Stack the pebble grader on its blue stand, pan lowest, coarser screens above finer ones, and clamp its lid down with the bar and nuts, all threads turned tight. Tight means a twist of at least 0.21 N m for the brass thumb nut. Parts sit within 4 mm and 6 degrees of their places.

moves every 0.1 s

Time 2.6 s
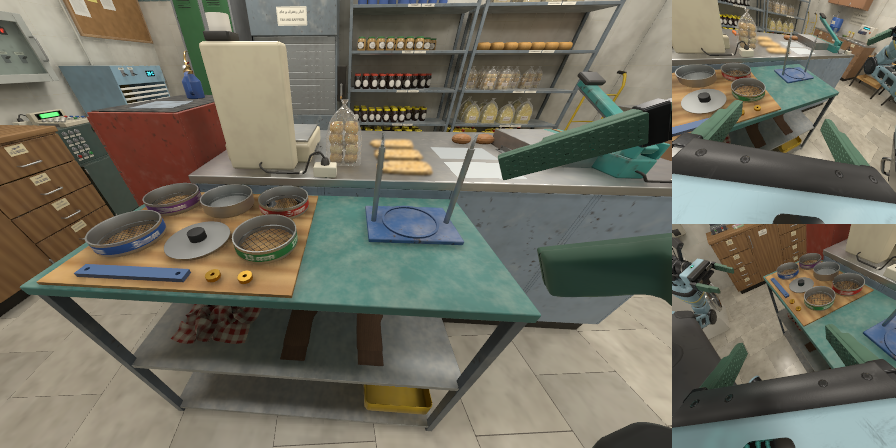C535 R527518280421550535539498592110e616543294 L428535270562529572575502434110e374590211 E486535

hold
B504500495
B513500483
B525499467
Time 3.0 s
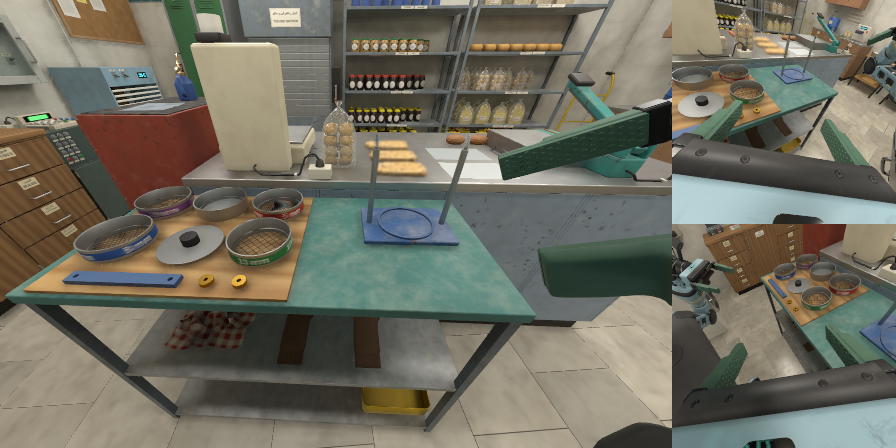C535 R527518280421550535539497592110e615543294 L428535270562529573575503434110e374591209 E486535

B537498452
B546496440
B551496433
B553496430
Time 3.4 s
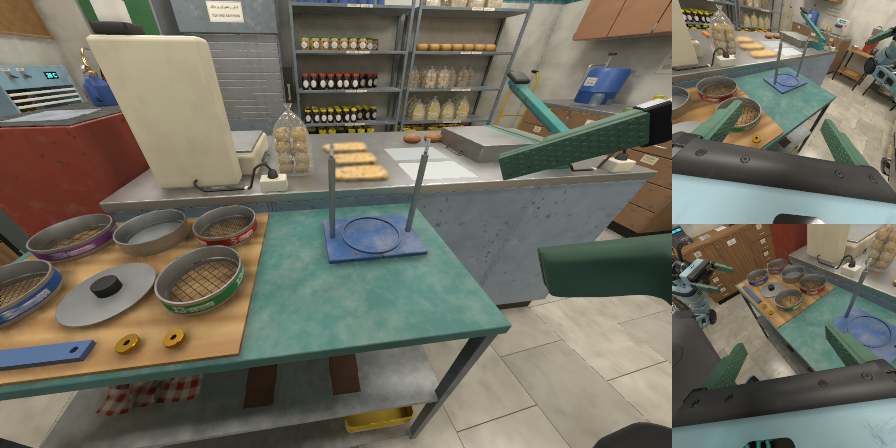C535 R527518280421550535539497592110e614543293 L428535270562529572575502434110e374590205 E486535

B551496432
B545496439
B537497450
B527498464
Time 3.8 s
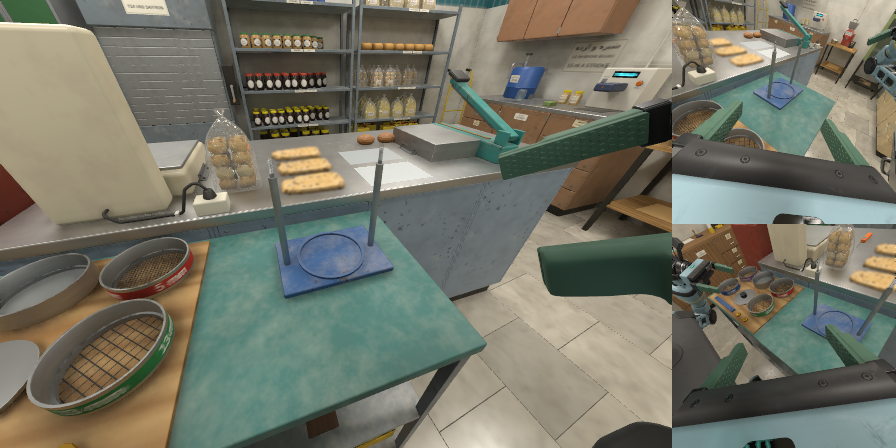C535 R527518280421550535539498592110e614543293 L428535270562530572575502434110e374590207 E486535

B515499480
hold
hold
hold
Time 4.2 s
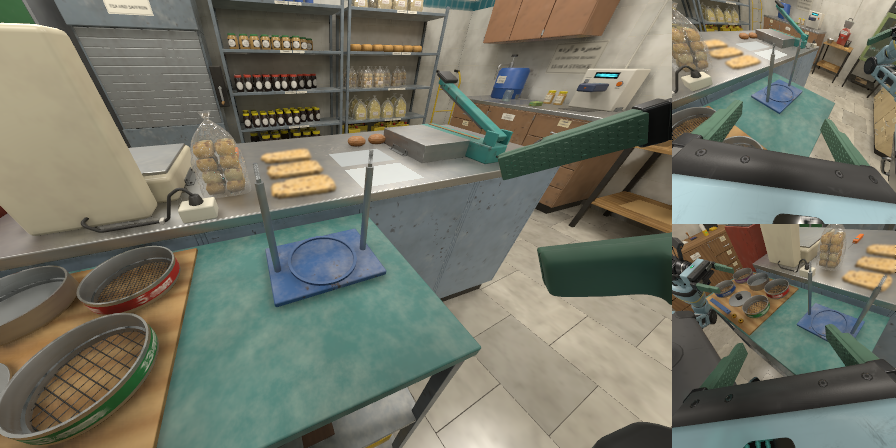C535 R527518280421550535539497592110e616543294 L428535270562529572575503434110e374590212 E486535

hold
hold
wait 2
E508500
E531500
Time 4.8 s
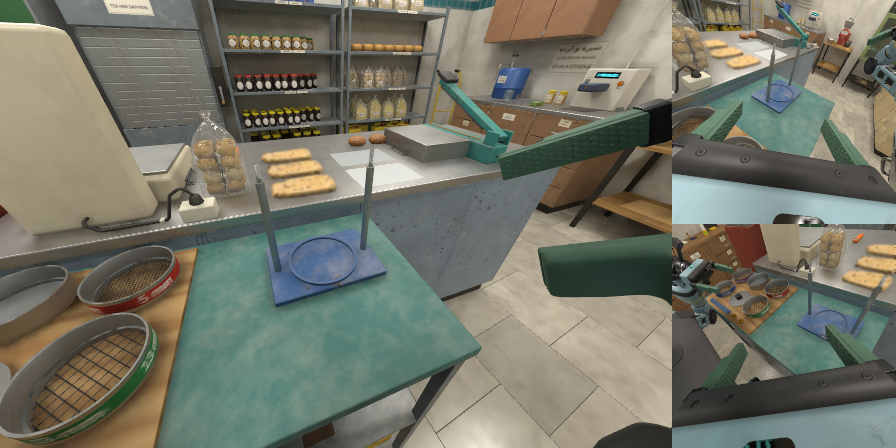C535 R528518280421550535539498592110e616543293 L428535271563529572575502434110e374590212 E486535

E565500
E598500
E619500
E624500
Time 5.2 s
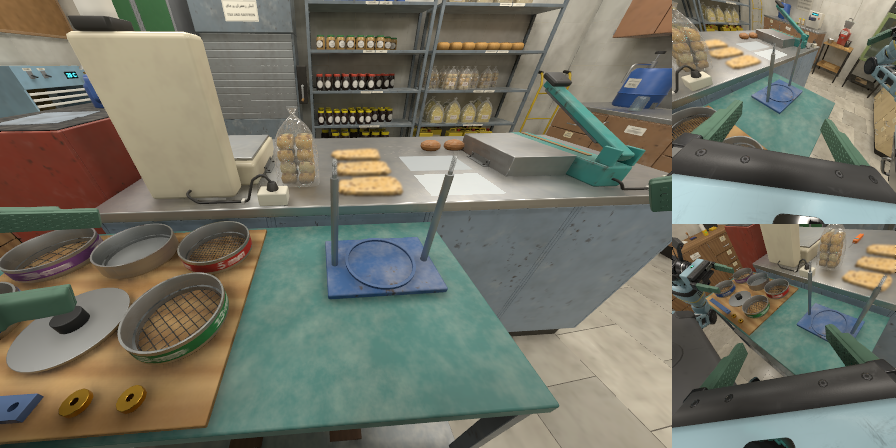C535 R544518267438550560568498573110e631543250 L447535292583529547548502412110e376590255 E506535

E610500
E580500
hold
hold
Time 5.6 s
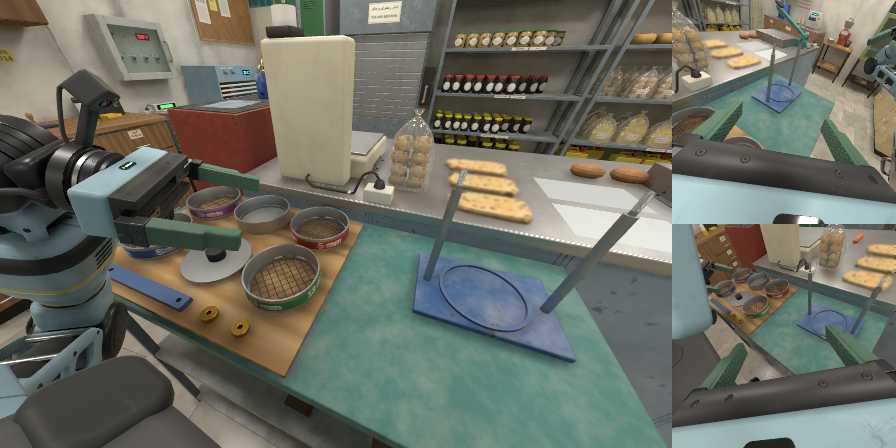C535 R555518247465550579591498541110e629543197 L476535308595529511511502401110e396590301 E528535

hold
hold
hold
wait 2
R510500502500500500495 L498505507499498503495
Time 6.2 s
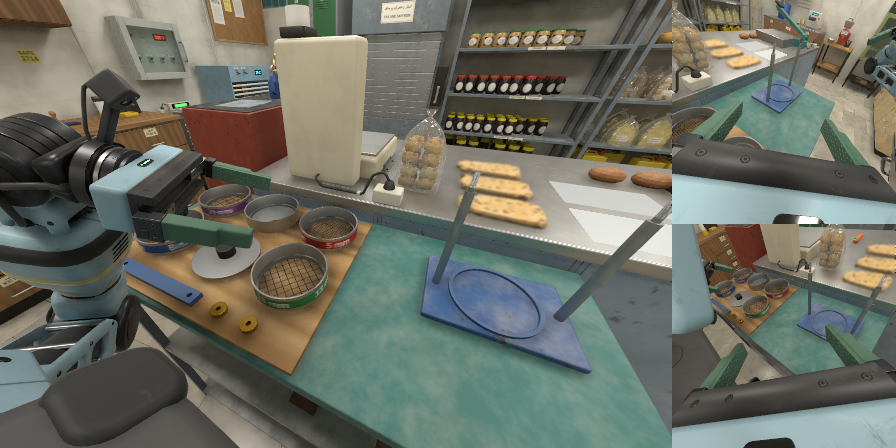C535 R556518246467550580592498539110e629543194 L477535308595529509508502400110e398590303 E530535

R523499504500500500485 L497510516498496506485
R538499506 L495516526496494509500
R548499507500500500490 L493521533495493512488
R554499508 L492525538494492514500
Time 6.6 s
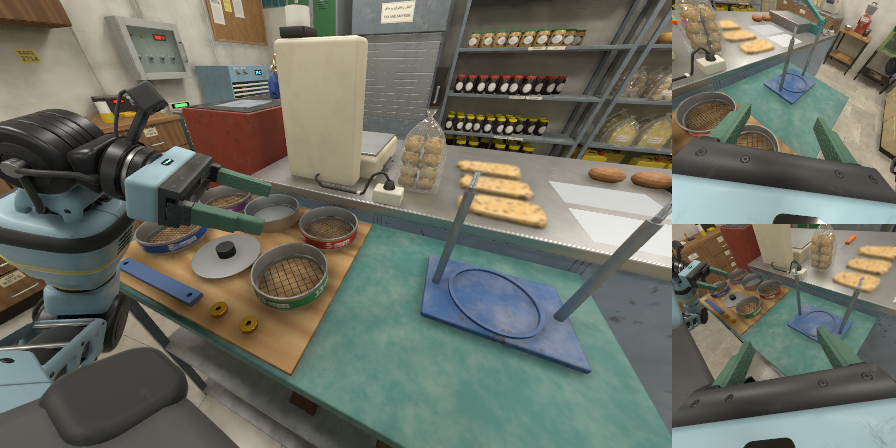C535 R570517248467550580592498540085e629552187 L475541318590542514516499401083e393587302 E530535

R555498509500501500489e498521489 L491526540494491515489
R556499510 L490526540494490515500
R556499510500500499490 L490525539494490515489e491481505
R556499509 L490525539494490515500e495481507
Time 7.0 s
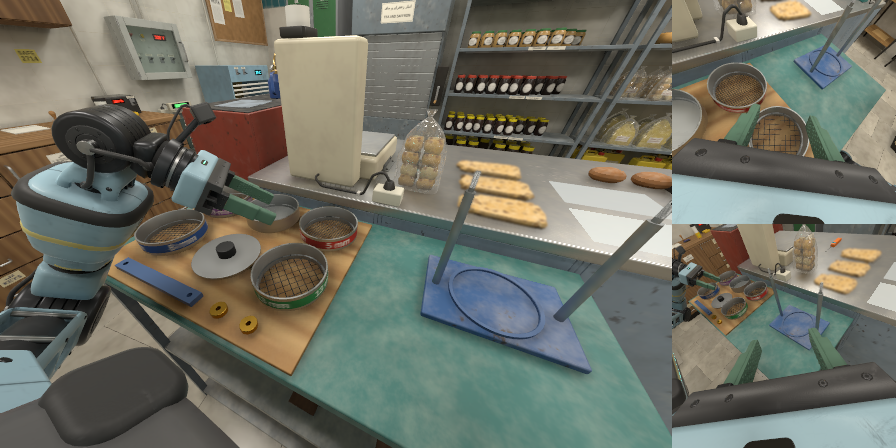C535 R594517252467550580592498540064e628560183 L471553335576562520530495405061e388580303 E530535

R556498509500501500490 L489525539494490515488e499481509
R555498509e501495493 L489525539495491515500
R551499509500501499496e502489490 L489525539495491515489
R541498506 L489524539494490515500
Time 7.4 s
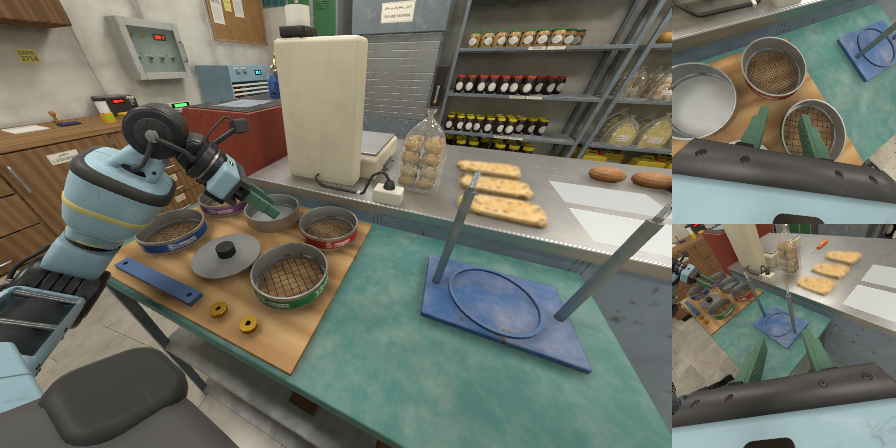C535 R617516256466551579592498540050e628558181 L467563352557579523543495410038e389573308 E530535

R528499504 L489523538494490515489e514486515
R514499503 L490523537495491515500e513485514
L491521534495492514496e512484513
L493516526496493510500e511489510
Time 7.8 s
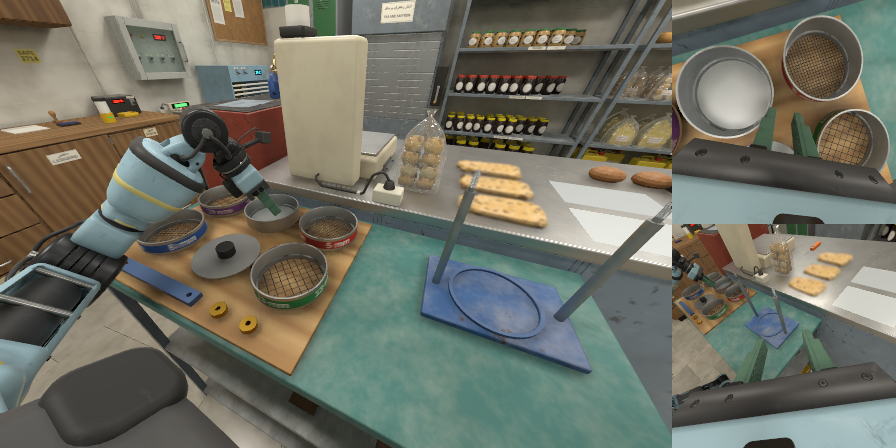C535 R624516257467551580592497540050e629556181 L462574367535591521555498417023e395567314 E530535

L495510517498495507500
L498505509
hold
L501500500
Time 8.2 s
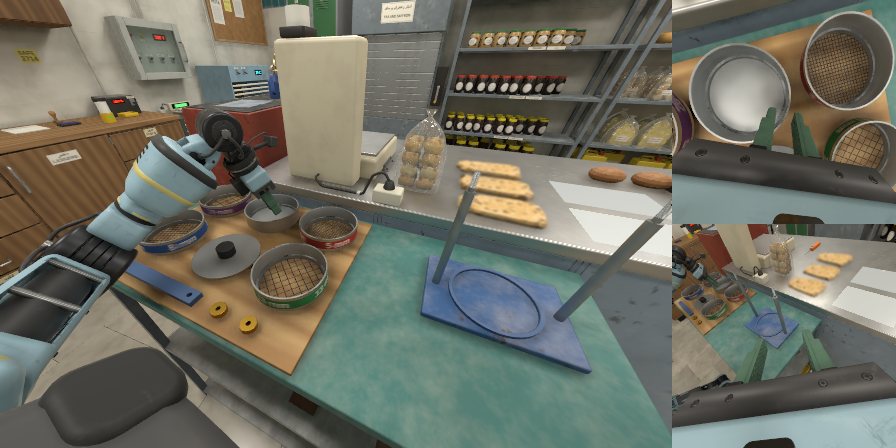C535 R624516257467551580592497539050e629557181 L461576372528594521559500419023e398565316 E530535

hold
L501501500
L503506500
L506512500
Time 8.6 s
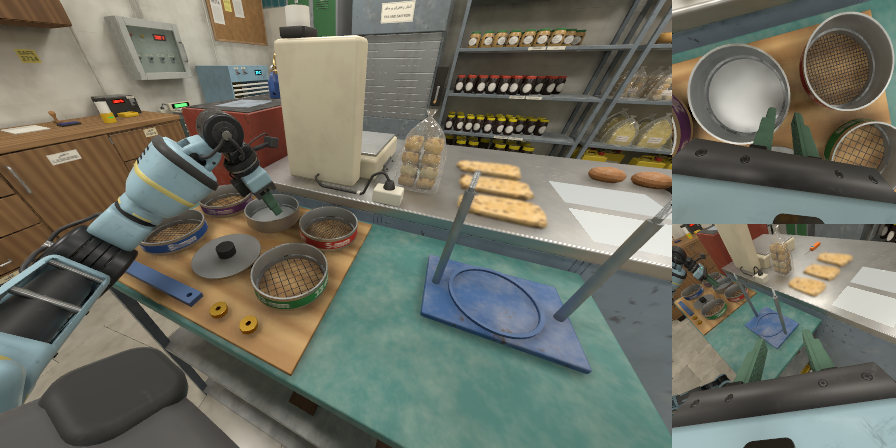C535 R624516257467551580592497539050e629557181 L461577372528594521559500419023e398566316 E530535

L508519501
L509522503
L508521503
L506517504
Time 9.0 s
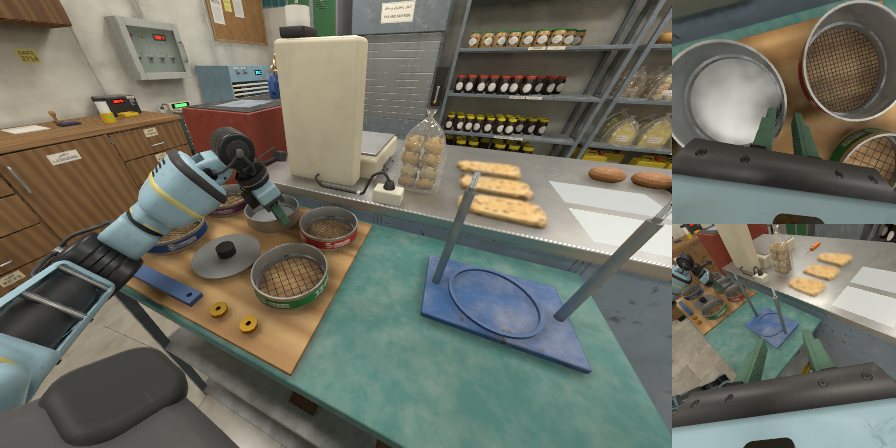C535 R624516257467551580592497539050e629557181 L465586373528594521559500419023e399569315 E530535

L504512503
L502508501
L501503500
hold
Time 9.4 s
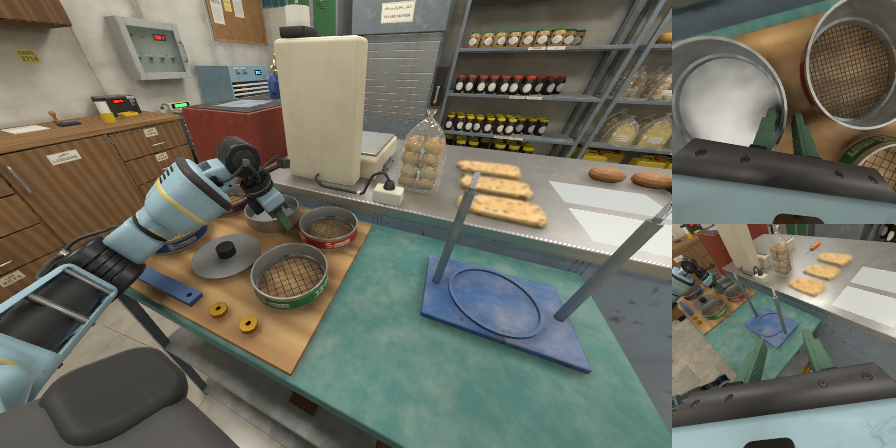C535 R624516257467551580592497539050e629557181 L466590374528594521559500419023e399571315 E530535

L500500501500500500477
hold
L500500500
hold
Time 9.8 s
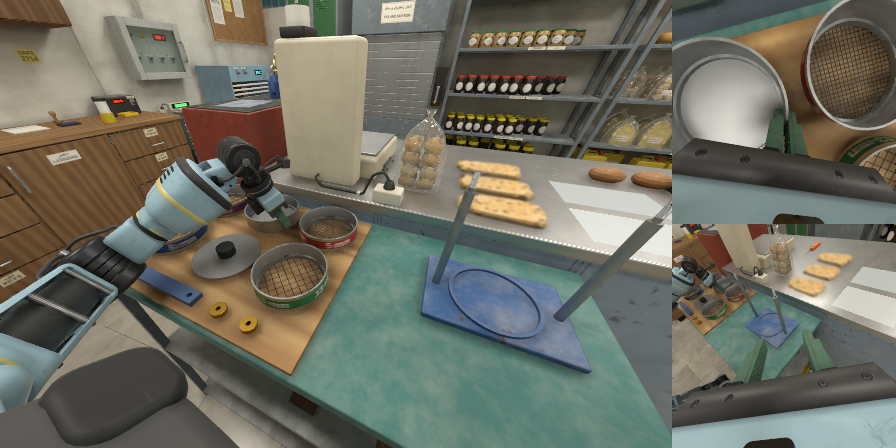C535 R624516257467551580592497539050e629557181 L466590374528594521559500419004e399571315 E530535

hold
hold
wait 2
L500490500
L501478499
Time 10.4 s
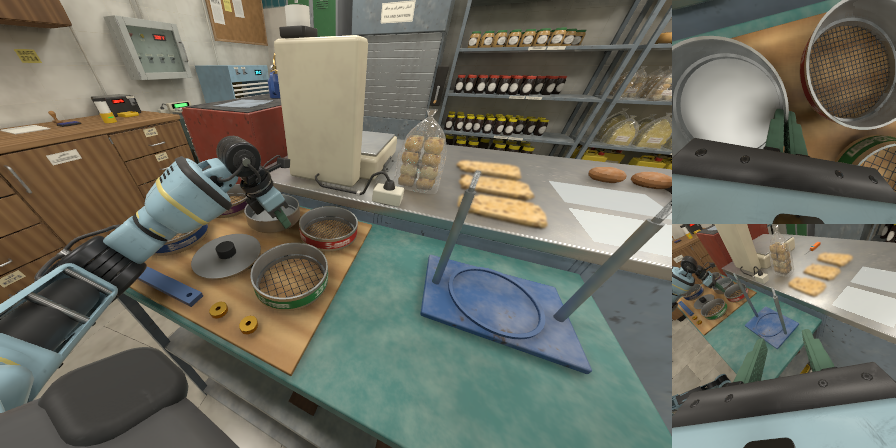C535 R624516257467551580592497539050e629557181 L466589374529594520559500419004e400570315 E530535

L502464497
L506457493e506476510
L517465481501502500500e502474508
L528480468500505500500e502483505
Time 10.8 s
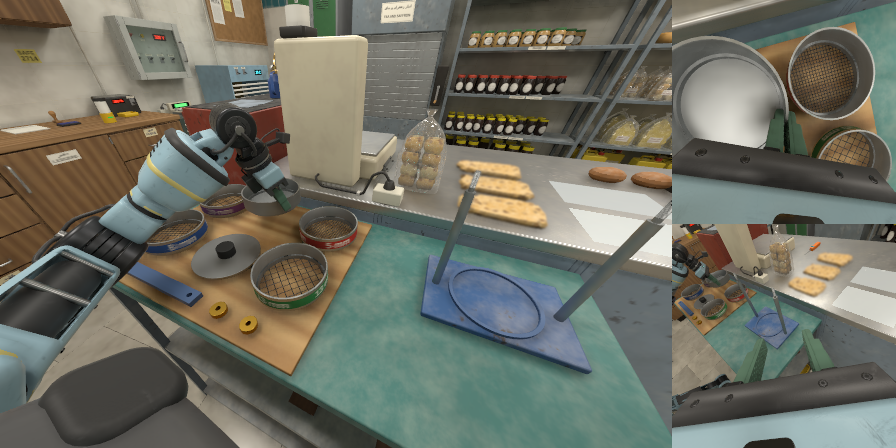C535 R624516257467551580592497539050e629557181 L470573370529594521558500419004e402562318 E530535

L534492460500506500500e504490504
L536497459500505500500e509495505
L537500459500505500500e516498507
L537500459500506500500e518495508
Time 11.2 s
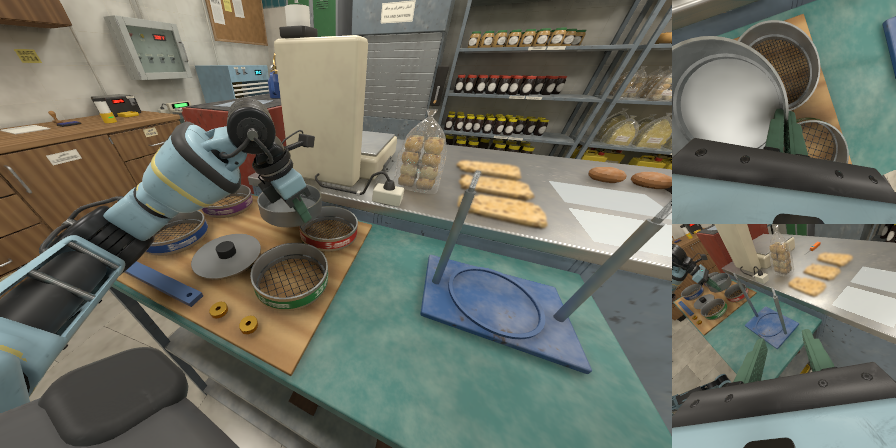C535 R624516257467551580592497539050e629557181 L485571353530594518552500415004e406559321 E530535

L537500459500506500500e520495508
L536499459501505500500e526496509
L536499458500505500500e526493509
L536500459500505500500e529492508
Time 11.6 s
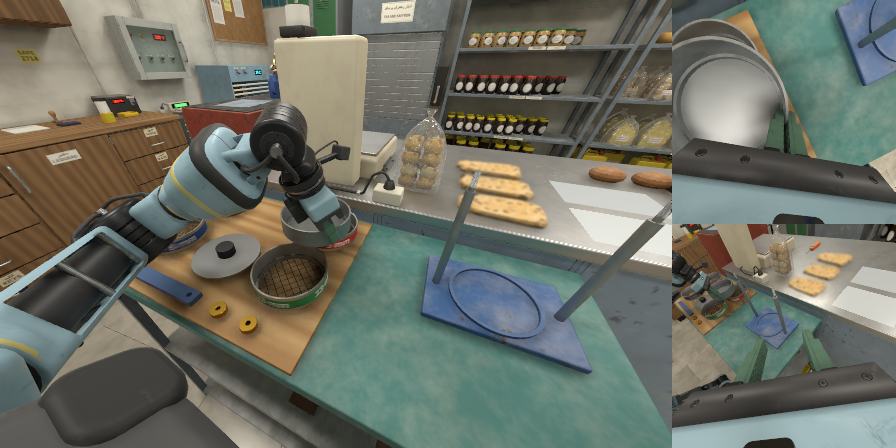C535 R624516257467551580592497539050e629556181 L500571335531594516545500411004e415557324 E530535

L536499459500505500500e533494508
L536500459500505500500e535489507
L536500459500506500500e538488505
L536498460501506500500e542492503
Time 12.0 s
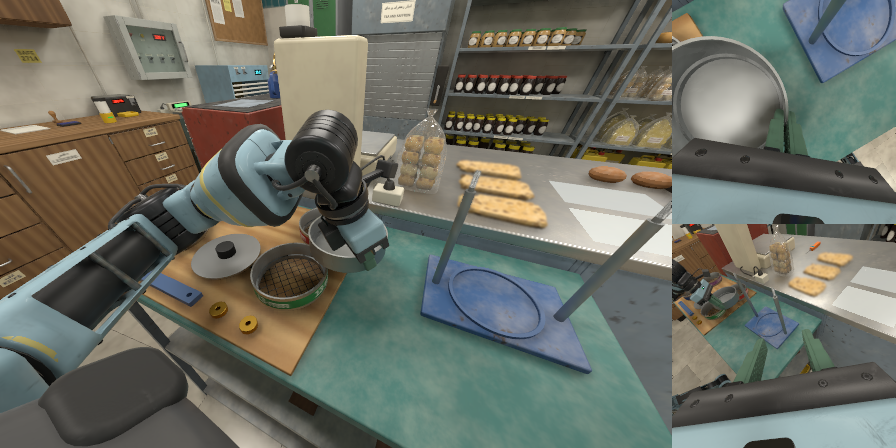C535 R624516257467551580592497539050e629557181 L516571317533594513538500408004e430553327 E530535

L536499459501505500500e545496501
L536500459500505500500e546493498
L536500459500505500500e543484496
L537499460501505500500e543483494
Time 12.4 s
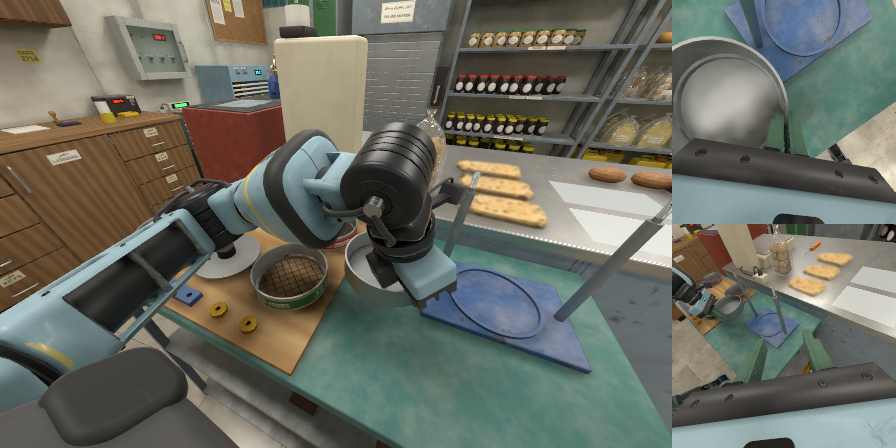C535 R624516257467551580592497539050e629557181 L531572300533594510531499405004e450549327 E530535

L538499462501505500500e546489490
L541500465500506500500e545494487
L546502474500506500500
L549504485501506500500
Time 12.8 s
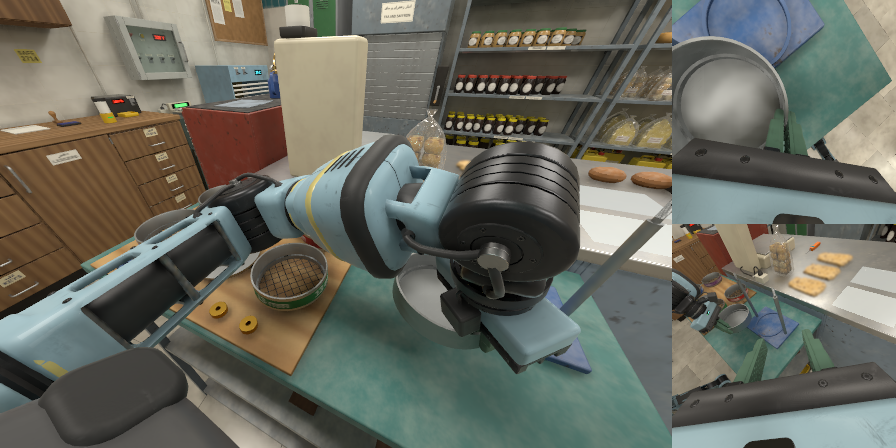C535 R624516257467551580592497539050e629557181 L549572285534594508523500403004e470546321 E530535

L552506496501505499500
L552506507501505499500
L548505519500504499500
L542505528500503499500
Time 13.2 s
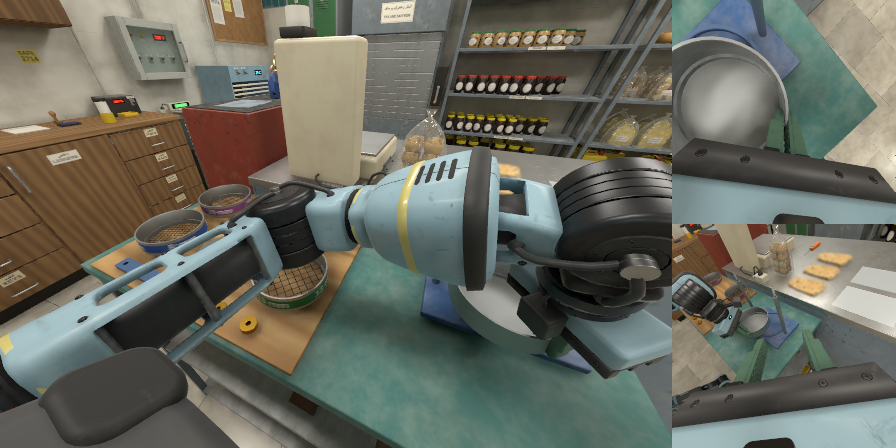C535 R624516257467551580592497539050e629557181 L571575287534594505516499401004e484545313 E530535

L530506534
L517508534
L507512524
L502515511
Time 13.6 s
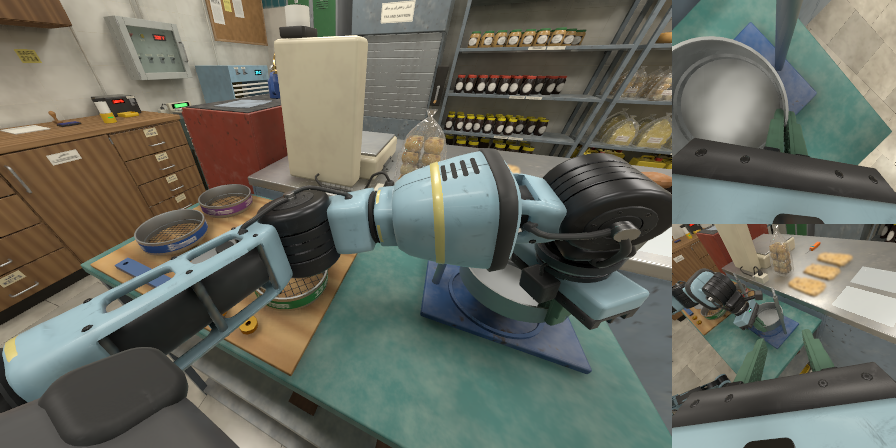C535 R624516257467551580592497539050e629557181 L580579298535594504514499401004e487546310 E530535

L500511504
L500504501501500500500
hold
L499499500501500500500
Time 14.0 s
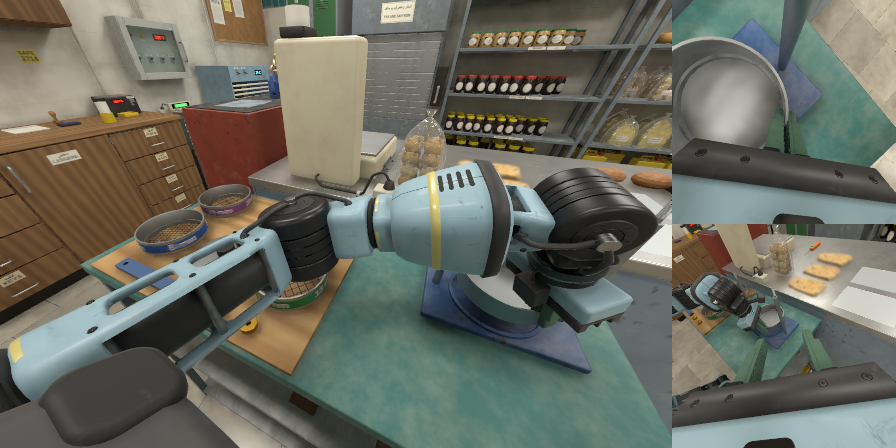C535 R624516257467551580592497539050e629557181 L580582299535594505514500401004e487548311 E530535

hold
hold
L498504499
L496509498
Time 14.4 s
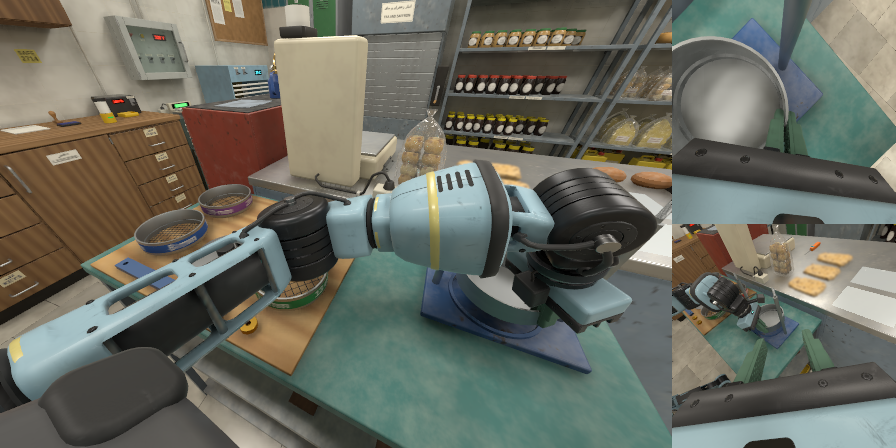C535 R624516257467551580592497539050e629557181 L580583299535594505514500401004e487548311 E530535

L496510499
L498508500
L499508500
L500507499
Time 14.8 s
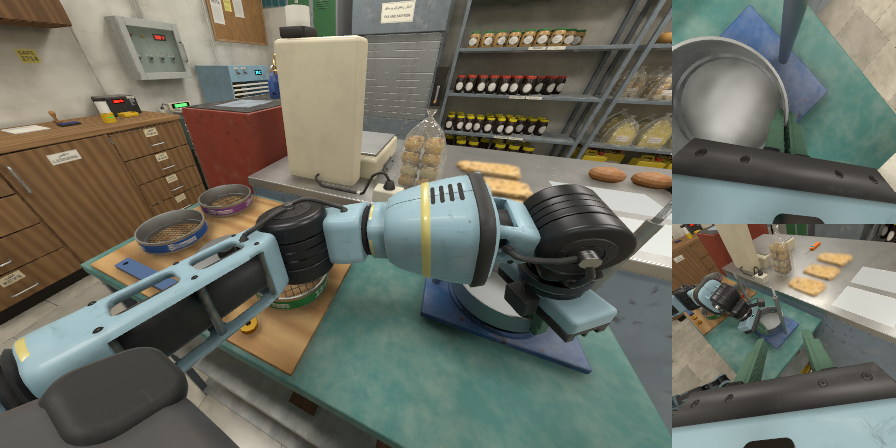C535 R624516257467551580592497539050e629557181 L579587299535594505514500401004e486551312 E530535

L500504500
L500502500500500500519
hold
hold
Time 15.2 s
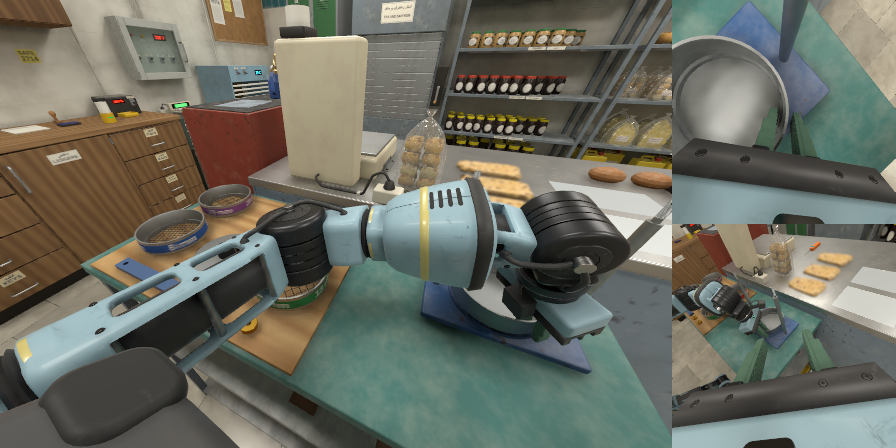C535 R624516257467551580592497539050e629557181 L579588299535594505514500401019e485551312 E530535

hold
hold
hold
L500490500
L499479500
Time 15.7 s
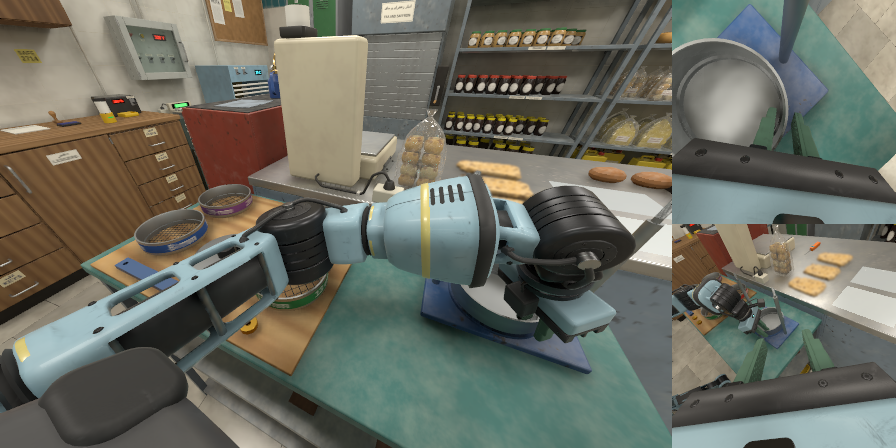C535 R624516257467551580592497539050e629557181 L579585299535594505514500401023e486551312 E530535

L496467500
L490461501
L474469505500496500500
L458484509500492500500
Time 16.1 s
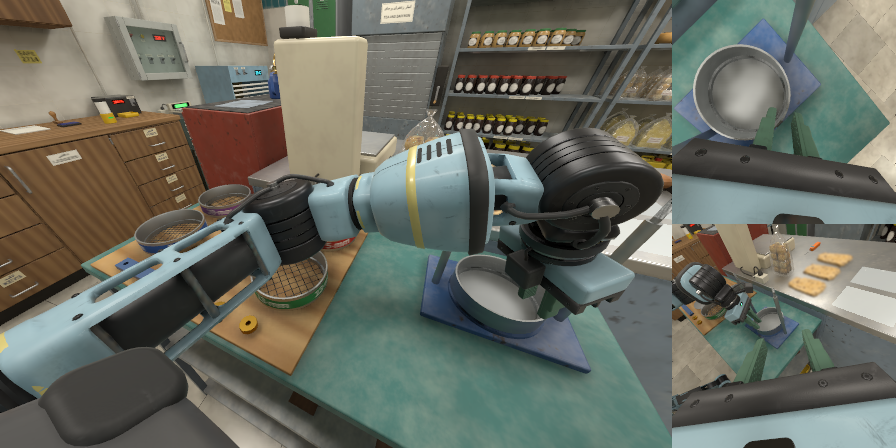C535 R624516257467550580592497539050e629557181 L571572300535593507518500402023e482544314 E530535

L450495511500490500500
L448500512499491501500
L449502515499491501500
L450502519500490501500
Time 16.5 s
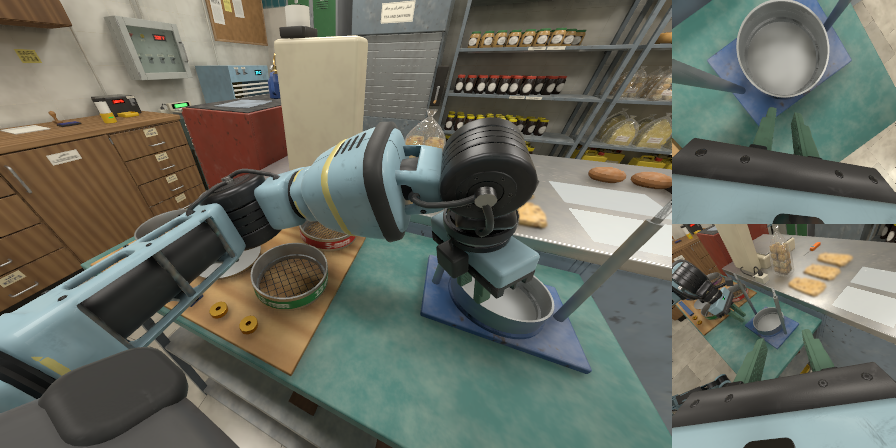C535 R624516257467550580592497539050e629557181 L549571306534593511532500405023e464545323 E530535

L452503525500490501500
L455504530499491501500
L459505535499491501500
L463504538500491501500
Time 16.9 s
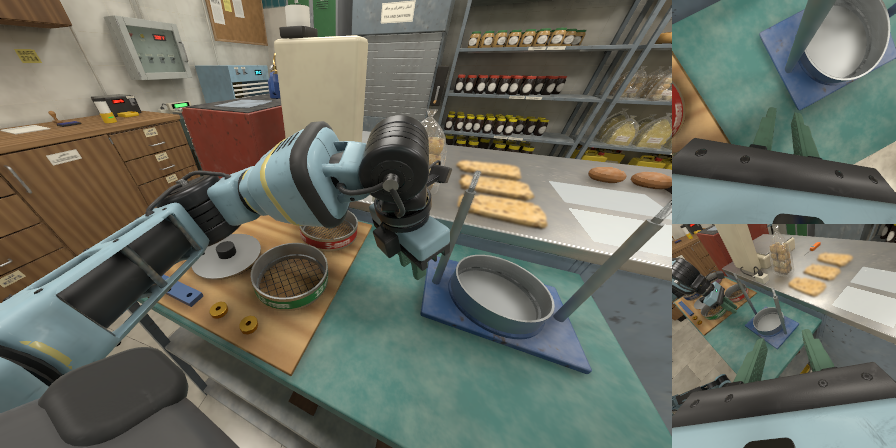C535 R624516257467550580592497539050e629557181 L533572317532594515543500410023e445548327 E530535

L466504541500490500500
L467504542500491500500
L467505542500491500500
L467504542500491500500
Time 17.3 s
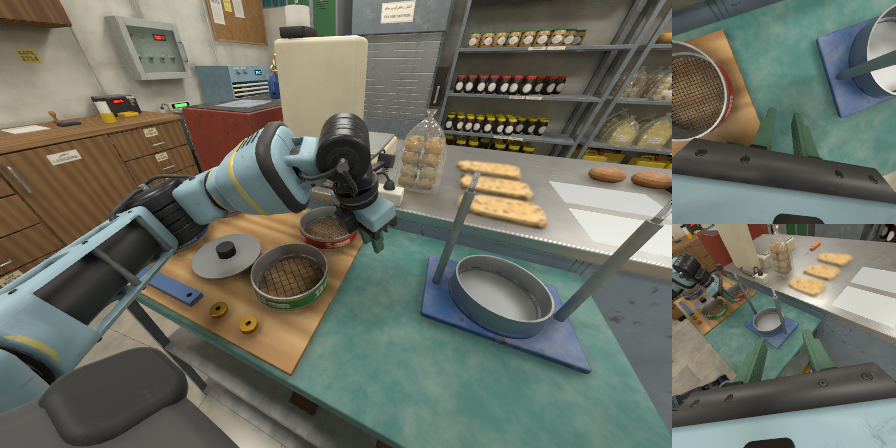C535 R624516257467550580592497539050e629557181 L517574337529594519556500417023e430550328 E530535

L469504541500491501500
L471504537500492501500
L478503528500494500500
L485501519500496500500
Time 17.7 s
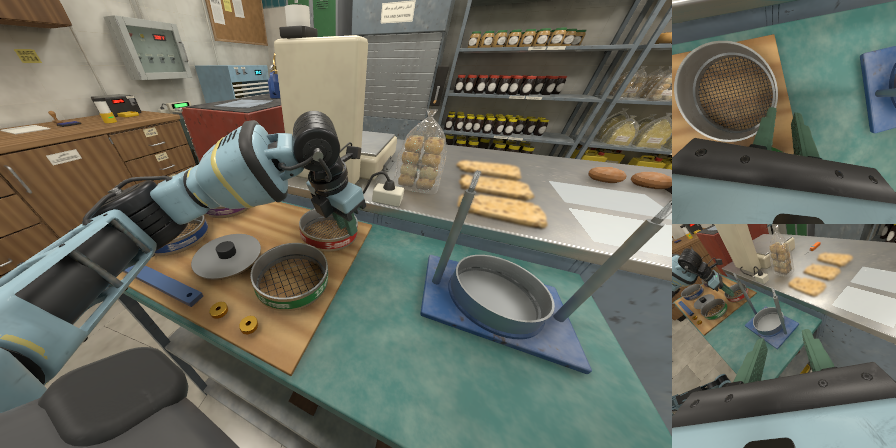C535 R624516257467551580592497539050e629557181 L506576351527594522564500423023e420551326 E530535

L493500510
L498500503
hold
hold
L501506502e499499500
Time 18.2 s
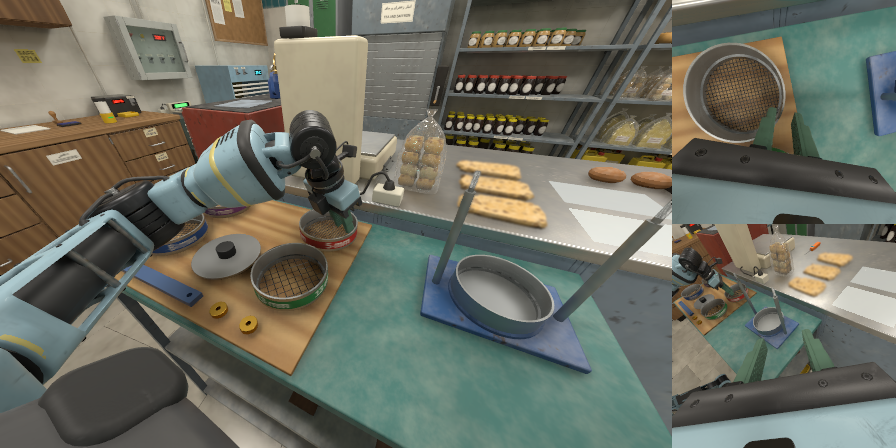C535 R624516257467551580592497539050e629557181 L505576353526594522565500424023e419551326 E530535

L503513504
L504520505
L505524505
L506522505
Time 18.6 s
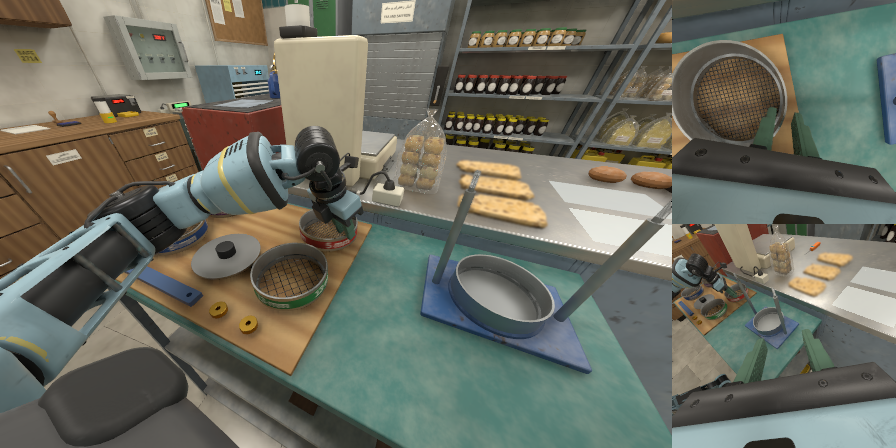C535 R624516257467551580592497539050e629556181 L506583355526594522565500424023e419553326 E530535

L505518505
L504512503
L502507501
L501503501
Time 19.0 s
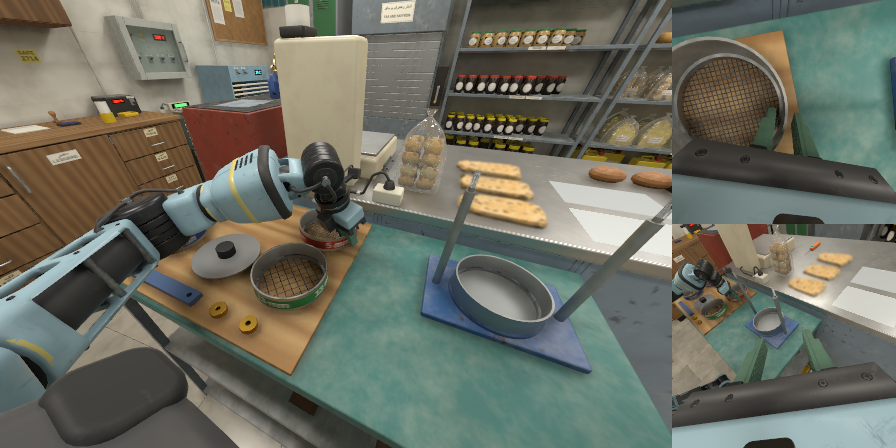C535 R624516257467551580592497539050e629556181 L508589356526594522565500424023e421555326 E530535

hold
hold
L500500500500500500477
hold
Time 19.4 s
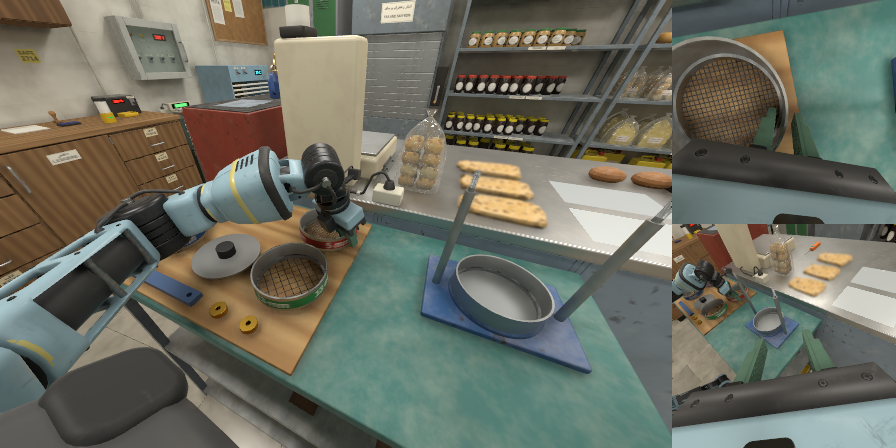C535 R624516257467551580592497539050e629556181 L508589356526594522565500424020e421556326 E530535

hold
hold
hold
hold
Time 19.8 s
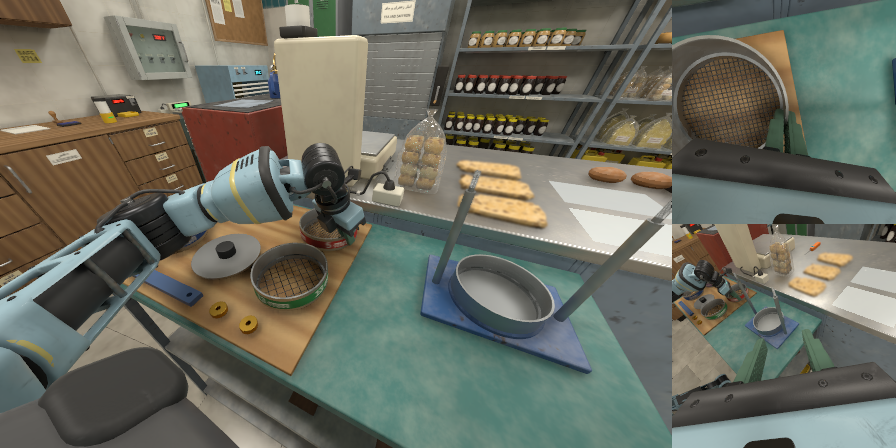C535 R624516257467551580592497539050e629556181 L508589357525594523565500424004e421556326 E530535

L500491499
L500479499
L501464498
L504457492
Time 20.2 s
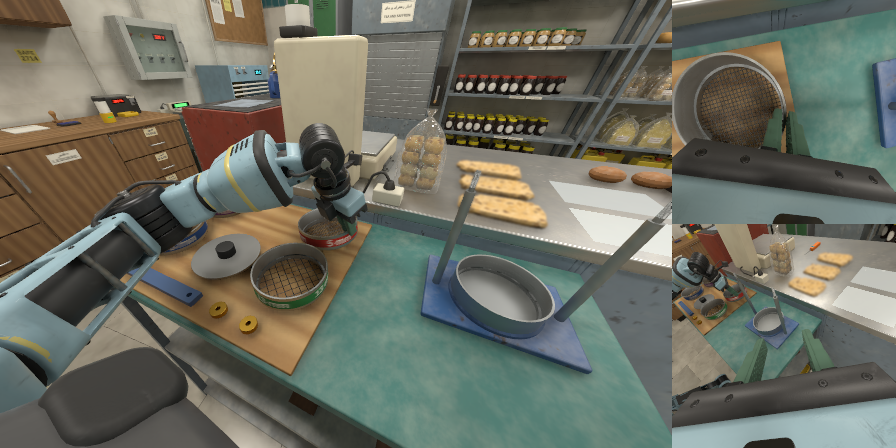C535 R624516257467551580592497539050e629556181 L508579356526594522565500424008e422552326 E530535

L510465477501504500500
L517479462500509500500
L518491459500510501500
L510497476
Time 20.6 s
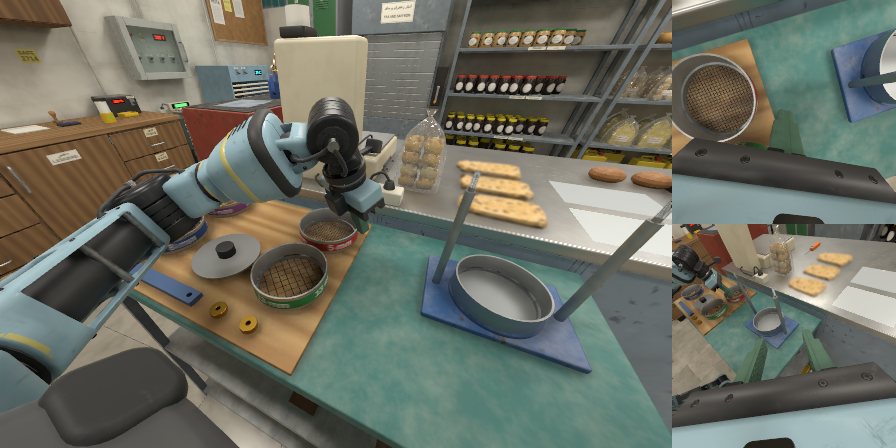C535 R624516257467551580592497539050e629556181 L514570341528594520556501417000e427548327 E530535

hold
hold
L495503505500498500510
L489506511500497500518
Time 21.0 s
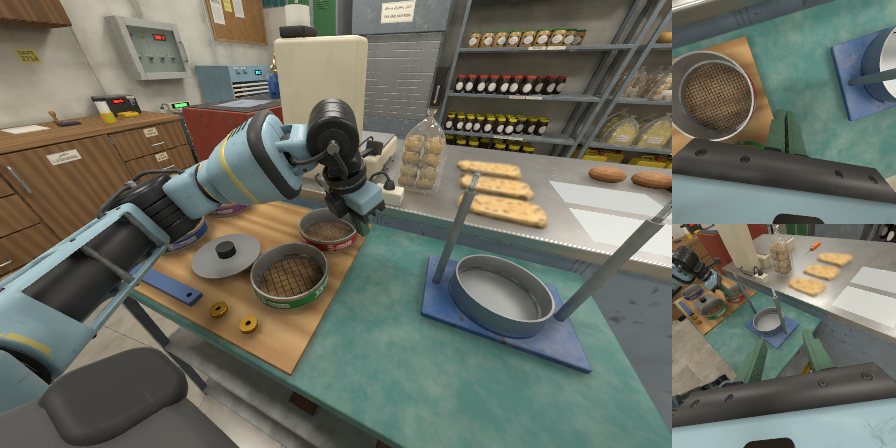C535 R624516257467551580592497539050e629556181 L513571342527594520558501418009e427548327 E530535

L482509518500495500500
L479511522499493500507
L481510519499494500500
L487507513500496500500
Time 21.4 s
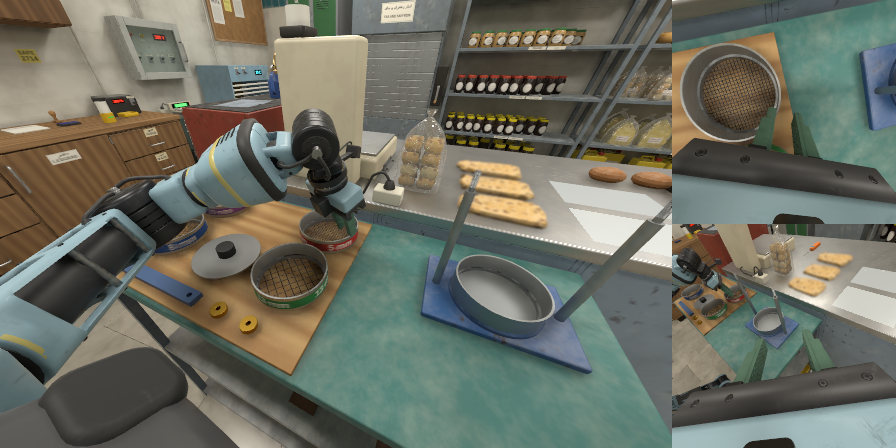C535 R624516257467551580592497539050e629556181 L505575350526594522564500423023e420550326 E530535

L493503507
hold
L500500500
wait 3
L502506501
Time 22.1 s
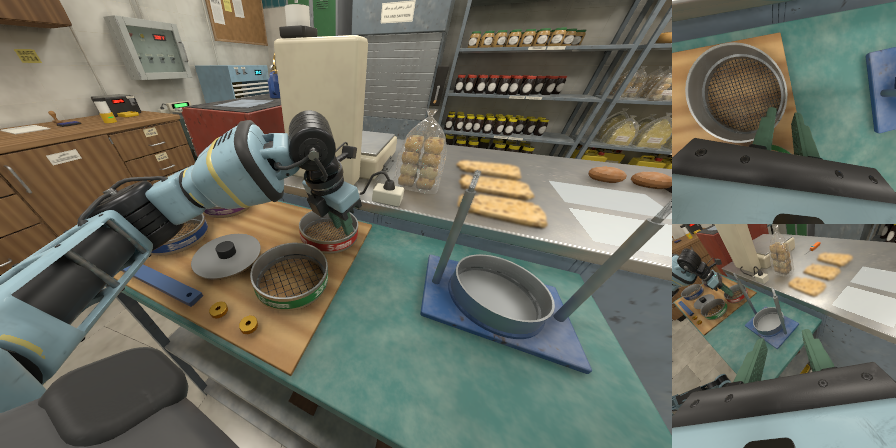C535 R624516257467551580592497539050e629556181 L504576351526594522565500424023e419551326 E530535

L504513503
L506520505
L506523505
L506522505
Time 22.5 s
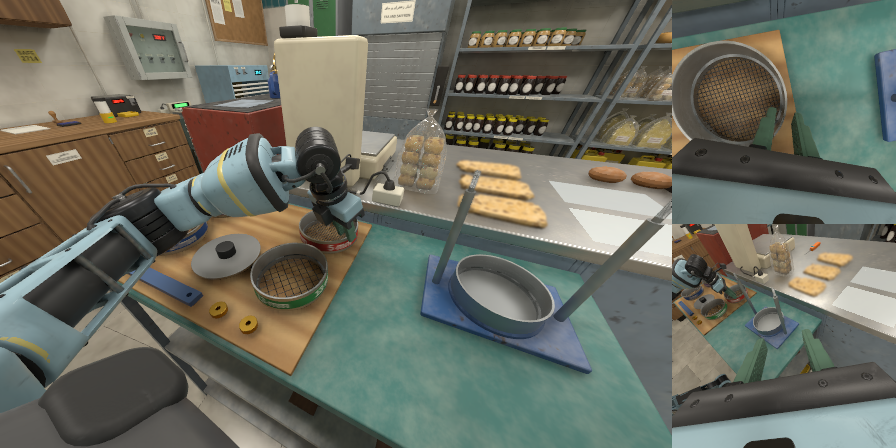C535 R624516257467551580592497539050e629556181 L506583353526594522565500424023e420554326 E530535

L505518504
L504512503
L502508502
hold
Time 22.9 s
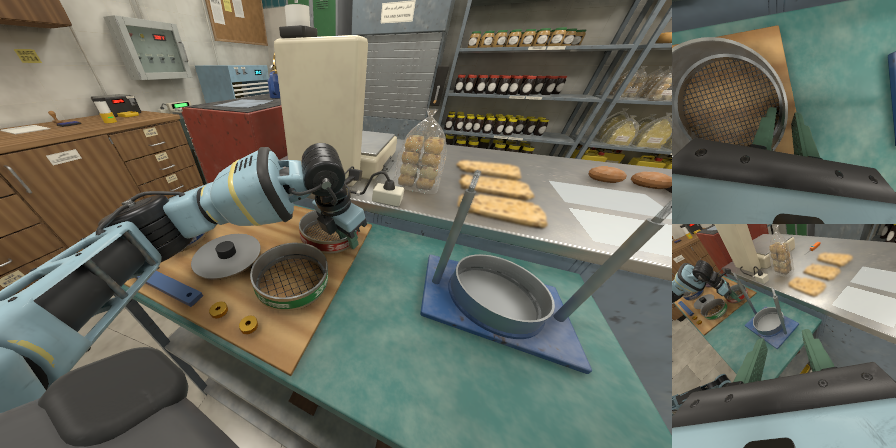C535 R624516257467551580592497539050e629556181 L508589354526594522565500424023e421557326 E530535

hold
L500500500500500500477
hold
hold
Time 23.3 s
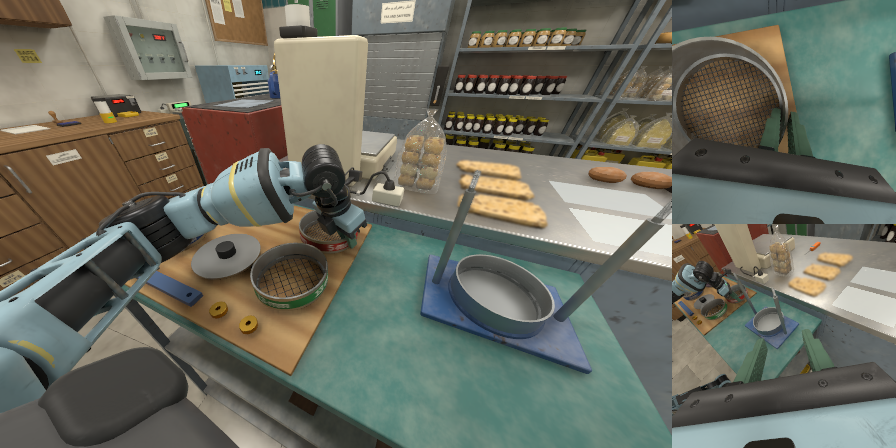C535 R624516257467551580592497539050e629556181 L508590354526594522565500424005e421557326 E530535

hold
hold
hold
L500490500
L500479499
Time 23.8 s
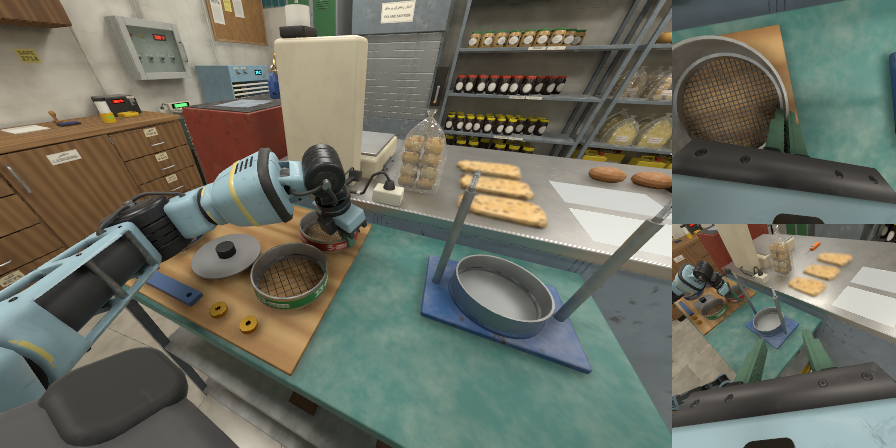C535 R624516257467551580592497539050e629556181 L508588354526594522565500424003e421556326 E530535

L501465497
L503458492
L510464478501504500500
L517478463500509500500e511488502
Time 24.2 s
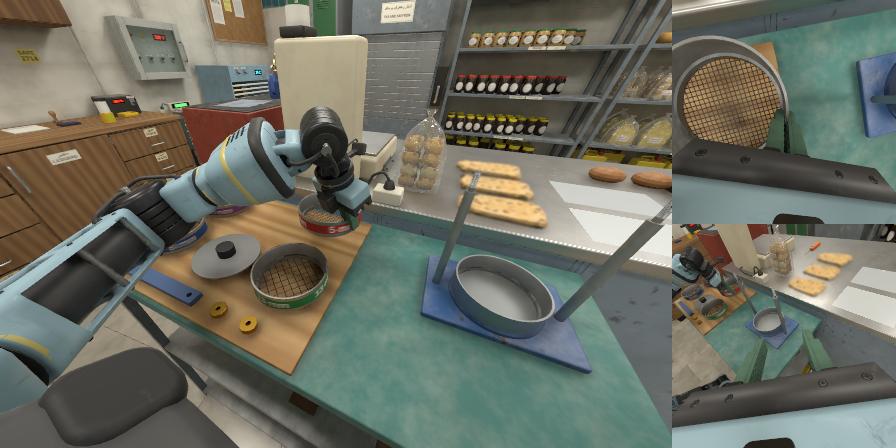C535 R624516257467551580592497539050e629556181 L510573350527594522563500423003e424550327 E530535

L521490454500511500500
L522495451500512500500
L522497451500512501500
L523497451500511501500
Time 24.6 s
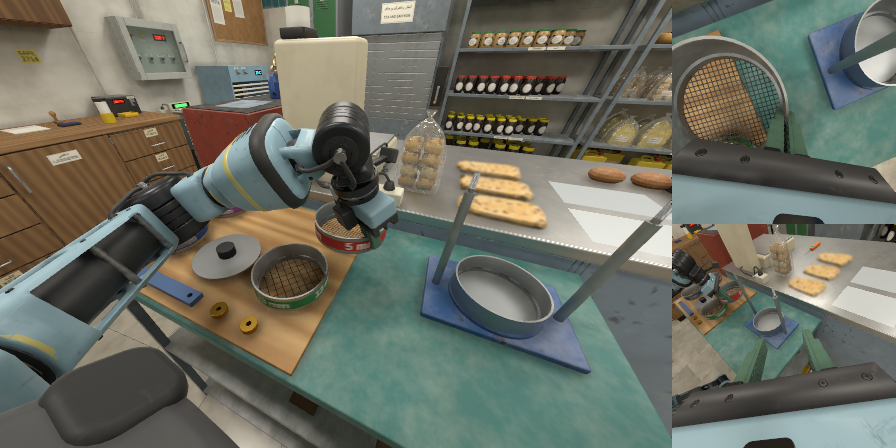C535 R624516257467551580592497539050e629557181 L519571330530594517549500413003e432549328 E530535

L522498451500511500500
L522498451500511500500
L522497451500511500500
L522497451501512500500
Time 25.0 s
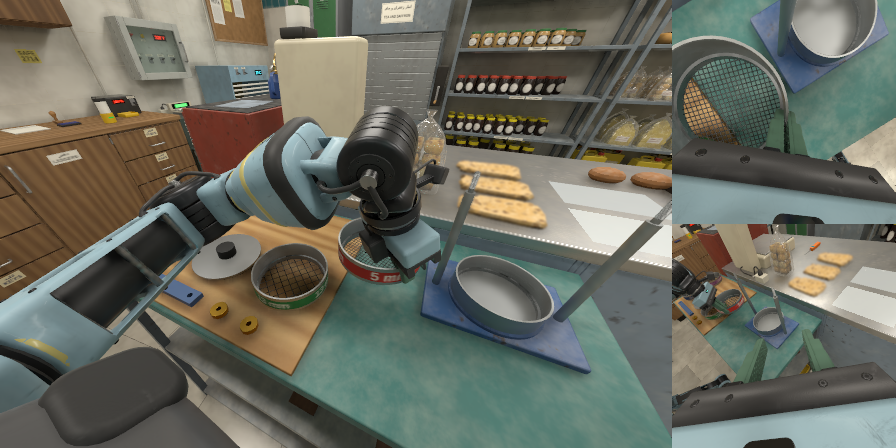C535 R624516257467551580592497539050e629557181 L529570308532594511535499406003e445548328 E530535

L523498452501512500500
L525498454500511500500
L531498459500510500500
L538498466500509500500e542491487
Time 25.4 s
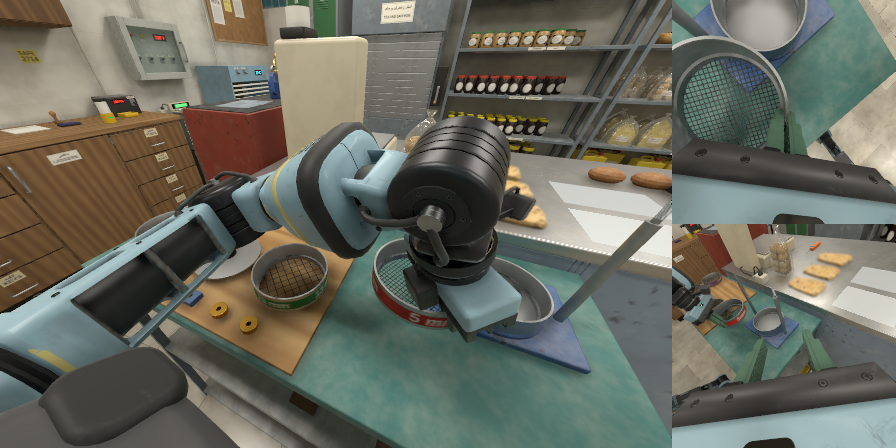C535 R624516257467551580592497539050e629557181 L540569289533594506519500402003e461546324 E530535

L545498478500506500500
L549498489
L552498499
L552499506
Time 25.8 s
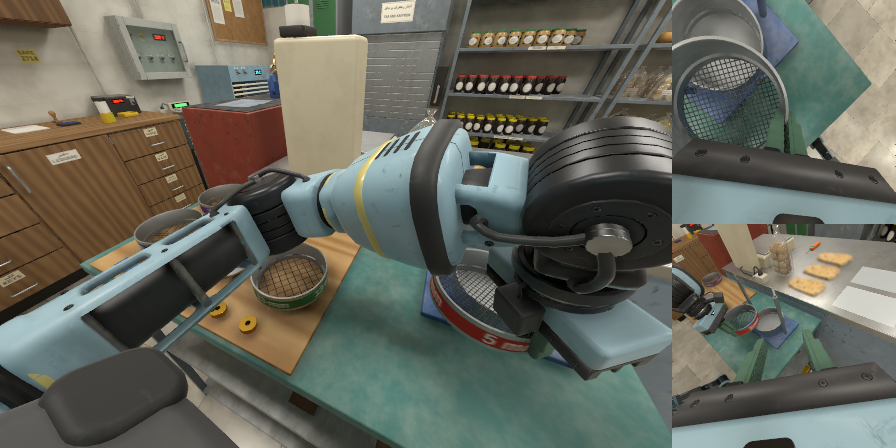C535 R624515257467551580592497539050e629556181 L560568282533594504513499401003e479542316 E530535

L545499520
L537499532
L525502537
L515507534
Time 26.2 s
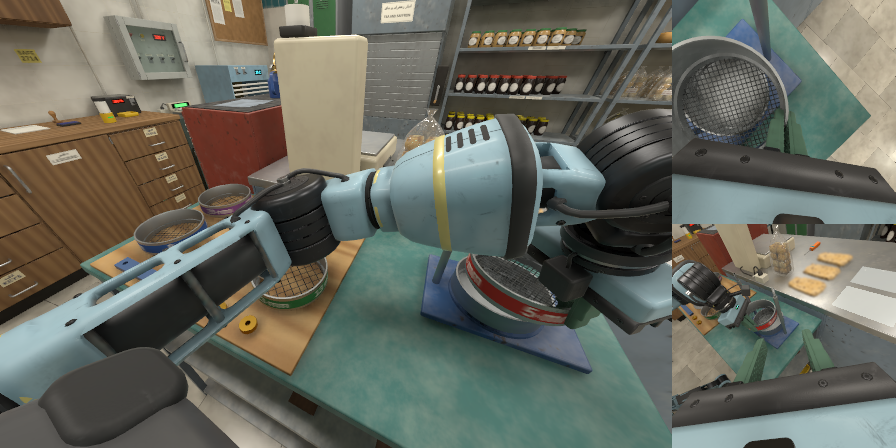C535 R624516257467551580592497539050e629556181 L577568293533594503513499401003e487540310 E530535

L507513522
L503516510
L500510503
L499503501
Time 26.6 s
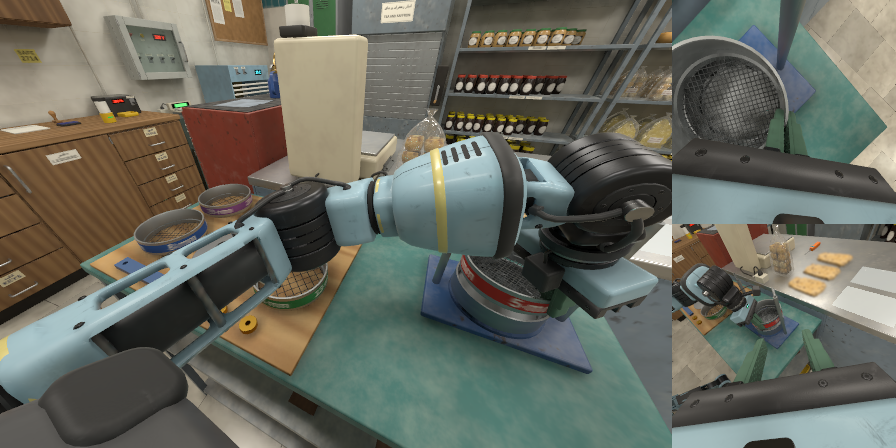C535 R624516257467551580592497539050e629556181 L579574298533594504513499401003e487543311 E530535

L499500501501500500500
hold
hold
L500504501
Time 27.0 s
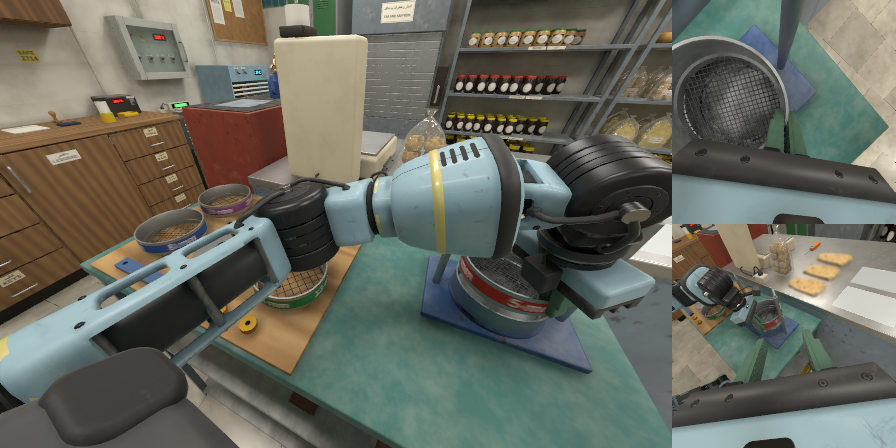C535 R624516257467551580592497539050e629556181 L579574299534594504513500401003e487543311 E530535

L501508501
L500510501
L500508500
L500505500
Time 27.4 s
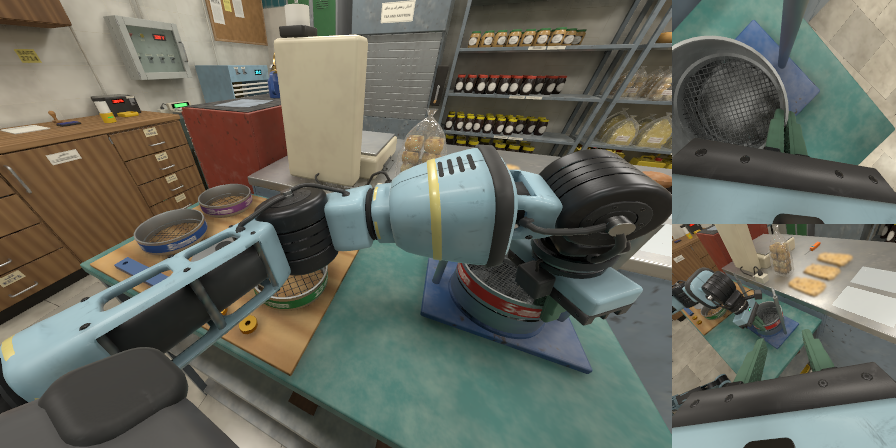C535 R624516257467551580592497539050e629556181 L579578299534594504513500401003e487545311 E530535

L500502500500500500519
hold
hold
hold
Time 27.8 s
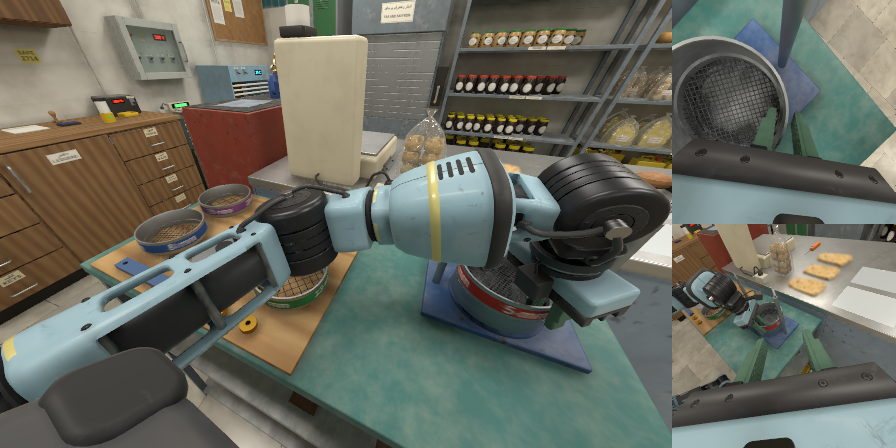C535 R624515257467551580592497539050e629556181 L579578299534594504513500401022e487546311 E530535

hold
hold
L500490500
L499478500
L495465502500499500500
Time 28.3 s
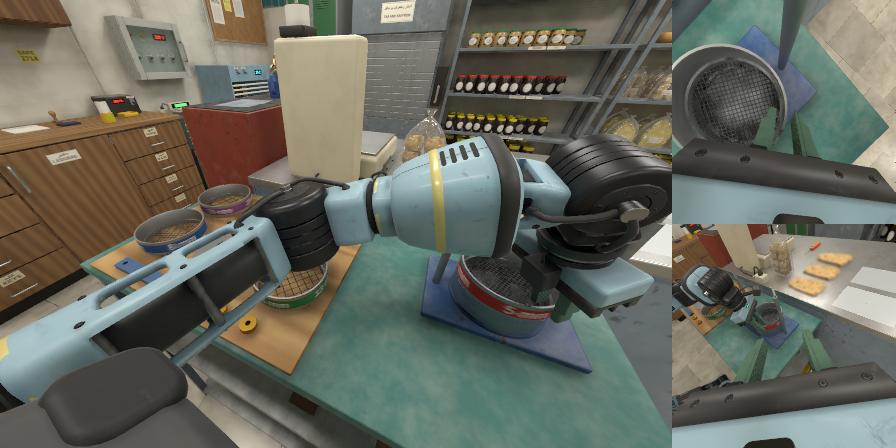C535 R624516257467551580592497539050e629556181 L578572299533594504514500401022e487543311 E530535

L487459505500497500500
L470470512500492500500
L455487518500488500500
L448497522500486500500
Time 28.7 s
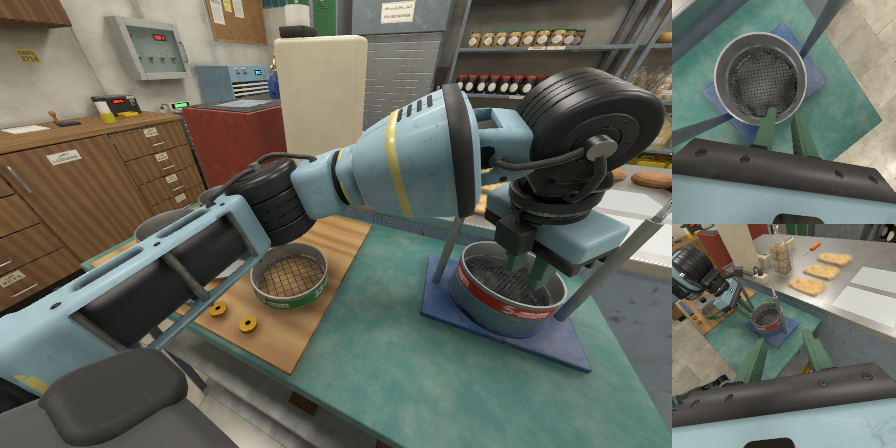C535 R624515257467550580592497539050e629556181 L564562305533594509526500404022e478537316 E530535

L447500522500485500500
L447502521499485501500
L446503521499486501500
L446504521500486501500
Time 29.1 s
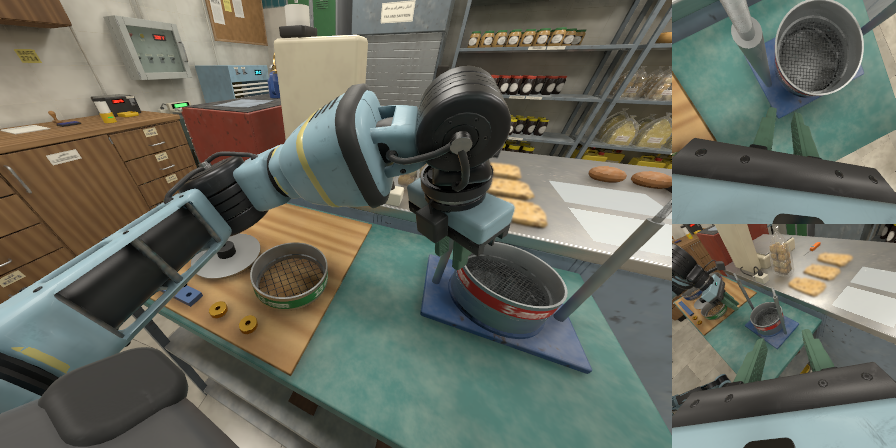C535 R624516257467550580592497539050e629556181 L544562313531594515544500410022e459540325 E530535

L446505521500486500500
L447506521499486500500e446498507
L447506521499486501500e446494503
L446506521500485501500e449498499
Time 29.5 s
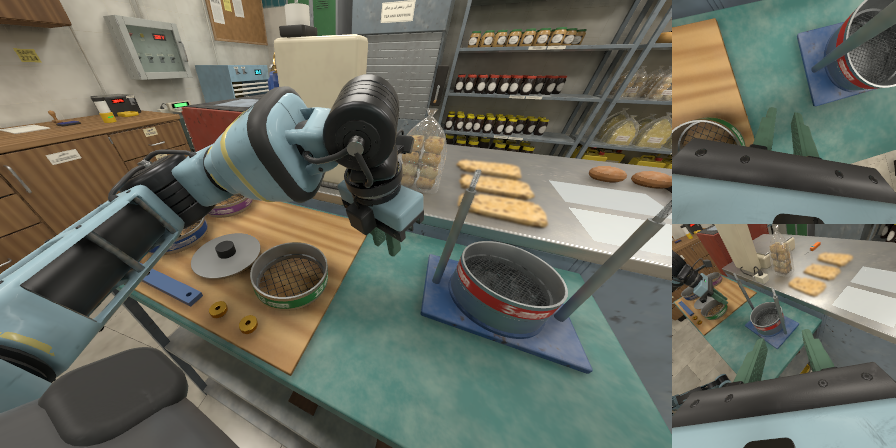C535 R624516257467550580592497539050e629557181 L519564323527594522564500423022e436540328 E530535

L446506521500485501500
L447507521499486501500
L448506521499486500500
L447506521500486500500
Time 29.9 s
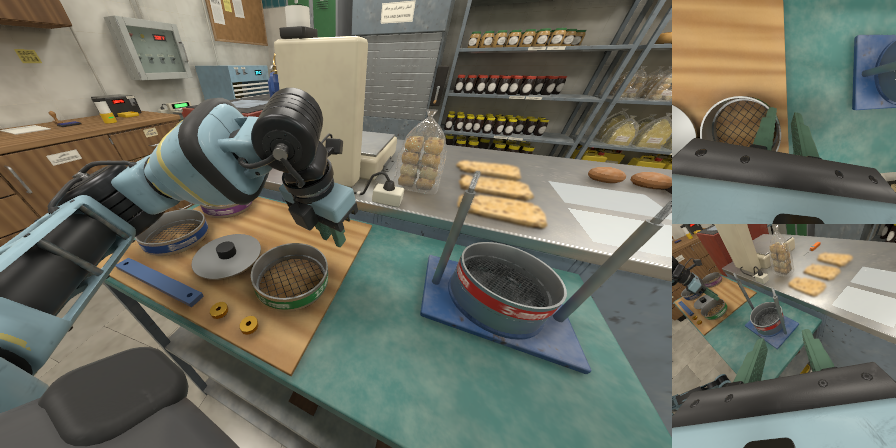C535 R624516257467550580592497539050e629557181 L496567332521594526579499439022e415543325 E530535

L447505521500486501500
L447506520500486501500
L447506521500486500500
L447506521500486500500
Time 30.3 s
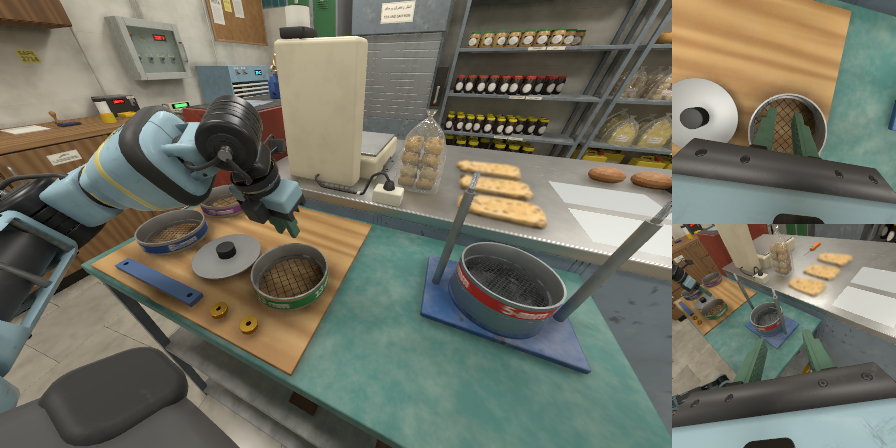C535 R624516257467550580592497539050e629557181 L473570342515594530590499456022e395545317 E530535

L447506521500486500500
L447506520500486501500
L447505520500486501500
L447506520499486500500
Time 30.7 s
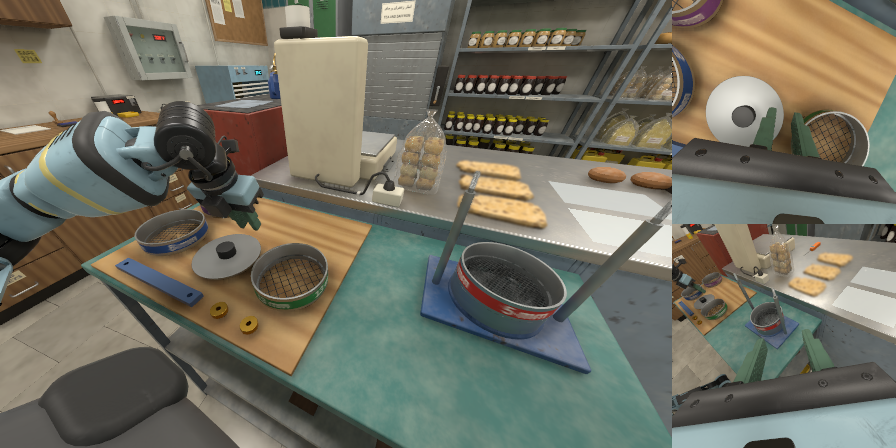C535 R624516257467550580592497539050e629557181 L450572350508594532597500476022e379545306 E530535

L446506521500486500500
L446505521500486500500
L447505520500486500500
L449505519500486500500
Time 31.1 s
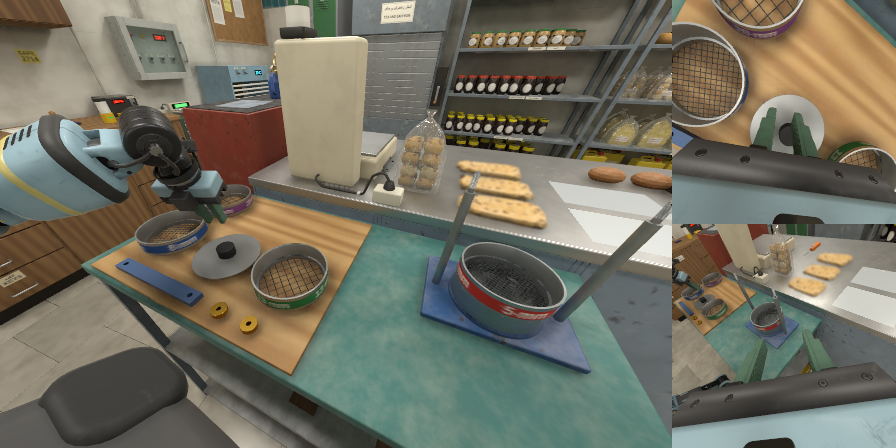C535 R624516257467550580592497539050e629557181 L427575359502594533600499497022e369544294 E530535

L453505517500487501500
L464504514500490501500
L476503509500493500500
L488501505
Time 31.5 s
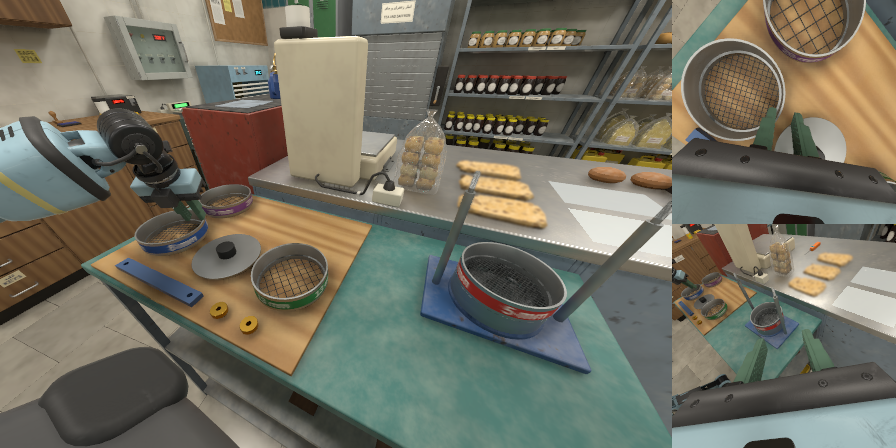C535 R624516257467551580592497539050e629557181 L413576364497595532599500510022e366542289 E530535

L496500501
hold
L500500500
L500501501
L500509504
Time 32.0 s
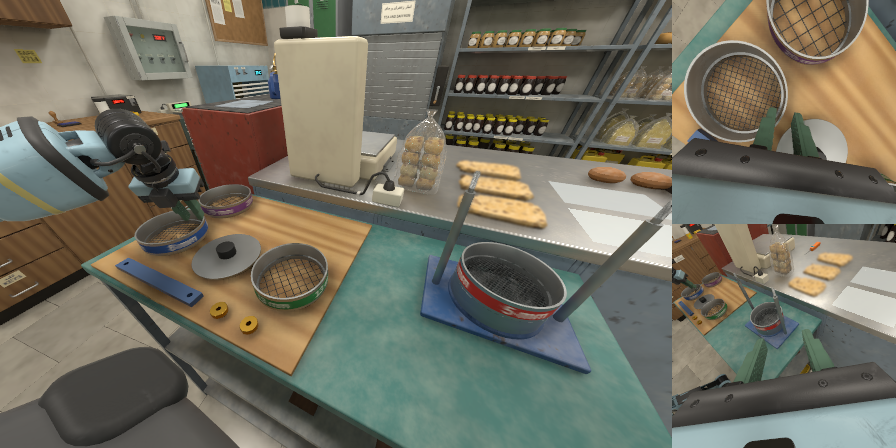C535 R624516257467551580592497539050e629557181 L413577364497594533599500510022e366542289 E530535

L501519508
L500526511
L500527510
L500520507
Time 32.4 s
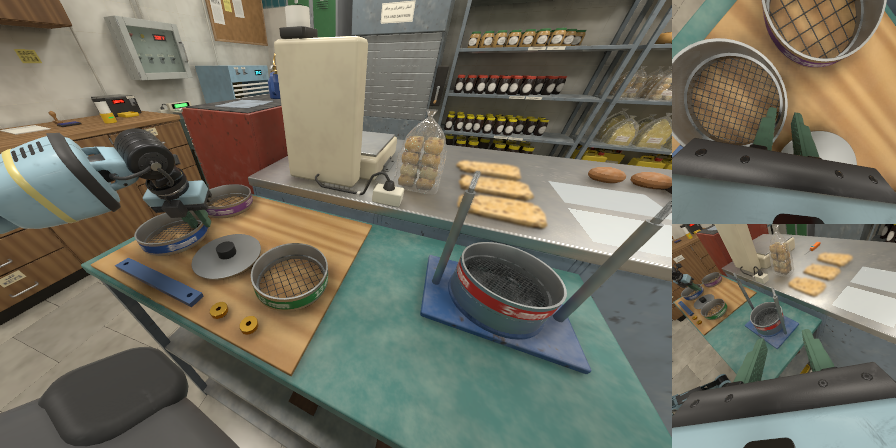C535 R624516257467551580592497539050e629557181 L413586368497595532600500510022e366543290 E530535

L499512504
L499505502
hold
L501500500
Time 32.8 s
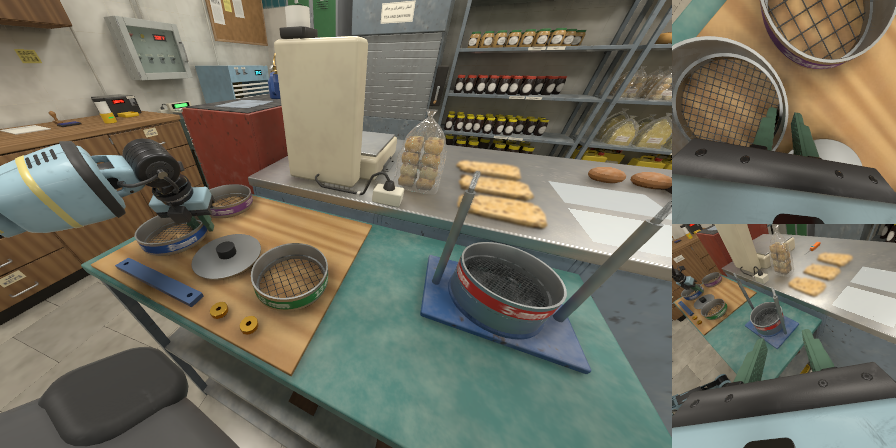C535 R624516257467551580592497539050e629557181 L412590370497595533599500510022e367544291 E530535

L501500500501500500477
hold
hold
hold
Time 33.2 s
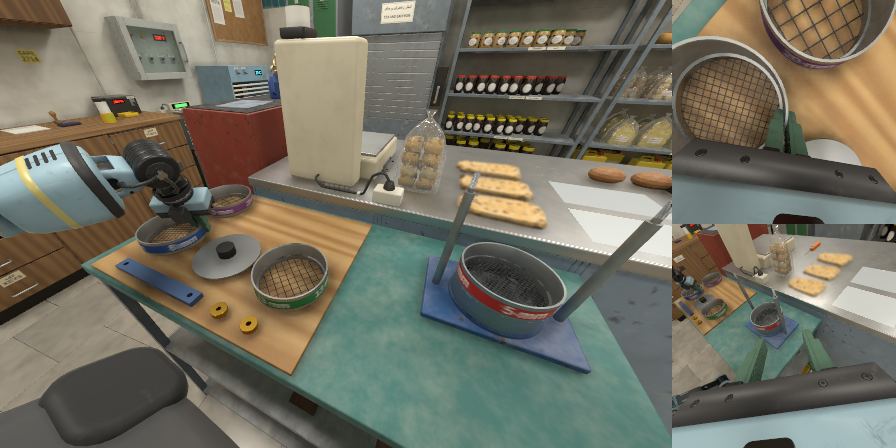C535 R624516257467551580592497539050e629557181 L413590370497594533599500510004e367544290 E530535

hold
hold
L500490500
L500479500
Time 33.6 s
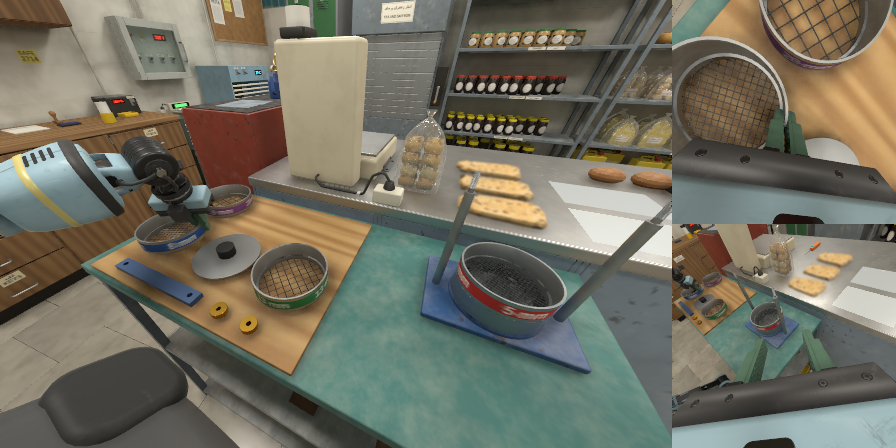C535 R624516257467551580592497539050e629557181 L413587369497594533599499510004e367544290 E530535

L503465498
L509457494499501501500
L523464486499507501500
L537479478500513501500
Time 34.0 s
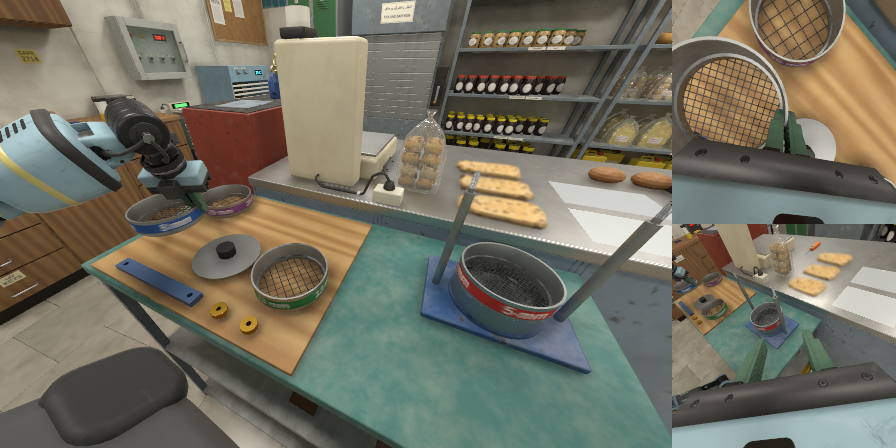C535 R624516257467551580592497539050e629557181 L420572365499594533600500503004e369543293 E530535

L544490473500515501500
L546494471500515500500
Re500501500 L547495471500514500500e510500513
L548496471500514500500e514500517
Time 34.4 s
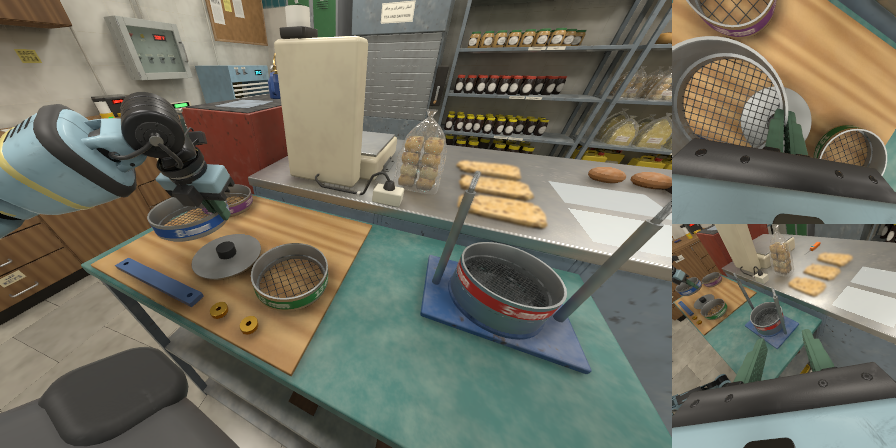C535 R624516257467551580592497539050e629557181 L439569353506594533598500482004e372544298 E530535

L548495471500515500500e516500519
L547497471499515501500
L547496471500515500500
L547496471500515500500
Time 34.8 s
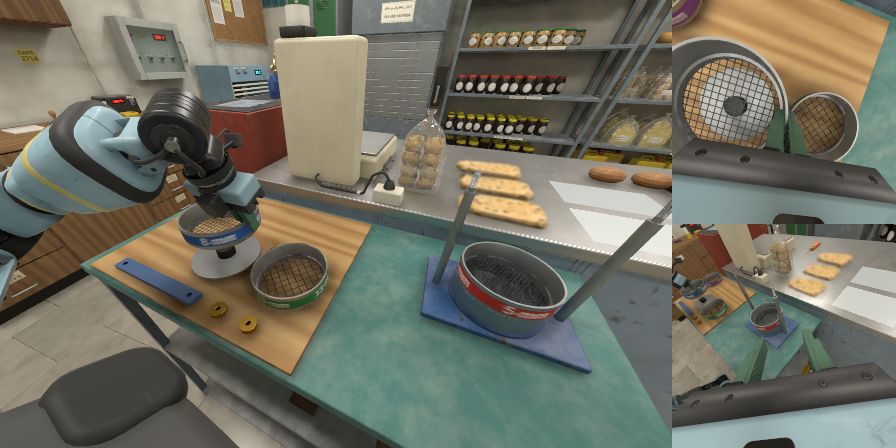C535 R624516257467551580592497539050e629556181 L460567341513594531592500461004e381544307 E530535

L547495471500514500500
L547496471500515501500e535496525
L547496471500515501500
L547495470500515500500
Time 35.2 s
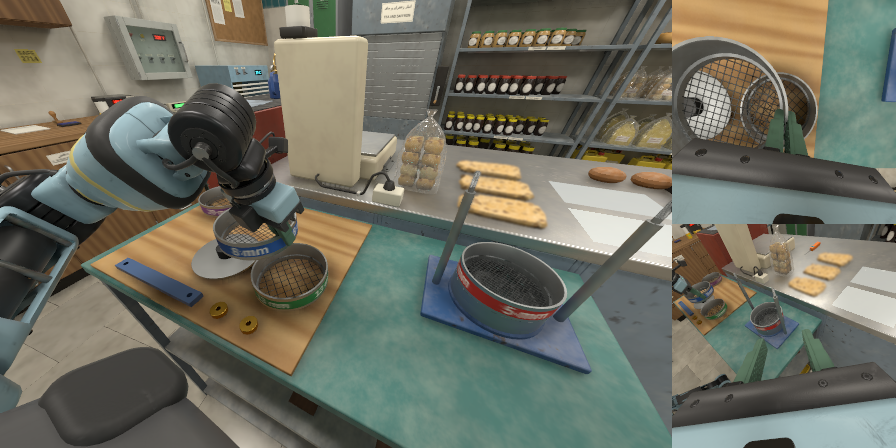C535 R624516257467551580592497539050e629557181 L480566328519594527581500442004e396543317 E530535

L547496470500514500500
L546496471500514500500
L546496471500514500500
L547495471500515500500e547487511
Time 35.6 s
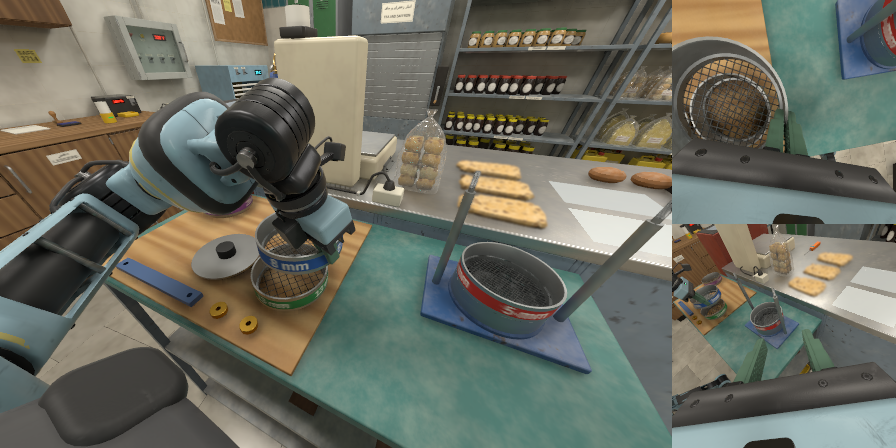C535 R624516257467551580592497539050e629557181 L500564315524594522567500426004e416542325 E530535

L547495471501515500500e545480507
L546495470501515500500e547484504
L546495470500514500500e549491502
L546496471500514500500e550491498
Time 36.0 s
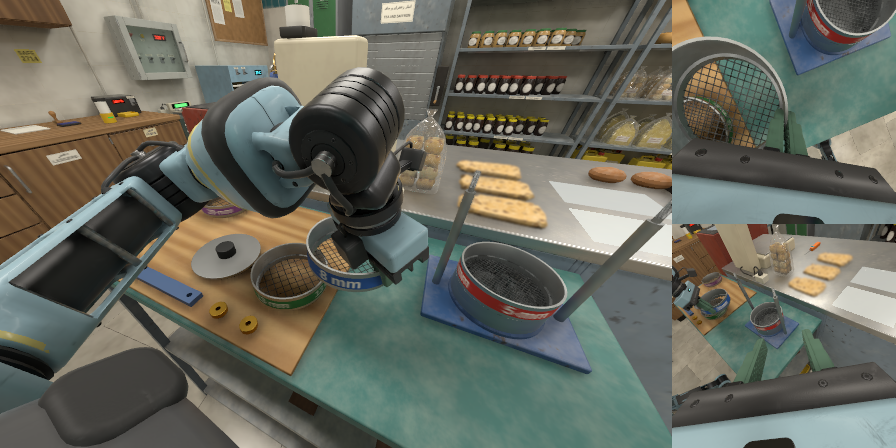C535 R624516257467551580592497539050e629556181 L518563304528594517552500414004e437536328 E530535

L546496471500515500500
L546495470500515499500
L546495470501514499500
L547495471501514500500
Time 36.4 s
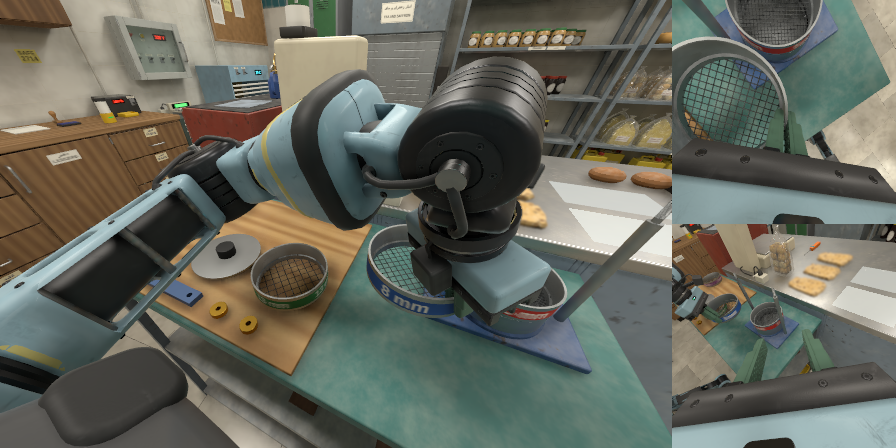C535 R624516257467551580592497539050e629557181 L540561290531594510529500404004e458534324 E530535

L548496475500514500500
L549496481500514499500
L550497494501509499500
L551498506
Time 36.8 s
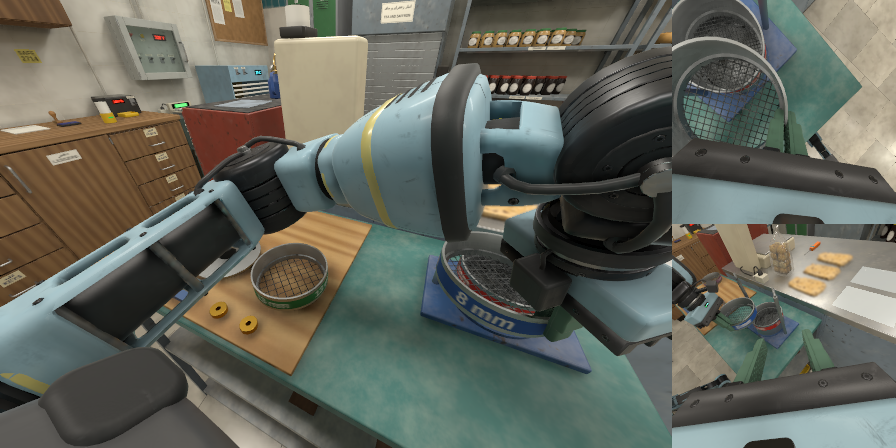C535 R624516257467551580592497539050e629557181 L561560284532595504513500401004e477532317 E530535

L549498518
L544499527
L531502534
L518507535
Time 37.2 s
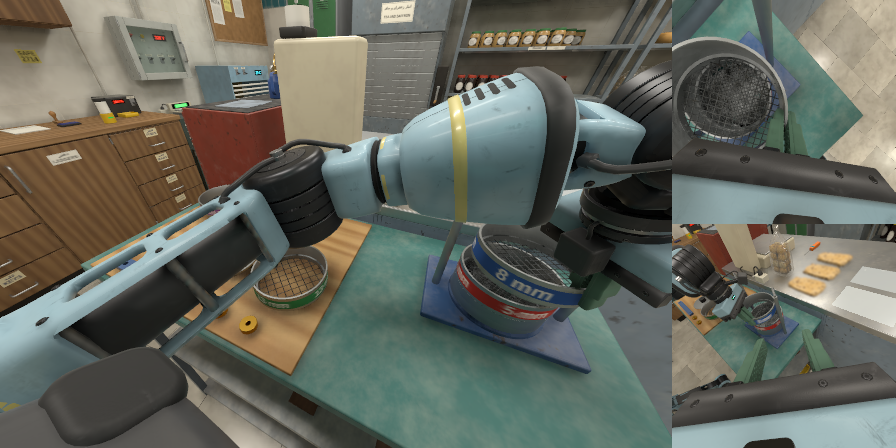C535 R624516257467551580592497539050e629557181 L578561294532595504513500401004e487531309 E530535

L507512524
L502516511
L500511504
hold
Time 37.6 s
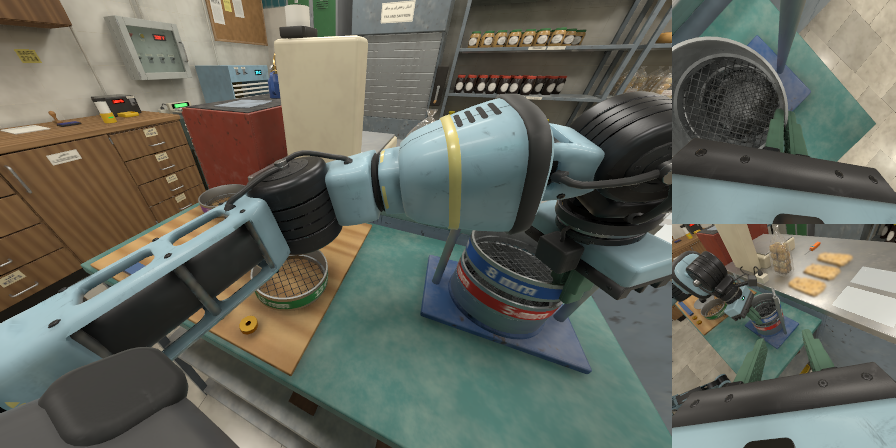C535 R624516257467551580592497539050e629557181 L579566299533594504513500401004e488535310 E530535

hold
hold
L500504500
L500508500
L500510500
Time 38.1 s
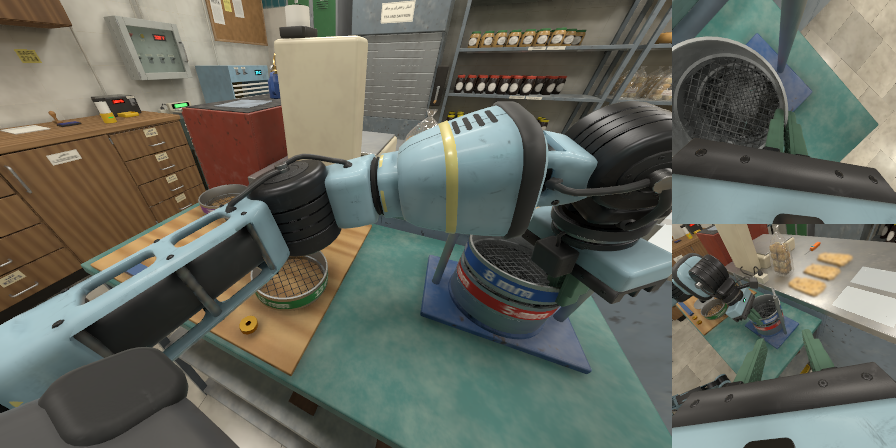C535 R624516257467551580592497539050e629557181 L579568299533594504514500401004e487536310 E530535

L500508500
L500504500
L500501500500500500519
hold
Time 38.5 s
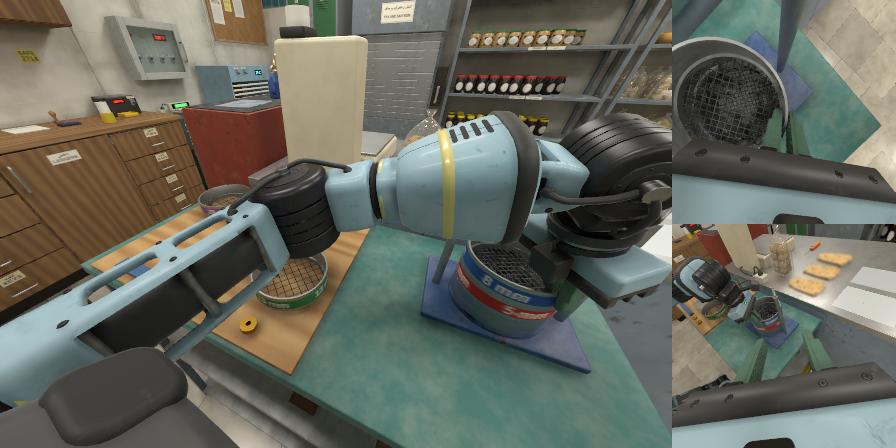C535 R624516257467551580592497539050e629557181 L579570299533594504514499401015e487537310 E530535

hold
hold
L500501500
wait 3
L500489500
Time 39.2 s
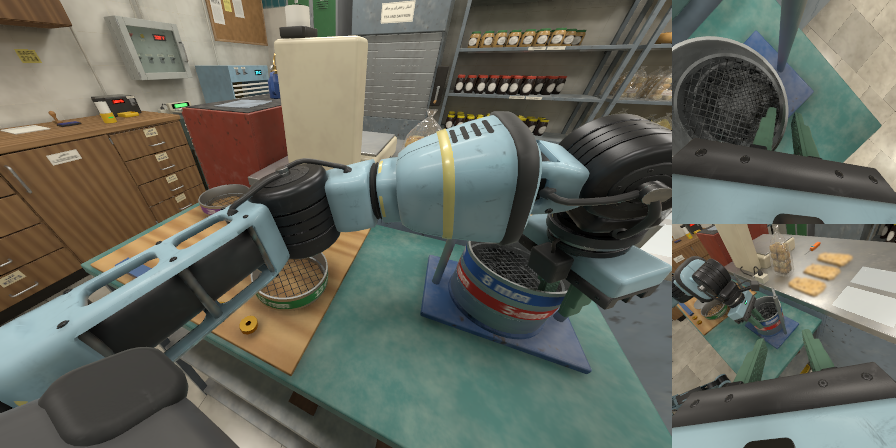C535 R624516257467551580592497539050e629557181 L579570299533594504514500401023e487537310 E530535

L498477500
L493466501500499500500
L485463502500496500500
L469478506500491500500
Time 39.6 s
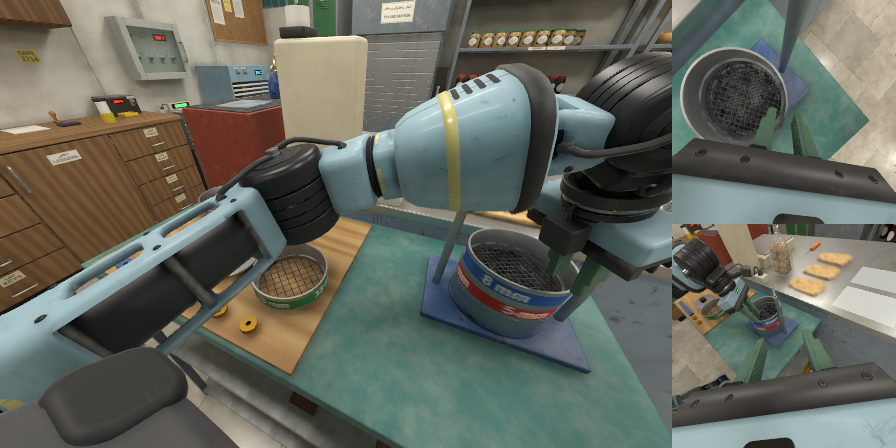C535 R624516257467550580592497539050e629557181 L576557299533594505516500401023e486530310 E530535

L454499509500487501500
L446512512499485501500
L445515511499485501500
L445516510499485501500
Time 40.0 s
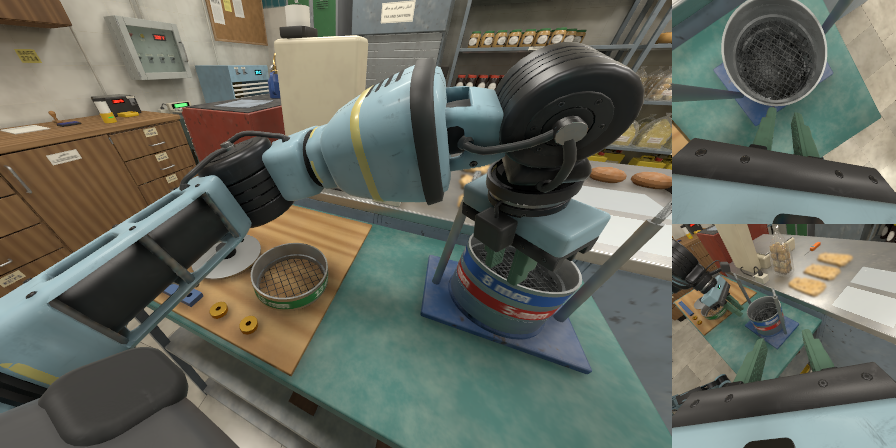C535 R624516257467550580592497539050e629557181 L555559304531594512536500407023e468532320 E530535

L445516510499485502500
L445515510499485502500
L445515510499485501500
L444516510499485501500e449508508
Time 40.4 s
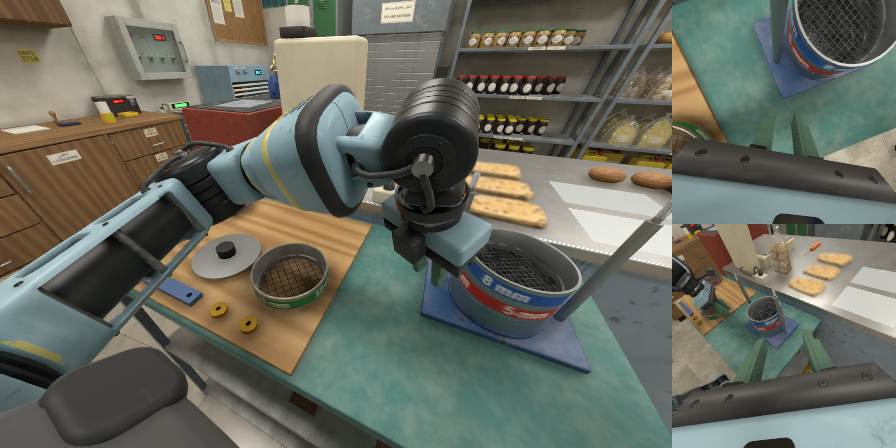C535 R624516257467550580592497539050e629557181 L531565308527595517556499417023e449537327 E530535

L444515510499485502500e450505504
L445515510499485502500
L446515510499485501500
L447515510499486501500
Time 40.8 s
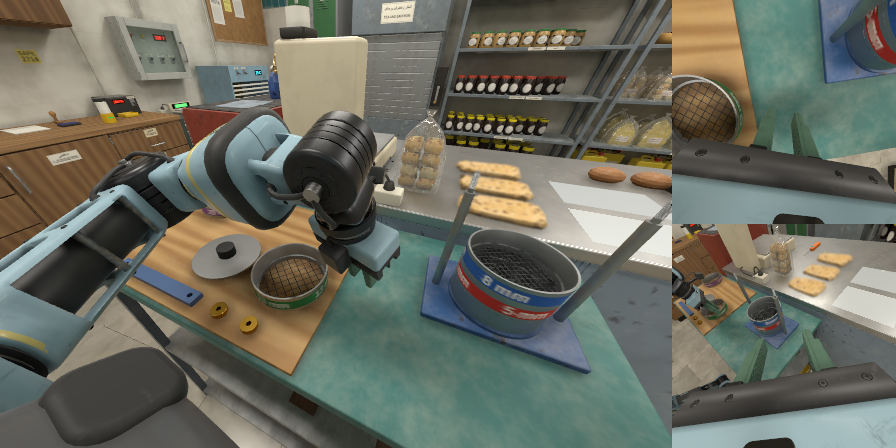C535 R624516257467550580592497539050e629557181 L508572312522595522572499431023e427540327 E530535

L451513509499487501500
L462510507499490501500
L475507504500493501500
L488504502
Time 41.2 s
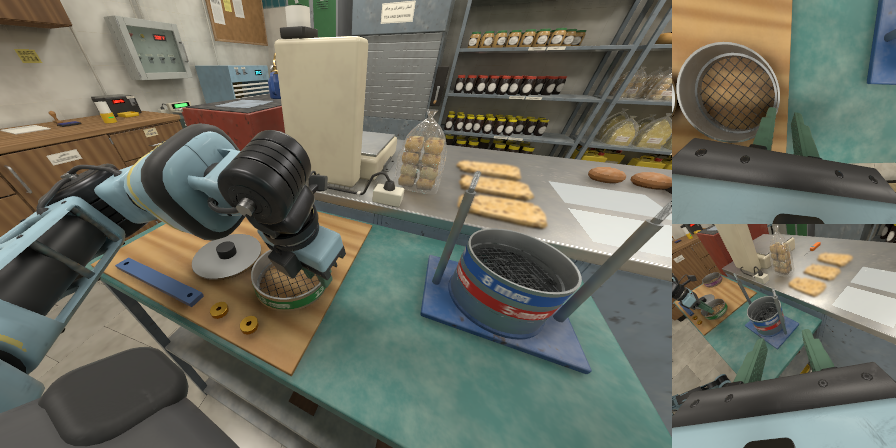C535 R624516257467550580592497539050e629557181 L491576315517595524582499443023e410543324 E530535

L496501501500499501500
hold
hold
L501506502
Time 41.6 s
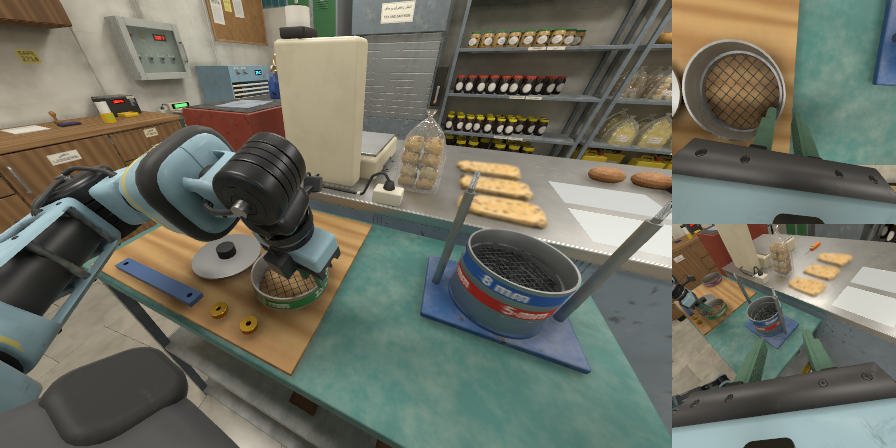C535 R624516257467551580592497539050e629557181 L490576316516596524583500444023e409543324 E530535

L502513505
L503519507
L504523508
L504521506e498508500
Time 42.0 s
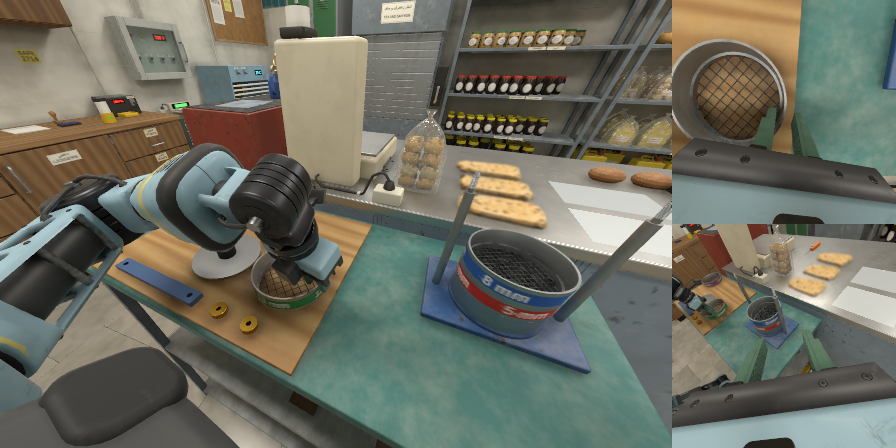C535 R624516257467551580592497539050e629557181 L492584318516596524583500444023e409547323 E530535

L503517505e498506500
L502511503e498504500
L501507502
L501504501
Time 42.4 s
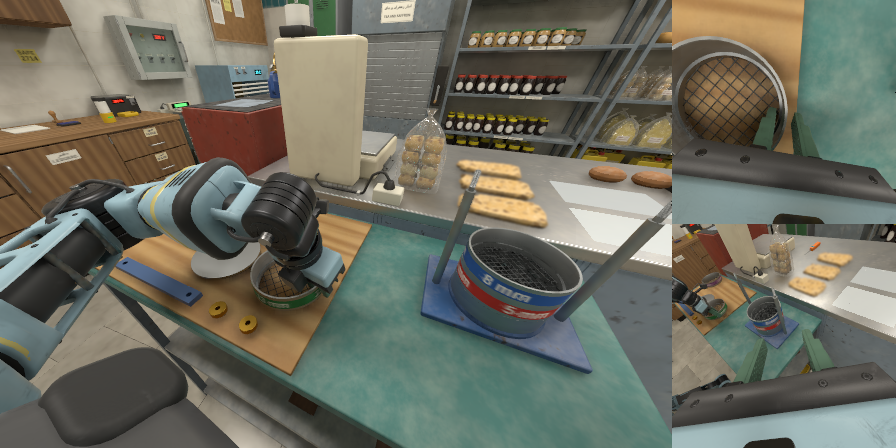C535 R624515257467551580592497539050e629556181 L492588320516596524583500444023e409548323 E530535

hold
hold
L500500500500500500477
hold
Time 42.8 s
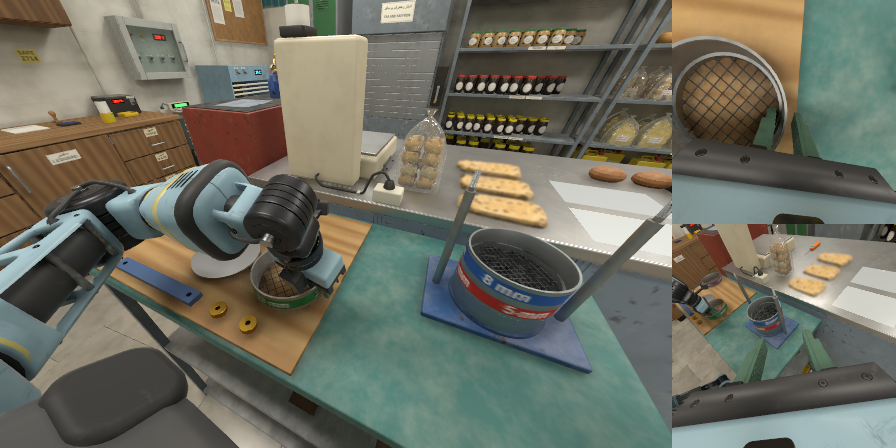C535 R624515257467551580592497539050e629556181 L493589320516596524583500444023e409549323 E530535

hold
hold
hold
hold
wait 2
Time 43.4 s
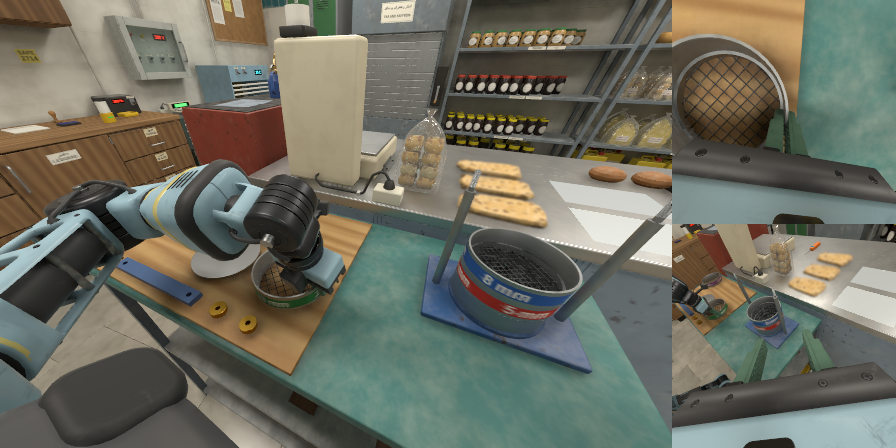C535 R624515257467551580592497539050e629556181 L492589320516596524583500444004e409549323 E530535

L500490499
L500477499
L503463498
L509454494500502500500
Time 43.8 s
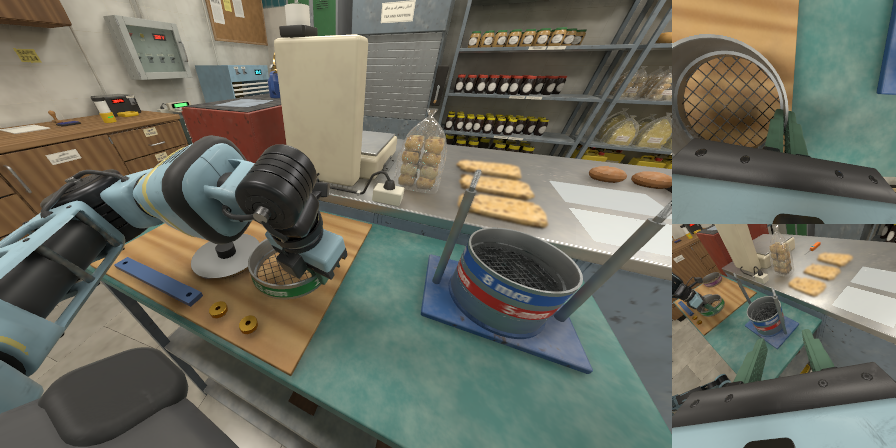C535 R624515257467551580592497539050e629556181 L494578319517596524583499444004e411545324 E530535

L522460486500508500500
L534471479501515501500e539480508
L543480474501518501500
L546483471501518500500
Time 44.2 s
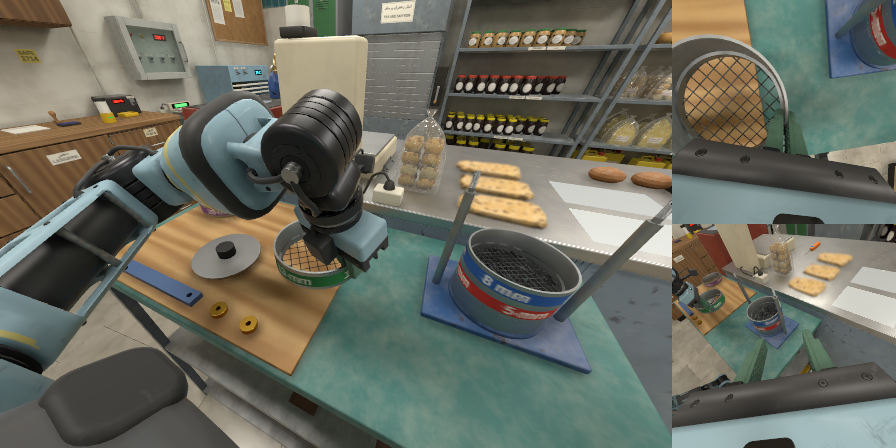C535 R624516257467551580592497539050e629557181 L509566310521596520569500427004e426537327 E530535

L546485470500518500500
L546484471500518500500
L546484471500518500500
L546483470501517500500
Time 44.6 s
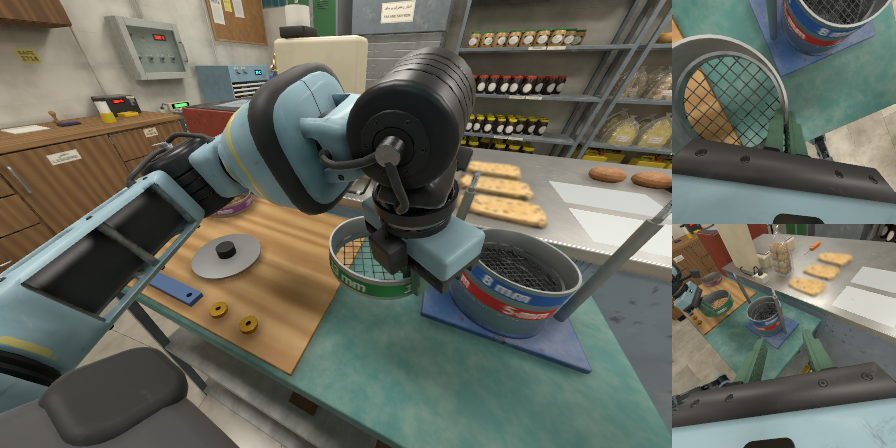C535 R624516257467551580592497539050e629557181 L529560297525596513547500412004e448533326 E530535

L546484470501517499500e548485486
L546484471500518499500e545487484
L547485474500518500500e543489482
L548486478500517500500
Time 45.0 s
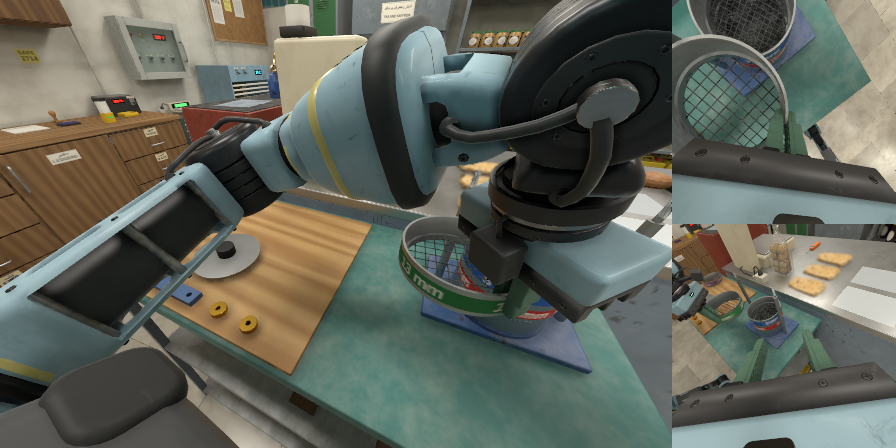C535 R624516257467551580592497539050e629556181 L549553285528596506522500402004e469528320 E530535

L551489489501512499500
L552493503501506499500
L551497517
L546499526
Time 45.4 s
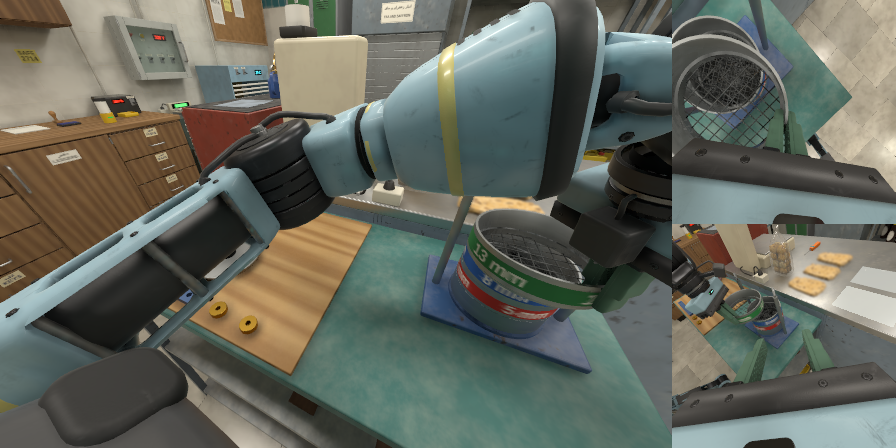C535 R624516257467551580592497539050e629556181 L571551287528596503513499401004e485525309 E530535

L534502534
L520507535
L509513526
L503517513
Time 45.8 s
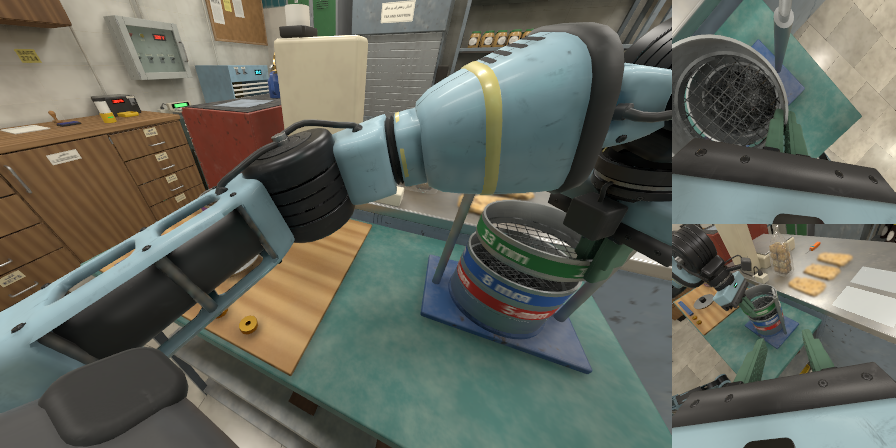C535 R624516257467551580592497539050e629556181 L579555298528596503513500401004e490526305 E530535

L500511504
L499504501
L499500501
hold
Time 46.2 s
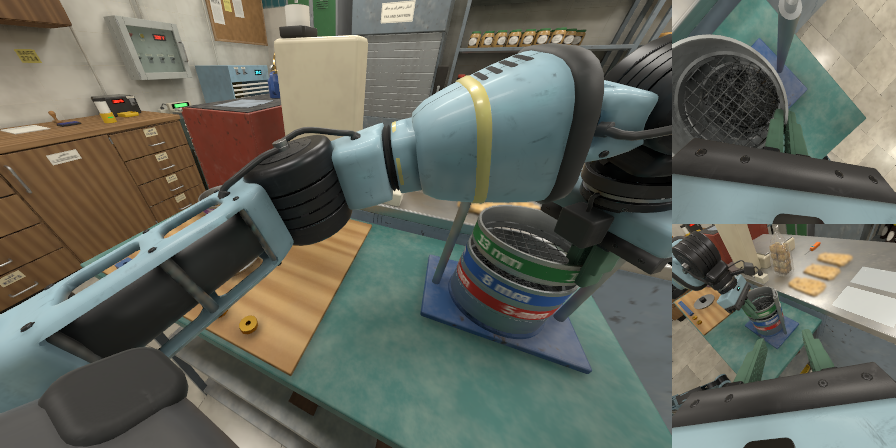C535 R624516257467551580592497539050e629556181 L579557298529596504513500401004e490528306 E530535

hold
hold
L500503501
L500507501
L500510501501500500500
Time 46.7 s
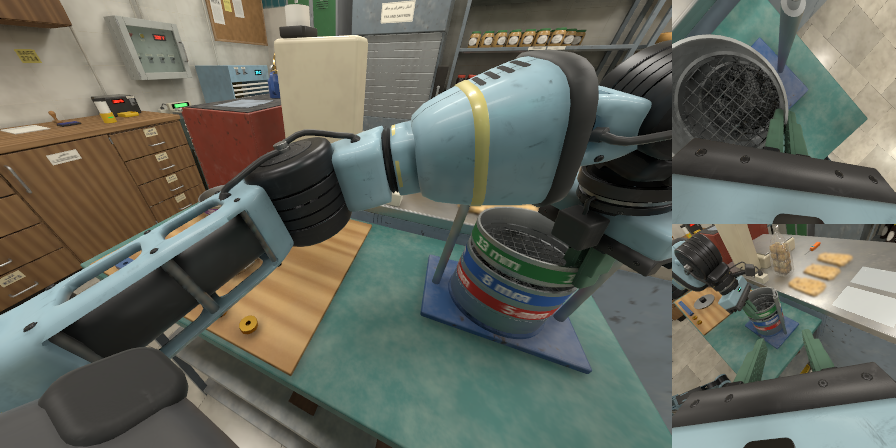C535 R624516257467551580592497539050e629556181 L579559299529596504514500401004e490529307 E530535

L500509500
hold
L500501499500500500519
L500500500
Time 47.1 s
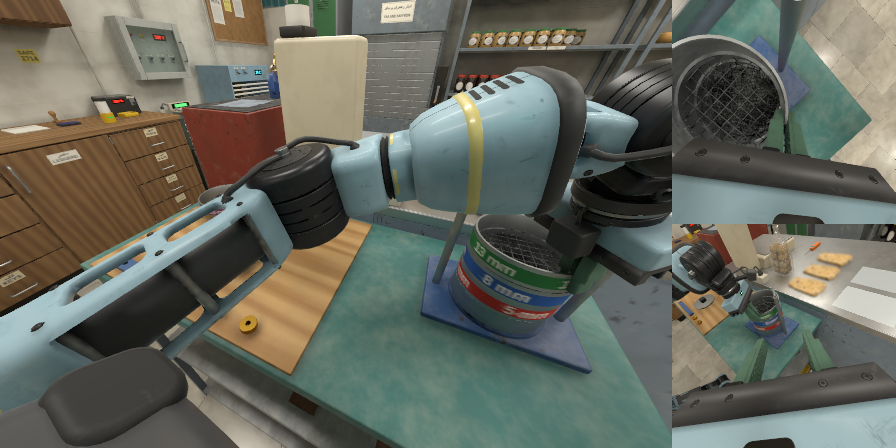C535 R624516257467551580592497539050e629556181 L579561299529596504514500401005e489530307 E530535

hold
hold
hold
hold
L500490500
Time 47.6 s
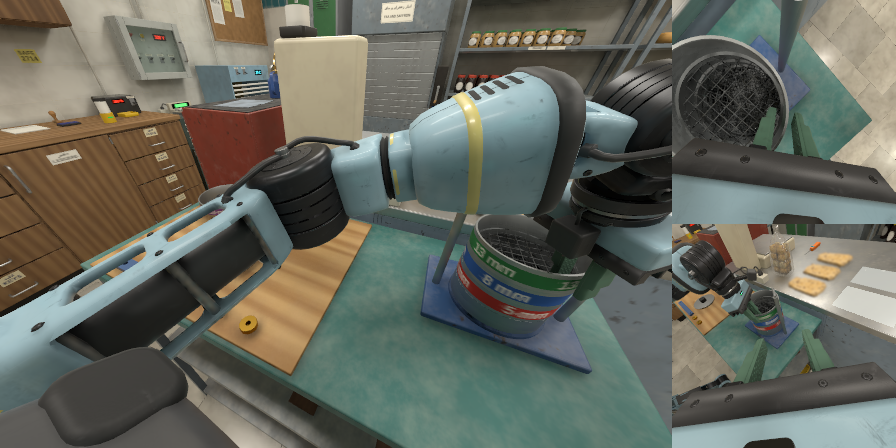C535 R624516257467551580592497539050e629556181 L579561299529596504514500401023e489530307 E530535

L499478500
L495465500
L488460502500499500500
L472470507500495499500
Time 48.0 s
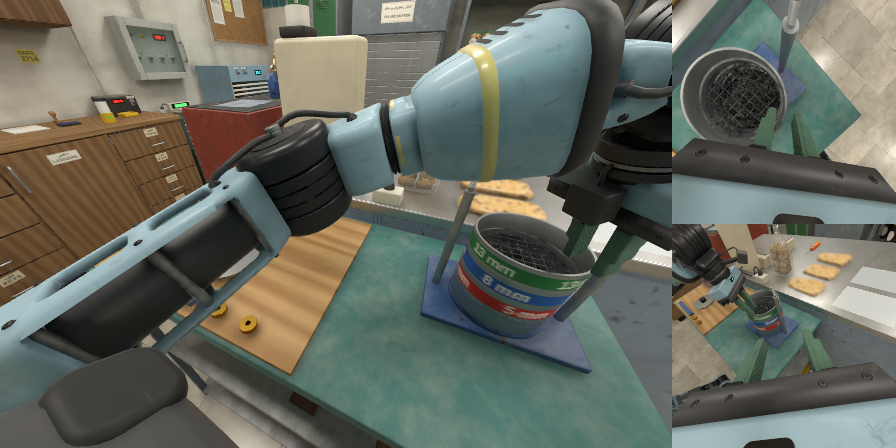C535 R624516257467550580592497539050e629556181 L576548299529596504514500401023e489523306 E530535

L456486512500491499500
L448498517500489500500
L448503519500489500500
L451507523500489500500
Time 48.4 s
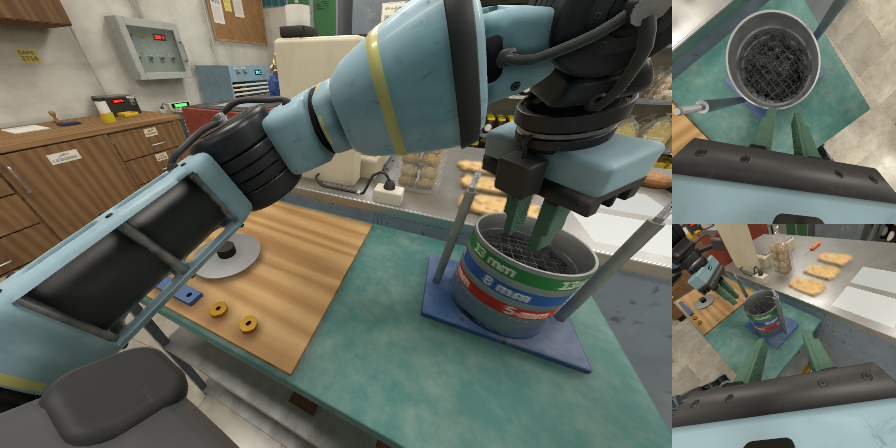C535 R624516257467550580592497539050e629556181 L556545306529595509528501404023e471523317 E530535

L453509527500490500500
L454511531500490500500
L455511532500489500500
L457511532500489500500
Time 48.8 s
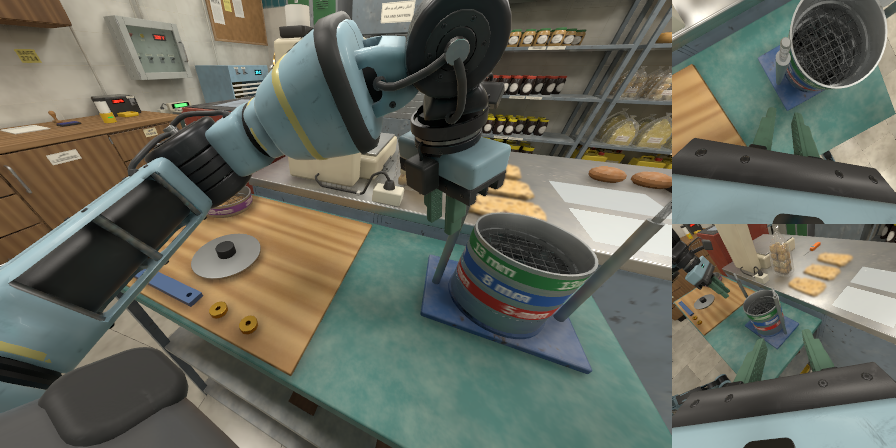C535 R624516257467550580592497539050e629556181 L537549318528595514543501410023e452528325 E530535

L457512532501490500500
L457511533501490500500
L457511533500490500500
L457511532500490500500
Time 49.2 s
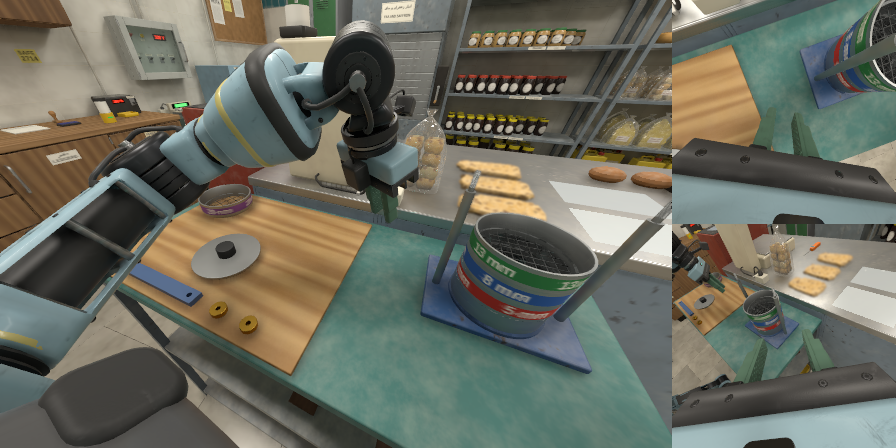C535 R624516257467550580592497539050e629556181 L518553332526594519556501417023e433533327 E530535

L457511532500490500500
L457511532501490500500
L456511533501490500500e461508493
L456511532501490499500e463507491
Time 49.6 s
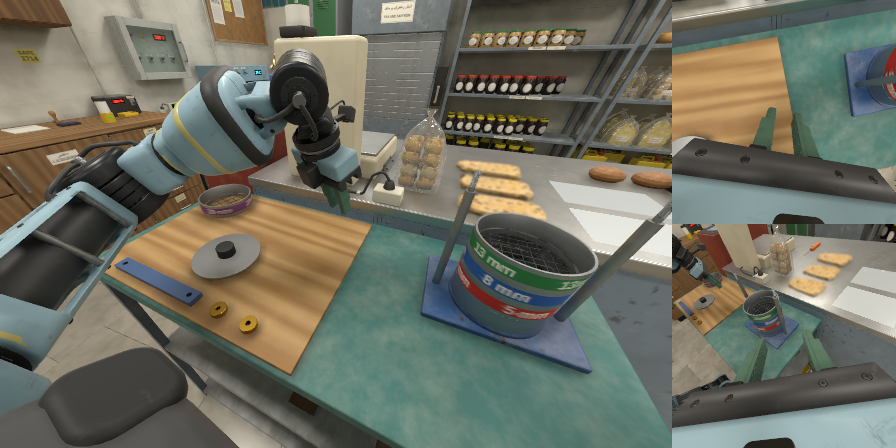C535 R624515257467550580592497539050e629556181 L499558346524594524568502427023e416537325 E530535

L457510532500489499500e466507490
L457510532500490500500e469504489
L456512533501490500500
L457511533501490499500
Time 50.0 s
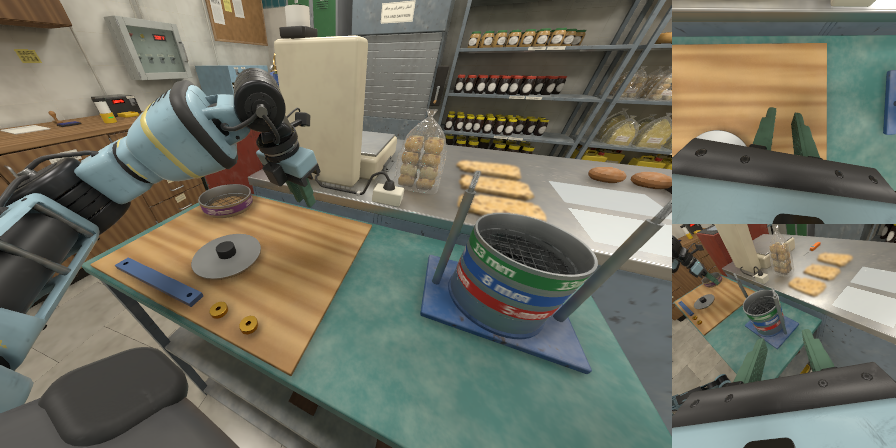C535 R624516257467550580592497539050e629557181 L481563360521594528578501438023e402540320 E530535

L457511532501490499500
L457510532501489500500
L456511532501489500500
L456511532500490500500
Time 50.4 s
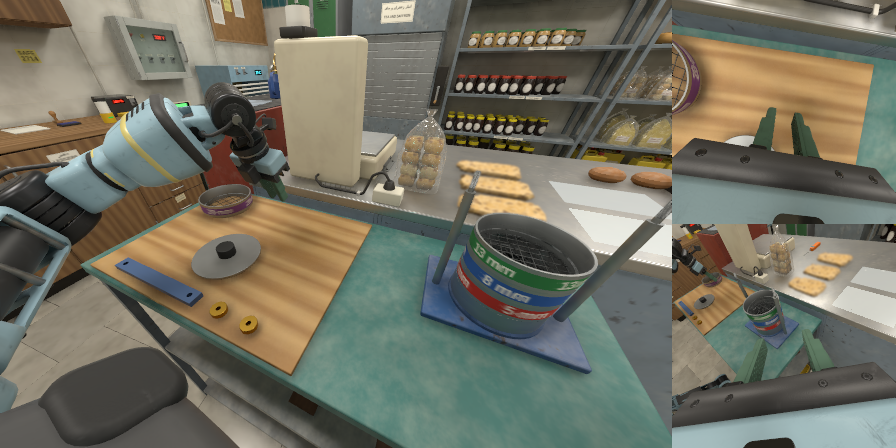C535 R624516257467550580592497539050e629557181 L462568374517593532587501451023e393543316 E530535

L456511532501490499500
L457510532501490499500
L457510532501490500500
L458510531501490500500
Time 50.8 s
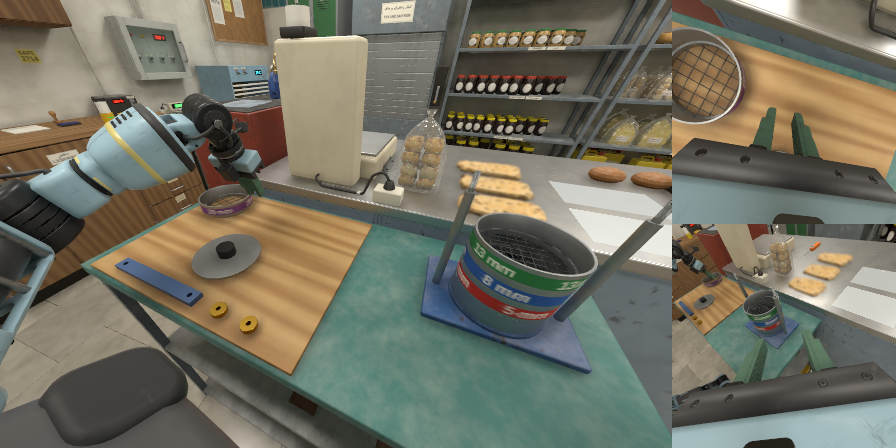C535 R624516257467550580592497539050e629557181 L443573388513593534593500464023e389545313 E530535

L461510529501490500500e497497498
L470507522501493500500e499499499
L480504514501495500500
L491502507
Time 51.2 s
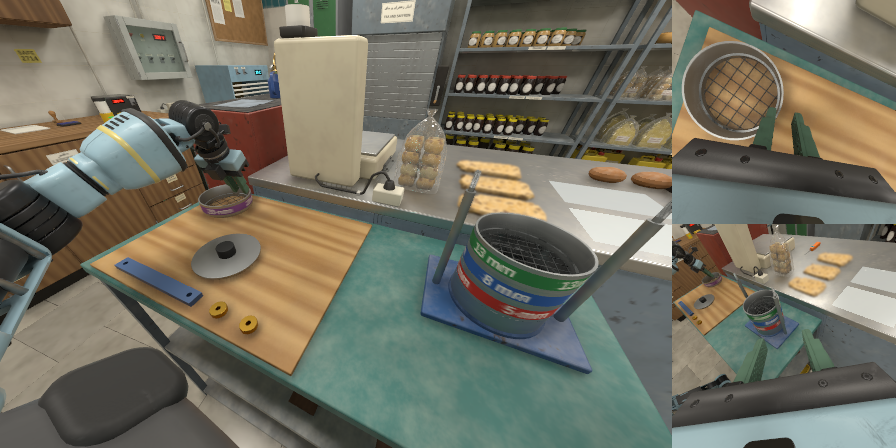C535 R624516257467551580592497539050e629556181 L430576398509593536597500475023e388545313 E530535

hold
L500500500
L500500500
L500501501
L501506503
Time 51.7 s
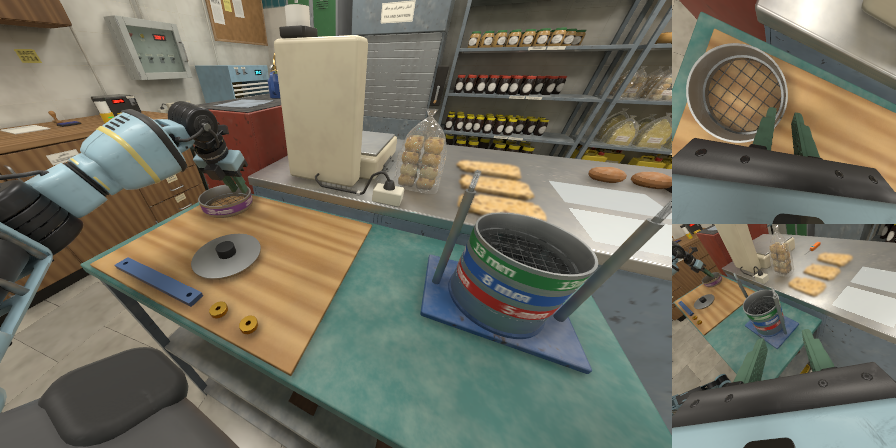C535 R624516257467551580592497539050e629556181 L429576398509593536597500475023e388545313 E530535

L502513505
L503519507
L503523509
L502522509
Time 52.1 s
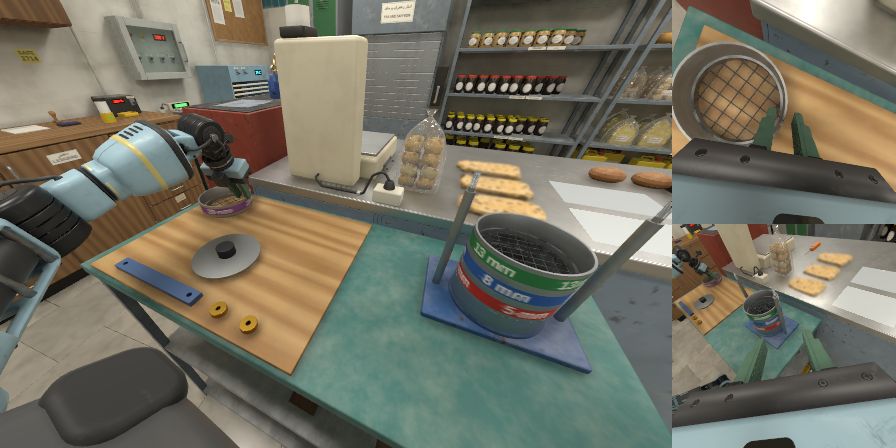C535 R624516257467551580592497539050e629556181 L430583401509593536597500475023e390547314 E530535

L502518507
L501512505
L501507503
L501503501
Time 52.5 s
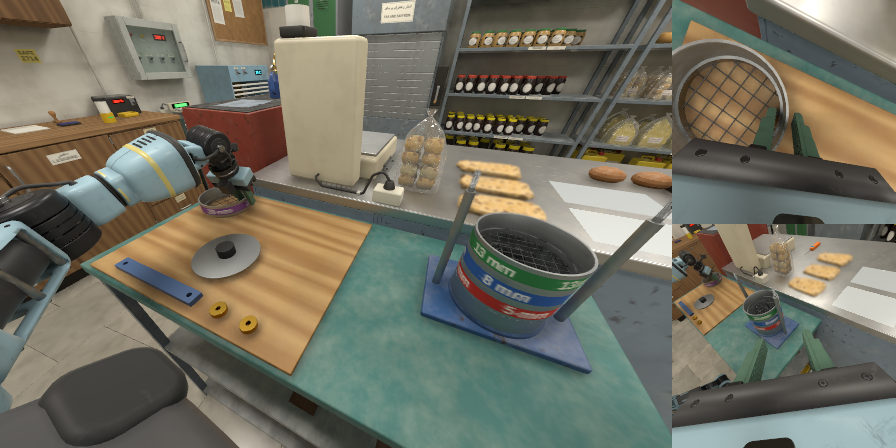C535 R624516257467551580592497539050e629556181 L431589404509593536597500475023e392549315 E530535

hold
L500500500
L500500500500500500477
hold
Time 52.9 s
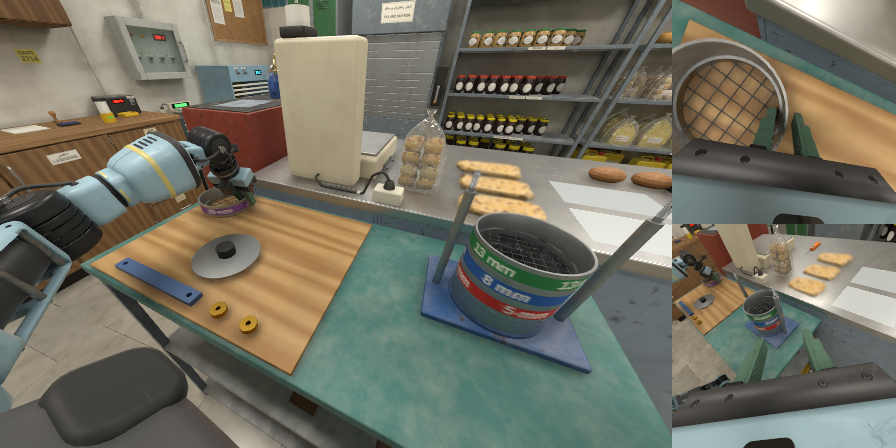C535 R624516257467551580592497539050e629556181 L431589404509593536597500475017e392549315 E530535

L500500500
hold
hold
hold
L500490500
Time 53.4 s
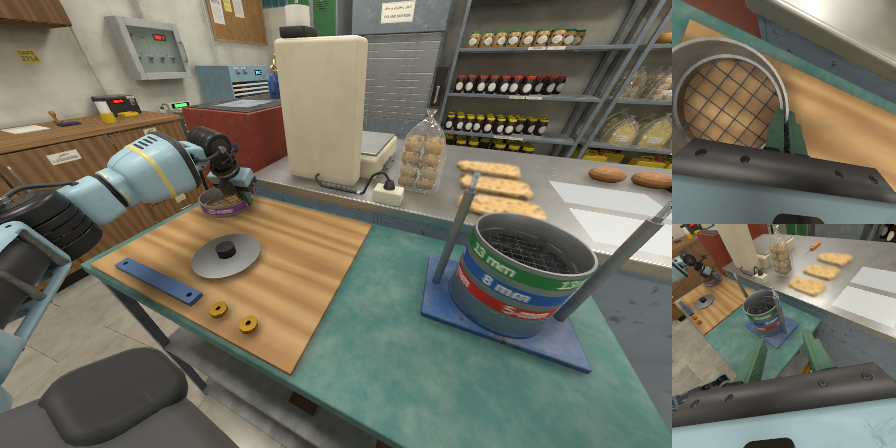C535 R624516257467551580592497539050e629556181 L431589404509593536597501476003e392549315 E530535

L502479498
L509468491500503500500
L518464481500505500500
L528471470500508500500e493489496
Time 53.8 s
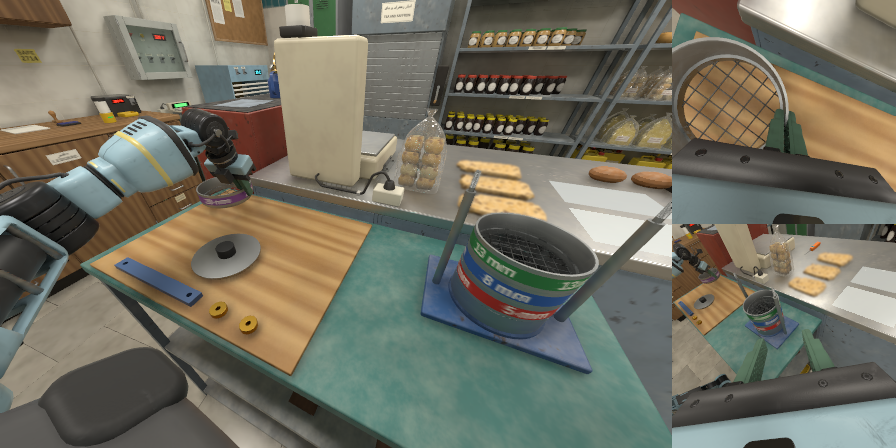C535 R624516257467551580592497539050e629556181 L435578400511593536596500472003e391546315 E530535

L535482463500510501500
L538488460500511501500
L539488460500512500500
L539488460500512500500
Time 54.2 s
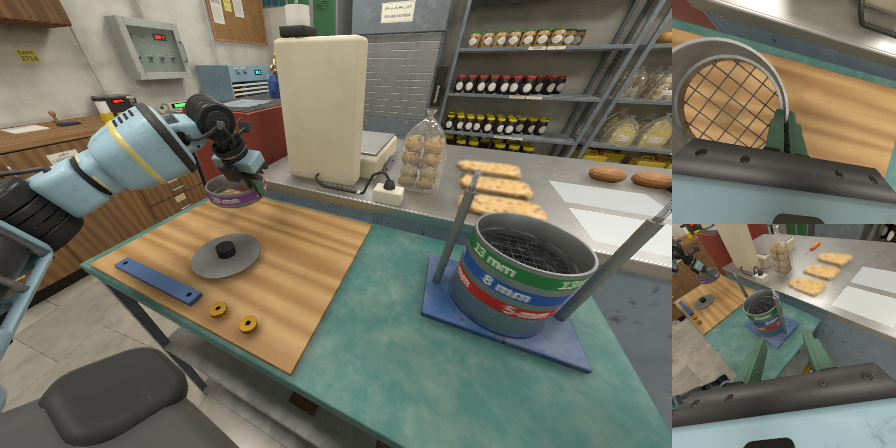C535 R624516257467551580592497539050e629556181 L450571383516593534590500457003e389544313 E530535

L539489460500511500500
L540489460499511500500
L540489459499512500500
L539488459500512500500e511495507
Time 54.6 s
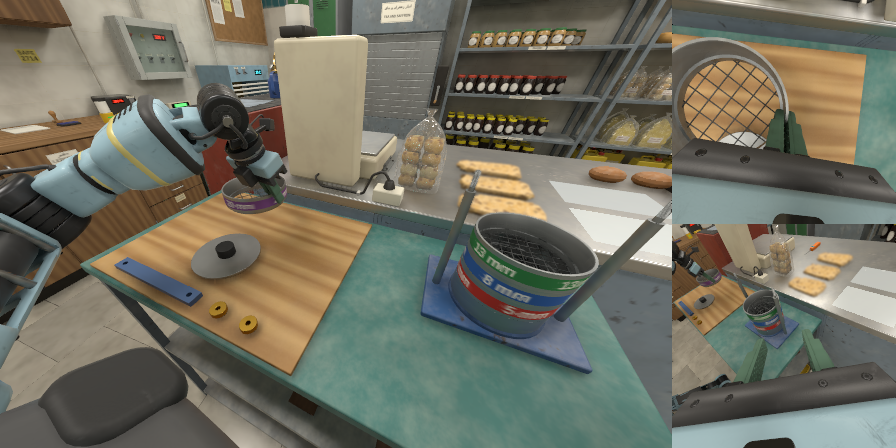C535 R624516257467551580592497539050e629556181 L467566366522593531582500443003e392543315 E530535

L539488459500512501500e516491509
L539488460500511501500
L539488460500511500500
L538489460500511500500
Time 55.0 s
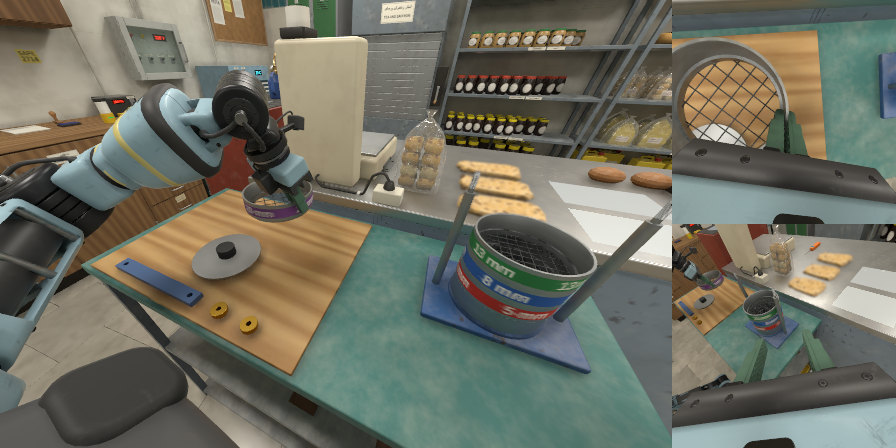C535 R624516257467551580592497539050e629557181 L484562349526593527572500430003e400541319 E530535

L539488459500512500500
L539488459500512500500
L538488460500511500500e532487510
L538488460500511500500
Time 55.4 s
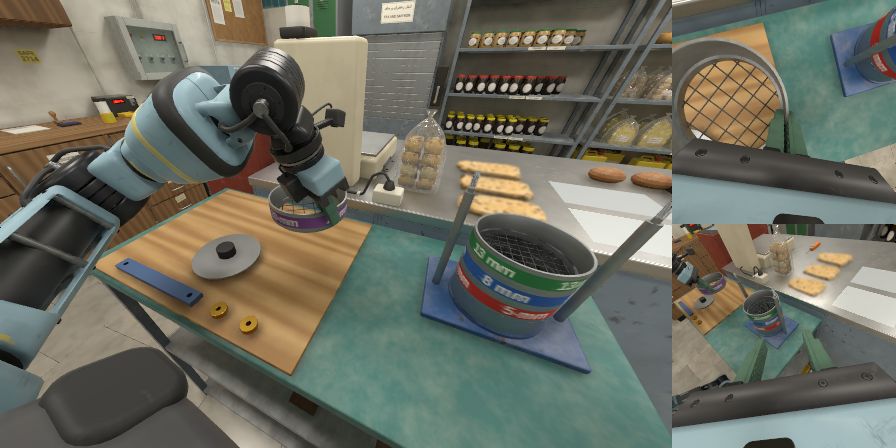C535 R624516257467551580592497539050e629557181 L500557331530593522559500419003e413537324 E530535

L538488460500511500500
L538489460501511500500
L538488460501511500500
L538488460500511500500
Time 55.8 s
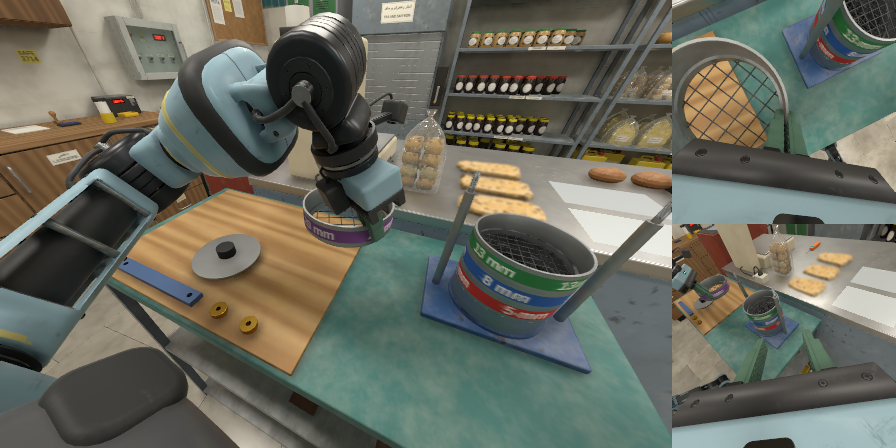C535 R624516257467551580592497539050e629557181 L517552314533593517545500410003e431532327 E530535

L538488460500511500500
L537488459500512500500e544484494
L537488459500512500500
L538488460501511500500
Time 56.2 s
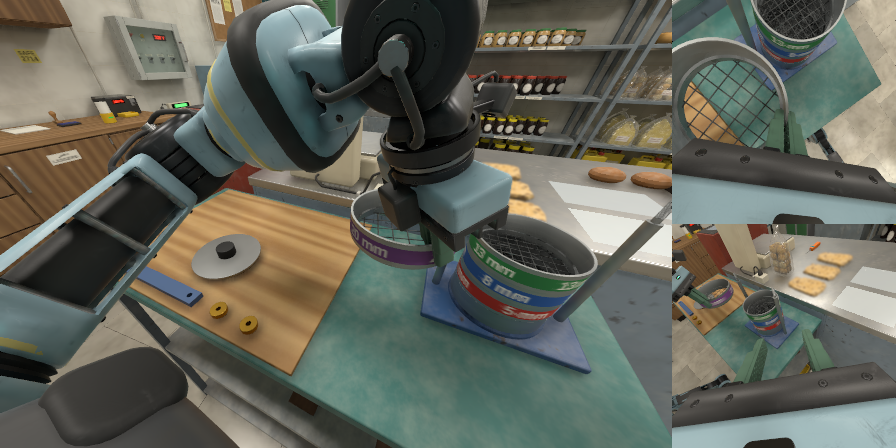C535 R624516257467551580592497539050e629557181 L533547297535593510529500404003e450526325 E530535

L540489462501511500500
L544490470500510500500
L549492479500508499500
L552495493
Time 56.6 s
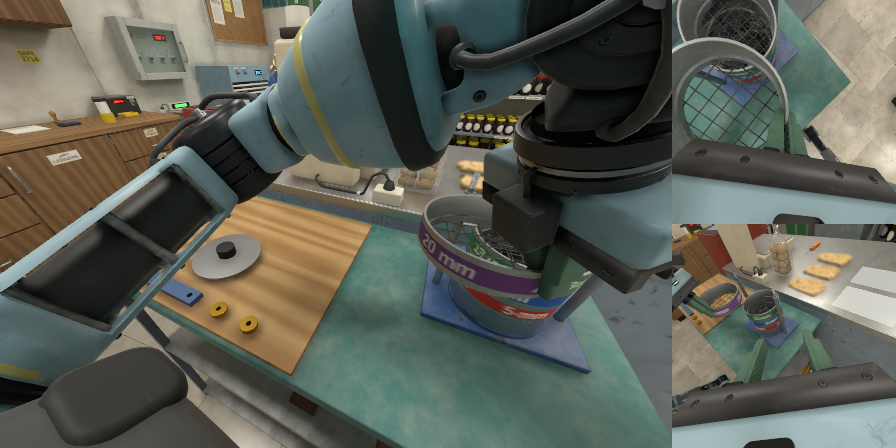C535 R624516257467551580592497539050e629557181 L549543284536593505516499401003e470521317 E530535

L553497505501501499500
L551498517
L545499527
L532502534
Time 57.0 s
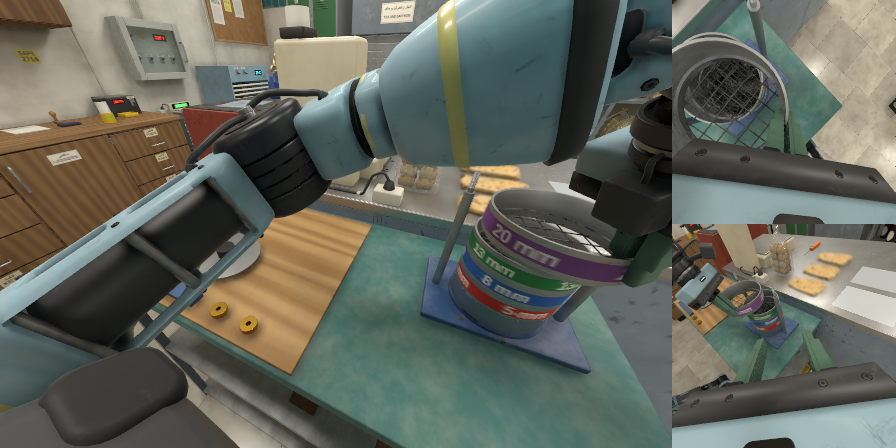C535 R624516257467551580592497539050e629557181 L573542289536593504513499401003e485520308 E530535

L519506536
L508513525
L502516512
L500511504
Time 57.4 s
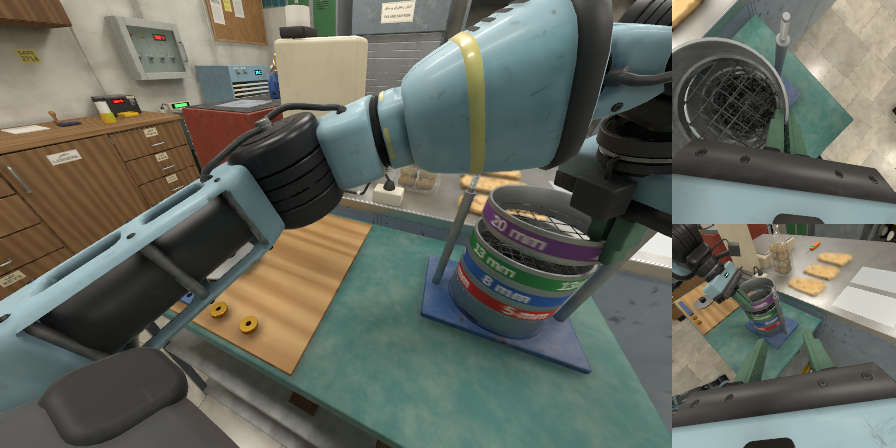C535 R624516257467551580592497539050e629557181 L579547298537593504513499401003e487523307 E530535

hold
hold
hold
L500504501
L500508501501500500500
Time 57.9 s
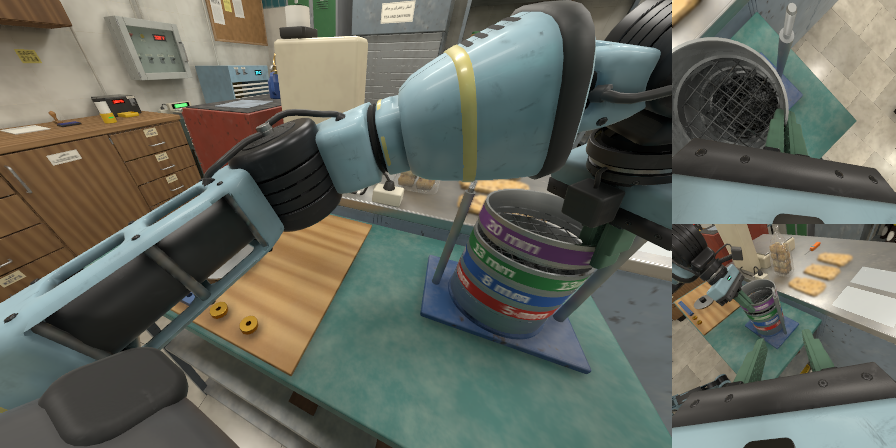C535 R624516257467551580592497539050e629557181 L579550299537593505513500401003e487524308 E530535

L500510501
L500508500
L500505500
L500502500500500500519
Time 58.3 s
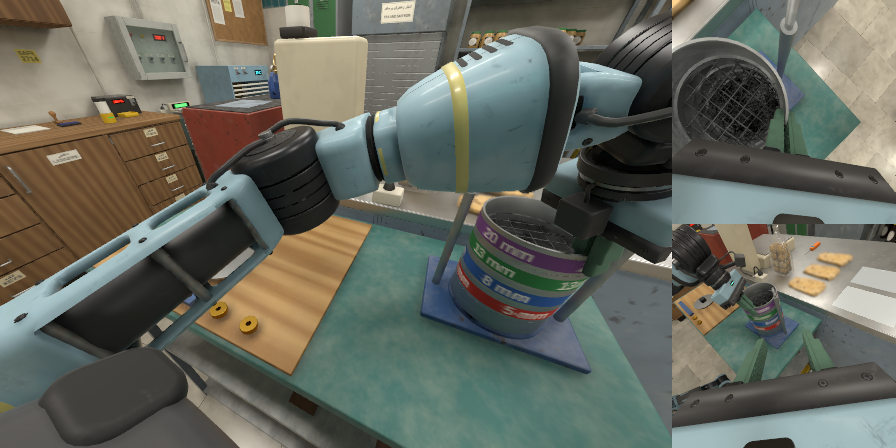C535 R624516257467551580592497539050e629557181 L579553299537593505513500401005e486526309 E530535

hold
hold
hold
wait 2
L500490500
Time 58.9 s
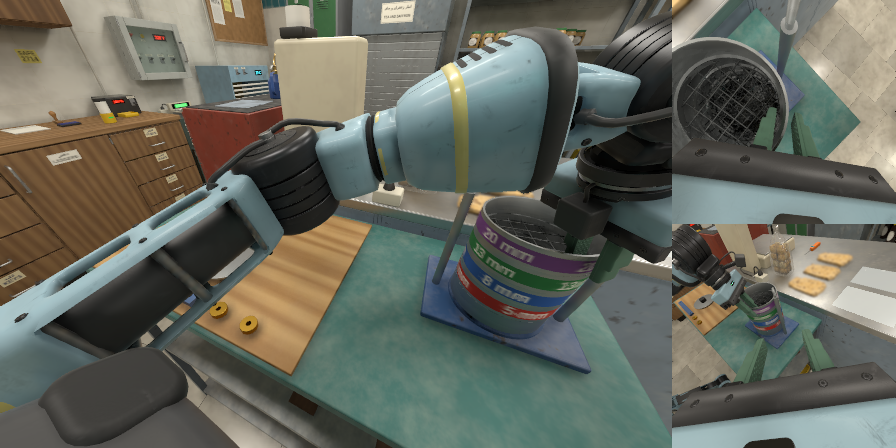C535 R624516257467551580592497539050e629557181 L579553299537593505513500401022e486526309 E530535

L499479500500500500505
L496467501500499500500
L489463503500498500500
L473477508500494500500
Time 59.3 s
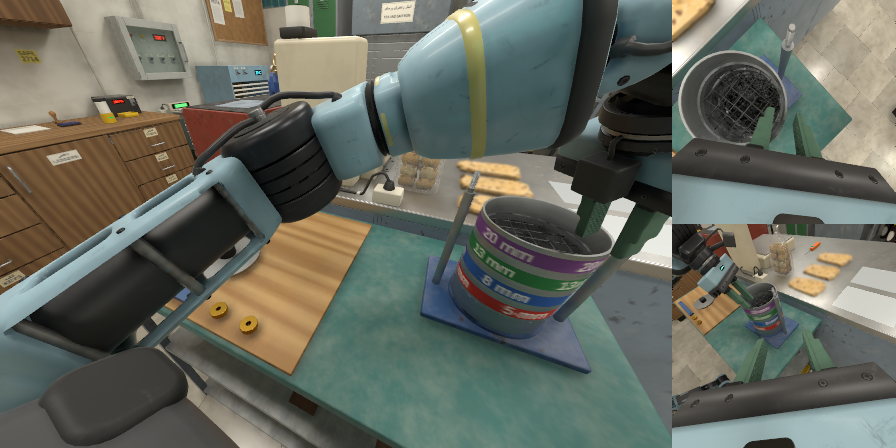C535 R624516257467550580592497539050e629557181 L577541300537593506515500401027e486520307 E530535

L458498514499490501505
L451512517499489501500
L450515517499489501500
L450516515499489501500
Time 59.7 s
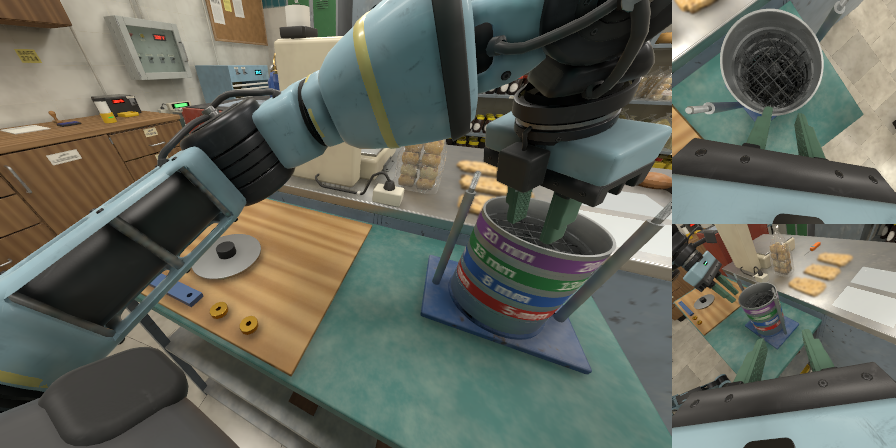C535 R624516257467550580592497539050e629557181 L557542306535593511530500404032e469522318 E530535

L450516515499489501505
L449516516499489501500
L449517516499489502503
L450517516499489502500
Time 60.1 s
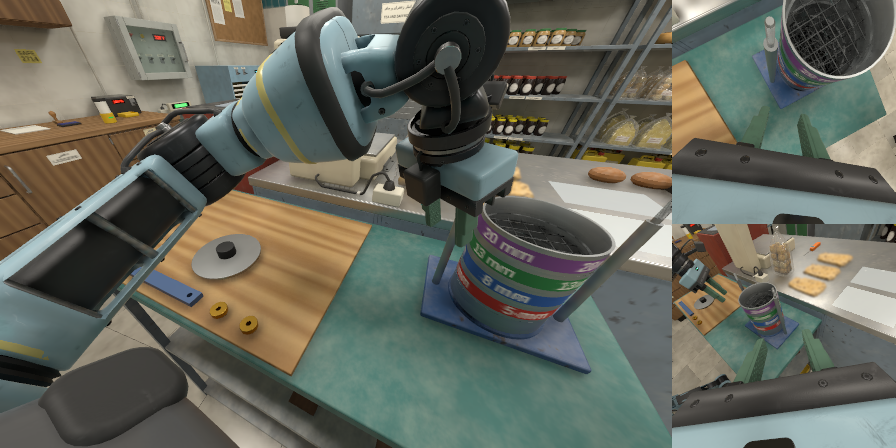C535 R624516257467550580592497539050e629557181 L536549313532593516545499411040e450527325 E530535

L450516516499489501500e453509506
L450515516499489501500e451508503
L450515515499489501505
L450516515499490501500
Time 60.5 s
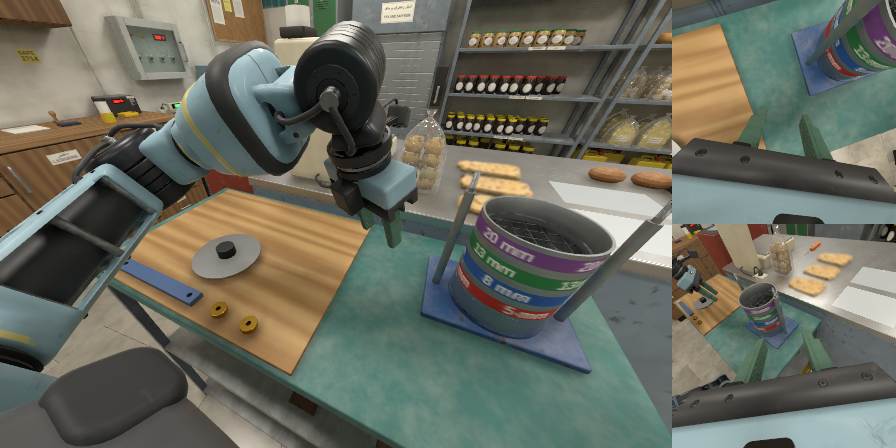C535 R624516257467550580592497539050e629557181 L515555320529594520559499419045e429531327 E530535

L450516516499490501503
L450515516499489501500
L451515515499489501500
L451515515499489501500
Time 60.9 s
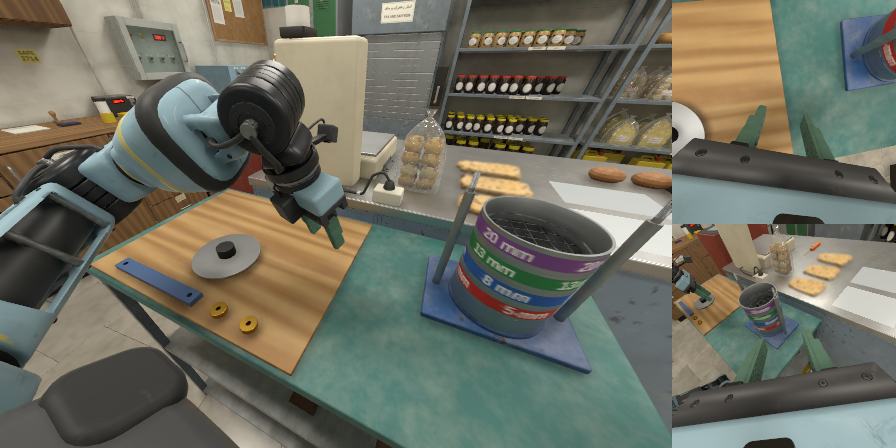C535 R624516257467550580592497539050e629557181 L493562326525594523571498430048e408537323 E530535

L451515516499489501505
L450514516500489501500e455506476
L450514515500489501500e456503472
L450514515499489501500
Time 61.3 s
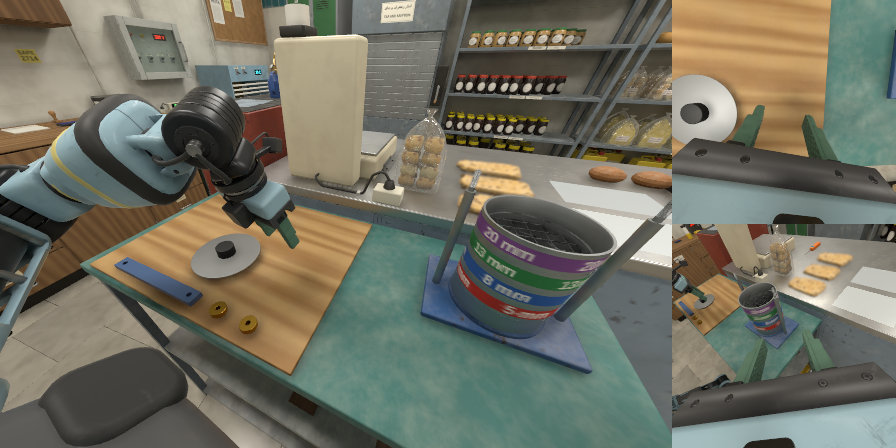C535 R624516257467551580592497539050e629556181 L472568333520595526582499442053e388540312 E530535

L450515515499489501505
L450516515499489501500
L451515515500490501500
L453514515500490501500
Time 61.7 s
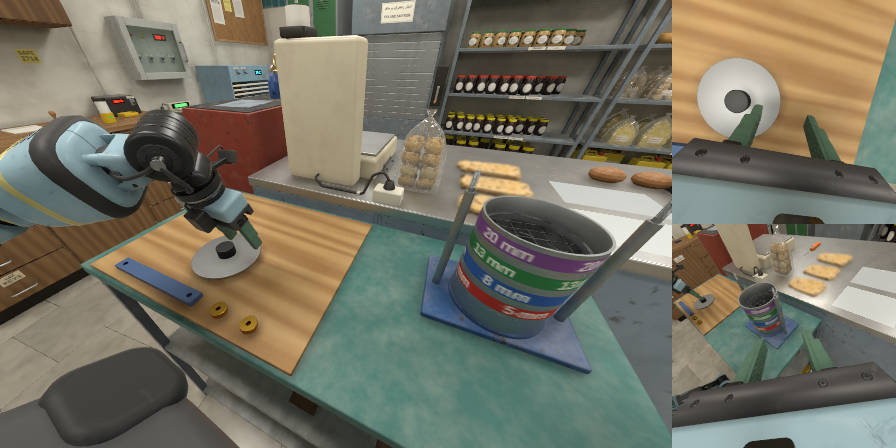C535 R624516257467550580592497539050e629557181 L450574340514595527590499456058e372543298 E530535

L456513514500490501503
L466510511500492501500
L477506507500495501500
L489503503
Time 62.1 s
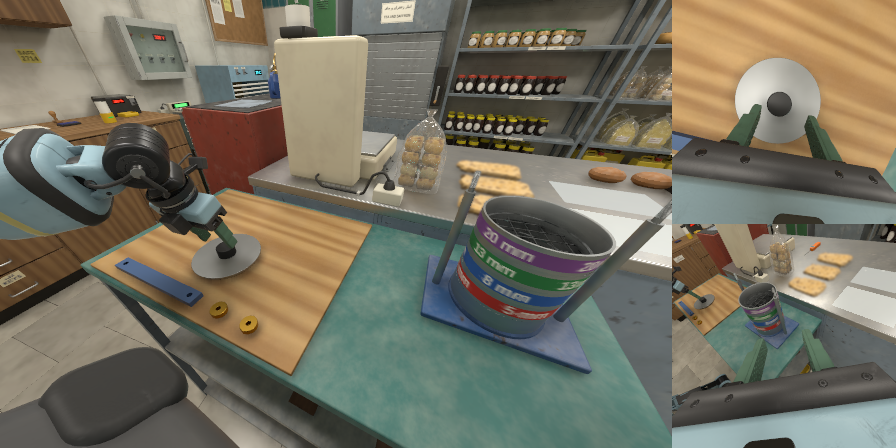C535 R624516257467550580592497539050e629557181 L435579344510595529594500466061e365543288 E530535

L497501501500499500500
L500500500
hold
L500501500
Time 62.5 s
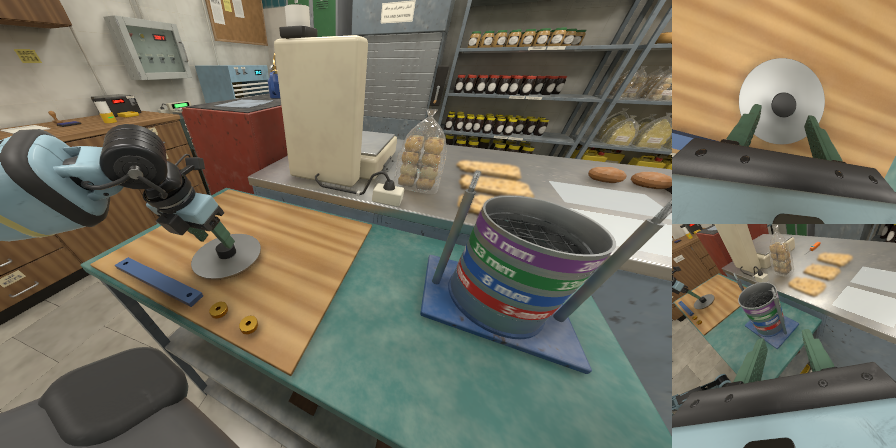C535 R624516257467551580592497539050e629557181 L434579344510595529594500467061e365543288 E530535

L501508503
L502516506
L502521507
L502522507
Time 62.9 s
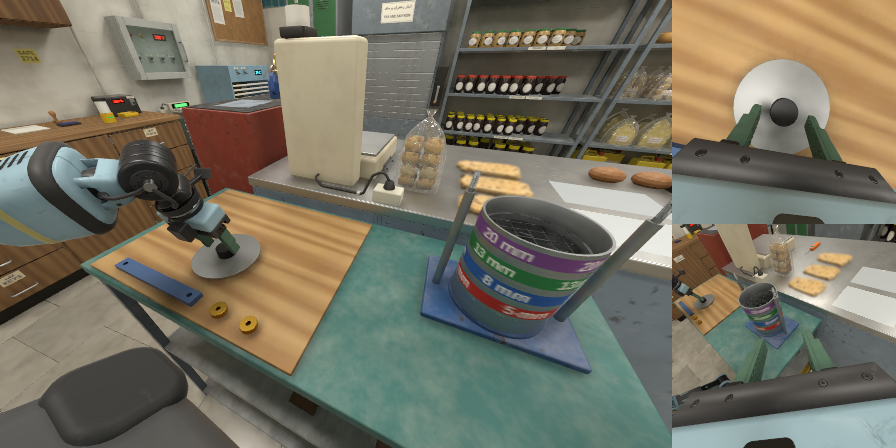C535 R624516257467551580592497539050e629557181 L435586347510595529594500467061e365543288 E530535

L501517505
L501510503
hold
L500501500
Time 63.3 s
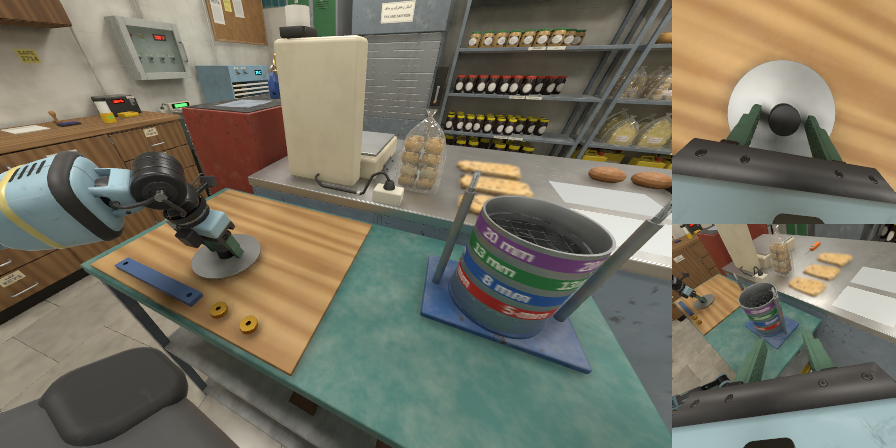C535 R624516257467551580592497539050e629557181 L435590348510595529594500467061e366544289 E530535

L500500500500500500460
L500500500500500500460
L500500500500500500460
L500500500500500500460
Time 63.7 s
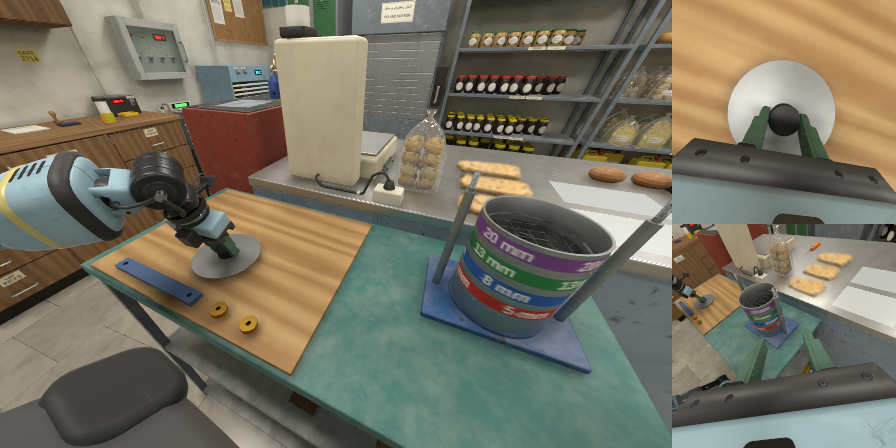C535 R624516257467551580592497539050e629557181 L435590348510595529594500467039e366544289 E530535

L500500500500500500490
L500500500500500500490
L500500500500500500490
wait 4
L500490500
L502478499
L512466495500503500500
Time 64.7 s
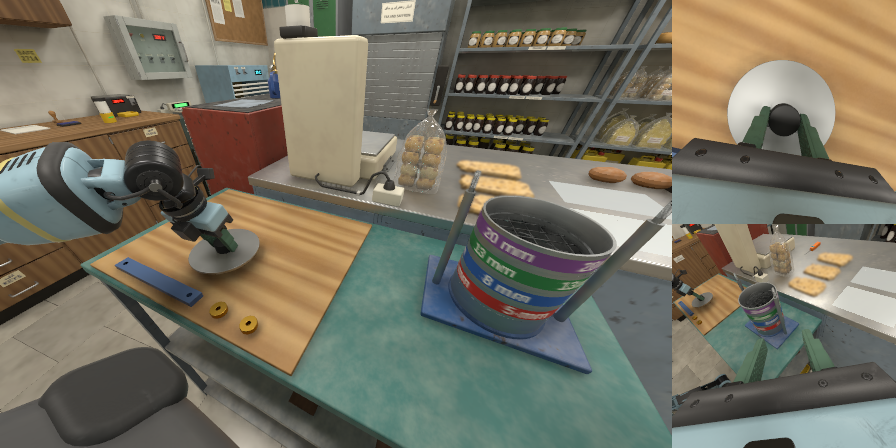C535 R624516257467551580592497539050e629557181 L436584347510595528594500467038e366543290 E530535

L524461490500506500500
L537466485500508500500
L546475481500510500500e525497532
L550480479500512500500e530495533
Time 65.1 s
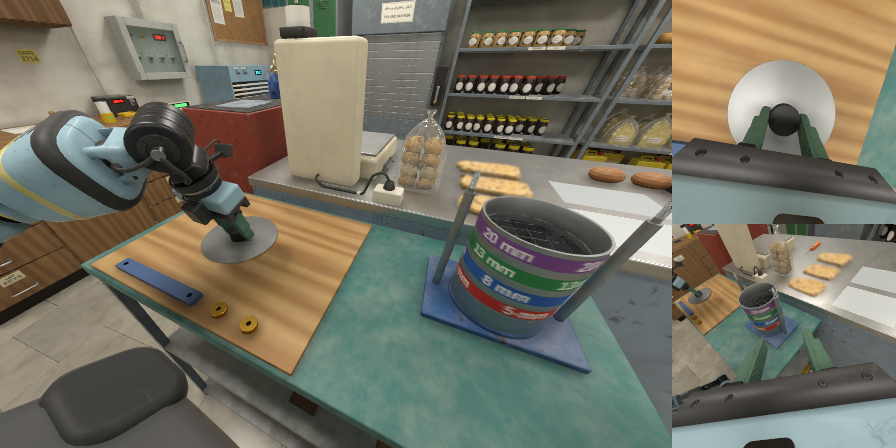C535 R624516257467551580592497539050e629557181 L450572342513595527590500457038e374543300 E530535

L551481479500512500500e533493533
L551481479500512500500e538492533
L550481479500512500500e540490530
L550480479500512500500e544488529
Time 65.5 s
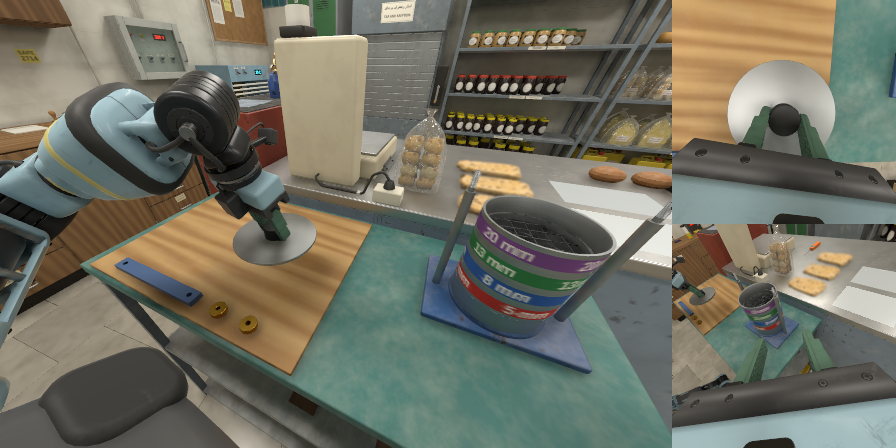C535 R624516257467551580592497539050e629557181 L474563332518595524580500439038e390539314 E530535

L550480479500511500500e547488525
L550481478500512500500e549486521
L550481479500512499500e550486517
L550481479500512499500e551485513
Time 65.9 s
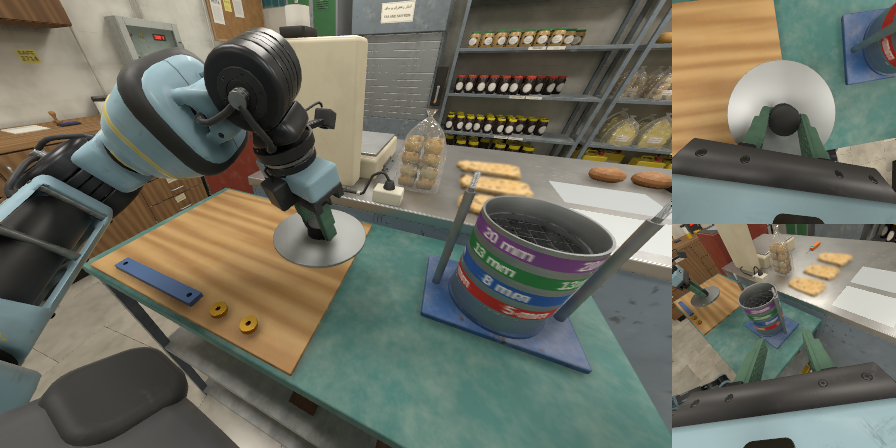C535 R624516257467551580592497539050e629556181 L496555323522595520568500426038e411533323 E530535

L550480479500511500500e551485510
L550480479500511500500e551482505
L550480478500512499500e544475499
L549481478500512499500e544475495
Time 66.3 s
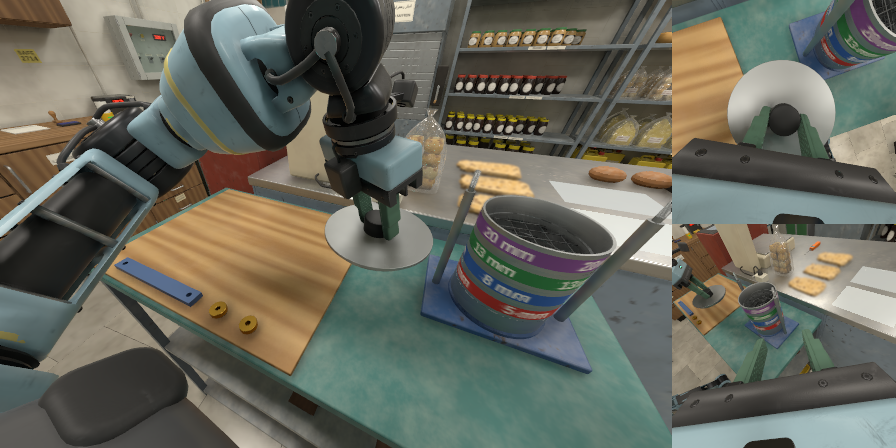C535 R624516257467551580592497539050e629556181 L517546313525595516554500416038e433525325 E530535

L549480479500512500500e547477492
L550481479500512500500
L550481479501511499500
L550481481501511499500
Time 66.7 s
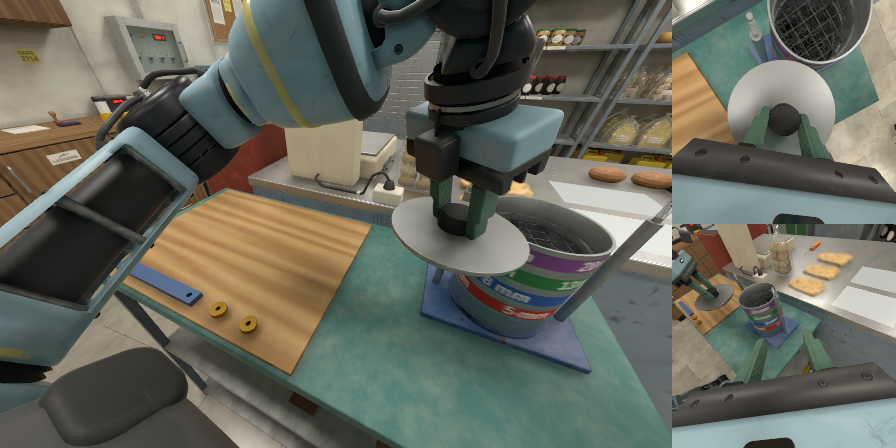C535 R624516257467551580592497539050e629556181 L539539304527596512539500408038e454517321 E530535

L551482484500512499500
L553486494500513499500
L554491504500512499500
L550496515501511499500
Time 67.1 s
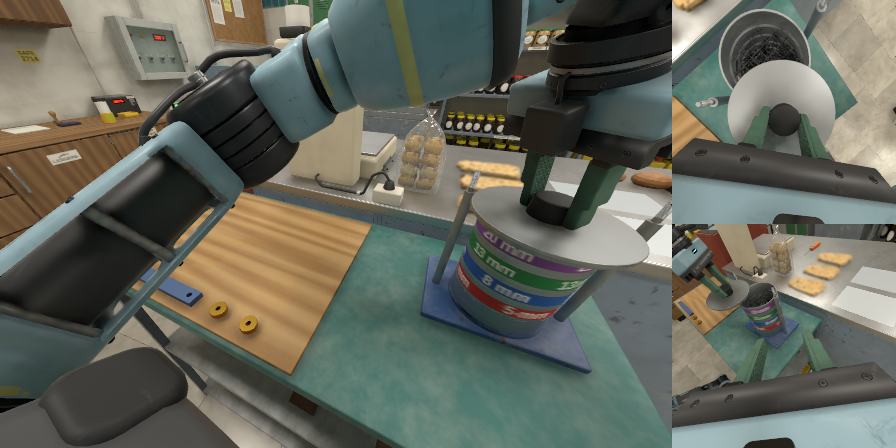C535 R624516257467551580592497539050e629556181 L562534302529596506521499402038e474513312 E530535

L545498522501510499500
L534501529501506499500
L522505535501502499500
L511511529
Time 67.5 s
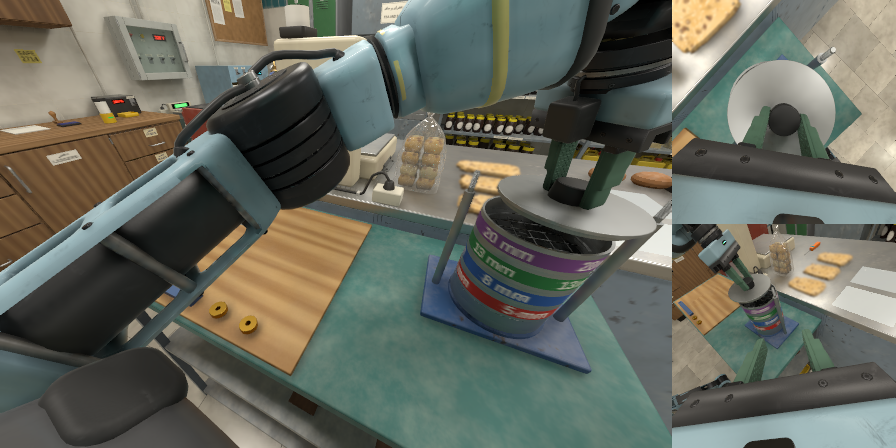C535 R624516257467551580592497539050e629556181 L575535314529595504513500401038e488514302 E530535

L504516516
L501513506
L499506502
hold
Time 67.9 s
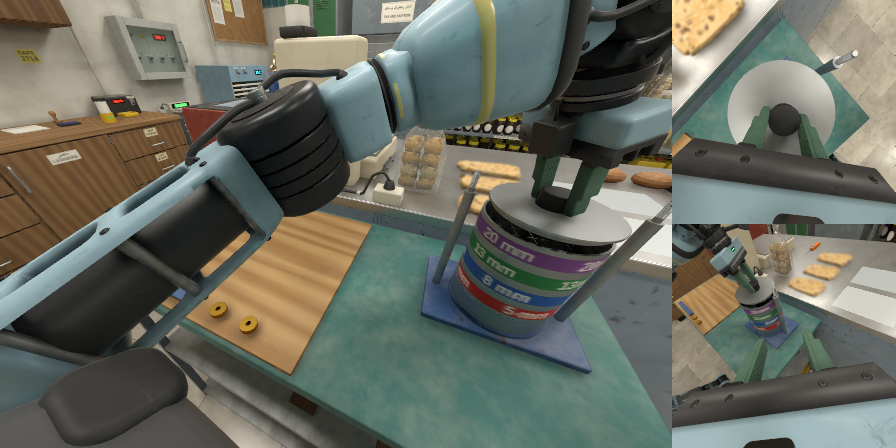C535 R624516257467551580592497539050e629556181 L575540317530595504514500401038e488516303 E530535

hold
L500504501
L500509501
L500511501
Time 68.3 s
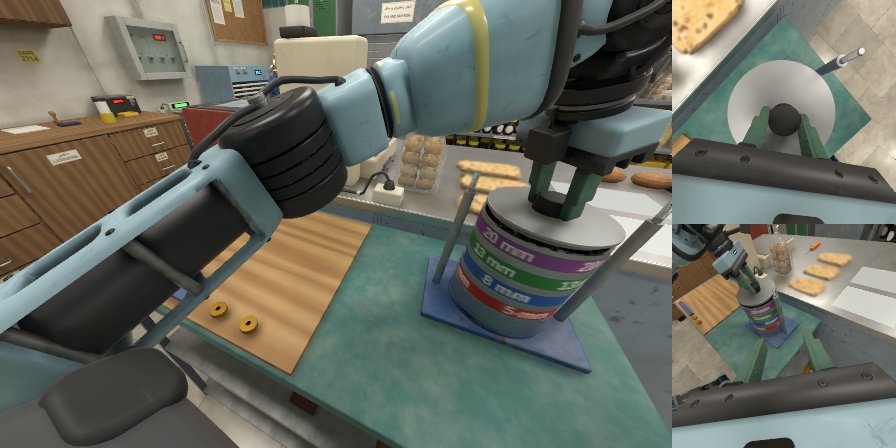C535 R624516257467551580592497539050e629556181 L575542317530595504514500401038e488518304 E530535

L500509501
L500505500
L500502500500500500517
hold
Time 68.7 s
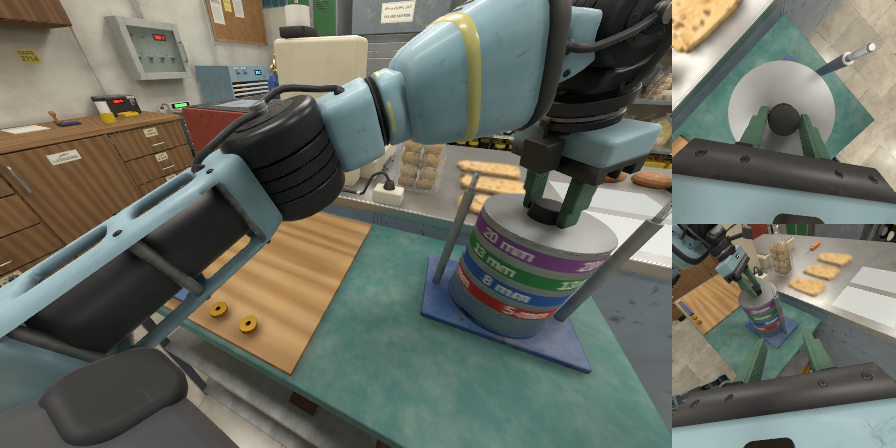C535 R624516257467551580592497539050e629556181 L575544317530595504514500401050e487519306 E530535

hold
hold
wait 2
L498490499
L494480497
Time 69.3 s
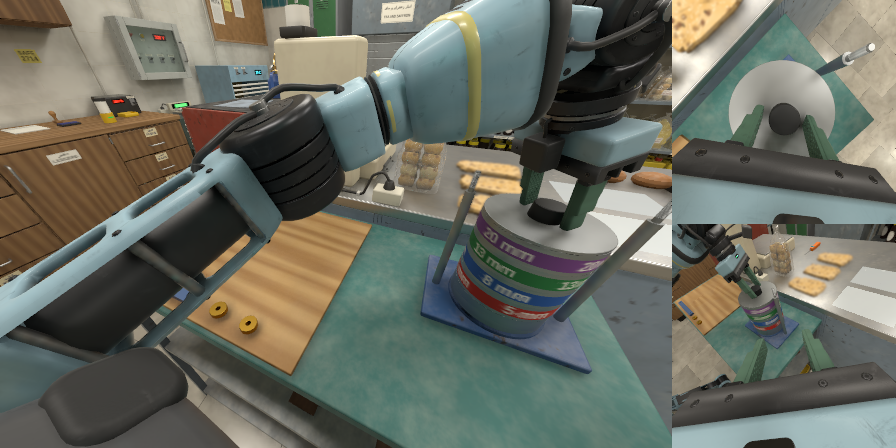C535 R624516257467551580592497539050e629556181 L575543317530595504514500401055e487518305 E530535

L479478491500502501500
L463484486500504502500
L451491484500505503500
L447498482500505504500
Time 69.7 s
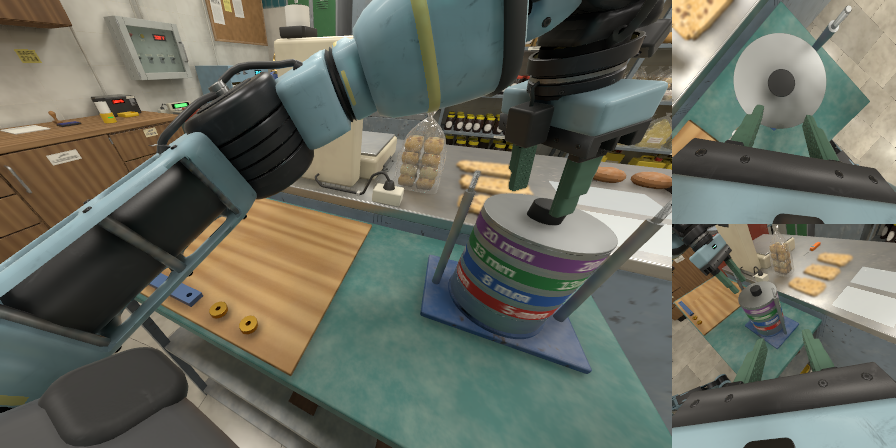C535 R624516257467550580592497539050e629557181 L562536312528596504509501400055e476515312 E530535

L445505484500506504500
L444508488500506504500
L443511494500505504500e451503517
L444513499500505504500e447500513
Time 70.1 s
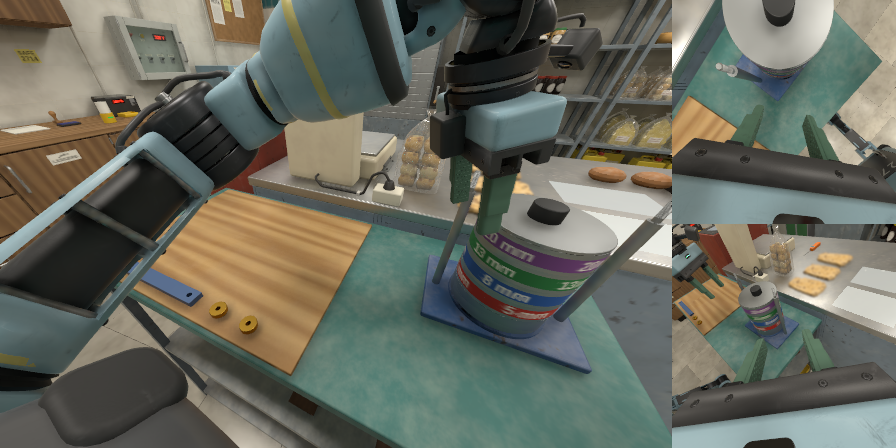C535 R624516257467550580592497539050e629556181 L538538307524597503501503400055e457518321 E530535

L445515503499506504500e447505511
L445518506499506504500e451514510
L446519508500505504500e451519508
L446519508500505503500e450519504
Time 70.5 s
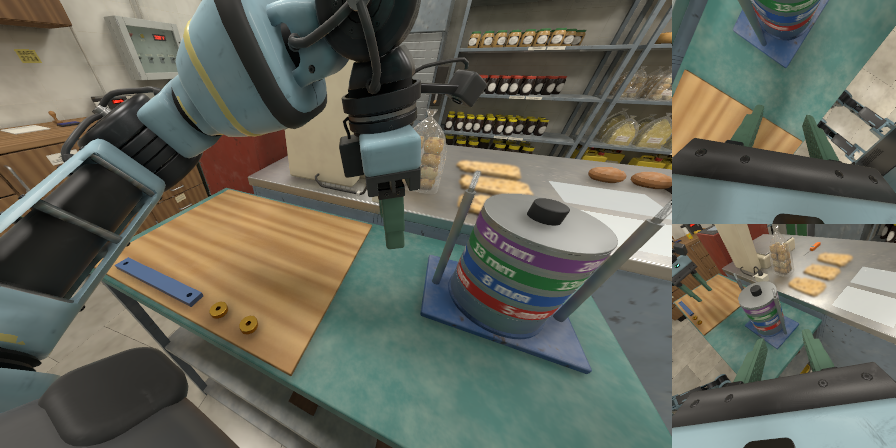C535 R624516257467550580592497539050e629557181 L515545309520598501493503400055e435522325 E530535

L446519508500505503500e449516499
L446519508500505504497
L446519508500505504497
L446518508500506504500
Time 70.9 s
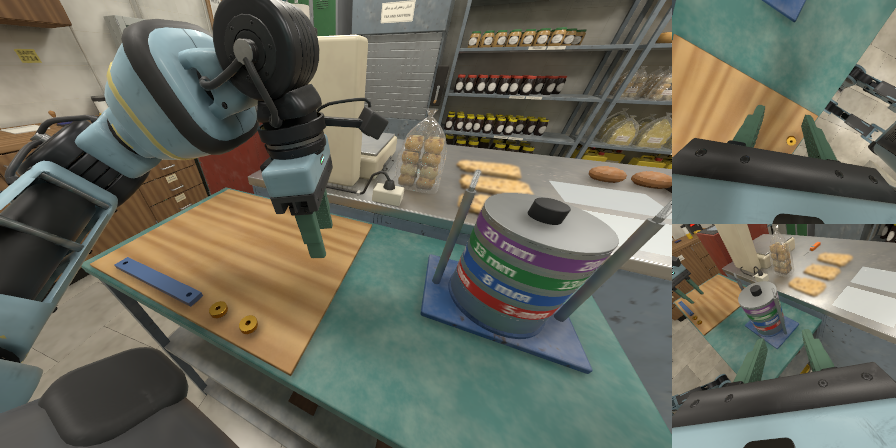C535 R624515257467550580592497539050e629556181 L492553313516599501485503401052e413529323 E530535

L446518509500506504500
L447518509500505503500
L447518508500505503500
L447517508500505503500
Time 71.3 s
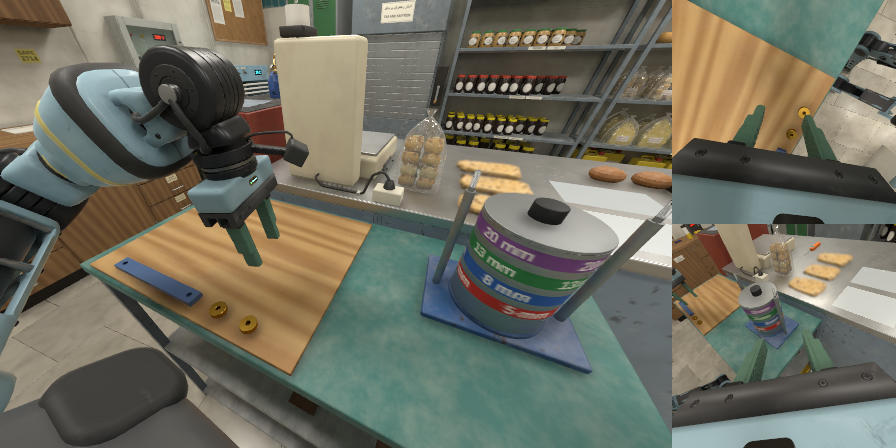C535 R624515257467550580592497539050e629556181 L469561316511599500477502403052e391537314 E530535

L447517509500505503500
L447517509501505504500
L447518508501505504500
L447518508501505503500
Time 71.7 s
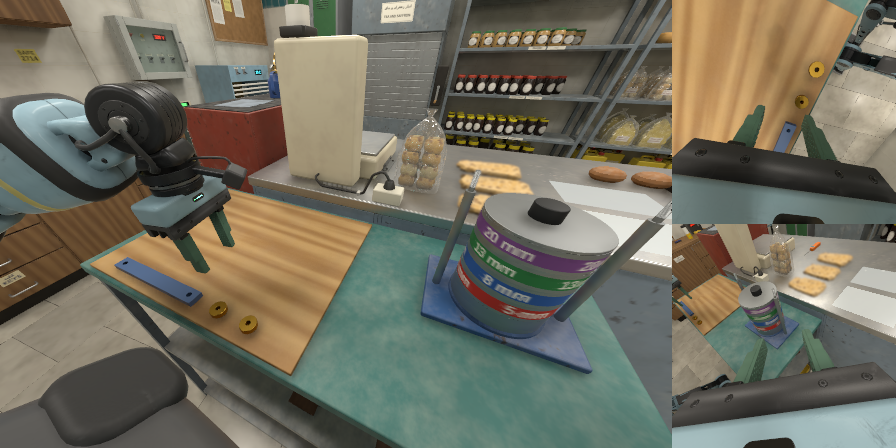C535 R624515257467550580592497539050e629556181 L449567320507600500470502404052e373541299 E530535

L447518509500505503500
L447517509500505503500
L448517508501505503500e478503461
L451516507501505503500
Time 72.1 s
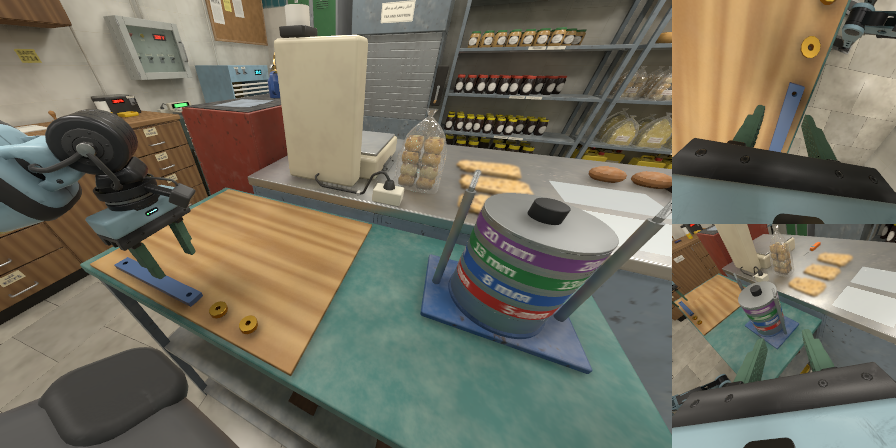C535 R624516257467550580592497539050e629556181 L423576324503600500462501407052e361542280 E530535

L463512506501504503500
L475508505
L487504503500501501500
hold
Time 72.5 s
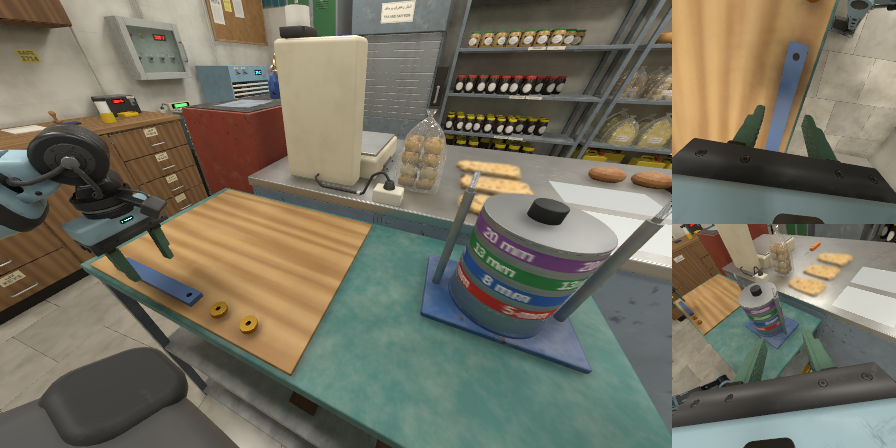C535 R624516257467550580592497539050e629557181 L411580326500600500459500409052e358543272 E530535

hold
hold
hold
L501510500
L501520500
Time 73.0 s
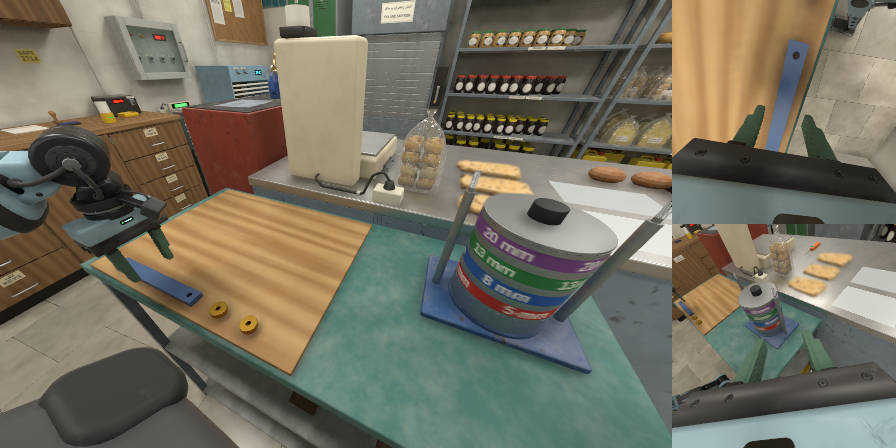C535 R624516257467551580592497539050e629556181 L411581326500600500459500409052e357543272 E530535

L501526501
L500527501
L500521500501501500500
L500512500
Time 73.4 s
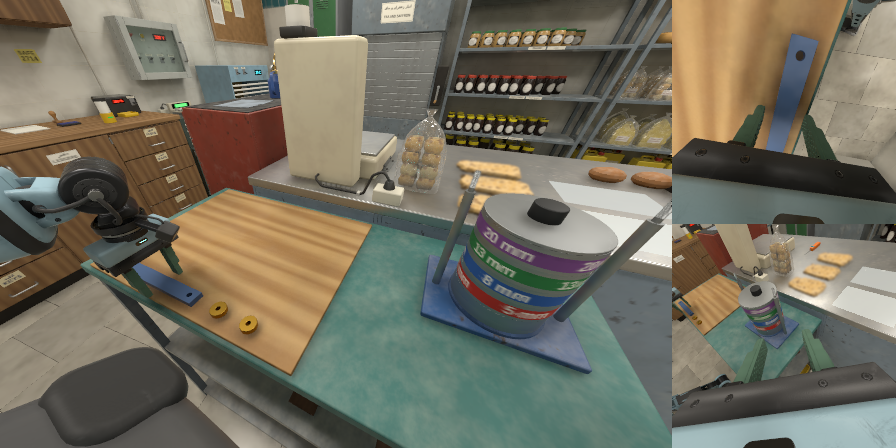C535 R624516257467551580592497539050e629556181 L411592326500600500458500409052e357542270 E530535

L500505500
hold
hold
L500500500500500500460
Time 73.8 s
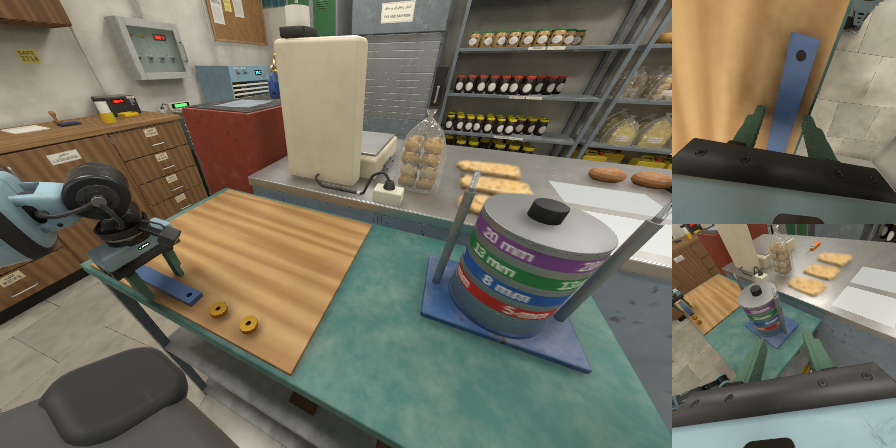C535 R624516257467551580592497539050e629556181 L411593326500600501458500409052e357542270 E530535

L500500500500500500460
L500500500500500500460
L500500500500500500465
hold
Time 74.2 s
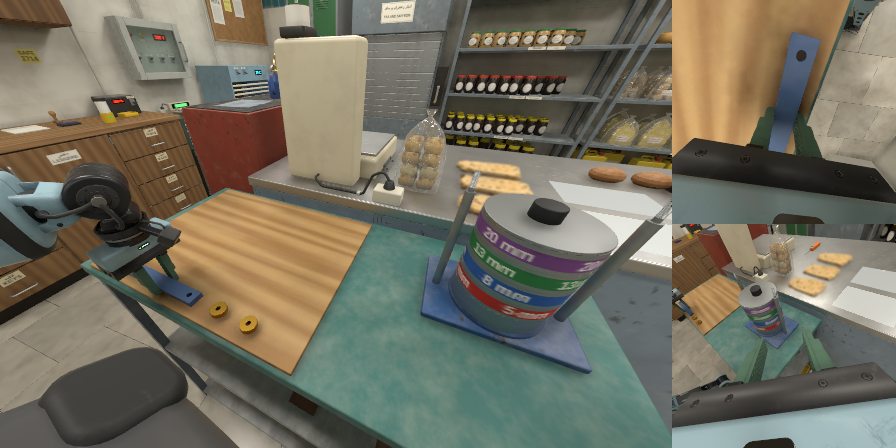C535 R624516257467551580592497539050e629556181 L411593326500600501458500409027e357542270 E530535

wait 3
R500498500 L500499500
R500494499e500492494 L500494500e500488500
R500488499e499484490 L500487500e500475499
R500481498e499477489 L500481500e500468499
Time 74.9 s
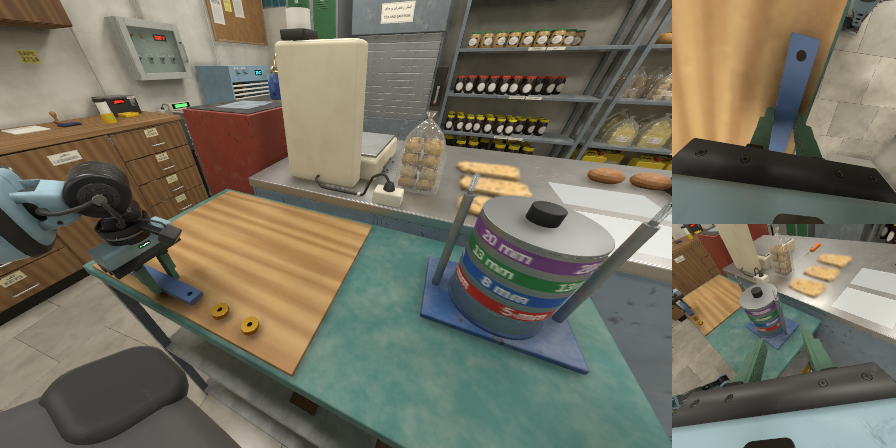C535 R625515257467550580592497539050e629555180 L411593326500600500458500409027e357540271 E530535

R500477499e499474493 L500476500e500468499
R500472500501500500500e499472497 L500471500e500468499
R500473500e499473497 L500471501e500468499
R500477499e499476497 L500476501e500472499
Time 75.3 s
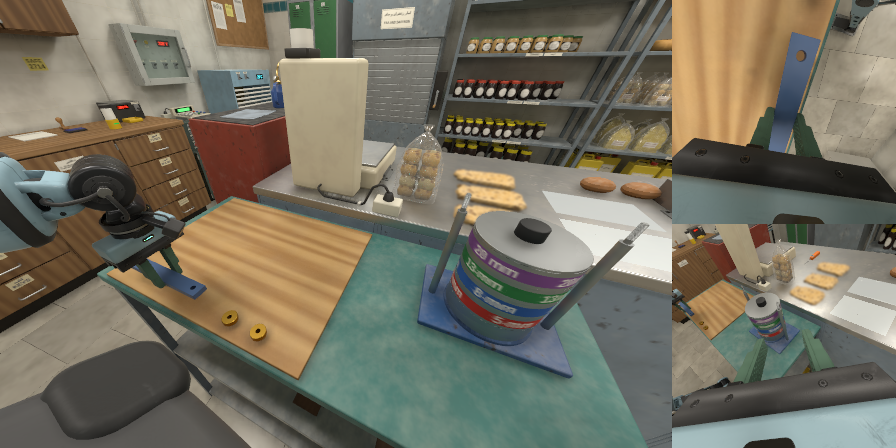C535 R626513259467550580592497539050e630553180 L413591329500600501458501409027e359535272 E530535

R500482500e499480497 L500482500501500500500e500478499
R500481500e499480498 L500481500e499479499
R500479500e498478497 L500478500e500476500
R500478499500500499500e498476496 L500477500e500474500
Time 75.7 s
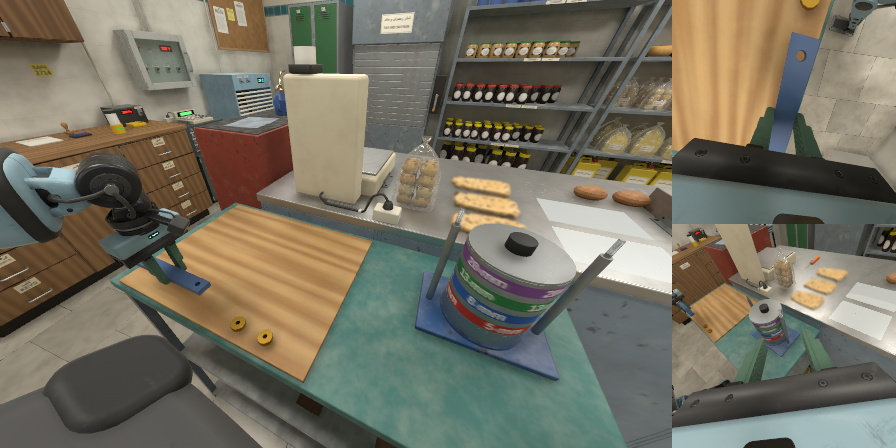C535 R627513261467550580592497539050e630552181 L414591331501600501458501409027e360534274 E530535

R500478499e498476496 L500478500e500474500
R500477499e498476497 L500477500e500475500
R500479500e498478497 L500478500e500476500
R500481500e498480497 L500480500e500478500
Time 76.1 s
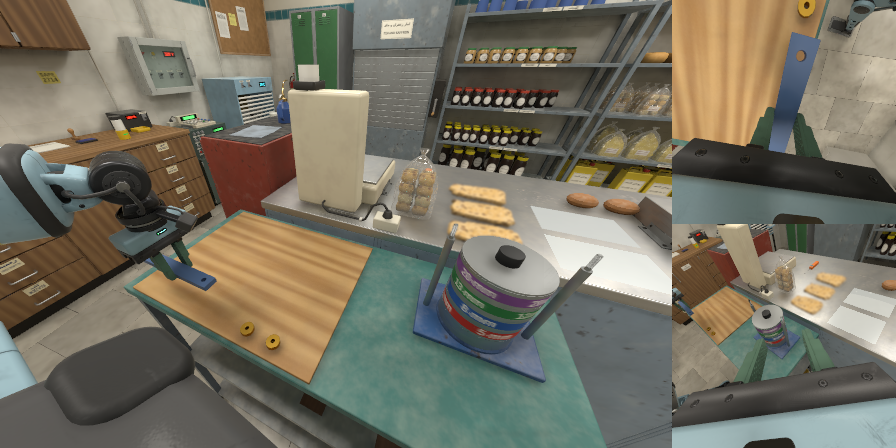C535 R628513263468550580592496540050e631551182 L415591334501600501458501409027e361533277 E530535

R500482500e498481497 L500481500e499480500
R500482500e497480496 L500481500e499480501
R500481500e496477494 L500480500e499477501
R501483501e496477492 L500482500e499475502
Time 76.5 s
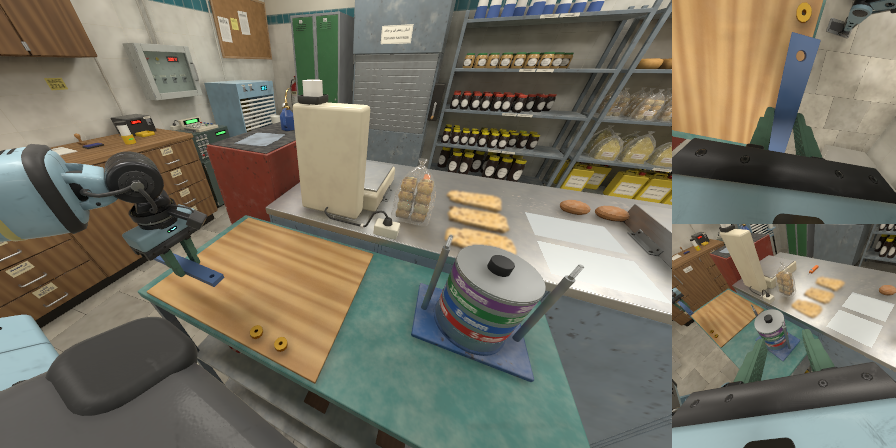C535 R630515267467550580592496540050e632552185 L418593338501600501458502409027e363533281 E530535

R502489501e496480491 L500487500e500478503
R502497502499500501500e497489493 L500494500499500501500e501486503
R501502502 L500500499e501494502
Le501497500
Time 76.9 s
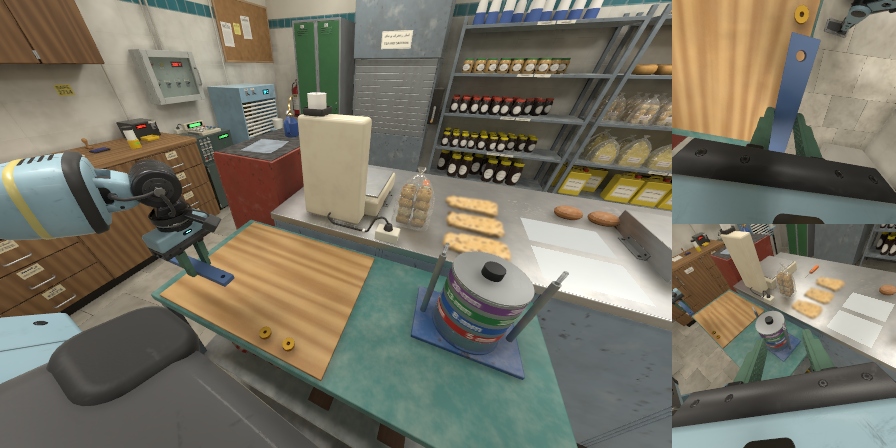C535 R633521272467551580592498540050e633554186 L420598341500600500458500409027e366534286 E530535

hold
hold
R500498499
L505497500
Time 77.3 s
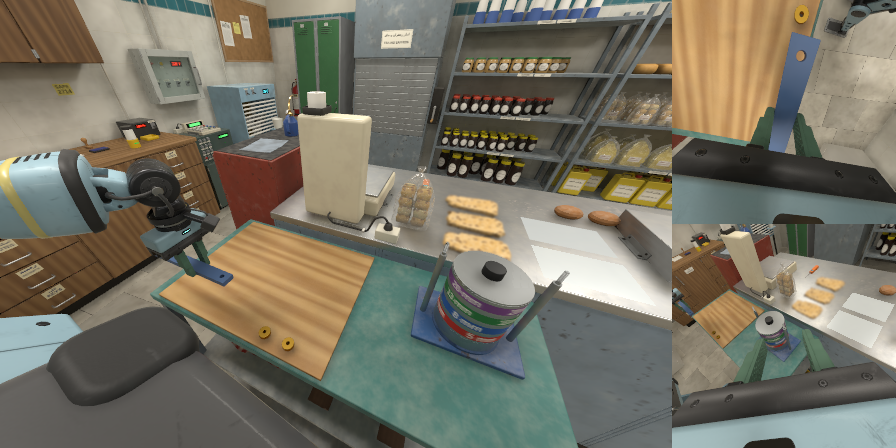C535 R633520272467551580592497540050e633554186 L420597341500600500458500409027e366533286 E530535

L514495498
L527493496500499500500
L541490494
L550489493500499500500
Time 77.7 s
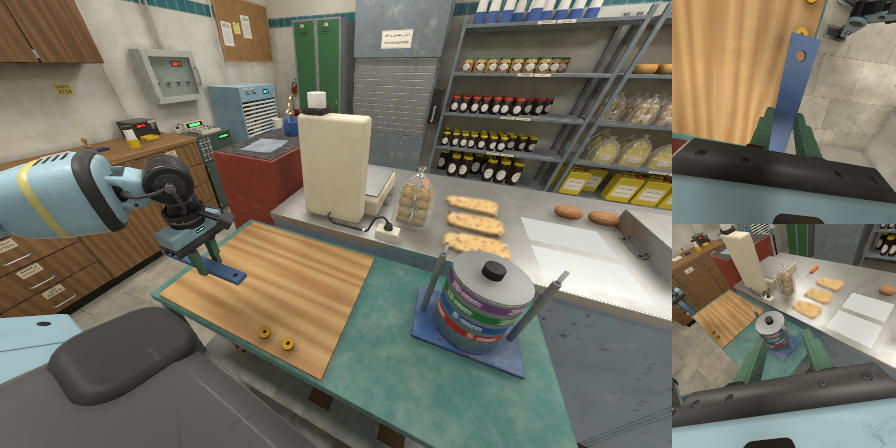C535 R633520272467551580592497540050e633554186 L431595339500600500459500409027e368541293 E530535

L553488493500499500500
L554488493500499500500e540547546
L555488492500499500500e546532544
L555487492500499500500e548515541
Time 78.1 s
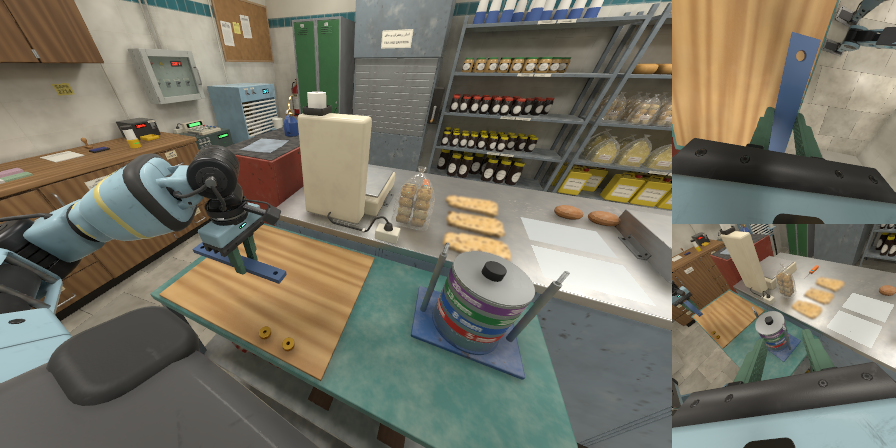C535 R633520272467551580592497540050e633554186 L454590336500600500461500408027e384560312 E530535

L554487492500499500500e547501536
L554487493500499500500e547491532
L554487493500499500500e547483528
L554488492500498500500e547478524
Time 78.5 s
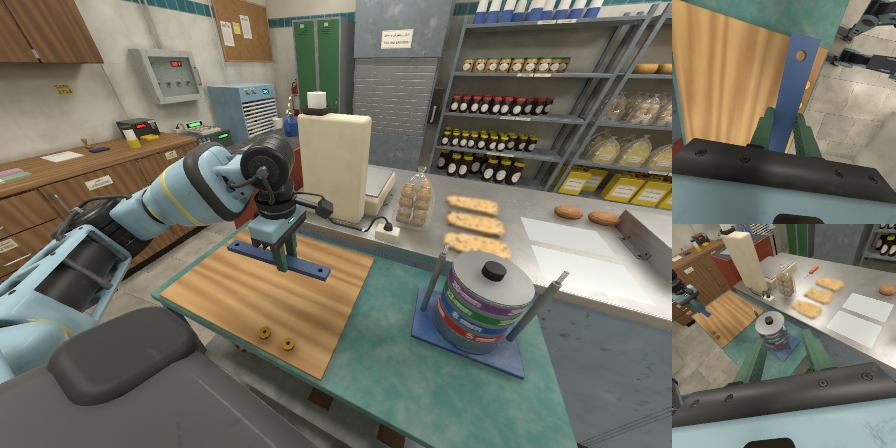C535 R633520272467551580592497540050e633554186 L477585333499600500462500407027e405557326 E530535

L555487492e546473519
L555487492500499499500e546469515
L554487492500499499500e546465510
L553487492500499499500e547465506
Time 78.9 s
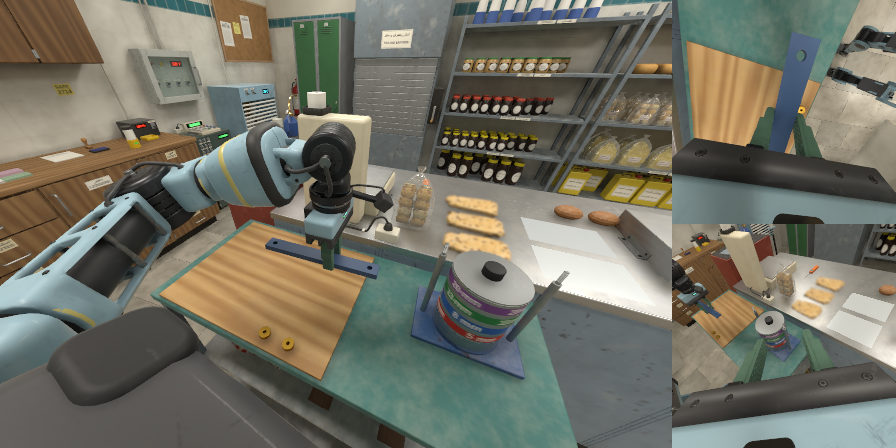C535 R633520272467551580592497540050e633554186 L500580330499600500464500407027e426544333 E530535

L553483493501499499500e549471502
L552483493e552480499
L551480493501499499500
L544482494
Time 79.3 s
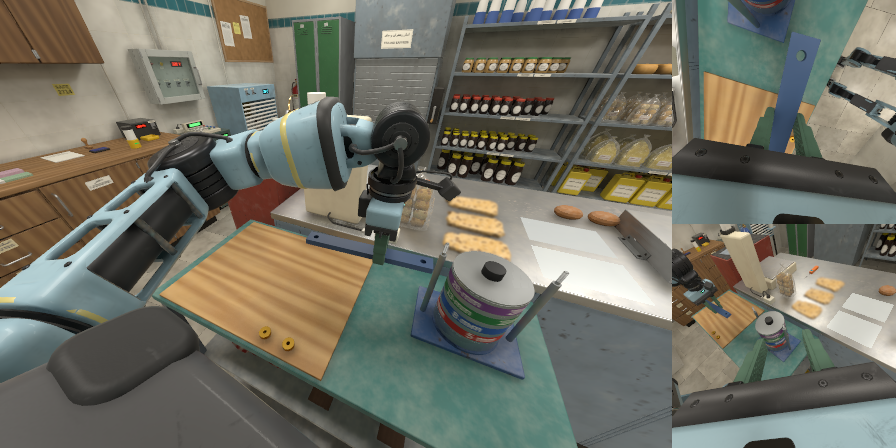C535 R633520272467551580592497540050e633554186 L523573327500600501466501406027e448534333 E530535

L532485496500499499500e529484493
L519490498e516484494
L507495499e505491497
L501497499500500500500e500497499
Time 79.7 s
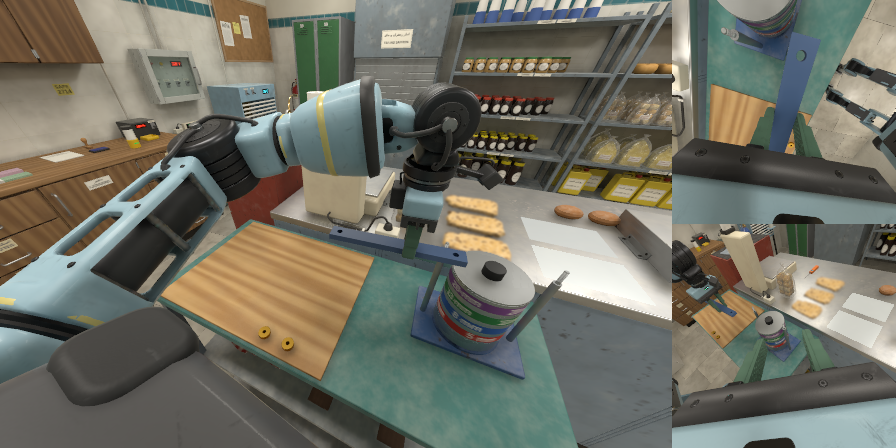C535 R633520272467550580592497540050e633554186 L532568325500600501467501406027e456528331 E530535

L499499500e499500500
Le499500500
hold
hold
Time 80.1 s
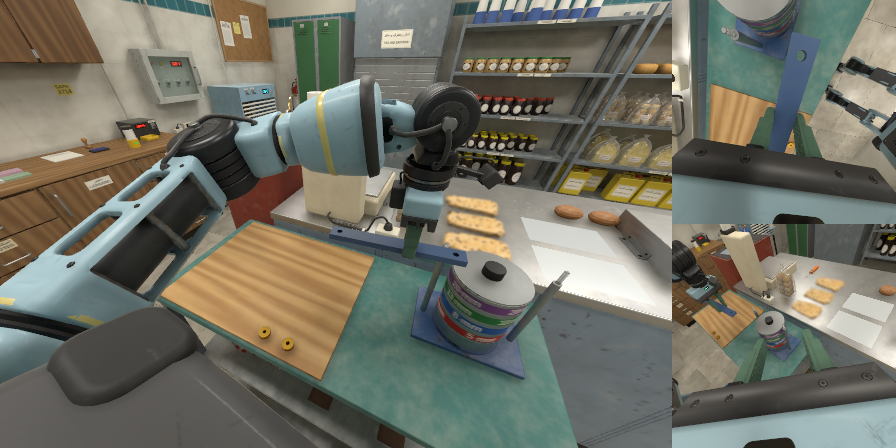C535 R633520272467550580592497540050e633554186 L532568325500600501467501406027e456528331 E530535

B500499500
B502495498
B505488496
B508481494
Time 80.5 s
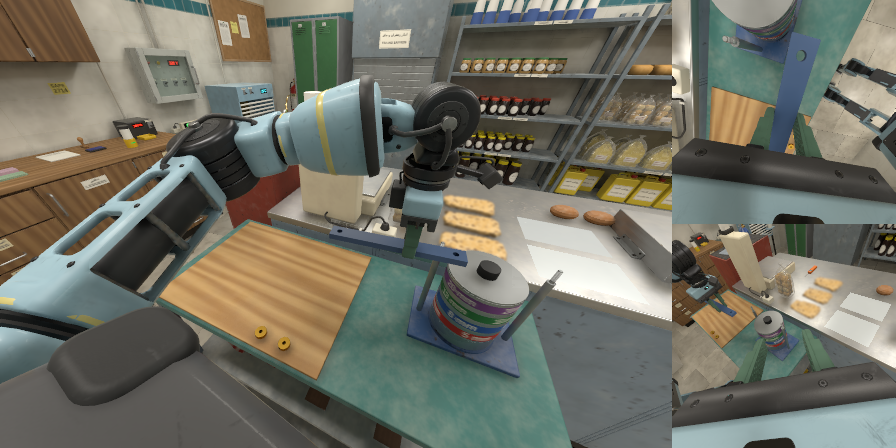C535 R633519272467551580592497540050e633554186 L532568325501600501467501406027e456528331 E530535

B510476492
B511471491
B513468490
B514466489
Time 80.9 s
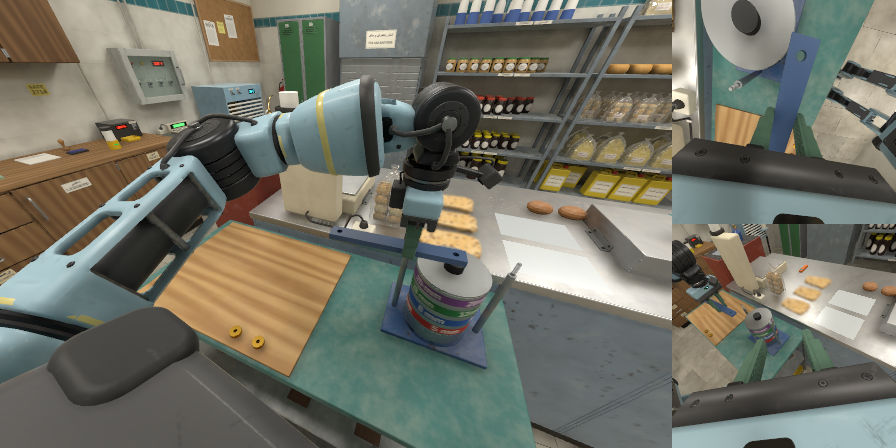C535 R633519272467551580592497540050e633554186 L532568325500600501467501406027e456528331 E530535

B514465488
B513465489
B513467489
B512470490
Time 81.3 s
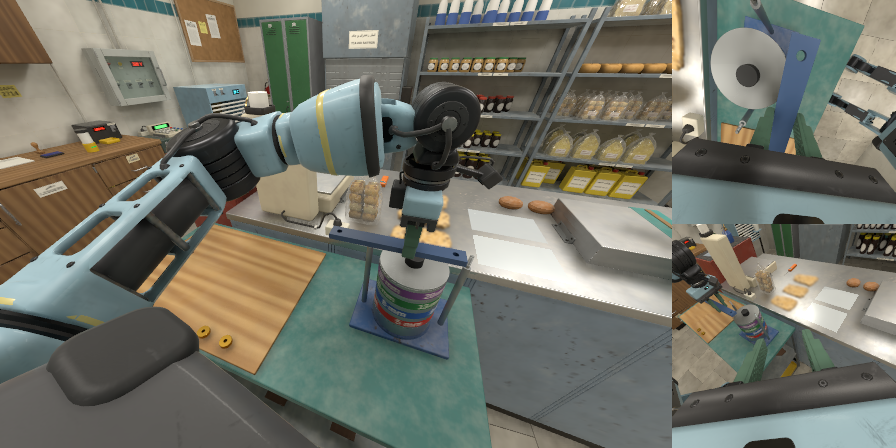C535 R633520272467550580592497540050e631554187 L532568325500600501467501406027e454528331 E530535

B510475491
B508480494
B506485495
B503492497
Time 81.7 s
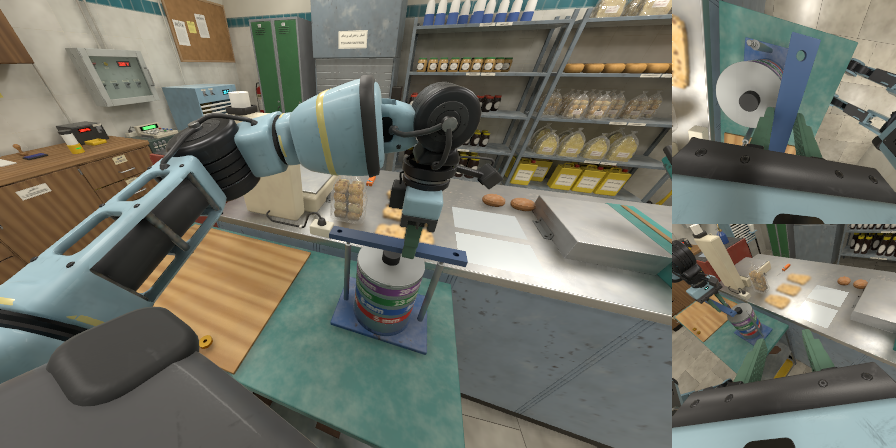C535 R633520272467550580592497540050e633554186 L532568325500600501467501406027e456528331 E530535

hold
hold
hold
hold
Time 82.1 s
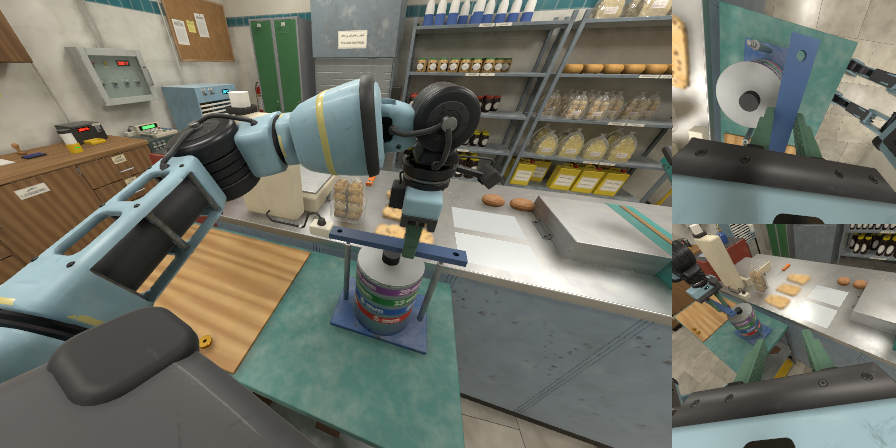C535 R633519272467550580592497540050e633554186 L532568325500600501467501406027e457528331 E530535

hold
hold
hold
hold
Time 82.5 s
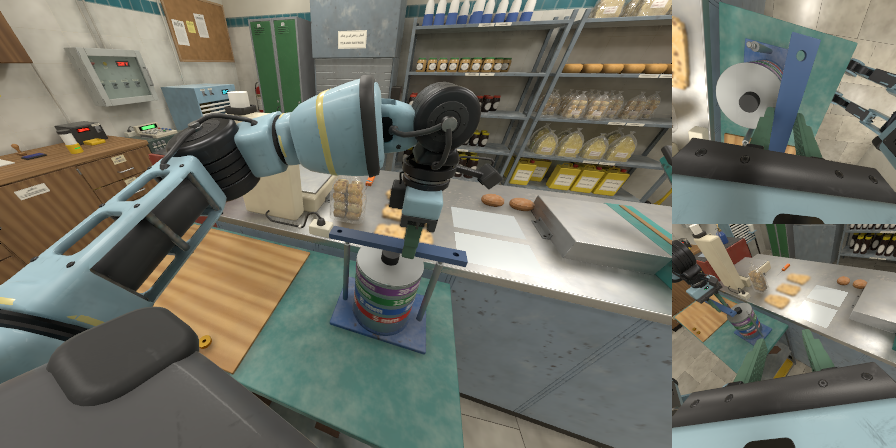C535 R633520272467550580592497540050e633554186 L532568325500600501467501406027e456528331 E530535

L502501508
L506502517
L509504528
L510506534500499501500
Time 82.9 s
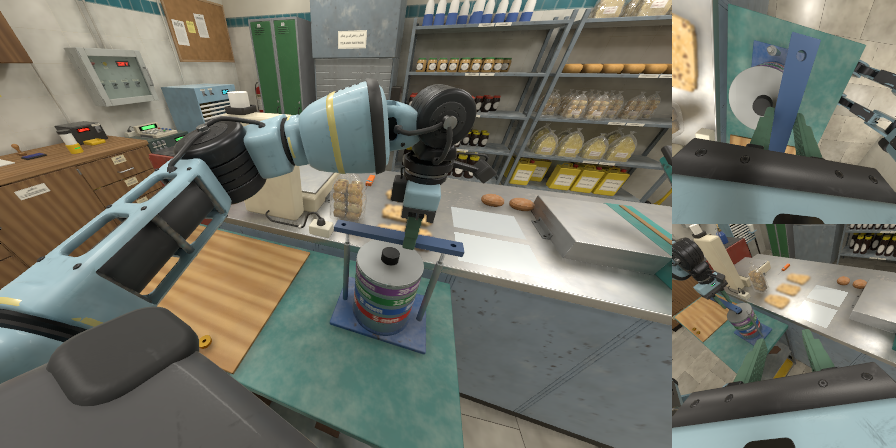C535 R633520272467550580592497540050e633554186 L535570334500600500467500406027e458529330 E530535

L508510528
L506514519
L503515509
L501514503
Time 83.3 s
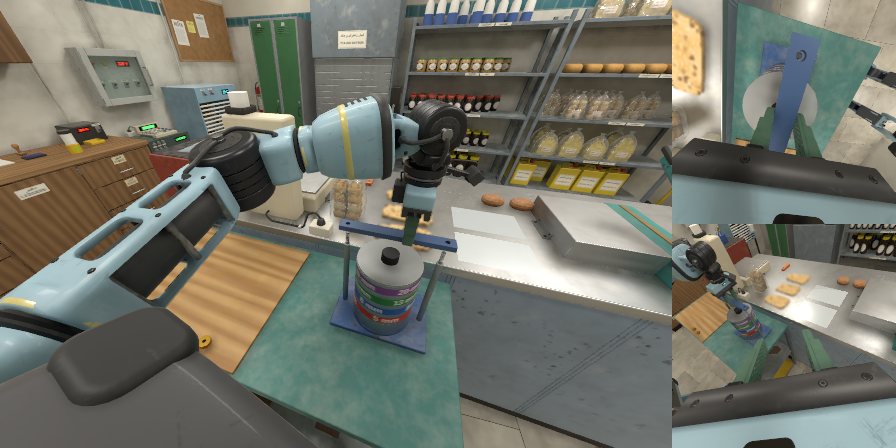C535 R633520272467550580592497540050e633554186 L537575341499600500468500405027e462532330 E530535

L500509501
hold
hold
hold
L500502499
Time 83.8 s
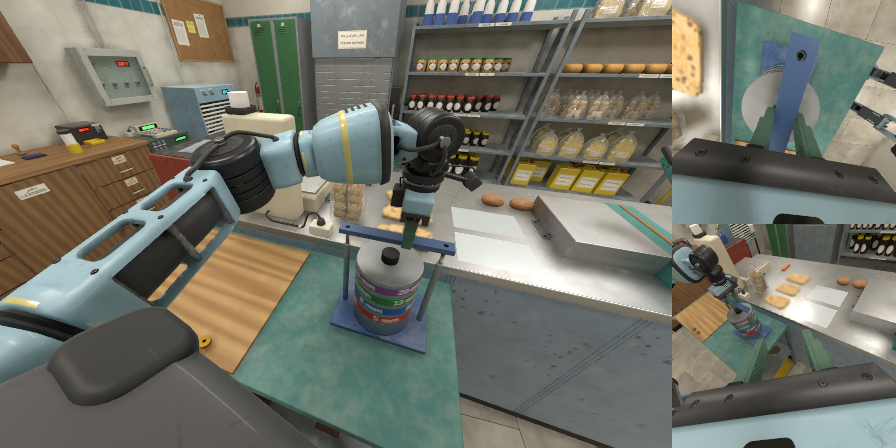C535 R633520272467550580592497540050e633554186 L537577341499600501468500405027e461534331 E530535

L500506499
L500509499
L500511500
L500514500
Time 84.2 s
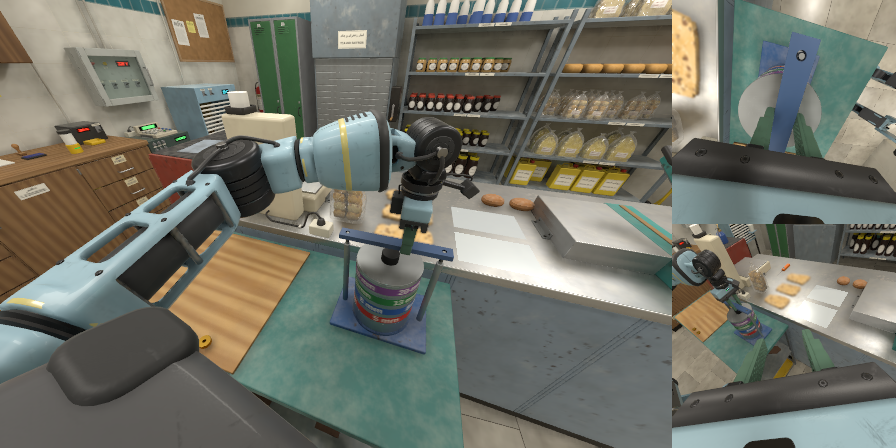C535 R633520272467550580592497540050e633554186 L537582341499600500468500405027e461535331 E530535

L500515500
L500513500
L500509500
L500505500
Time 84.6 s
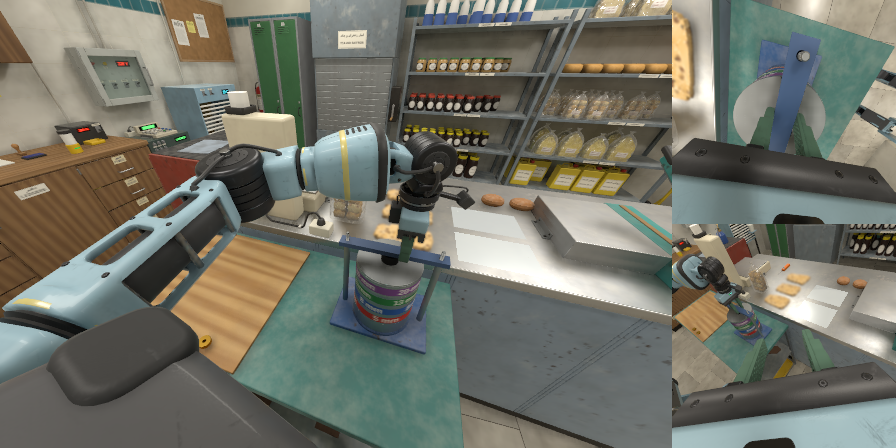C535 R633520272467550580592497540050e633554186 L537586341500600501468500405027e461538331 E530535

L500502500500500500519
L500501500
L500500500
L500498500
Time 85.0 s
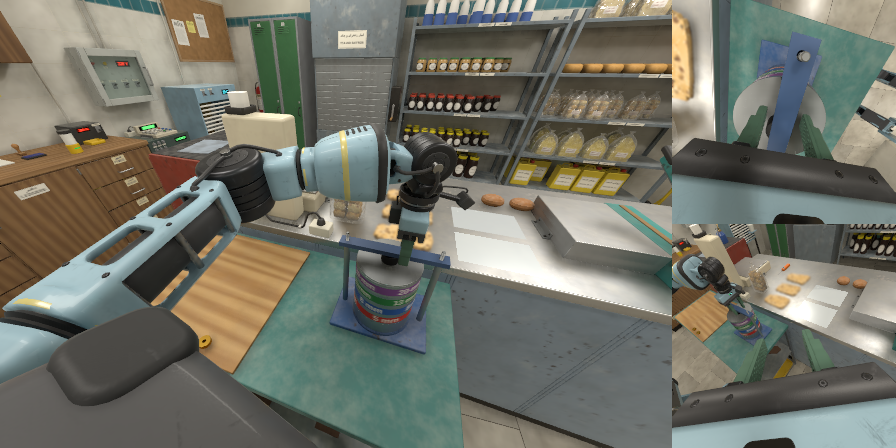C535 R633520272467550580592497540050e633554186 L537587341499600500468500405046e461538331 E530535

hold
hold
hold
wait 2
L499489499
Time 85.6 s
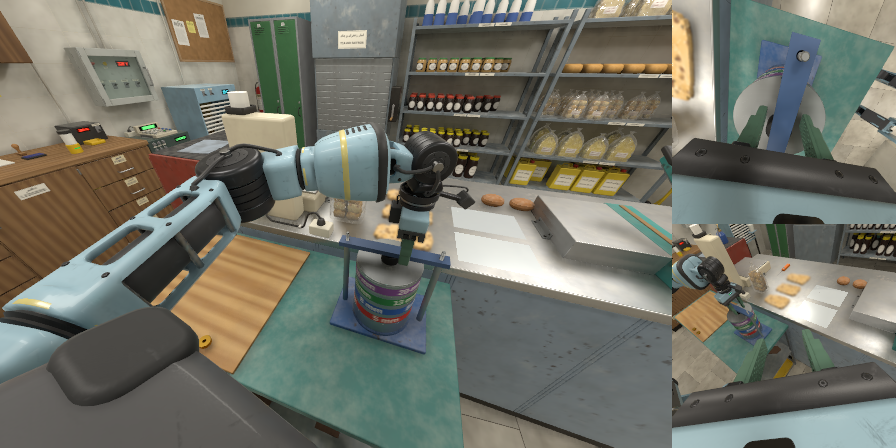C535 R633520272467550580592497540050e633554186 L537586341499600500468500405046e461538331 E530535

L496479499
L482475496500498500500
L466478493500497500500
L453486492500496500500
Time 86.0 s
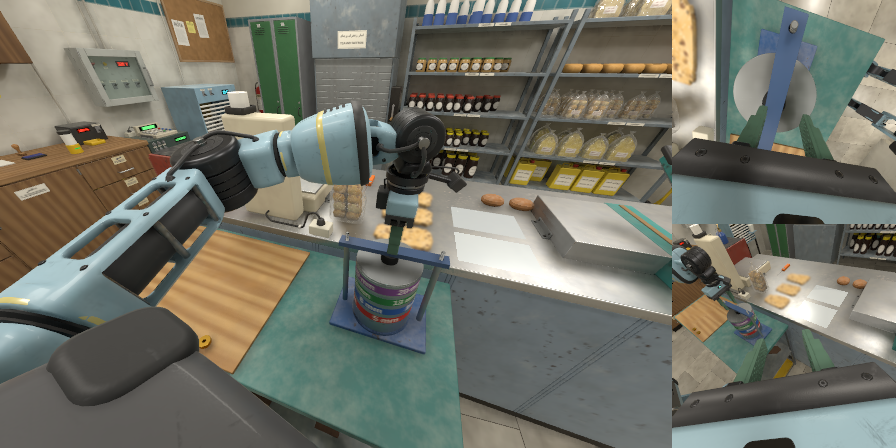C535 R633520272467550580592497540050e633554186 L527576339500600501470501404046e453534332 E530535

L446496490499495500500
L444503490499494500500e444501501
L445506489499495501500
L446511489500495501500
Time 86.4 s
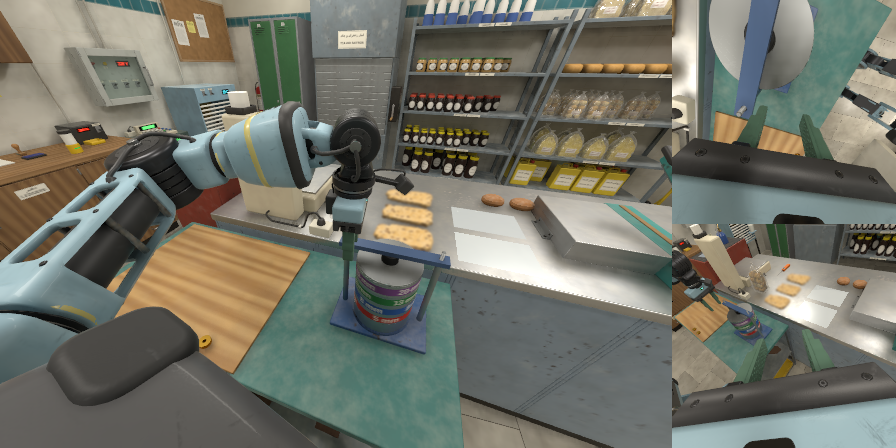C535 R633520272467550580592497540050e633554186 L504577335500600501478501402046e430534333 E530535

L447516490499494500500
L448522491499494500500
L450526491499495500500
L452529490500495501500
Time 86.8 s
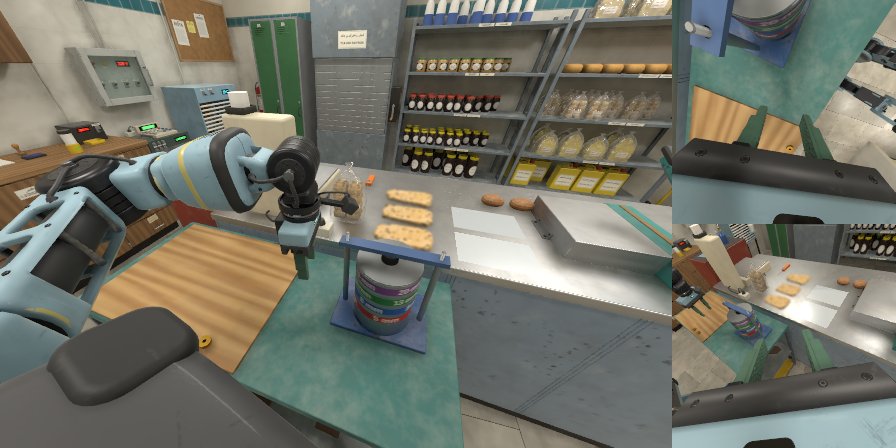C535 R633520272467550580592497540050e633554186 L482587331500600500486500401046e408540328 E530535

L453530491500495501503
L454532491499495500500
L455532492499495500500
L454532492500495500500
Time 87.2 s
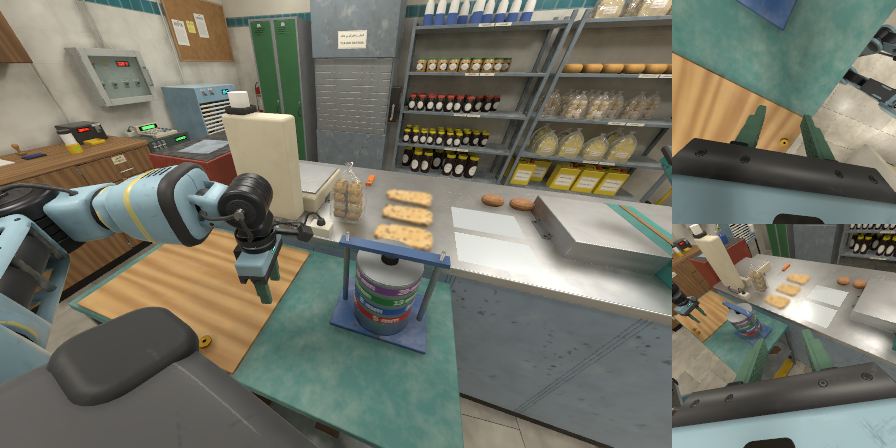C535 R633520272467550580592497540050e633554186 L462600327500600500494500400049e388547316 E530535

L454531491500495500500
L455531491500494500500
L455531492500494500500
L455531492500495500500
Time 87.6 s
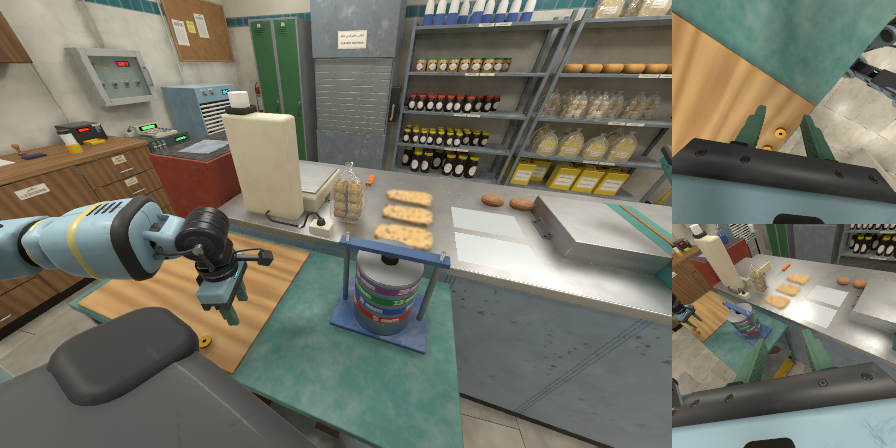C535 R633520272467550580592497540050e633554186 L442614323500600500502500400049e372549299 E530535

L454531492500495500500
L455531492500495500500e478498459
L458529492500495500500
L468522494500496500500
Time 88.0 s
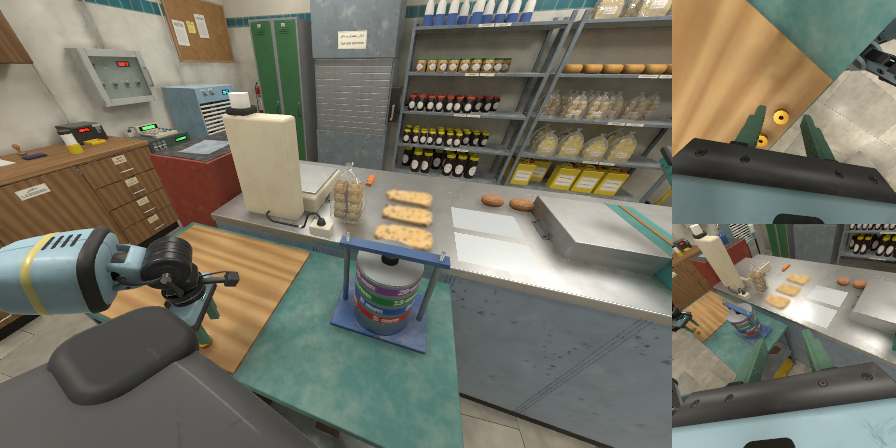C535 R633520272467550580592497540050e633554186 L424627320500600500509500400049e363549282 E530535

L478515495
L489507498
hold
hold
hold
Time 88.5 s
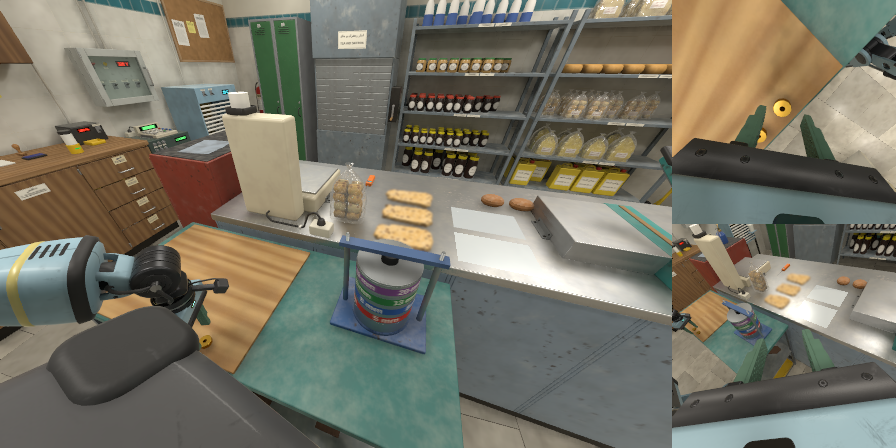C535 R633520272467550580592497540050e633554186 L420630319500600500510500400049e361547277 E530535

L499508501
L498516501
L498521501500499500500
L498521501
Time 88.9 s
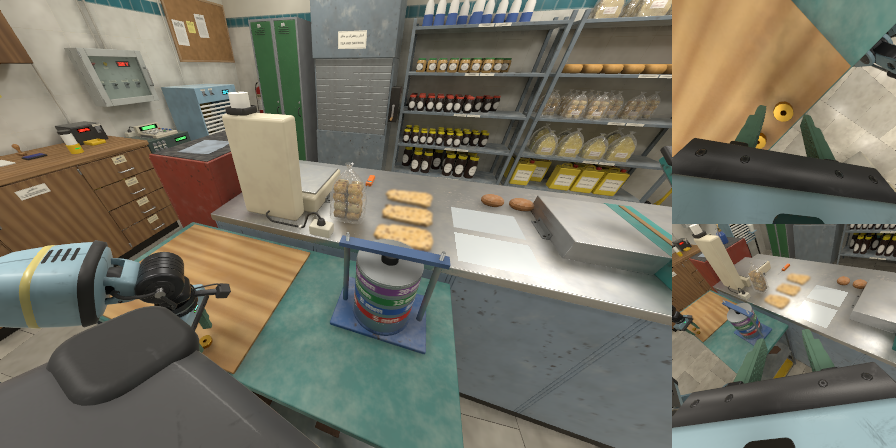C535 R633520272467550580592497540050e633554186 L419636319500600500510500401049e362548280 E530535

L499516500
L500510500
L500504500
hold
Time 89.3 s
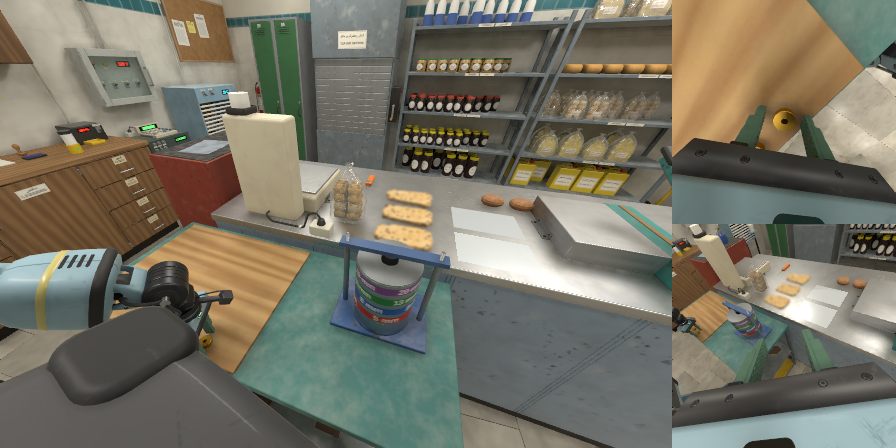C535 R633520272467550580592497540050e633554186 L419640320500600500511500401049e363548282 E530535

hold
L500500500500500500460
L500500500500500500460
L500500500500500500460
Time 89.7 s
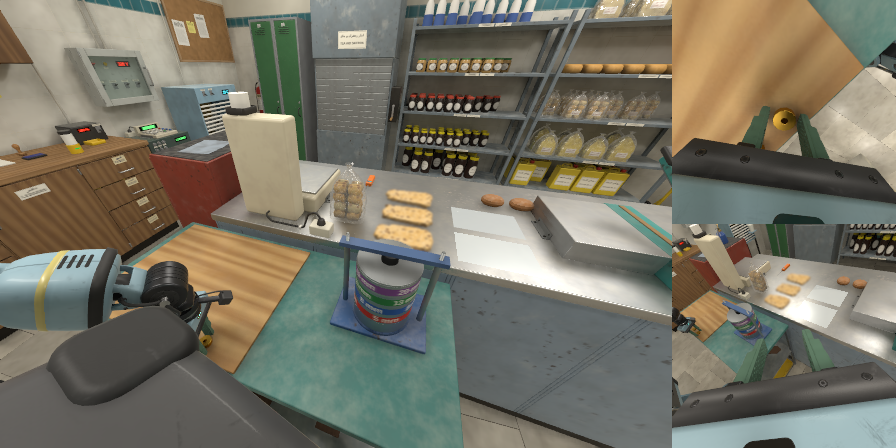C535 R633520272467550580592497540050e633554186 L419640320500600500511500401032e363548282 E530535

L500500500500500500468
hold
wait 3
L500490500
L503479500500498500500
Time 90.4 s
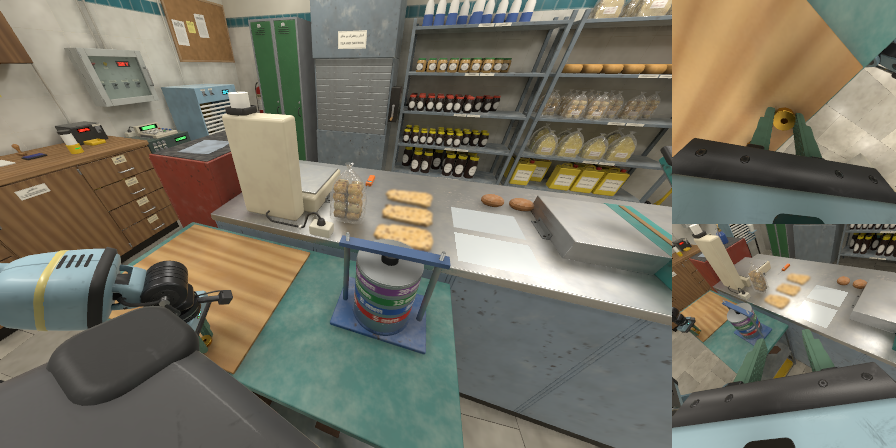C535 R633520272467550580592497540050e633554186 L419639319500600500511500401027e362548281 E530535

L513468502500496500500e499501497
L525463503500495500500e503505507
L537466504500495500500
L545473505500495500500
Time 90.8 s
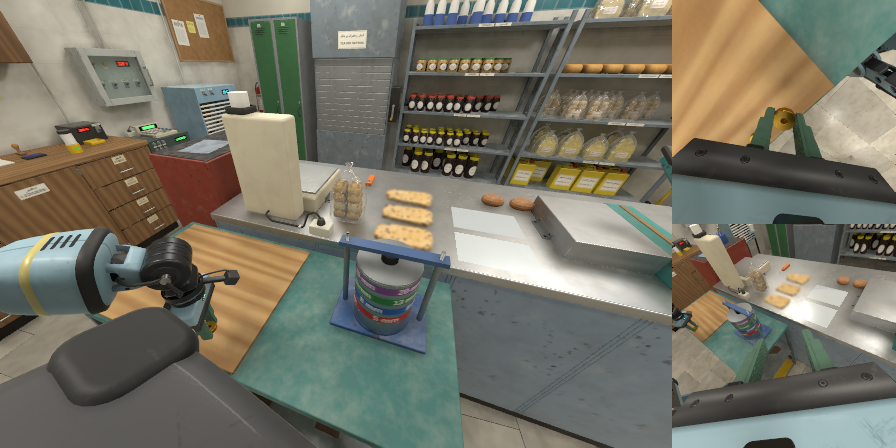C535 R633520272467551580592497540050e633554186 L428624320500600500517500402027e363548284 E530535

L550475506500495500500
L551476505499495500500
L551476506499495500500
L550477506500495500500
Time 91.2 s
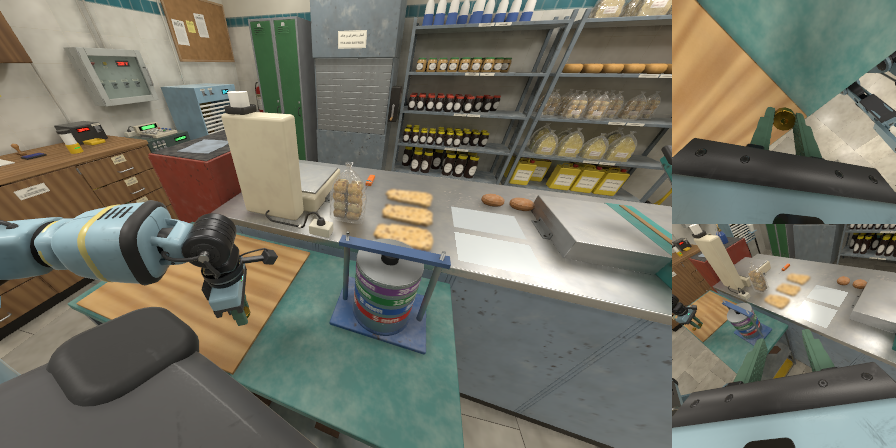C535 R633519272467551580592497540050e633554186 L450614323500600500525500403027e375550304 E530535

L550477505500495500500e541494542
L550476505500495500500e544491539
L550476506500495500500e547490535
L549477506500495500500e547491530
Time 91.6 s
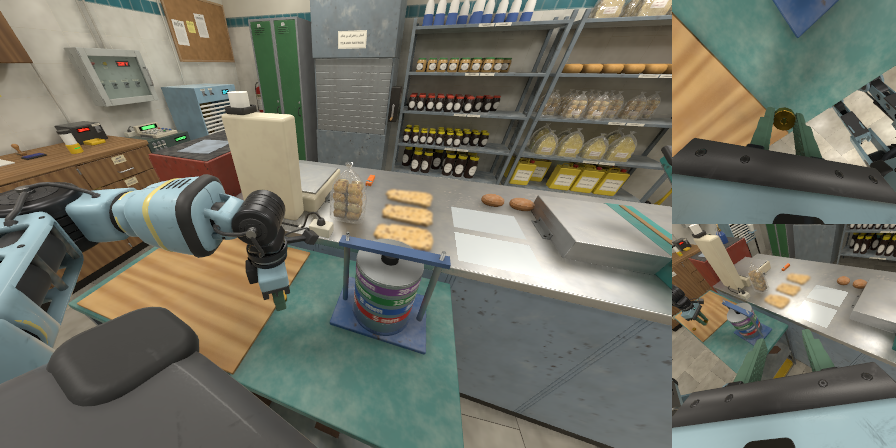C535 R633520272467551580592497540050e633554186 L471604325499600500532500405027e394547321 E530535

L550476506500495499500e547488525
L549477505500495499500
L550476506500495500500
L550476506500495500500
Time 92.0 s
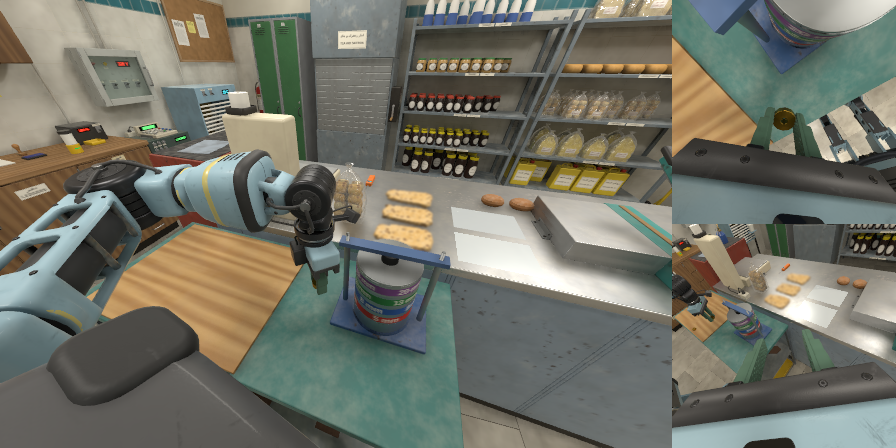C535 R633520272467551580592497540050e633554186 L490595327500600500539500408027e416542331 E530535

L550476506500495500500
L549476506501495499500
L549476505501495499500
L550477505500495500500
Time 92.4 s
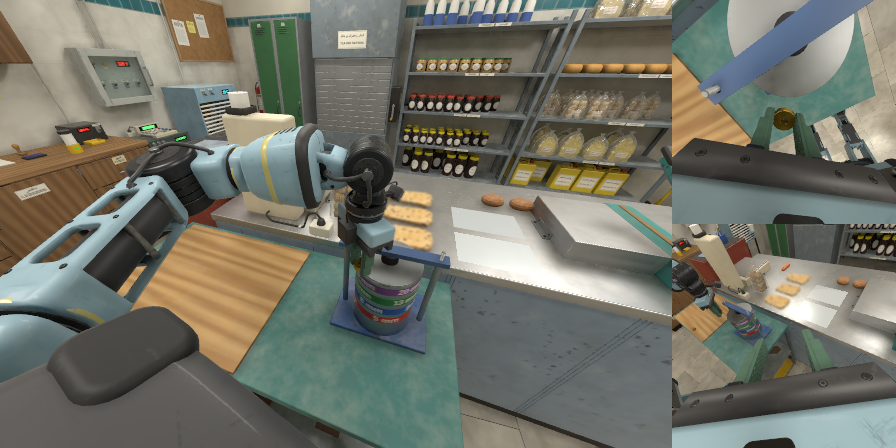C535 R633520272467551580592497540050e633554186 L514584330500600500546500411027e438537334 E530535

L550476506500495500500e550482495
L550476506501495499500
L549476506501495499500
L549476505500495500500
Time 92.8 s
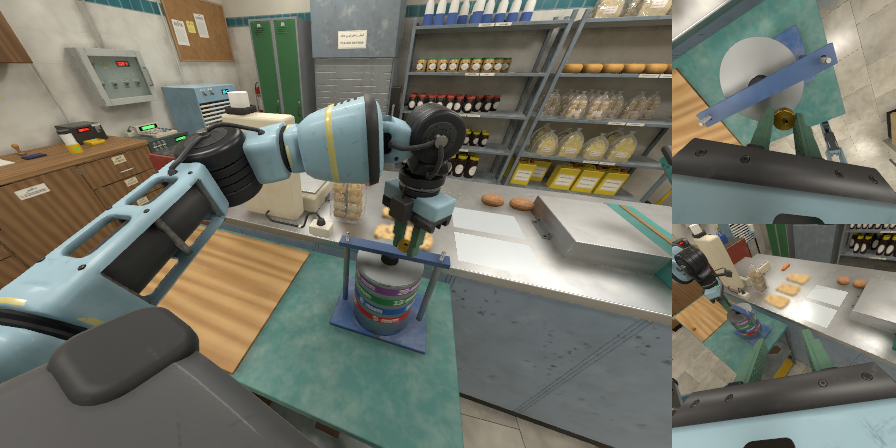C535 R633520272467551580592497540050e633554186 L533575332500600500552500415027e459530330 E530535

L547477506500495500500
L543480505501495499500
L530493504
L516507503
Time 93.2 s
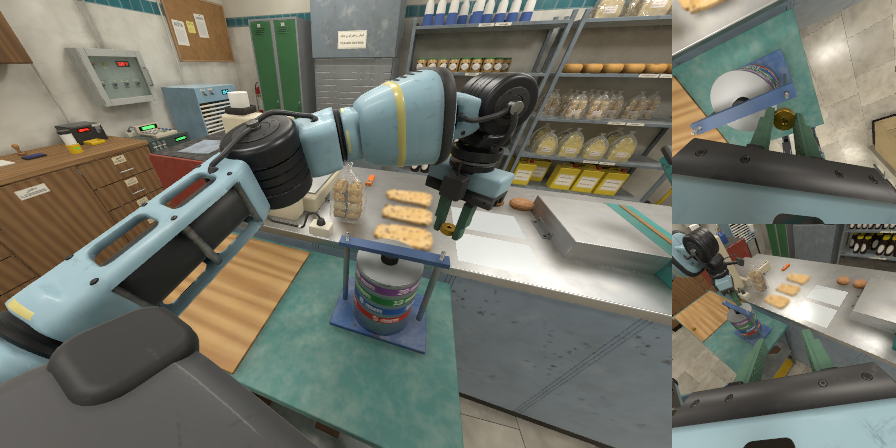C535 R633520272467550580592497540050e633554186 L553566334500600500558500419027e478526322 E530535

L505509503
L501504501500499500500
L500500500
L500500500500500500500
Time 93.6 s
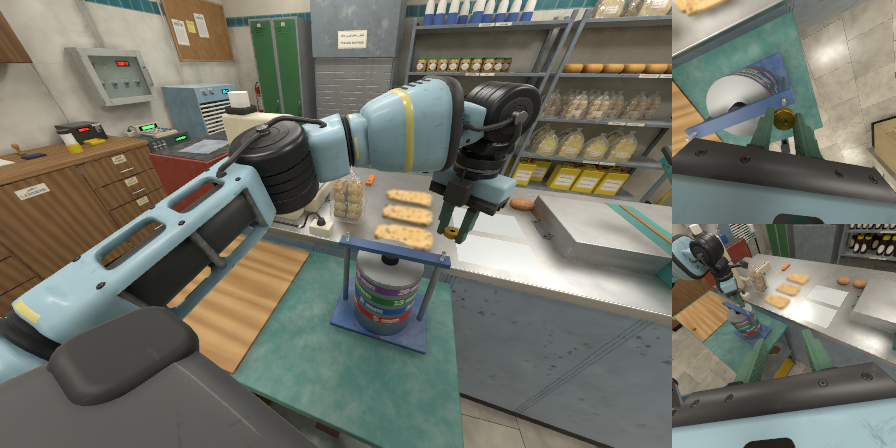C535 R633520272467550580592497540050e633554186 L555569335500600500559500419027e480528322 E530535

hold
L500501500
L500508500
L500515500
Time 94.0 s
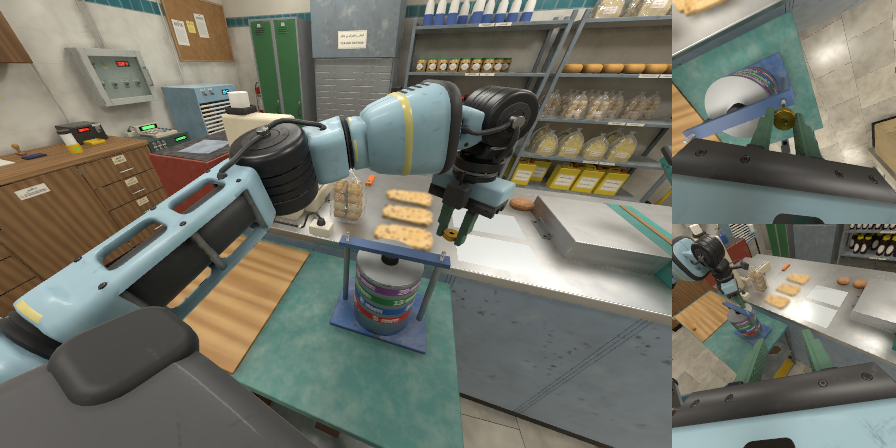C535 R633520272467550580592497540050e633554186 L555571335500600500559500419027e480528322 E530535

L500519500
L499520500
L499516500
L500510500
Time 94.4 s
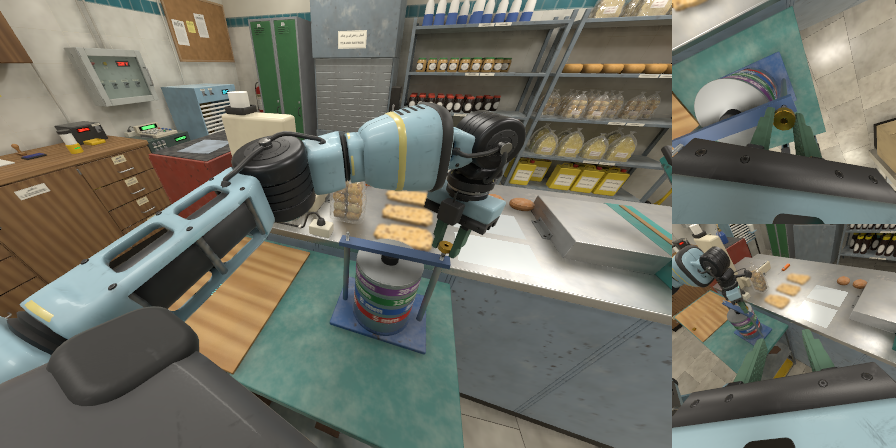C535 R633520272467550580592497540050e633554186 L555578335500600500559500419027e479532323 E530535

L500507500
L500506500
L500504500
L500501500
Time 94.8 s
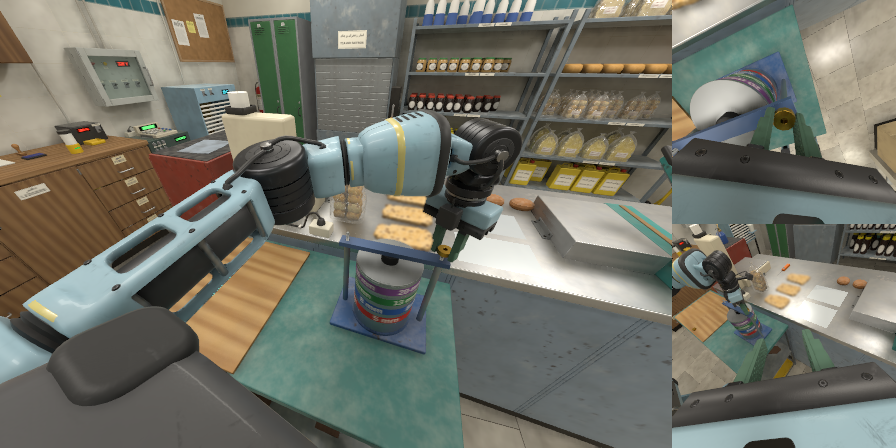C535 R633520272467550580592497540050e633554186 L555580334500600500559500419027e479534324 E530535

hold
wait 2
L500504500
L500509500500504500500
L500508500500522500500
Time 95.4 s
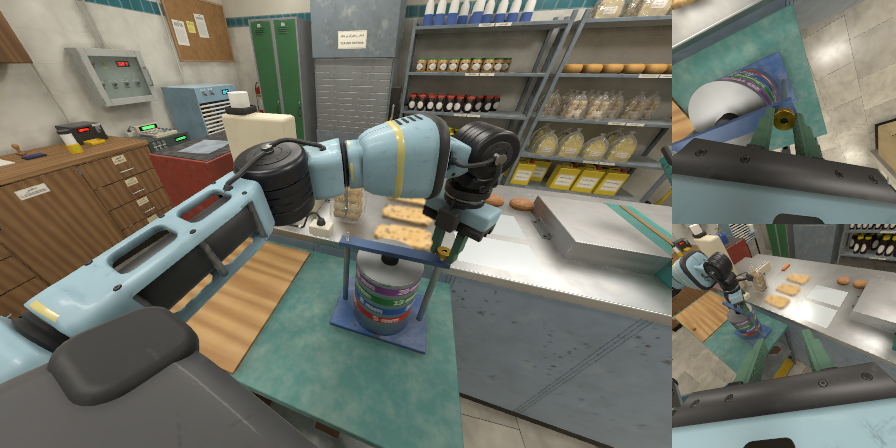C535 R633520272467550580592497540050e633554186 L555582335500600500557500418027e478535324 E530535

L500502500500541500500
L500501500500551500500
L500501500501549500500
L500501500501531500500
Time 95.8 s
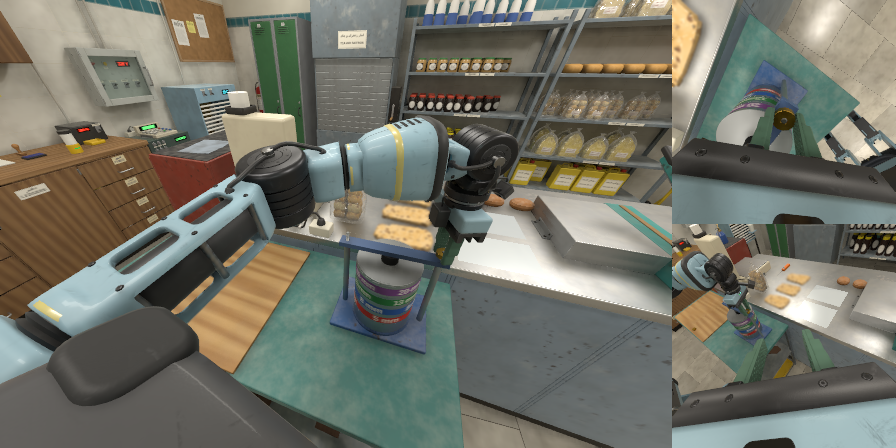C535 R633520272467550580592497540050e633554186 L555582335500600500495500400027e478536324 E530535

L500501500500512500517
hold
L501501500
hold
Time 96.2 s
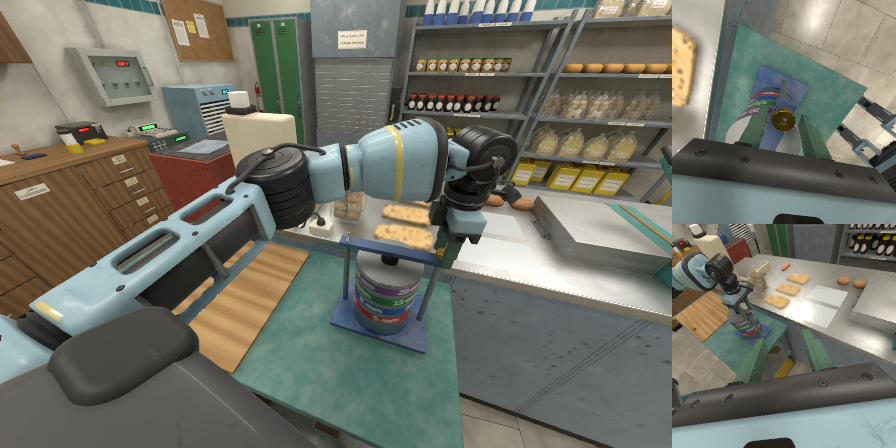C535 R633520272467550580592497540050e633554186 L555583335500600499484499401044e479536324 E530535

L500500500
hold
hold
hold
L498490500
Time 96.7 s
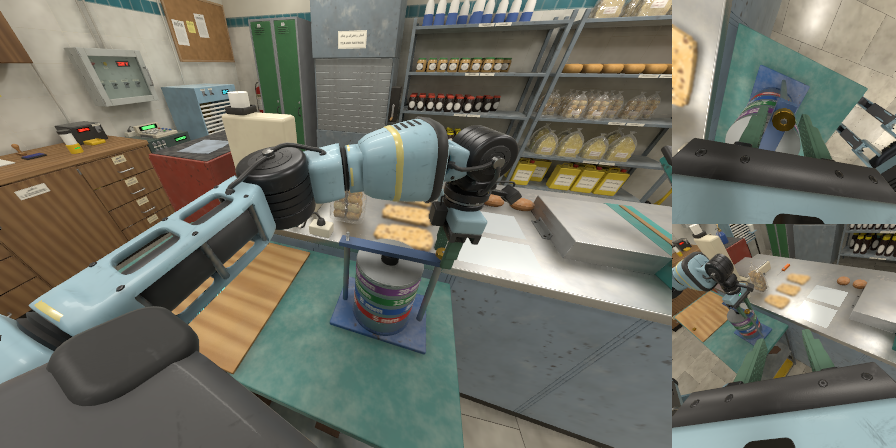C535 R633520272467550580592497540050e633554186 L555583335500600500484500401044e479536324 E530535

L493481499500499500500
L479481498500493500500
L464488497500487500500
L452493497500483500500
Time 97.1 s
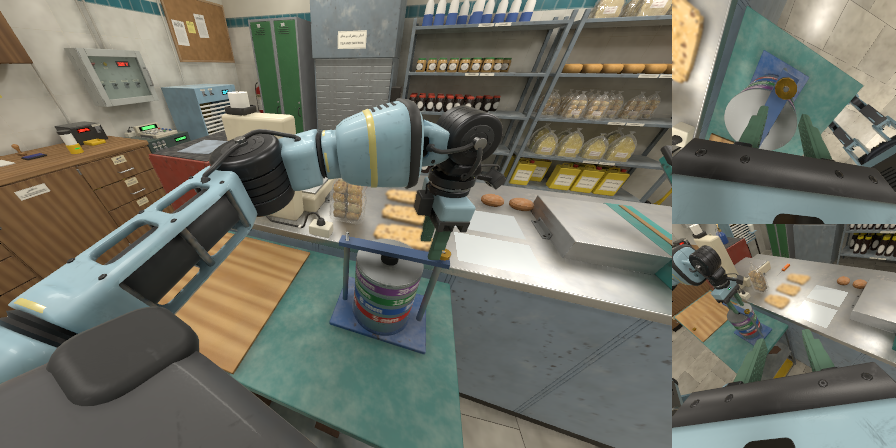C535 R633520272467550580592497540050e633554186 L544575334500600500497500400044e470533328 E530535

R498501501 L447498496500482500500
R495505503499497498500 L445501495499482500500e445499512
R491510506497493496500 L445501494499482501500e445497507
R486515510495489494500 L445500495499482501500e446501504
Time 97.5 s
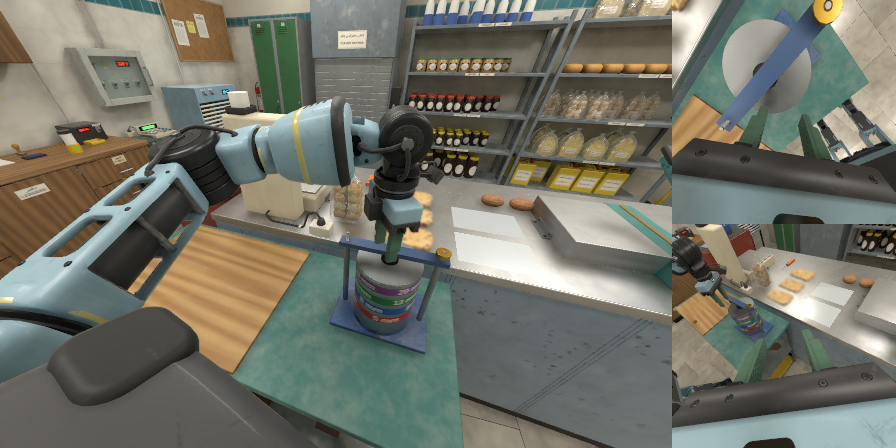C535 R630522273464554576589495546050e633554188 L521575332500600501524501403044e447532333 E530535

R482519513495486492500 L445500496499482500503e446501500
R480523515494485491500 L444503496499482501500
R479520514494484491500 L445503495499481501500
R480522513494484491500 L446508495499481500500
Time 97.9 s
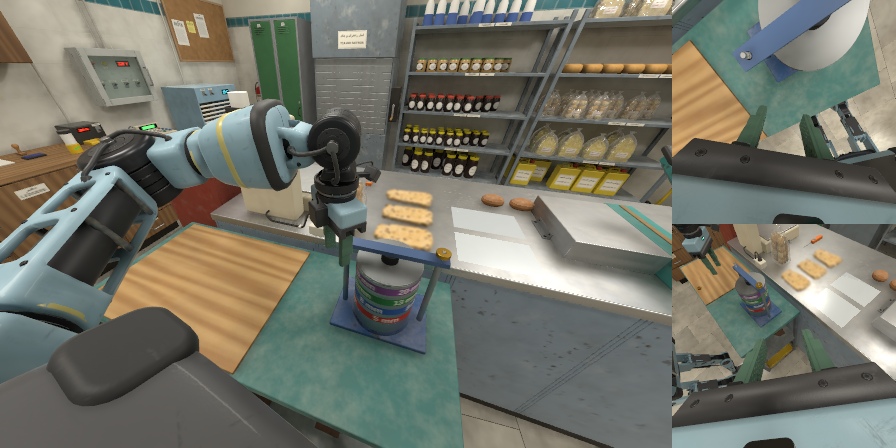C535 R622531279455565562575489566050e633555197 L497576330500600500549500413047e423533332 E530535

R480522513494485491500 L447512496499481500500
R480521513494485491500e498495517 L448517496499481501500
R481521513494485492500e498492515 L449521495499482501500
R482522513494485492500e497492516 L451525496500482500500
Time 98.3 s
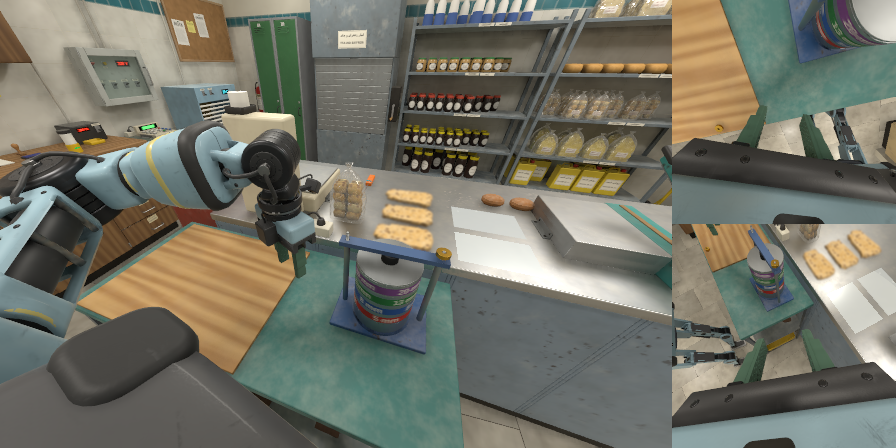C535 R613541285452575545556487582050e632553205 L475584328500600500571500430047e401539324 E530535

R482521513494485491500e497489516 L454528496500482500500
R482521513494485491500e496489517 L455530496499482501500
R482521513494485491500e496488516 L454530496500482501500
R482521513494485491500e495486517 L455529497500482500500
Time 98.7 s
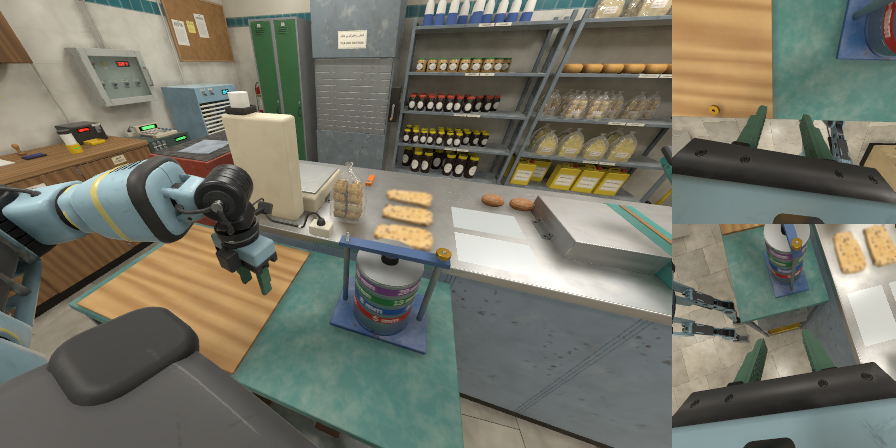C535 R605550291454585527534489593050e630548212 L455596326500600500587500451047e382545311 E530535

R483522512494485491500e494489519 L454530496500482500503
R483520513495484491500e492488521 L454529497500482500500
R483521513494485492500e491486521 L455530497500482500500
R483520513494485492500e490486521 L455530497500482500500
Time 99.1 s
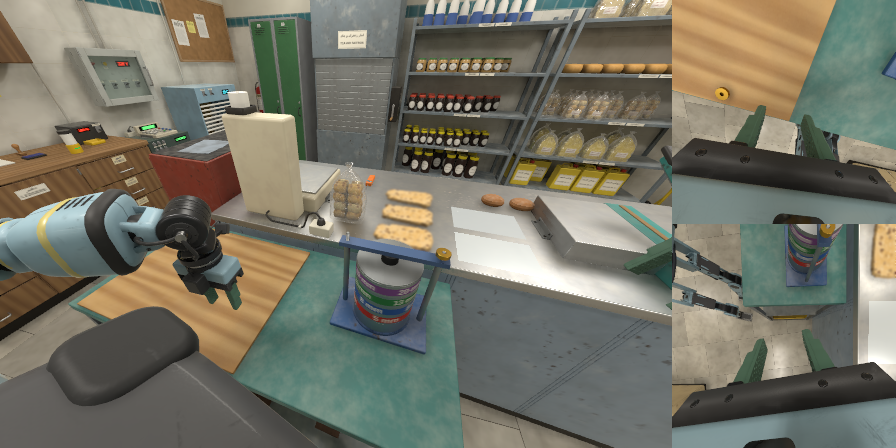C535 R598559296461592509511495599050e627543221 L436609325500600500597500477050e368549293 E530535

R484520513495486492500e489488522 L455530496500482500500
R487515510496488493500e490488518 L455529496500482500500
R492509507497492495500e492488512 L455529497500482500500
R496506503498496497500e496493506 L456528497500483501500
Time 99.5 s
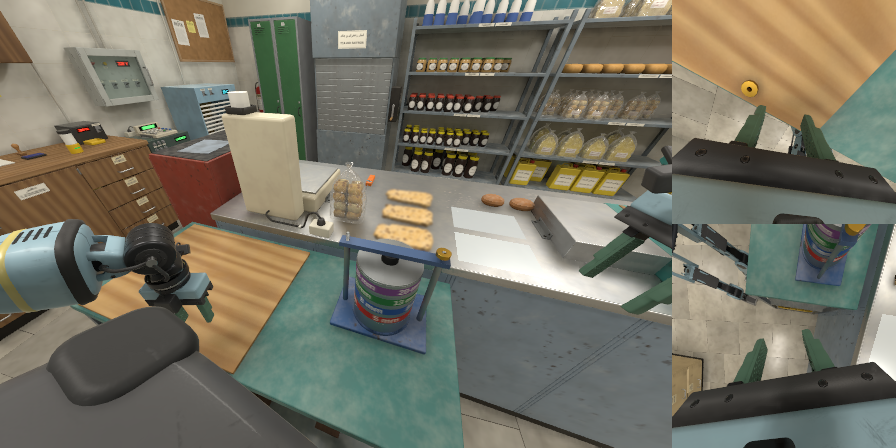C535 R593565300469595498495500600050e623538229 L416622324500600500600500504050e360549275 E530535

R499502501 L461525497500485501500
L471519497500488500500
L481512498501492500500
L490506499
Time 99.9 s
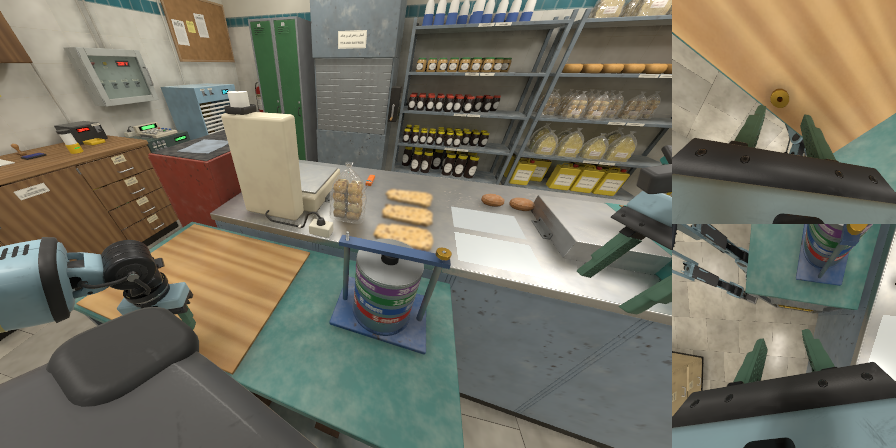C535 R593565300469595498494500600050e622537229 L405629322500600500598500519050e358548267 E530535

L497502500500499500500
hold
hold
L498507503
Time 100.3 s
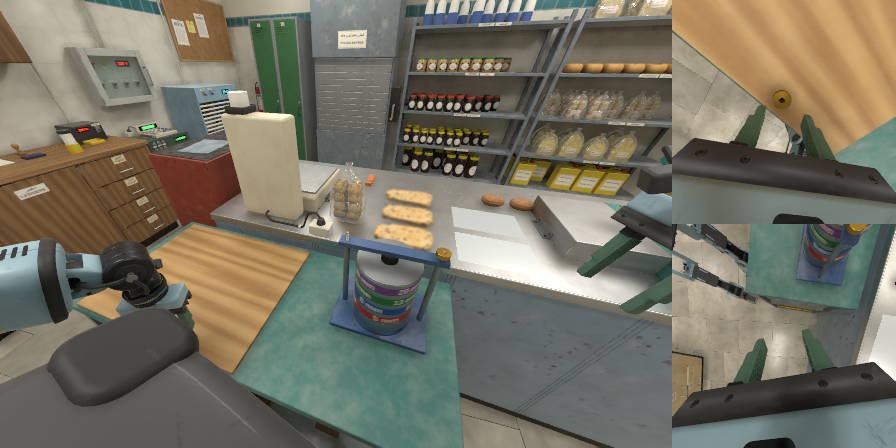C535 R593565300469595498494500600050e622537229 L404630323500600500598500519050e358548266 E530535

L496515506
L496520506
L497521504e502505509
L498517502
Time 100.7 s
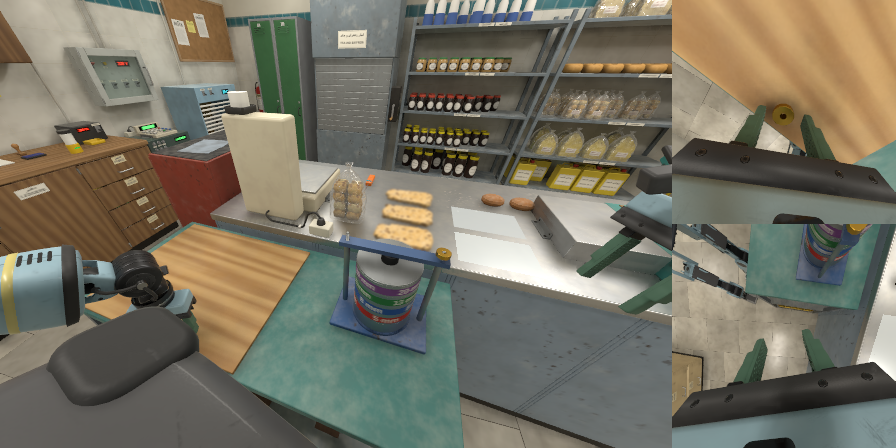C535 R593565300469595498494500600050e622537229 L403637324500600500598500519050e359549270 E530535

L499510501
L500504500
hold
hold
L500500500500500500460
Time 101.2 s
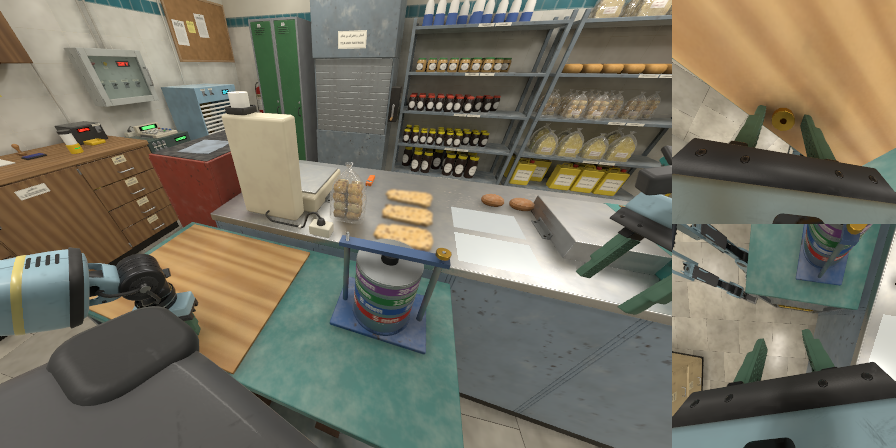C535 R593565300469595498494500600050e622537229 L403640325500600500598500519050e359550272 E530535

L500500500500500500460
L500500500500500500460
L500500500500500500466
hold
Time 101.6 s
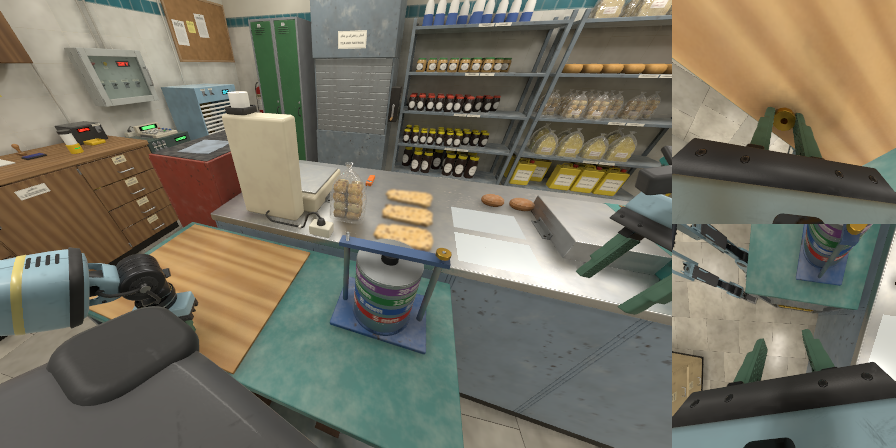C535 R593565300469595498494500600050e622537229 L403640325500600500598500519027e359550272 E530535

hold
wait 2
R496500504501495499500 L500491500500498500500
R491500508501490498500 L502480500500495500500
R487499511501485497500e489491515 L510469502500491500500
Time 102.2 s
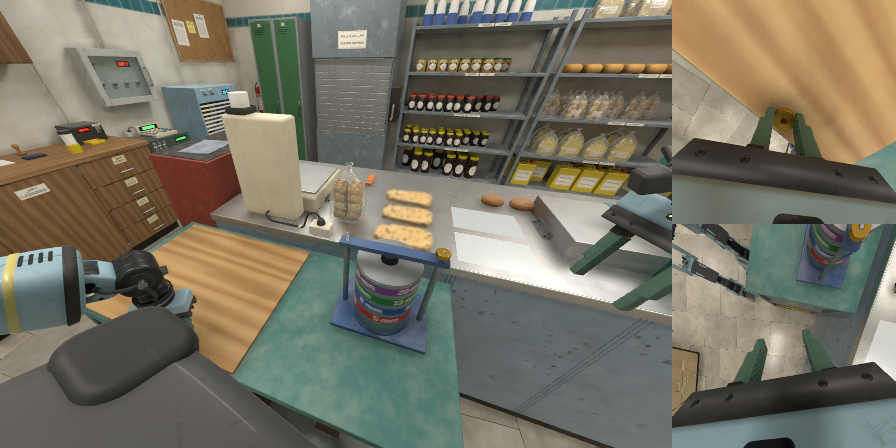C535 R591565302471596497487499599050e621537232 L403636325500600500597500522027e359549270 E530535

R485499513501483496500e486487518 L519462505500487500500
R484499514502482496500e484488521 L531462508500486500500
R484499514502481496500e484490518 L541467510499486500500
R485499515502481496500e483491518 L545470512499486500500
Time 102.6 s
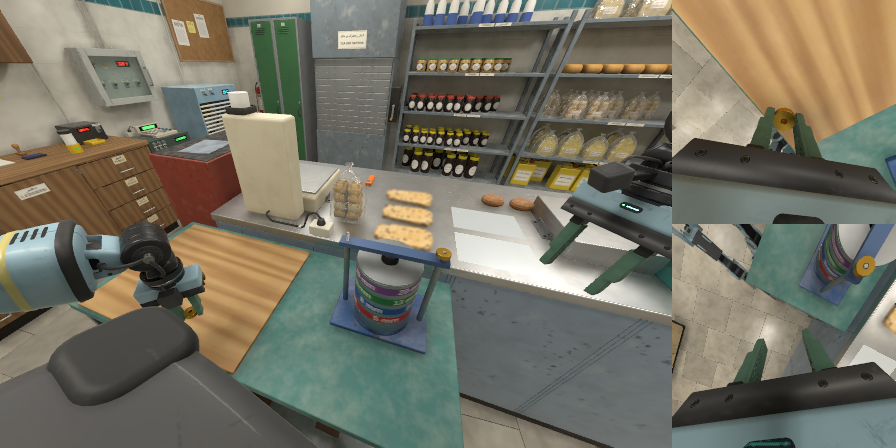C535 R584565307478597492461499592050e614532240 L415621328500600500591500541027e360550276 E530535

R485500515501482496500e481489519 L545471512499486500500
R484500515501482496500e480487517 L545471512500486500500
R484500514502482496497e481490516 L545471511500486500500
R484500515502481497500 L546471511500486499500
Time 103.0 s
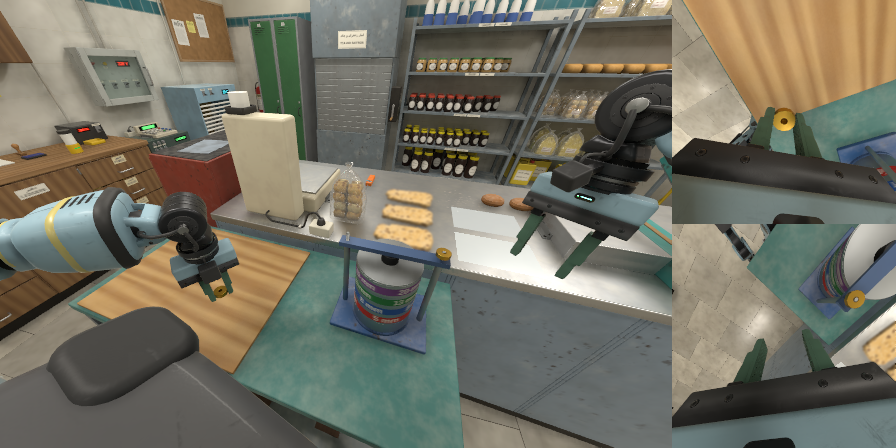C535 R578565314486598489438500578047e606527247 L435608333499600500580500559027e368549294 E530535

R484501515502481497500 L546471512499486499500
R483503515503482497500 L545471512499486500500
R484502515504482498500 L545471512500486500500
R484502516504481498500 L545470511500486500500
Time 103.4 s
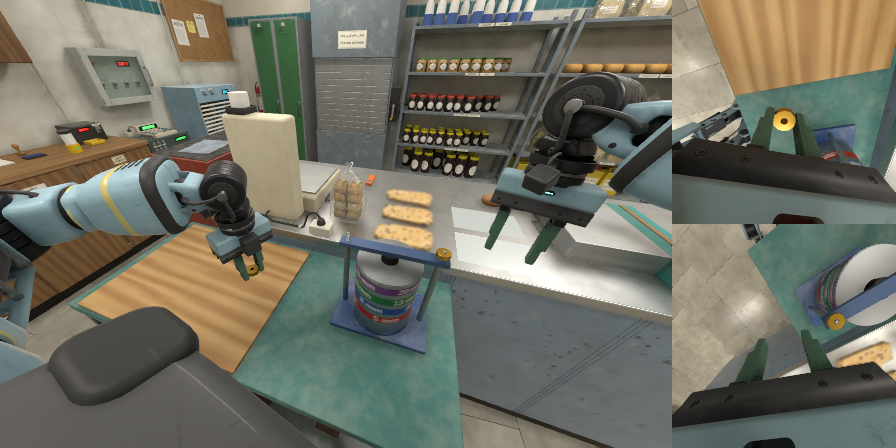C535 R571565320492599490418499558047e598527254 L454596338500600500566500575027e382545311 E530535

R483503516504481498500 L545470511500486500500
R483504516504482498500 L545471512500486500500e541482528
R484504515504482499500 L545471512500486500500
R484503516504481498500 L545470512500486499500
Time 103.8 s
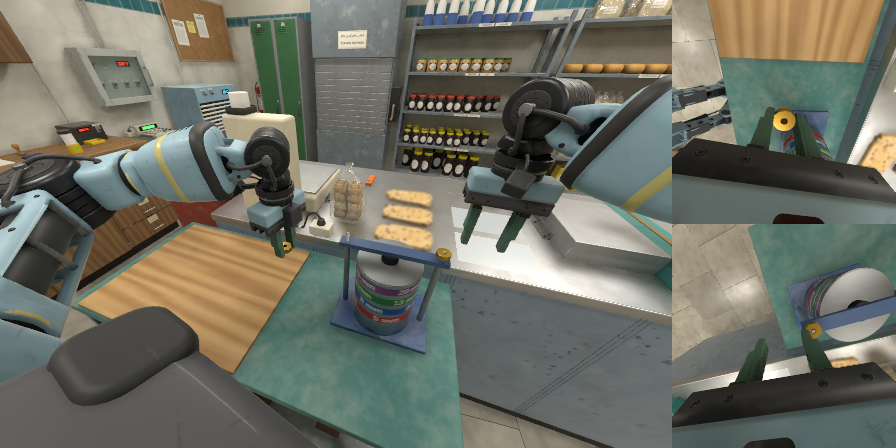C535 R563567327496600494406499533047e591527259 L474583343499600500549501587027e400538324 E530535

R483504516504481498500 L545471511500487499500
R484505515504482498500 L546472511501487500500
R486507513503483498500 L546472512501486500500
R491511509502489499500 L544475512500486500500
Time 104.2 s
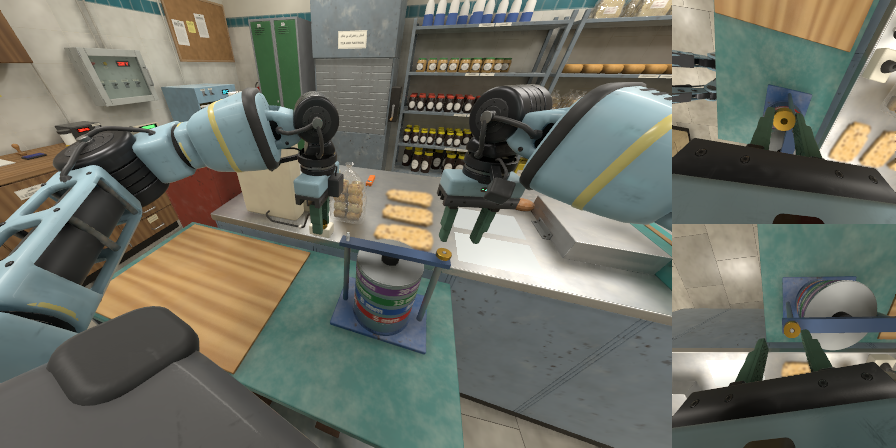C535 R557569333500600499400500506047e583528263 L494571348500600500530500595027e420531331 E530535

R495514505501495500500 L539481510500488500500
R498511502 L528495507500492499500
L515507504501496499500e512498501
L504509502
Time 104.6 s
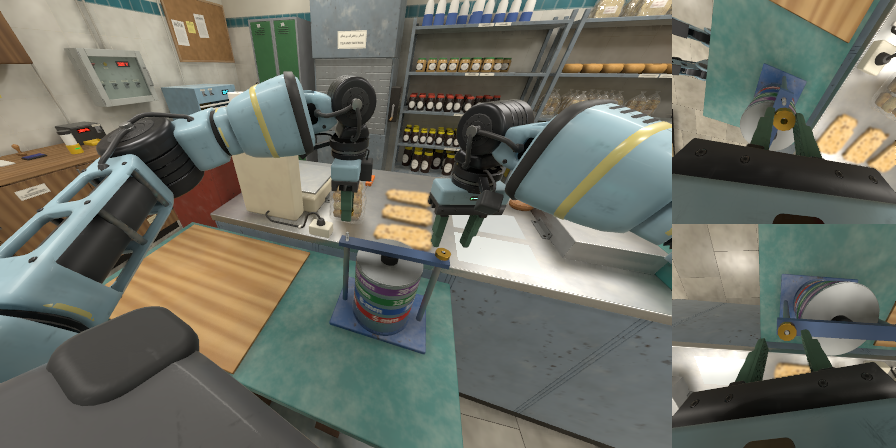C535 R555574335500600500400500502047e582531264 L506568352500600500517500598027e432528332 E530535

L500503500
hold
R500500500
R500501500500500500497 L500501500
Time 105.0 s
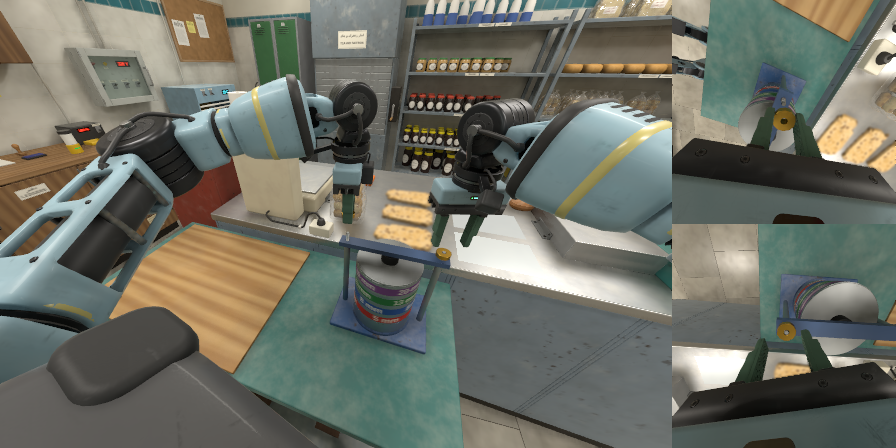C535 R555573335500600500400500502047e583530264 L506569352500600500517500598027e432528332 E530535

R498506500 L500508500
R498511499500500500496 L500515500
R498514499 L500520500
R499513500 L501520500
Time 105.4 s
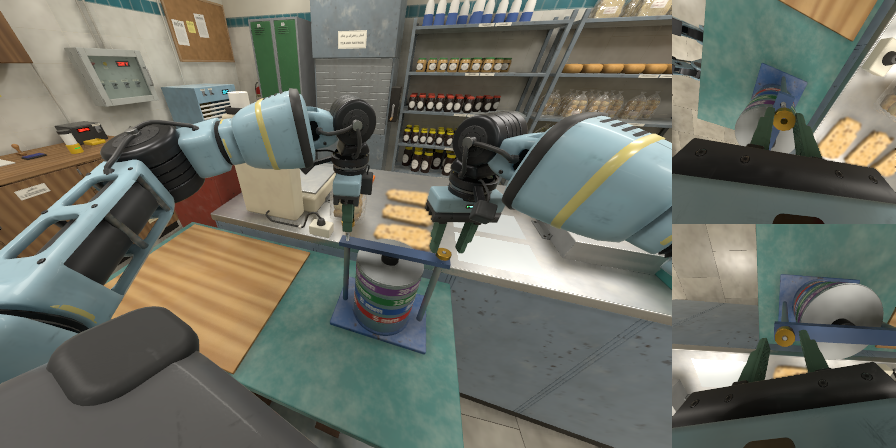C535 R554578334500600500400500502042e584532264 L506575351500600500518500598027e432531332 E530535

R499513500 L501516500
R500511500 L500510500
L500507500
R500502500500500500497 L500506500
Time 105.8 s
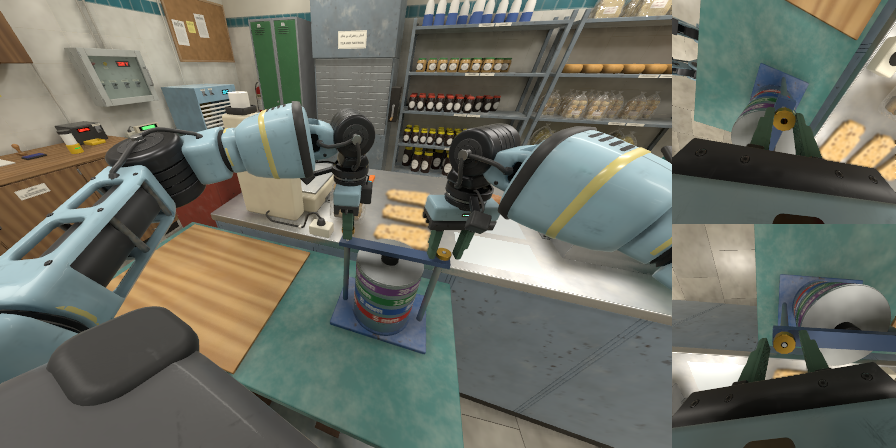C535 R554581334500600500400500502041e584535264 L507580351500600500518500598027e432533333 E530535

R500501500500500500497 L500505500
hold
L500500500
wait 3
L500504500
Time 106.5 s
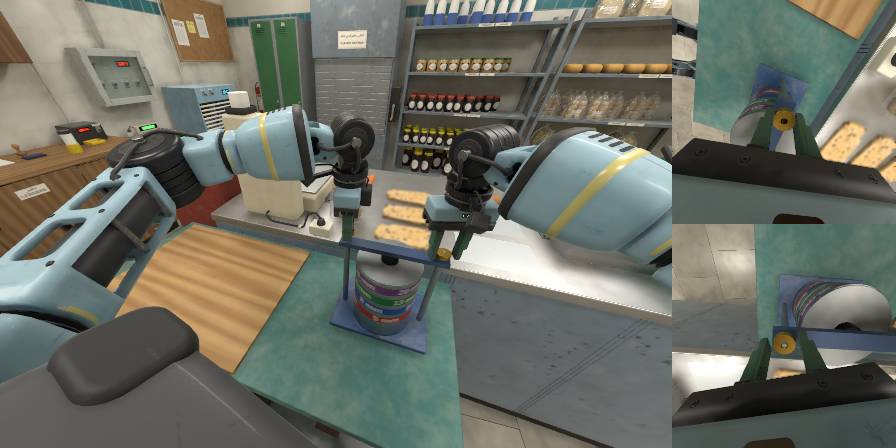C535 R554582334500600500400500502039e584535264 L507581351500600500518500598027e431534333 E530535

R500499500500504500479 L500508500500504500500
R500500500500522500500 L500507500500523500500
R500500500501541500500 L500502500500543500500
R501500500501551500500 L500502501500553500500
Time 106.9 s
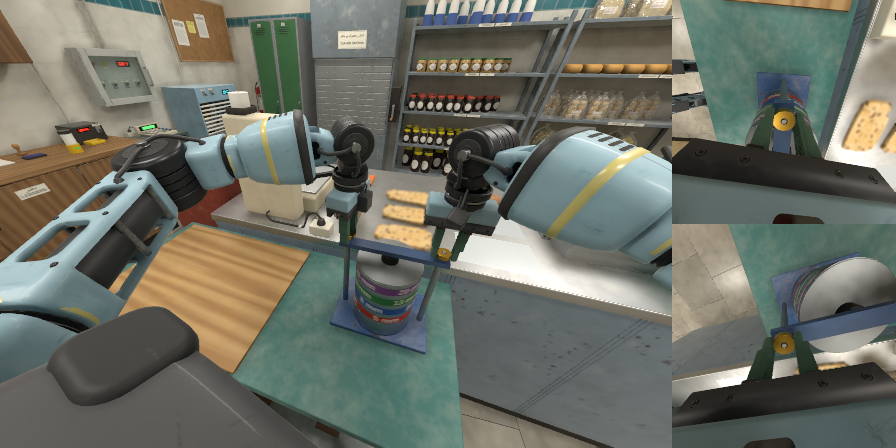C535 R554581334500600500409500541027e584534264 L507582351500600500557500582027e432535333 E530535

R501500500501553501500 L500502501501555500500e499500500
R501500500501553501500 L500502501501555500500
R502500500501553501500e501494499 L500502501501555500500
R502500500501553501500 L500501501501555500500
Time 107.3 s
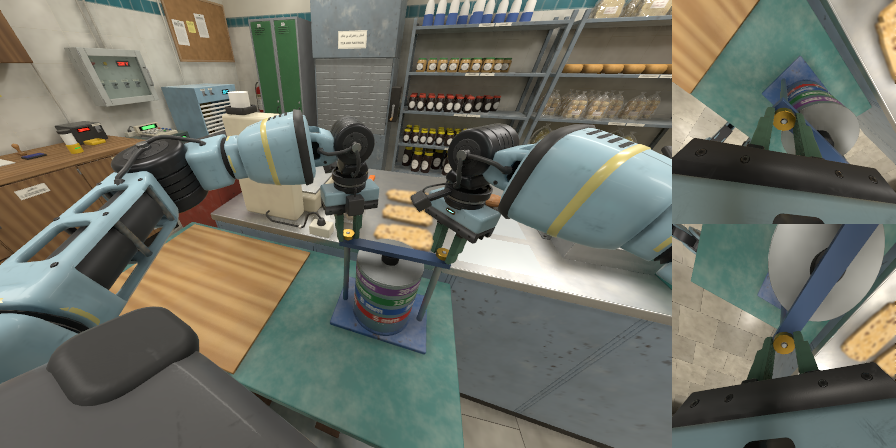C535 R554581334500600500465500594027e584533264 L507582351500600499599500515027e432536333 E530535

R502500500501554501500 L501501501501555500500
R502500499501554501500 L501501501501555500500
R502500499501553500500 L501501501501555500500
R502500499501553500500 L501501501501555499500
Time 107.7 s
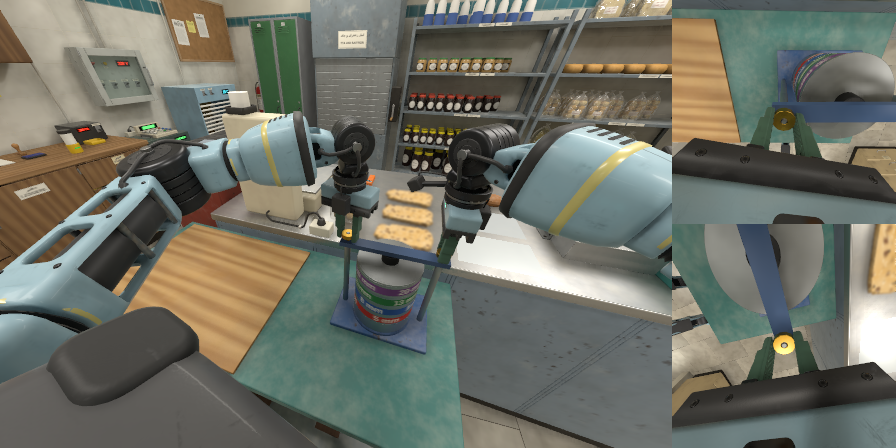C535 R554581335500600500542500591027e584532264 L506582351499600499579500438027e432538334 E530535

R502500499501553500500 L501501501501555499500
R502500498501553500500 L501501501501555499500e499500500
R502499498500553500500 L501501501501555499500
R502499498500553501500 L502501501501555499500
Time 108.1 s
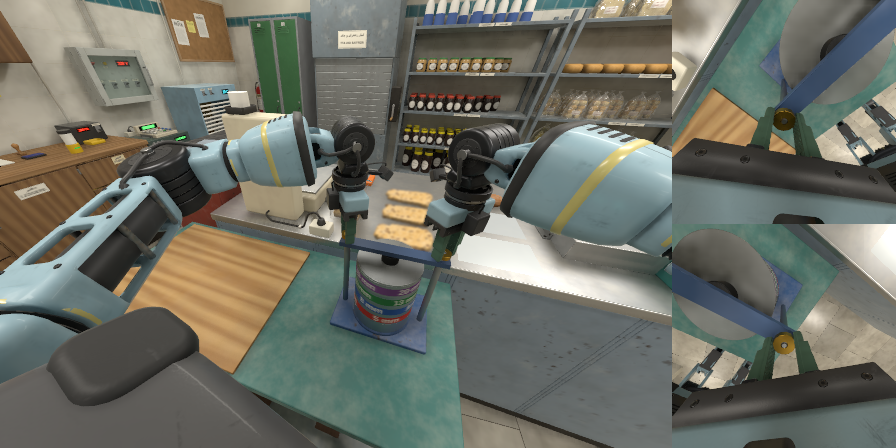C535 R554581335500600500594500535027e584531263 L506582351499600499510499400027e432538334 E530535

R501499498500553501500 L502501501501555499500
R501499498500553501500 L502501500501555499500
R501499498500553501500e499491498 L502501500501555499500
R501499498500553501500 L502501500501555499500
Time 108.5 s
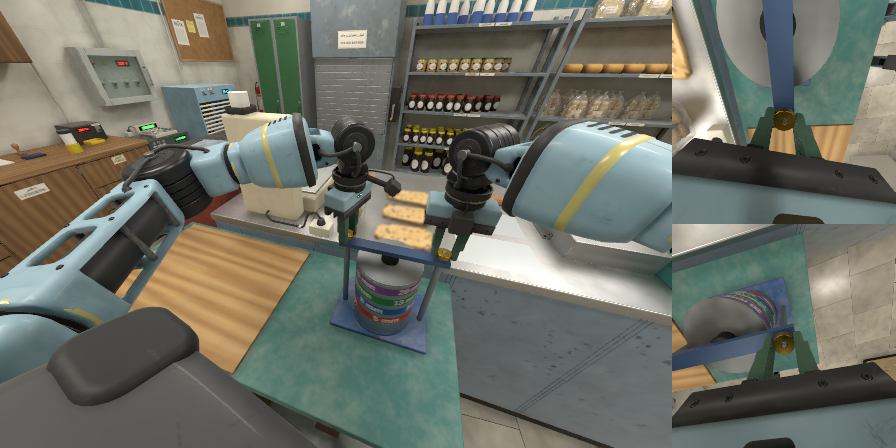C535 R554582335500600500591500458027e583529263 L506582351499600500434499425027e432540334 E530535

R501499498500553501500 L502501500501555499500e499500500
R500499498501553501500 L501501500501555499500
R500499498501554501500 L501501500500555499500
R500499498501553501500 L501501500500556499500
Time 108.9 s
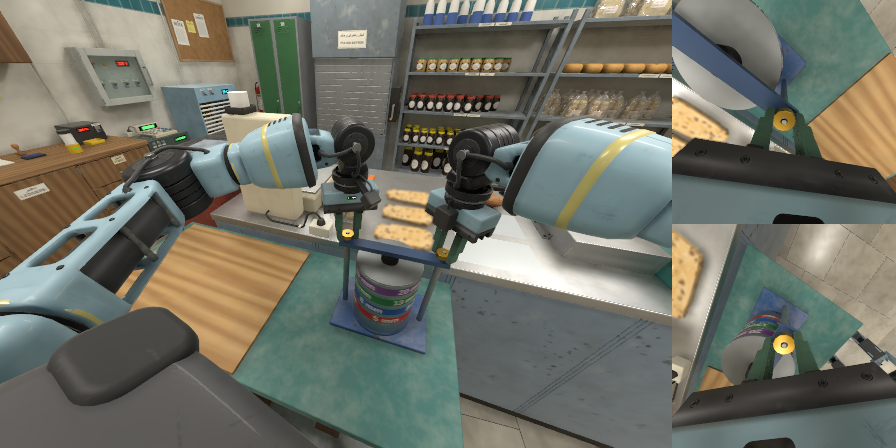C535 R554582335501600500534499406027e582527263 L506582351499600500400499496027e432540334 E530535

R500499498501553501500 L501501500501555499500
R500499499501553501500 L501501500500555499500
R500499499501553501500 L501501500500555499500e499500500
R500499499501553501500 L501501500500555499500
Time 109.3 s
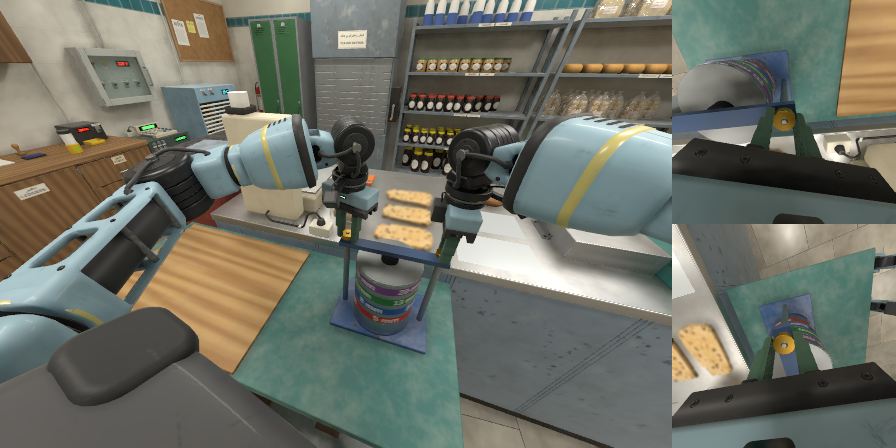C535 R554582334501600499458499409027e582525263 L506582351499600500429500570027e432541334 E530535

R500499500502550501500 L501501500500551499500
R500499500501531501500 L500501500500533499500
R500498500501511500500
R500498500501502500500 L500501500500502500500
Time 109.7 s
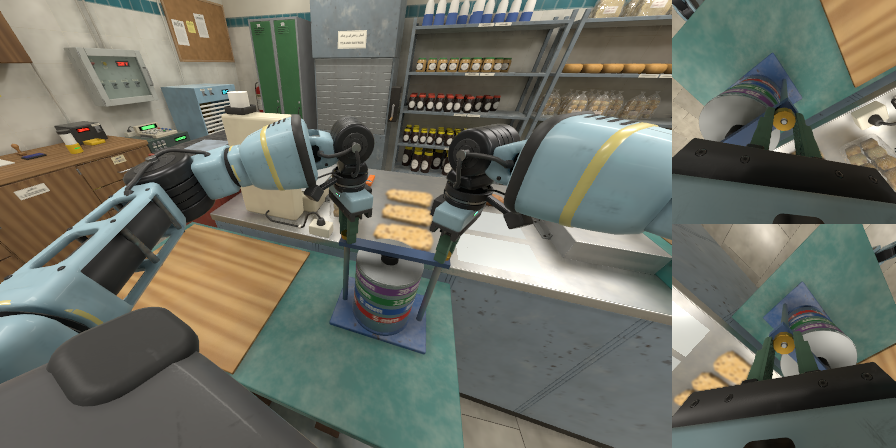C535 R554582334500600499428500431027e581524262 L506582351500600500461500592027e432541334 E530535

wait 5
R500497500
hold
hold
R500498500500492500510 L500500500500491500510
R500500500500481500500 L500499500500481500500
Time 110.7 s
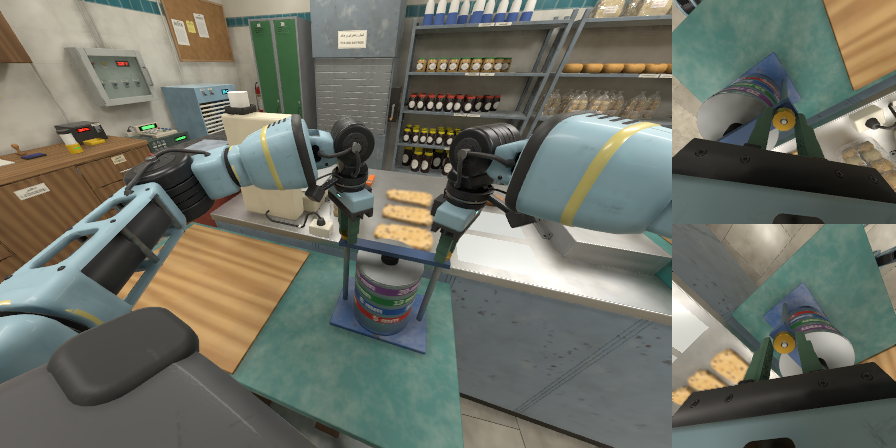C535 R554581334500600500433500425037e582524262 L506582351500600500453500588036e432541334 E530535

R500501500500467500500 L500499500500466500500
R500503500500455499500 L500499500500454499500
R500501500500449499500 L500499500500449499500e497495499
R499501500499447499500 L500500500500448500500
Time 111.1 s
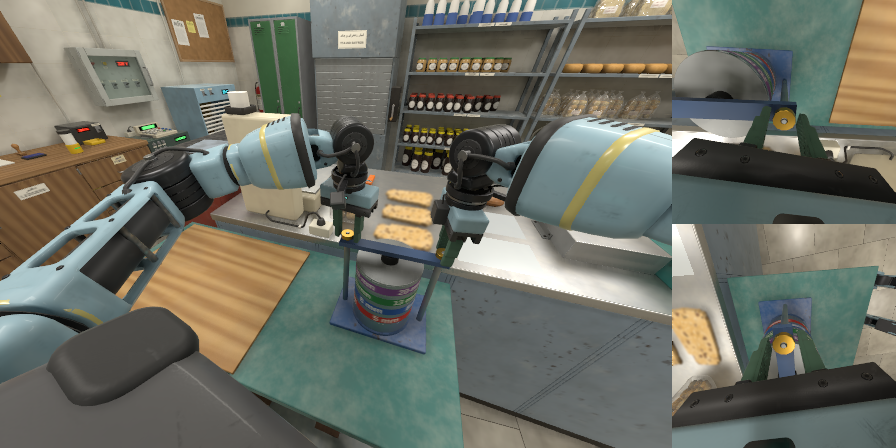C535 R554582334500600500484500401037e583526262 L506582351500600500413500549037e432541334 E530535

R500500500499447499500 L500500500499448500500
R500502500499448499500 L500501500499448500500
R500500500500448500500 L500500500500448500500
R499500500500448500500 L500500500500447500500
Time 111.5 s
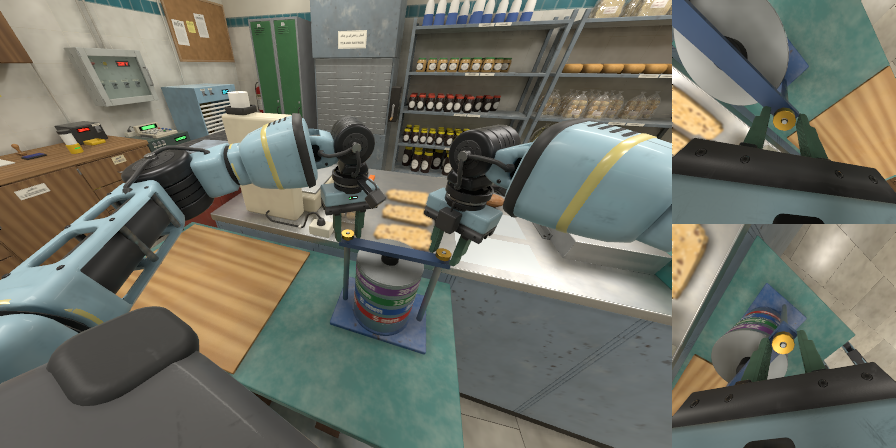C535 R554582334500600500565500424037e583528263 L506582351500600500406500465037e432540334 E530535

R500500500499448499500 L500500500500447499500
R500500500499447499500 L500500500500448499500e500496500
R500500500500447499500 L500500500499448500500
R500500500500448500500 L500499500499448500500
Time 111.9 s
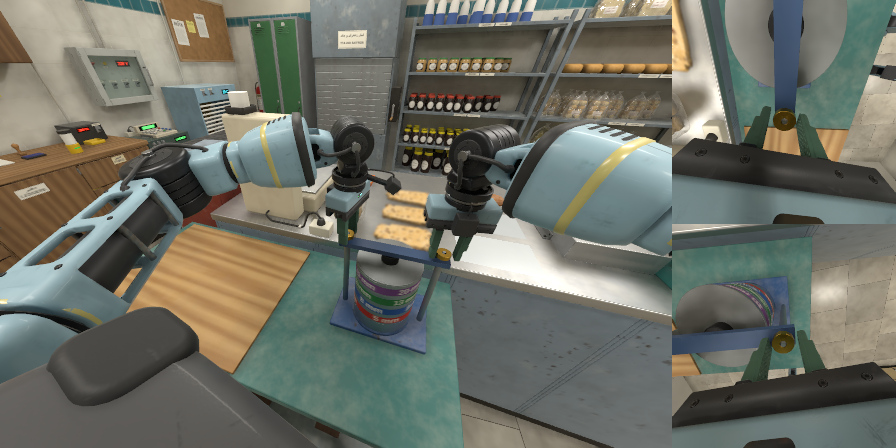C535 R554582334500600500600500492037e584530263 L506582351500600500458500409037e432539334 E530535

R500500500499448500500 L500499500500448500500
R500500500499448499500 L500500500500447500500
R499501500500447499500 L500500500500447500500e498496499
R499500500500447500500 L500500500500448500500
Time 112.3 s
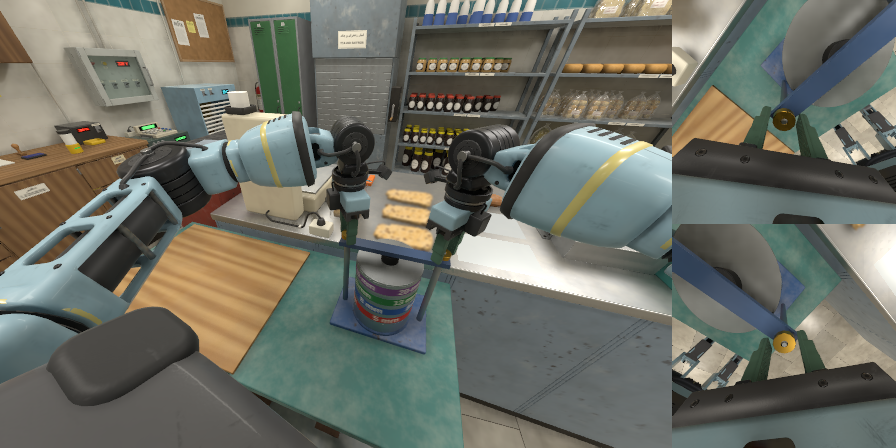C535 R554582334500600500576500565037e584532263 L506582351500600500534500406037e432538334 E530535

R501500500499448499500 L500500500500448500500
R501500500499448499500 L500500500499448499500
R500500500500448500500 L500500500500448499500
R500500500500448500500 L500500500500447500500e499494499
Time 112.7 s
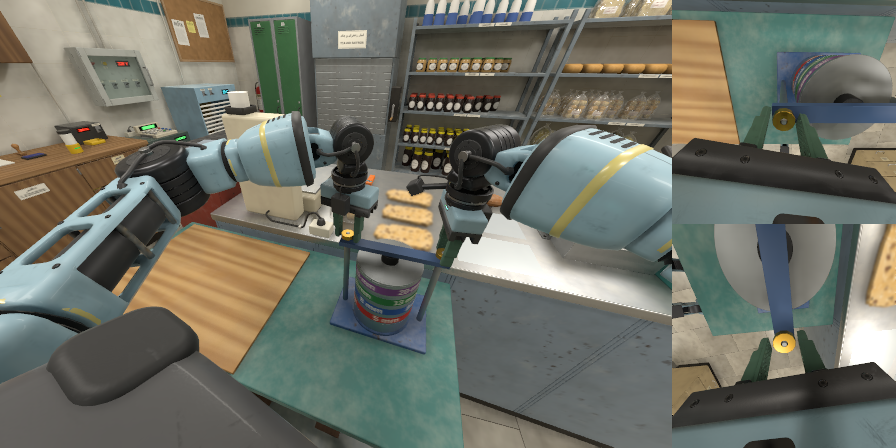C535 R554582334500600500510500600037e584533263 L506582351500600500590500456037e432538334 E530535

R500500500499448499500 L500500500499447500500
R500500500499448499500 L500499500499448500500
R499500500499447499500 L500500500500448500500
R500500500500447499500 L500500500500448500500
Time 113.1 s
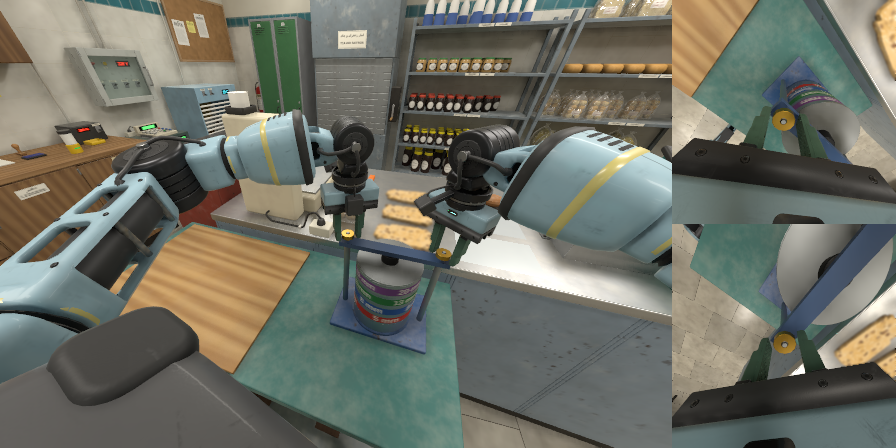C535 R554582334500600500445500583037e584534264 L506582351500600500597500522037e431536333 E530535

R500500500500448500500 L500500500499447500500
R500500500499448500500 L500500500499447500500
R500500500499448499500 L500500500500448500500e500494499
R500500500499455499481 L500500500500455500481
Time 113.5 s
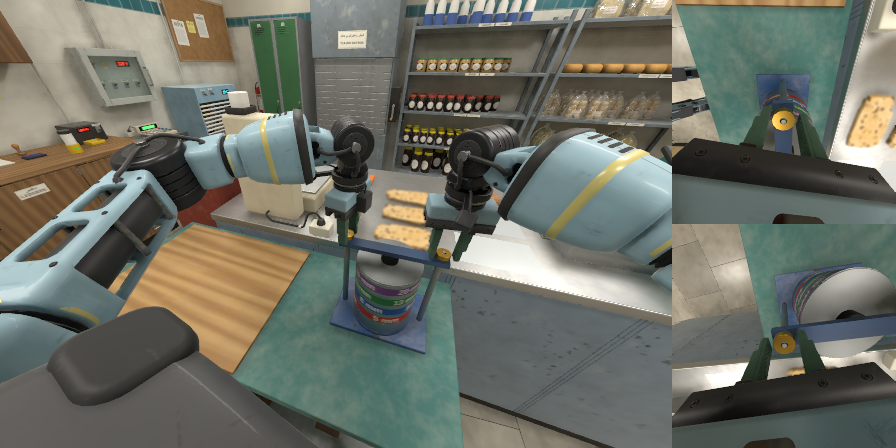C535 R554582334500600500401500513037e584535264 L506582351500600500546500589036e431535333 E530535

R500500500500491500500 L500500500500491500500
R500501500501530500500 L500501500500531500500
R501501500501550501500 L501501500500551500500
R501501500500554501500e500495499 L500501500500554500500
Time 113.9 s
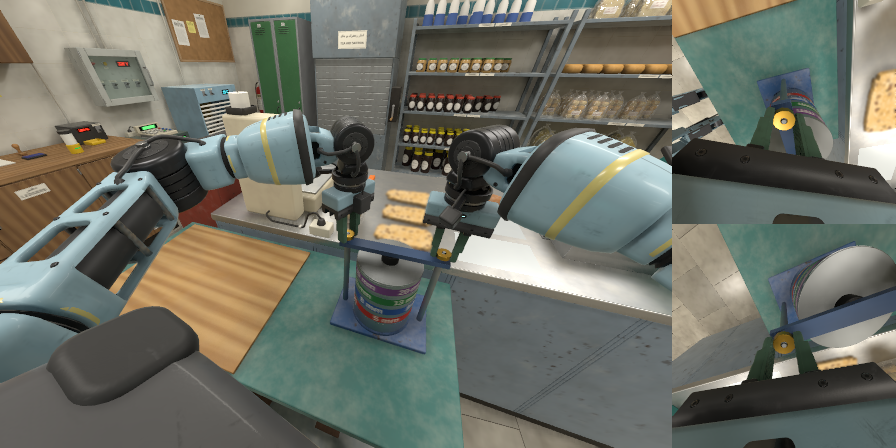C535 R554582335500600500414500552027e585535264 L506582351500600500579500562027e432536333 E530535

R501501500500554501500 L500500500501554500500
R501501500501555501500 L500500500501554500500e499500500
R501501500501554501500 L501500500501554500500
R501500499501554501500 L501500500501554500500
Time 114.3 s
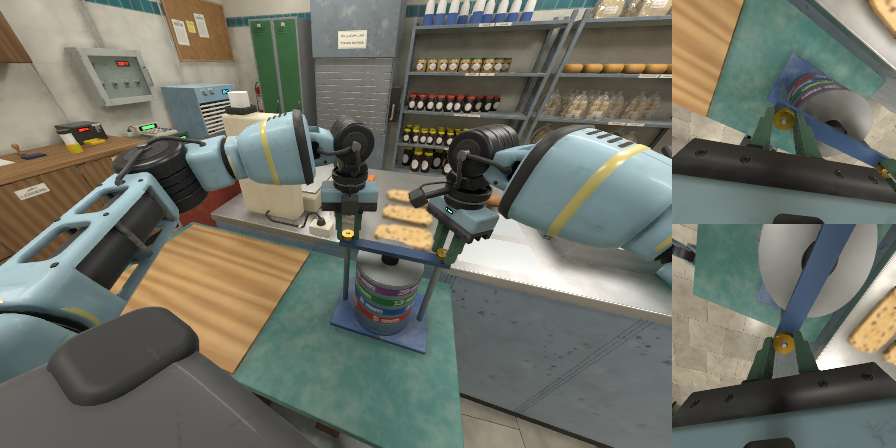C535 R554582334500600499477501597027e584533264 L506582351500600499599500487027e432536333 E530535

R501500499501554501500 L500500500501554500500
R501500499501554500500 L500500500501554500500
R501500499501554500500 L500500500501554500500
R501500499501554500500 L501500500501553500500e500500500
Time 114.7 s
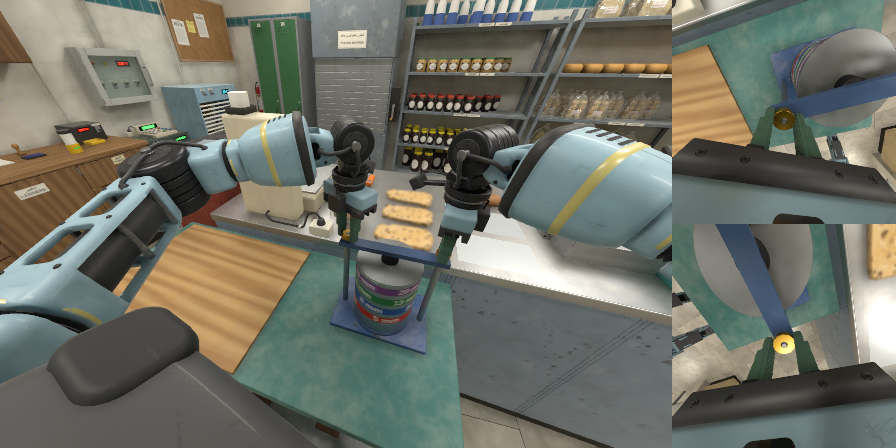C535 R554582335500600499554501584027e584532264 L506582351500600499559500420027e432538333 E530535

R501500499501554500500 L501500500501553500500
R501500499501554500500 L501500500501554499500
R501500498501554500500 L501500500501554499500
R501500498501554500500 L500500500501554499500
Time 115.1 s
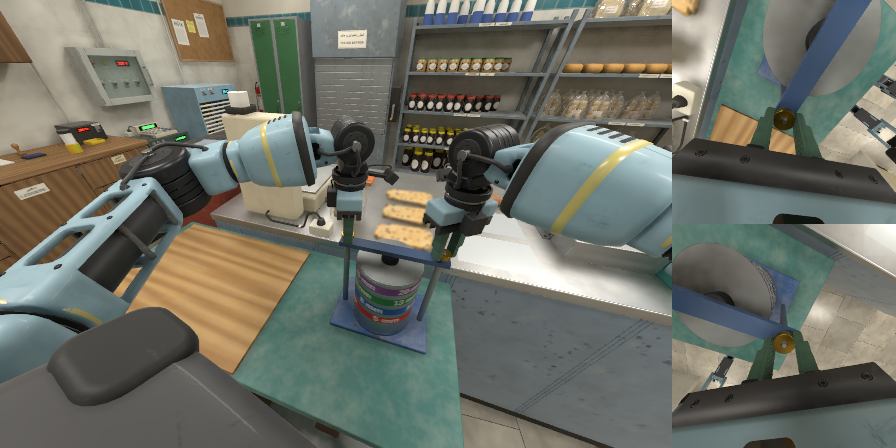C535 R554582334500600500598500520027e584531263 L506582351500600499484499401027e432539333 E530535

R501500498501554501500e500493498 L500500500501554499500e499500501
R501500498500554501500 L500500500501554499500
R501500498500554501500 L501500500501554500500
R501500498500554501500 L501500500501554500500
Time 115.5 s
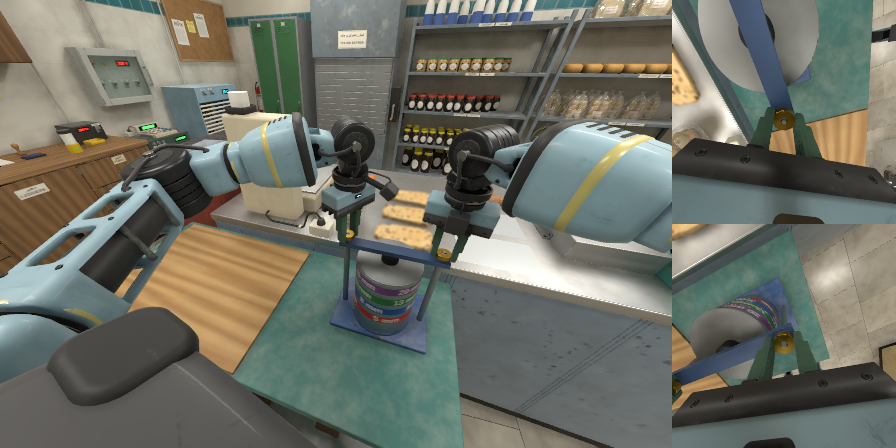C535 R554582335500600500588500452027e583529263 L506582351499600499424499435027e432539334 E530535

R500500498501554501500 L501500500501554499500
R500500499501554501500 L500500500501554499500
R500500499501554501500 L501500500501554499500e499499500
R500499499501554501500 L501500500501554499500
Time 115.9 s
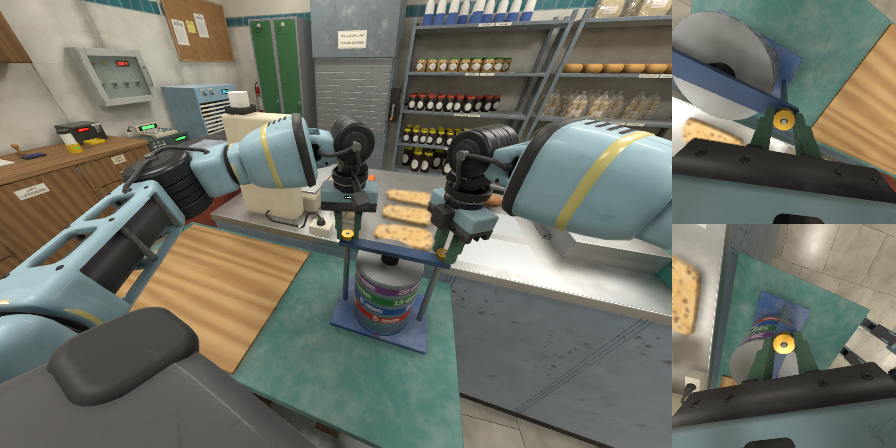C535 R554582334501600500517499402027e583527263 L506582351499600499402499519027e432540334 E530535

R500499499501554501500 L501500500501554499500
R500499499501554501500 L501500500501554499500
R500499499502554501500 L501500500501554499500
R500499499502551501500 L501500500501550499500
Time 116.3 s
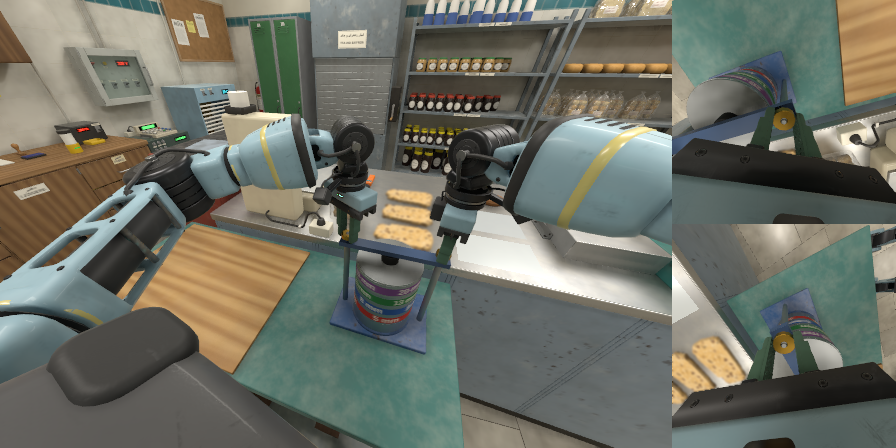C535 R554582334500600499442500419027e582525262 L506582351500600500444500583027e432541334 E530535

R500499500501532501500 L501500500500531500500
L501500500500512500500
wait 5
R501500500
hold
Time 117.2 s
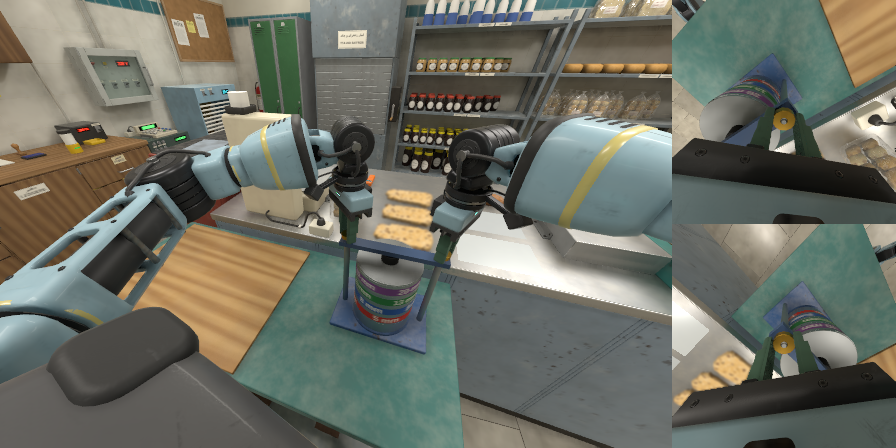C535 R554582334500600500428500431027e582525262 L506582351500600500461500592027e433542334 E530535

R501500500500501500500
hold
hold
R501500500500492500510 L501500500500491499510
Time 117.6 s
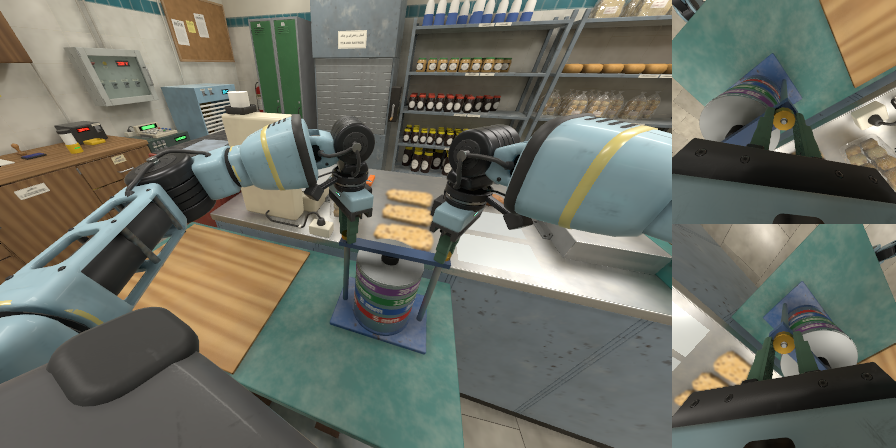C535 R554582334500600500428500430028e582525262 L506582351500600500460500592027e433542334 E530535

R501500500500481500500 L501500500500481499500e497495499
R500500500500467500500 L500500500500467500500
R499500499500455499500 L500499501500454500500
R499501500500449499500 L500501500500448500500
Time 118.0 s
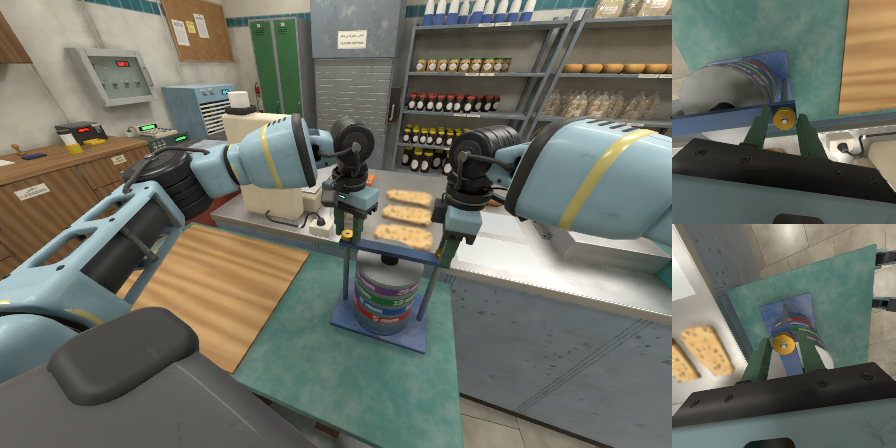C535 R554582334500600500474500403037e583526263 L506582351500600500418500557037e432540334 E530535

R500500500499447499500 L500500500500448500500
R500500500499447499500 L500500500499448500500
R500500500499448500500 L500500500499448499500
R500500500500448500500 L500500500500448500500
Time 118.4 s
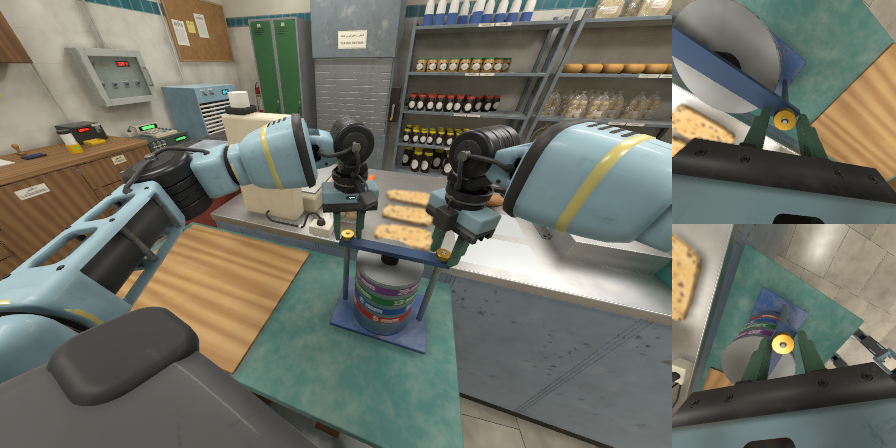C535 R554582334500600500549500413037e583528263 L506582351500600500401500484037e432541334 E530535

R500500500500447499500e501500500 L499500500500447500500e499496499
R500500500500447499500 L500500500500447500500
R500500500499448499500 L500499500500448500500
R500501500499448499500 L500500500499448500500
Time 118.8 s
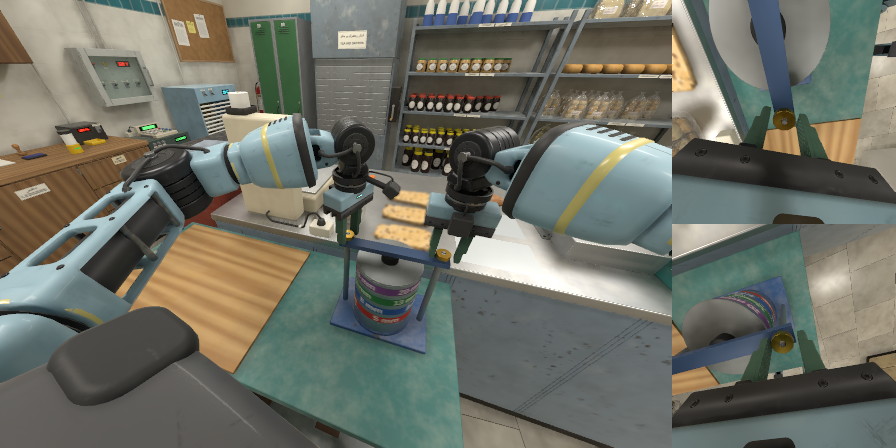C535 R555582334500600500596500473037e584529263 L507582351500600500441500419037e432540334 E530535

R499500500500448500500 L500500500499448499500
R500500500500448500500 L500500500500448499500e499497500
R500500500499448499500 L500500500500448500500
R500500500499448499500 L500499500500447500500
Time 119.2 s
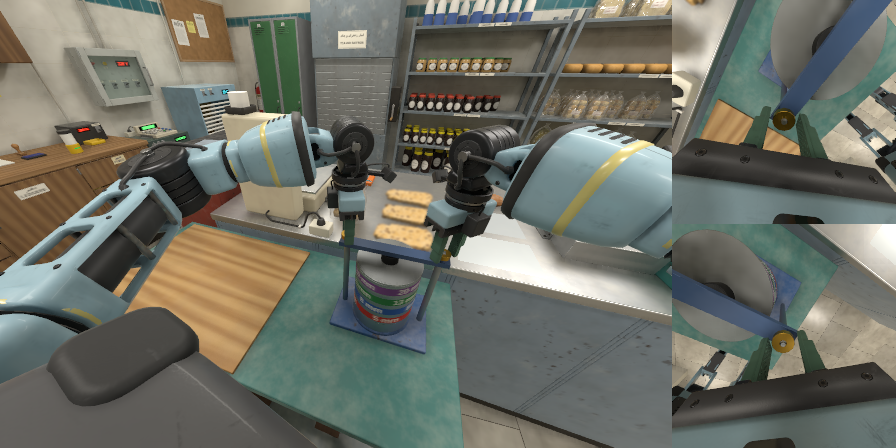C535 R554582334500600500588500548037e584531263 L506582351500600500514500401037e432539334 E530535

R499500500500447499500 L500500500500447500500
R500500500500447500500 L500500500499448500500e499495499
R501500500499448500500 L500500500499448500500
R501500500499448499500 L500499500500447500500
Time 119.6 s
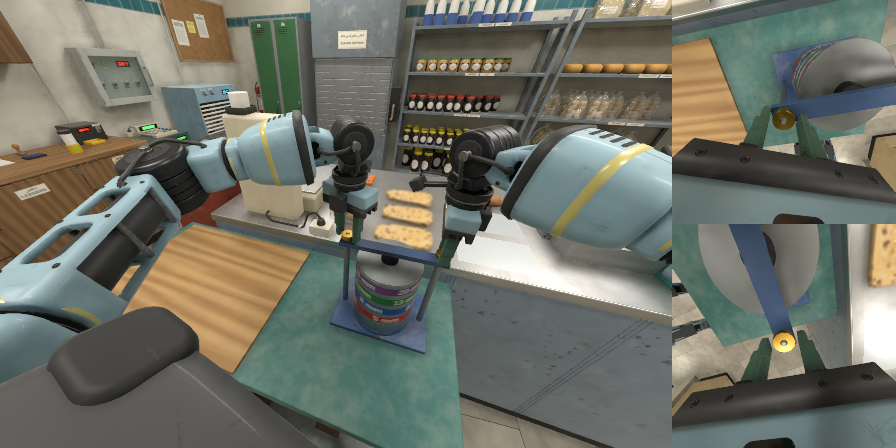C535 R555582334500600500529500596037e584532264 L506582351500600500580500440037e432537334 E530535

R499501500500448499500 L500501500500447500500
R499500500500447499500 L500500500500448500500
R500500500499447499500 L500500500499448500500
R501500500499448500500 L500500500499448500500e499495499
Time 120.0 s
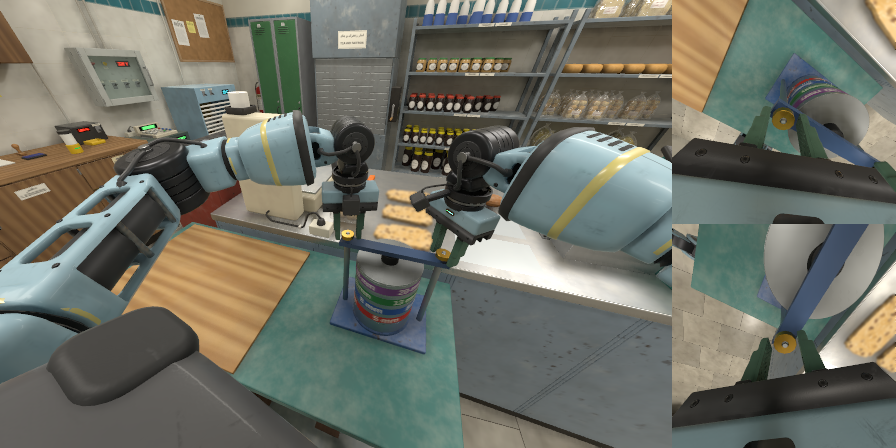C535 R554582334500600500453500588037e584534264 L506582351500600500599500513037e432537334 E530535

R500500500499448500500 L500500500500448500500
R500500500500448499500 L500500500500448500500
R500500500500448499500 L500500500500447500500
R500500500499448499500 L500500500500447500500
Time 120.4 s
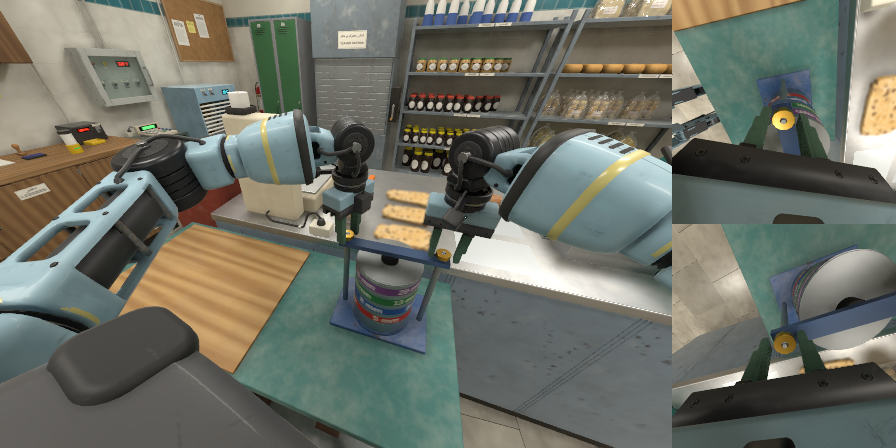C535 R554582334500600500405500530037e585535264 L506582352500600500561500579037e432535333 E530535

R500500500499455499481 L500500500500455500481
R500500500500491500500 L500500500500492500500
R500500500500530501500 L500500500500531500500
R501500500500550501500 L500500500500550500500e499500500
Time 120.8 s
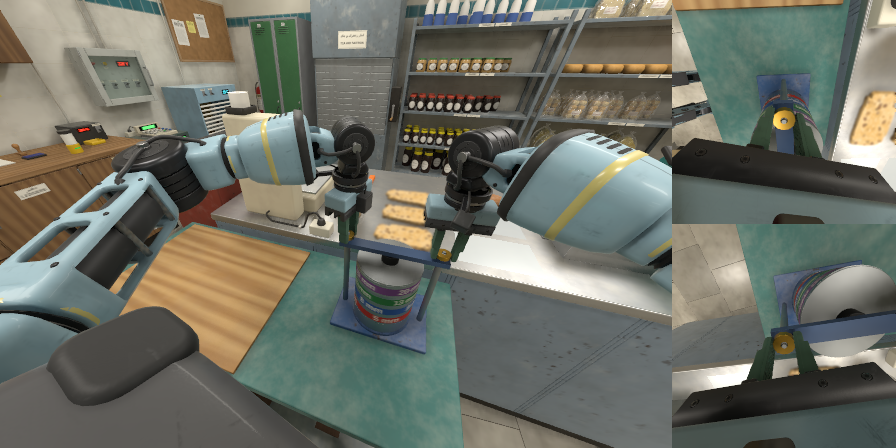C535 R554582334500600500406500533027e584535264 L506582351500600500565500576027e432536333 E530535

R501500500501555501500e501494499 L500500501500554500500
R501500500501555501500 L500500501500554500500
R501500500501555501500 L500500501501554500500
R501500500501555501500 L500500501501554500500
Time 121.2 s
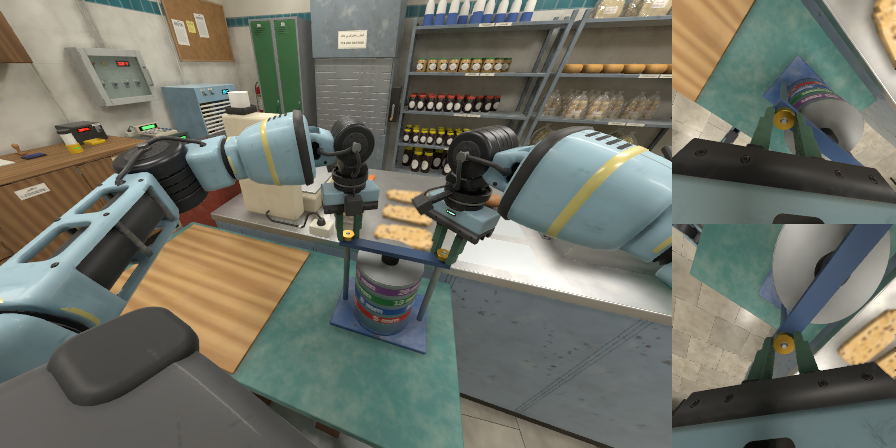C535 R554582334500600499459501591027e584533264 L506582351500600500600500506027e432536333 E530535

R502500500501554501500 L500500501501554500500
R502500499501554501500 L501500501501554500500
R502500499501555500500 L501500501501554500500e500500500
R502500499501555500500 L501500501501553500500
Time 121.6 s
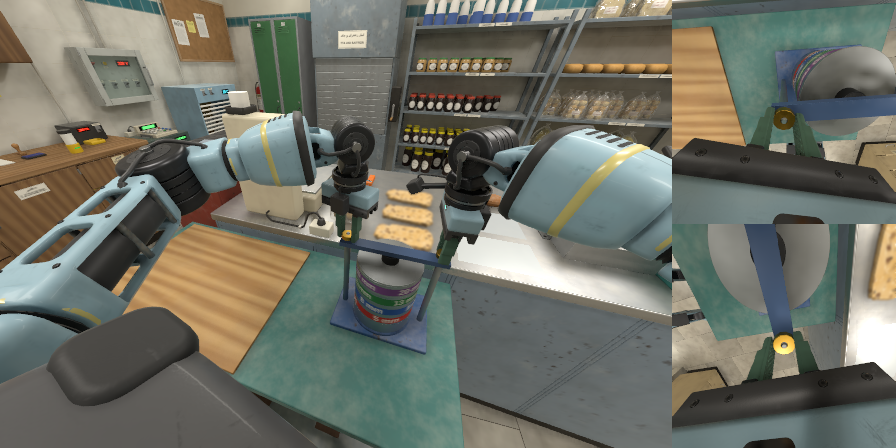C535 R554582335500600499536501593027e584532264 L506582351500600499574500433027e432537333 E530535

R502500499501554500500 L501499501501553500500
R502499499501554500500 L501499501501554499500
R502499498501554500500 L501499501501554499500
R501499498501555500500 L501499501501554499500
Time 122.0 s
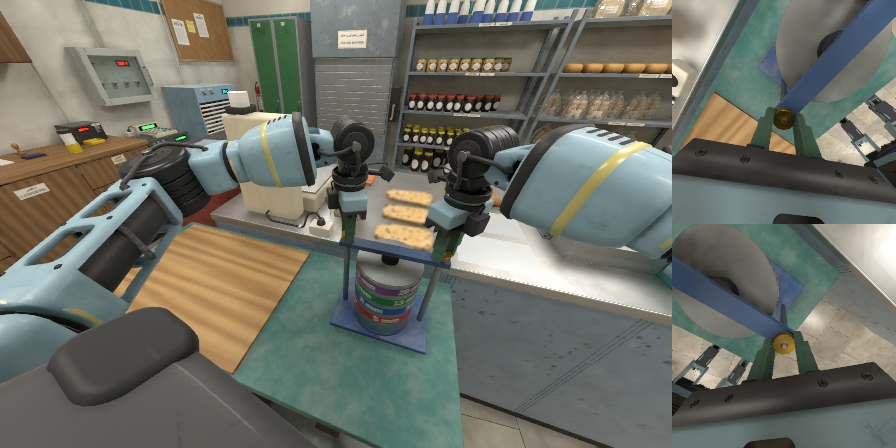C535 R554582335500600500588500548027e584532263 L506582351499600499514499401027e432539333 E530535

R501499498501555500500 L501499500501554499500e499500500
R501499498500554501500 L501499500501554499500
R501499498500554501500e499493499 L501499500501554499500
R501499498500554501500 L501499500501554499500
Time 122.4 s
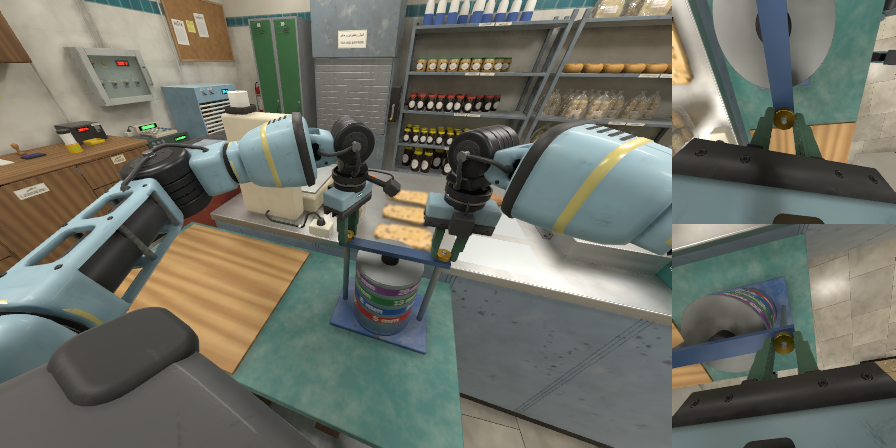C535 R554582334500600500592500461027e584530263 L506582351499600499431499428027e432539334 E530535

R501499498501554501500 L501499500501554499500
R501499498501554501500 L501499500501553499500
R500499498501555501500 L501499500501554499500e500499500
R500499498501555501500 L501499500501554499500
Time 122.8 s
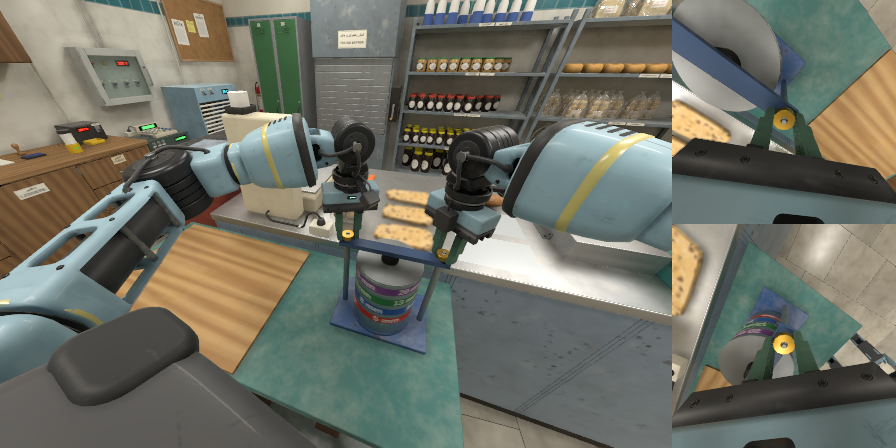C535 R554582334501600500536499407027e583528263 L506582351499600499400499499027e432540334 E530535

R500499499501554501500 L501499500501554499500
R500499499501554501500 L501499500501554499500
R500499499501554501500 L501499500501554499500
R500499499501555501500 L500499500500554499500
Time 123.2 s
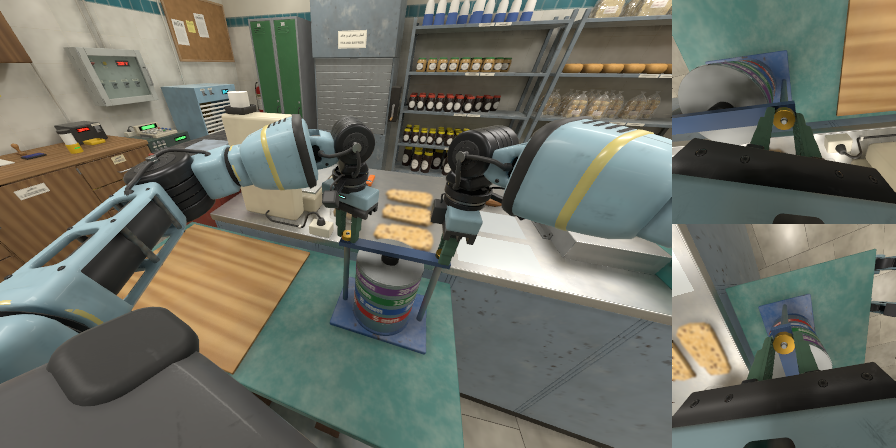C535 R554582334501600499459499409027e582526263 L506582351499600500429500571027e432541334 E530535

R500499499502551501500 L500499500500550499500e499499500
R500498500501532501500 L500499500500531499500
R501498500501512500500 L500499500500512500500
hold
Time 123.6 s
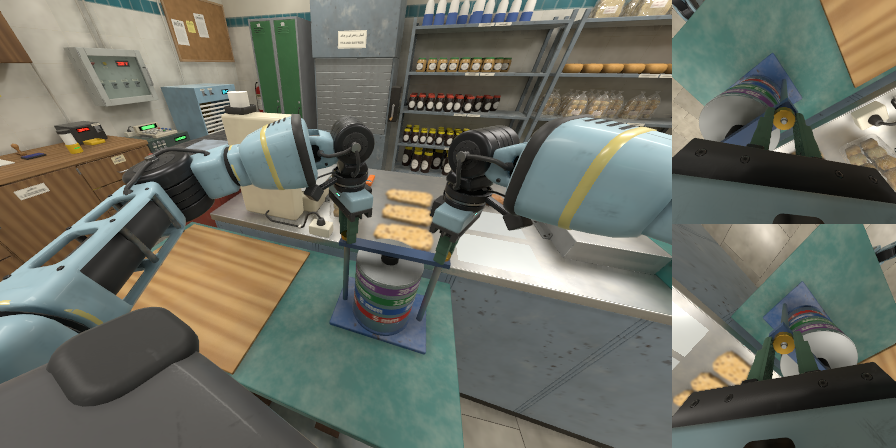C535 R554582334500600499428500431027e582525262 L506582351500600500461500592027e432541334 E530535

hold
R501498500500492500510 L500499500500491500510
R501498500500482500500 L500499500500481500500
R500499500500467500500 L500499500500467500500
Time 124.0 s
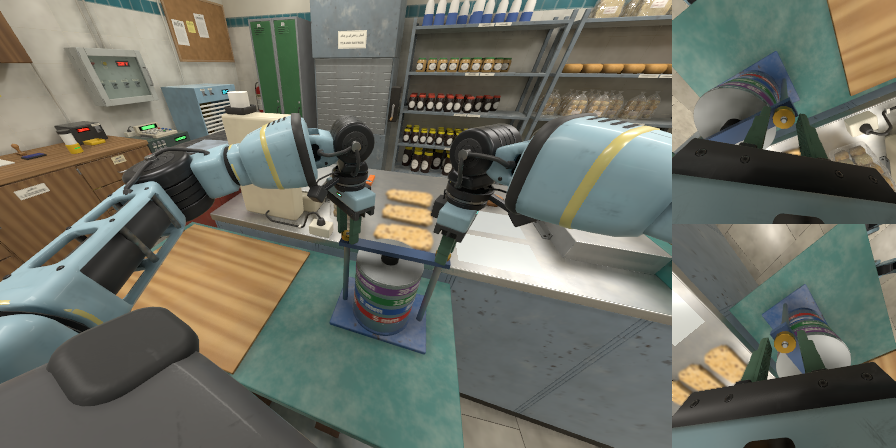C535 R555582334500600500442500419037e582525262 L506582351500600500444500583037e432541334 E530535

R499502500500454499500 L500501500500454500500
R499501500500449499500 L500501500500448500500
R500500499499448499500 L500500500499448499500
R500500500499448499500 L500500499499448499500e498495499
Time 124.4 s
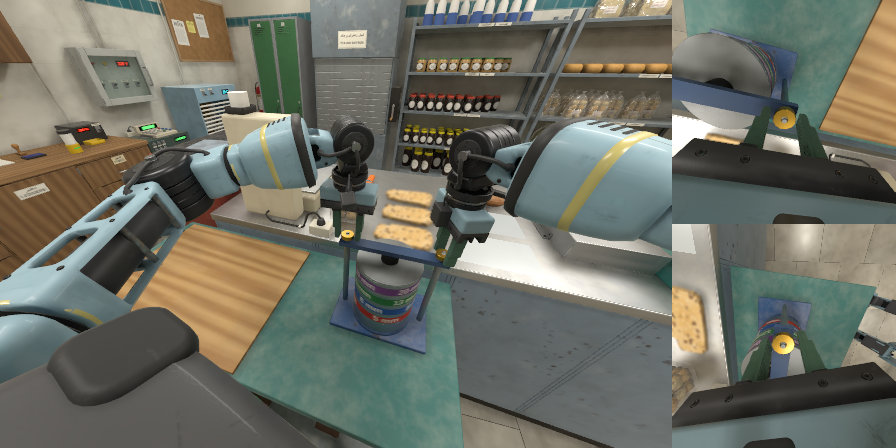C535 R554582334500600500513500401037e583527263 L506582351500600500403500522037e432541334 E530535

R500500500500448500500 L500500500500448500500
R499500500500447500500 L500500500500448500500
R500501500499447499500 L500501500499448500500
R500500500499448499500 L500500500499447500500
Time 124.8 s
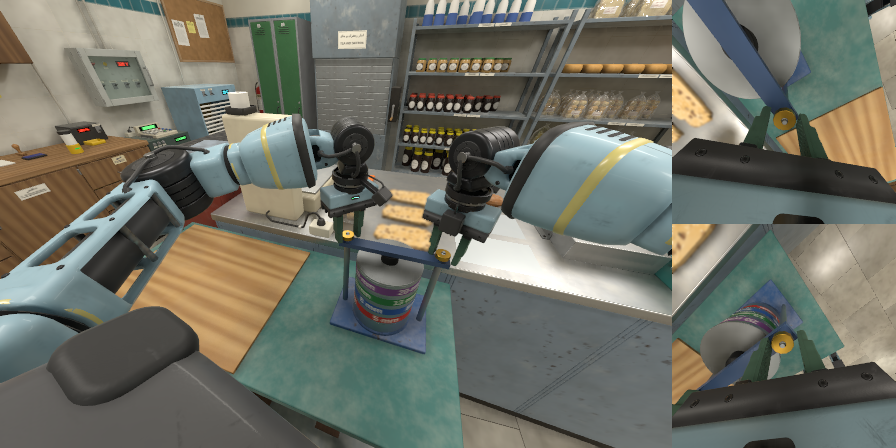C535 R554582335500600499579500439037e583530263 L506583352500600500415500448037e432540334 E530535

R500499500500448499500 L500499500500447500500
R500500500500448500500 L500499500500448500500
R500500500500448500500 L500499500500448500500
R500501500499448499500 L500500500500448500500e497495499
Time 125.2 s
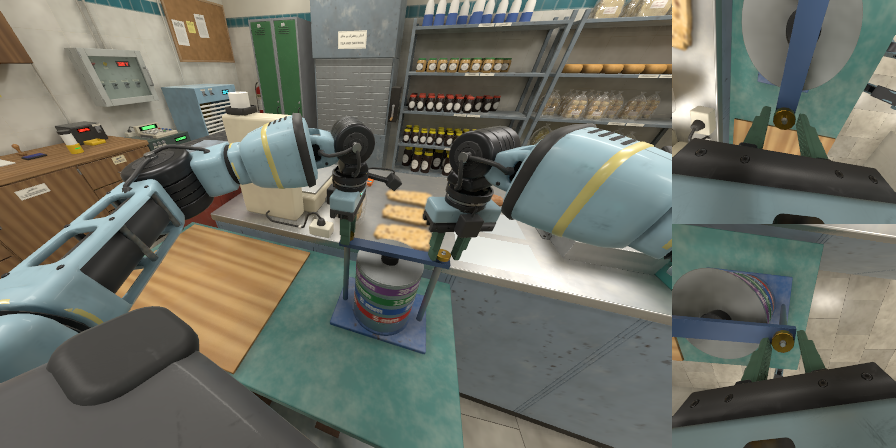C535 R554582334500600500599500511037e584531263 L506582352500600500476500403037e432540334 E530535

R500500500499448499500 L500500500500448499500
R500499500500447499500 L500500500500448499500
R500499500500447500500 L500500500499447500500
R500500500499448500500 L500500500499447500500
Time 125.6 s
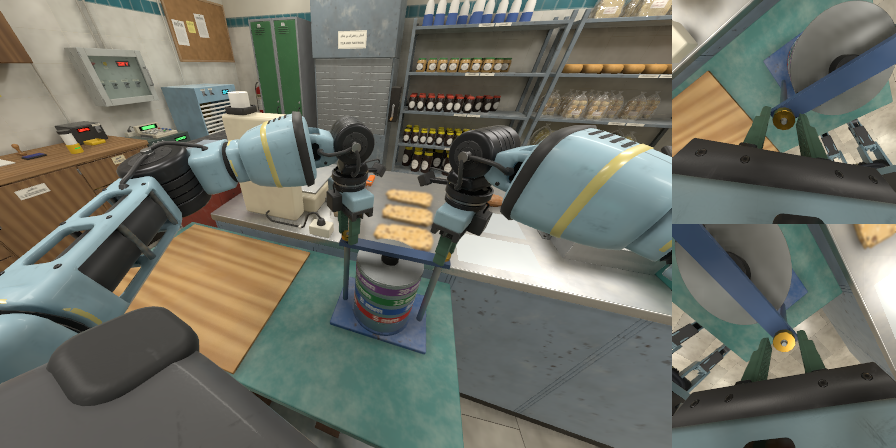C535 R554582334500600500563500578037e584532263 L506582351500600500551500414037e432538334 E530535

R500501500499448499500 L500500500500448500500
R500501500500448499500 L500500500500448500500e498495499
R499500500500448500500 L500500500500448500500
R500499500499448500500 L500499500500447500500
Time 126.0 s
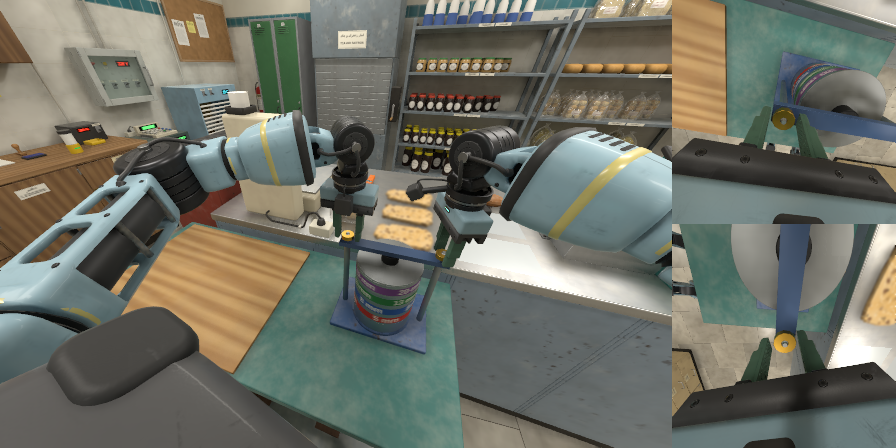C535 R554582334500600500490500600037e585534264 L506582351500600500597500474037e432537334 E530535

R500500500499447499500 L500500500499447500500
R500500500500447499500e500498500 L500500500499448500500
R500500500500448499500 L500500500500448500500
R501499500500448499500 L500499500500448500500
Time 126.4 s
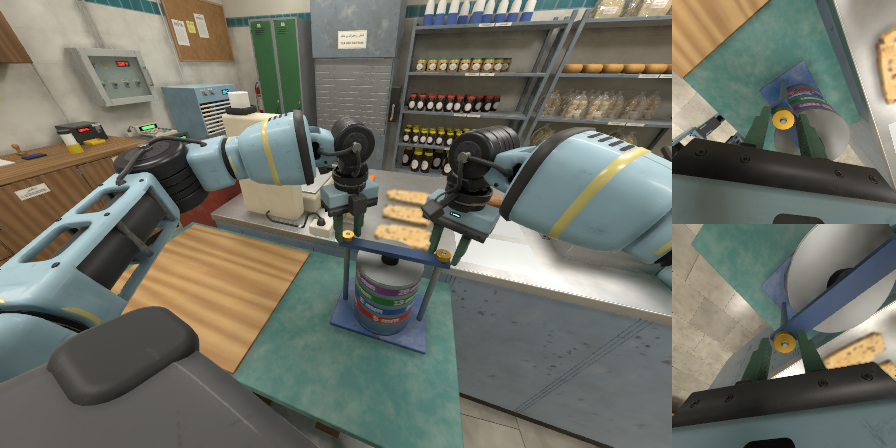C535 R554582334500600500423500564037e585534264 L507582352500600500587500550037e432536333 E530535

R500501500499448500500 L500500500500448500500
R500500500499448500500 L500500500500448500500e498495499
R500500500499455499481 L500500500500455499481
R500500500500491499500 L500500500500491500500
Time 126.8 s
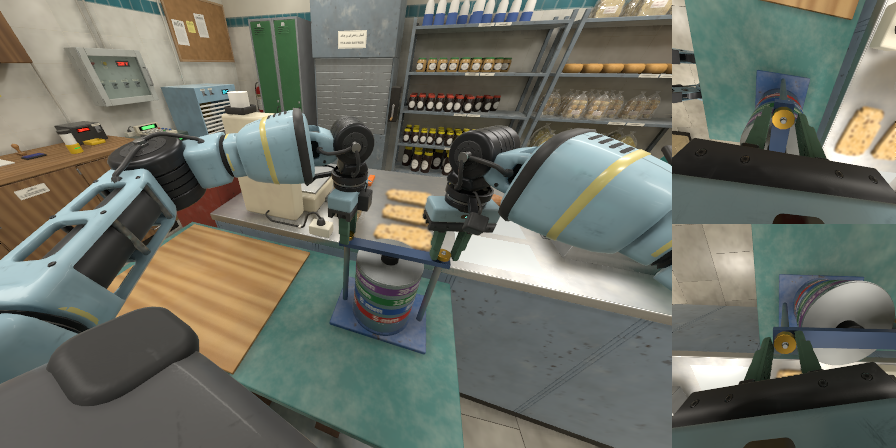C535 R554582334500600500400500503028e585535264 L506582351500600500538500592028e431535333 E530535

R499499500500530500500 L500500500500530500500
R501499500501550501500 L500500500500550500500
R501499500501554501500 L500500500500554500500
R501499500501555501500 L500500500501554500500e500500500
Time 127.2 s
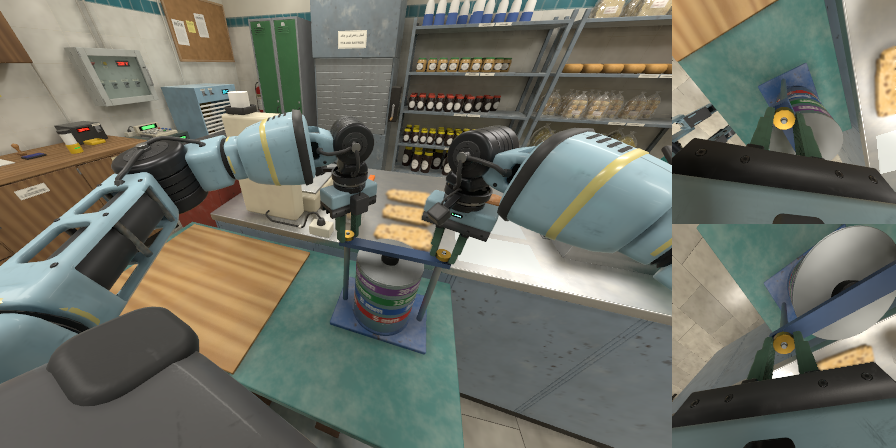C535 R554582334500600500426501568027e584534264 L506582351500600500589500545027e431536333 E530535

R501499500501554501500 L500500501501554500500
R501499500501554501500 L500500501501554500500
R502499500501554501500 L500500501501554500500
R502499499501554501500 L500500501501554500500
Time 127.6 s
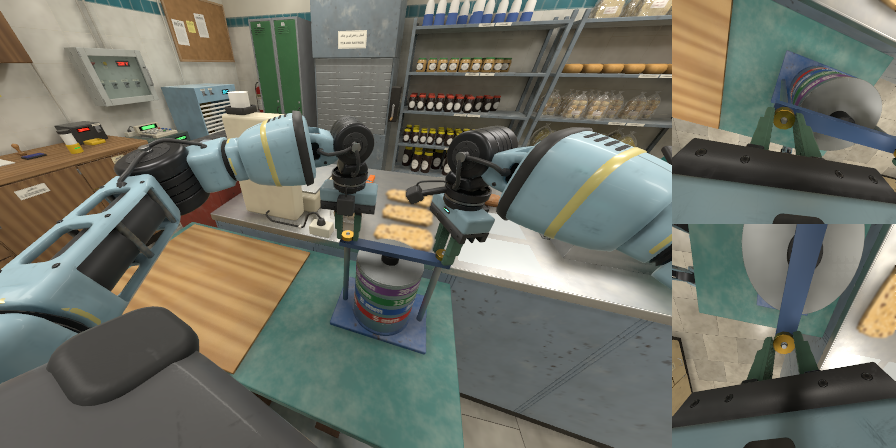C535 R554582335500600499497501600027e584534264 L506582351500600499594500467027e432537333 E530535

R502499499501554500500e502493497 L501500501501554500500
R502499499501554500500 L501500501501554500500
R502499499501554500500 L501500501501553500500e500500500
R502499499501555500500 L501500501502553499500
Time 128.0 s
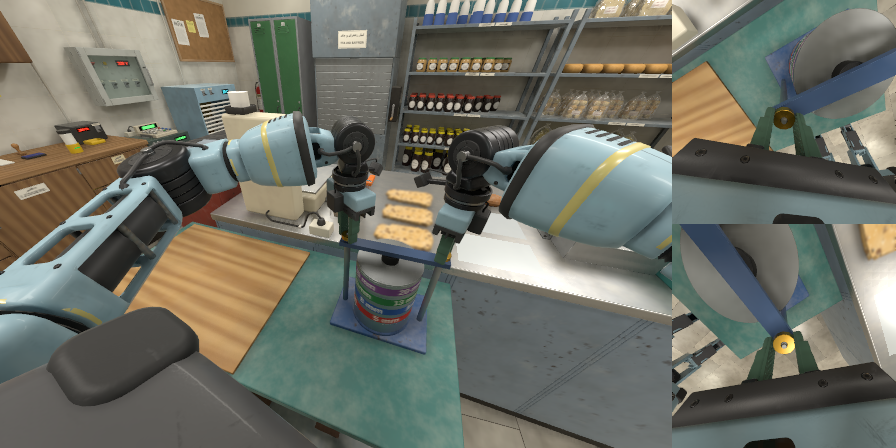C535 R554582335500600499570501572027e584532263 L506582351499600499543499410027e432538333 E530535

R502499498501555500500 L501499501502554499500
R501499498501554500500 L501499500501554499500
R501499498501554500500 L501499500501554500500
R501499498500554500500 L501499500501554500500e500501500
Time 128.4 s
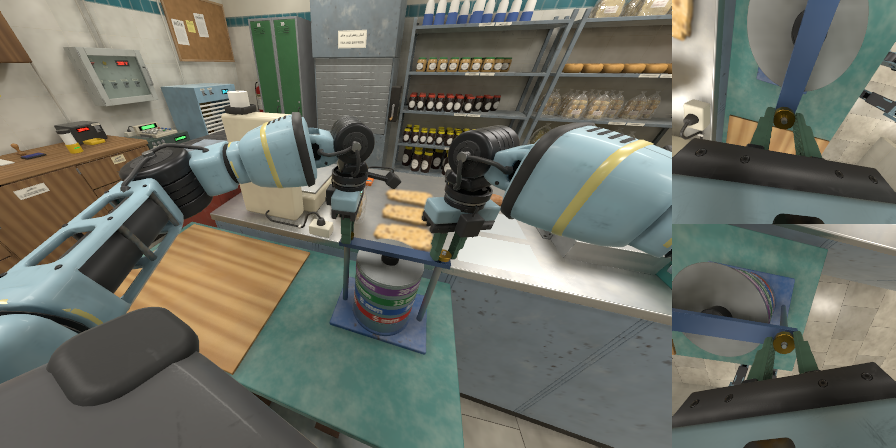C535 R554582334500600500600500510027e584531263 L506582351499600499474499403027e432539334 E530535

R501499498500554501500 L501499500501554499500
R501499498501554501500 L501499500501554499500
R501499498501554501500 L501499500501554499500
R501499498500554501500 L501499500501554499500e500500500
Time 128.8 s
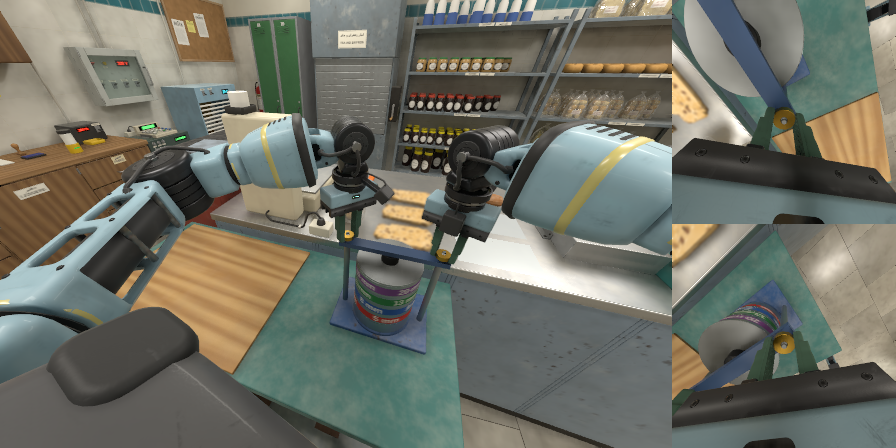C535 R554582334501600500570500428027e584529263 L506582351499600499408499460027e432540334 E530535

R500499498500554501500 L501499500501554499500
R500498499501554501500 L501499500501554499500
R500498499501554501500 L501499500501554499500
R500498499501554501500e500492498 L501499500501554499500e498499499
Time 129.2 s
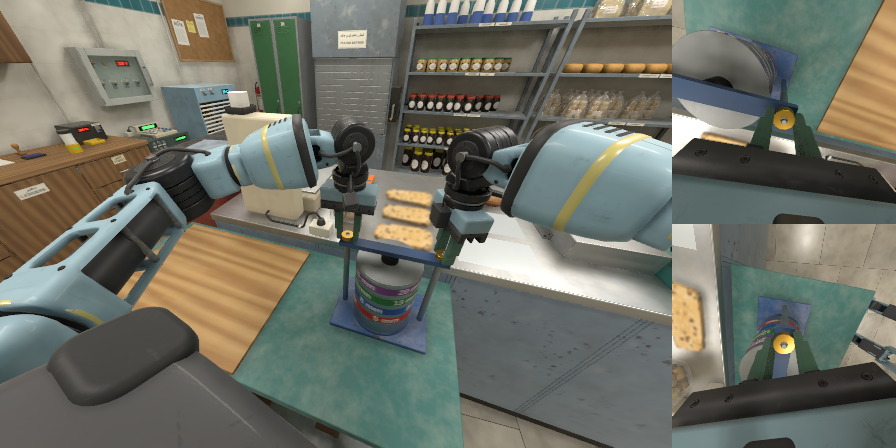C535 R554582334501600499497499400027e583528263 L506582351499600500407499538027e433541334 E530535

R500498499502554501500 L501499500501554499500
R500498499502554501500 L500499500501554499500
R500498499501551501500 L500499500500550499500
R500498500501532500500 L500499500500532499500
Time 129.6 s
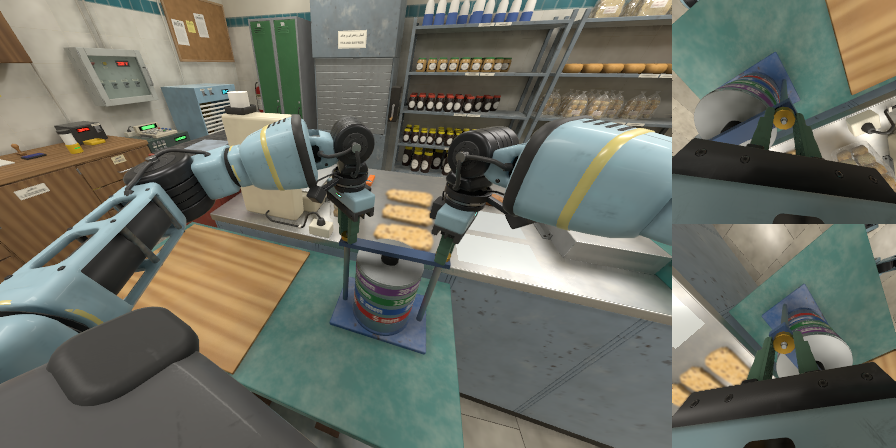C535 R554582334500600499435500424027e582525262 L506582351500600500452500587027e432541334 E530535

R501498500501512500500
hold
hold
R501498500501492500510 L500499500500492500510
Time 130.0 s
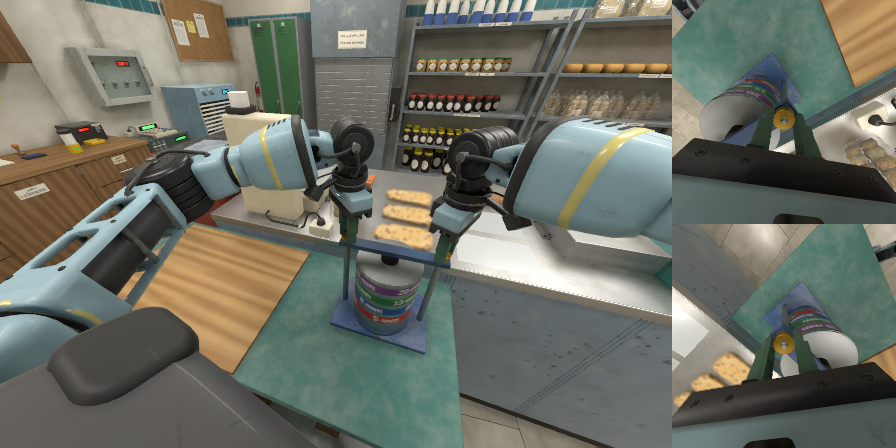C535 R554582334500600499428500431028e582525262 L506582351500600500460500592027e432542334 E530535

R501498500501481500500 L500499500500481500500
R500499500500466500500 L501500500500466500500
R499501500499454499500 L500501500500455499500
R499501500500449499500 L500500500500449499500e499497500
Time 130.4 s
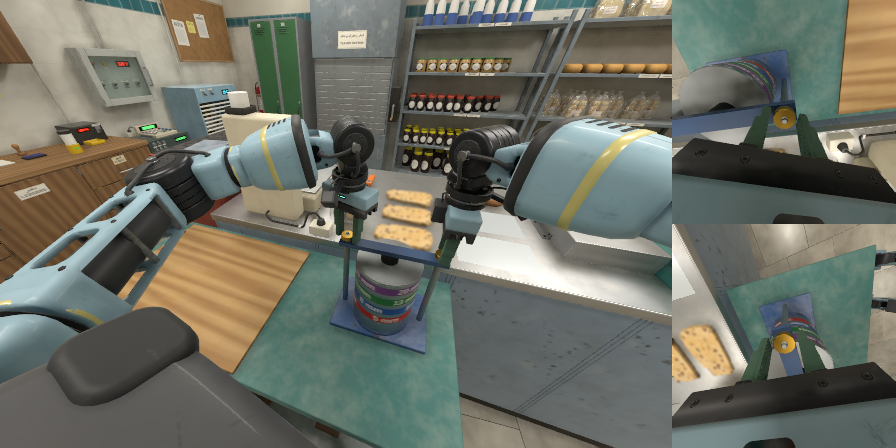C535 R554582334500600500475500403037e582526263 L506582351500600500418500558037e432542334 E530535

R499500500500448499500 L500499500499448500500
R500500500499448499500 L500499499499448500500
R500500500499448499500 L500500500500448500500
R500500500499448500500 L500501500500448500500e498495499
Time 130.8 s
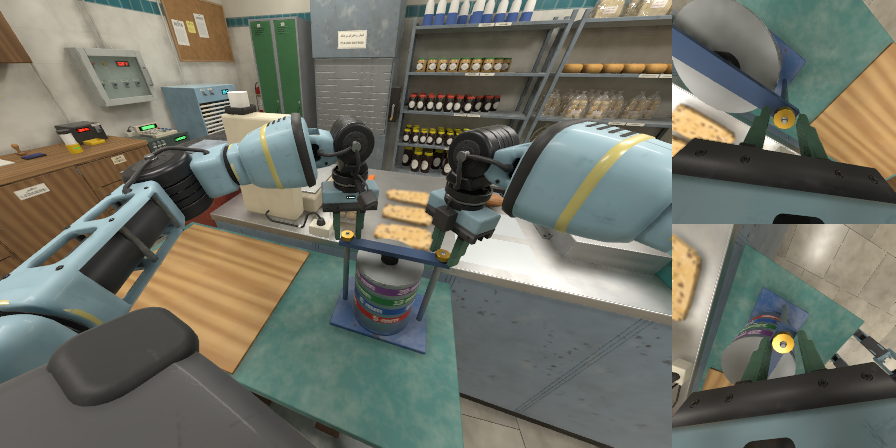C535 R554582334500600500549500413037e583528263 L506582351500600500401500484037e432540334 E530535

R500500500500448500500 L500500500500448499500
R500500500500448500500 L500499500500447499500
R500500500500448499500 L500500500499448500500
R500500500500448499500 L500500500499448500500
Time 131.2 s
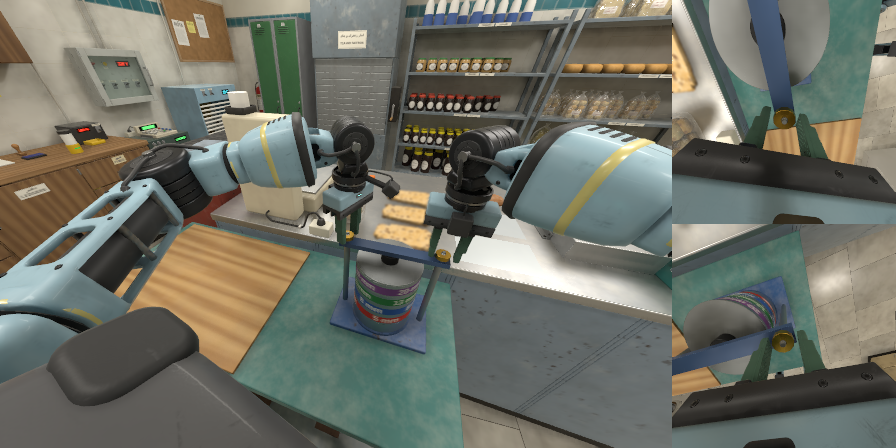C535 R554582334500600500596500472037e584530263 L506582351500600500440500420037e432539334 E530535

R500500500499447499500 L500500500500448500500
R500500500499448499500 L500500500500448500500
R500500500500448500500 L500500500500448500500
R500500500500448500500 L500500500500447499500e498494499
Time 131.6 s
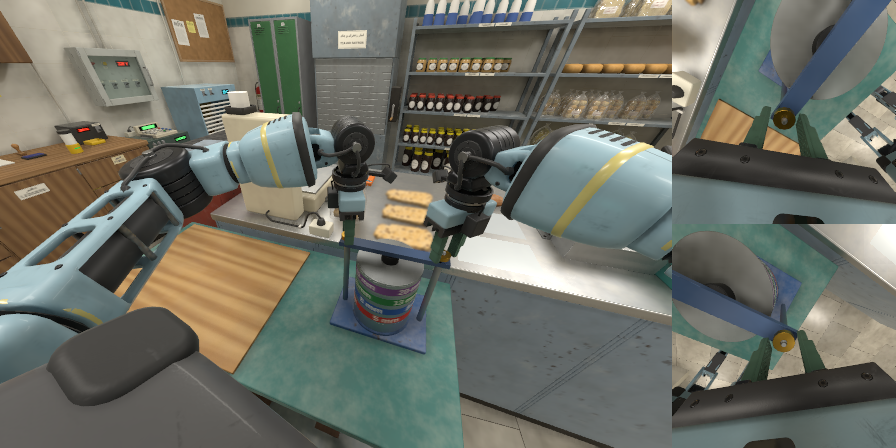C535 R554582334500600500588500547037e584532263 L506582351500600500514500401037e432539334 E530535

R500500500499448499500 L500500500500447499500
R500500500499448499500 L500499500499448500500
R500500500500447499500 L500500500499448500500
R500500500500448500500 L500500500500448500500
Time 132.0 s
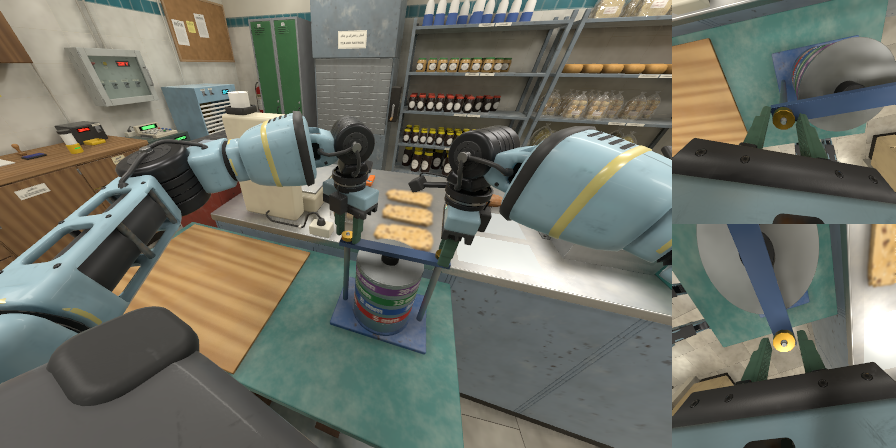C535 R554582334500600500529500596037e584533263 L507582351500600500579500439037e432538334 E530535

R500500500499448500500 L500500500500448500500
R500500500499448499500 L500500500500448500500
R500500500500448499500 L500500500499448500500
R500500500500448499500 L500500500499448500500e499495499
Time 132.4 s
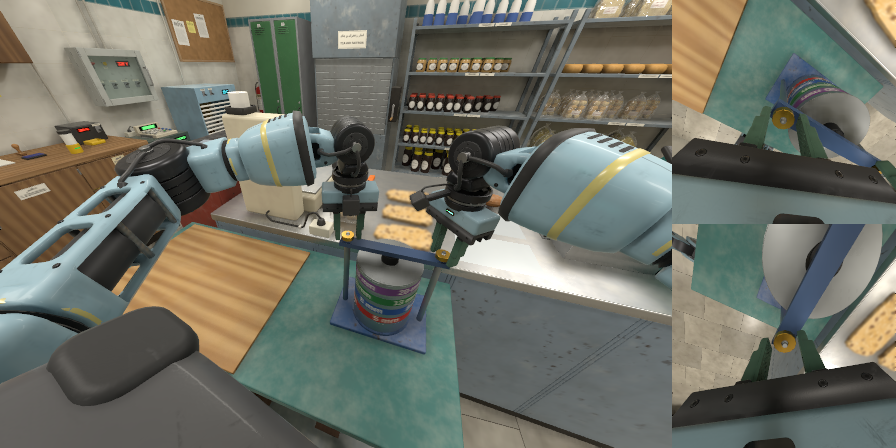C535 R554582334500600500455500589037e585534264 L507582351500600500599500512037e432537334 E530535

R500500500499455500481 L500500500500455500481
R500500500499491500500 L500499500500491500500
R500500500500530500500 L500500500500530500500
R500500499500550500500e500494498 L501500500501550500500
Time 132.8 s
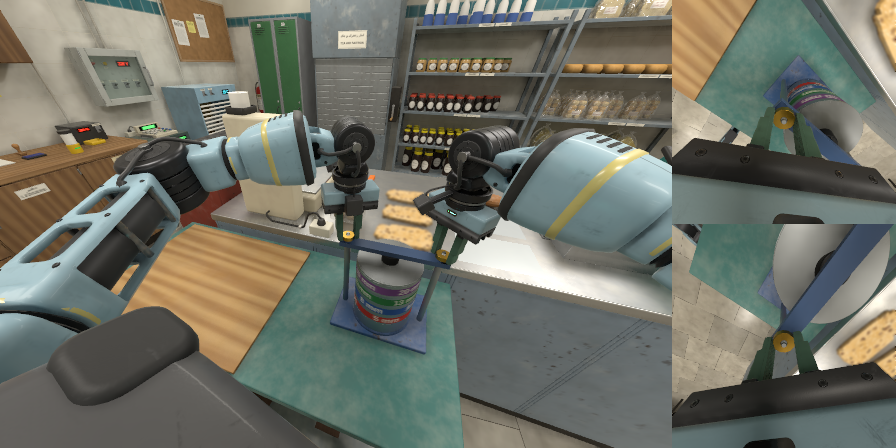C535 R554582335500600500457500590027e584535264 L506582351500600500600500508027e432537333 E530535

R500500499501554501500 L500500500501554500500
R500500499501555501500 L500500500500554500500
R500500499501555501500 L500500500500554500500e500500500
R501500499501555500500 L500500500501554500500
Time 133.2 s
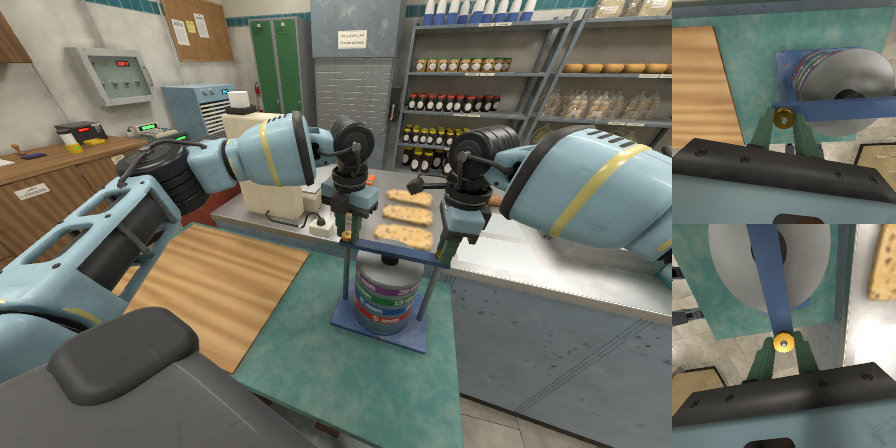C535 R554582335500600500535500594027e584533263 L506582351500600500575500434027e432538334 E530535

R501500499501555500500 L500500500501554500500
R501500499501555501500 L500500500501554500500
R501500499501554501500 L500500500501554500500
R501500499500554500500 L500500500501554500500
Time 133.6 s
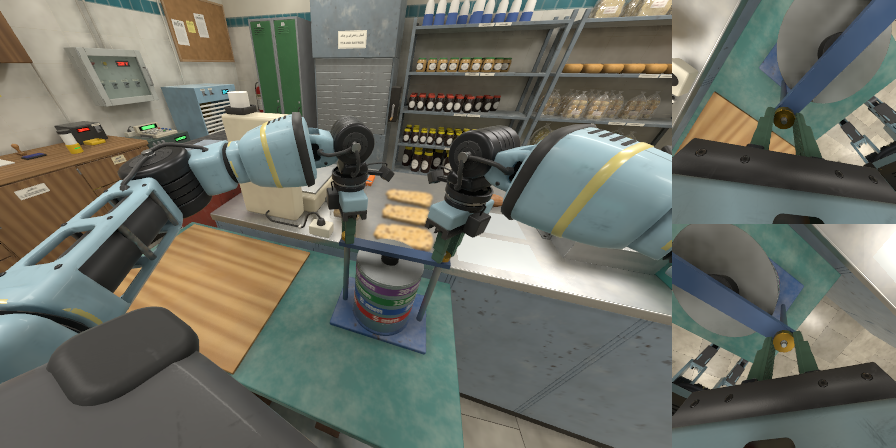C535 R554582334500600500591500541027e584532263 L506582351500600500505500400027e432539334 E530535

R501500499500555500500 L500500500501554500500e500500500
R501500499500555501500 L500500500501553500500
R501500499501555501500 L500500500501553500500
R501500499501555501500 L500500500501554500500
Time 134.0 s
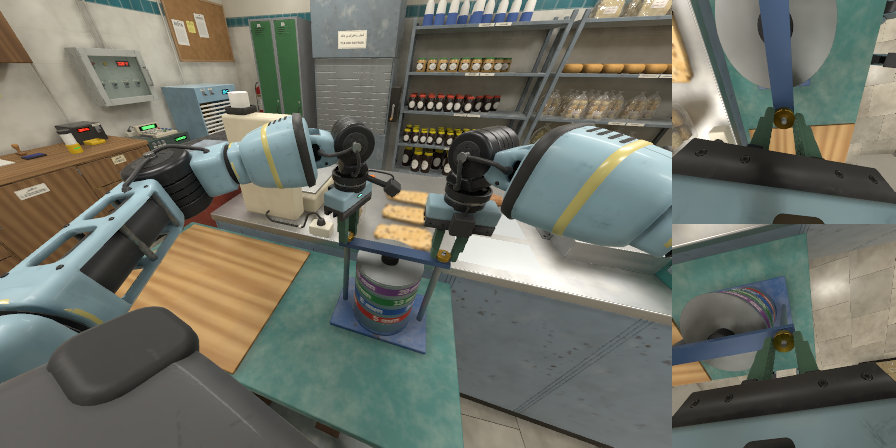C535 R554582334500600500596500473027e584530263 L506582351500600499440499420027e432540334 E530535

R501499499500551501500 L500500500501554499500
R501499499500533501500 L500500501501554499500e499500500
R501499499500515500500 L500499501501550499500
L500499501501532499500
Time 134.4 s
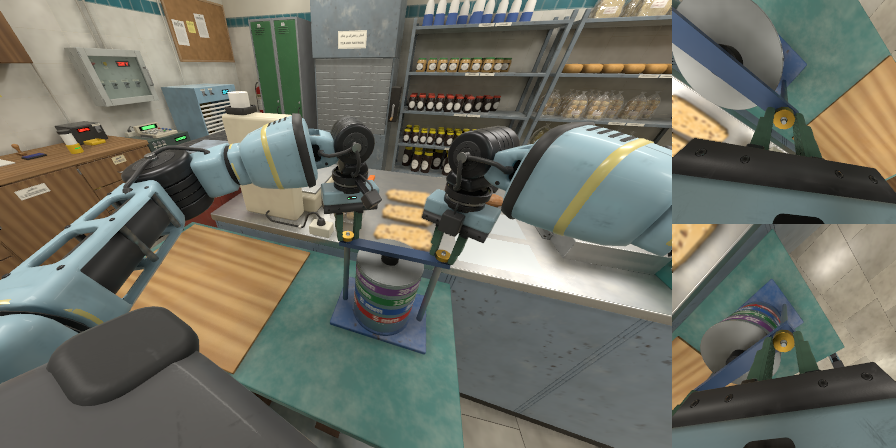C535 R554582334500600500573500432027e584530263 L506582351500600499401500490027e432540334 E530535

L500499500501513499500
hold
hold
R502499500500503500523 L501499500500502500523
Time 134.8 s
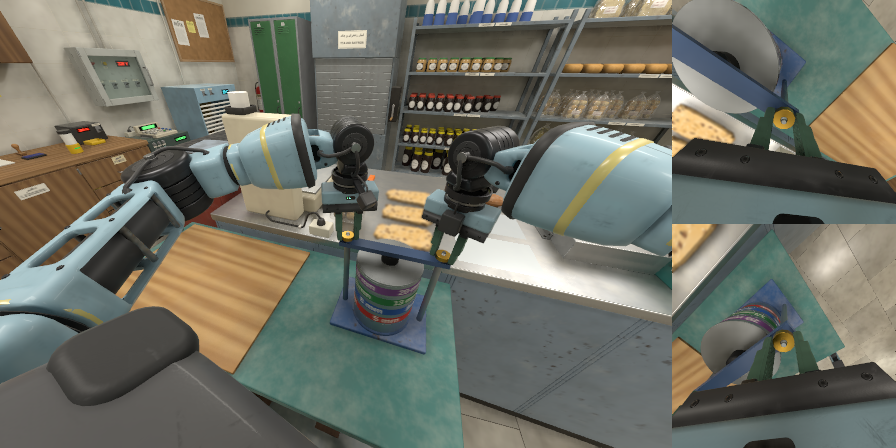C535 R554582334500600500573500432027e584530263 L506582351500600500400500494030e432540334 E530535

hold
L500500500
R500500500 L500501500
hold
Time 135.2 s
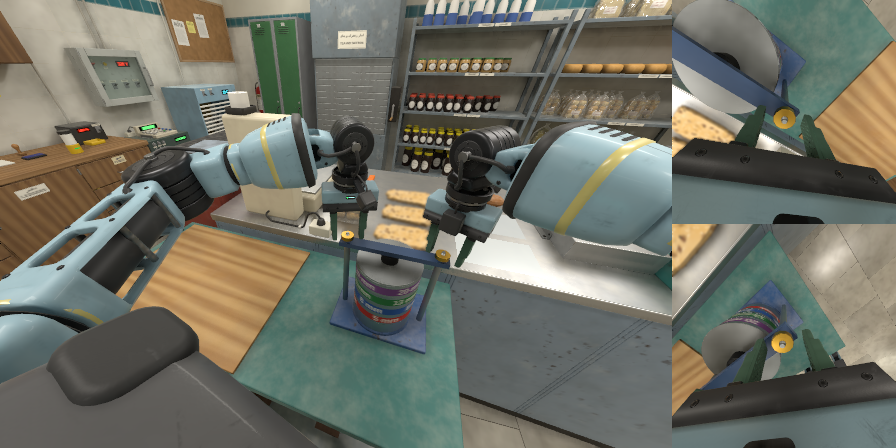C535 R554582334500600500572500430050e584530263 L506582351500600500400500495050e432540334 E530535

hold
hold
hold
R500495500 L500494500
R500485500 L500485500
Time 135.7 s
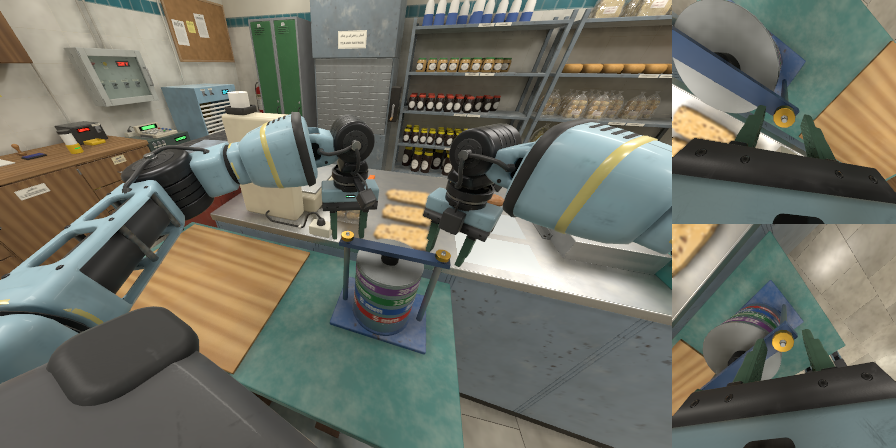C535 R554580334500600500571500430050e584529263 L506581351500600500400500495050e432540334 E530535

R503475493 L493475497
R510470481e516477485 L480470491
R517473469e530478476 L467473487e469483493
R522482459 L458482483e458484489
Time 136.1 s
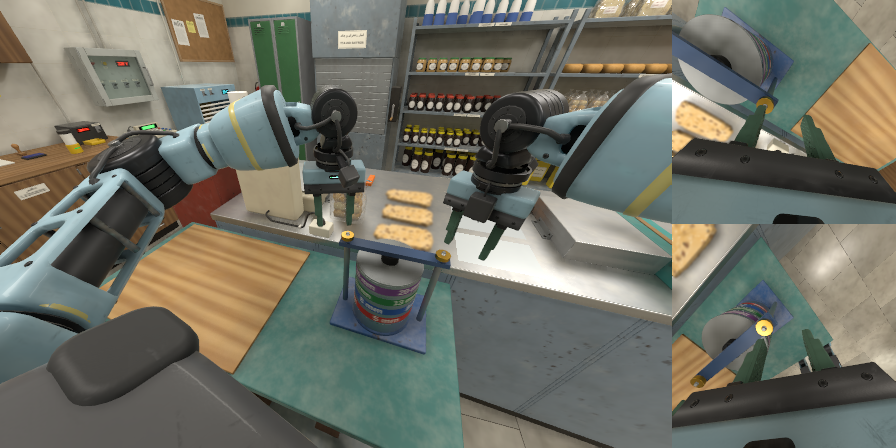C535 R560569325500600500572500430050e590521257 L496569348500600500400500495050e425534332 E530535

R521491461 L460491483
R517494471 L470495487
R510497483 L482498493
L492499498
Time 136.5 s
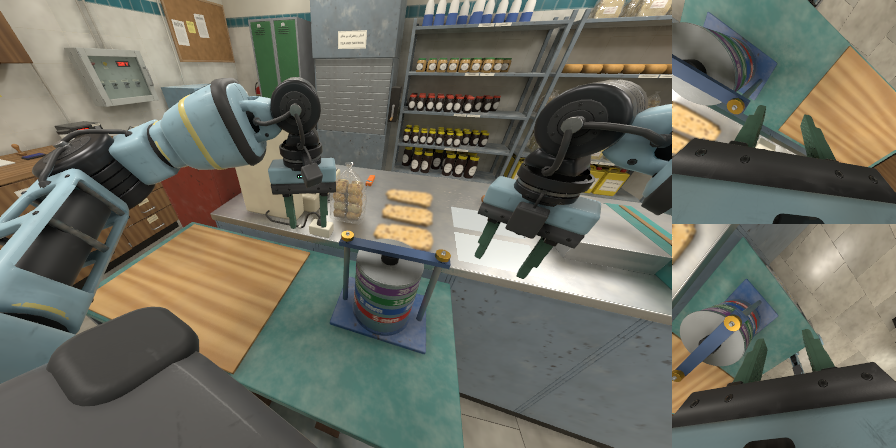C535 R566567314500600501572500430050e603519247 L485567343500600500400500495050e412533328 E530535

hold
R500501500
hold
hold
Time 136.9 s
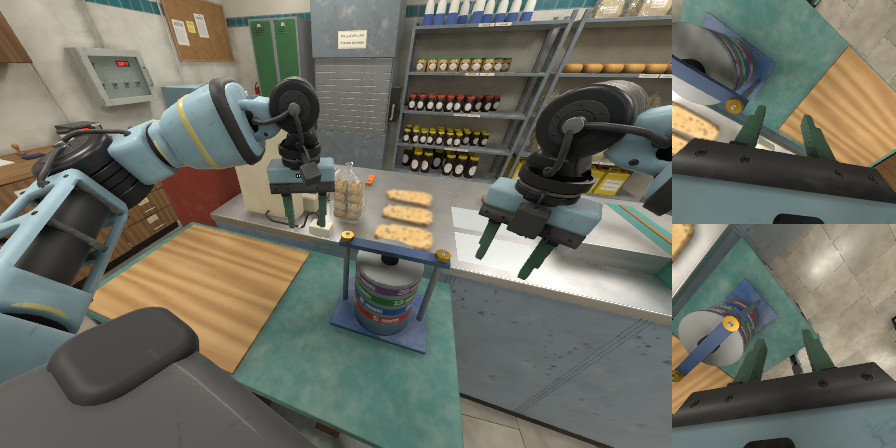C535 R566567314500600500572500430050e603519247 L485567343500600500400500495050e412533328 E530535

hold
R500500500
hold
hold
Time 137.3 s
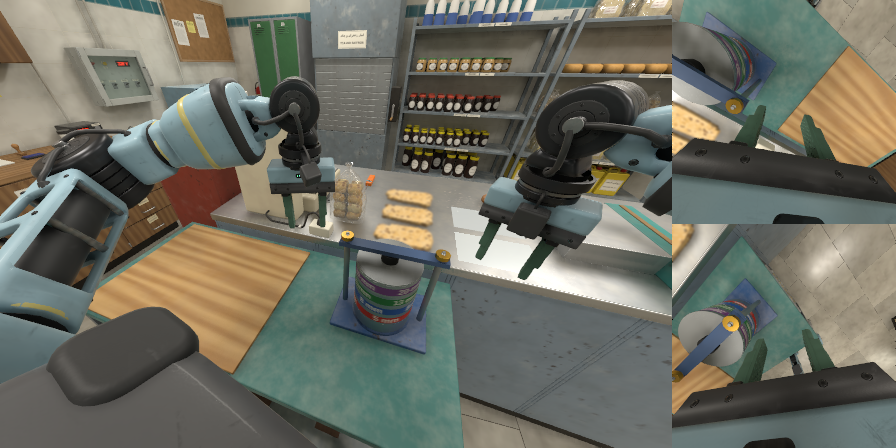C535 R566567314500600500572500430050e603519247 L485567343500600500400500495050e412533328 E530535

hold
hold
hold
hold
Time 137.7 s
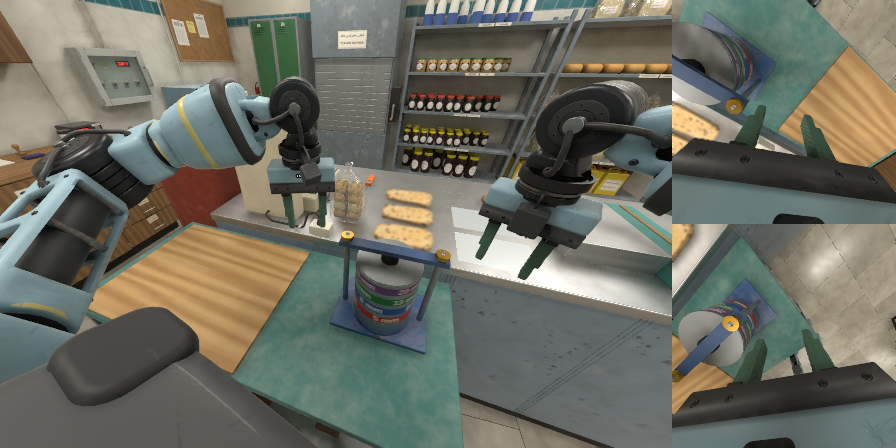C535 R566567314500600500572500430050e603519247 L485567343500600500400500495050e412533328 E530535

done
